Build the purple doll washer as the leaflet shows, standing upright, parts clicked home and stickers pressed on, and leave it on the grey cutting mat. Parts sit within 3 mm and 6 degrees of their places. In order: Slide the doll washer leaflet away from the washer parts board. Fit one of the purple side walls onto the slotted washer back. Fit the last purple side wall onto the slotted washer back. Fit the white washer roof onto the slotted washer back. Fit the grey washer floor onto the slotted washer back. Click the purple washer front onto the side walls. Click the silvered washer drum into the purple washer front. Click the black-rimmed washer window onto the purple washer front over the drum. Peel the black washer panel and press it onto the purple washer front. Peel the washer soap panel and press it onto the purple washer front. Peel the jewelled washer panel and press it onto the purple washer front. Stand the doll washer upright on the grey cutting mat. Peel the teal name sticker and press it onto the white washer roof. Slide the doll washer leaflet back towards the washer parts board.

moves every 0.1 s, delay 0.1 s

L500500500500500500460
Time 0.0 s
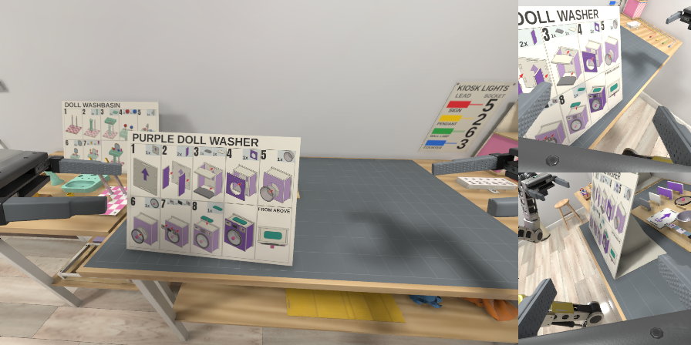C534 R572535302409534526532516593110e620568238 L446537305584534542548489413110e388579246 E503533

L500494501499500501460
L499484501497500504460
L499474502495501506479
L499466503493501507500
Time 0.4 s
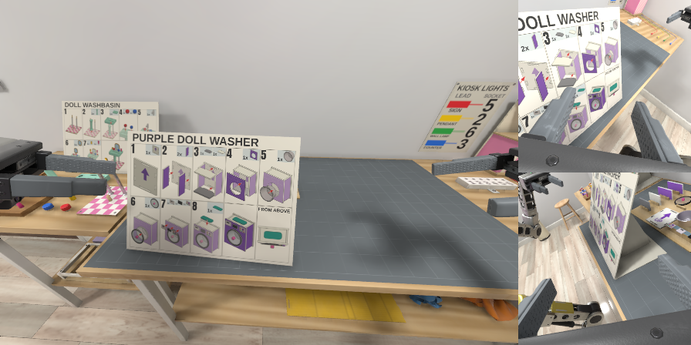C534 R572535302409534526532516593110e620568238 L446532305583539540548488413050e385574248 E503533

L499464503492501508500
L500467502493501508500
L499470501494501507500
L497475501495501505500
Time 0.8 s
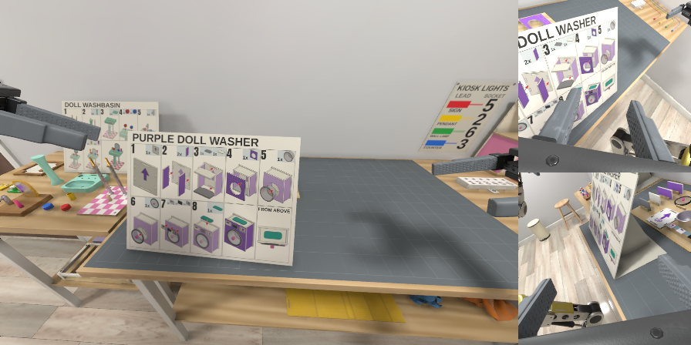C534 R572535302409534526532516593110e620569238 L446519306579551534548484414050e373544250 E503533

L497479502496500503500
L499481503497500503500
L500481503497500504500
L499480502496501505500
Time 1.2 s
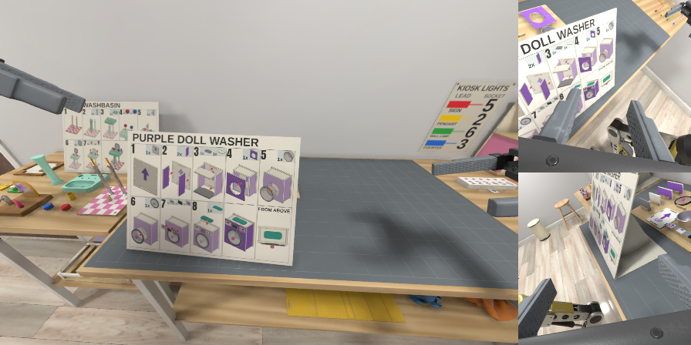C534 R572535302409534526532516593110e620569238 L445508307575560529549481415050e373513236 E503533

L499480501496501504500
L500487501
L500496500499500501500
hold
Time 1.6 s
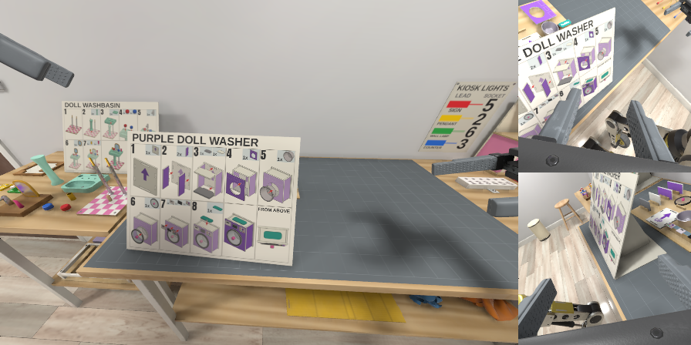C534 R572535302409534526532516593110e620568238 L444501308572564526549480415050e378499235 E503533

hold
hold
R500495500e500495500 L500495500e499496500
R500486500e500486500 L500487500e499488500
R500479500e500480500 L500480500e500480500
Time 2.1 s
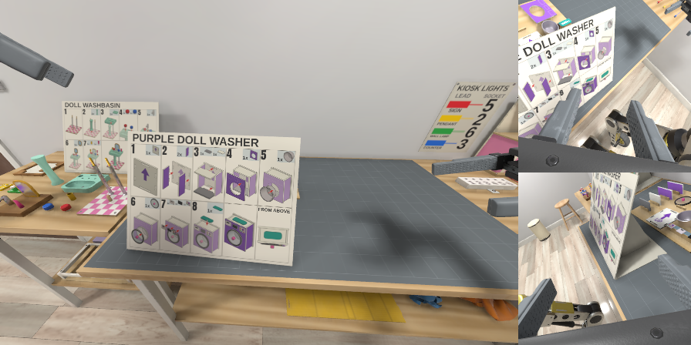C534 R572535302409534526532516593110e620568238 L444501308572565526549480415050e378499235 E503533

R500478500e500478500 L500477500e500478500
R500479500e500479500 L500478500e500479500
R500484500e499483499 L500484500e499484500
R500492500 L500493500e499492499
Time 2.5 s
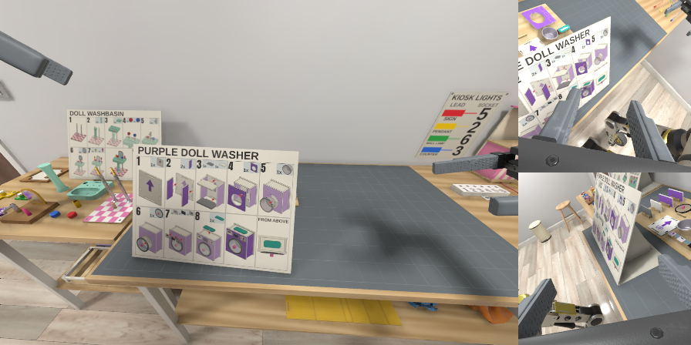C534 R572534302409534526532516593110e621568238 L444500308572565526549480415050e378499236 E503533

hold
hold
hold
R500500500
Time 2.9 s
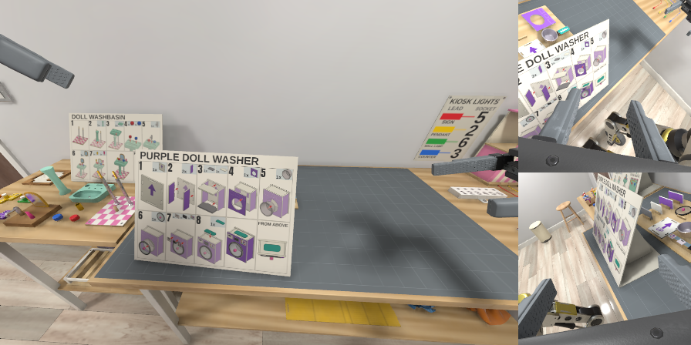C534 R572535302409534526532516593110e620569238 L444501308572565526549480415050e378499235 E503533

hold
B501500494
B503500484
B505500471
R501500500 L501500501 B507500459
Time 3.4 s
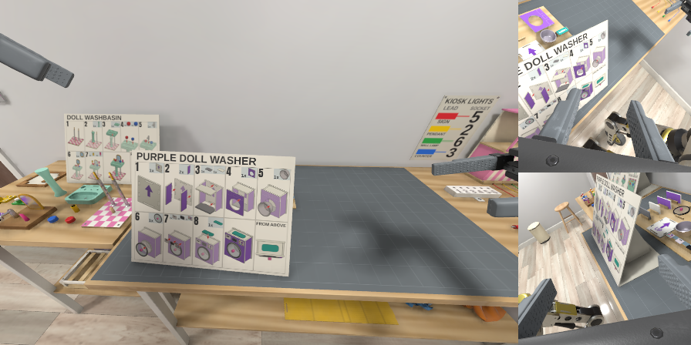C534 R572535302409534526532516593110e621569238 L444501308572565526549480415050e378499236 E503533

B509499449
B511499440
L501500501 B512499433
B513500428
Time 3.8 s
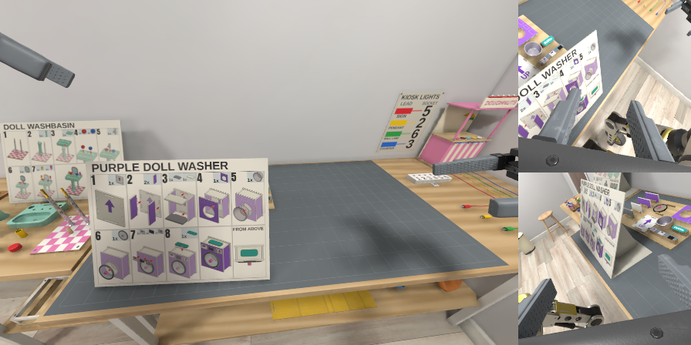C534 R572535302409534526532516593110e620569238 L445501308572565526549480415050e378499236 E503533

R500500499 B513499426
B513499425
B513499426
B512499429
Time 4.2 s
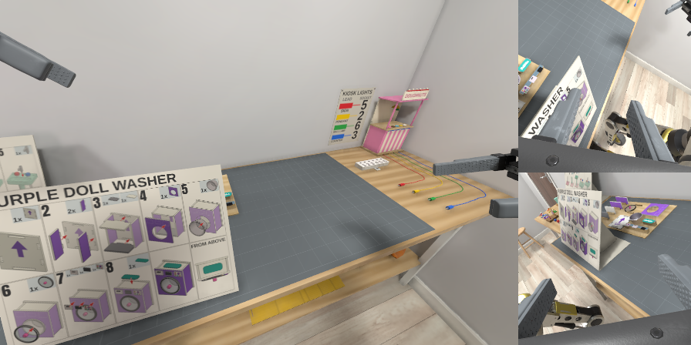C534 R572535302409534526532516593110e620569238 L445501308572565526549480415050e378499236 E503533

B511499435
B510500443
R500500500 B508500453
B507500464
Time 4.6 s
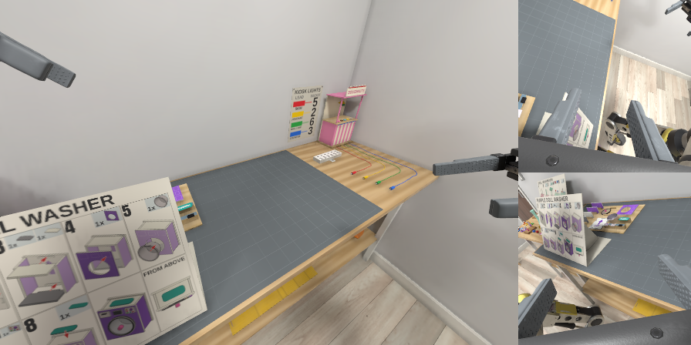C534 R572535302409533526532516593110e620569238 L445501308572565526549480415050e378499236 E503533

B505500475
R499500501 L499500499 B502500487
hold
hold
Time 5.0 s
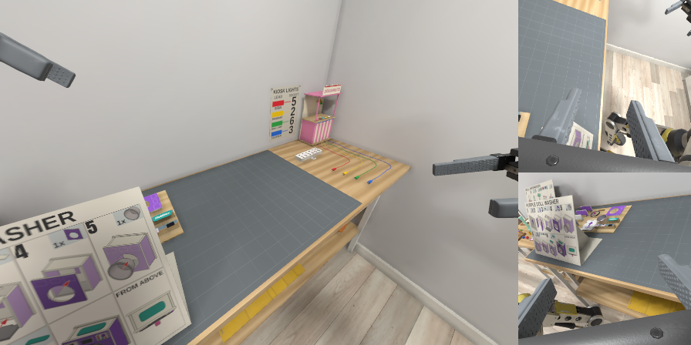C534 R572535302409534526532516593110e620569238 L445501308572565526549480415050e378499235 E503533

hold
hold
hold
hold
E509501
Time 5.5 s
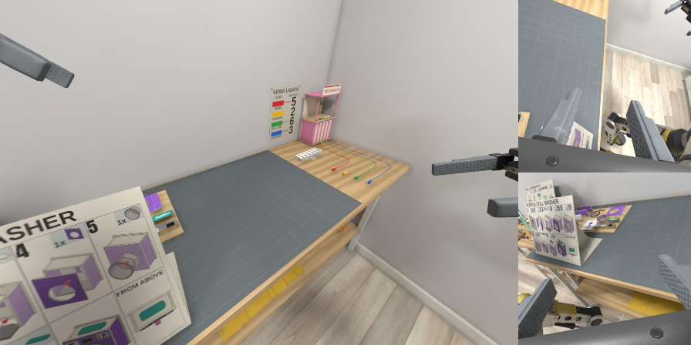C534 R572535302409534526532516593110e620569238 L444501308572565526549480415050e378499235 E503533

E533502
E567504
E599506
E622508
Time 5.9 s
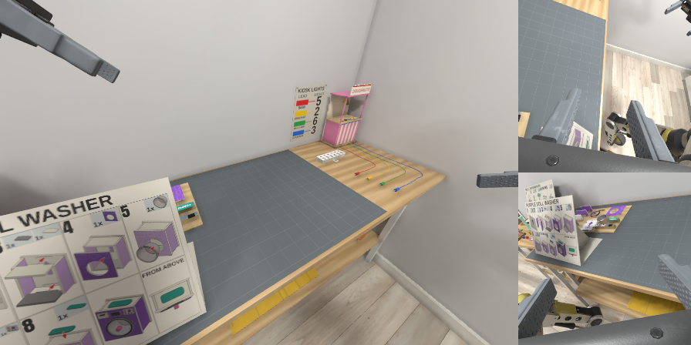C534 R583535289415534541548516586110e620568217 L459501316575565513534480408050e381499256 E513534

E632509
E625508
E604507
E570505
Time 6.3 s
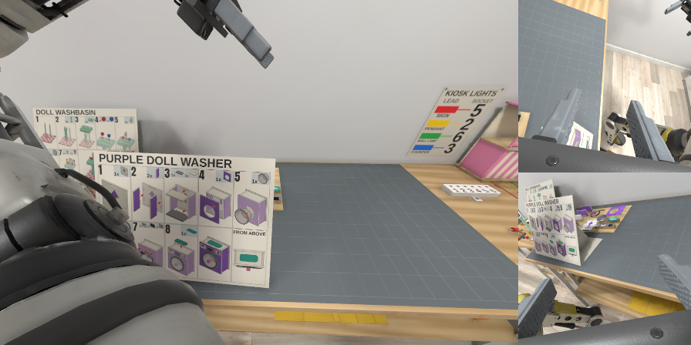C536 R602534237449534579586516549110e596568157 L510500326571565472481480404050e412498315 E544536

hold
hold
hold
hold
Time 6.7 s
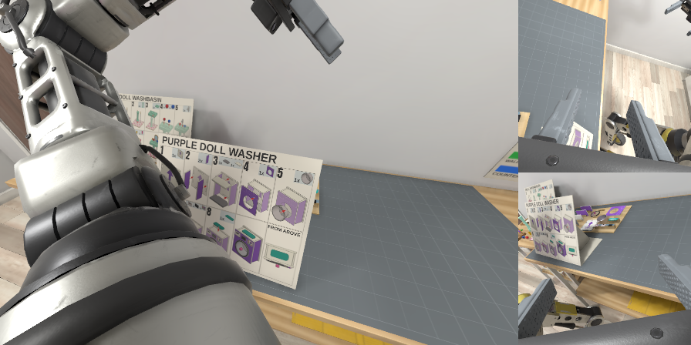C537 R601534219464534587593516533110e581567141 L526500323565565460464480409050e429498330 E554537

hold
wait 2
Le499495496
Le497488489
Le496483484
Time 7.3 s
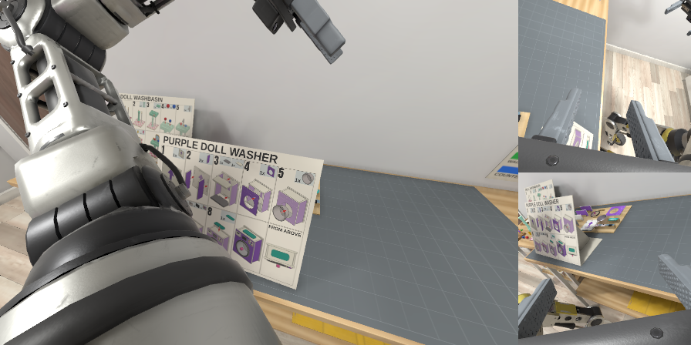C537 R601534219464534587593516532110e581567141 L527500322565565459463480409050e429497329 E555537

Le497480482
Le498480481
L500501499e499481481
L497508494497500502500
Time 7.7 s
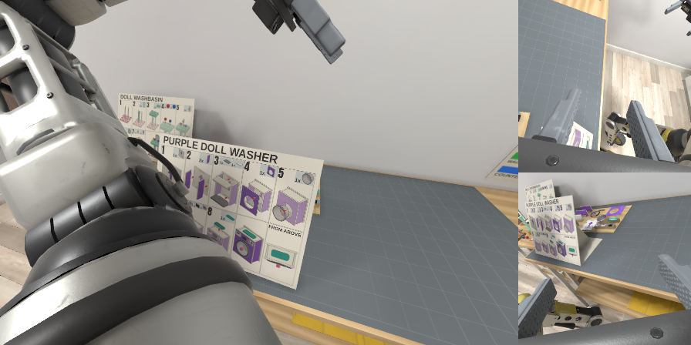C537 R601534219464534587593516532110e581567141 L527500322565565460463480409050e428489322 E555537

L493516488494499505500
L486526487491499508500
L479532489490500510500
L472533498490500509500
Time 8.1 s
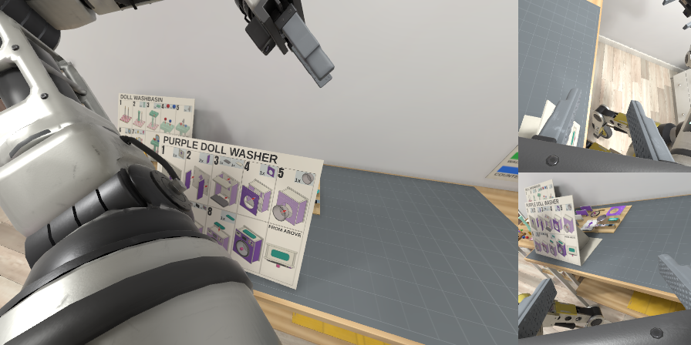C537 R601534219464534587593516532110e581567141 L522509318559566453467467412050e425489319 E555537

L466530510492500507500
L462526520494500505500e483518494
L461522527496500504500e487512492
L462519531498500503500e490509493
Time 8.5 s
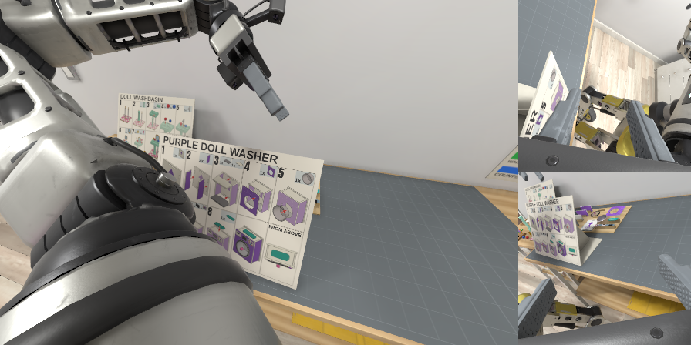C537 R601534219464534587593516532110e581567141 L507521323554565446471454416050e417499318 E555537

L462517534498501503500e494507497
L462516536e498501498
L462515536e500499499
L463514536500500502500
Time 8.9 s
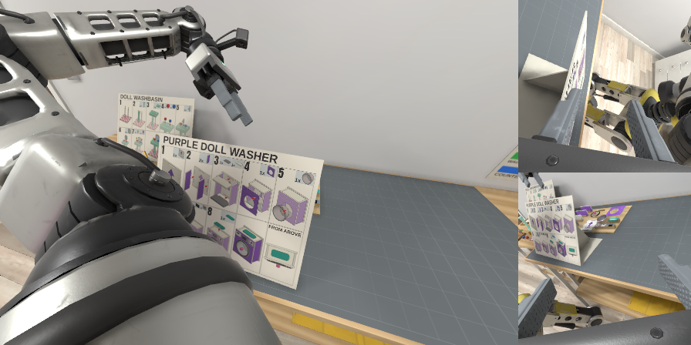C537 R601534219464534587593516532110e581567141 L491528338552565444471451418050e414501316 E555537

L464513536
L469511531500500501500
L475508524
L486505515
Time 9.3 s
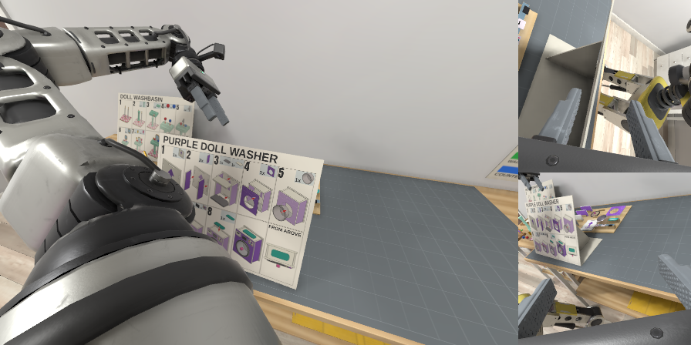C537 R601534219464534587593516532110e581567141 L477534352551565443472450418050e415504319 E555537

L495502506
hold
hold
L508507494
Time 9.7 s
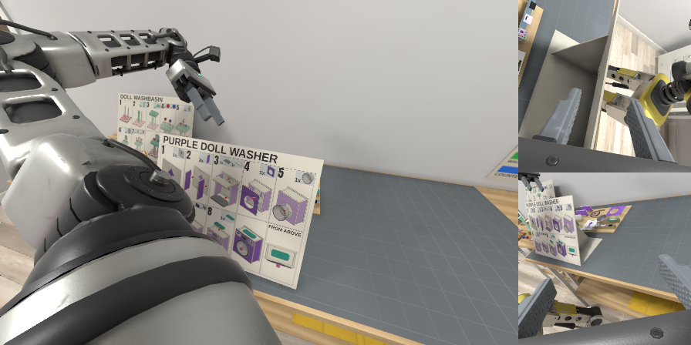C537 R601534219464534587593516532110e581567141 L474534354551565443472450418050e415505321 E555537

L517514486
L521518482
L520519481
L518519482
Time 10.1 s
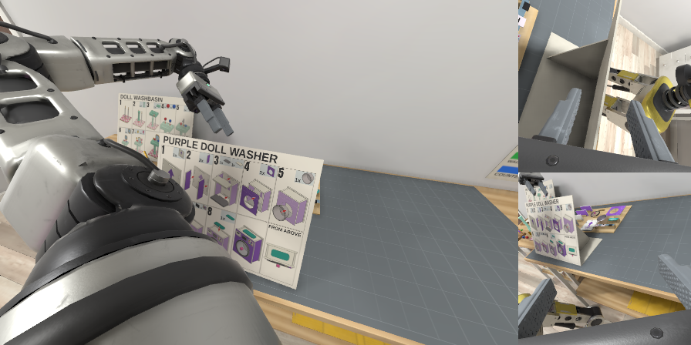C537 R601534219464534587593516532110e581567141 L481541348550565443472450418050e414505319 E555537

L515518484500500500480
L513516486
L510513488
L506508493
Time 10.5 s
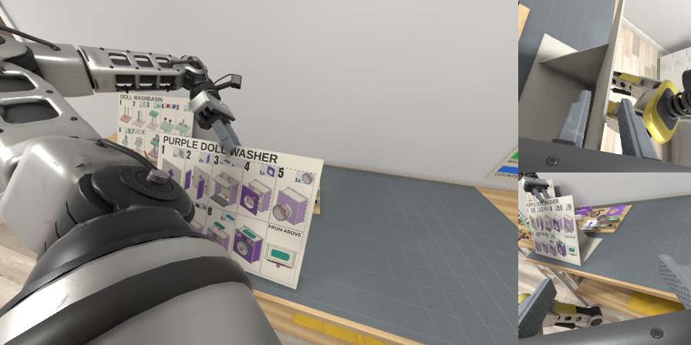C537 R601534219464534587593516532110e581567141 L488548341550565443472450418030e413505318 E555537

hold
hold
L500500500500500500470
hold
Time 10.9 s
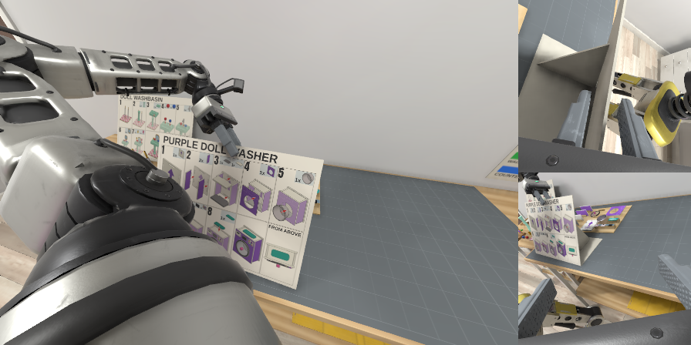C537 R601534219464534587593516532110e581567141 L489550340550565443472450418030e413505318 E555537

hold
hold
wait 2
L510500498
L521500495
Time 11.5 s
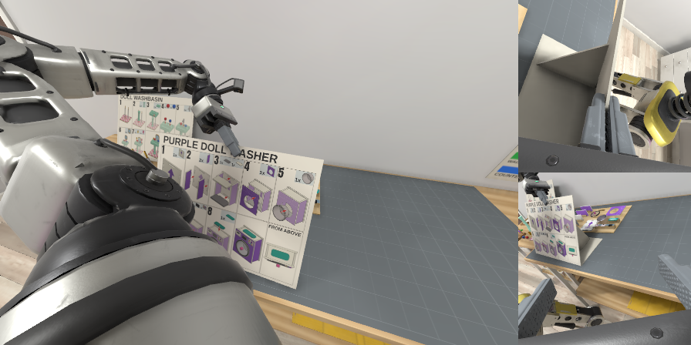C537 R601534219464534587593516532110e581567141 L489550340550565443472450418002e413505318 E555537

L530500491
L535500490
L540500489
L543500488
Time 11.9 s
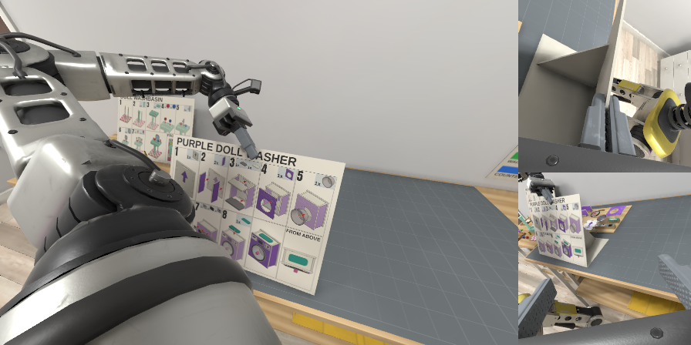C537 R601534219464534587593516532110e581567141 L501550337550565443472450418002e417508324 E555537

L545500488
L545500488
L542500488500500500500
L540500489
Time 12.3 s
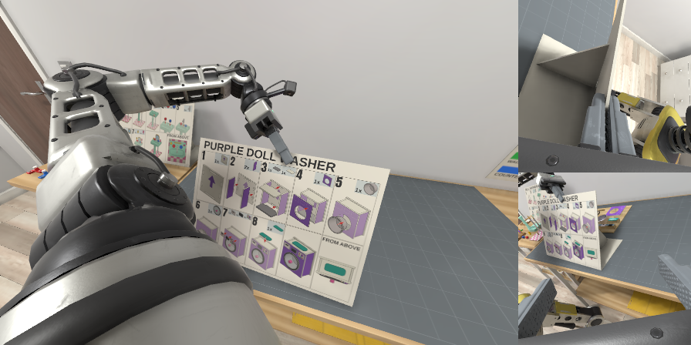C537 R601534219464534587593516532110e581567141 L520550331550565443472450418002e426520336 E555537

L541501490
L545500489
L547500487
L546500486
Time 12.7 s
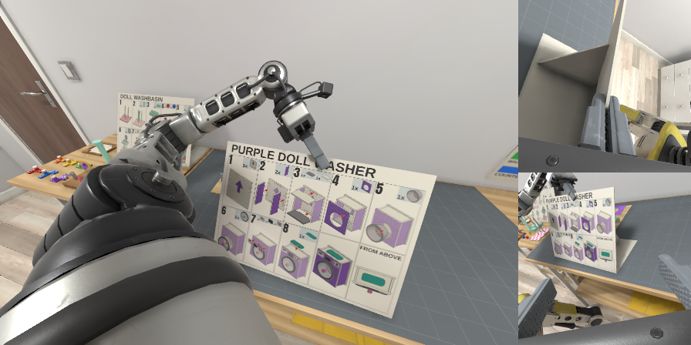C537 R601534219464534587593516532110e581567141 L536550327550566443472450418002e448546347 E555537

L544500487
L543500488
L543500488
L544500488
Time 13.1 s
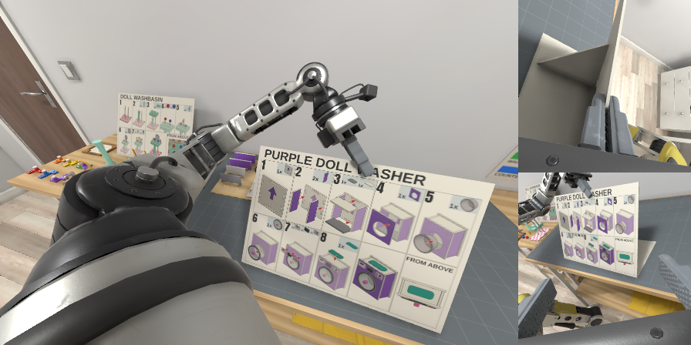C537 R601534219464534587593516532110e581567141 L558550321550565443472450418002e470552349 E555537

L545500487
L545500487
L545500488
L545500488
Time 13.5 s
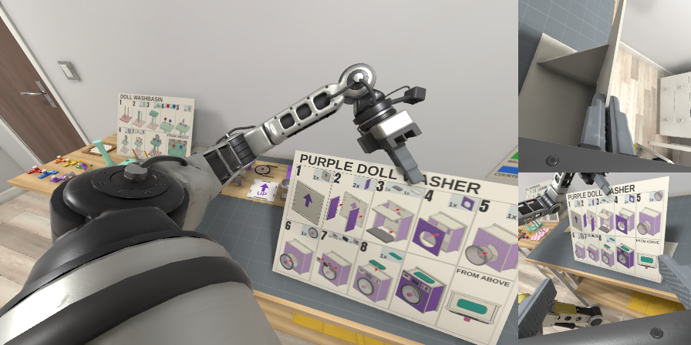C537 R601534219464534587593516532110e581567141 L578550315550565443472450418002e489552346 E555537

L545500488
L545500488
L545500488
L545500488
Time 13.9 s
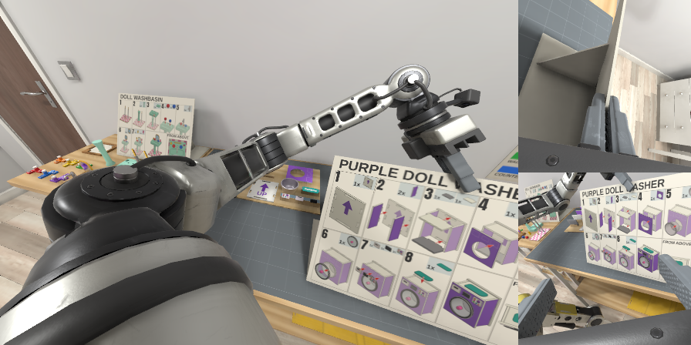C537 R601534219464534587593516532110e581567141 L598550310550565443472450418002e507548340 E555537

L542500489
L538500489
L532500492
L526500494
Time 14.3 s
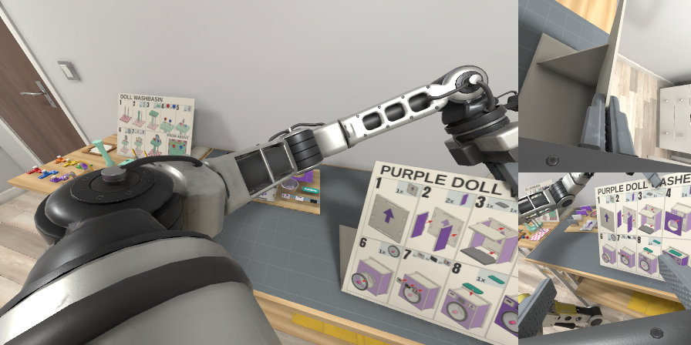C537 R601534219464534587593516532110e581567141 L616550304550565443472450418002e522542330 E555537

L517500497
hold
hold
L500500501500499500537
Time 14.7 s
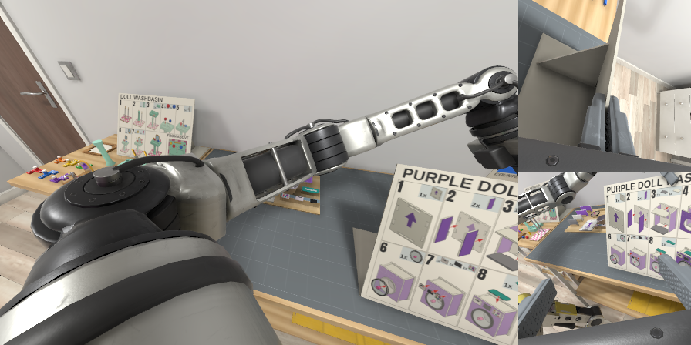C537 R601534219464534587593516532110e581567141 L623550302550565443472450418002e529537323 E555537

hold
hold
hold
hold
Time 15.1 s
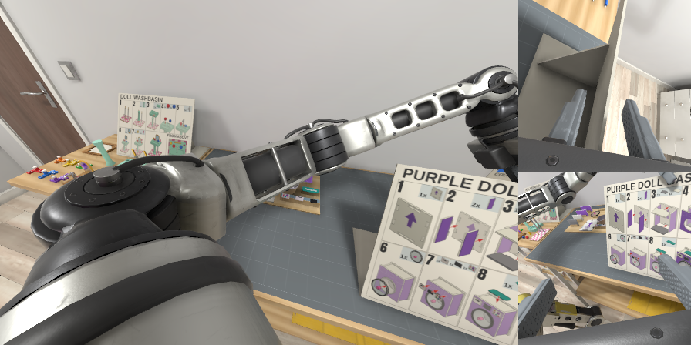C537 R601534219464534587593516532110e581567141 L623550302550565443472450418039e528537324 E555537

hold
L494493506
L488485513
L483478519500499499500
L480475521501497500540
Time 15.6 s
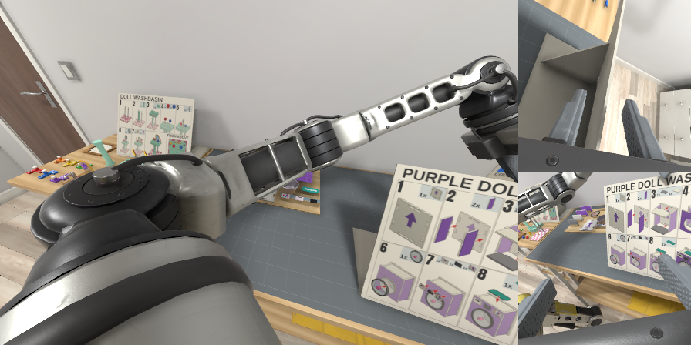C537 R601534219464534587593516532110e581567141 L620546306551565443473450418039e527537326 E555537

L478474522502494500540
L476475521503490499540
L475476520504486499534
L475476520505484499500
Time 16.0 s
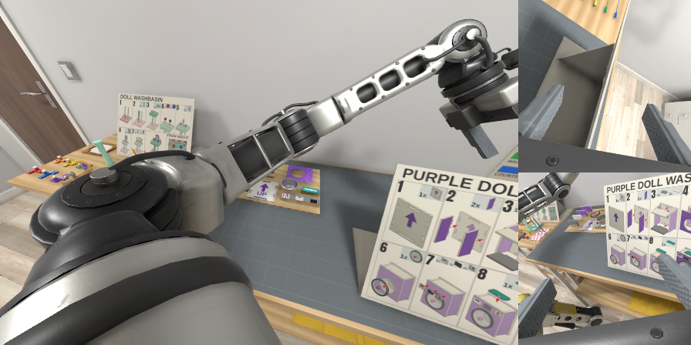C537 R601534219464534587593516532110e581567141 L610534316558566453482454413100e518534335 E555537

L475476520506483499500
L474478520506483499500
L473478521505483500500
L472479522505483500500
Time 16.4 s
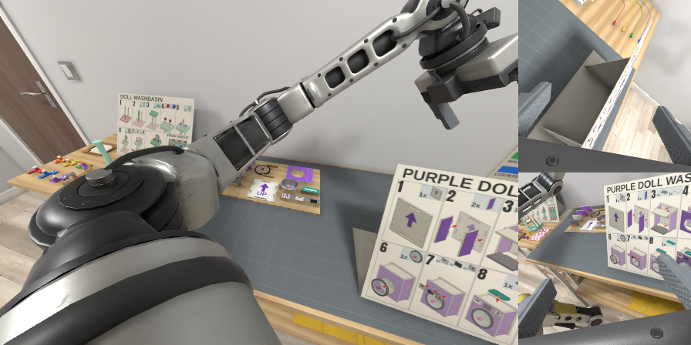C537 R601534219464534587593516532110e581567141 L599524325569569475505462408110e506531343 E555537

L472480522506483501500
L472481522505483501500
L471481521505484501500
L469483522505484502500
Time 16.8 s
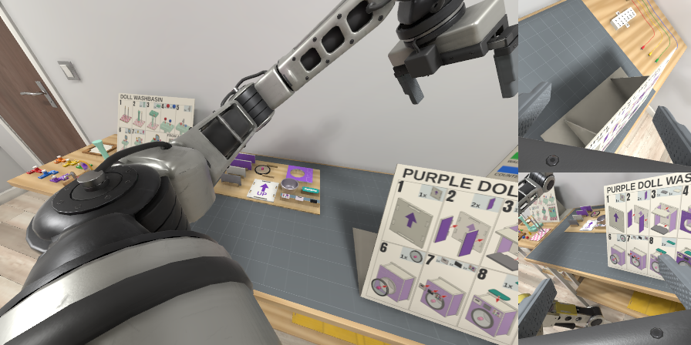C537 R601534219464534587593516532110e581567141 L586515334571570499530469410110e496526347 E555537

L467485524505483502500
L466487525506483502500
L464489525505483503500
L462492525505483503500
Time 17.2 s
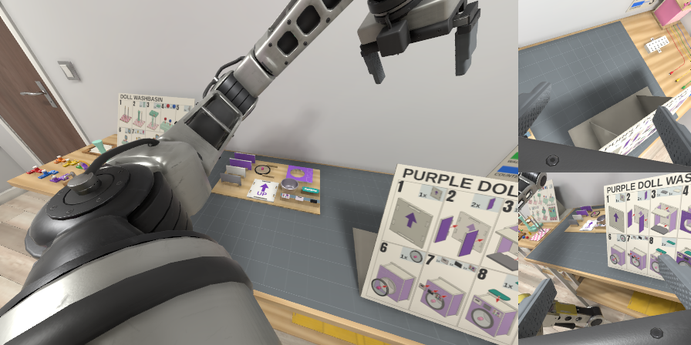C537 R601534219464534587593516532110e581567141 L573509344568571520550476417110e487520349 E555537

L459496527505483503500
L457500529504483504500e470493502
L455505529504483504500
L455510528504485504500
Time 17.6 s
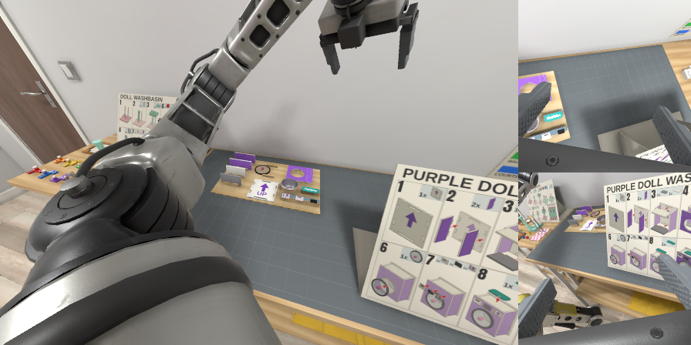C537 R601534219464534587593516532110e581567141 L553507357554572544573485433110e476518351 E555537

L456516527503486504500
L456521527502487503500
L458524526502489503500
L461526524502491503500
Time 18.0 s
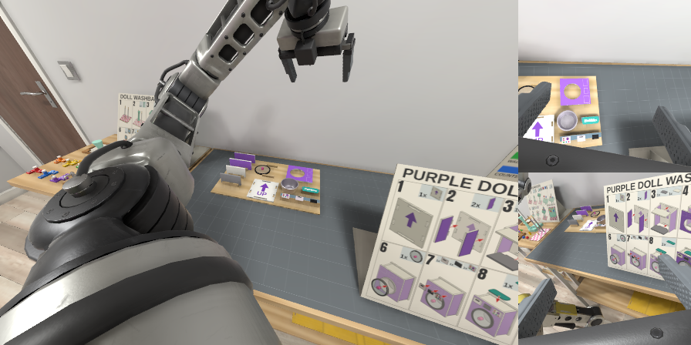C537 R601534219464534587593516532110e581567141 L533515369540572557586492450110e460522351 E555537

L463529522501492503500
L464532522501493502500
L464534522501494501500
L465536521501495501500
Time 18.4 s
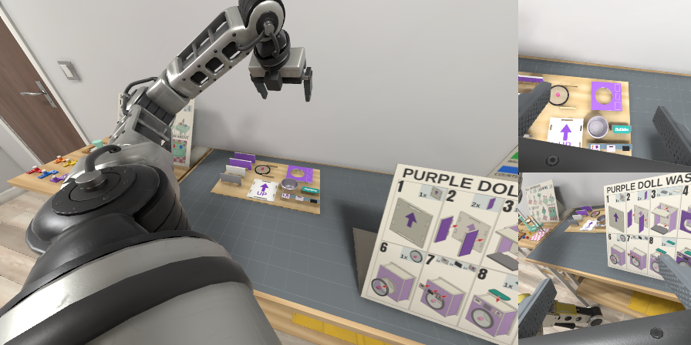C537 R601534219464534587593516532110e581567141 L517528379531571563591496460110e442527346 E555537

L466537519500495502500
L468537519500496502500
L469538519500497501500
L468540518501497501500
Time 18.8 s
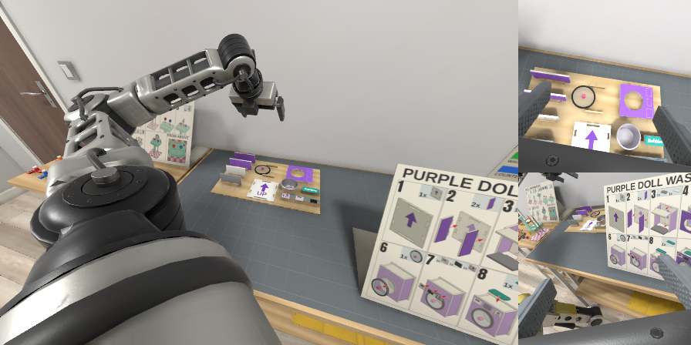C537 R601534219464534587593516532110e581567141 L502545388525572565594498466110e424528336 E555537

L469540518501497501500
L470539518500497500500
L471540517500497500500
L472539516e490499488
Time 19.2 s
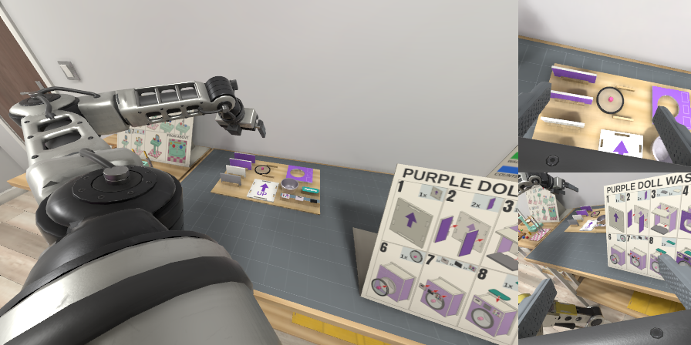C537 R601534219464534587593516532110e581567141 L489562396521571567595499470110e414525326 E555537

L477532513500499501500
L482523510500498501500
L490513505
hold
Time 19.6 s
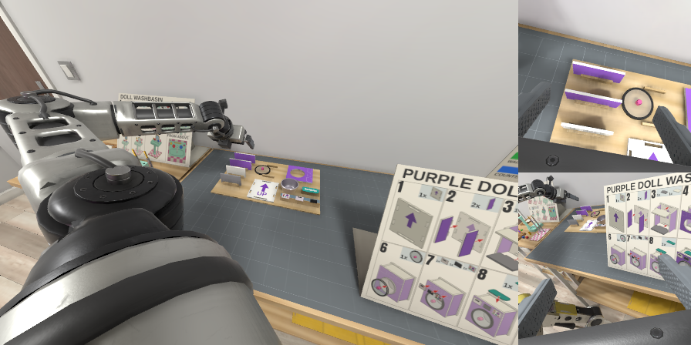C537 R601534219464534587593516532110e581567141 L480574401519571567596500472110e411525323 E555537

L500500500
hold
L501502501
L501511504
L501522508
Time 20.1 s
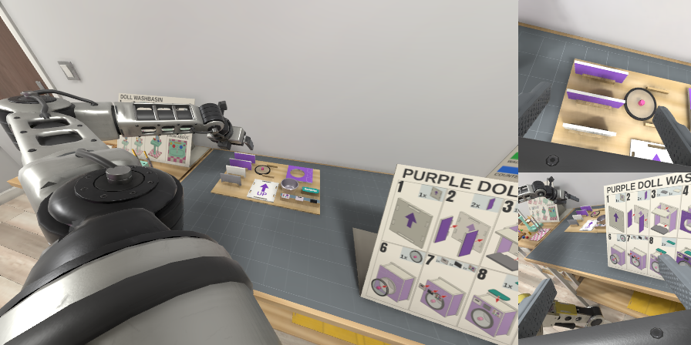C537 R601534219464534587593516532110e581567141 L479576402519571567596500473110e411525323 E555537

L501529511
L502533512
L502534512
L502534512
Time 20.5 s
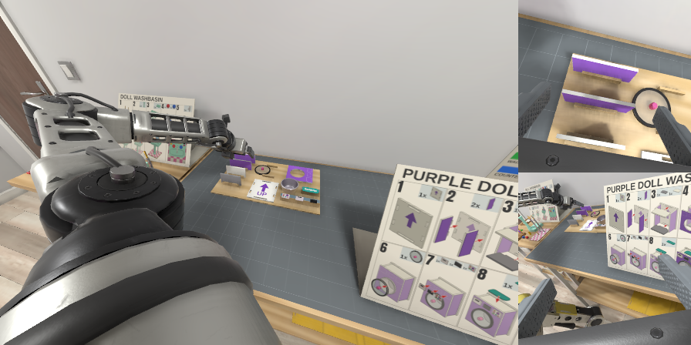C537 R601534219464534587593516532110e581567141 L480590407519572567596500473110e415526327 E555537

L501529511
L501522509
L501514506
L501508503
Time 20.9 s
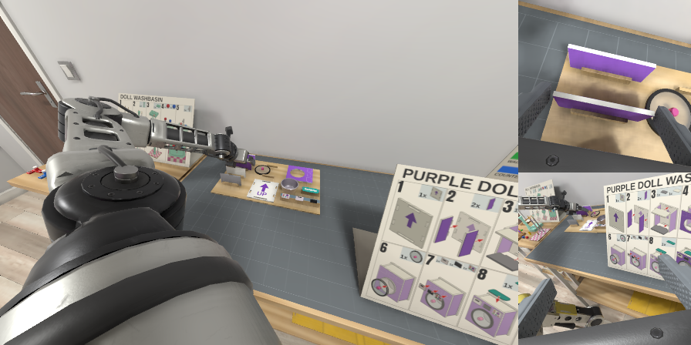C537 R601534219464534587593516532110e581567141 L481601411519572567596500473110e420529333 E555537

L500503502
hold
hold
L501500500500500499460
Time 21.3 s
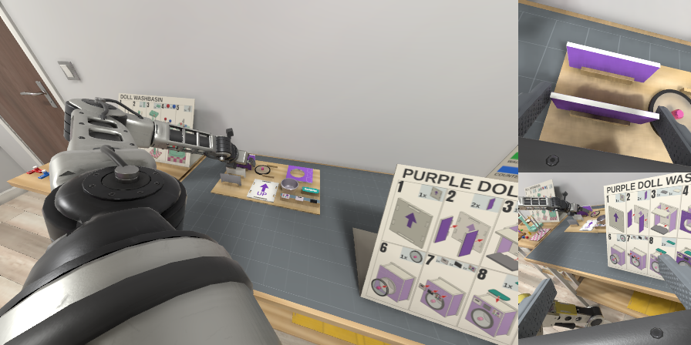C537 R601534219464534587593516532110e581567141 L481602412519572567596500473110e422529334 E555537

L500500500500500499460
L500500500500500500460
L500500500500500501490
L500500500500500500490
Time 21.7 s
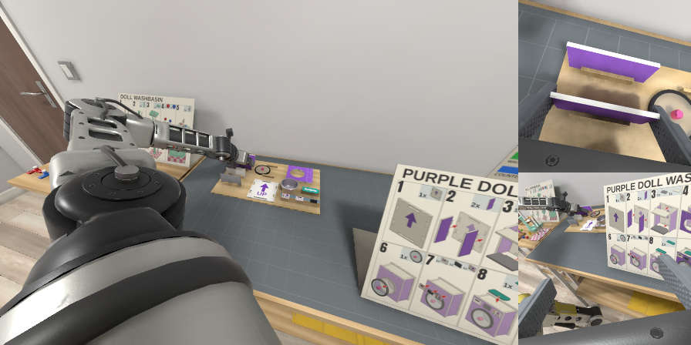C537 R601534219464534587593516532110e581567141 L481602412519571567596500473099e422529334 E555537

L500500500500500500490
hold
hold
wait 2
L500489500
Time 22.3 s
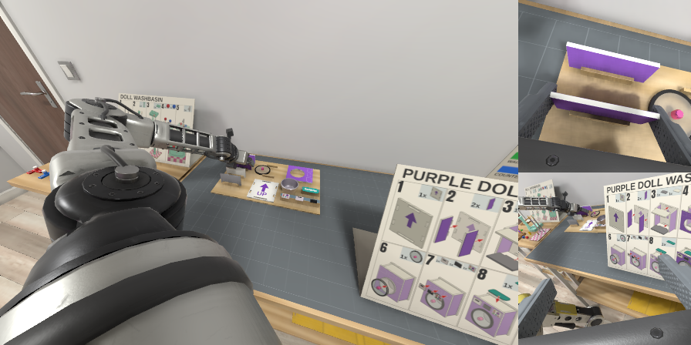C537 R601534219464534587593516532110e581567141 L481602412519571567596500473099e422529334 E555537

L500478499
L501471498500501500500
L502470497500504500500
L504476493500508500500
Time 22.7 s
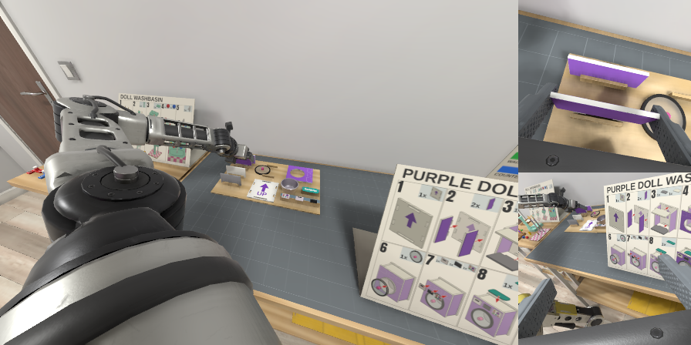C537 R601534219464534587593516532110e581567141 L481596412519571567596500472099e419528332 E555537

L506484489500512500500e488498488
L508492486500515500500
L509497484500517499500
L509499483500518500500
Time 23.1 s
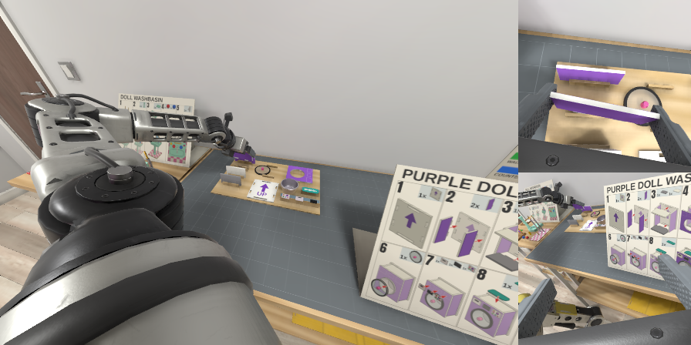C537 R601534219464534587593516532110e581568141 L483587408528571564591500459099e415526327 E555537

L509499483500518500500
L509498483500518500500
L509498483500518500500
L508499483500518500500
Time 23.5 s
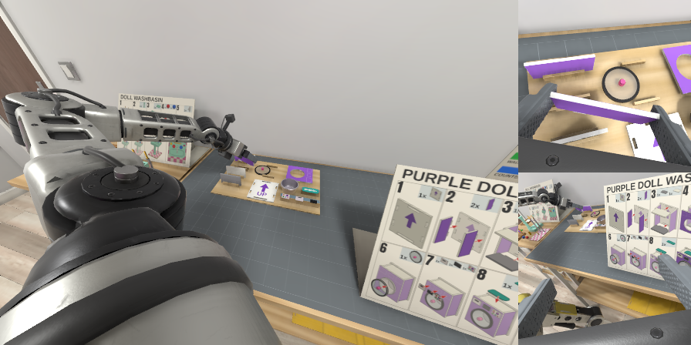C537 R601534219464534587593516532110e581568141 L488586399546571553575500434099e412524324 E555537

L508498483500518500500
L509498482500518500500
L509499481500519500500
L508498481500519500500
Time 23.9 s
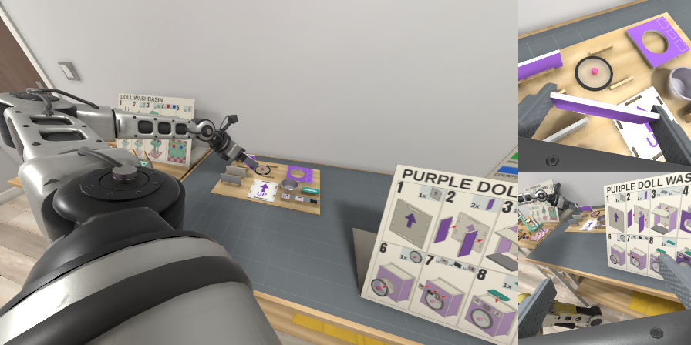C537 R601534219464534587593516532110e581568141 L491586392558571538555500416099e411524322 E555537

L507498481500518500500
L507500482500518500500
L506502484500518500500
L505505488500518500500
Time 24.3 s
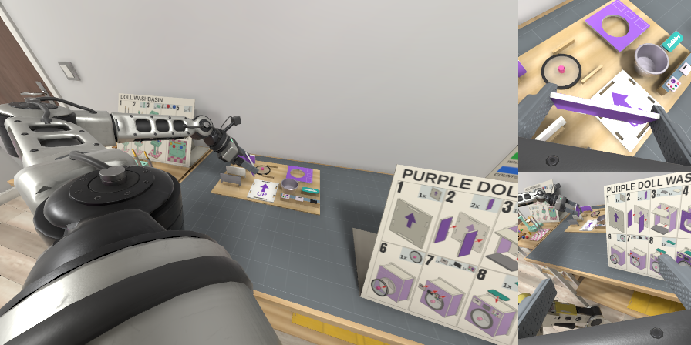C537 R601534219464534587593516532110e581568141 L494585384567571521530500405099e410527321 E555537

L503509491500518500500
L502514494500518500500e508511512
L501516496500519500500
L500517496500518500500
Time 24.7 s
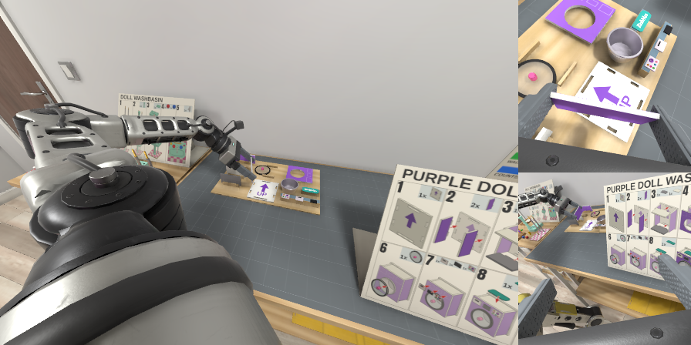C537 R601534219464534587593516532110e581568141 L496588380570571504506500400099e413531325 E555537

L499516497500517500500
L500513498500514500500
L500510498500510501500
L500505499501505501500
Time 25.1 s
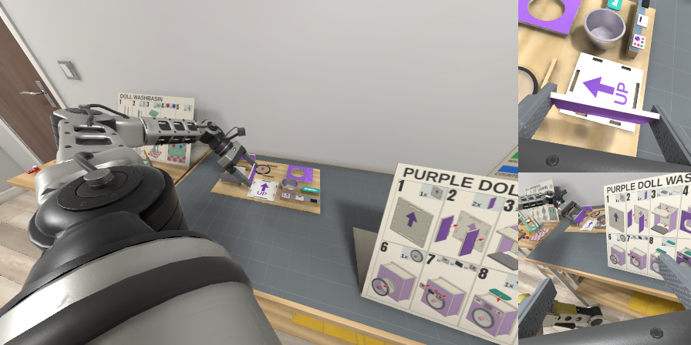C537 R601533219464534587593516532110e581567141 L496594378569571486480500402099e419532331 E555537

L499502500500502500500
L500500500
L500500500500500500500
L500501500
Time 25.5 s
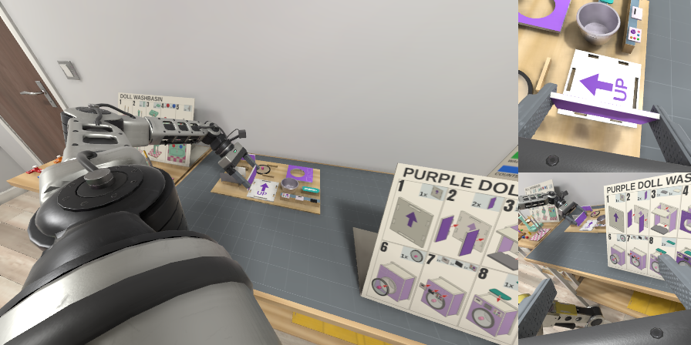C537 R601533219464534587593516532110e581567141 L496596378567571481473500404099e420532333 E555537

L500505499
L501510499
L501510499
L500509500
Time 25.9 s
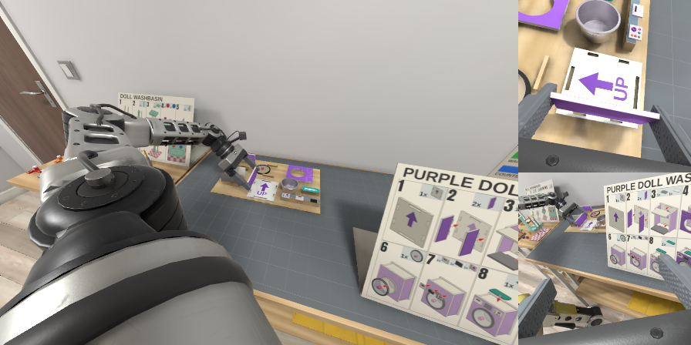C537 R601533219464534587593516532110e581567141 L496598377567571481473500404099e421532333 E555537

L500509500
L500509500
L500510500
L499511500
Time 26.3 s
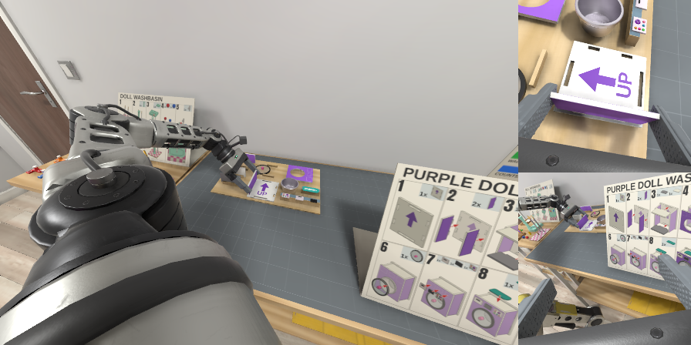C537 R601533219464534587593516532110e581567141 L496602377567571481473500404099e422532334 E555537

L499512500
hold
L500507500
L500503500
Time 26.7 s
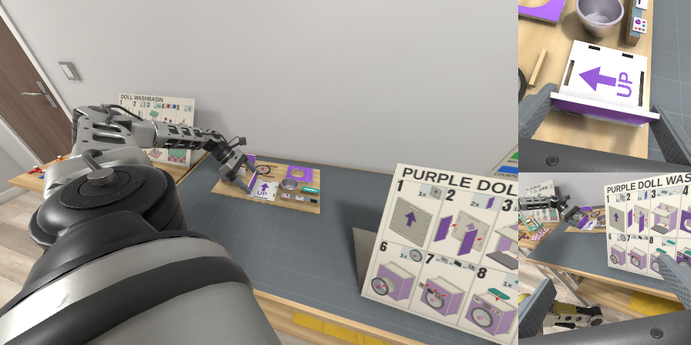C537 R601534219464533587593516532110e581567142 L496602378568570481473500404099e423532335 E555537

L500500500
L500499500
L500498500
hold
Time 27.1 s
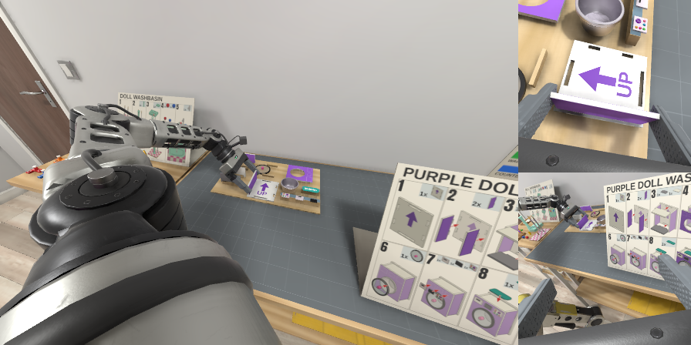C537 R601533219464534587593516532110e581567141 L496602377567572481473500404099e422532334 E555537

hold
hold
L500500500500500500511
hold
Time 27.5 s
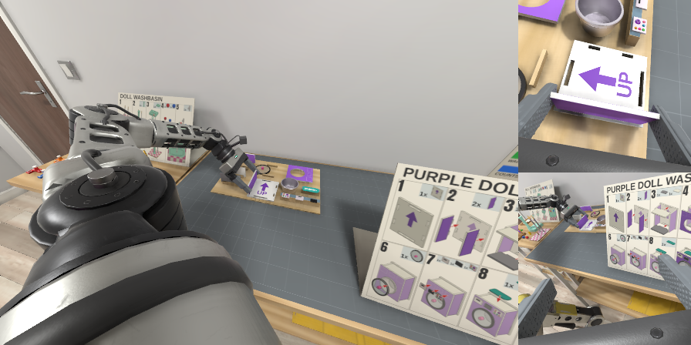C537 R601533219464534587593516532110e581567141 L496602377567572481473500404099e422532334 E555537

hold
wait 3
L500489500
L499476501500499500500
L499467503500496500500
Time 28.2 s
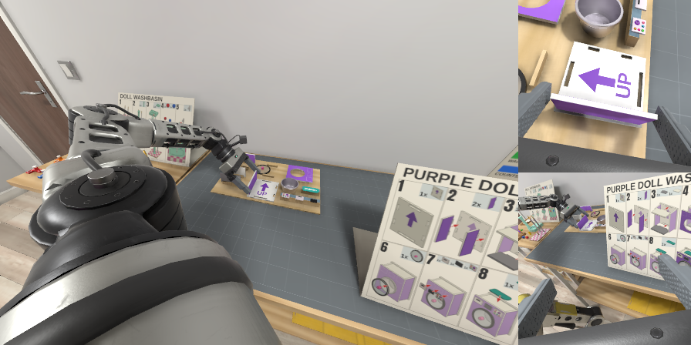C537 R601533219464534587593516532110e581567141 L496600377567572481473500404110e421532333 E555537

L499464505500493500500
L498465509500489500500
Re499500500 L497467513500485499500e489501488
L496469515500482499500e489502488
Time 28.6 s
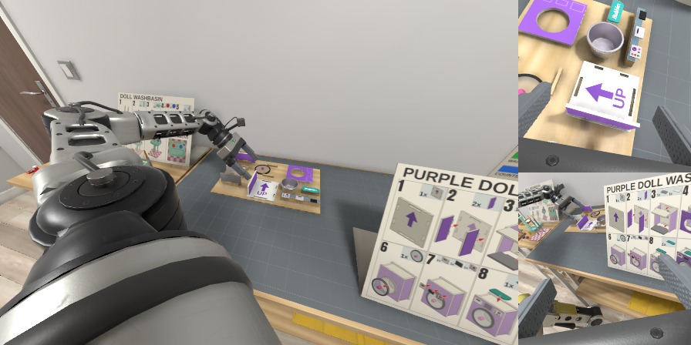C537 R601533219464534587593516532110e581567141 L496587379568572487480500402110e416531329 E555537

L495471516500481500500
L495475516500481500500
L496478516500481499500
L495481516500481499500
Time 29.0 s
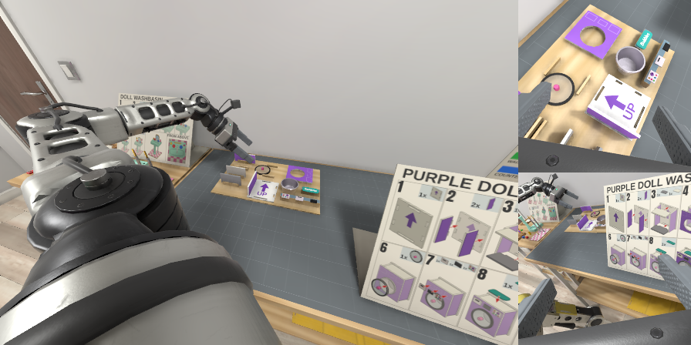C537 R601534219464534587593516532110e581567141 L493573387570571508511500401110e412531324 E555537

L494484516500481500500
L494489516500482500500
L495494515500482500500
L495498515500482500500
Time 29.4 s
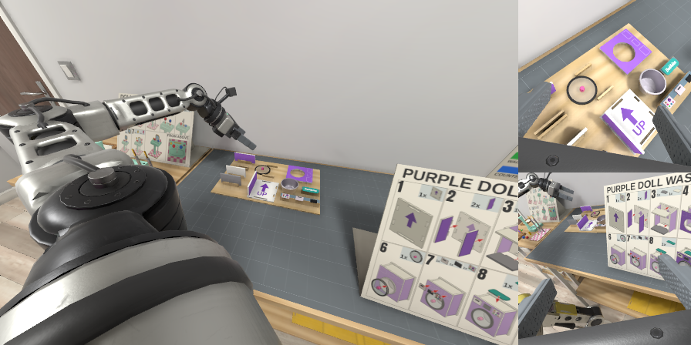C537 R601534219464534587593516532110e581567141 L491566394565571528539500408110e411528322 E555537

L494502515500481499500e500497500
L493507516500481499500
L493511516500481500500
L493516515500481500500
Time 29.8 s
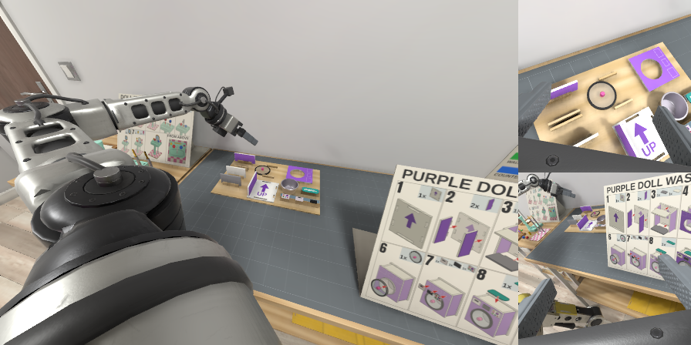C537 R601534219464534587593516532110e581568141 L489566400557570543560500420110e410527322 E555537

L493519514500481500500
L492523514500480500500
L492526515500480500500
L492527515501481500500
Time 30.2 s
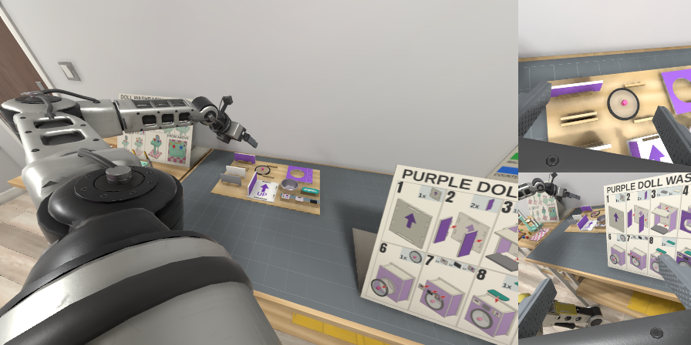C537 R601534219464534587593516532110e581568141 L485575407540571559583500444110e413525325 E555537

L492528513501482500500
L493524511500485500500
L495518508500488500500
L497510505500493500500
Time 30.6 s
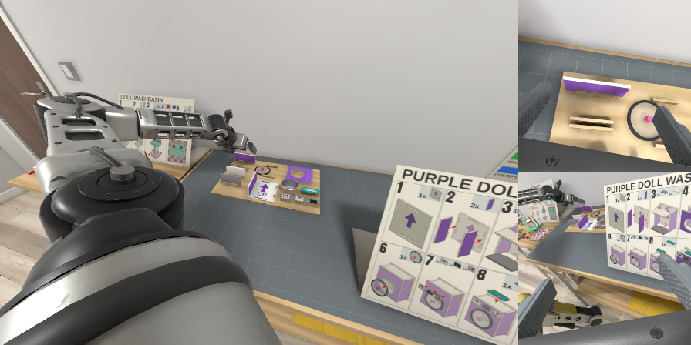C537 R601534219464534587593516532110e581568141 L482586412525570567594500465110e418527330 E555537

hold
hold
hold
L502508506
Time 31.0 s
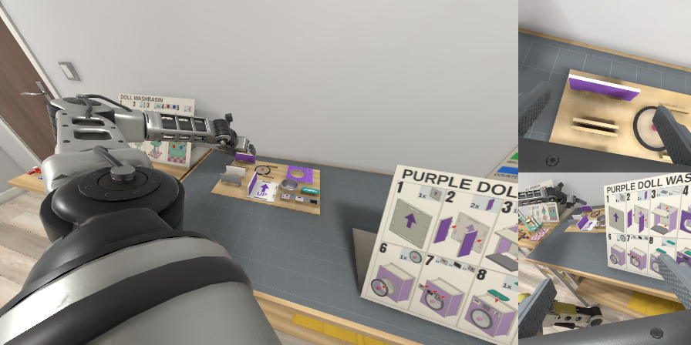C537 R601534219464534587593516532110e581568141 L481589414519570569596500473110e419528332 E555537

L504516513
L505521517
L505521518
L504518515
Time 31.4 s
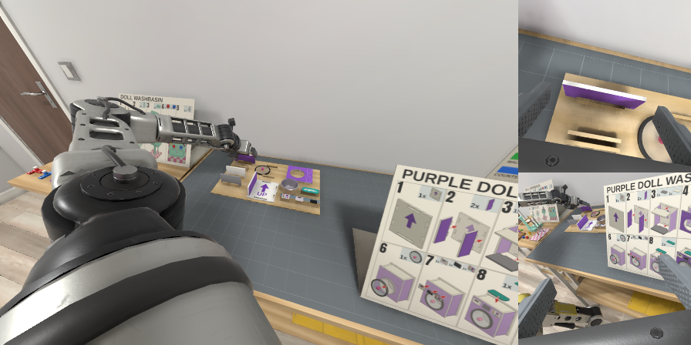C537 R601534219464534587593516532110e581568141 L483596420519570568596500473110e423530335 E555537

L503515511
L501510507
L501506504
L500503502
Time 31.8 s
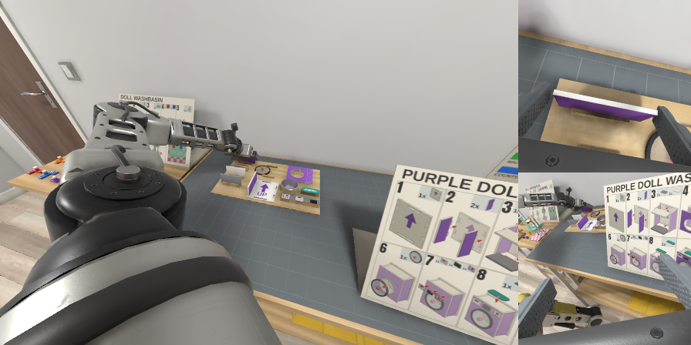C537 R601534219464534587593516532110e581568141 L484602424519570569596500473110e429532339 E555537

hold
hold
L501500500500500499460
L500500500500500499460
L500500500500500500460
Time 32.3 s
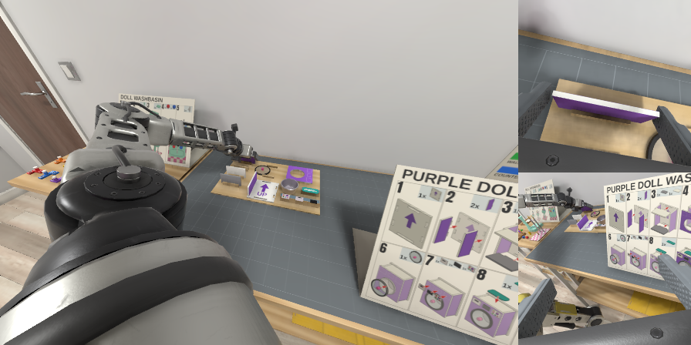C537 R601534219464534587593516532110e581568141 L484602425520570569596500473099e429532340 E555537

L500500500500500501490
L500500500500500500490
L500500500500500500490
hold
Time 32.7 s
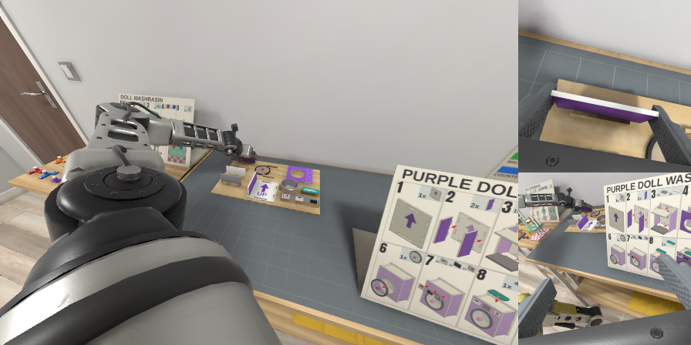C537 R601534219464534587593516532110e581568141 L484602425520570569596500473099e429532340 E555537

hold
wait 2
L500489499
L501478499
L503474496500503500500
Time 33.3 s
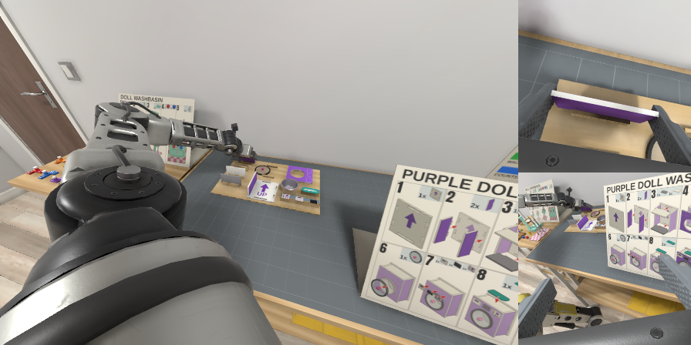C537 R601534219464534587593516532110e581568141 L484602425519570568596500473099e429532339 E555537

L506477493500507500500
L509486488500512500500
L512494483500516500500e489498492
L514500480500518500500e491500493
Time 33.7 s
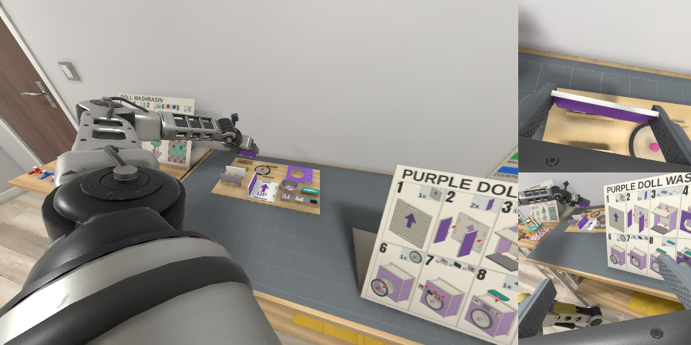C537 R601534219464534587593516532110e581568141 L486592422524570567594500466099e424530336 E555537

L516502479500518499500
L515503479500519499500
L515503478500519500500
L515503478500519500500
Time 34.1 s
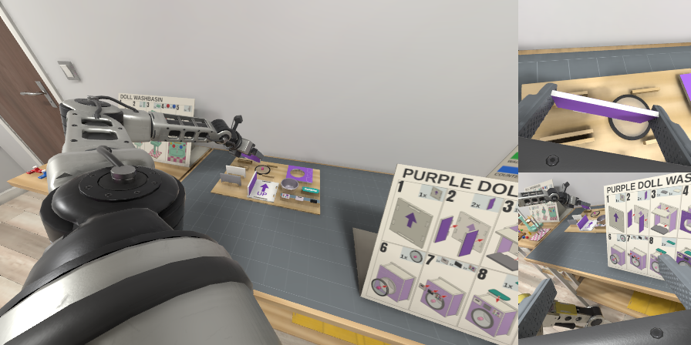C537 R601534219464534587593516532110e581567141 L493592412544570556579500439099e421529333 E555537

L515503478500519500500
L514503478500519500500
L514502478500519500500
L514502478500519500500
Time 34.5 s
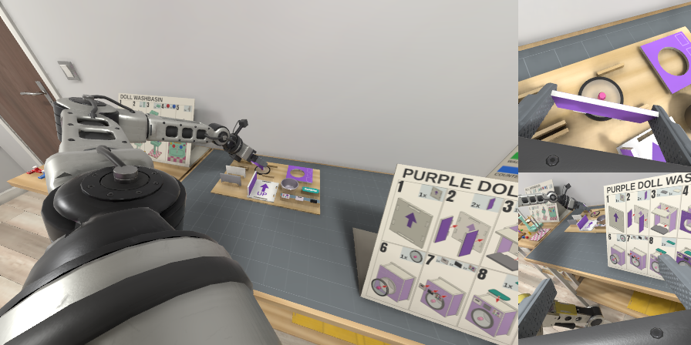C537 R601534219464534587593516532110e581567141 L500593403558570542559500419099e420528332 E555537

L514503477500520500500
L514503477500520500500
L514502477500519500500
L513502477500519500500
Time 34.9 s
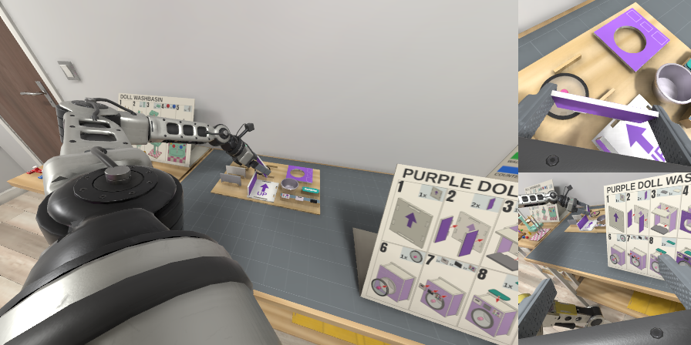C537 R601534219464534587593516532110e581567141 L506594393567570524533500406099e420530333 E555537

L513503477500520500500
L513503477500519500500
L513502477500519500500
L511503477500519500500
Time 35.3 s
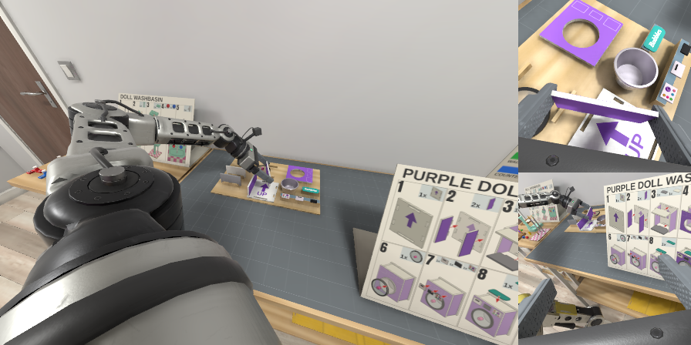C537 R601534219464534587593516532110e581567141 L511595383571570503505500400099e423531335 E555537

L511503479500518500500
L509502482500515500500
L507501486500511500500
L503501493500506500500
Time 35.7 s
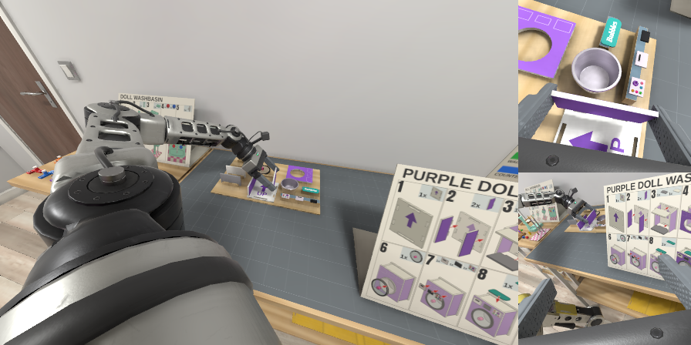C537 R601534219464534587593516532110e581567141 L516596374570570486481500402099e427532338 E555537

L501501498
hold
hold
L500506500
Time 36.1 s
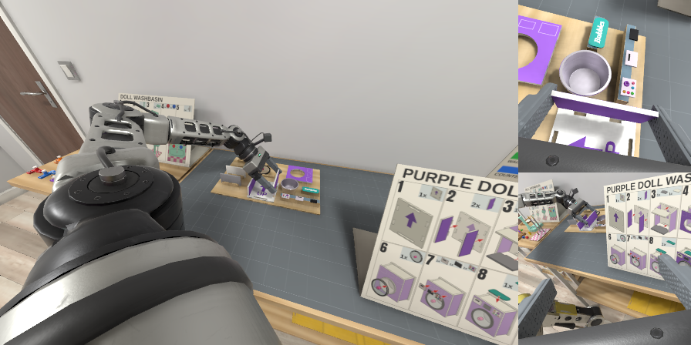C537 R601534219464534587593516532110e581567141 L517596371569570481473500404099e428532339 E555537

L500511500
L500511500
L500508500
L500508500
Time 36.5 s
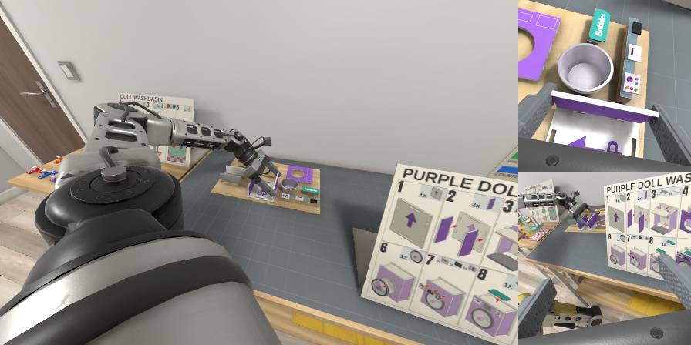C537 R601534219464534587593516532110e581567141 L517600371569570481473500404099e429532339 E555537

L500510500
L500511500
L500513500500500501500
L500513500
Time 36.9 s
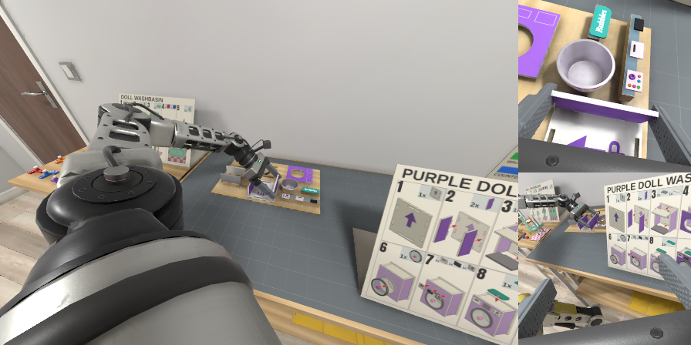C537 R601534219464533587593516532110e581567141 L517602372570569481473500404099e430533341 E555537

L500512500
L500508500
L500504500
L500502500
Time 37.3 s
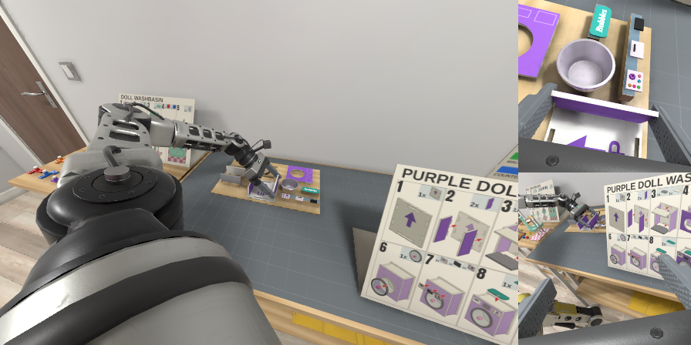C537 R601534219464533587593516532110e581568141 L517602372569569481473500404099e430533341 E555537

L500500500
hold
hold
hold
L500500500500500500511
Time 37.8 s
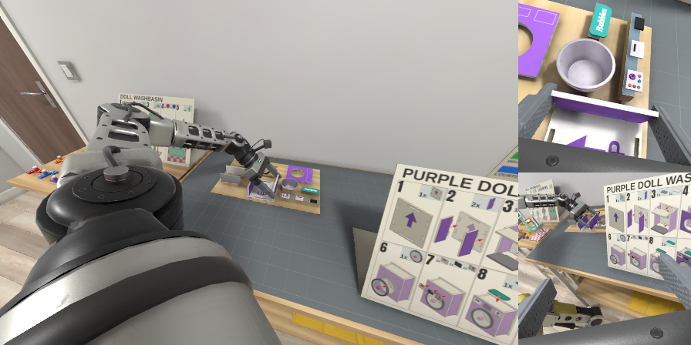C537 R601534219464534587593516532110e581567141 L517602371569570481473500404099e430533340 E555537

hold
hold
hold
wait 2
L500490500
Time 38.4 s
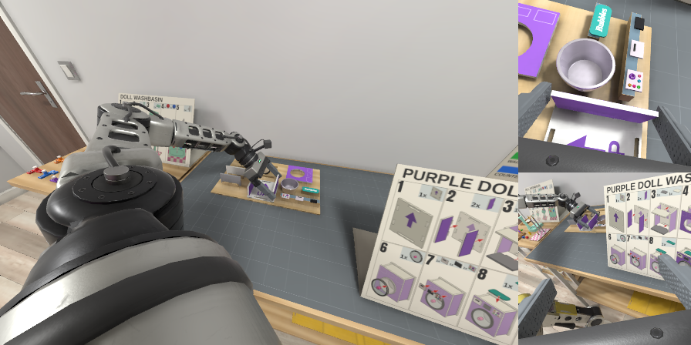C537 R601534219464534587593516532110e581567141 L517602371569570481473500404110e430533340 E555537

L499479500
L497472502
L493472504500501500460
L485477509500501501460
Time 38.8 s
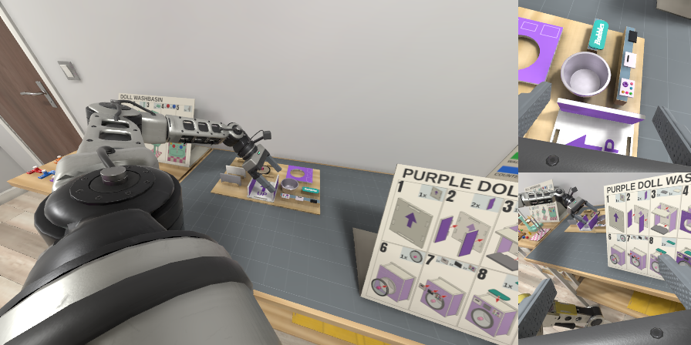C537 R601534219464534587593516532110e581567141 L516593372569570481473500404110e427532338 E555537

Re500500500 L476485514500500501460e490501492
L467493518500500501460
L461499522500500501463
L457502524500500501500
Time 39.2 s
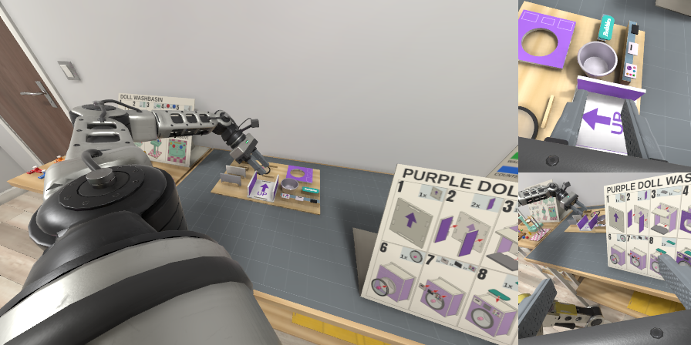C537 R601534219464534587593516532110e581567141 L504587379568571481473500404030e423531335 E555537

L456502525
L457501524501500501500
L458502524
L460502523
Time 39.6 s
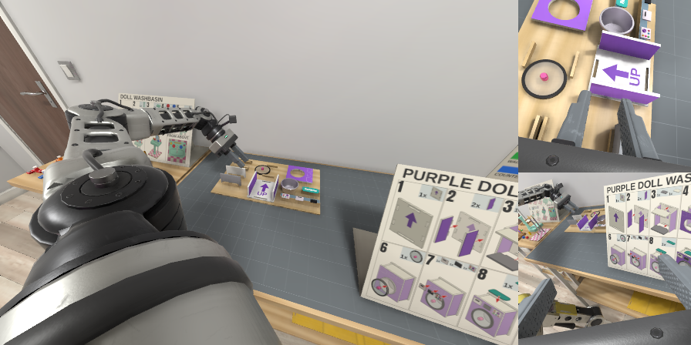C537 R601534219464534587593516532110e581567141 L485588389567572481473500404030e422531334 E555537

L462502521
L468502518
L476502514
L487501508
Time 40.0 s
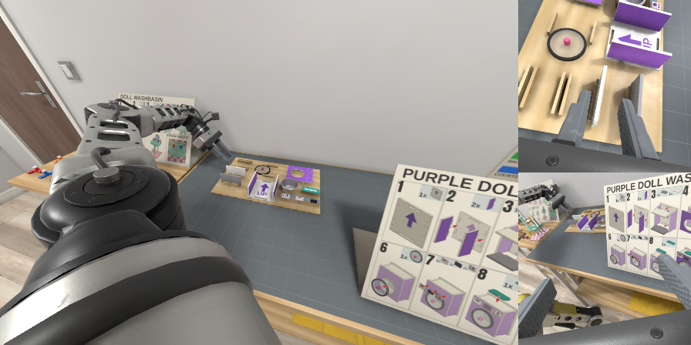C537 R601534219464534587593516532110e581567141 L469588398567572481473500404030e427532338 E555537

hold
hold
hold
L507508498
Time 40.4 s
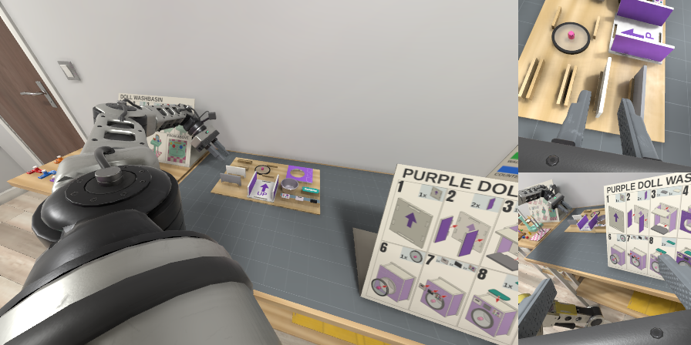C537 R601534219464534587593516532110e581567141 L467589399567572481473500404030e429532339 E555537

L514517496
L517522494
L518522494500499501500
L515520495
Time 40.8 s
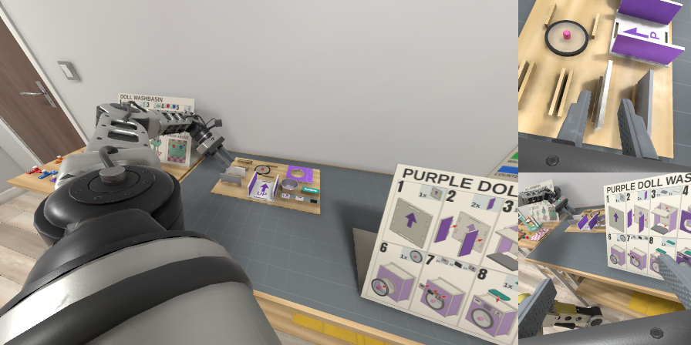C537 R601534219464534587593516532110e581567141 L473596397566572481473500404030e429533340 E555537

L512515497500500500500
L507511498
L504507499
L502504499
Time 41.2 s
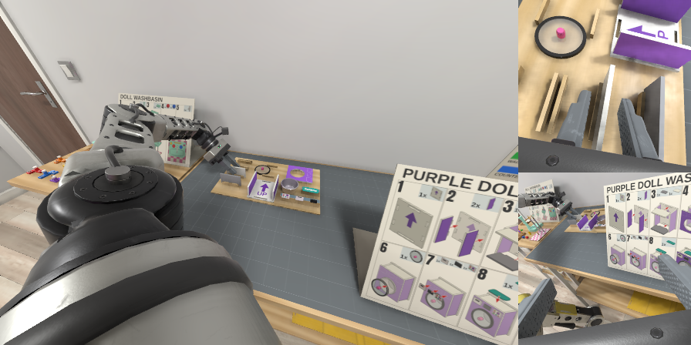C537 R601534219464534587593516532110e581567141 L478602396566573481473500404030e431534341 E555537

hold
hold
L499499501500500500470
hold
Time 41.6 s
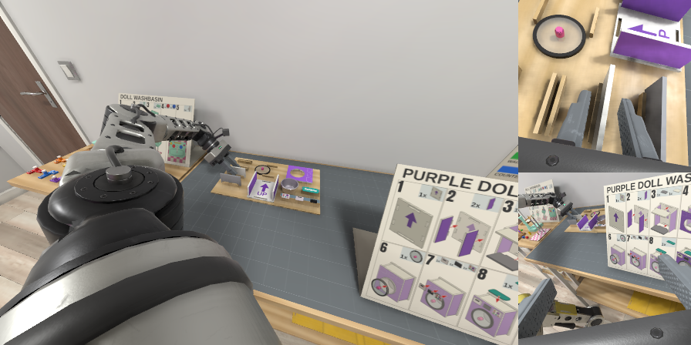C537 R601534219464534587593516532110e581567141 L478603396566573481473500404030e431534341 E555537

L501500500
hold
hold
hold
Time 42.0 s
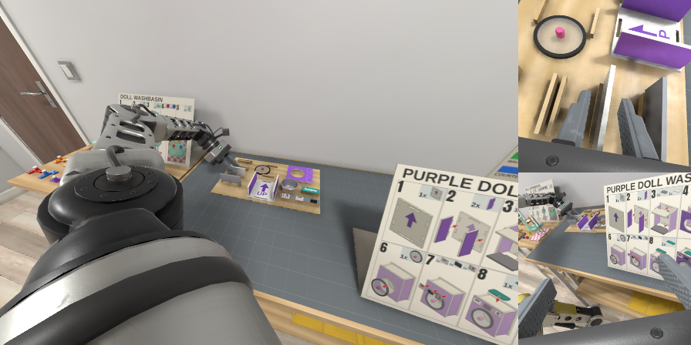C537 R601534219464534587593516532110e581567141 L478603396566573481473500404021e431534341 E555537

hold
hold
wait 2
L499488500
L500476500
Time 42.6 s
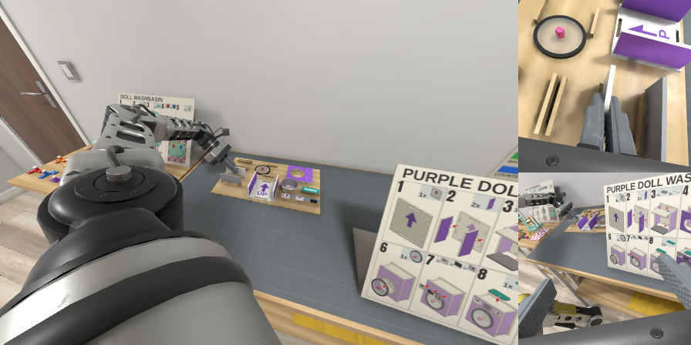C537 R601534219464534587593516532110e581567141 L478602396566573481473500404004e431534341 E555537

L501466500
L504463499
L512470496500500501500
L522480492
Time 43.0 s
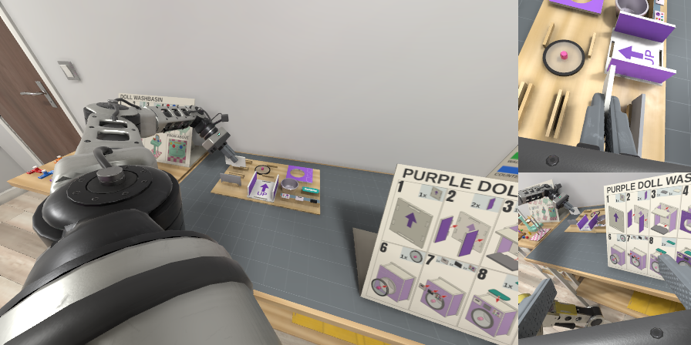C537 R601534219464534587593516532110e581567141 L479588396566573482473500404004e427532338 E555537

L532493490500500502500
L540502487501500502500
L545507486501500502500
L544509486501500503500
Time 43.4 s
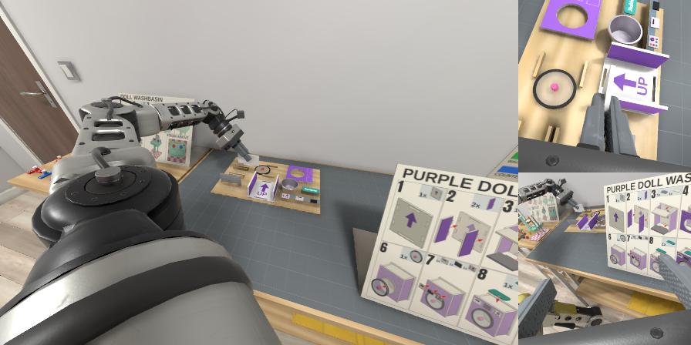C537 R601534219464534587593516532110e581567141 L494585391564575482473500404004e426531337 E555537

L538508488
L529505490501500501500
L515503494
L504501498
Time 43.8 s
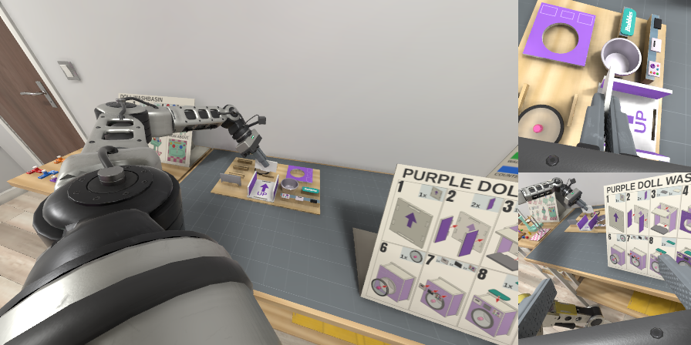C537 R601534219464534587593516532110e581567141 L509588386561577483473500404004e430532340 E555537

L500500500
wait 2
L500503501499500501500
L500506501
L500508500
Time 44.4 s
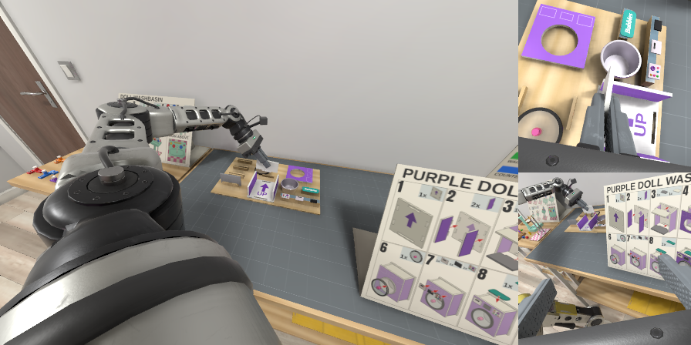C537 R601534219464534587593516532110e581567141 L510589386561577483473500404004e431532341 E555537

L500507500
L501504500
L501502500
L500503500500500498500
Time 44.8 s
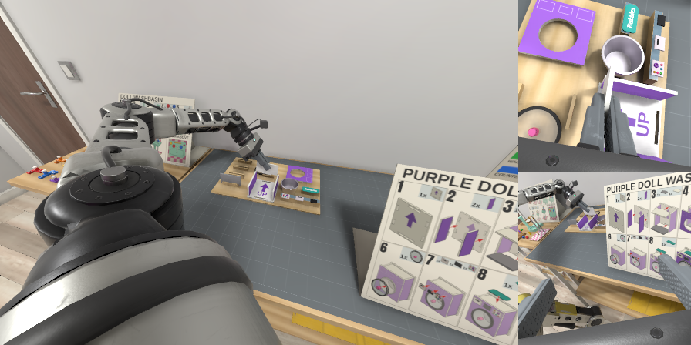C537 R601534219464534587593516532110e581567141 L510592386561577482473499404004e432532341 E555537

L500504501499500496500
L499505501499500496500
L499506500499500496500
L499509500
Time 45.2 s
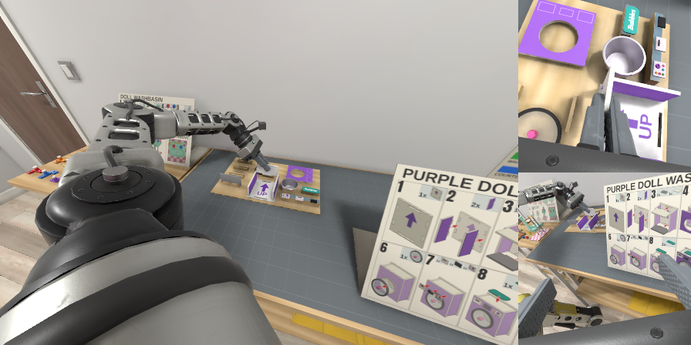C537 R601534219464534587593516532110e581567141 L510593386564575482473500404004e432533341 E555537

L499512500
L500513500
L500511500
L500506500
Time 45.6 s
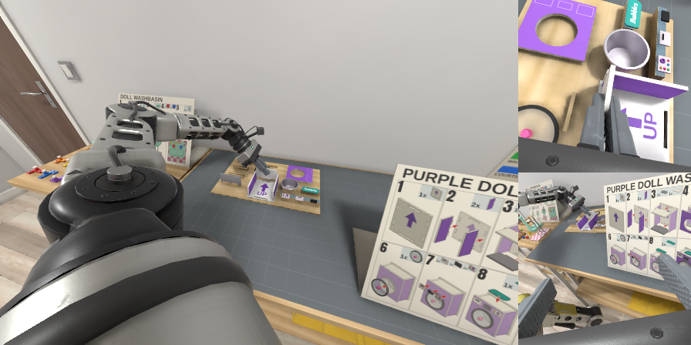C537 R601534219464534587593516532110e581567141 L510598386566573481473500404004e433533342 E555537

L500502500
hold
hold
L500503500500499499500
L500505500
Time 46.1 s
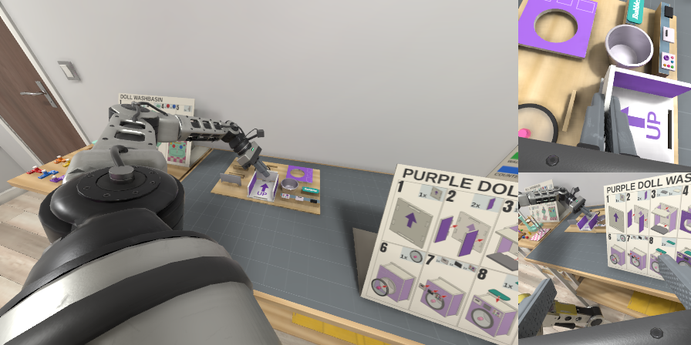C537 R601534219464534587593516532110e581567141 L510600386566573482473500404004e433534342 E555537

L499505500
L500505500
L500506500
L500508500
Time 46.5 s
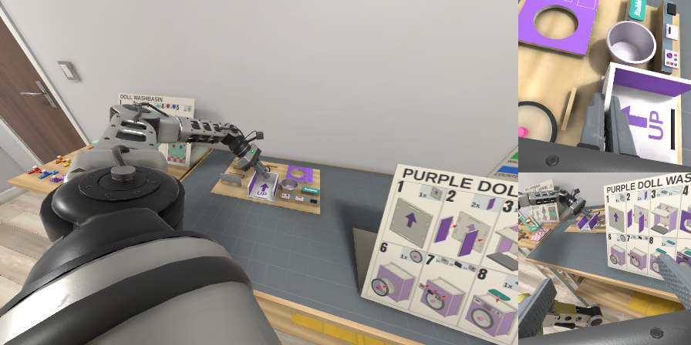C537 R601534219464534587593516532110e581567141 L510602386566573482474500403004e434534342 E555537

L500510500
L500513500
L500513500
hold
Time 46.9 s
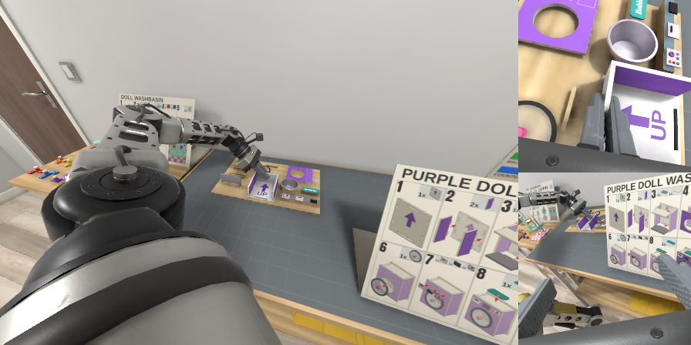C537 R601534219464533587593516532110e581567142 L510603387567572482474500403004e435534343 E555537

L500509500
L500505500
L500502500
L500501500
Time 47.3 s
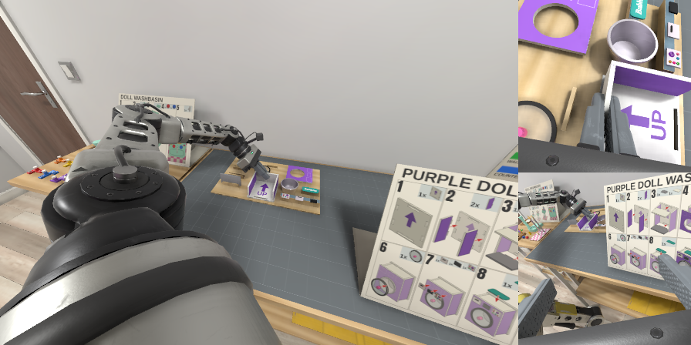C537 R601534219464534587593516532110e581567141 L510602386567572482474500403004e434534343 E555537

L500500500
hold
hold
L500500500500500500518
hold
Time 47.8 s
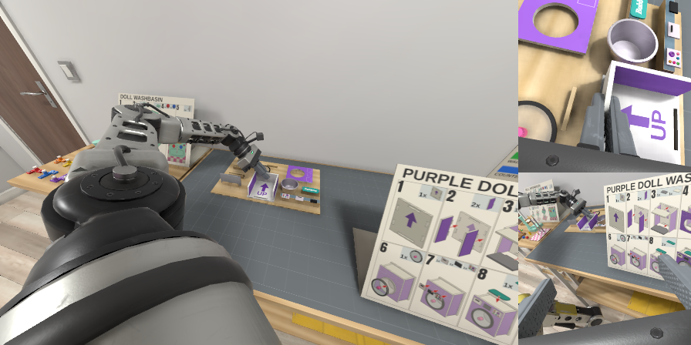C537 R601534219464534587593516532110e581567141 L510602386566573482474500403005e434534342 E555537

hold
hold
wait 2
L500490500
L499478500
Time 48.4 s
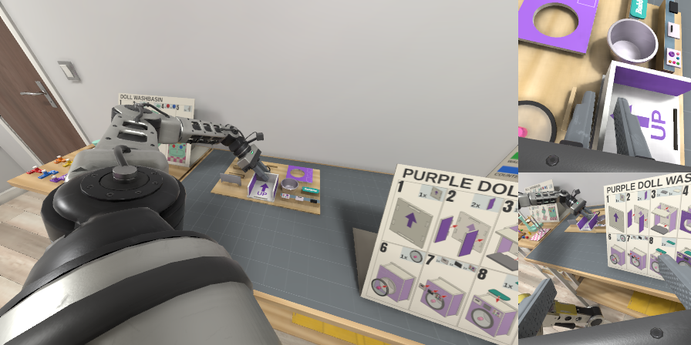C537 R601534219464534587593516532110e581567141 L510602386566573482474500403022e434534342 E555537

L496471500
L491471499500500500508
L480478500
L470486500
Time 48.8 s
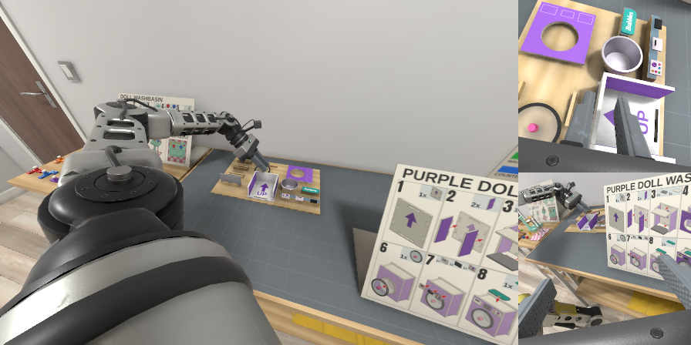C537 R601534219464534587593516532110e581567141 L506590386566573482474500403030e430532340 E555537

L461494500
L455500500
L452502500e483498487
L453502499500501501500e486499488
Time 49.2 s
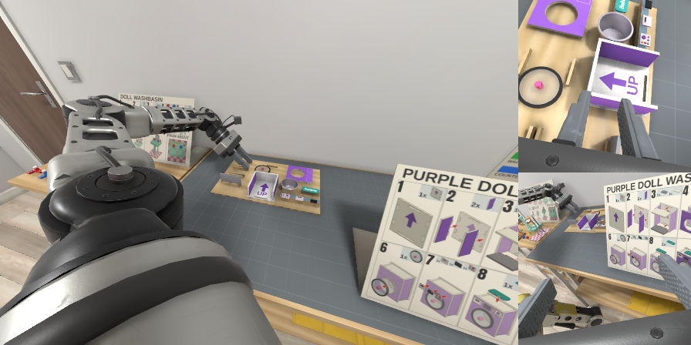C537 R601534219464534587593516532110e581567141 L489588386566573482474500403030e422529334 E555537

L454501499e488500490
L456502500e490498489
L463502500500500501500
L472502500
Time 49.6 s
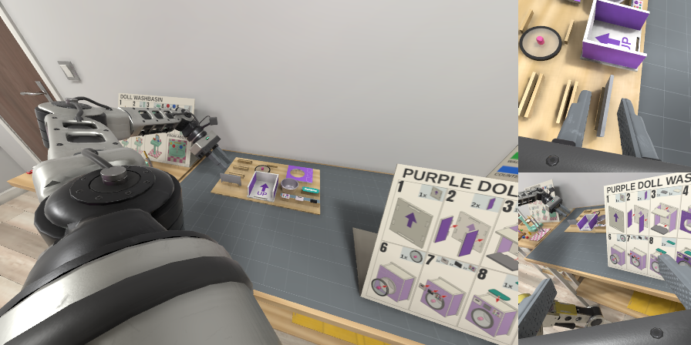C537 R601534219464534587593516532110e581567141 L469589386566573482474500404030e416529329 E555537

L485501500
hold
L500500500
hold
L502501500
L507508498
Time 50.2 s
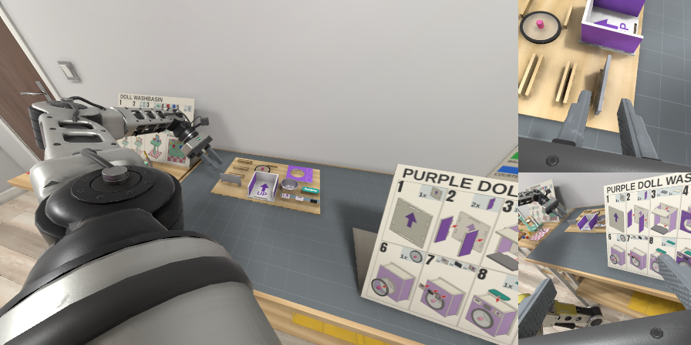C537 R601534219464534587593516532110e581567141 L463589386565574482474500404030e415528328 E555537

L514516496
L518521495
L519522495
L516520496
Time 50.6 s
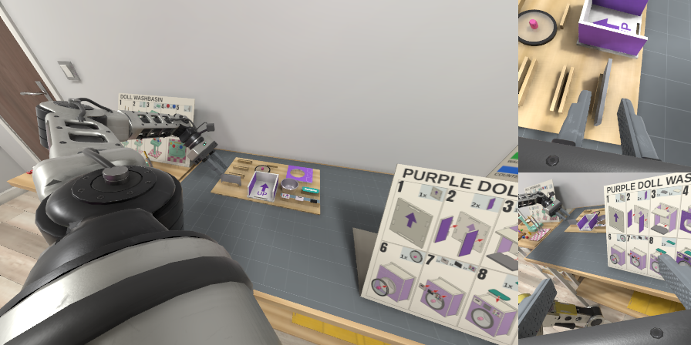C537 R601534219464534587593516532110e581567141 L469595384565574482473500404030e416529329 E555537

L512515497
L507510498
L504507499
L502504499
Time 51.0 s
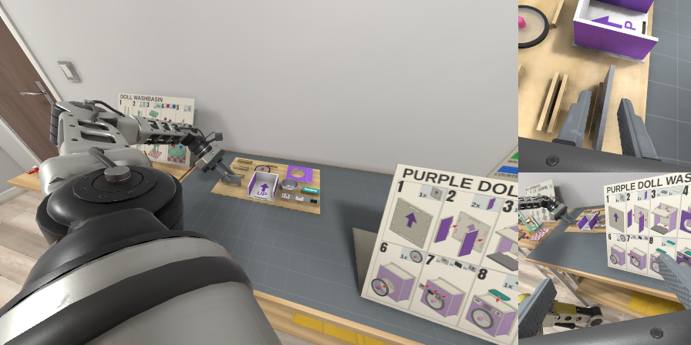C537 R601534219464534587593516532110e581567141 L474602383565574482473500404030e419530331 E555537

hold
hold
L499500500500500500470
hold
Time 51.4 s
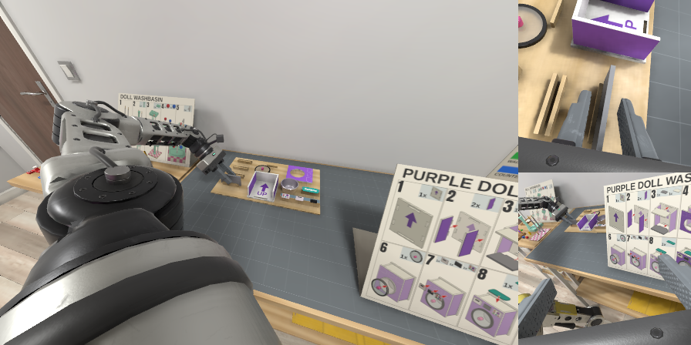C537 R601534219464534587593516532110e581567141 L475603383565574482473500404030e419530331 E555537

hold
hold
hold
hold
L500488500
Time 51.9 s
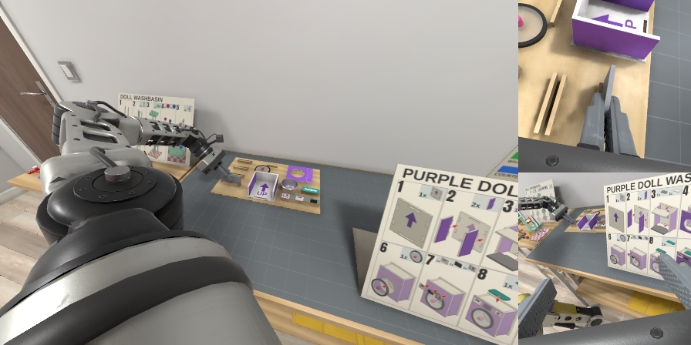C537 R601534219464534587593516532110e581567141 L474603383565574482473500404004e419530331 E555537

L500476500
L501466499
L504463498
L511470493500500501500
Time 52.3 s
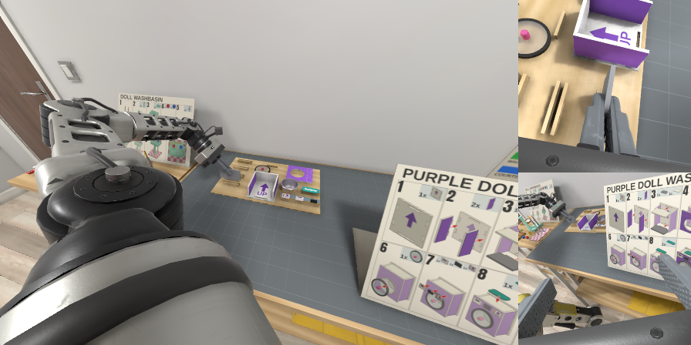C537 R601534219464534587593516532110e581567141 L475594383565574482474500404004e416528329 E555537

L520480486e493499492
L530493480501500502500
L537502475501500502500
L541507472500500503500
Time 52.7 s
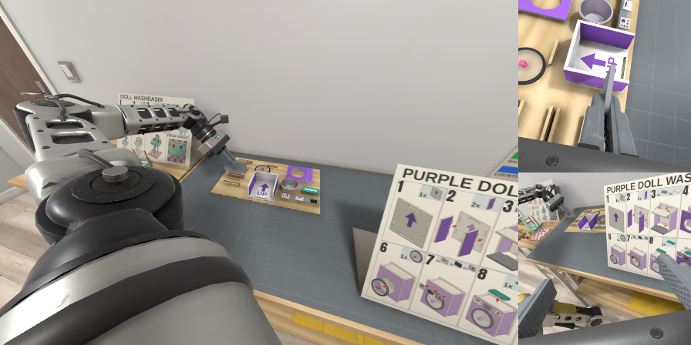C537 R601534219464534587593516532110e581567141 L483584377563575483474500404004e413527325 E555537

L540508473500500503500
L534508477501500502500
L526505482501500501500
L514502490
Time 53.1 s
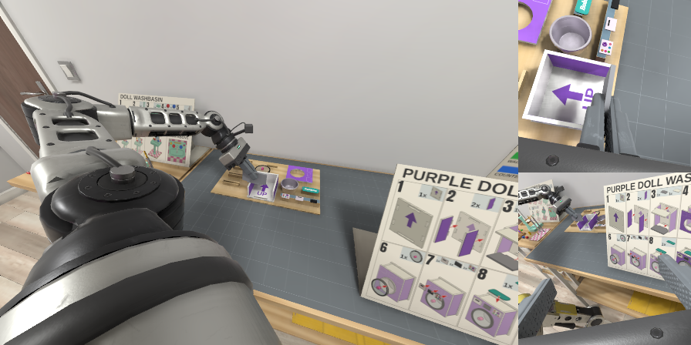C537 R601534219464534587593516532110e581567141 L500588366560578484474500404004e415526328 E555537

L505501497
hold
hold
L499503500
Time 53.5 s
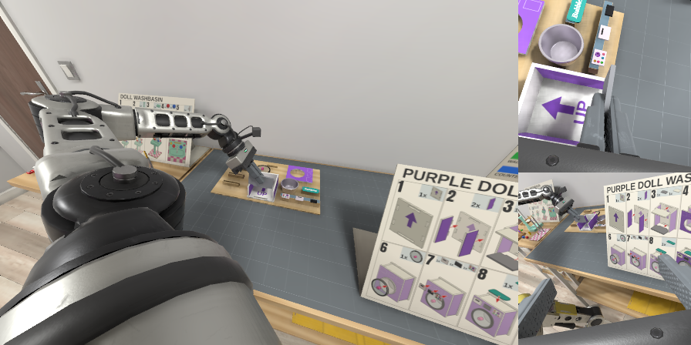C537 R601534219464534587593516532110e581567141 L504589363560578484474500404004e416526329 E555537

L499505501500499500500
L500507501
L500507500
L500505500
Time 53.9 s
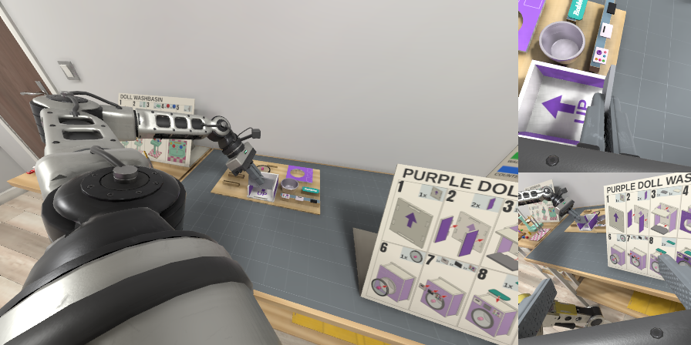C537 R601534219464534587593516532110e581567141 L503590363560578484475500403004e417526329 E555537

L501502500
L501502500499500498500
L500504500499500497500
L499505500499500496500
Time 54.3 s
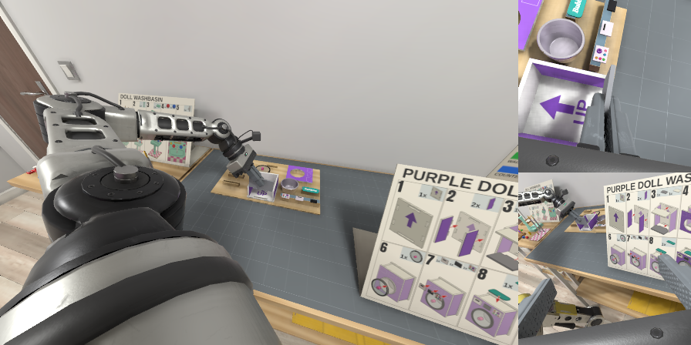C537 R601534219464534587593516532110e581567141 L504592363561578484474500403004e417526329 E555537

L499507500499500496500
L499513500499500497500
L500518500
L500512500
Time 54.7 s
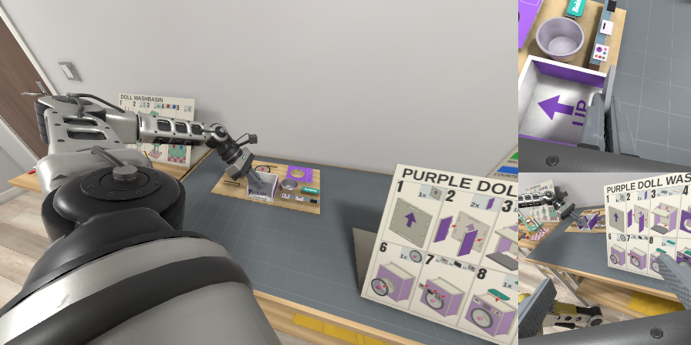C537 R601534219464534587593516532110e581567141 L503595363565574483475500403004e417527329 E555537

L500510499
L500507500
hold
hold
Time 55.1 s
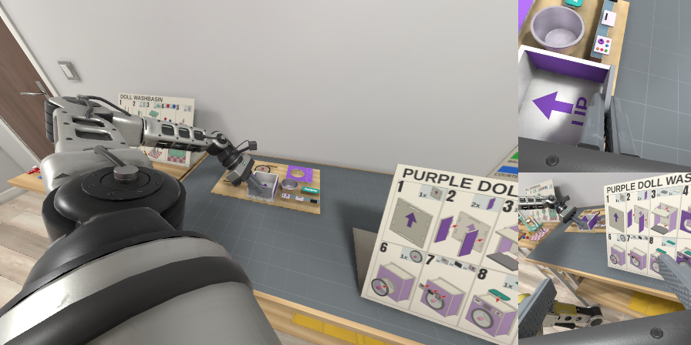C537 R601534219464534587593516532110e581567141 L503600363565574483475500403004e418527331 E555537

hold
L499502499500501500500
L499505499
L500505499
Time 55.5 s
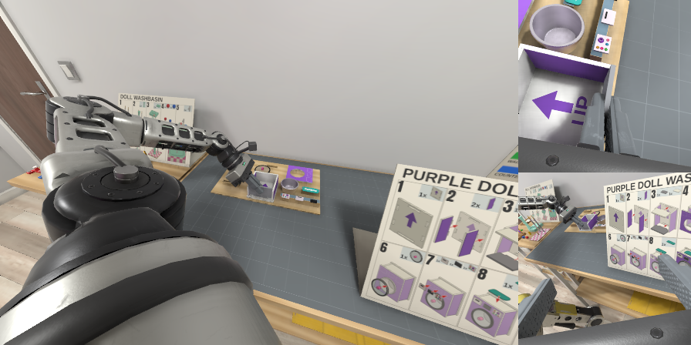C537 R601534219464534587593516532110e581567141 L503600363565574482474500403004e418527331 E555537

L500505499
L500506500
L500508500
L500509500
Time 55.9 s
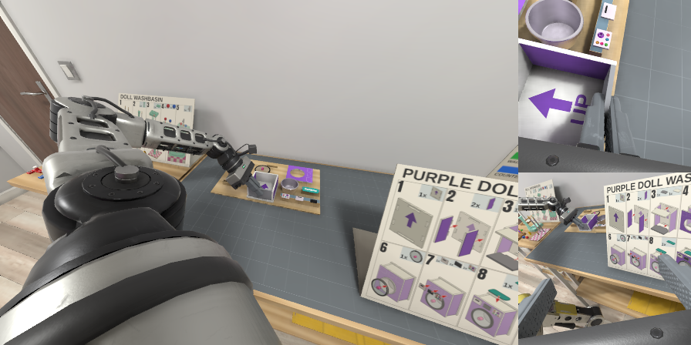C537 R601534219464534587593516532110e581567141 L503602363565574482474500403004e419528331 E555537

L499512500
L500512500
hold
L500508500
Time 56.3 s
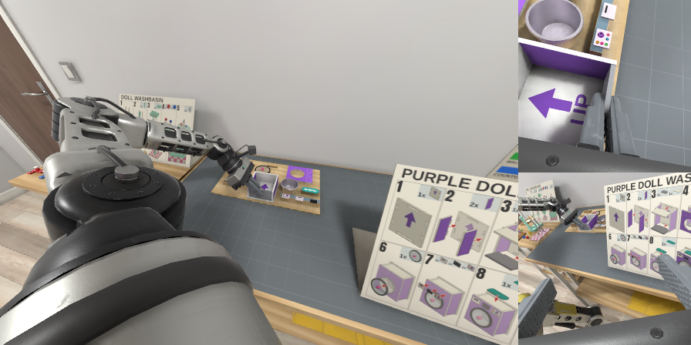C537 R601534219464533587593516532110e581567142 L503603364566573483474500403004e419528332 E555537

L500504500
L500501500
L500499500
hold
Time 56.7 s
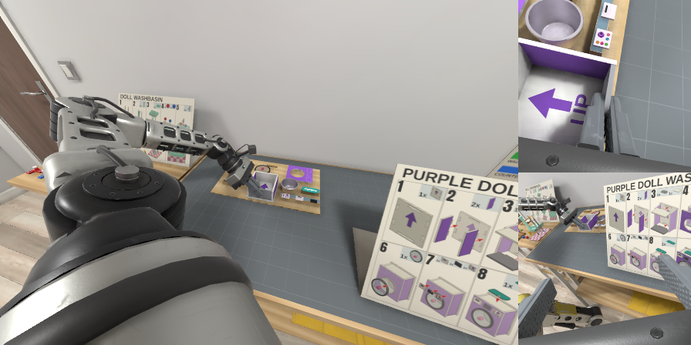C537 R601534219464534587593516532110e581567141 L503602363565574482474500403004e419528331 E555537

hold
hold
L500500500500501500518
hold
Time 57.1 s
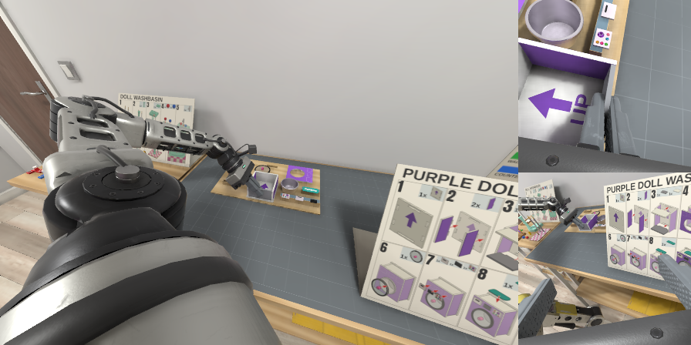C537 R601534219464534587593516532110e581567141 L503602363565574482474500404009e419528331 E555537

hold
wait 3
L500489500
L500477500e491501492
L500468500e491498490
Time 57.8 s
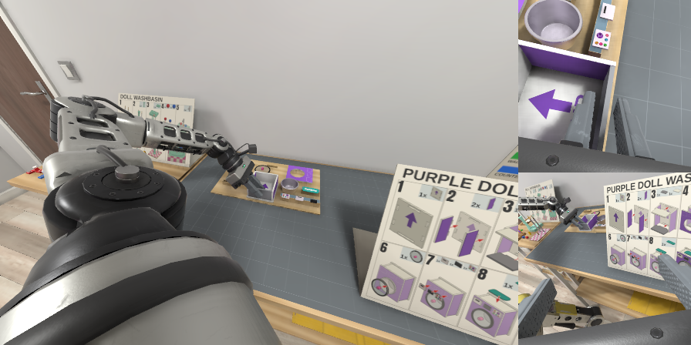C537 R601534219464534587593516532110e581567141 L503601363565574482473500404022e419527331 E555537

L500462500500500500540e493496492
L500460500499500500540
L501462501500500499540
L504475504500500500540
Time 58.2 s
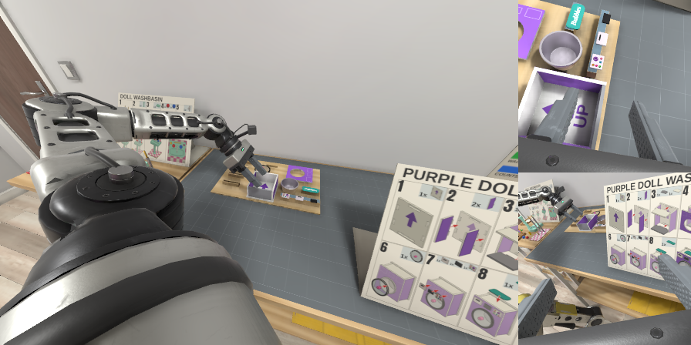C537 R601533219464534587593516532110e581567141 L503584363565574482473500404062e415526327 E555537

L508491509500500500530
L512511515
L515526520
L519533525
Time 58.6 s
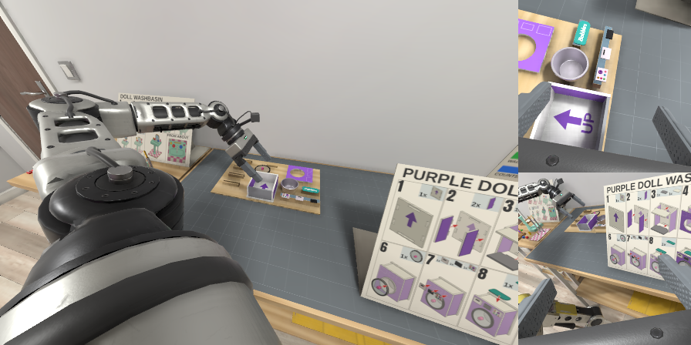C537 R601534219464534587593516532110e581567141 L506580367565574482473500404110e417527330 E555537

L522532528
L524522532
L526510535500499499500
L526493534
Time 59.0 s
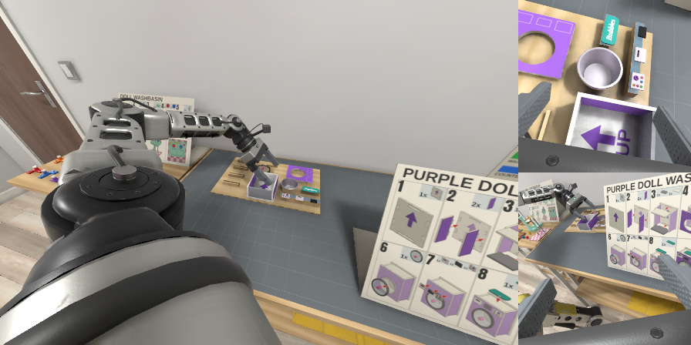C537 R601534219464534587593516532110e581567141 L514592377565574481473500404110e430532340 E555537

L525479531
L522468528e529499512
L519464525e529494511
L516467521500500499500
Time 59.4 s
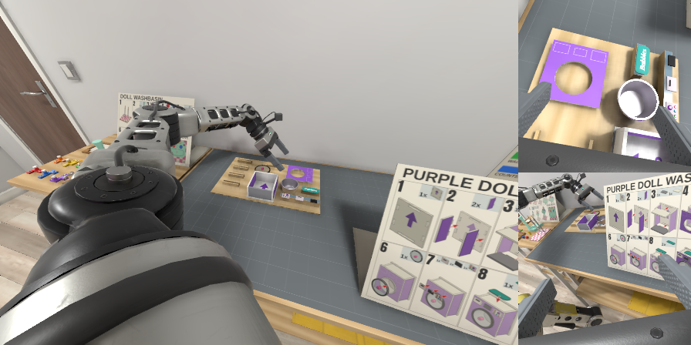C537 R601534219464534587593516532110e581567141 L526585393566573482474499404110e445535347 E555537

L514476517
L510496513500499499500
L506517508
L503535504500500499500
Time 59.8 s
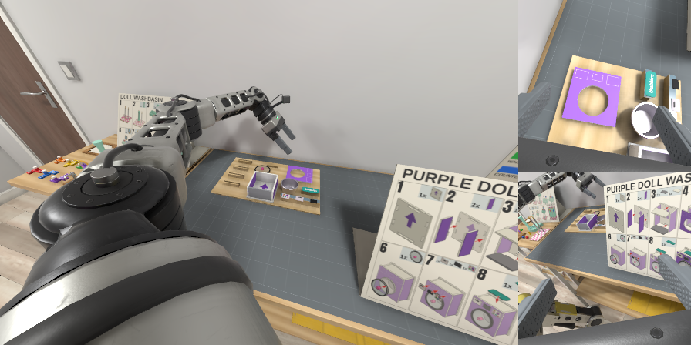C537 R601534219464534587593516532110e581567141 L532576400567572481474499403110e456534351 E555537

L501544501500500498500
L500540500
L500530500
L500516500
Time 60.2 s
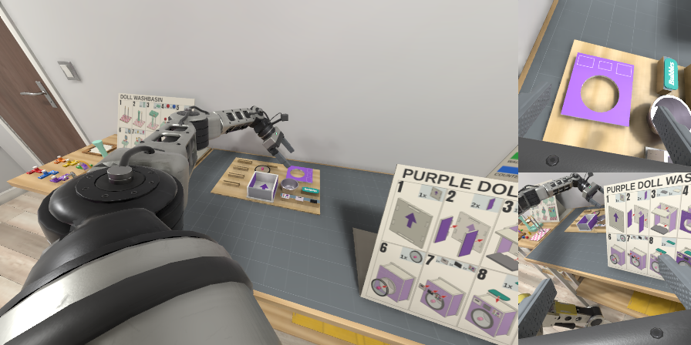C537 R601534219464534587593516532110e581567141 L533592401568571481474500403110e459540351 E555537

hold
L500500500
hold
L501501500
L508506498500499500500
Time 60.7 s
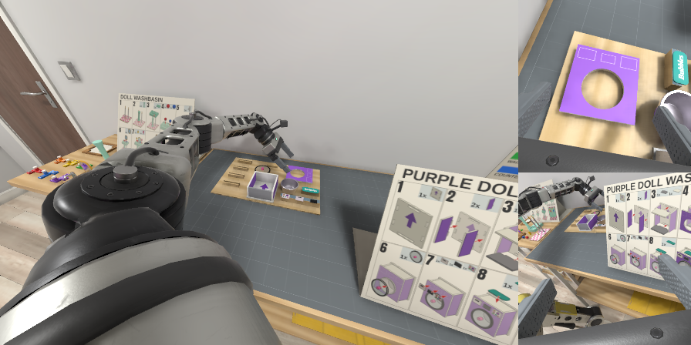C537 R601534219464534587593516532110e581567141 L533597401568571482474500403110e460542350 E555537

L516513496
L521517494
L521518495
L517516496
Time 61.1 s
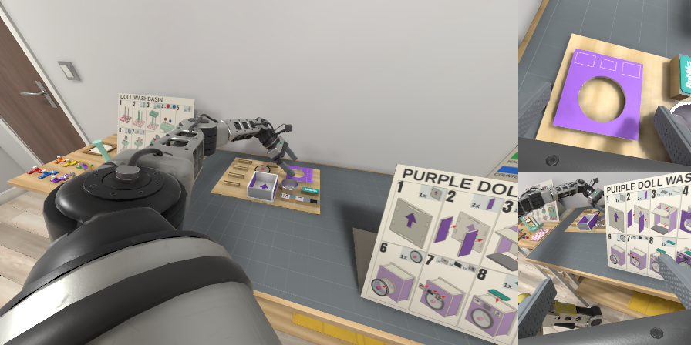C537 R601534219464534587593516532110e581567141 L538600400568571482475500403110e464544351 E555537

L512513497
L507509498
L504505499
L502503500
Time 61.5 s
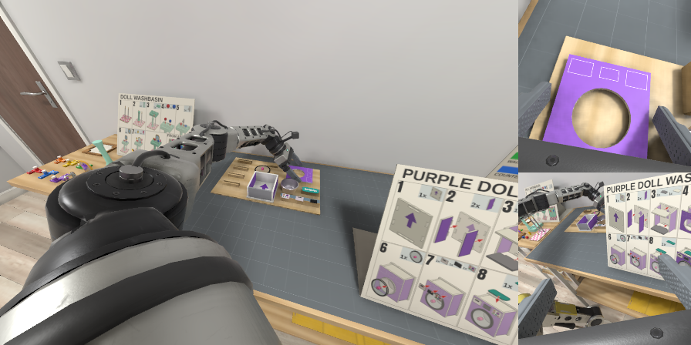C537 R601534219464534587593516532110e581567141 L544607398568571482475500403110e470547350 E555537

hold
hold
hold
L500500500500500500460
L500500500500500500460
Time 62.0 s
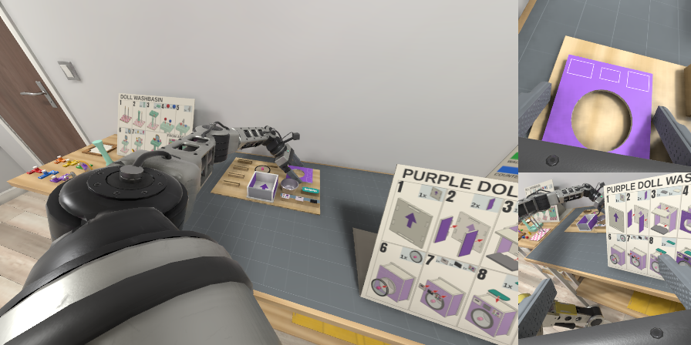C537 R601534219464534587593516532110e581567141 L545608398568571482475500403110e470548350 E555537

L500500500500500500460
L500500500500500500490
L500500500500500500490
L500500500500500500490
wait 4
L500488499
L500475499
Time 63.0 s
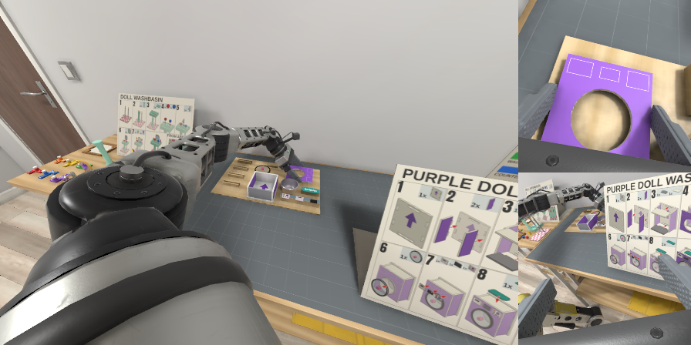C537 R601534219464534587593516532110e581567141 L545608398568571482475500403099e470548350 E555537

L499464501
L500459500
L500457500500500500500e490478502
L499459500500499500500
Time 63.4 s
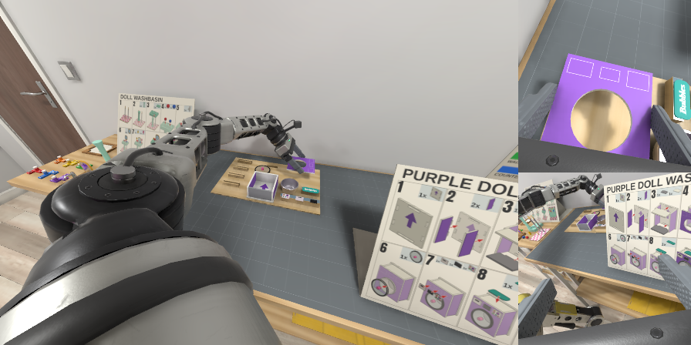C537 R601534219464534587593516532110e581567141 L545594398568571482475500403099e465541351 E555537

L497466498500496500500
L495476496500493500500
L491488495500489500500
L487499493500485500500
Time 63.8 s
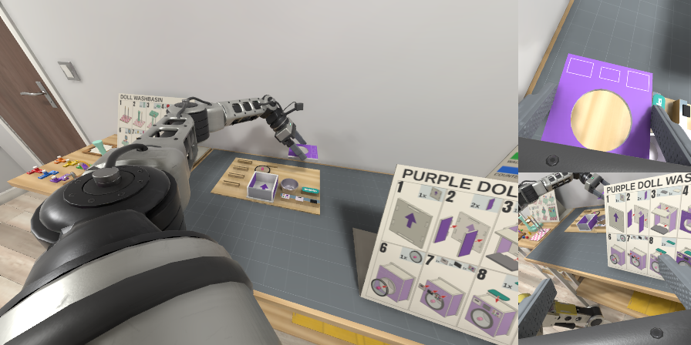C537 R601534219464534587593516532110e581568141 L544579397569571487481500402099e458534351 E555537

L485504492500482500500
L485506492500481500500
L485507492499482500500
L484507491499482500500
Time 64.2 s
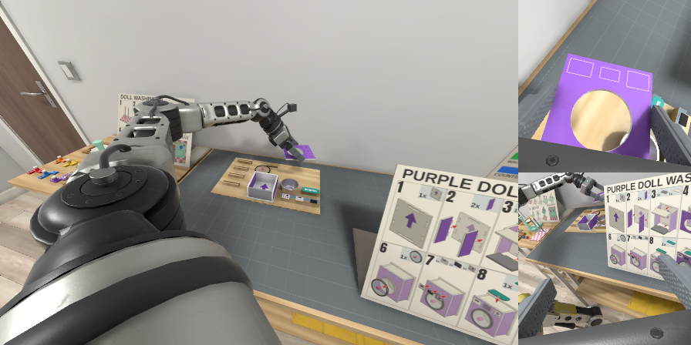C537 R601534219464534587593516532110e581568141 L538580394570571505507501400099e443533347 E555537

L484507491500482500500
L485507492500482500500
L484507492499481500500
L483507491500481500500
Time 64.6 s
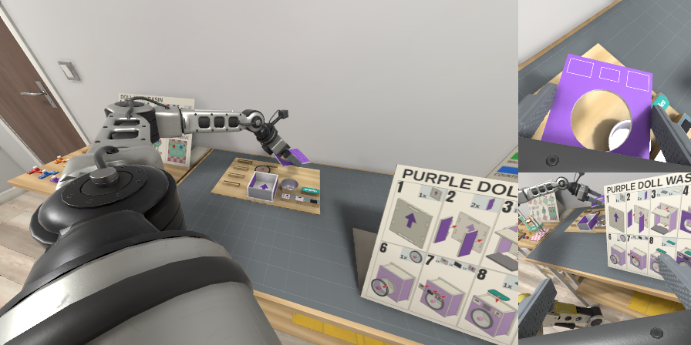C537 R601534219464534587593516532110e581567141 L531583391566571524533500406099e433532342 E555537

L483507491500481500500
L483507491500481500500
L483507492500481500500
L483507492500481500500
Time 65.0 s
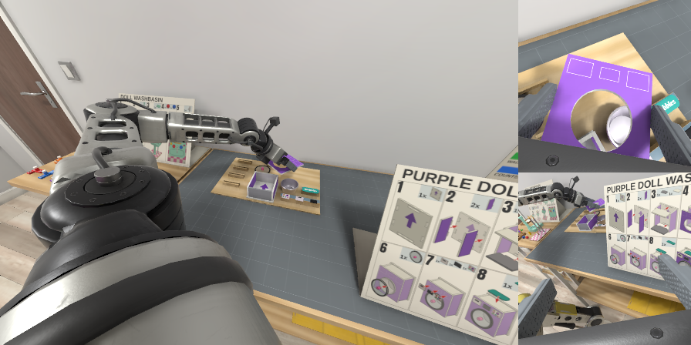C537 R601534219464534587593516532110e581567141 L523586386557571542559500419099e427531338 E555537

L482507491499480500500
L482506491500480500500
L482506491500481500500
L483507491500482500500
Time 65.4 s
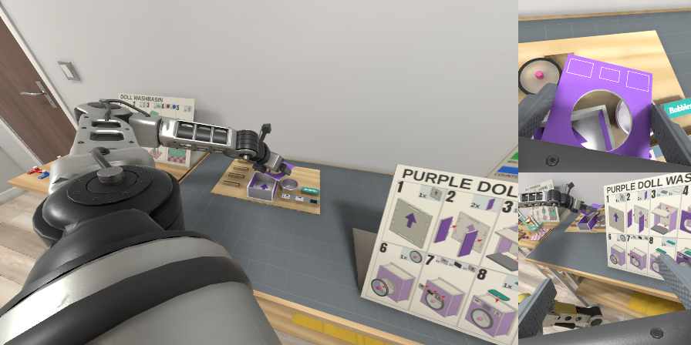C537 R601534219464534587593516532110e581567141 L516589382542571556580500439099e424531336 E555537

L483507491500482500500
L483507491500482500500
L485505492499485500500
L489504493499489500500
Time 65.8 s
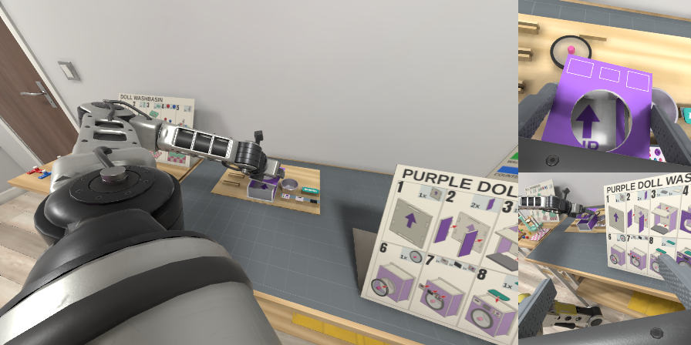C537 R601534219464534587593516532110e581567141 L508591378526571566593500463099e425531337 E555537

L494503496500494500500
hold
L500500500
hold
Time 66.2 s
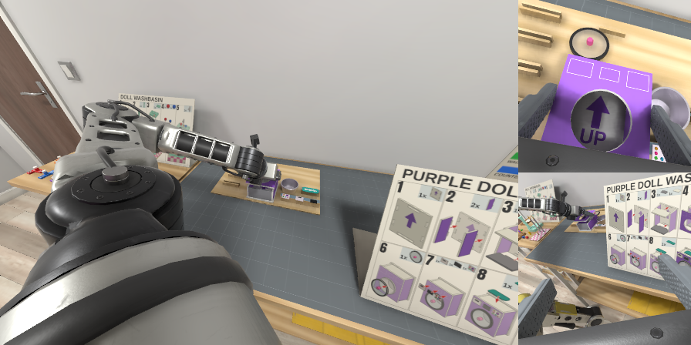C537 R601534219464534587593516532110e581567141 L505592376519571568596500473099e426531337 E555537

L500500500
L500504500
L500508500
L500508500
L500507500
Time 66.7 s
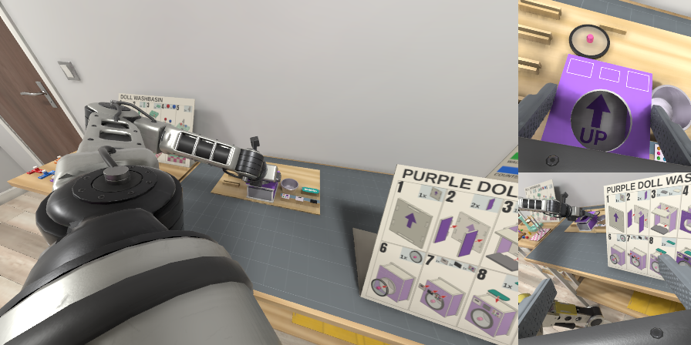C537 R601534219464534587593516532110e581567141 L505595376519571568596500473099e426532338 E555537

L500507500
L500509500
L500511499
L500514499
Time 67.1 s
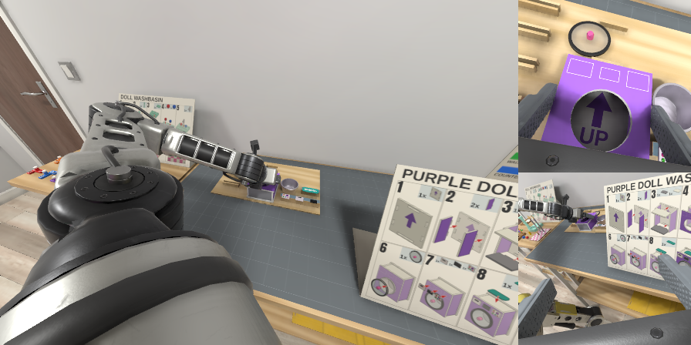C537 R601534219464534587593516532110e581568141 L505597377519570569596500473099e427532339 E555537

L500515499
L500514499
L500510499
L500505499
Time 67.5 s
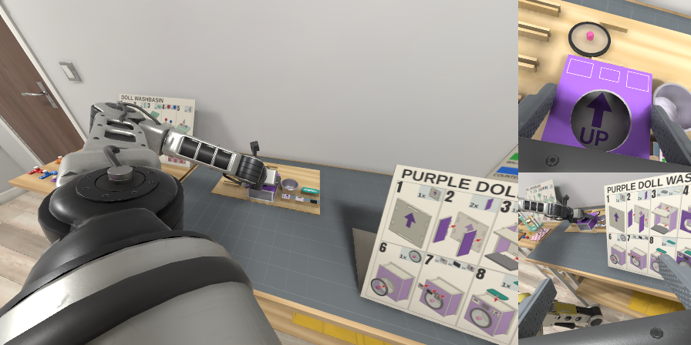C537 R601534219464533587593516532110e581568142 L505597377520569569596500473099e428532339 E555537

L500503499
L500501499
L500500499
L500501499499500501500
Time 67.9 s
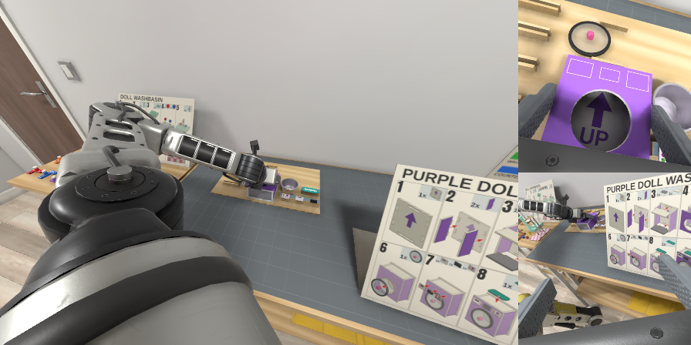C537 R601534219464534587593516532110e581567141 L505597377519570569596500473099e427532338 E555537

hold
L500501500
L500501500499500501511
hold
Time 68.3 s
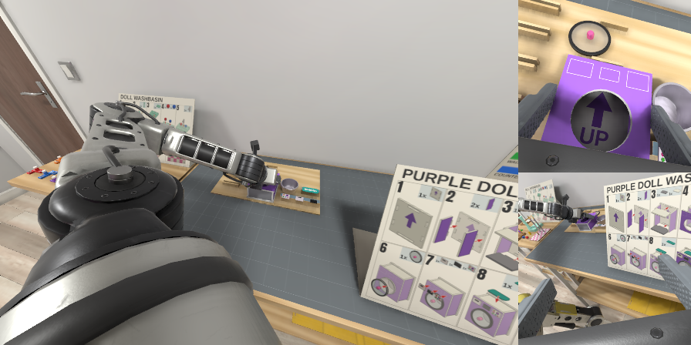C537 R601534219464534587593516532110e581567141 L505597376519570569596500474099e428532339 E555537

hold
hold
hold
hold
L500489500500501500500
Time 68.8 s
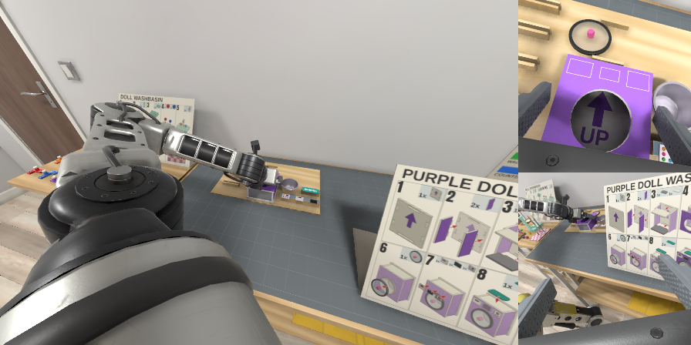C537 R601534219464534587593516532110e581567141 L505597376518571568596500474110e428532339 E555537

L501478500500502500474
L503471500500506500500e487499491
L504468501500510500500e484500488
L506467501500513500500e484499487
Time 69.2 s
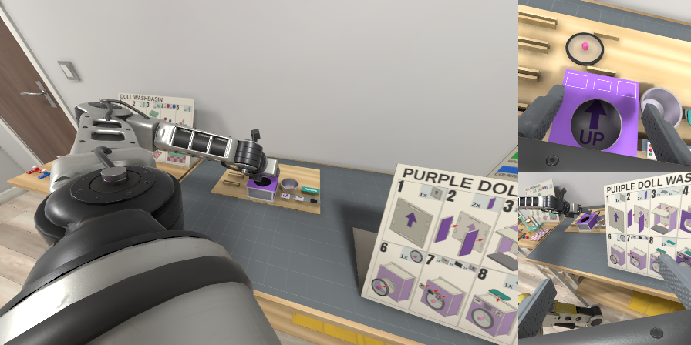C537 R601533219464534587593516532110e581567141 L506587376523571567595501467084e424530336 E555537

L507469501499515500500e486499488
L508472501499517500500e488500489
L508474501500518500500e490501490
L507476501500518500500
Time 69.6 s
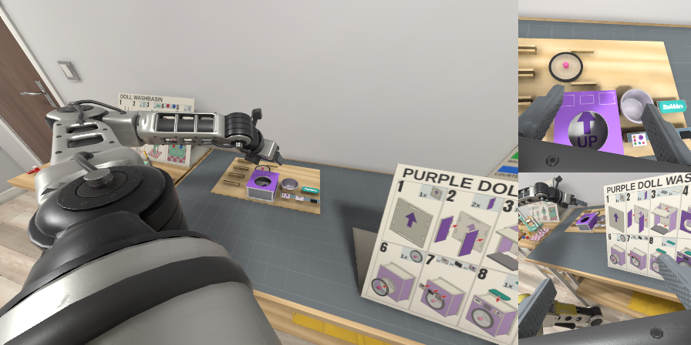C537 R601534219464534587593516532110e581567141 L509574377537572559584500446084e418531331 E555537

L507480501500518500500
L507486500500518500500
L507490500500518500500
L507495500500518501500
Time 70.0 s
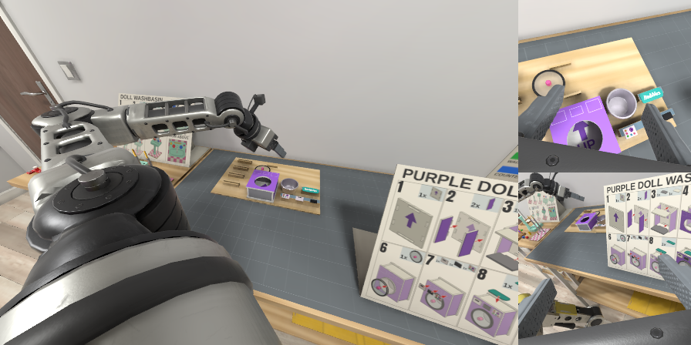C537 R601534219464534587593516532110e581567141 L512566377552572546567500425084e416531328 E555537

L507500500500518501500
L506506499499518500500
L505511499500518500500
L506516499500518500500
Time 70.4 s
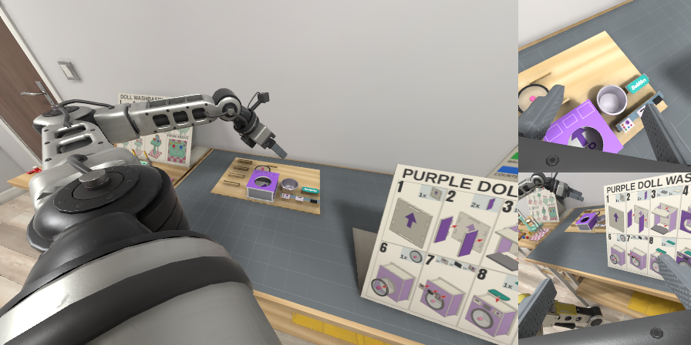C537 R601534219464534587593516532110e581567141 L515567377562572530544500410084e416531329 E555537

L506520500500518500500
L505524500500517501500
L505526499500517501500
L505528499500517500500
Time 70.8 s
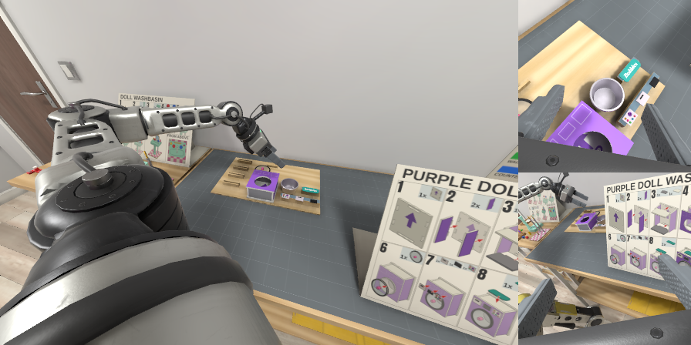C537 R601534219464534587593516532110e581567141 L517576377567573513519500402084e419531331 E555537

L504529499501516500500
L503526499501514500500
L503520499500511500500
L501511500500506500500
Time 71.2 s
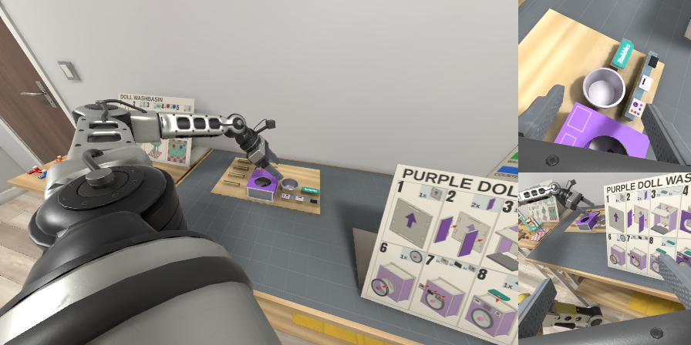C537 R601534219464534587593516532110e581567141 L519588376568573497496500400084e424531336 E555537

L500503500
hold
hold
L507506499
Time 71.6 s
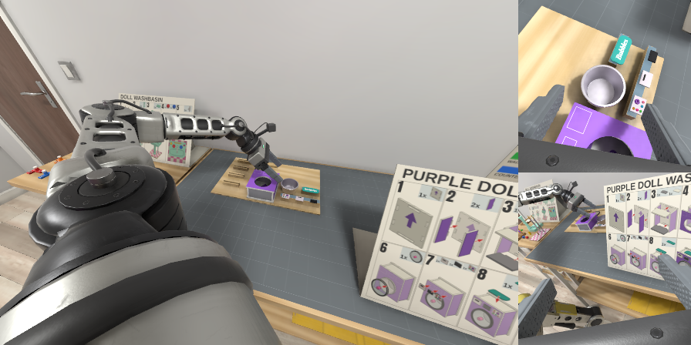C537 R601534219464534587593516532110e581567141 L519589376568573495493500400084e426532337 E555537

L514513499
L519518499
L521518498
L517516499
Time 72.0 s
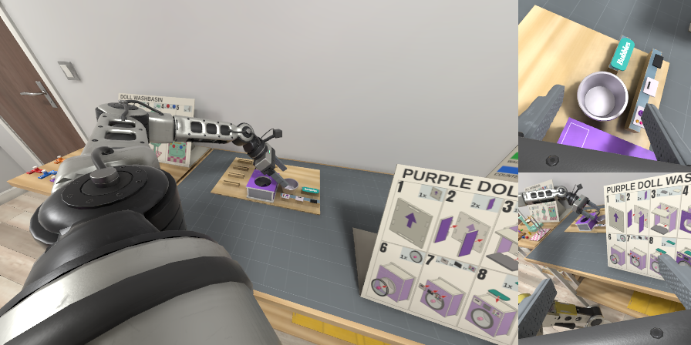C537 R601534219464534587593516532110e581567141 L526595375568573495493500400084e430532340 E555537

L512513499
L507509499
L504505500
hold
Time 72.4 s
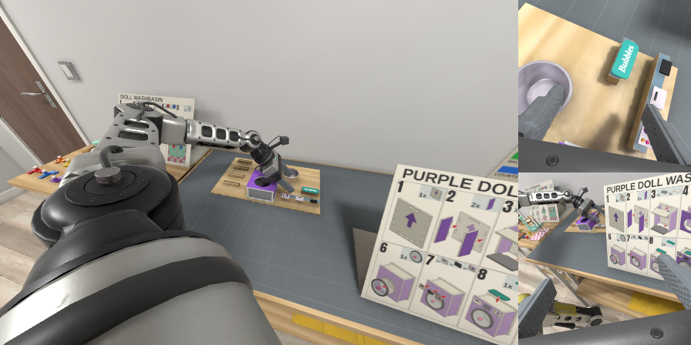C537 R601534219464534587593516532110e581567141 L531600375568573495493500400084e435533343 E555537

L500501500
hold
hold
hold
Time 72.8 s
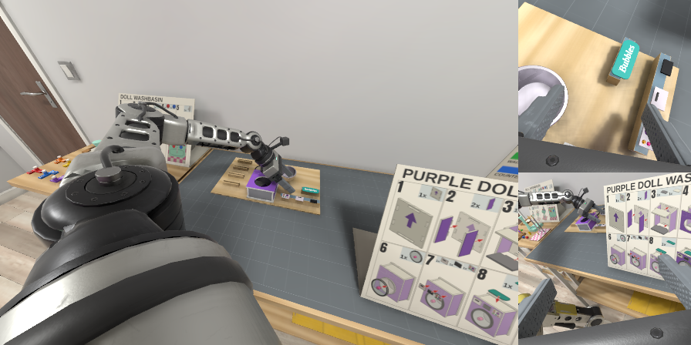C537 R601534219464534587593516532110e581567141 L531601375568573495493500400084e436534344 E555537

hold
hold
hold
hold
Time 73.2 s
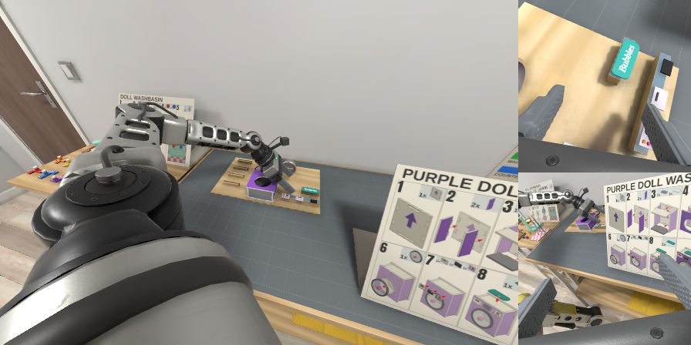C537 R601534219464534587593516532110e581567141 L531601375568573495493500400084e436534344 E555537

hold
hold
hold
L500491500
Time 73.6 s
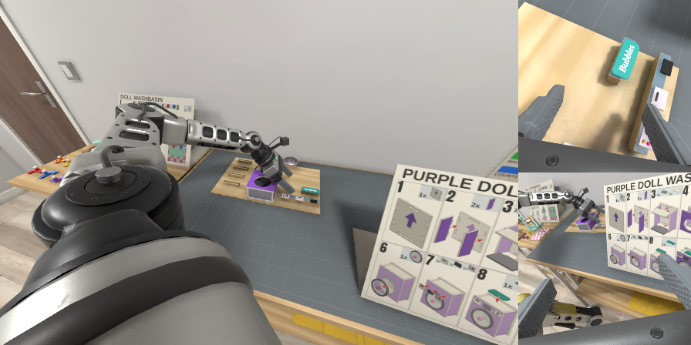C537 R601534219464534587593516532110e581567141 L531601375568573495493500400084e436534343 E555537

L500482501500499501500
L501480501500495500500
L501483502500490500500
L501489504500486500500
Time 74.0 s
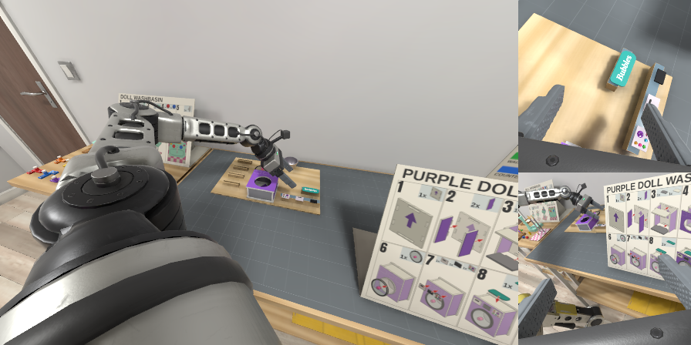C537 R601534219464534587593516532110e581567141 L531594375568573499498500400084e434533342 E555537

L502495505500484500500
L501499504500482500500
L501499504500481500500
L501499504500481500500
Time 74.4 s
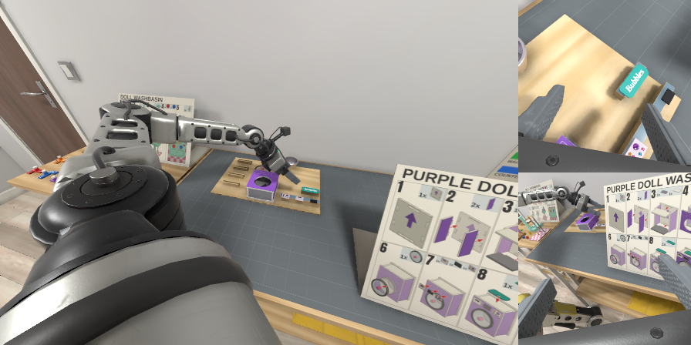C537 R601534219464534587593516532110e581567141 L531592377566573516523500403084e431532341 E555537

L501499505500481500500
L500499505500482499500
L500499505500482499500
L500499505500481500500
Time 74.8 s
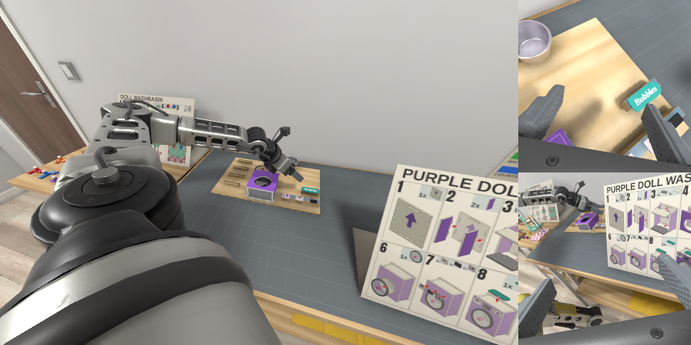C537 R601534219464534587593516532110e581567141 L532591379560573534549500413084e432532341 E555537

L500499504500480500500
L499499504500481500500
L499499504500482500500
L499499504500482500500
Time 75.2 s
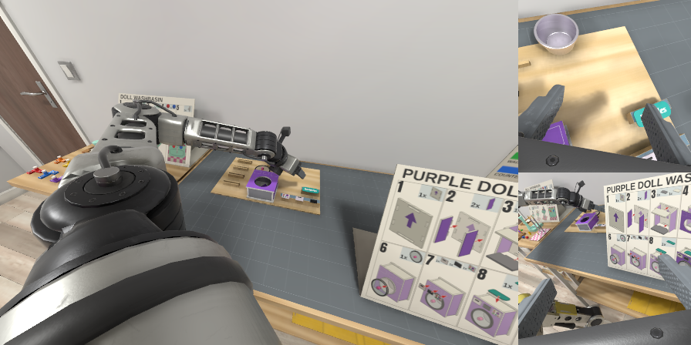C537 R601534219464534587593516532110e581567141 L531591381548573549572500430084e435533343 E555537

Re500501500 L499498503501481499500e516498508
L499499503501481499500
L499498504501481500500
L498500503500481501500
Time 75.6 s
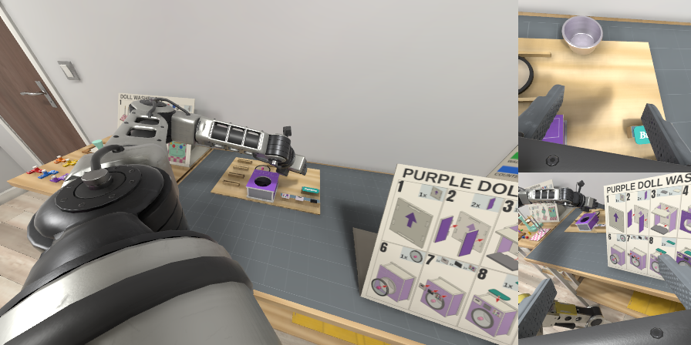C537 R601534219464534587593516532110e581567141 L531590383533572562588500453084e442532346 E555537

L498499502500482500500
L499499502500482500500
L499499502500483500500
L499499501500485500500
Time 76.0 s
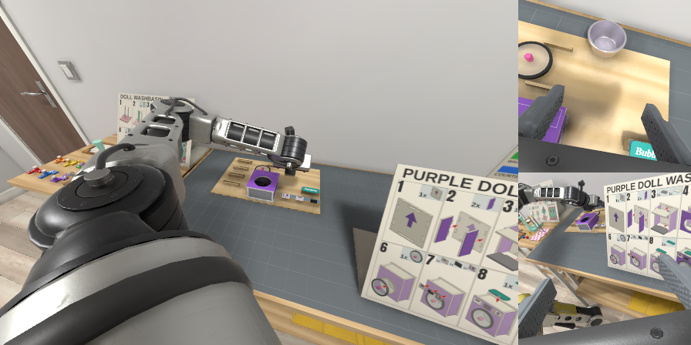C537 R601534219464534587593516532110e581567141 L530589384514572568598500479084e451533349 E555537

L499500501500489500500
L499500501500494500500
hold
hold
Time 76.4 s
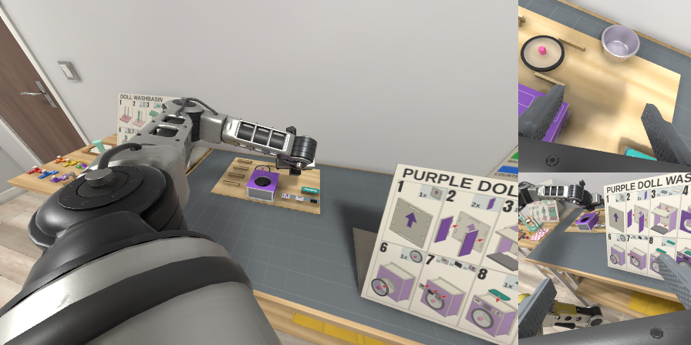C537 R601534219464534587593516532110e581567141 L530589384505572570600500493084e457533351 E555537

hold
L504500512
L507500525501500500500
L509500534502501500500
L509500539e512497502
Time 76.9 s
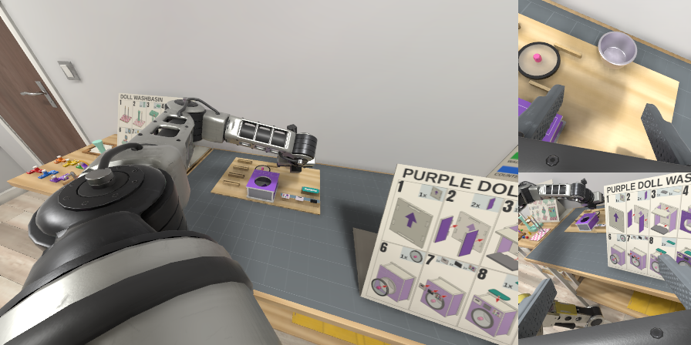C537 R601534219464534587593516532110e581567141 L531589389505571570600500493084e459534351 E555537

L508499535501500500500
L507498528502500500500
L504500515
hold
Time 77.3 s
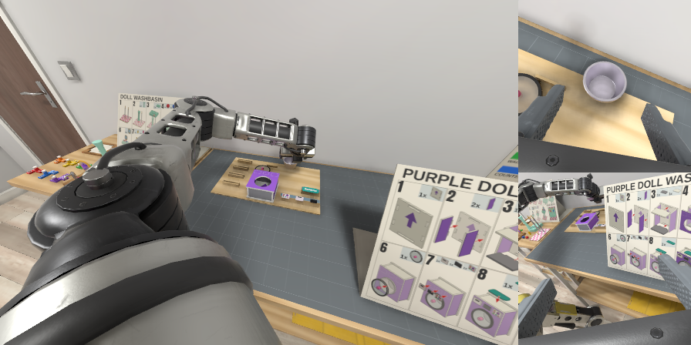C537 R601534219464534587593516532110e581567141 L535589404505570571600500493084e464533352 E555537

hold
hold
L500506507
L501513515
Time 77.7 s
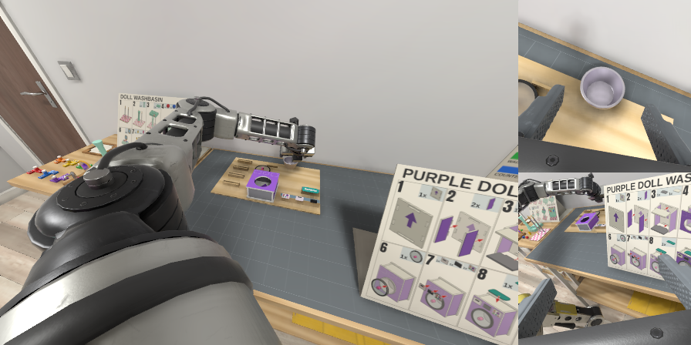C537 R601534219464534587593516532110e581567141 L535589405505569572600500493084e464533352 E555537

L502517519
L502518520
L501516517
L500513512
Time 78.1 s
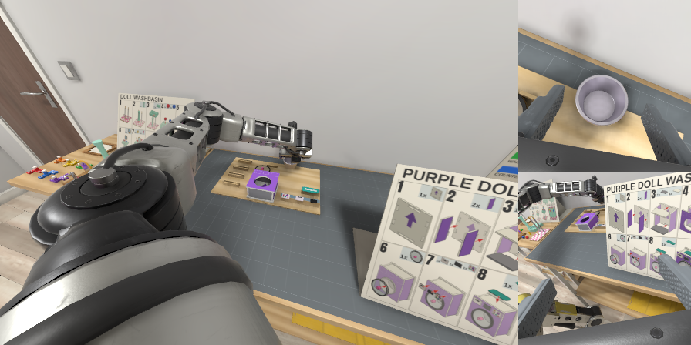C537 R601534219464534587593516532110e581567141 L536596413505569572600500493084e468536352 E555537

L501508507
L501505503
L500503501
hold
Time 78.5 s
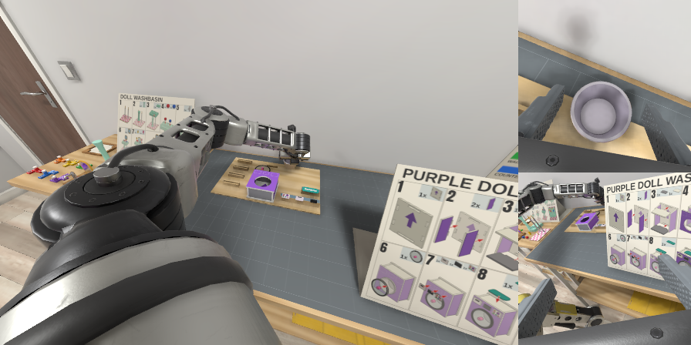C537 R601534219464534587593516532110e581567141 L536600417505569572600500493084e470538352 E555537

hold
hold
L500499500499500499460
L500500500499500499460
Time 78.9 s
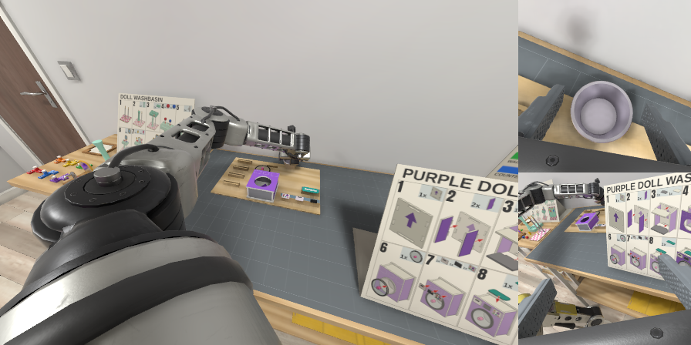C537 R601534219464534587593516532110e581567141 L536601417505569572600500493084e471538352 E555537

L500500500500500500460
L500500500500500500490
L500500500500500500490
L500500500500500500490
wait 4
L500490500
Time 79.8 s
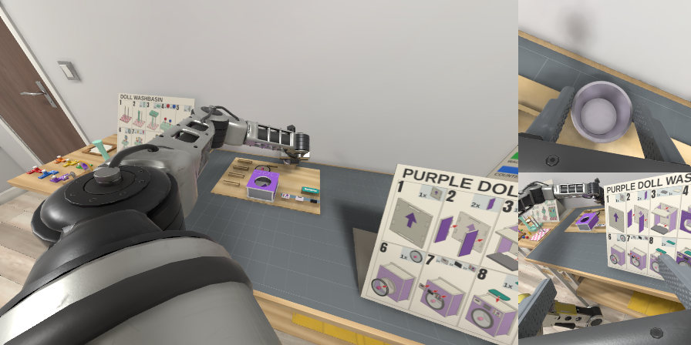C537 R601534219464534587593516532110e581567141 L536600417505570571600500493064e470538352 E555537

L500479500
L499470499
L497468497500499500500
L492472490500497500500
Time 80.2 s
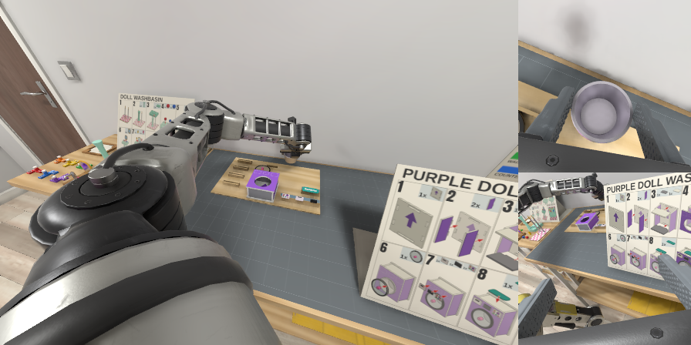C537 R601534219464534587593516532110e581567141 L536591416506570571600500493064e468535352 E555537

L486479483500495500500
L480488474500493500500e482493499
L475496467500491501500e481495498
L471500463500489501500e480498497
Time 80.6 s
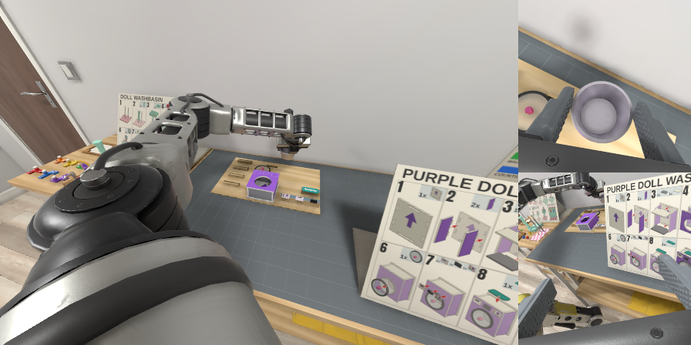C537 R601534219464534587593516532110e581567141 L529583407500570572600499501064e461532351 E555537

L470501461500489501500
L470501461500489500500
L470502461499489500500
L471502462499489500500
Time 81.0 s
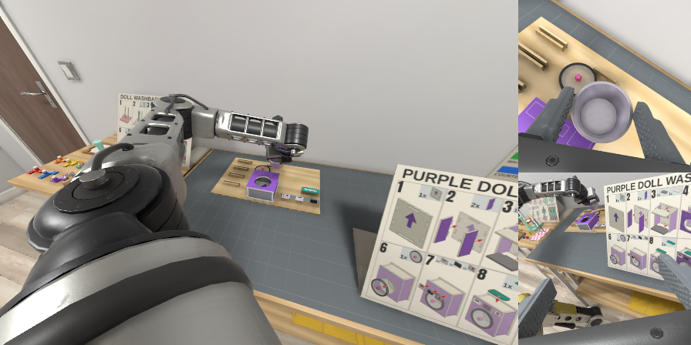C537 R601534219464534587593516532110e581567141 L516583390488569571599499517064e452532350 E555537

L472502464500490501500
L476501470500491501500
L482501477499493500500
L490501488499496500500
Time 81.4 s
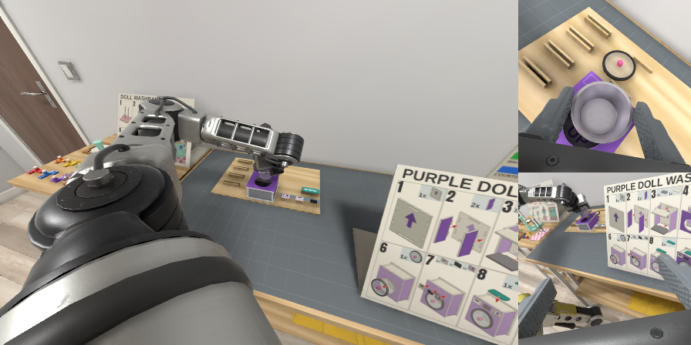C537 R601534219464534587593516532110e581568141 L505583376479570569595500530064e447532348 E555537

L497501496
hold
hold
L501507500
L501513500
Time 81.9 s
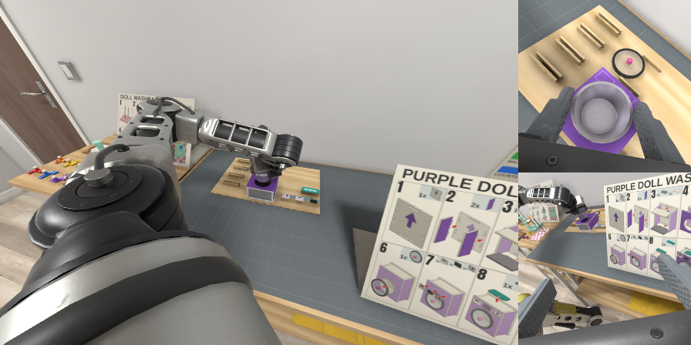C537 R601534219464534587593516532110e581567141 L503583374477570568595500532064e446533348 E555537

L501515500
L500515500
L500514500
L500512500
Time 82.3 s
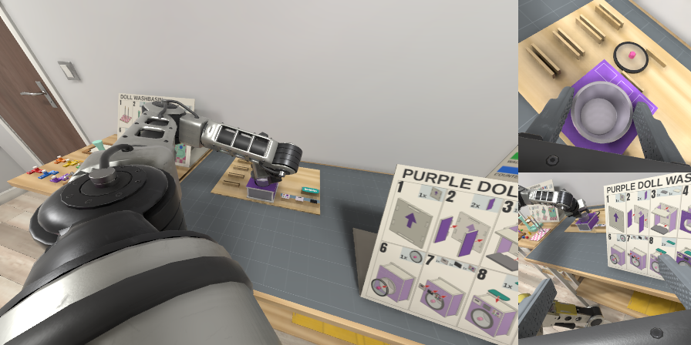C537 R601534219464534587593516532110e581567141 L504589374477570568595500532064e447534348 E555537

L500509500
L500508500
L500508500e504499501
L500509500
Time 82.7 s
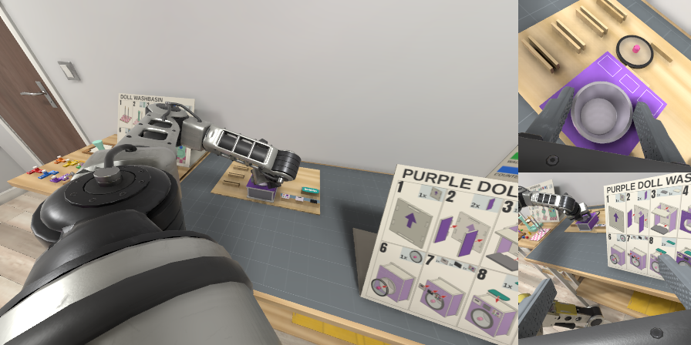C537 R601534219464534587593516532110e581567141 L503594374477570568595500532064e448535348 E555537

L500512500499500500500
L500515500
L500515500
hold
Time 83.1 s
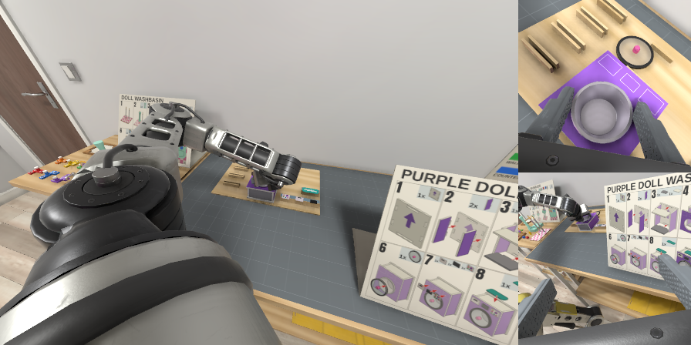C537 R601534219464533587593516532110e581568142 L504595375476568569595499533064e450535350 E555537

L500511500
L500506500
L500503500
L500501500
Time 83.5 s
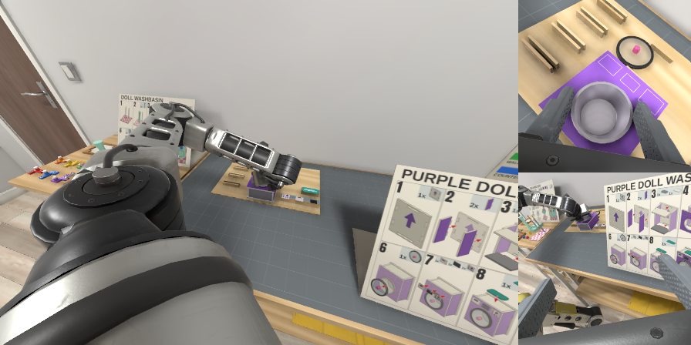C537 R601534219464533587593516532110e581568142 L504595374476568569595500533064e449535349 E555537

L500500500
hold
hold
L500500500499500500513
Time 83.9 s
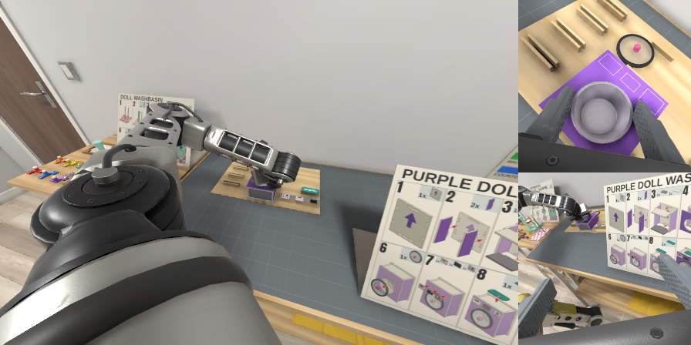C537 R601534219464534587593516532110e581568141 L503594374477570568595500532064e448535349 E555537

hold
L500500500500500500500
hold
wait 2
L500491501
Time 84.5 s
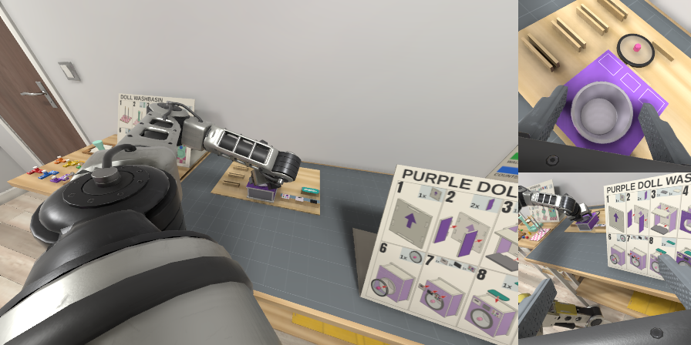C537 R601534219464534587593516532110e581568141 L503595374477570567595500532077e448535349 E555537

L501481504499500500460
L502479514498500499460
L502485524497500499469
L504493536495500498500
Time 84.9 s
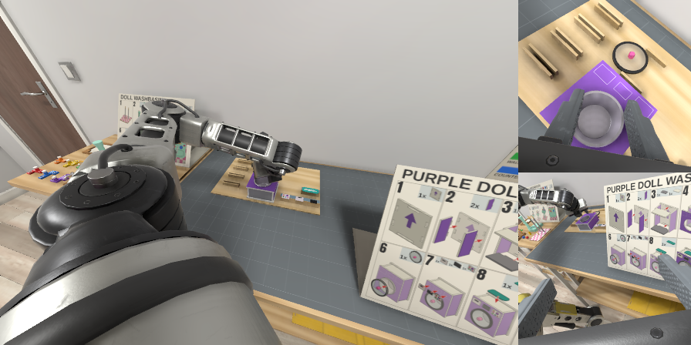C537 R601534219464534587593516532110e581568141 L504588377477571566595500532037e447533348 E555537

L505501542494501498500
L505509541493501498500
L505515535493501497500
L504519524495500497500
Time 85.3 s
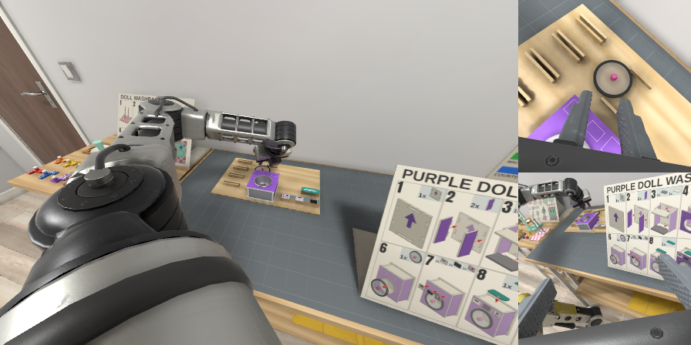C537 R601534219464534587593516532110e581568141 L506588393479578559595501532028e447533348 E555537

L502520512496500498500
L501514504
hold
hold
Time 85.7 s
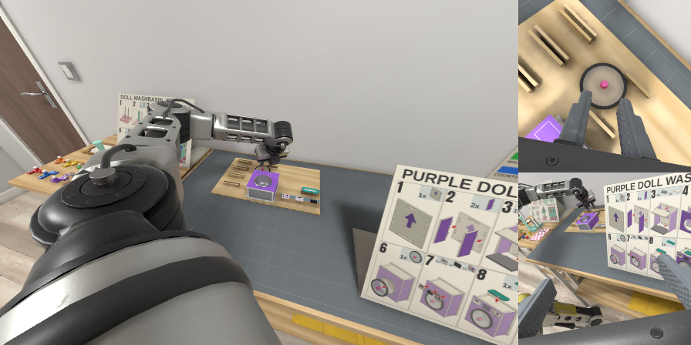C537 R601534219464534587593516532110e581568141 L507596400482582554595500532028e450534349 E555537

L500500500
L499501501
L498507506
L496513512
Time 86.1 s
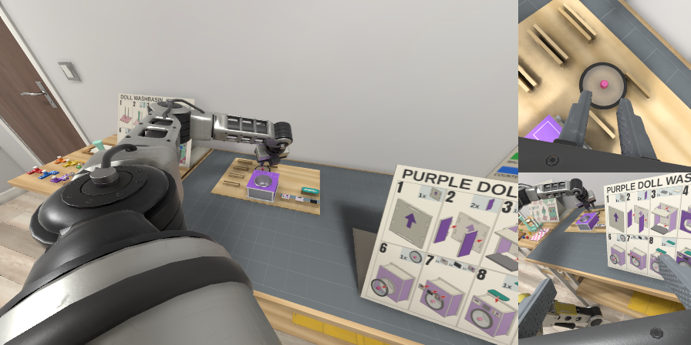C537 R601534219464534587593516532110e581568141 L507596400482582555595500532028e450534349 E555537

L495517516e505499502
L495519516e505501501
L496515513
L496512508
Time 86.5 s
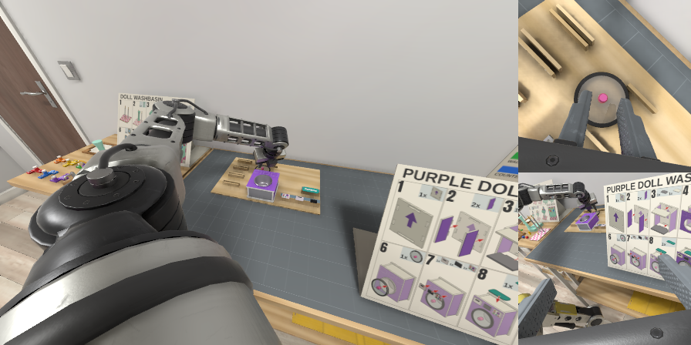C537 R601534219464534587593516532110e581567141 L505602407482582555595500532028e452534350 E555537

L498508505500501500500
L500505503
L500503502
hold
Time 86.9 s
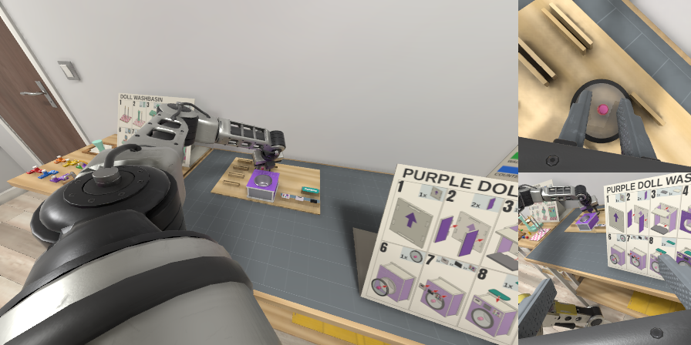C537 R601534219464534587593516532110e581567141 L504606409482582555595500531028e453535350 E555537

hold
hold
L500500500500500500472
hold
hold
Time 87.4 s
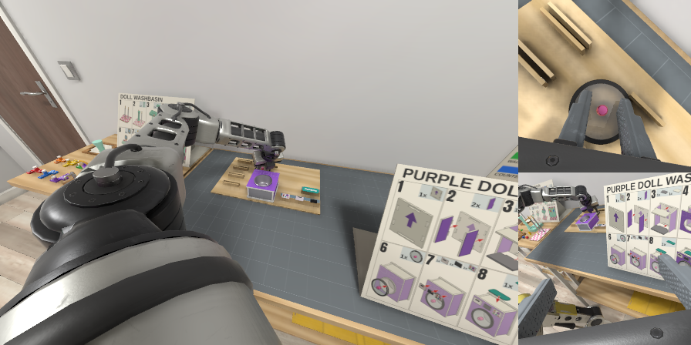C537 R601534219464534587593516532110e581567141 L504606410482582555595500531016e453536350 E555537

hold
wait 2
L500490500
L500478500
L500469498
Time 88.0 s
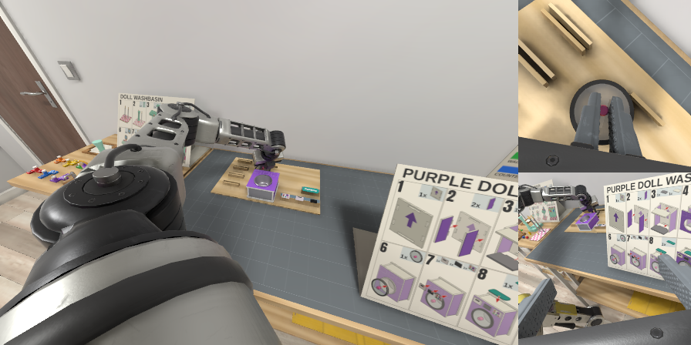C537 R601534219464534587593516532110e581567141 L504605409482582555595500531010e453535350 E555537

L500466494
L499471485
L499479474
L500488463500499500500
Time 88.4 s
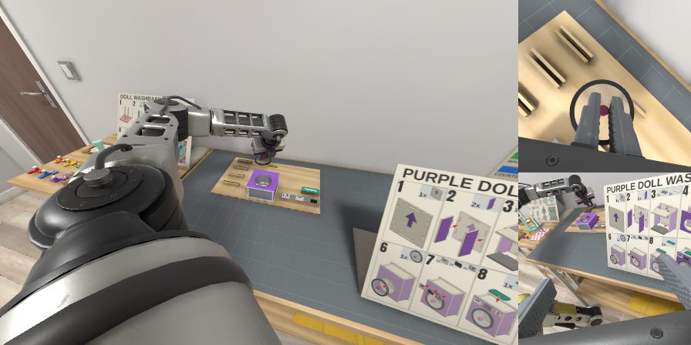C537 R601534219464534587593516532110e581567141 L504591406483582555595500531010e448532349 E555537

L500495455
L499498452
L499499453
L499500460
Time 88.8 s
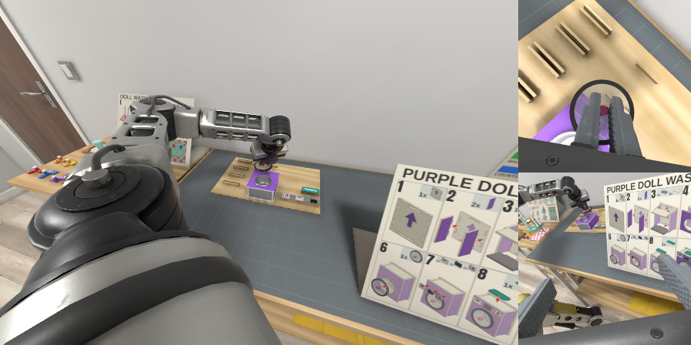C537 R601534219464534587593516532110e581567141 L504588388482582555595499531010e443532347 E555537

L500500469
L500501483
L500501494
hold
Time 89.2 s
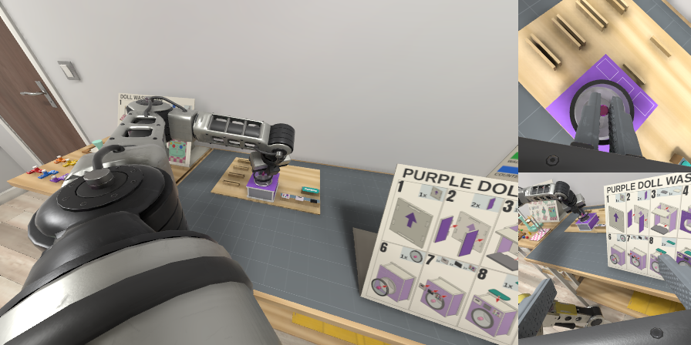C537 R601534219464534587593516532110e581567141 L503587374482582555595500531010e442532346 E555537

hold
L500506501499499500500
L501512502
L501512501499500500500
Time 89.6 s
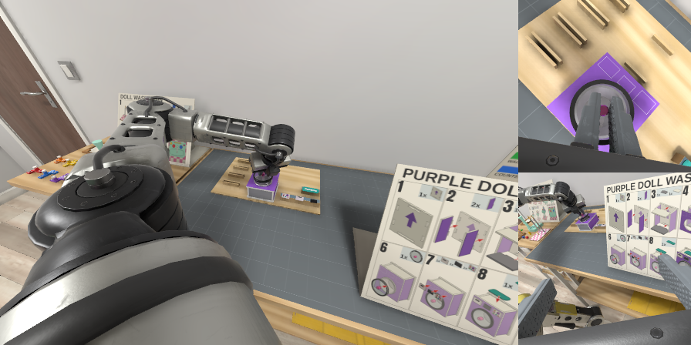C537 R601534219464534587593516532110e581567141 L503588374482582554595500532010e442532346 E555537

L500509500
L499508500
L500509500
L500510500
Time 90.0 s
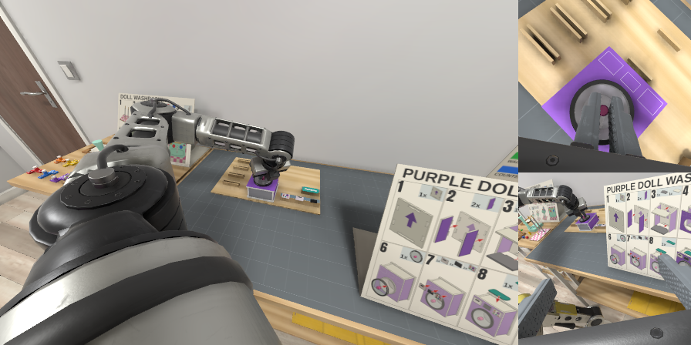C537 R601534219464534587593516532110e581567141 L503593375482583553595500532010e443533347 E555537

L500513500e501498502
hold
hold
L499509501
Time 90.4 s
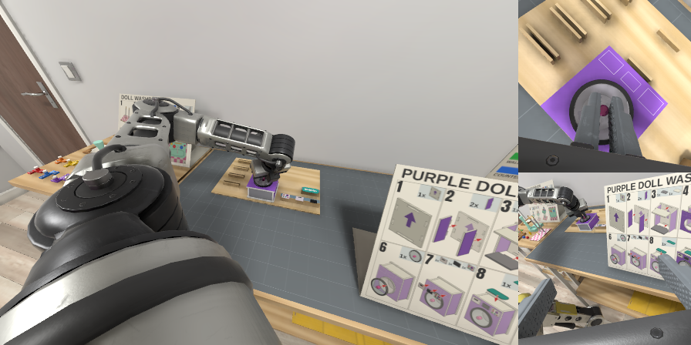C537 R601534219464533587593516532110e581568142 L504593375482582555595500532010e444532348 E555537

L499505501
L500503501
L500501501
hold
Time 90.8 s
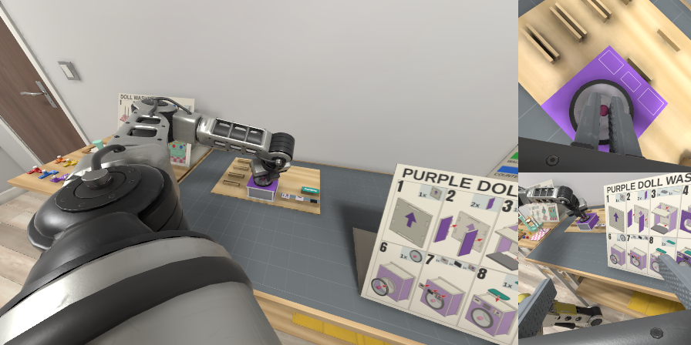C537 R601534219464534587593516532110e581567141 L503593375482582554595500532010e443532347 E555537

hold
L500501500
hold
L500501500499500500514
hold
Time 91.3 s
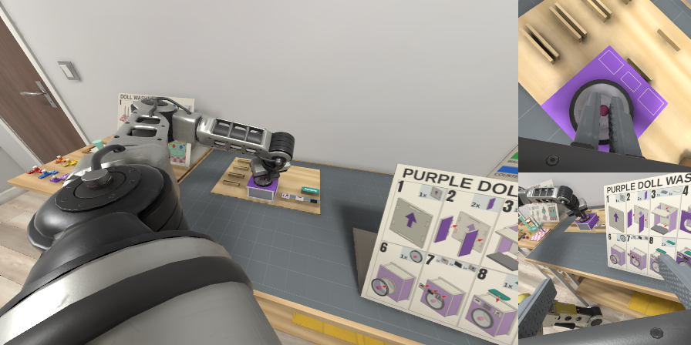C537 R601534219464534587593516532110e581567141 L503593375482582553595500532010e443532347 E555537

L500501500500500500500
hold
hold
hold
L500491500
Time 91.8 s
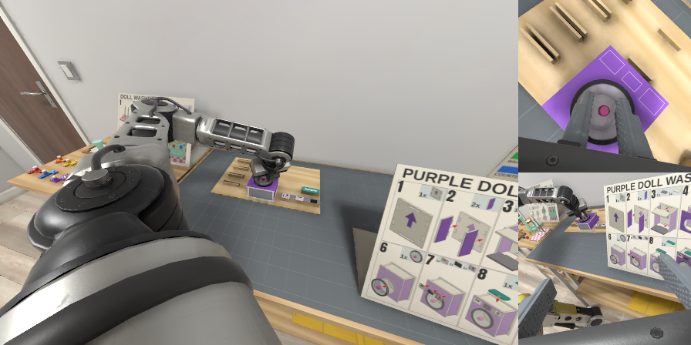C537 R601534219464534587593516532110e581567141 L503593374482583553595500532024e443532347 E555537

L502482499500501500506
L507480496501503500500
L513484491501505500500
L522492485502509501500
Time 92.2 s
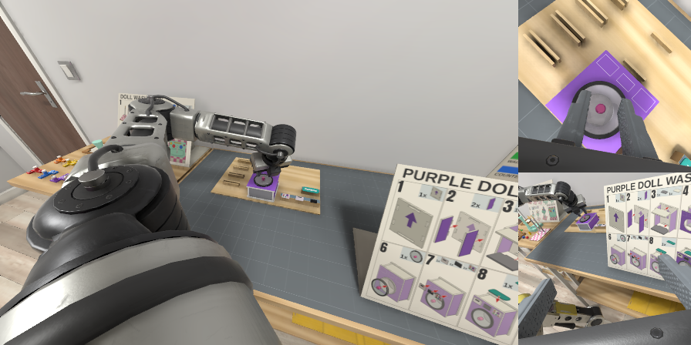C537 R601534219464534587593516532110e581567141 L505587374483582554595500530030e443531347 E555537

L530500479503513501500
L536508475503516500500
L539511473504517500500
L539512473504517500500e536501507
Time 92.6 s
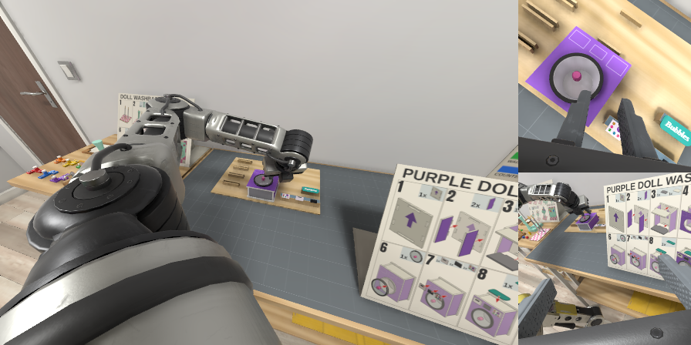C537 R601534219464534587593516532110e581567141 L517586365493580559599500512030e452532350 E555537

L539512472504516500500e538503505
L538511473503515500500e537506503
L535510475503515500500e533506501
L529508480503513499500
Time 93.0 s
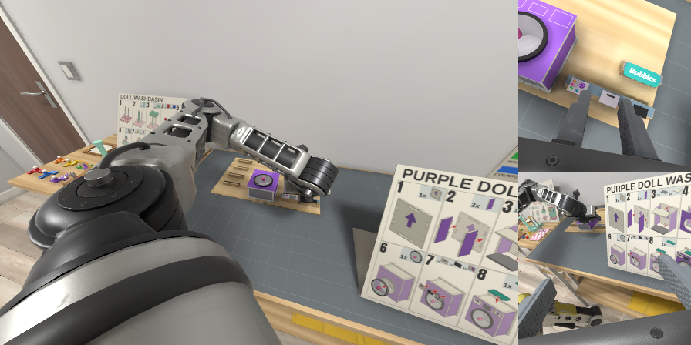C537 R601534219464534587593516532110e581567141 L534592353507576564599501488030e469534352 E555537

L522507484502510499500
L512504491
hold
hold
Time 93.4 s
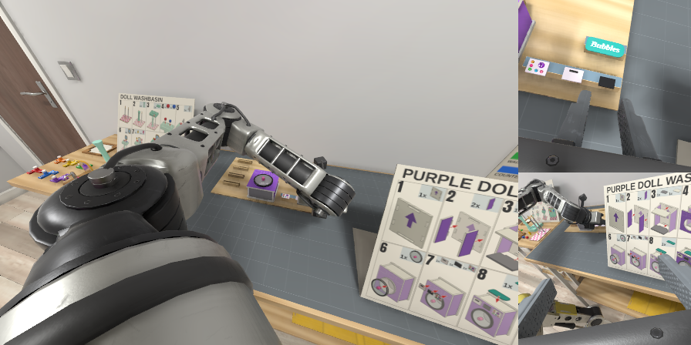C537 R601534219464534587593516532110e581567141 L544595346517574565596501474030e478536351 E555537

hold
hold
L503506510500501500500
L506512519
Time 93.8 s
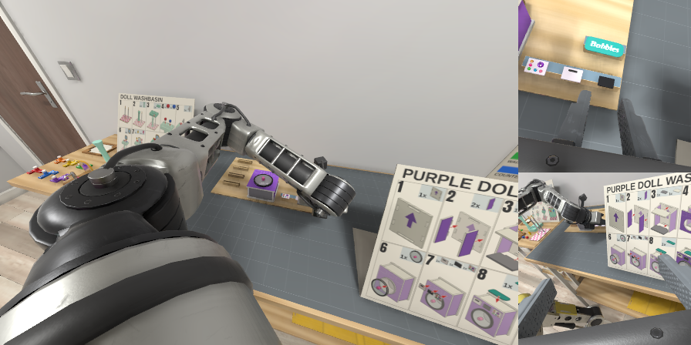C537 R601534219464534587593516532110e581567141 L544595346518574565596500473030e478536351 E555537

L507515523
L506515521
L504512514
L502508507
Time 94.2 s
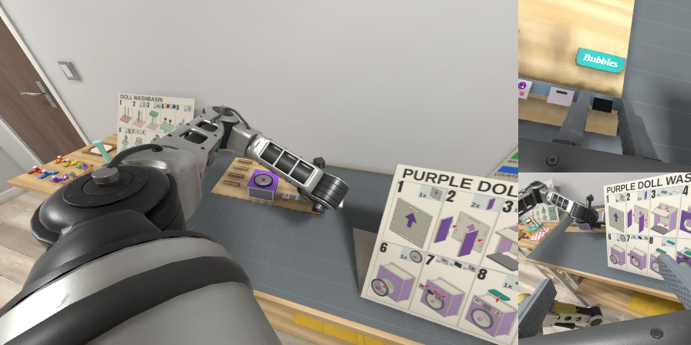C537 R601534219464534587593516532110e581567141 L547601356518574565596501473030e476538351 E555537

L501504502
hold
hold
L500500500500500500486
hold
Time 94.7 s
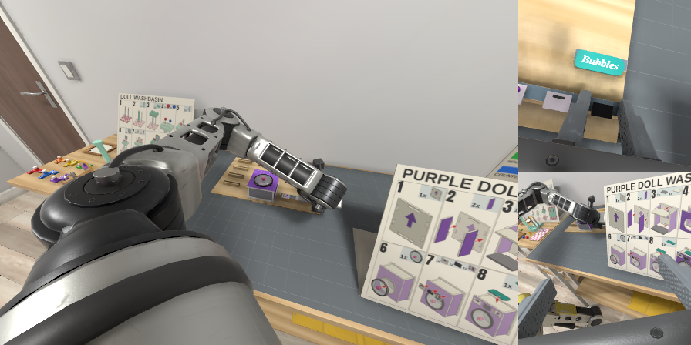C537 R601534219464534587593516532110e581567141 L547603357518574565596500473030e476538351 E555537

hold
hold
hold
L500500500500500500493
L500500500500500500504
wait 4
L499491501
L498482502
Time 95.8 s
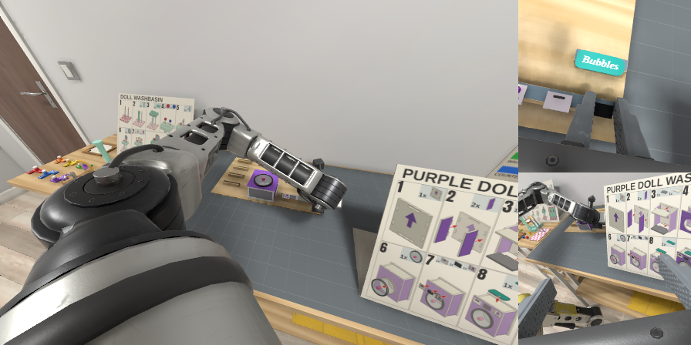C537 R601534219464534587593516532110e581567141 L547602357518574565596500473021e476538351 E555537

L491478506
L483478512e476488501
L474483520e463488500
L468489525e456492497
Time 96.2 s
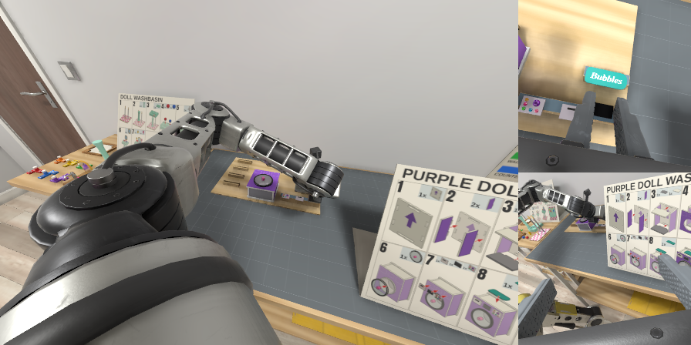C537 R601534219464534587593516532110e581567141 L543594360518574565596500473021e469534352 E555537

L463493528
L461493529
L461492530
L463493529
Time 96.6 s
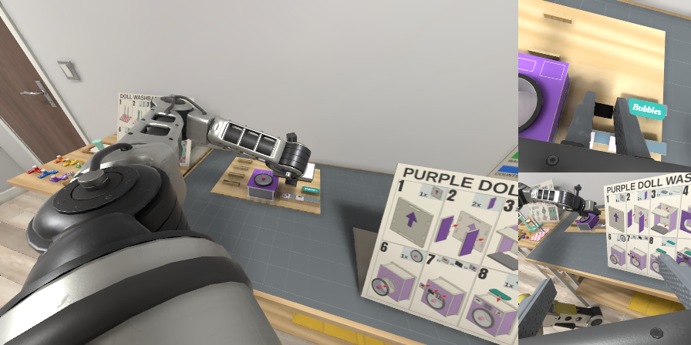C537 R601533219464534587593516532110e581567141 L528589371518574564596500473021e449532349 E555537

L465497526
L468500524
L476504518500499500500
L486507511
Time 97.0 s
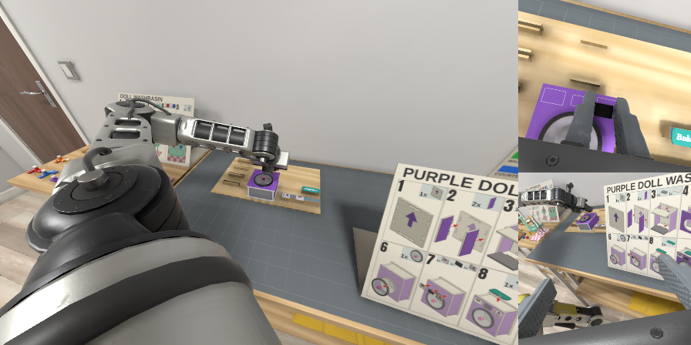C537 R601533219464534587593516532110e581567141 L512587383518574565596500473021e432532341 E555537

L494506505
hold
hold
hold
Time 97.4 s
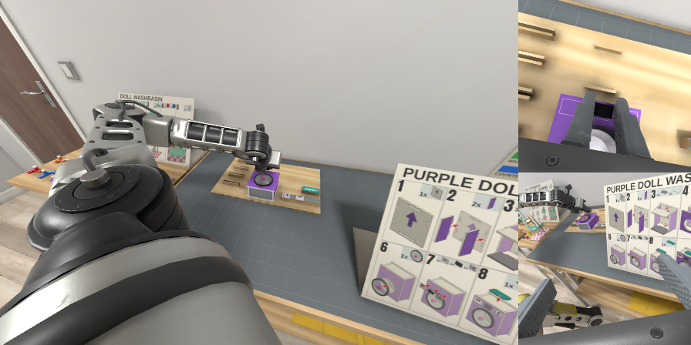C537 R601533219464534587593516532110e581567141 L508589386517574565596500474021e429532340 E555537

L500505500
L500509500500501499500
L500509500
L499506500
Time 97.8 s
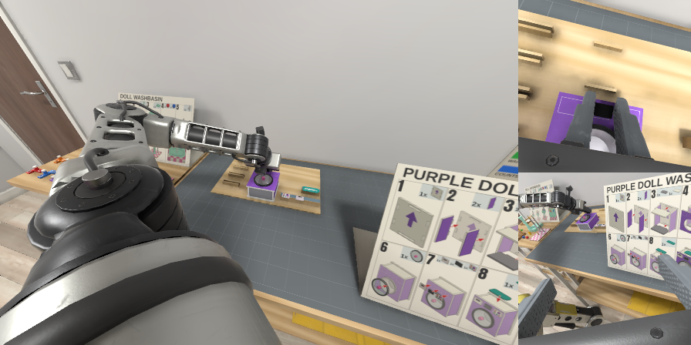C537 R601533219464534587593516532110e581567141 L508592386518574565596500473021e430532340 E555537

L500504500
L500503500
hold
hold
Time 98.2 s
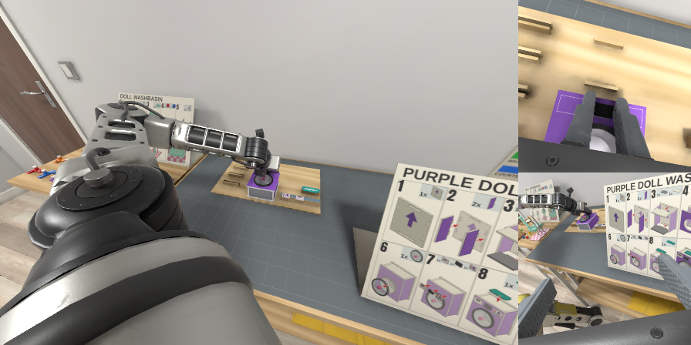C537 R601533219464534587593516532110e581567141 L508594386519574565596500473021e430532340 E555537

hold
L500500500500500500510
L500500500500500500508
hold
hold
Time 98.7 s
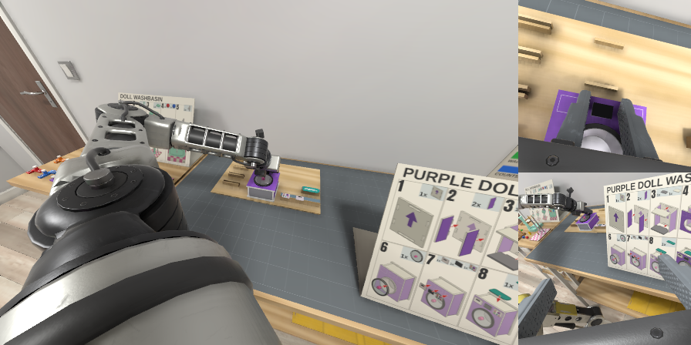C537 R601533219464534587593516532110e581567141 L508594386519574565596500473031e430532340 E555537

hold
hold
hold
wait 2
L500496500
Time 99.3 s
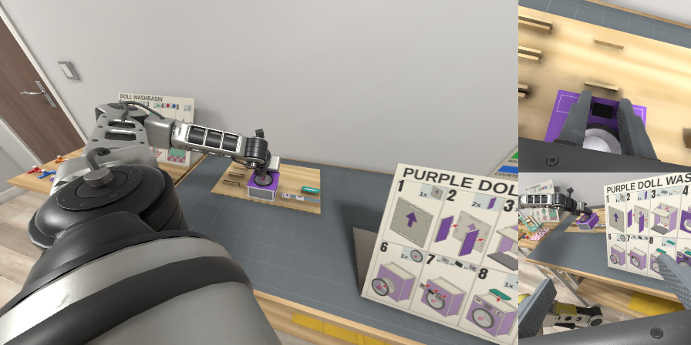C537 R601533219464534587593516532110e581567141 L508594386519574565596500473029e430532340 E555537

L500493500500500500471
L500495500
L500498500
hold
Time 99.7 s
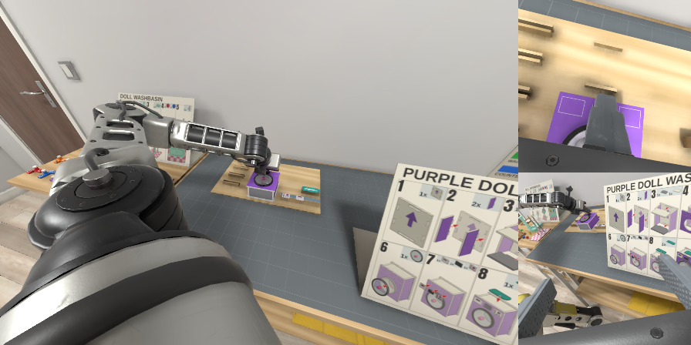C537 R601533219464534587593516532110e581567141 L508592386519574565596500473000e429532340 E555537

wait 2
L500502500
L500505500
L500507500
L500506500
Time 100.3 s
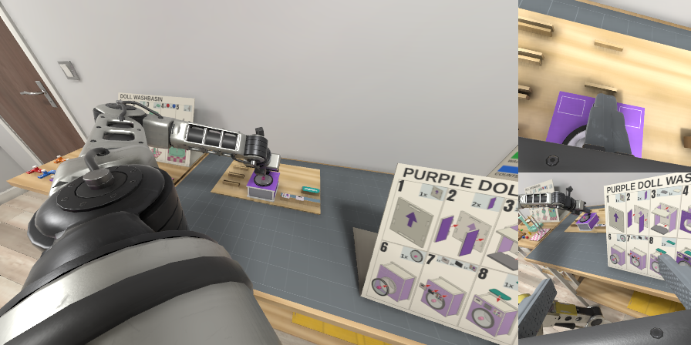C537 R601533219464534587593516532110e581567141 L508592386519574565596500473000e429532340 E555537

L500504500
L500505500
hold
hold
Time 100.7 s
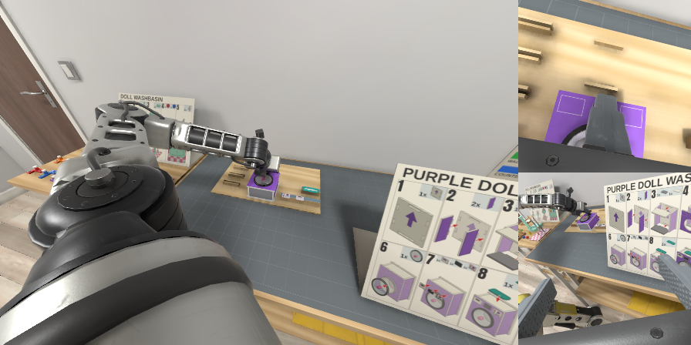C537 R601533219464534587593516532110e581567141 L508593386519574565596500473000e430532340 E555537

L501495499499501501500
L502485498499503501523
L504474497500507500500
L505470494499512500500
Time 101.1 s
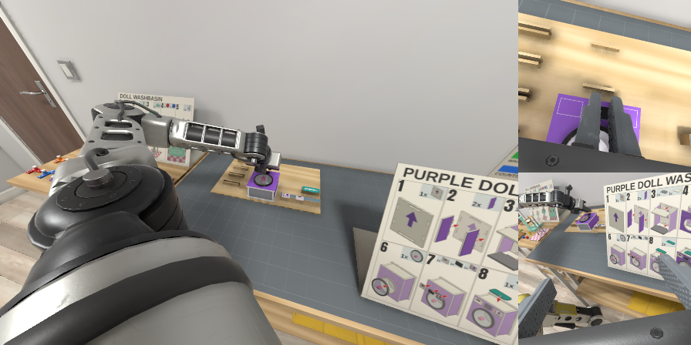C537 R601533219464534587593516532110e581567141 L509589385520574564595500469022e429532339 E555537

L507470493500515500500
L508473492500517499500
L508476491500518499500
L508478491500518500500
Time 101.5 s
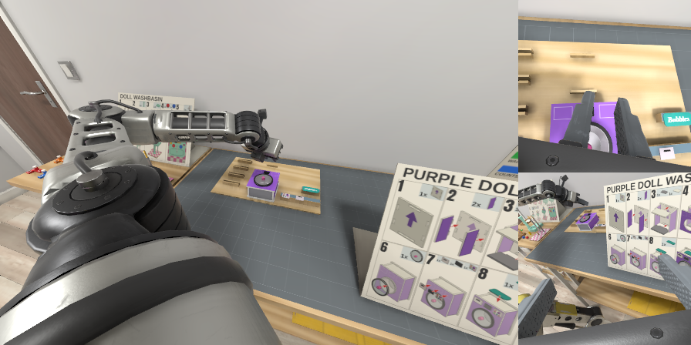C537 R601533219464534587593516532110e581567141 L512576382535574557586500448023e423532335 E555537

L509480491500518500500
L509483490500518500500
L508487490500518500500
Re499500500 L508491490500518500500e497504497
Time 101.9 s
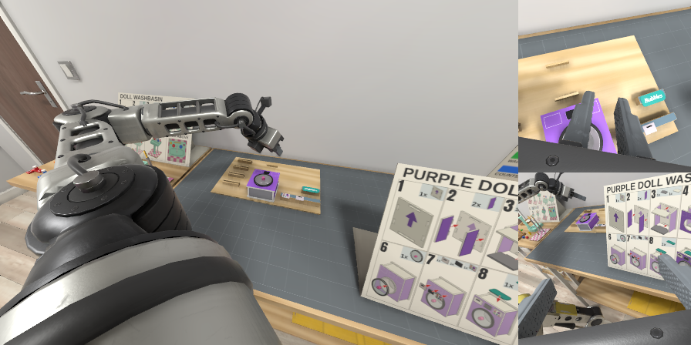C537 R601533219464534587593516532110e581567141 L516568378549574546568500427023e420532332 E555537

L507495490500518500500
L507499490500518500500
L507504490500518500500
L508507490500518500500
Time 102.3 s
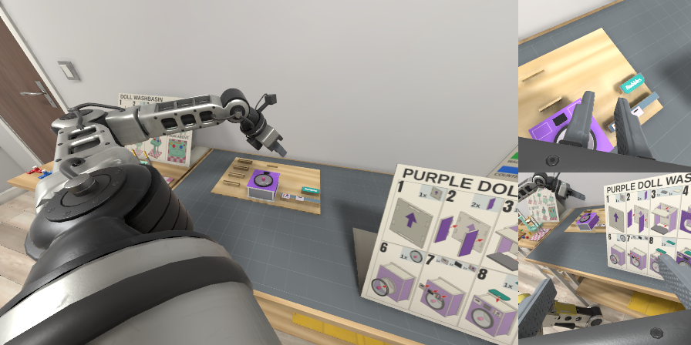C537 R601534219464534587593516532110e581567141 L519567373560574531546500411023e419533331 E555537

L507512489500518500500
L507515489500518500500
L506519489500518500500
L506522489500519500500
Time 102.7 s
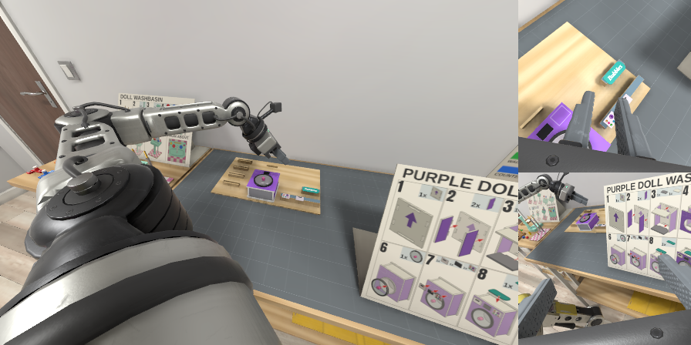C537 R601534219464534587593516532110e581567141 L522573369566574513520500402023e420533332 E555537

L506526489500519500500
L506528489500518500500
L505529489500517500500
L505528490501517500500
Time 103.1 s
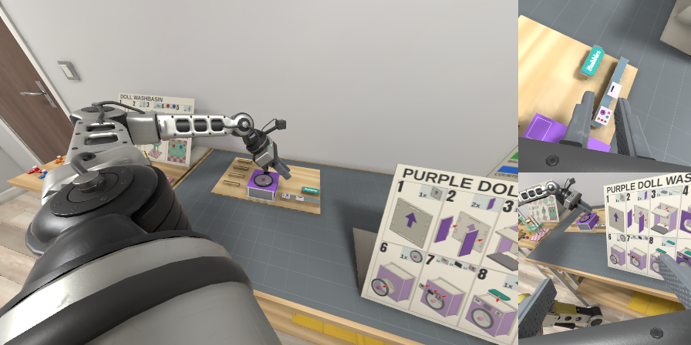C537 R601534219464534587593516532110e581567141 L524583364567574497496499400023e423532335 E555537

L504525492501515500500
L503519494500511500500
L501510496500506500500
L500503499
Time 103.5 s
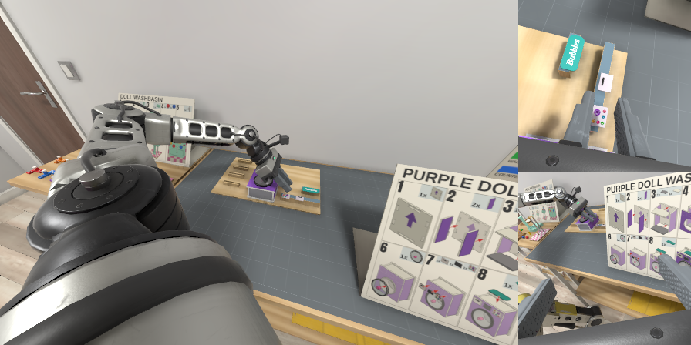C537 R601534219464534587593516532110e581567141 L526594361564574482473500404023e429532339 E555537

hold
L500500500
L502501499
L510506497
L518512495
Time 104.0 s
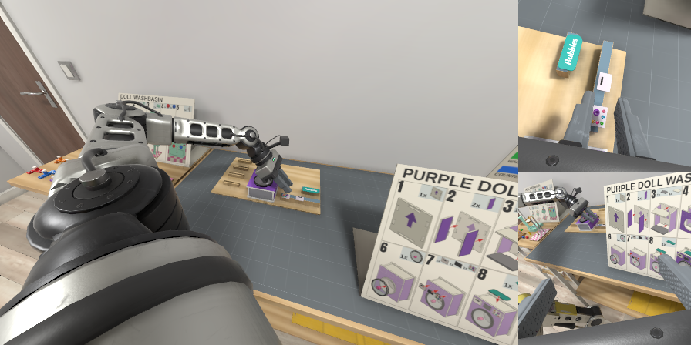C537 R601534219464534587593516532110e581567141 L526594360564574482473500404023e429532340 E555537

L521515495
L520515495500499500500
L515512496
L508508498
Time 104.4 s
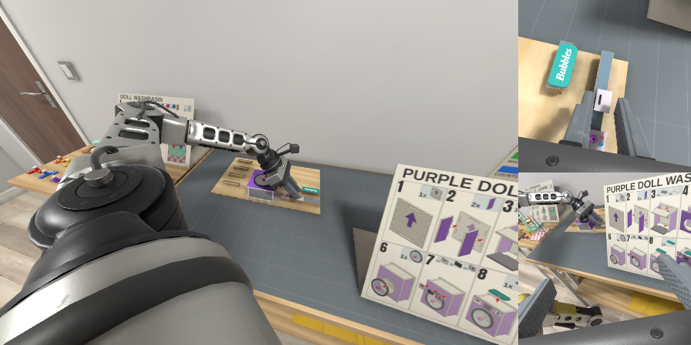C537 R601534219464534587593516532110e581567141 L535600358564574482473500404023e437533344 E555537

hold
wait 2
L501501499
hold
hold
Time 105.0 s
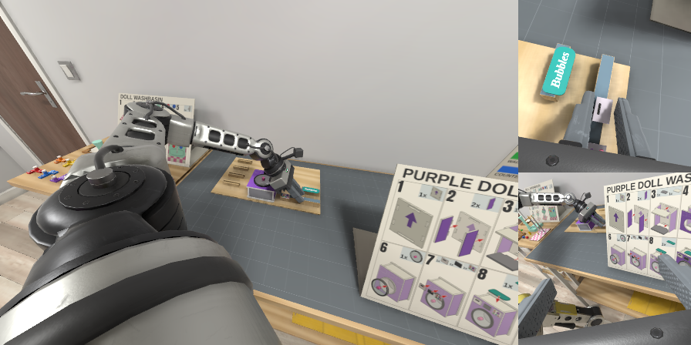C537 R601534219464534587593516532110e581567141 L537602358565574482474500404023e439533345 E555537

L500501500500500500489
hold
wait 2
L500501500499500500493
L500501500499500500504
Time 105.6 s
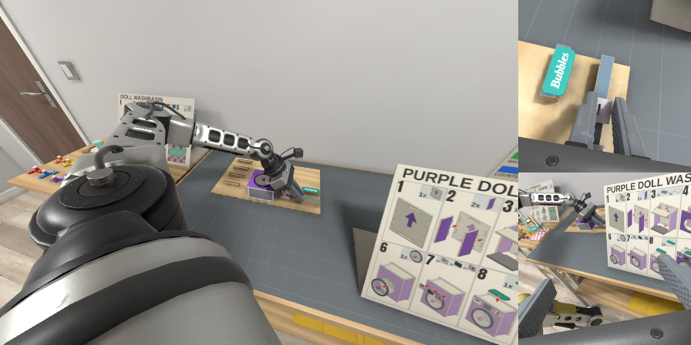C537 R601534219464534587593516532110e581567141 L537602358565574483474500404017e439533345 E555537

hold
hold
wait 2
L499492500
L498483502
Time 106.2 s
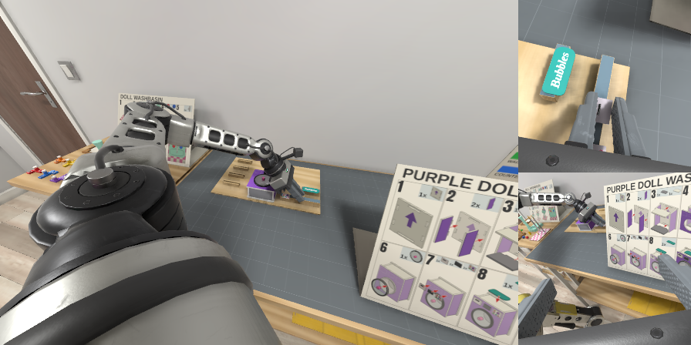C537 R601534219464534587593516532110e581567141 L537602358565574482474500404017e439533345 E555537

L493478506
L486479511
L477483519
L470487525
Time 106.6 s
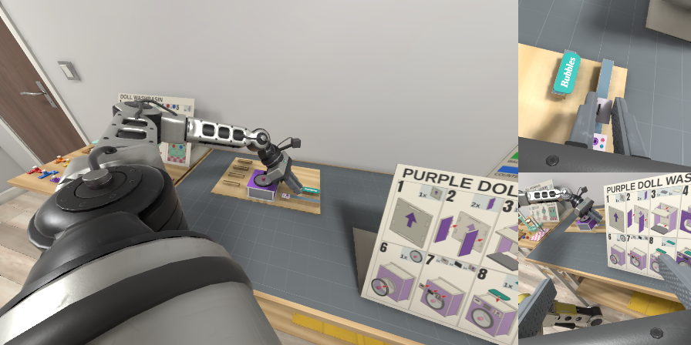C537 R601534219464534587593516532110e581567141 L534594360565574482474500404017e435532343 E555537

L466490528
L465493528
L464493529
L464494529
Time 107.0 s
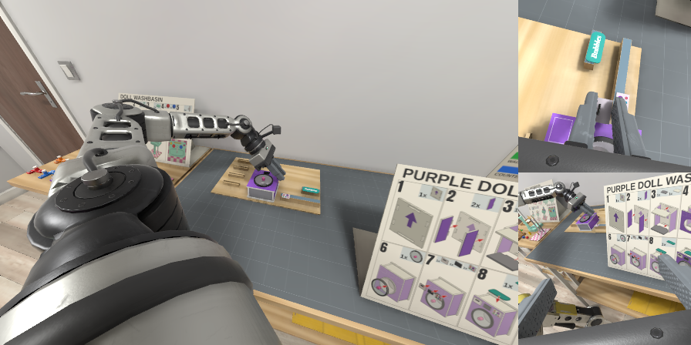C537 R601534219464534587593516532110e581567141 L521590370565574482474499404017e428532339 E555537

Re500500500 L467497526e495504496
L472500522
L480504517
L487508511500500500500
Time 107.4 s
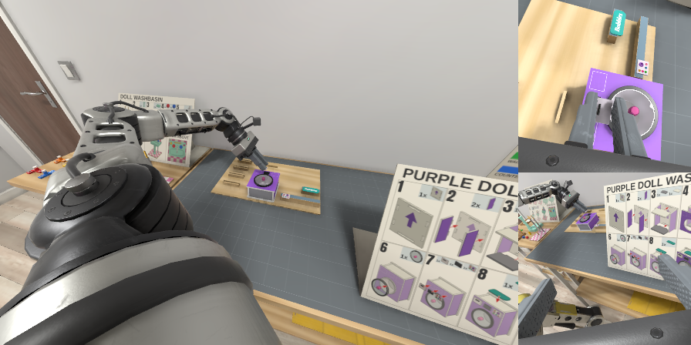C537 R601534219464534587593516532110e581567141 L505588383565574482474500404017e426533337 E555537

L494505505
hold
hold
hold
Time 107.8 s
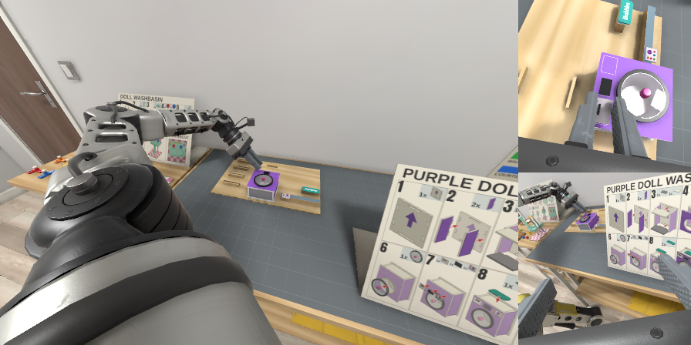C537 R601534219464534587593516532110e581567141 L501590386565574482474499404017e427533338 E555537

L500506500501500500500
L500511500
L500510499
L500507500
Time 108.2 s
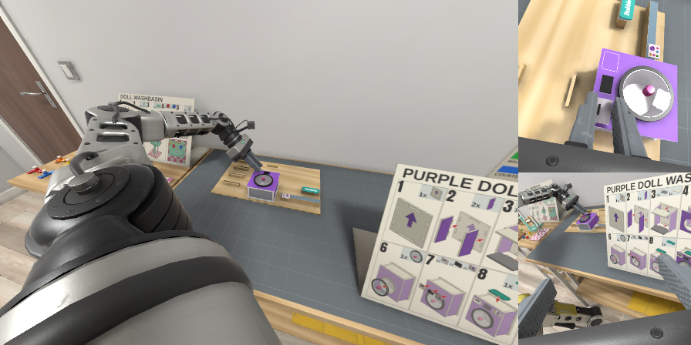C537 R601534219464534587593516532110e581567141 L501593386565574482473500404017e427533338 E555537

hold
L500502500
hold
hold
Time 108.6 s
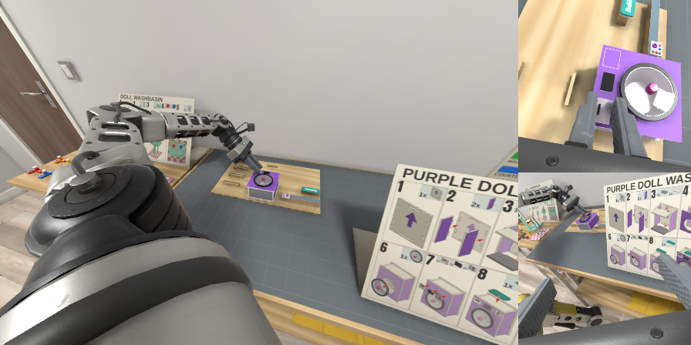C537 R601534219464534587593516532110e581567141 L501594386565574482473500404017e427533338 E555537

hold
L500500500500500500510
L500500500500500500506
hold
hold
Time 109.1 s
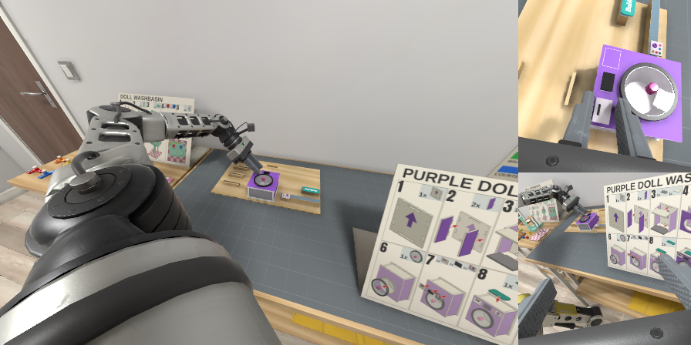C537 R601534219464534587593516532110e581567141 L501594386565574482474500404023e427533338 E555537

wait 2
L500495500
L500491500500500500477
L500493500
L501497500
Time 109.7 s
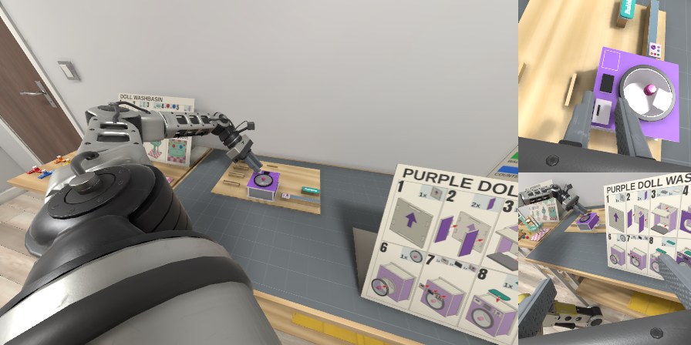C537 R601534219464534587593516532110e581567141 L501592386565574482474500404017e427533338 E555537

hold
hold
L500501500
L500503500
L500506500
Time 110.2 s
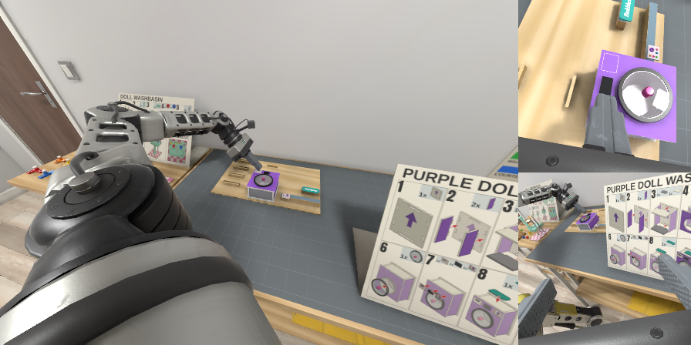C537 R601534219464534587593516532110e581567141 L502592386565574482473500404000e427533338 E555537

L500508500
L500507500
L500506500
hold
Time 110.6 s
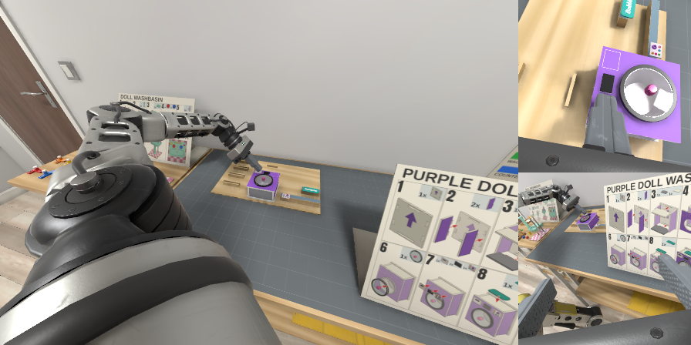C537 R601534219464534587593516532110e581567141 L502594386565574483474501404000e427533338 E555537

hold
L500494499
L502485496500500502525
L508480488501500503500
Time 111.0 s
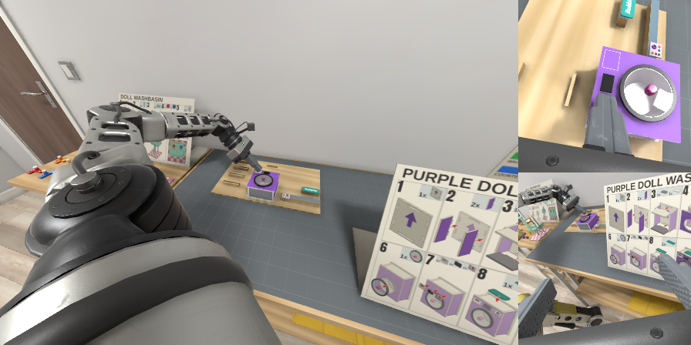C537 R601534219464534587593516532110e581567141 L501594386565574483474501404000e427533338 E555537

L513482479501500504500
L520490471501500505500
L524500465501500506500
L523508465501500505500
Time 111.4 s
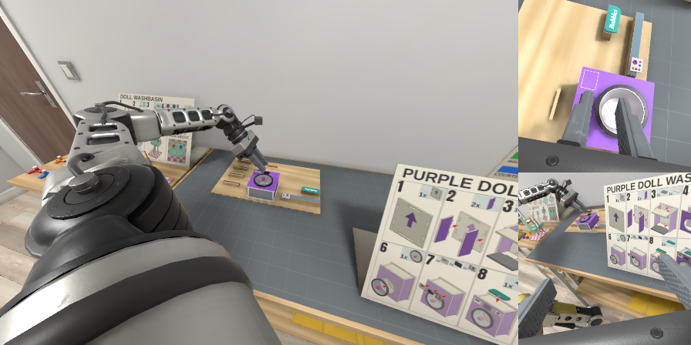C537 R601534219464534587593516532110e581567141 L507586377561578484474500404025e424533336 E555537

L520514469501500504500
L514518479
L507519489500501501500
L502512496
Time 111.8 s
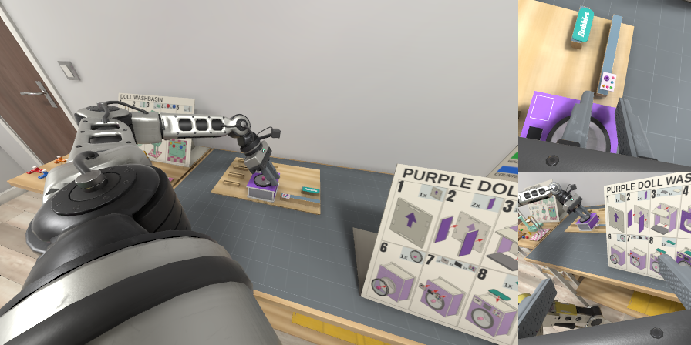C537 R601534219464534587593516532110e581567141 L516592364556582485474500404025e425532336 E555537

L500504499500500500500
L500500500
hold
L502501499
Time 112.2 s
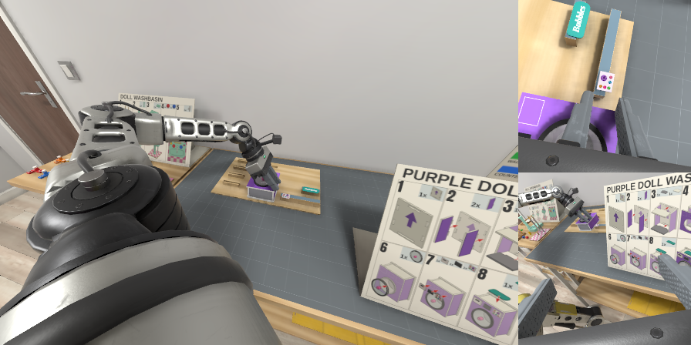C537 R601534219464534587593516532110e581567141 L516595363555582485473500404025e425532337 E555537

L509507497
L516513495
L518519495
L519517496
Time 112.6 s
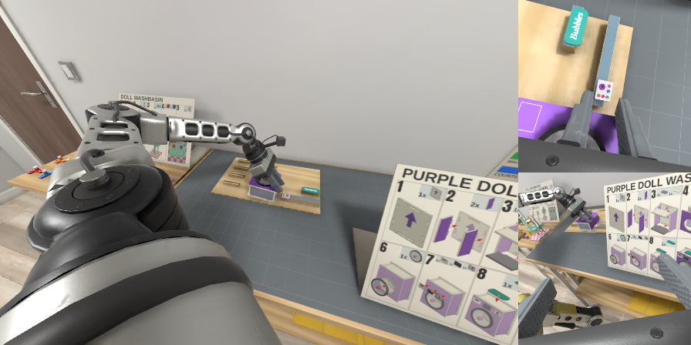C537 R601534219464534587593516532110e581567141 L519595363556581485473501404025e428532339 E555537

L513511496
L507507498
hold
L501501500
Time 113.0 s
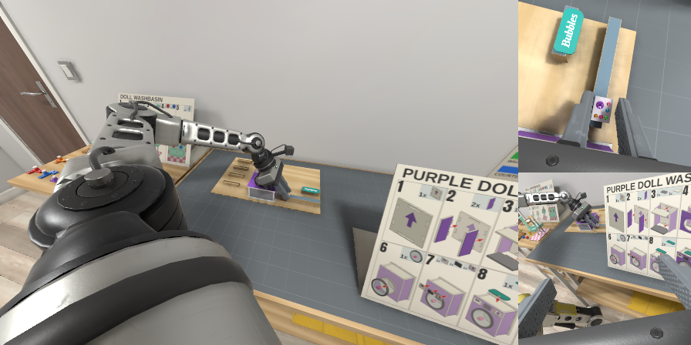C537 R601534219464534587593516532110e581567141 L526602361555582485473500404025e433533342 E555537

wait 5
L500501500500500500489
hold
hold
hold
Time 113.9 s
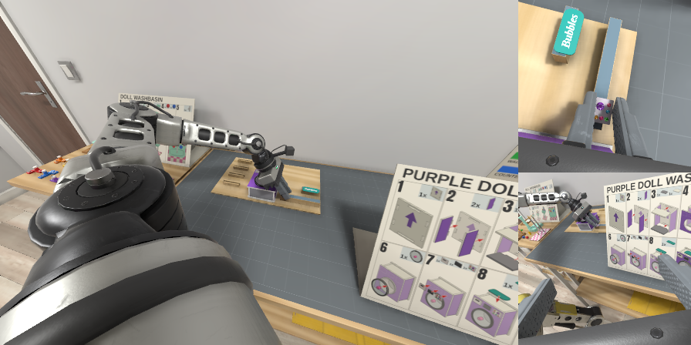C537 R601534219464534587593516532110e581567141 L526603361556582485473500404019e433533342 E555537

hold
L500501500500500501493
L500501500500500501504
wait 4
L499493500
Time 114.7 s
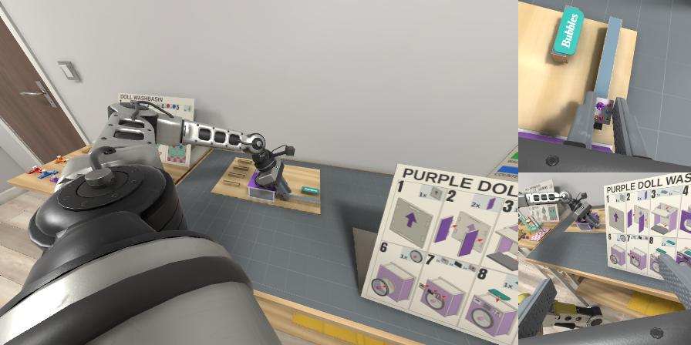C537 R601534219464534587593516532110e581567141 L526603361555582485473500404019e434533342 E555537

L499484502
L497476508
L494476516
L490479525
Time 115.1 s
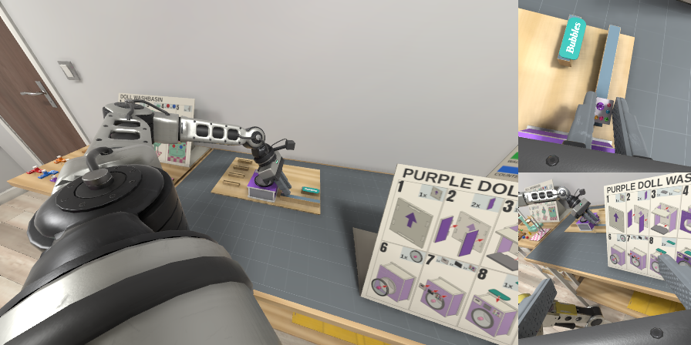C537 R601534219464534587593516532110e581567141 L525597362555582485473500404019e432532341 E555537

L488483531
L488489532
L489495530
L491501522
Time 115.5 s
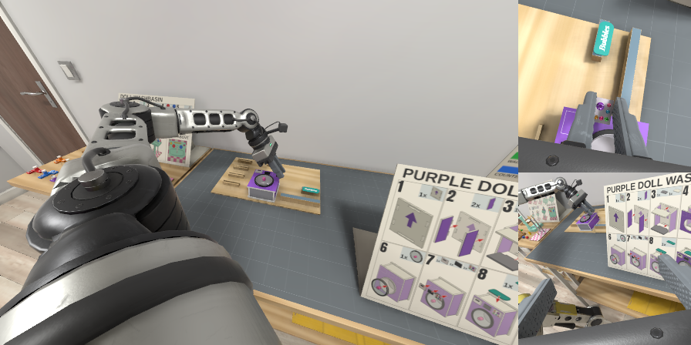C537 R601534219464534587593516532110e581567141 L520589374555582485473500404019e432532342 E555537

L494505514
L497504507
hold
hold
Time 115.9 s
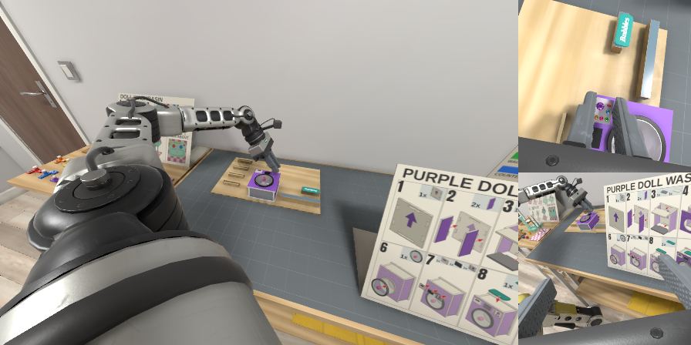C537 R601534219464534587593516532110e581567141 L517590381555582485473500404019e434532343 E555537

hold
L500506500
L499510500
L500510500500500499500
L500507500
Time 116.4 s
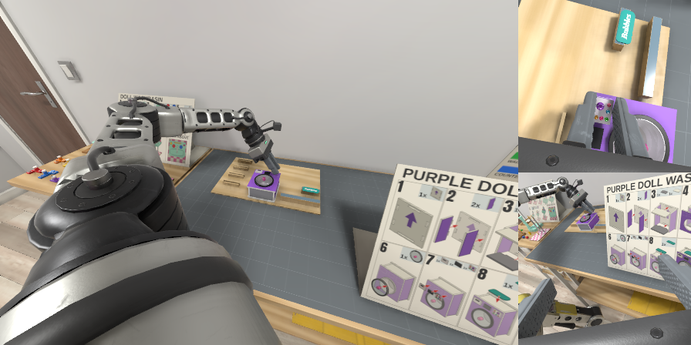C537 R601534219464534587593516532110e581567141 L517592381555582485473500404019e435532343 E555537

L500504500
L500502500
hold
hold
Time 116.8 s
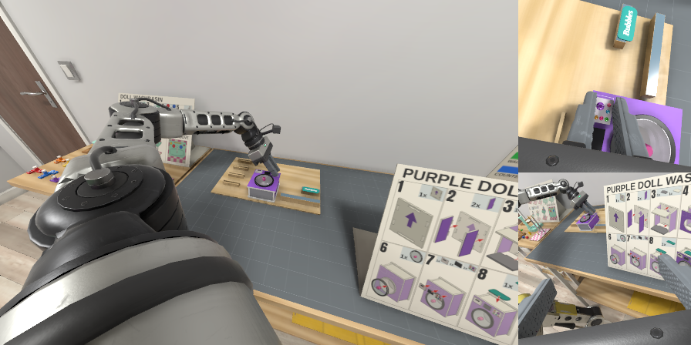C537 R601534219464534587593516532110e581567141 L517594381555582485473500404019e435532343 E555537

hold
L500500500500500500510
L500500500500500500505
hold
hold
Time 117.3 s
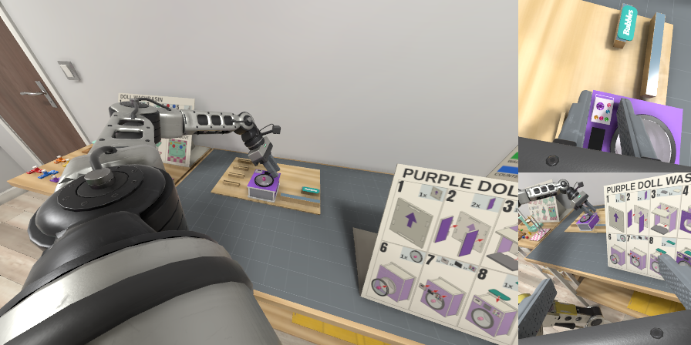C537 R601534219464534587593516532110e581567141 L517595381555582485473500404025e435532343 E555537

hold
hold
L500495500
L500491500500500500476
L500493500
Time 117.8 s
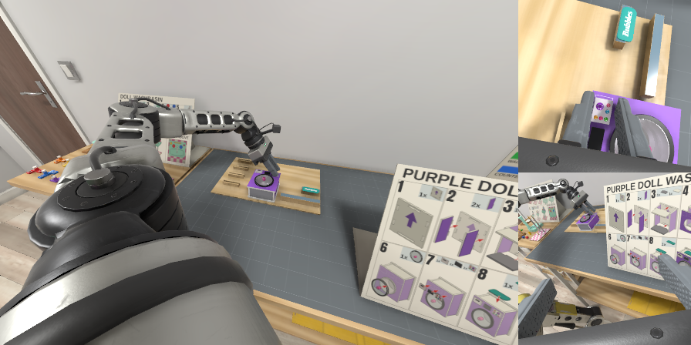C537 R601534219464534587593516532110e581567141 L517593381555582485473500404021e435532343 E555537

L500497500
hold
hold
L500501500
L500503500
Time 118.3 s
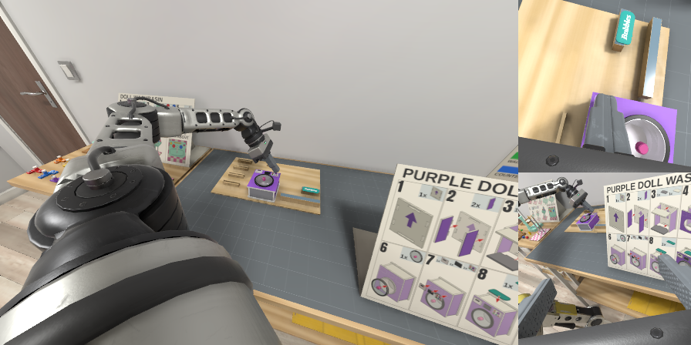C537 R601534219464534587593516532110e581567141 L517592381555582485473500404000e434532343 E555537

L500507500
L500509500
L500507500
L500506500
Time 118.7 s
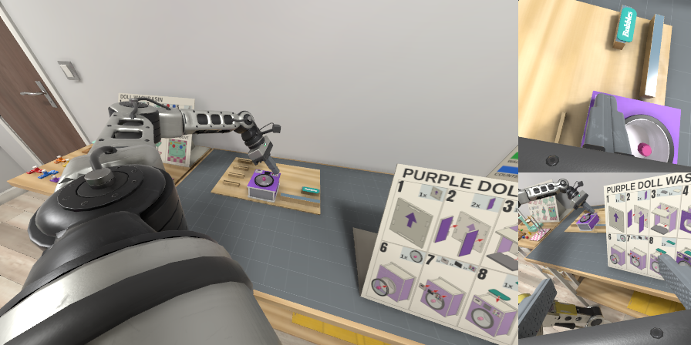C537 R601534219464534587593516532110e581567141 L517594382556582485473500404000e435532343 E555537

hold
hold
L500498500499499501500
L500490500500498502540
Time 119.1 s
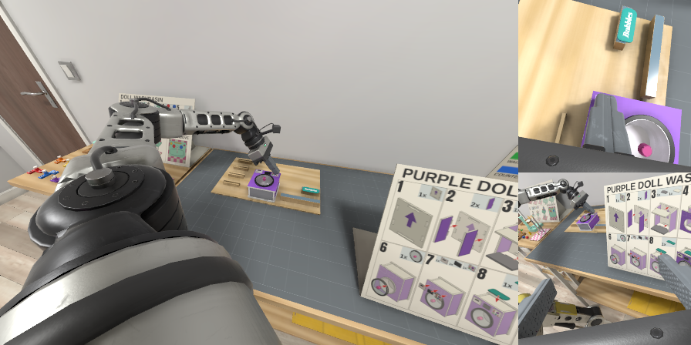C537 R601534219464534587593516532110e581567141 L518594382556581485473501404000e435532343 E555537

L501485501502495502540
L502486501503491503533
L502493501503487505500
L503498502504485506500
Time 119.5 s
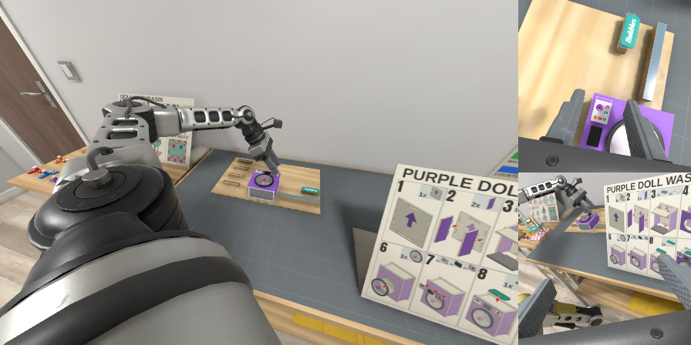C537 R601534219464534587593516532110e581567141 L518589382554584491481502402043e433532342 E555537

L502499502504484506500
L502500502503484506500
L502501502503484506500
L502501501503483506500
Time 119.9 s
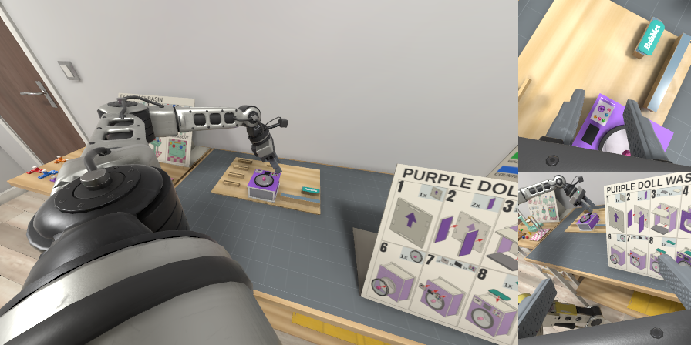C537 R601534219464534587593516532110e581567141 L519588383546588508504506400043e432531341 E555537

L501500501502483507500
L501500501502484507500
L502500501502484507500
L501500501501483507500
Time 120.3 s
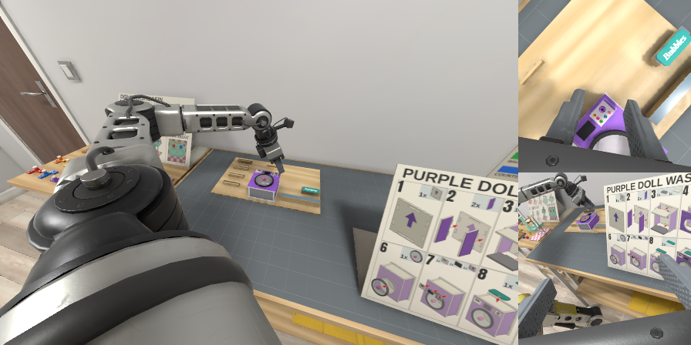C537 R601534219464534587593516532110e581567141 L519589383534592521528512405043e435531343 E555537

L501500501501483507500
L501500500501484507500
L501500499500484507500
Re500500500 L500500499499484507500e519496507
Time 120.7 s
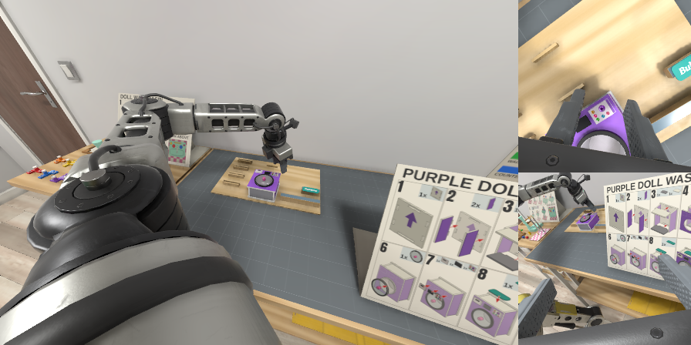C537 R601534219464534587593516532110e581567141 L520589383517594529549518415043e442531346 E555537

L500501500499484506500
L500501500499483506500
L499503499498483507500
L498503498497483507500
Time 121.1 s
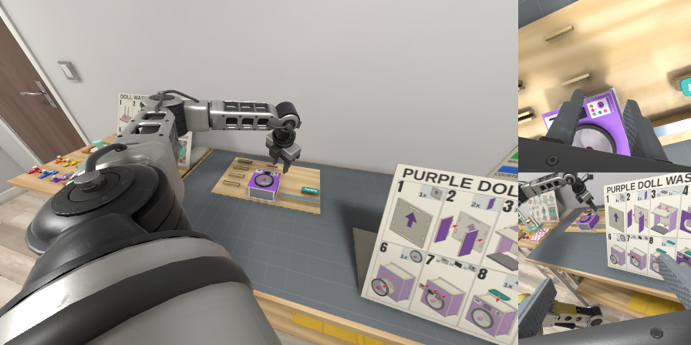C537 R601534219464534587593516532110e581567141 L520589383501595530567522429043e450530349 E555537

L497503498497484506500
L498503499497484506500
L498503499497483506500
L498504498497483506500
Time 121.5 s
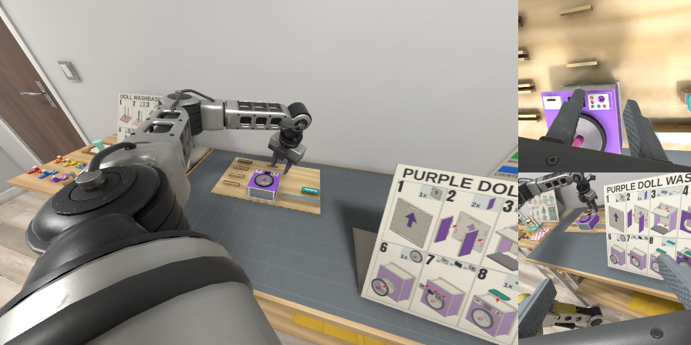C537 R601534219464534587593516532110e581567141 L519590383484596524581526447043e458530351 E555537

L498504498497484506500
L498503498497485505500
L498502499497487504500
L499502499498490504500
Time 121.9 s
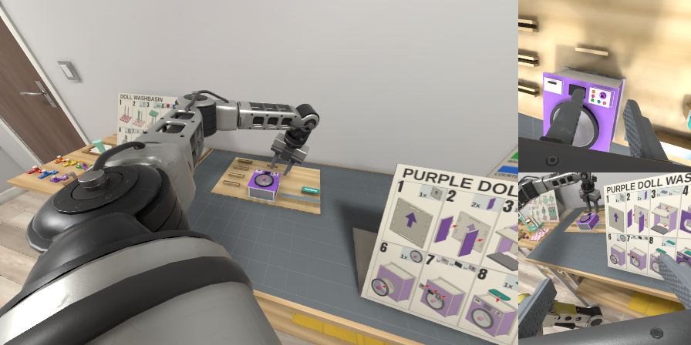C537 R601534219464534587593516532110e581567141 L518592382472595514589532467043e466531352 E555537

L500501499499495502500
hold
L499500500500500500500
hold
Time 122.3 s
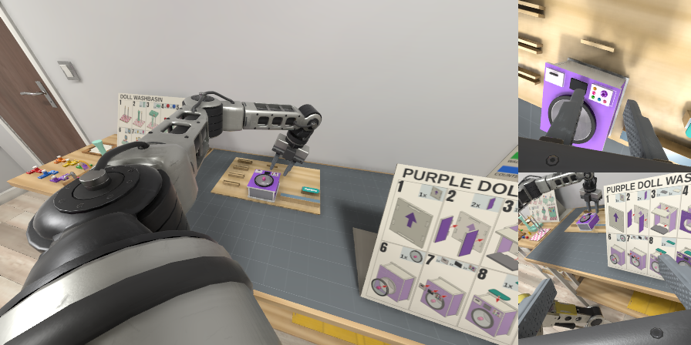C537 R601534219464534587593516532110e581567141 L518592381467594509591534475043e469531352 E555537

L500501500
L499504500
L497508501
L496510501
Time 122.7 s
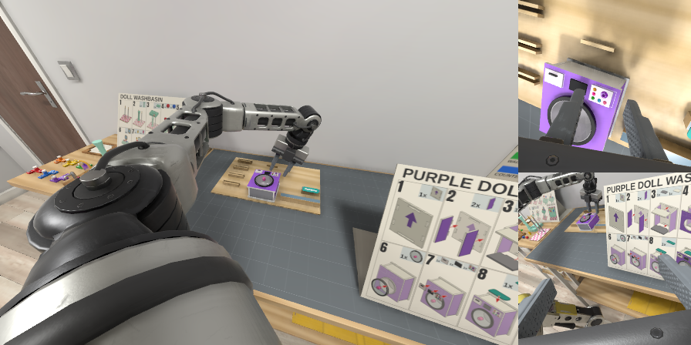C537 R601534219464534587593516532110e581567141 L517593381467594509591534475043e469531352 E555537

L497510501e498500500
L498507501e499498500
L499504501
L499502500
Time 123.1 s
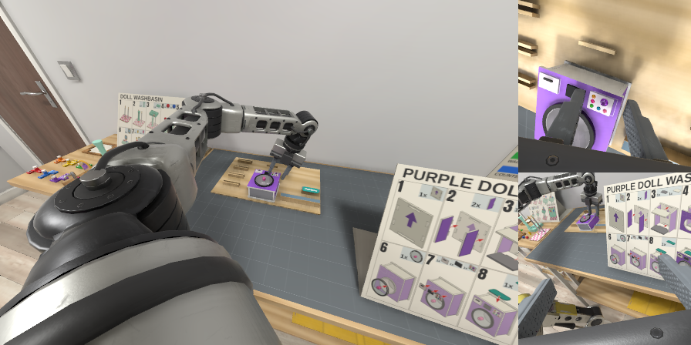C537 R601534219464534587593516532110e581567141 L516597382467594509591534475043e468532352 E555537

hold
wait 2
L500500500500500500487
hold
hold
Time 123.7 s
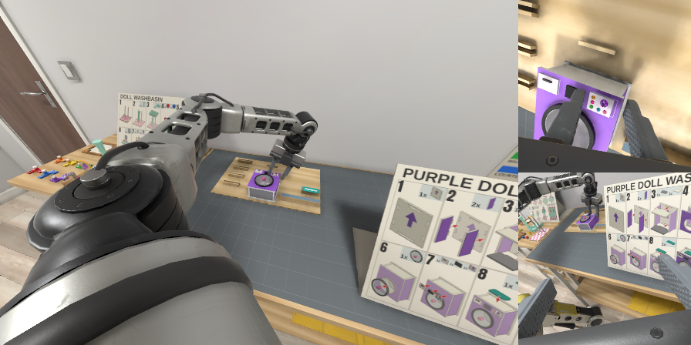C537 R601534219464534587593516532110e581567141 L516597382467594509591534475043e468532352 E555537

hold
hold
hold
L500491500500501500508
L500482501501502499500
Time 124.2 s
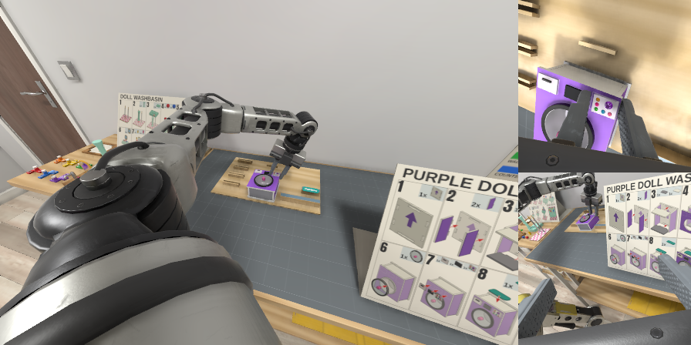C537 R601534219464534587593516532110e581567141 L516597382467594509590534475030e468532352 E555537

L499480501502505498500
L498484502502508497500
L497491503503512496500
L497496504505516495486
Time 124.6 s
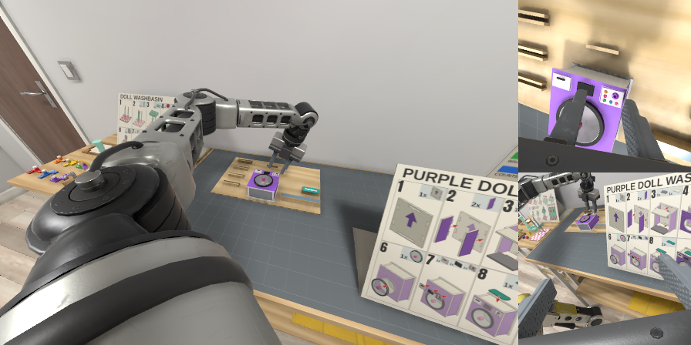C537 R601534219464534587593516532110e581567141 L515590382470595514589532469038e464529352 E555537

L497499503505517494500
L498500503504516494500
L498500503504516494500
L497500502504517493500
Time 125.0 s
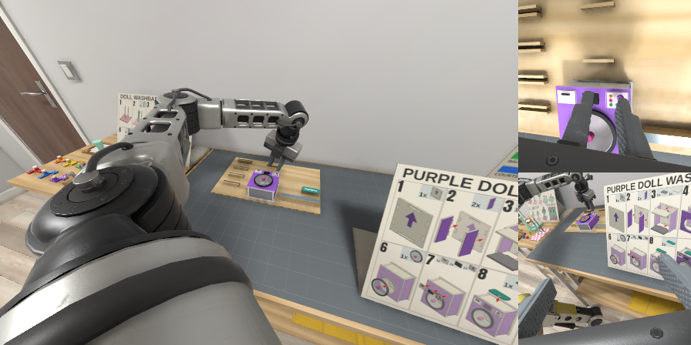C537 R601534219464534587593516532110e581567141 L514589384483595526582528450024e455530350 E555537

L497500502503517492500
L497500502503517492500
L498500502503517493500
L498499501502516493500
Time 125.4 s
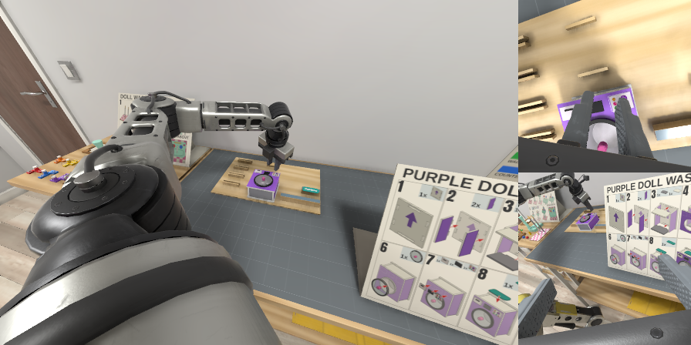C537 R601534219464534587593516532110e581567141 L513589385502594533569523431024e443531347 E555537

L498499501501516492500
L498499501501517491500
L498500501501517491500
L498500500500516492500
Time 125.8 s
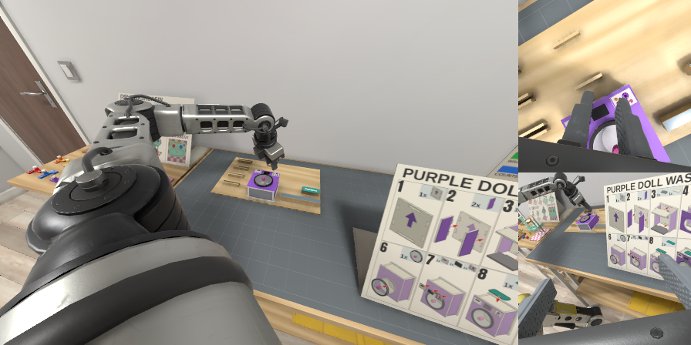C537 R601534219464534587593516532110e581567141 L512588385521592533552518416024e433531342 E555537

L498499500500516492500
L497499500499516492500
L497499499499516492500
L497499499498517491500
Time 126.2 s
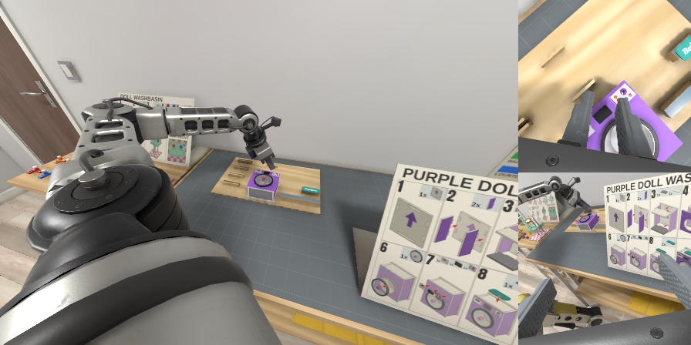C537 R601534219464534587593516532110e581567141 L511588385540588525532513406024e426532338 E555537

L497499499498517492500
L496499499498516492500
L497498498497516492500
L496498498497516492500
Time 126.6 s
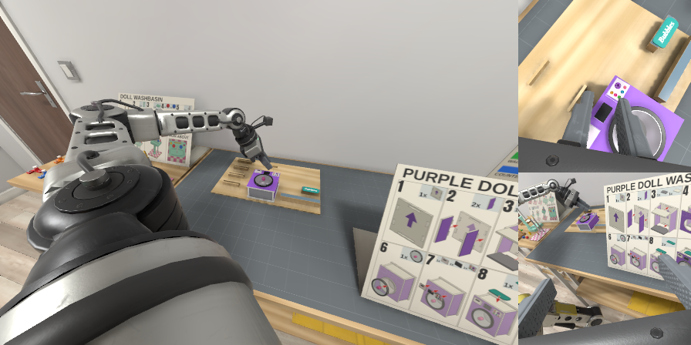C537 R601534219464534587593516532110e581567141 L510587385555583511509507401024e423532335 E555537

L496499497496516492500
L496499498496516493500
L497498498497514494500
L498498499498510495500
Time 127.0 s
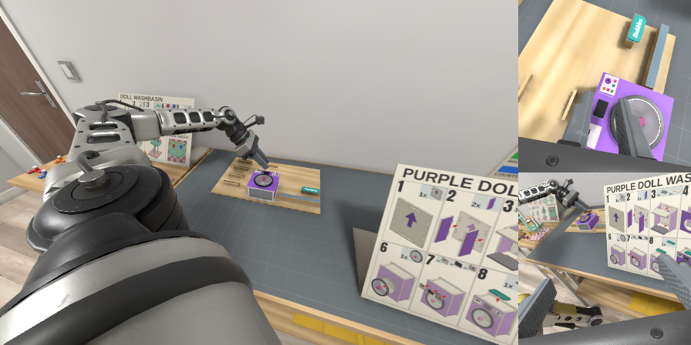C537 R601534219464534587593516532110e581567141 L508587384564576492486502401024e425532336 E555537

L499499499498505497500
hold
hold
hold
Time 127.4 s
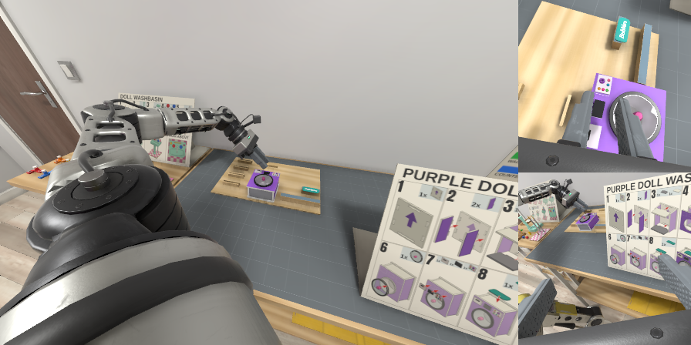C537 R601534219464534587593516532110e581567141 L507586384567572484476500403024e426532338 E555537

L508506498
L517512496501500501500
L522516495
L521515495
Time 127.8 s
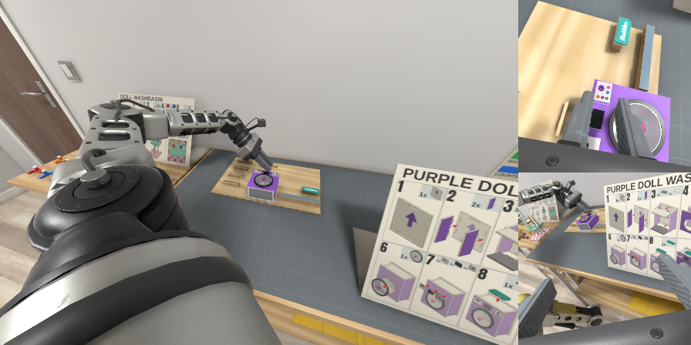C537 R601534219464534587593516532110e581567141 L511589383567573484476500403024e428532339 E555537

L514512497
L507508499
L503503500
hold
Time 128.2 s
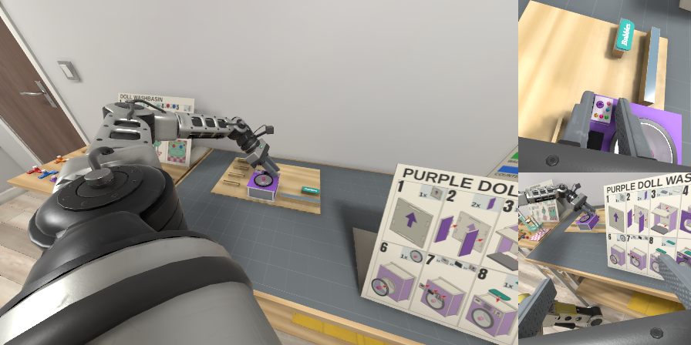C537 R601534219464534587593516532110e581567141 L518594381566573484476500403024e432532342 E555537

hold
L500501500500500500490
hold
L500501500500500500493
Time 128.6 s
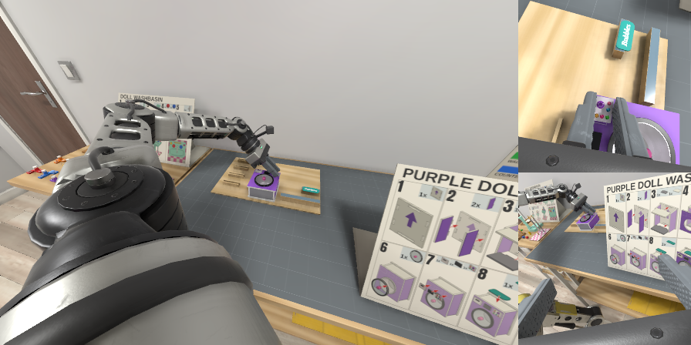C537 R601534219464534587593516532110e581567141 L518594381566573484476500403019e432532342 E555537

hold
hold
L500501500500500500504
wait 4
L500499500
L500497500
L500495500
L500495500
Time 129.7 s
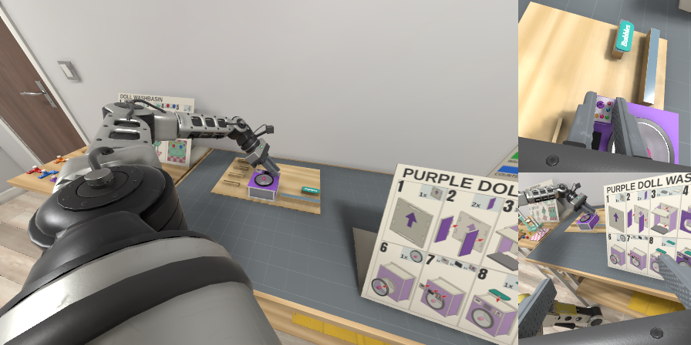C537 R601534219464534587593516532110e581567141 L518594381566573484476500403019e432532341 E555537

L499496501500502500500
L498497501499504500500
hold
L499499500
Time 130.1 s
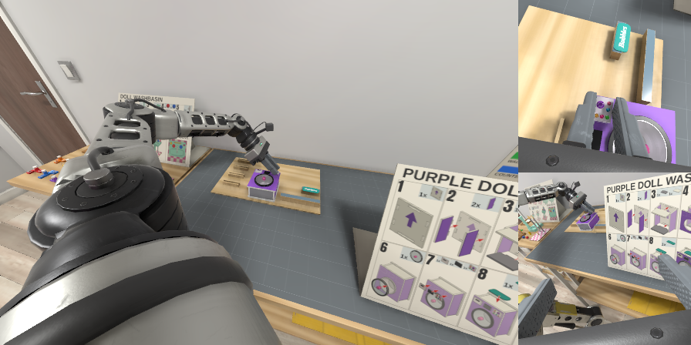C537 R601534219464534587593516532110e581567141 L517592381566573481473500404019e433532342 E555537

hold
L500500500
hold
L501503501501499500500
L501505502501498500500
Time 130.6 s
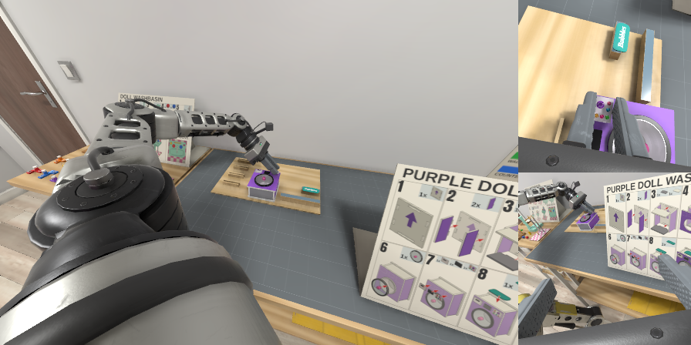C537 R601534219464534587593516532110e581567141 L517592382566573482473500404019e433532342 E555537

L501505501
L501504500
L500503500
L500502500
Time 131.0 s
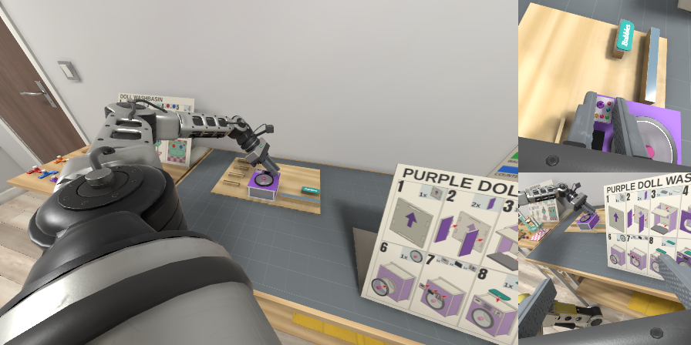C537 R601534219464534587593516532110e581567141 L517594382566573483475501403019e433532342 E555537

hold
hold
hold
L500500500500500500510
L500500500500500500505
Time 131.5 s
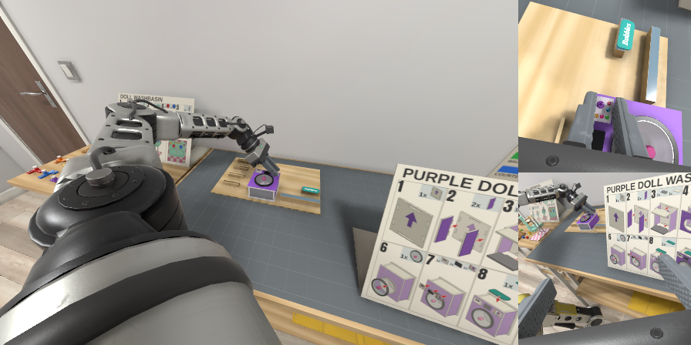C537 R601534219464534587593516532110e581567141 L517594382566573483475501403019e433533342 E555537

hold
hold
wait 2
L500495500
L499491500500500500476
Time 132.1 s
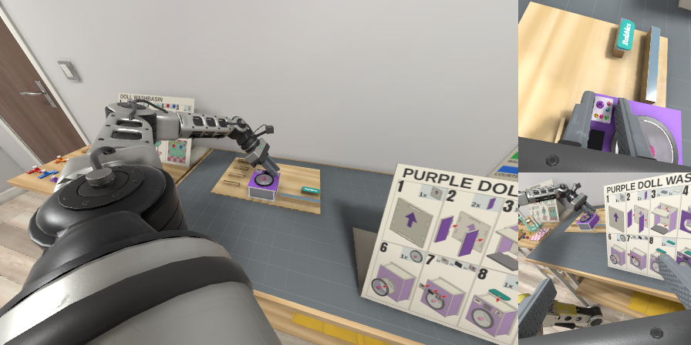C537 R601534219464534587593516532110e581567141 L517594382566573483475500403024e433533342 E555537

L500492500
hold
hold
L500500500
L500501500
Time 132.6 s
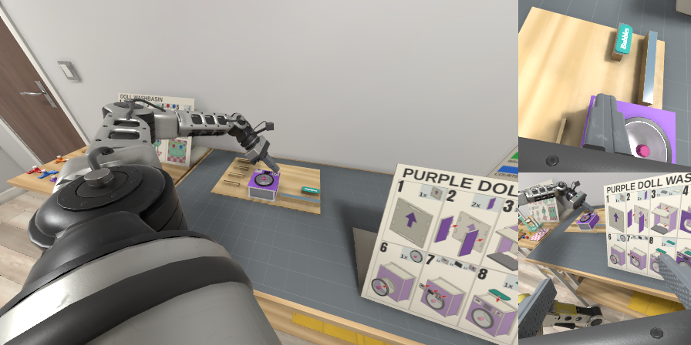C537 R601534219464534587593516532110e581567141 L517591382566573483475501403000e432532342 E555537

L500502500
L500506500
L500509500
L500508500
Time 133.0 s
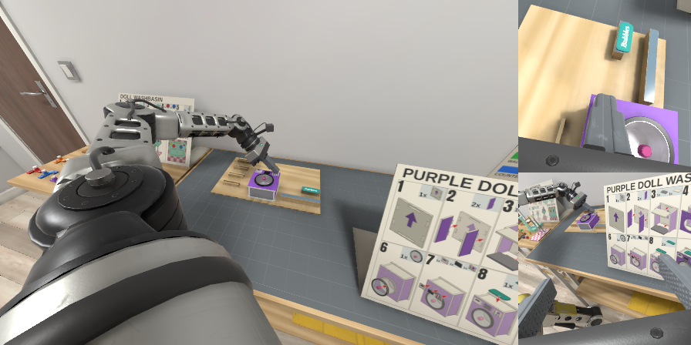C537 R601534219464534587593516532110e581567141 L517593382566573483475500403000e433532342 E555537

hold
hold
hold
L499502500499500501500
L499500500
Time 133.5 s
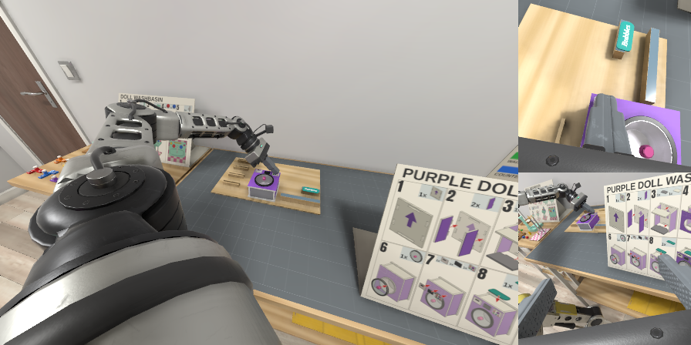C537 R601534219464534587593516532110e581567141 L518594382567573483475501403000e433533342 E555537

L499499500
L499497500500500501525
hold
hold
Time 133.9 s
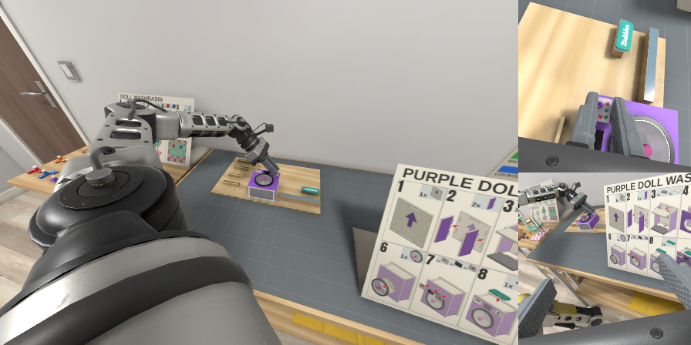C537 R601534219464534587593516532110e581567141 L517593382566573482475500403016e433532342 E555537

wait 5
L501501500500499499500
L502503500
L501504500
L500503500
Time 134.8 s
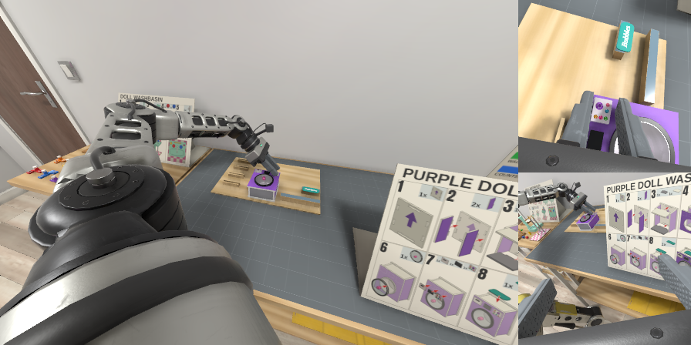C537 R601534219464534587593516532110e581567141 L518593382566573483476500403025e433532342 E555537

L500502500
hold
hold
L500500500500500500492
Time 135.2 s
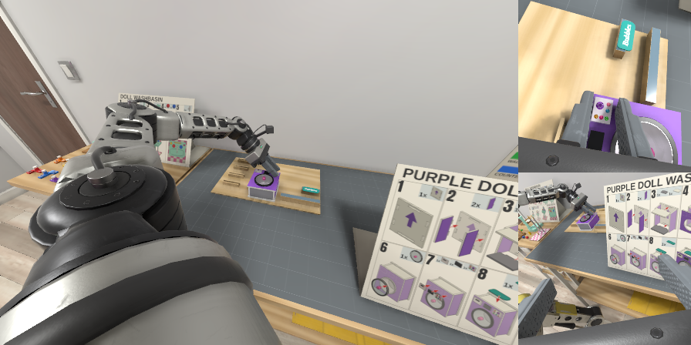C537 R601534219464534587593516532110e581567141 L518594382566573483476500403025e433533342 E555537

hold
hold
L500500500500500500496
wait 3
L500500499
hold
L500500499
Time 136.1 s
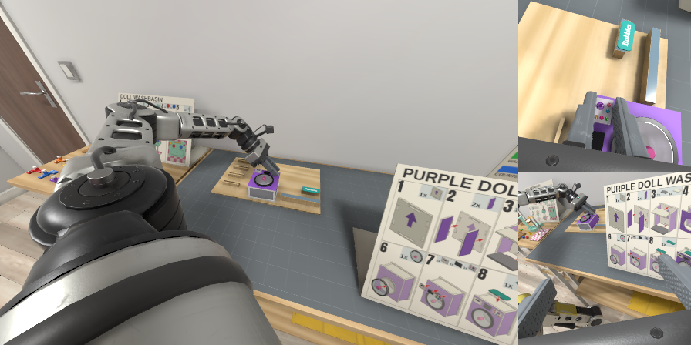C537 R601534219464534587593516532110e581567141 L518594382567573483476500403019e433533342 E555537

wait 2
L500500499
hold
L499500499
L499500499
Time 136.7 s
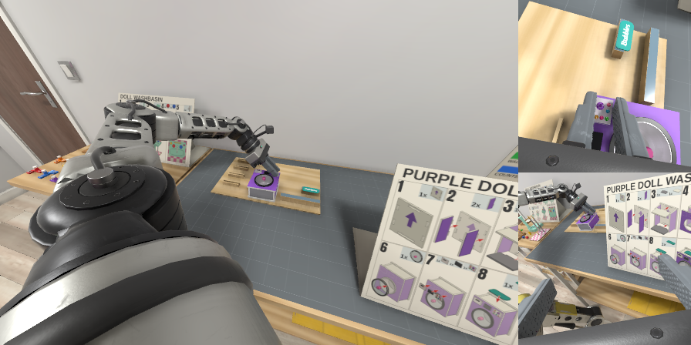C537 R601534219464534587593516532110e581567141 L518594381566573483476500403019e433533342 E555537

hold
hold
L500498500
L500495500
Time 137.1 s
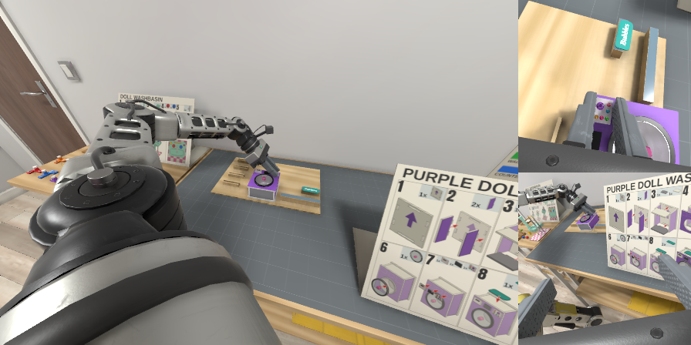C537 R601534219464534587593516532110e581567141 L517594381566573483476500403019e432533342 E555537

L500490501
L500488503
L501488503
L501491501
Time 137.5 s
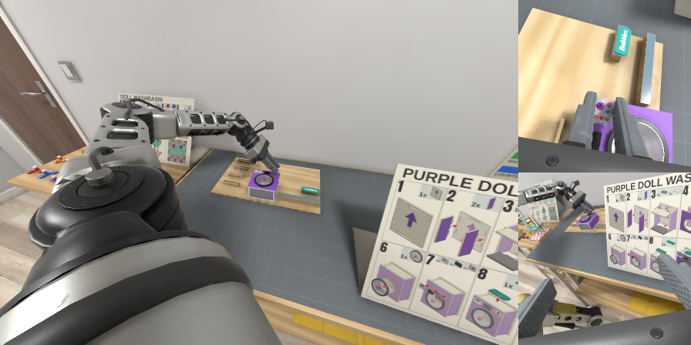C537 R601534219464534587593516532110e581567141 L517590382567573483476500403019e432532341 E555537

L500495500
hold
hold
hold
L500505500
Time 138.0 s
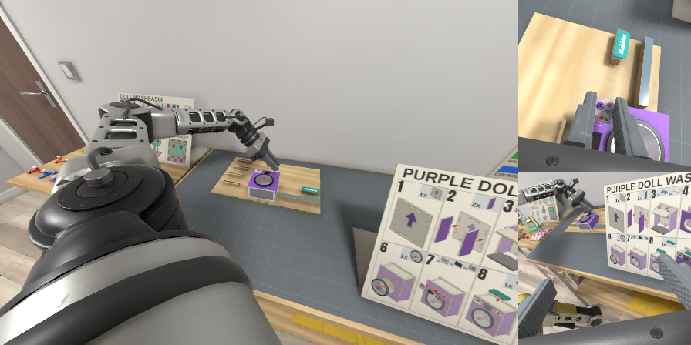C537 R601534219464534587593516532110e581567141 L517588382567573483476500403019e432532341 E555537

L500511500501501500500
L500512500
L500510500
L500508500
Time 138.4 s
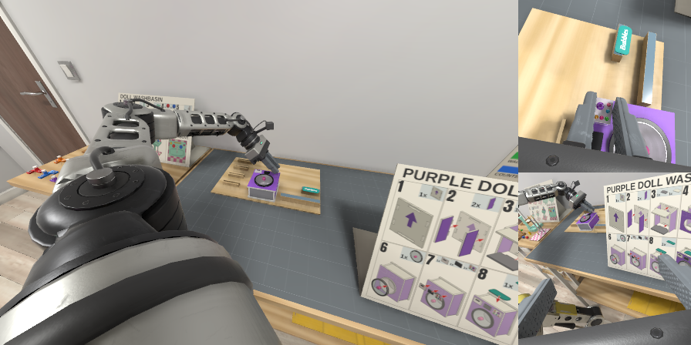C537 R601534219464534587593516532110e581567141 L517591382566573483475501403019e432532342 E555537

L500505500
L500503500
hold
L500501500
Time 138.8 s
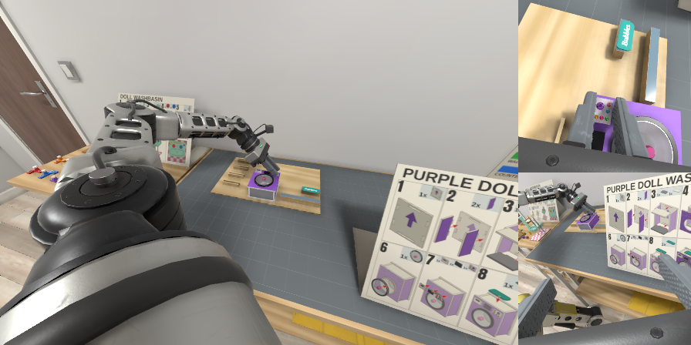C537 R601534219464534587593516532110e581567141 L517594382566573483475501403019e433533342 E555537

hold
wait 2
L500500500500500500510
L500500500500500500505
hold
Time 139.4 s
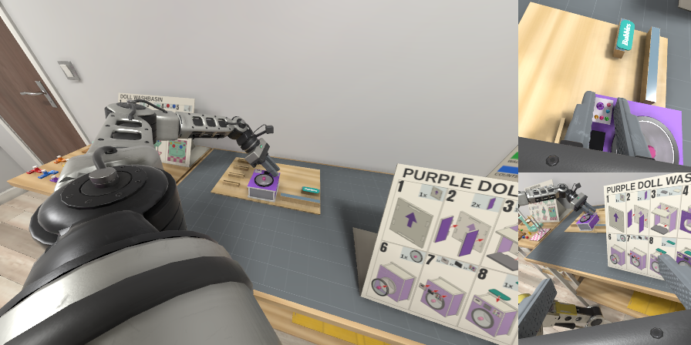C537 R601534219464534587593516532110e581567141 L517594382566573483475501403029e433533342 E555537

hold
hold
hold
L500495500
L500492500500500500476
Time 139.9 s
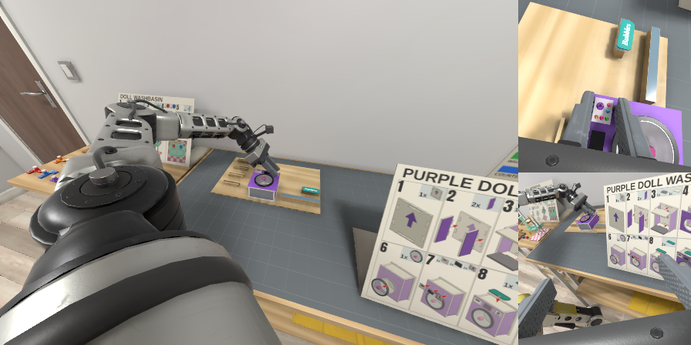C537 R601534219464534587593516532110e581567141 L517594382566573483475501403024e433533342 E555537

L500493500
hold
hold
hold
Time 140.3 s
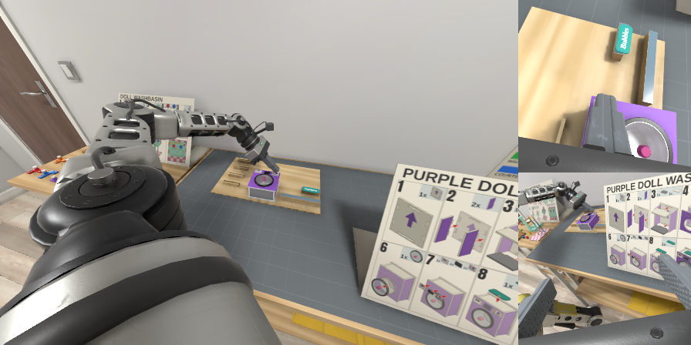C537 R601534219464534587593516532110e581567141 L517592382566573483475501403000e432532342 E555537

hold
L500502500
L500506500
L500508500
L500507500
L500506500
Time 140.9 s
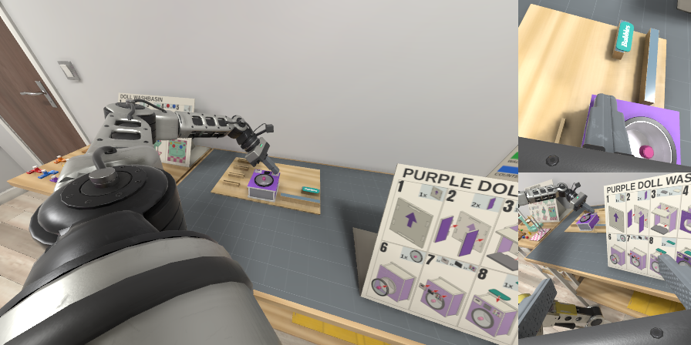C537 R601534219464534587593516532110e581567141 L517593382566573483475501403000e433533342 E555537

L500507500
L500508500
hold
hold
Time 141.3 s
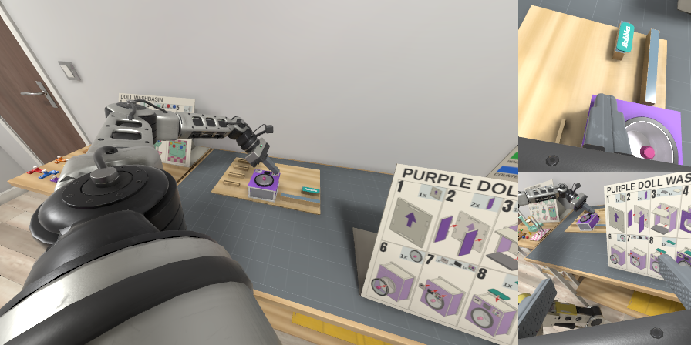C537 R601534219464534587593516532110e581567141 L518594382567572484475501403000e433533342 E555537

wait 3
L499500500499499503500
L499492500500498504540
L499487501501495505540
L498486501501491507540
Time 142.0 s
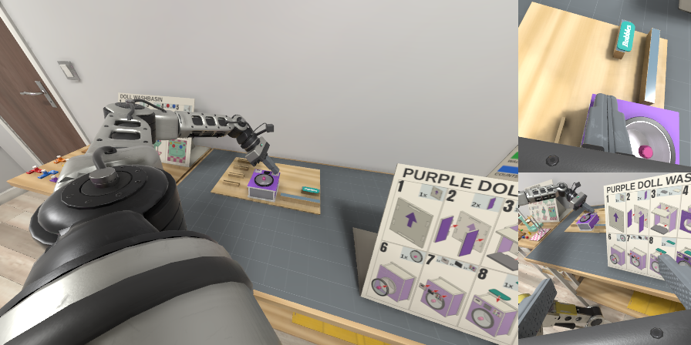C537 R601534219464534587593516532110e581567141 L517592382565574484476500403013e432532341 E555537

L497492502501489509540
L496499502501487511540
L496501502501485511530
L496501501500485512500
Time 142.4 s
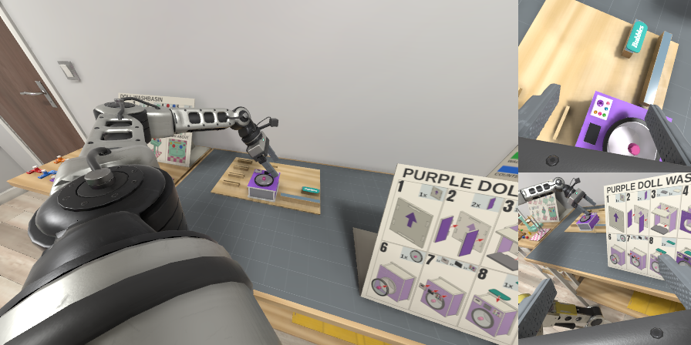C537 R601534219464534587593516532110e581567141 L516589383557582495492500400093e430532340 E555537

L495500501499486512500
L496500501499486511500
L495501501498486511500
L495501500497486512500
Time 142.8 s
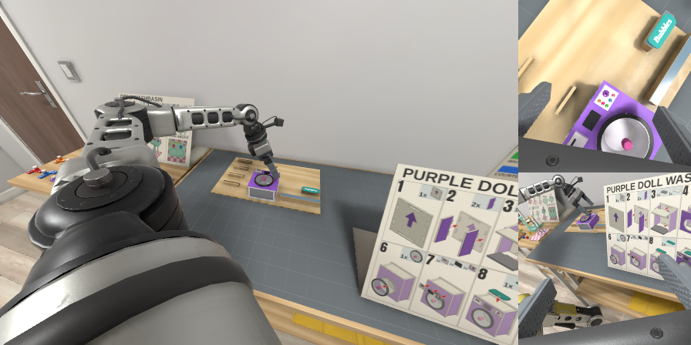C537 R601534219464534587593516532110e581567141 L514589383542591506515500401110e431531341 E555537

L495500500497485512500
L496500500497485511500
L495500499496485511500
L495500499495486511500
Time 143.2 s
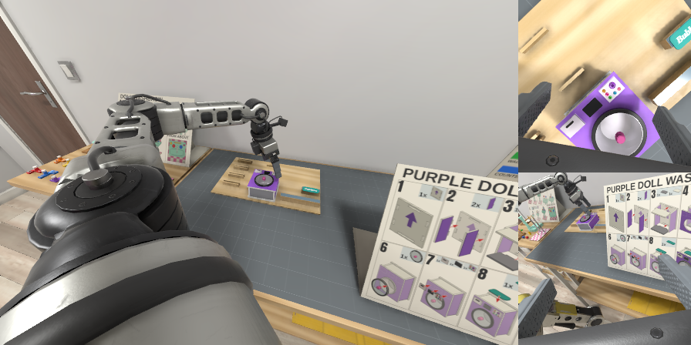C537 R601534219464534587593516532110e581567141 L512589383524597509536500407110e436531344 E555537

L496499498494486510500
Re500500500 L496499498494486510500e516495507
L496500498494486510500
L496499498493486509500
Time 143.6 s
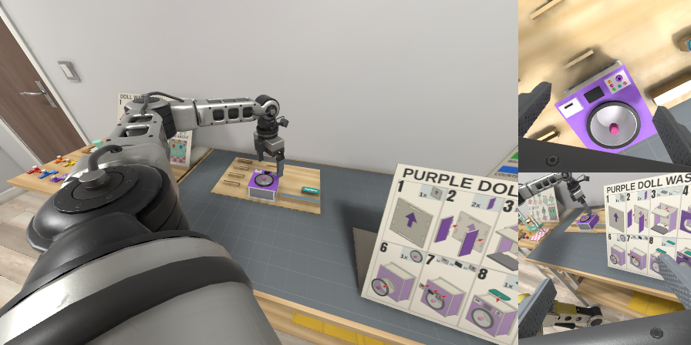C537 R601534219464534587593516532110e581567141 L510589382507600504556500417110e443530347 E555537

L496500497492486509500
L496499497492486509500
L496499497492486508500
L497498497491486507500
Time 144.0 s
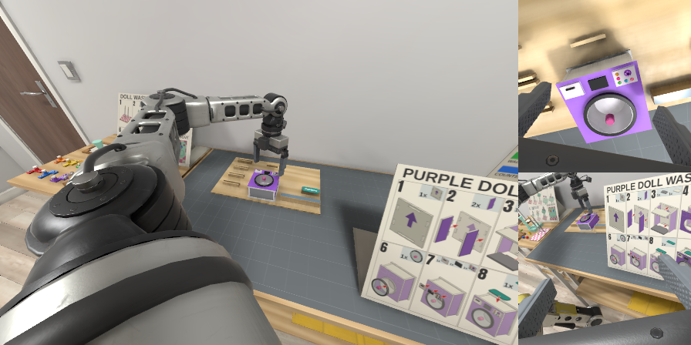C537 R601534219464534587593516532110e581567141 L508588381493599492572500431110e450530349 E555537

L497498497490486507500
L498499497490486507500
L498499496490486506500
L498498496490486505500
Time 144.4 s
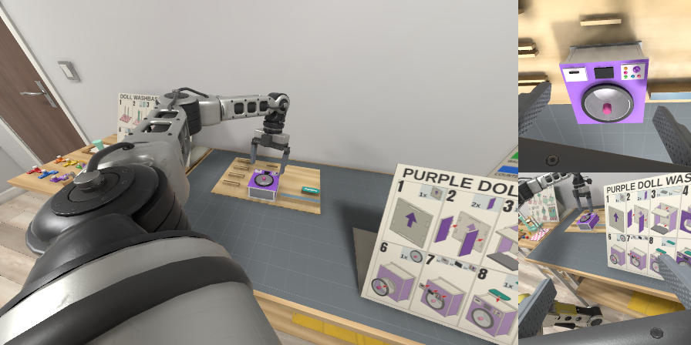C537 R601534219464534587593516532110e581567141 L507588380486596476586499449110e457530351 E555537

L498498497490486505500
L499498497491487504500
L499498497492489503500
L499498498493492503500
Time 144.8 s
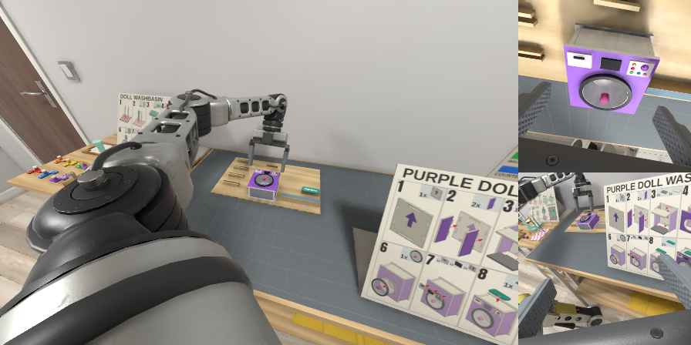C537 R601534219464534587593516532110e581567141 L506587378486590459595500468110e462531351 E555537

L500500499496495502500
hold
L500500500
hold
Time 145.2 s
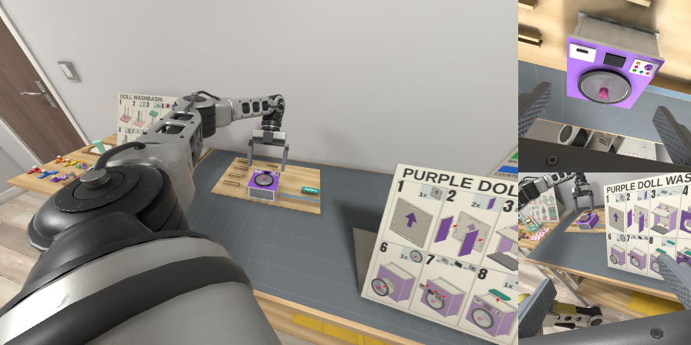C537 R601534219464534587593516532110e581567141 L506587378488587452597500476110e464531352 E555537

L500501500
L499508498
L498516495
L498522493
L498523493
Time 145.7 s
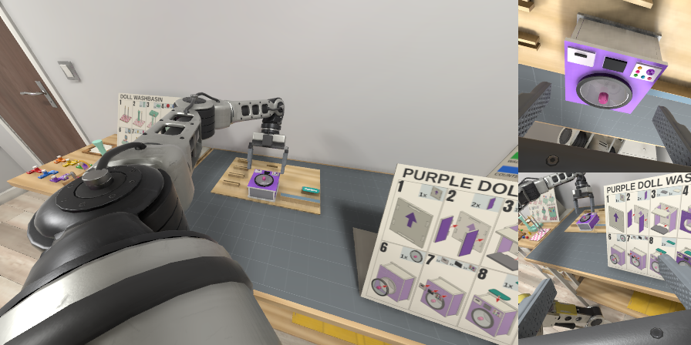C537 R601534219464534587593516532110e581567141 L506590377488587452597500476110e463533352 E555537

L498519494
L499514494
L499509495500501499500
L499505497
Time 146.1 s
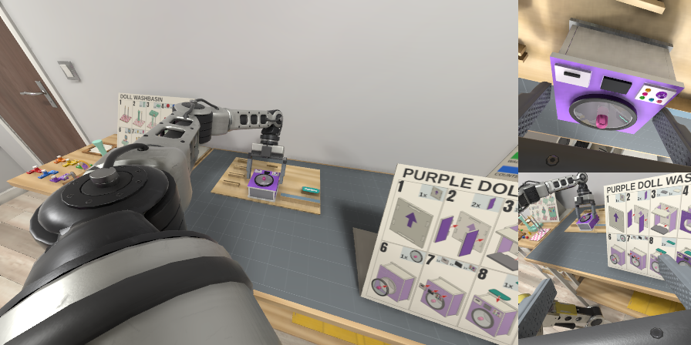C537 R601534219464534587593516532110e581567141 L505598374488587452597500476110e462535351 E555537

L500502499
hold
hold
L500500500500500500460
L500500500500500500460
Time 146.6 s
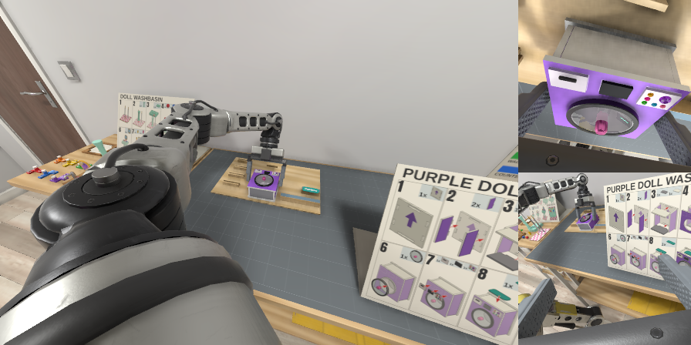C537 R601534219464534587593516532110e581567141 L505600373488587452597500475110e461536351 E555537

L500500500500500500460
L500500500500500500490
L500500500500500500490
L500500500500500500490
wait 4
L500490500
L501479500501500500500
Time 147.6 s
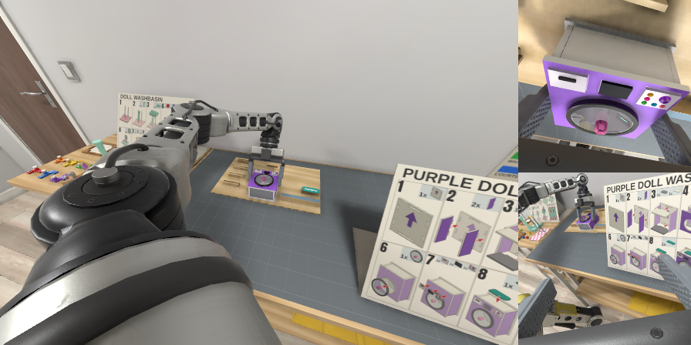C537 R601534219464534587593516532110e581567141 L505600373488587452597500475099e461536351 E555537

L505473500503501500500
L510474499505503499500
L518481498508506497500
L525489498510508496500
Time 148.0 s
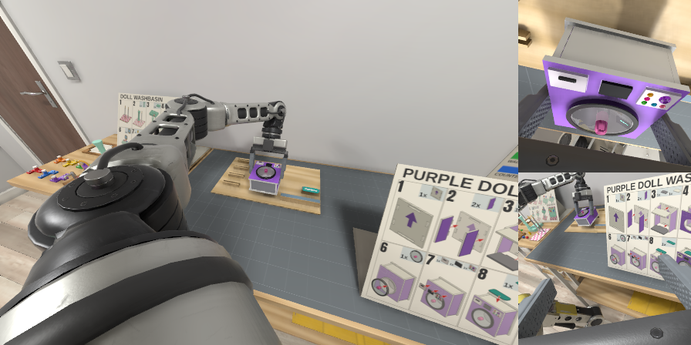C537 R601534219464534587593516532110e581567141 L507591373488588455597500474099e459532351 E555537

L530494498512509496500e510492501
L532497498513510495500e511492501
L533498497514510494500
L534498497514510493500
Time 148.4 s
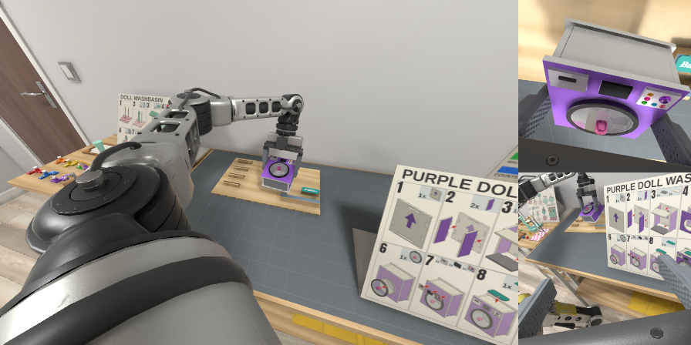C537 R601534219464534587593516532110e581568141 L520587372489596474592500460099e463529352 E555537

L535497498513510492500
L534497497513510492500
L534496497512510492500
L534496497512510491500
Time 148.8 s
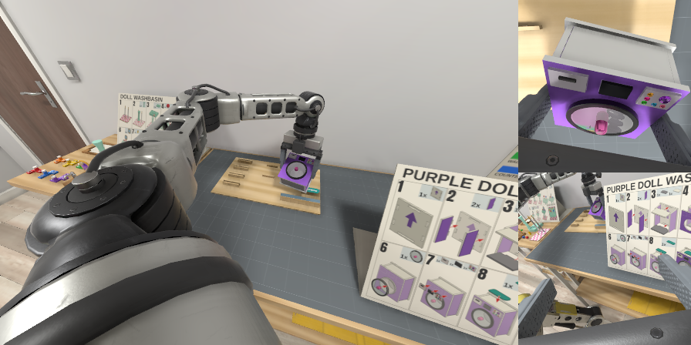C537 R601534219464534587593516532110e581567141 L535585371497600495584500446099e467528352 E555537

L534496497512510491500
L534496497511510491500
L535496496511510490500
L536496496511510489500
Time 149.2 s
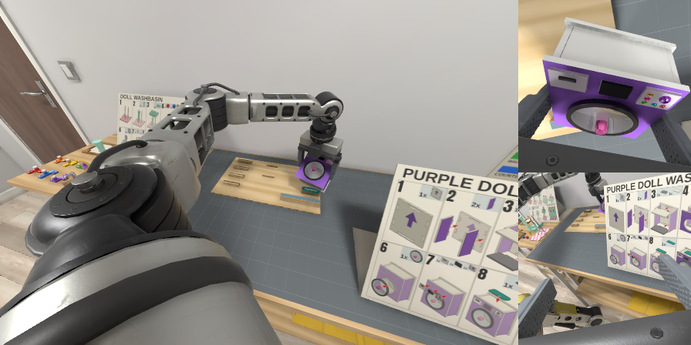C537 R601534219464534587593516532110e581567141 L550583370511599513575500434099e473527352 E555537

L536496496510510488500
L533496496509509489500
L520497497506506494500
L506499499502502498500
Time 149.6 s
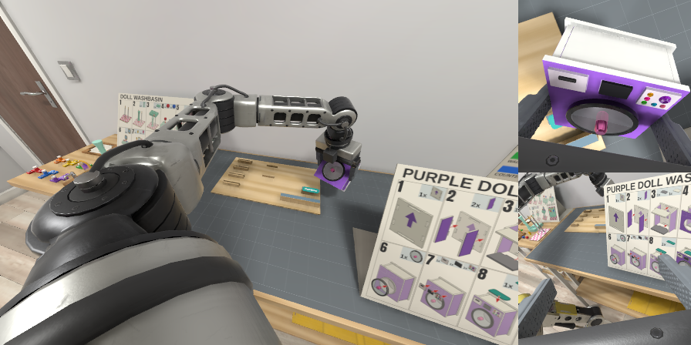C537 R601534219464534587593516532110e581567141 L563582368528593523566499425099e477528352 E555537

L500500500
hold
hold
L509498499503502497500e502498500
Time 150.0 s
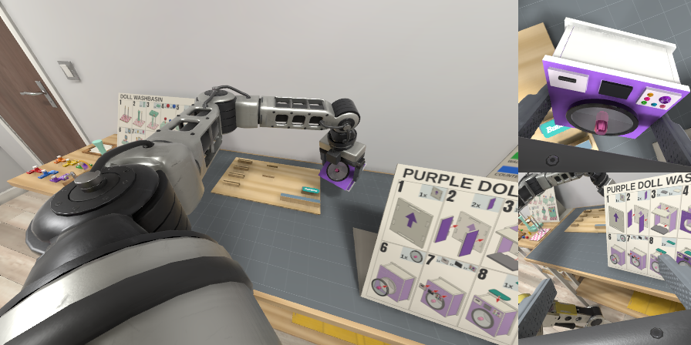C537 R601534219464534587593516532110e581567141 L567581367532591525563500422099e477528352 E555537

L524496497506506492500e507498499
L534495495508510489500
L536495495509511487500
L534496495508510486500
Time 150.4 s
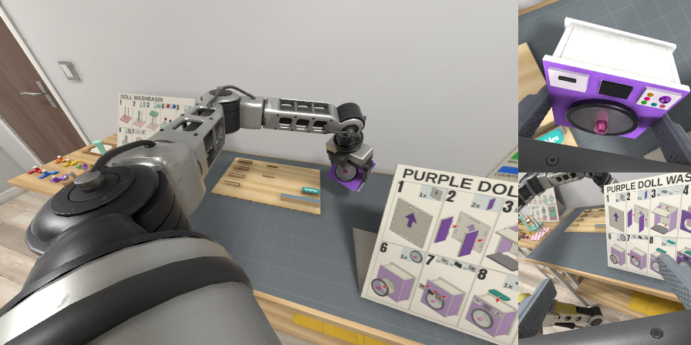C537 R601534219464534587593516532110e581568141 L574581366540587528558500419099e480529351 E555537

L531500495507510486500
L524508496507510486500
L516516497506510486500
L509523498506510486500
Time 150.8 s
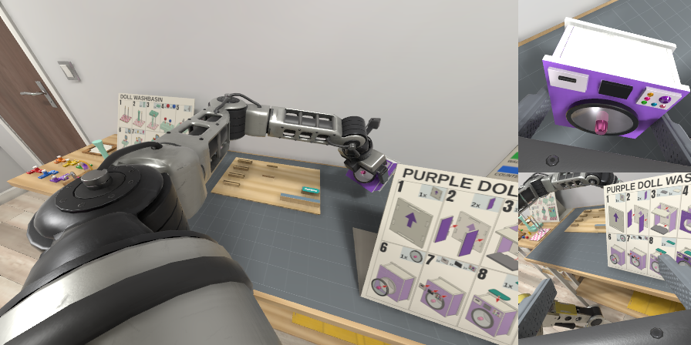C537 R601534219464534587593516532110e581567141 L589581364563571530543500410099e483533351 E555537

L505527499505510486500
L502526499504509487500
L501521499504507490500
L500513499502504494500
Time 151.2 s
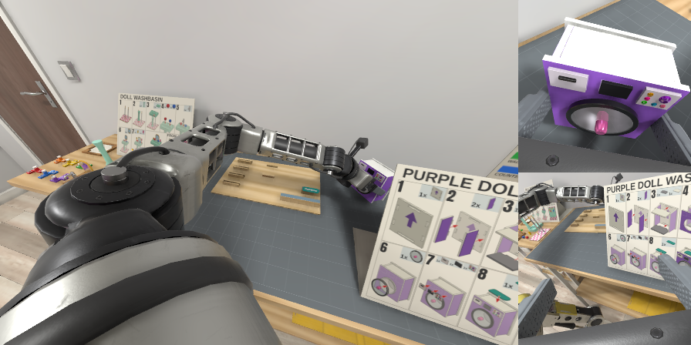C537 R601534219464534587593516532110e581567141 L592591363580554524529500404099e478543351 E555537

hold
hold
hold
hold
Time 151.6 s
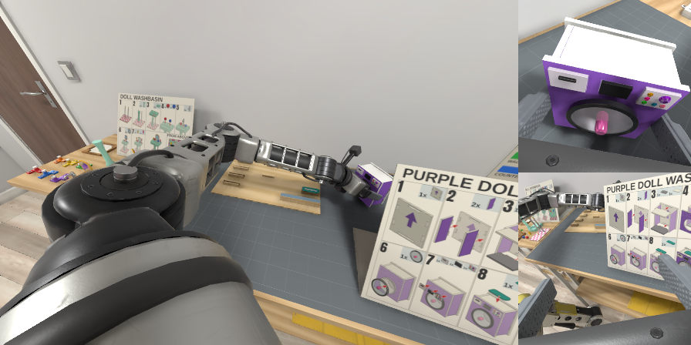C537 R601534219464534587593516532110e581567141 L592595363584550522525500403099e477547350 E555537

L500505500501500500500
L500510500
L500511500
L500508500
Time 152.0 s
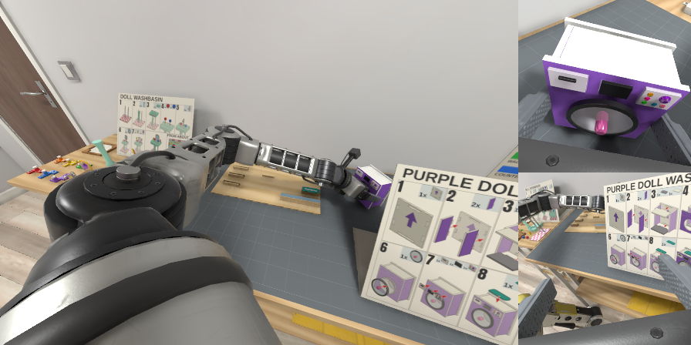C537 R601534219464534587593516532110e581567141 L592597363584550522525501403099e477548350 E555537

L500505500
L500503500
L500502500
hold
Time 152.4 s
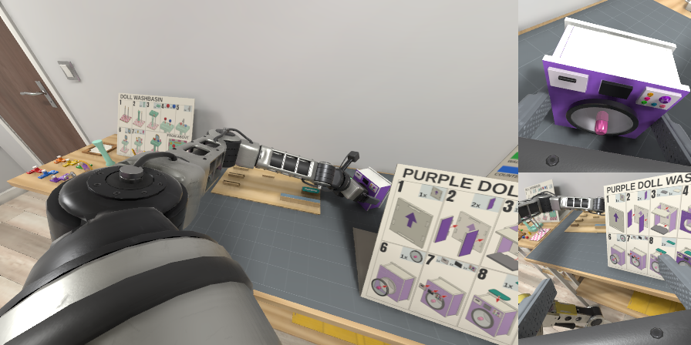C537 R601534219464534587593516532110e581567141 L592600363584550523526501403099e477550349 E555537

hold
L500500500500500500511
hold
hold
hold
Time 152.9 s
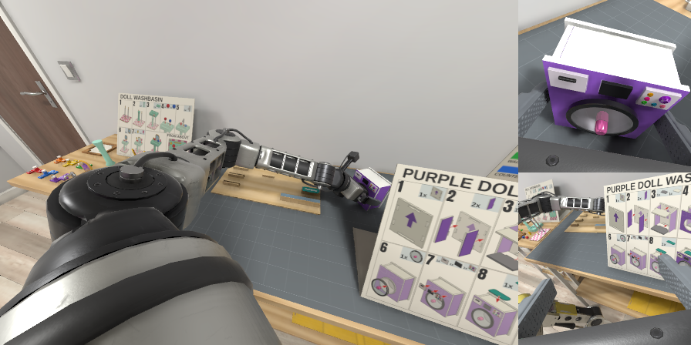C537 R601534219464534587593516532110e581567141 L592600363584549523526501403110e477550349 E555537

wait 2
L495492498
L488483496
L482476496
L480473496499498501460
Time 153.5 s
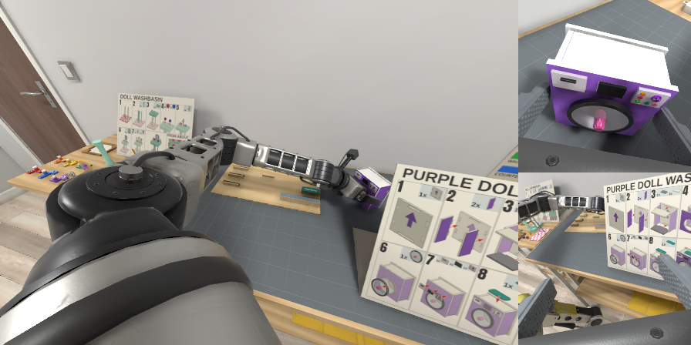C537 R601534219464534587593516532110e581567141 L589596362584549523526501403110e474549350 E555537

L479478497499495502460
L479486497499492502460e484491501
L479496499499488503483
L480501501498485504500
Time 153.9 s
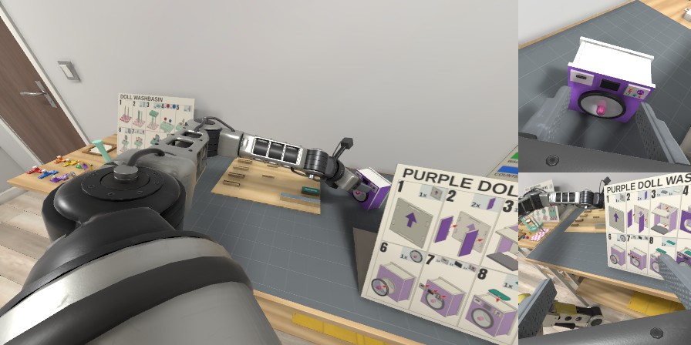C537 R601534219464534587593516532110e581567141 L580587361581551528532500405070e465543351 E555537

L480505501498483505500
L480506501498483504500
L480505500497483504500
L479505500497483504500
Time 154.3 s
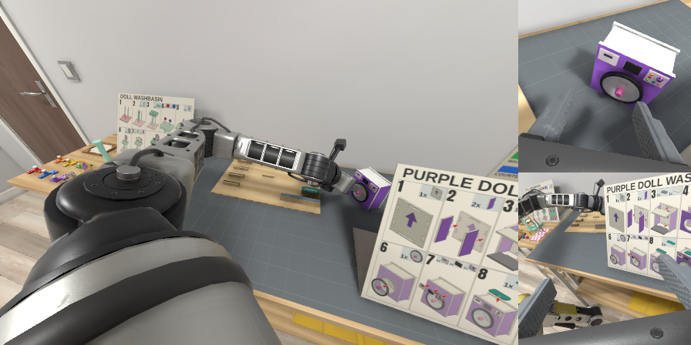C537 R601534219464534587593516532110e581567141 L571588361569557545554500416062e464545350 E555537

L479505500497483504500
L479505500497483504500
L479505499496483503500
L479506499496483503500
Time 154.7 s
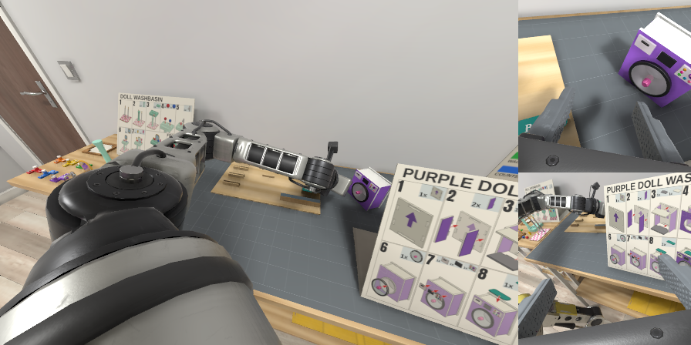C537 R601534219464534587593516532110e581567141 L562590361552563558574500433062e465546350 E555537

L479506499496484503500
L479505499496484503500e506500500
L479505499496484502500e505499500
L481504498496484502500
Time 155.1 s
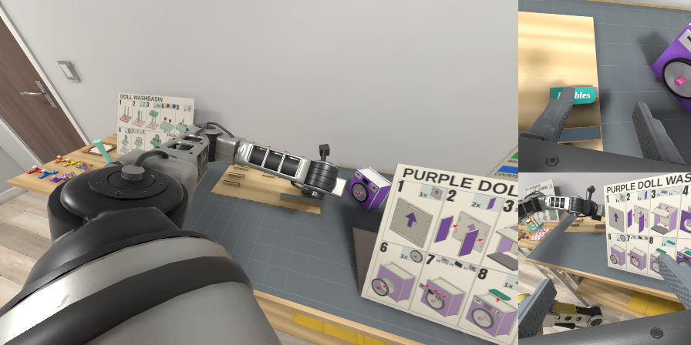C537 R601534219464534587593516532110e581567141 L552592361534569564588500453062e467547350 E555537

L484504498496487502500
L488503499497490501500
L493502500
hold
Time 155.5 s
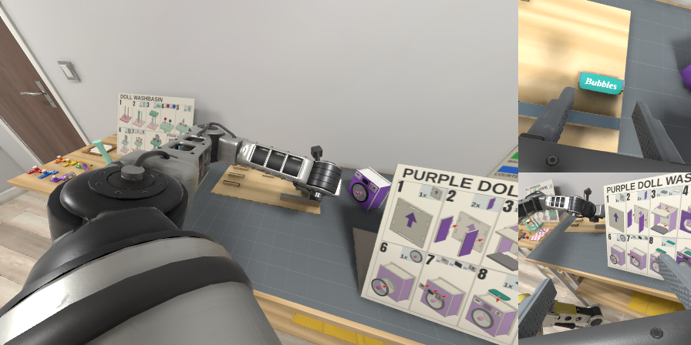C537 R601534219464534587593516532110e581567141 L545594360519573566596500472062e468548350 E555537

hold
hold
L503506510
L506512519
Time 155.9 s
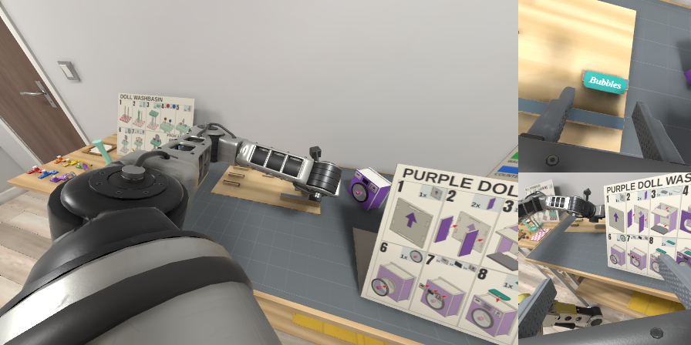C537 R601534219464534587593516532110e581567141 L545595360519573566596500473062e468548350 E555537

L506515522
L506514520500500500500
L504511514
L502508508
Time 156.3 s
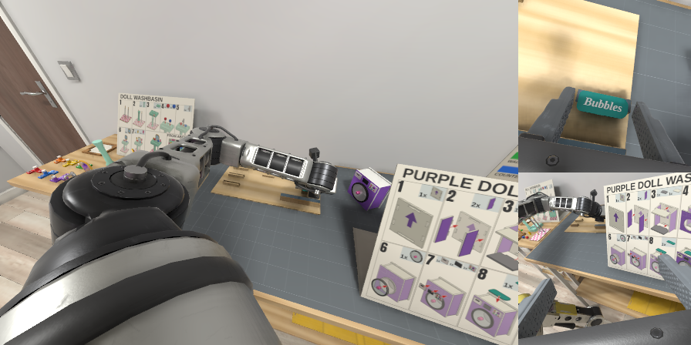C537 R601534219464534587593516532110e581567141 L547601370518573566596500473062e468549350 E555537

L501504503500500500500
hold
hold
L501500499
hold
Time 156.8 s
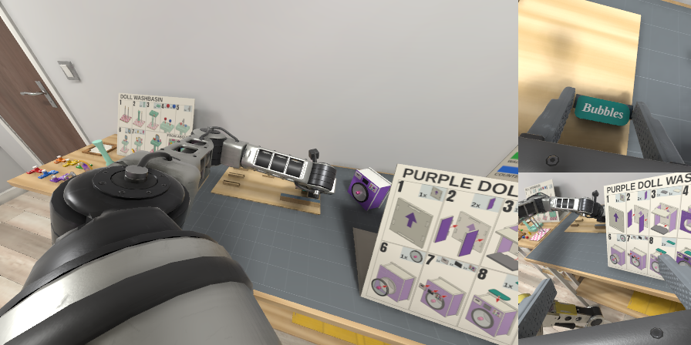C537 R601534219464534587593516532110e581567141 L548602371518573566596500473062e468550350 E555537

hold
L500501500500500500490
hold
hold
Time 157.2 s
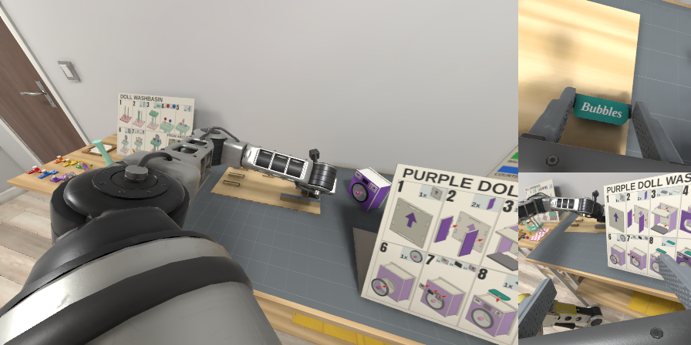C537 R601534219464534587593516532110e581567141 L548602371518573566596500473057e469550350 E555537

hold
L500501500500500500493
L500501500500500500504
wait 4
L501491500
L502482500500501500500
L506476500500504500500
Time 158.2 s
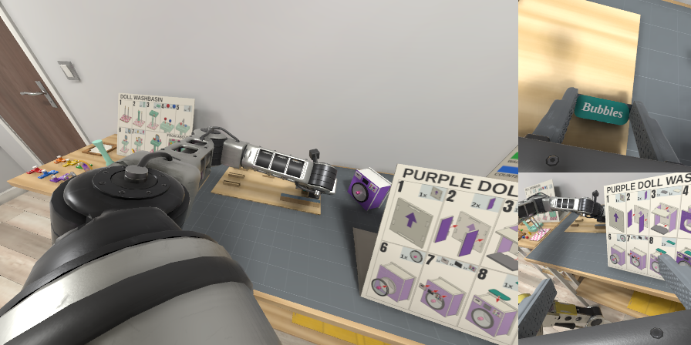C537 R601534219464534587593516532110e581567141 L548601370518573566596500473057e469549350 E555537

L511477499500507500500
L519480498500511500500
L525484496500515500500
L527487496500517500500
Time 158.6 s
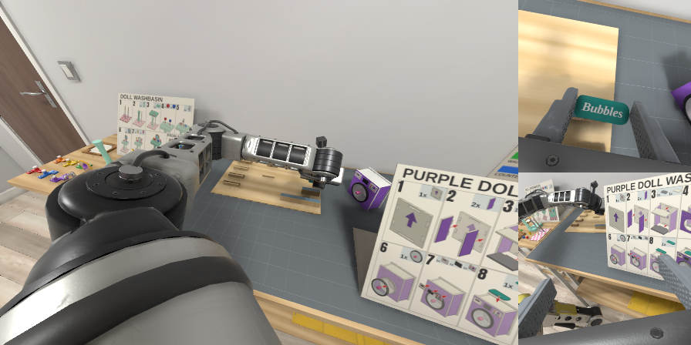C537 R601534219464534587593516532110e581567141 L552592370523573564594500466057e469546350 E555537

L527488496500517500500e507493501
L528488496500517499500e508493501
L527489496500517499500e507494501
L527490496500517500500
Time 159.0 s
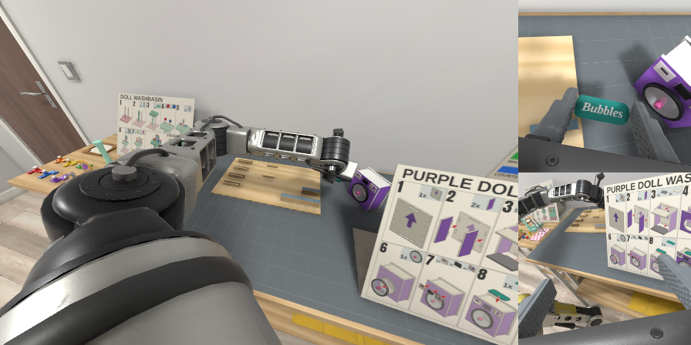C537 R601534219464534587593516532110e581567141 L565586368540573555580500441057e472544351 E555537

L527488496500517500500
L526488495500517500500
L526489495500518499500
L527489495500518499500
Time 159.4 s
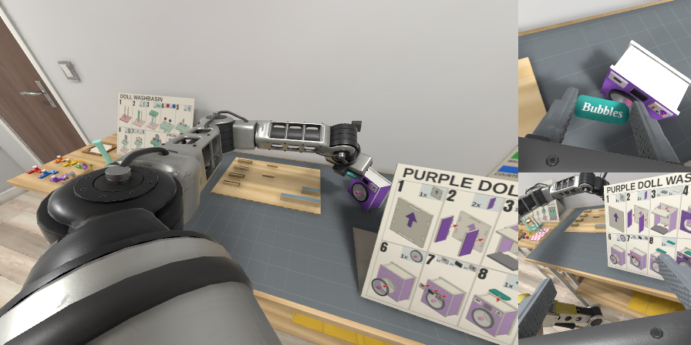C537 R601533219464534587593516532110e581567141 L577581366553573543562501422057e476541351 E555537

L527489495500518500500
L523493495500517500500
L518498495500516499500
L512503497500513499500
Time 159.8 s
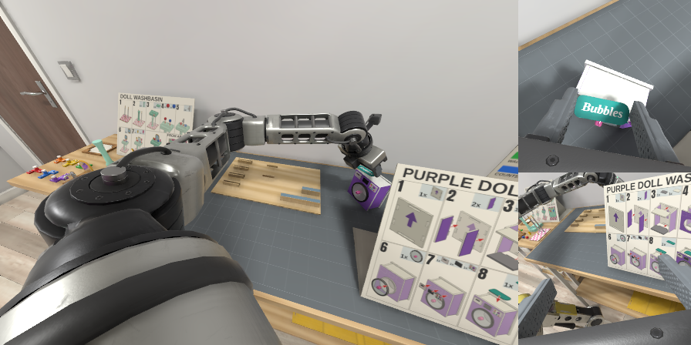C537 R601534219464534587593516532110e581567141 L588577364563573527539500408057e482540351 E555537

L506506498500509500500
L502505499500505500500
hold
hold
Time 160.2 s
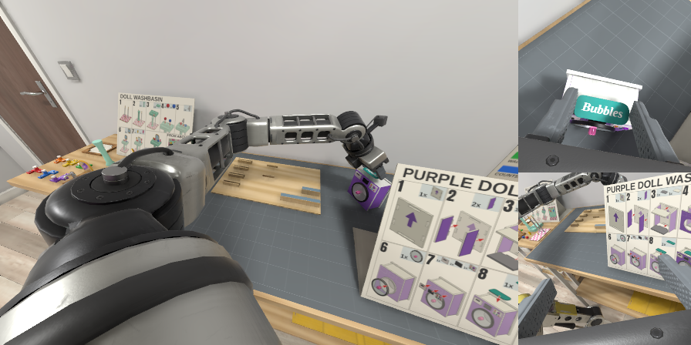C537 R601533219464534587593516532110e581567141 L592578363567573517525500403057e483541350 E555537

hold
L509502503
L517504506
L513507504501499500500
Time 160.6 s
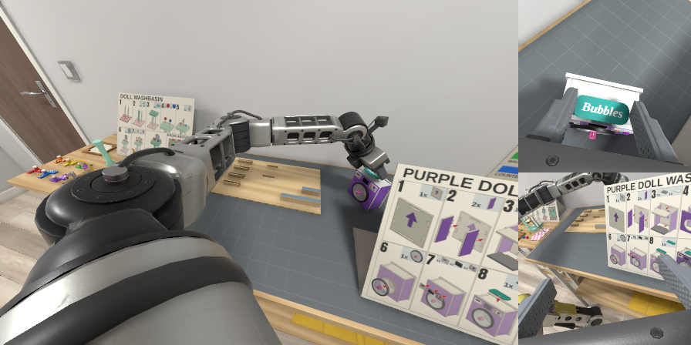C537 R601533219464534587593516532110e581567141 L594579364567573517525500403057e485541350 E555537

L504508502
L499508501
L500506500
L500504499
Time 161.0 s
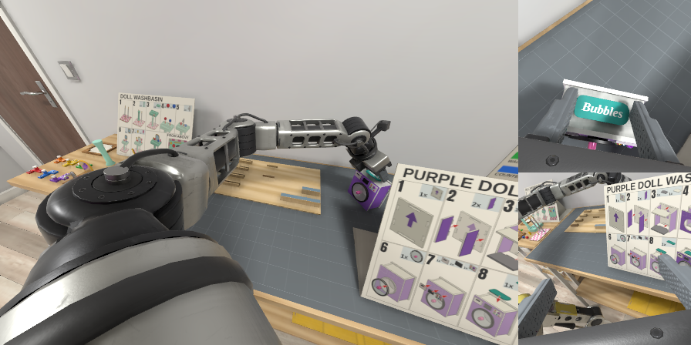C537 R601533219464534587593516532110e581567141 L596582365566572519526501403057e488543349 E555537

L500502499
L500501500
hold
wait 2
L500500500500500500510
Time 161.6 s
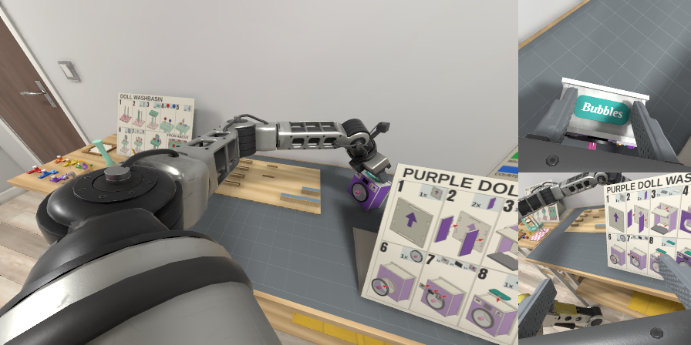C537 R601533219464534587593516532110e581567141 L596583365566572519526501404057e488543349 E555537

L500500500500500500509
hold
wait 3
L500497500
L500494500500500500460
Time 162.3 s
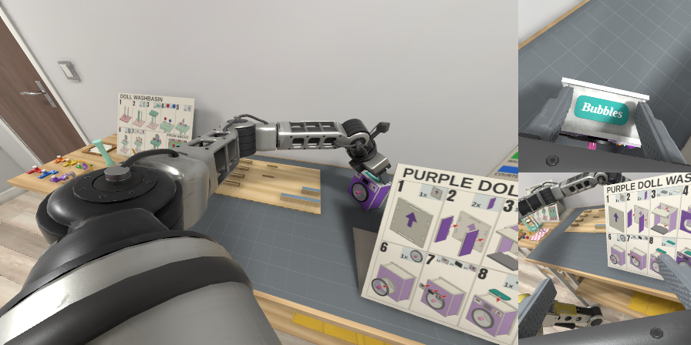C537 R601533219464534587593516532110e581567141 L596583365566572519526501404066e488543349 E555537

L500494500500500500460
L500497500500500500460
L500499500500500500474
hold
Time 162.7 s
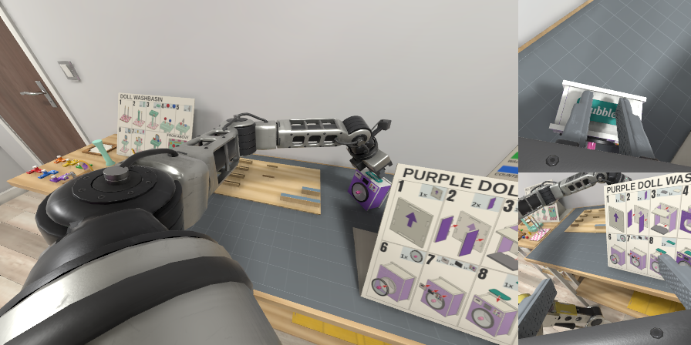C537 R601533219464534587593516532110e581567141 L596581365566572519526501403014e488543349 E555537

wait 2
L500501500
L500503500
L500505500
L500507500
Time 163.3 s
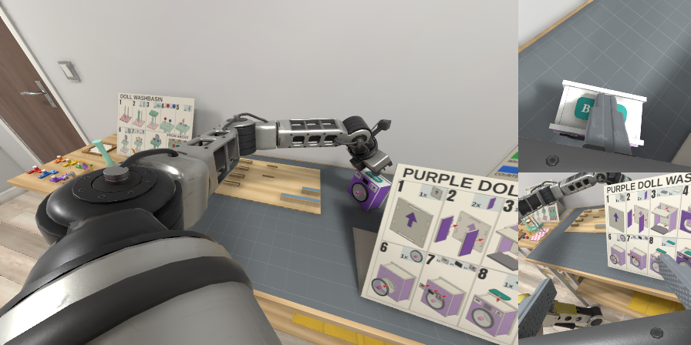C537 R601533219464534587593516532110e581567141 L596582365566572519526501404000e488543349 E555537

L500506500
L500505500
hold
hold
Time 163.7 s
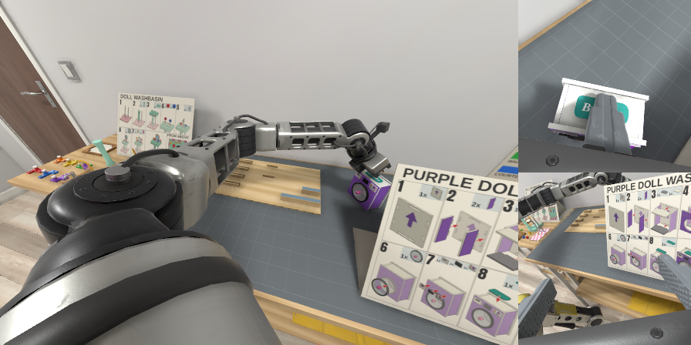C537 R601533219464534587593516532110e581567141 L597583365567572519526501404000e488544349 E555537

L499507500
L499508500
hold
hold
L500499498498501502500
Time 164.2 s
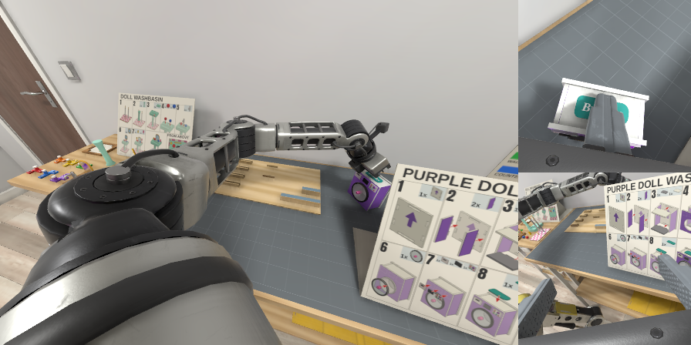C537 R601533219464534587593516532110e581567141 L597583365567571519526501404000e488544349 E555537

L501489495498502502540
L505476487496504500540e504487501
L507467479494507499540
L509466473492510499500
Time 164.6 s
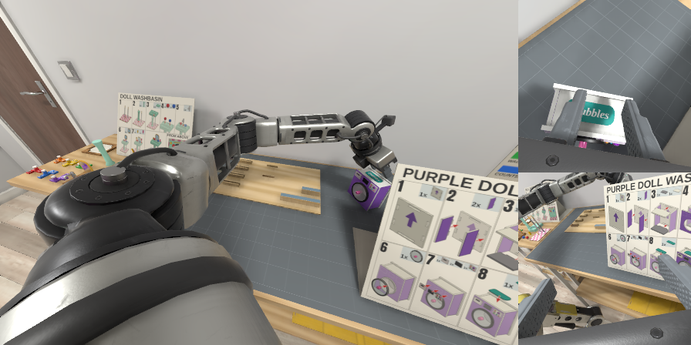C537 R601534219464534587593516532110e581567141 L598576361567573512522496402049e489541349 E555537

L511468468490512500500
L512467465489512500500
L512467464488513500500
L511467464488513500500
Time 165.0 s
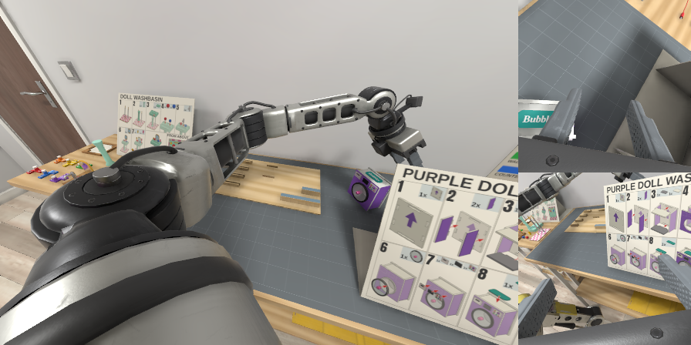C537 R601534219464534587593516532110e581567141 L602562347568573489505481402050e494537348 E555537

L510468465489512501500
L510468466490512502500
L510468466490513502500
L510468466489513503500
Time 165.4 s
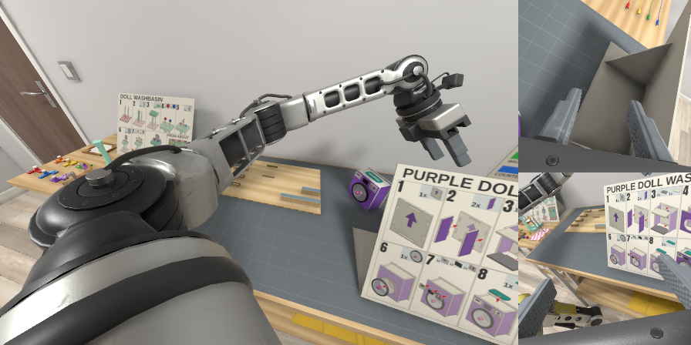C537 R601534219464534587593516532110e581567141 L607547331562570465487465407050e503532344 E555537

L509469467490512503500
L507474472492509502500
L505481480494507502500
L503490490
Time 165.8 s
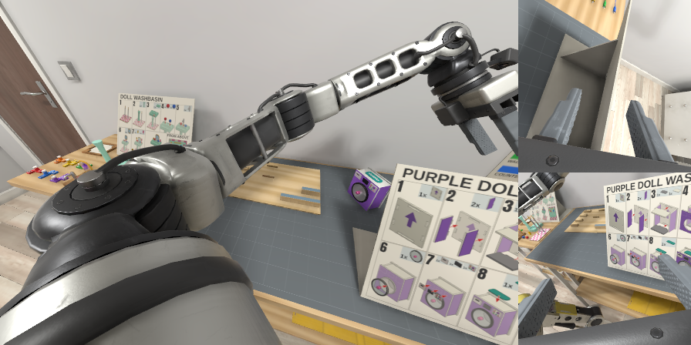C537 R601534219464534587593516532110e581567141 L610535318552566446474452416050e515526337 E555537

L501498497499501500500
L500500500
hold
L501501499
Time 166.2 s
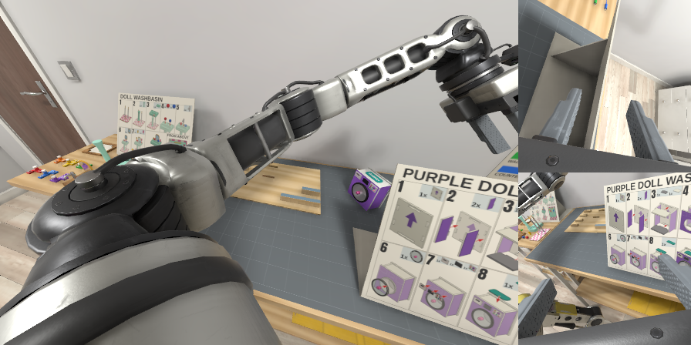C537 R601534219464534587593516532110e581567141 L611533316551565443472450418050e518525335 E555537

L506508494
L512516487
L516520483500501501500
L518522481
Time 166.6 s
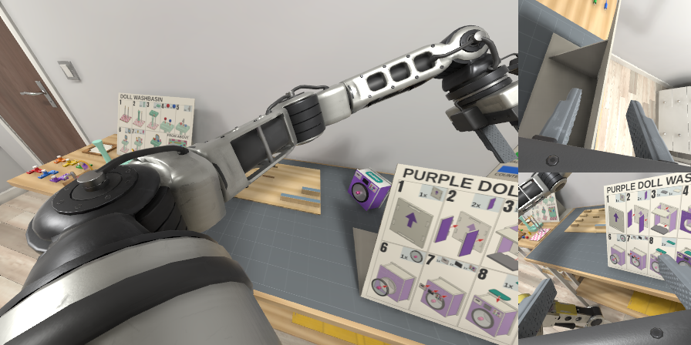C537 R601534219464534587593516532110e581567141 L614538312550565443472450418050e519526333 E555537

L517521481
L515520483500500499480
L512517486
L510513489
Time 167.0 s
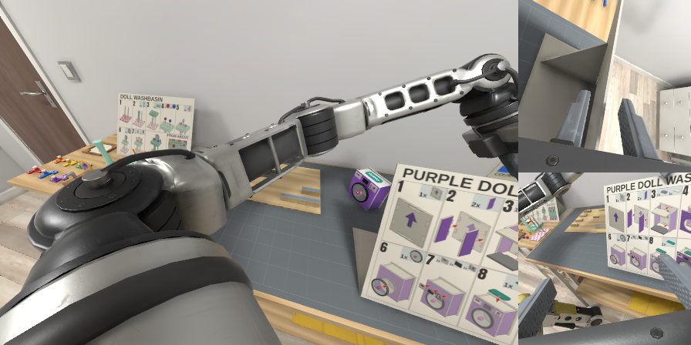C537 R601534219464534587593516532110e581567141 L621547305550565443471450418030e525530328 E555537

L506507494
hold
L500500500
L500500500500500500470
hold
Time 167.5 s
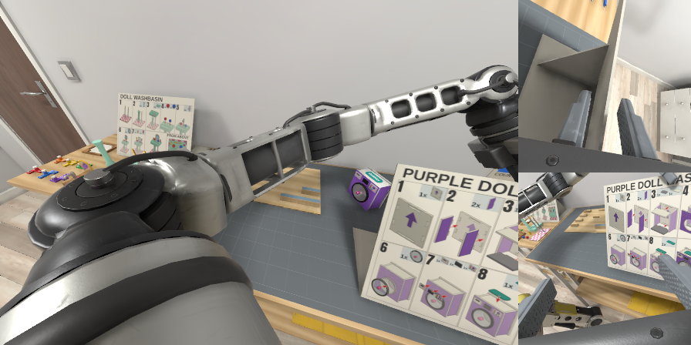C537 R601534219464534587593516532110e581567141 L624550302550565443471450418030e527531326 E555537

hold
hold
hold
hold
L490500502
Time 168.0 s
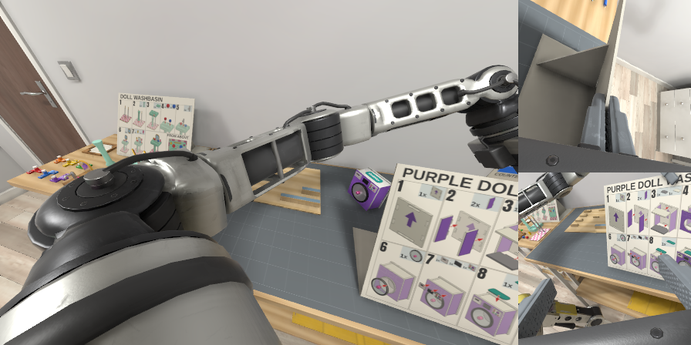C537 R601534219464534587593516532110e581567141 L624550302550565443471450418002e527531326 E555537

L479500505
L469500510
L464500510
L459500511
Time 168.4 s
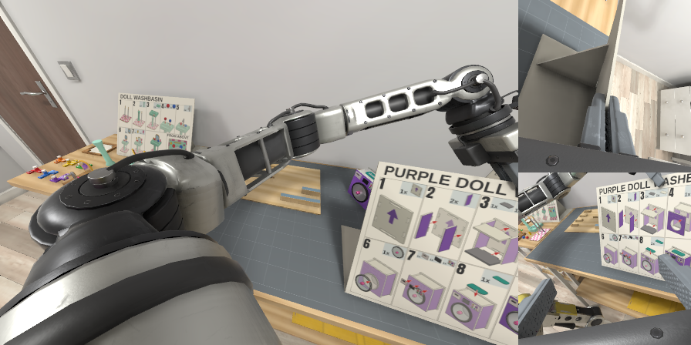C537 R601534219464534587593516532110e581567141 L616550305550565443472450418002e519534334 E555537

L456500512
L455500513
L455500513
L454500513
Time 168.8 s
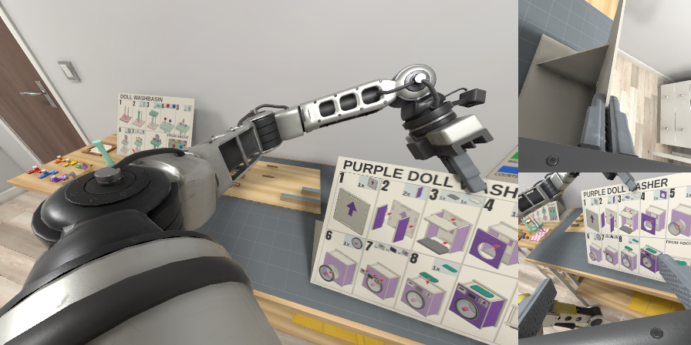C537 R601534219464534587593516532110e581567141 L595550310550565443472450418002e502538345 E555537

L454500512
L455500512
L455500513
L455500513500500501500
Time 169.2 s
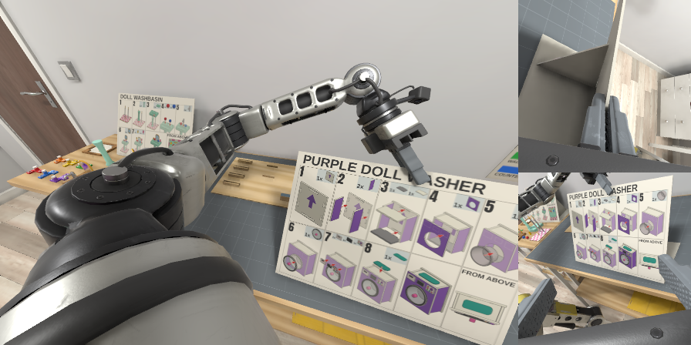C537 R601534219464534587593516532110e581567141 L575550316550565443472450418002e482540350 E555537

L455500513
L456500512
L456500512
L456500512
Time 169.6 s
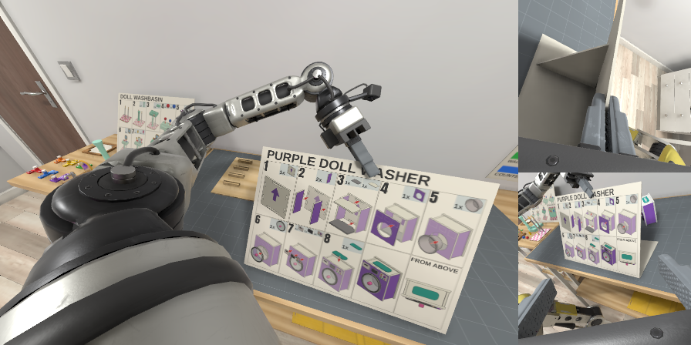C537 R601534219464534587593516532110e581567141 L555550321550565443472450418002e462539351 E555537

L456499513
L455499513
L455499513
L455499512500500500500
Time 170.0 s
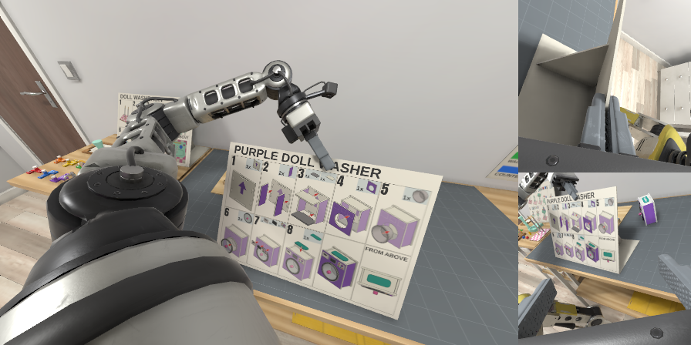C537 R601534219464534587593516532110e581567141 L535549327550565443472450418002e442535346 E555537

L455500512
L455500513
L455500513e470485475
L455499513
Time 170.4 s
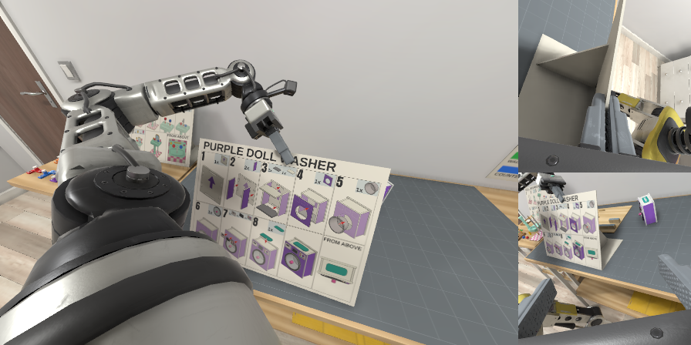C537 R601534219464534587593516532110e581567141 L516549332551565443472450418002e424526336 E555537

L456499512
L459500511
L463500511
L470500509
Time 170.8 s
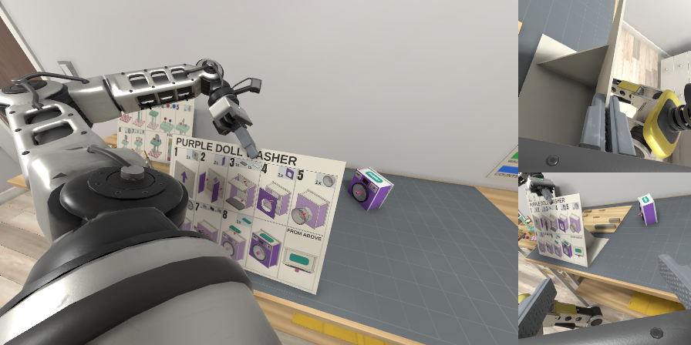C537 R601534219464534587593516532110e581567141 L497549338551565444472450418002e414520325 E555537

L477499506
L488499503
L496500501
L500500500
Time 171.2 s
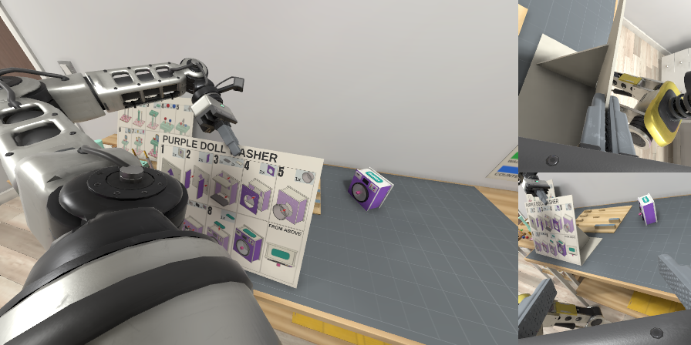C537 R601533219464534587593516532110e581567141 L489549340550566444472451418002e410518320 E555537

hold
L500500500499500500537
hold
L500500500
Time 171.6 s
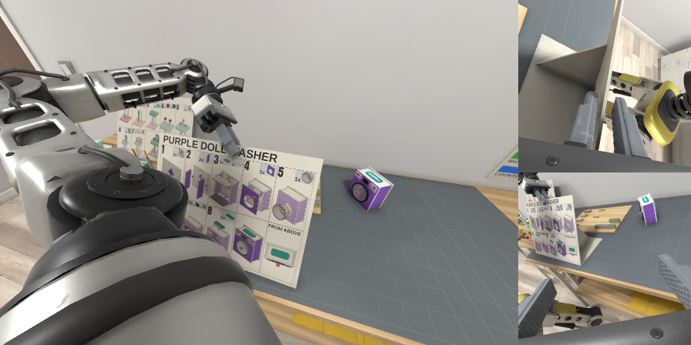C537 R601534219464534587593516532110e581567141 L489549340550565443472450418033e410518320 E555537

hold
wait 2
L495493506
L489485513
L484480517
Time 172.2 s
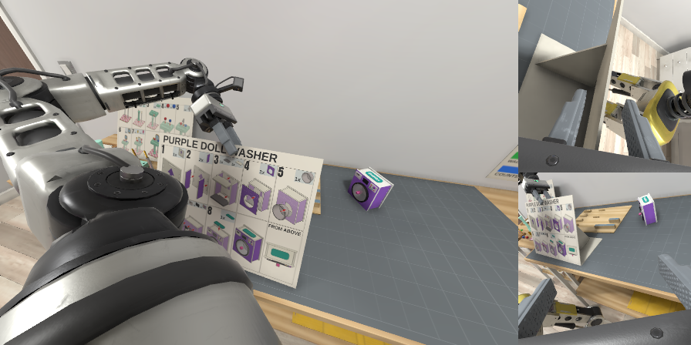C537 R601534219464534587593516532110e581567141 L488548341550565443472450418039e411518320 E555537

L480478519500500500540
L475479517
L470482512
L465487505
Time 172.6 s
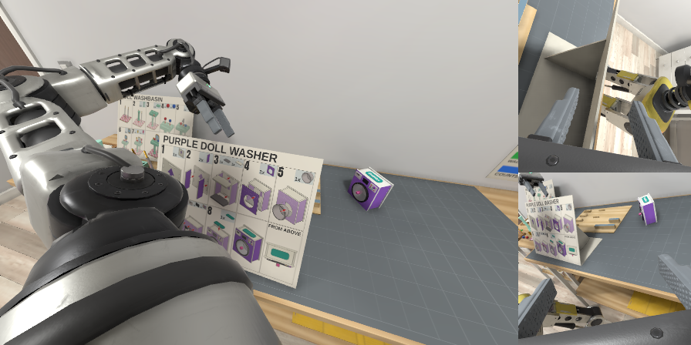C537 R601534219464534587593516532110e581567141 L479539349551565443472450418070e411518322 E555537

L463492501
L467495499e493489485
L475496498e496484487
L487497498e498489492
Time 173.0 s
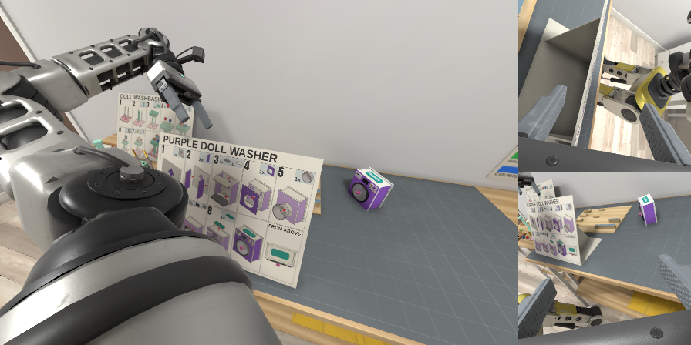C537 R601533219464534587593516532110e581567141 L464535350551565443472450418079e409515316 E555537

L496499500
hold
hold
hold
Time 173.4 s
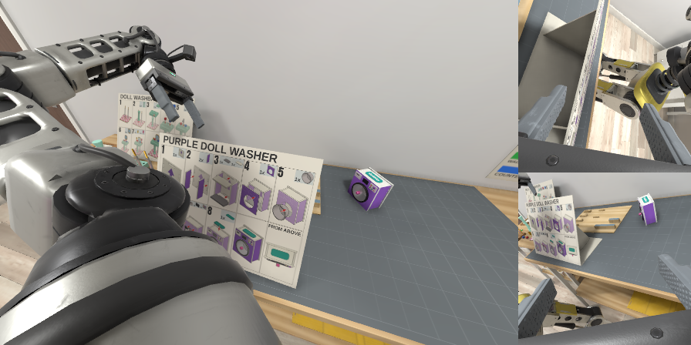C537 R601534219464534587593516532110e581567141 L460534350551565443472450418079e408513315 E555537

hold
hold
hold
hold
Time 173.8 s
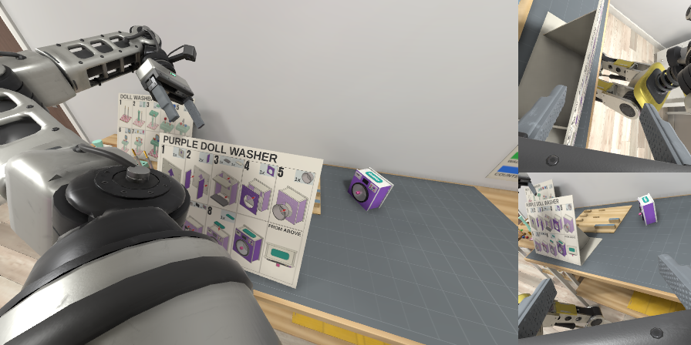C537 R601534219464534587593516532110e581567141 L460534350550565443472450418079e408513315 E555537

hold
hold
hold
hold
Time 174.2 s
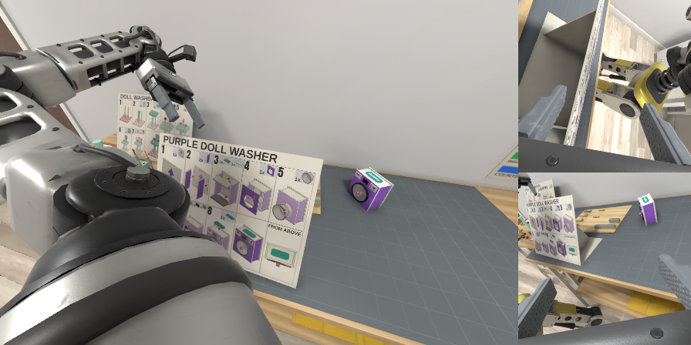C537 R601534219464534587593516532110e581567141 L460534350550565443472450418079e408513315 E555537

done
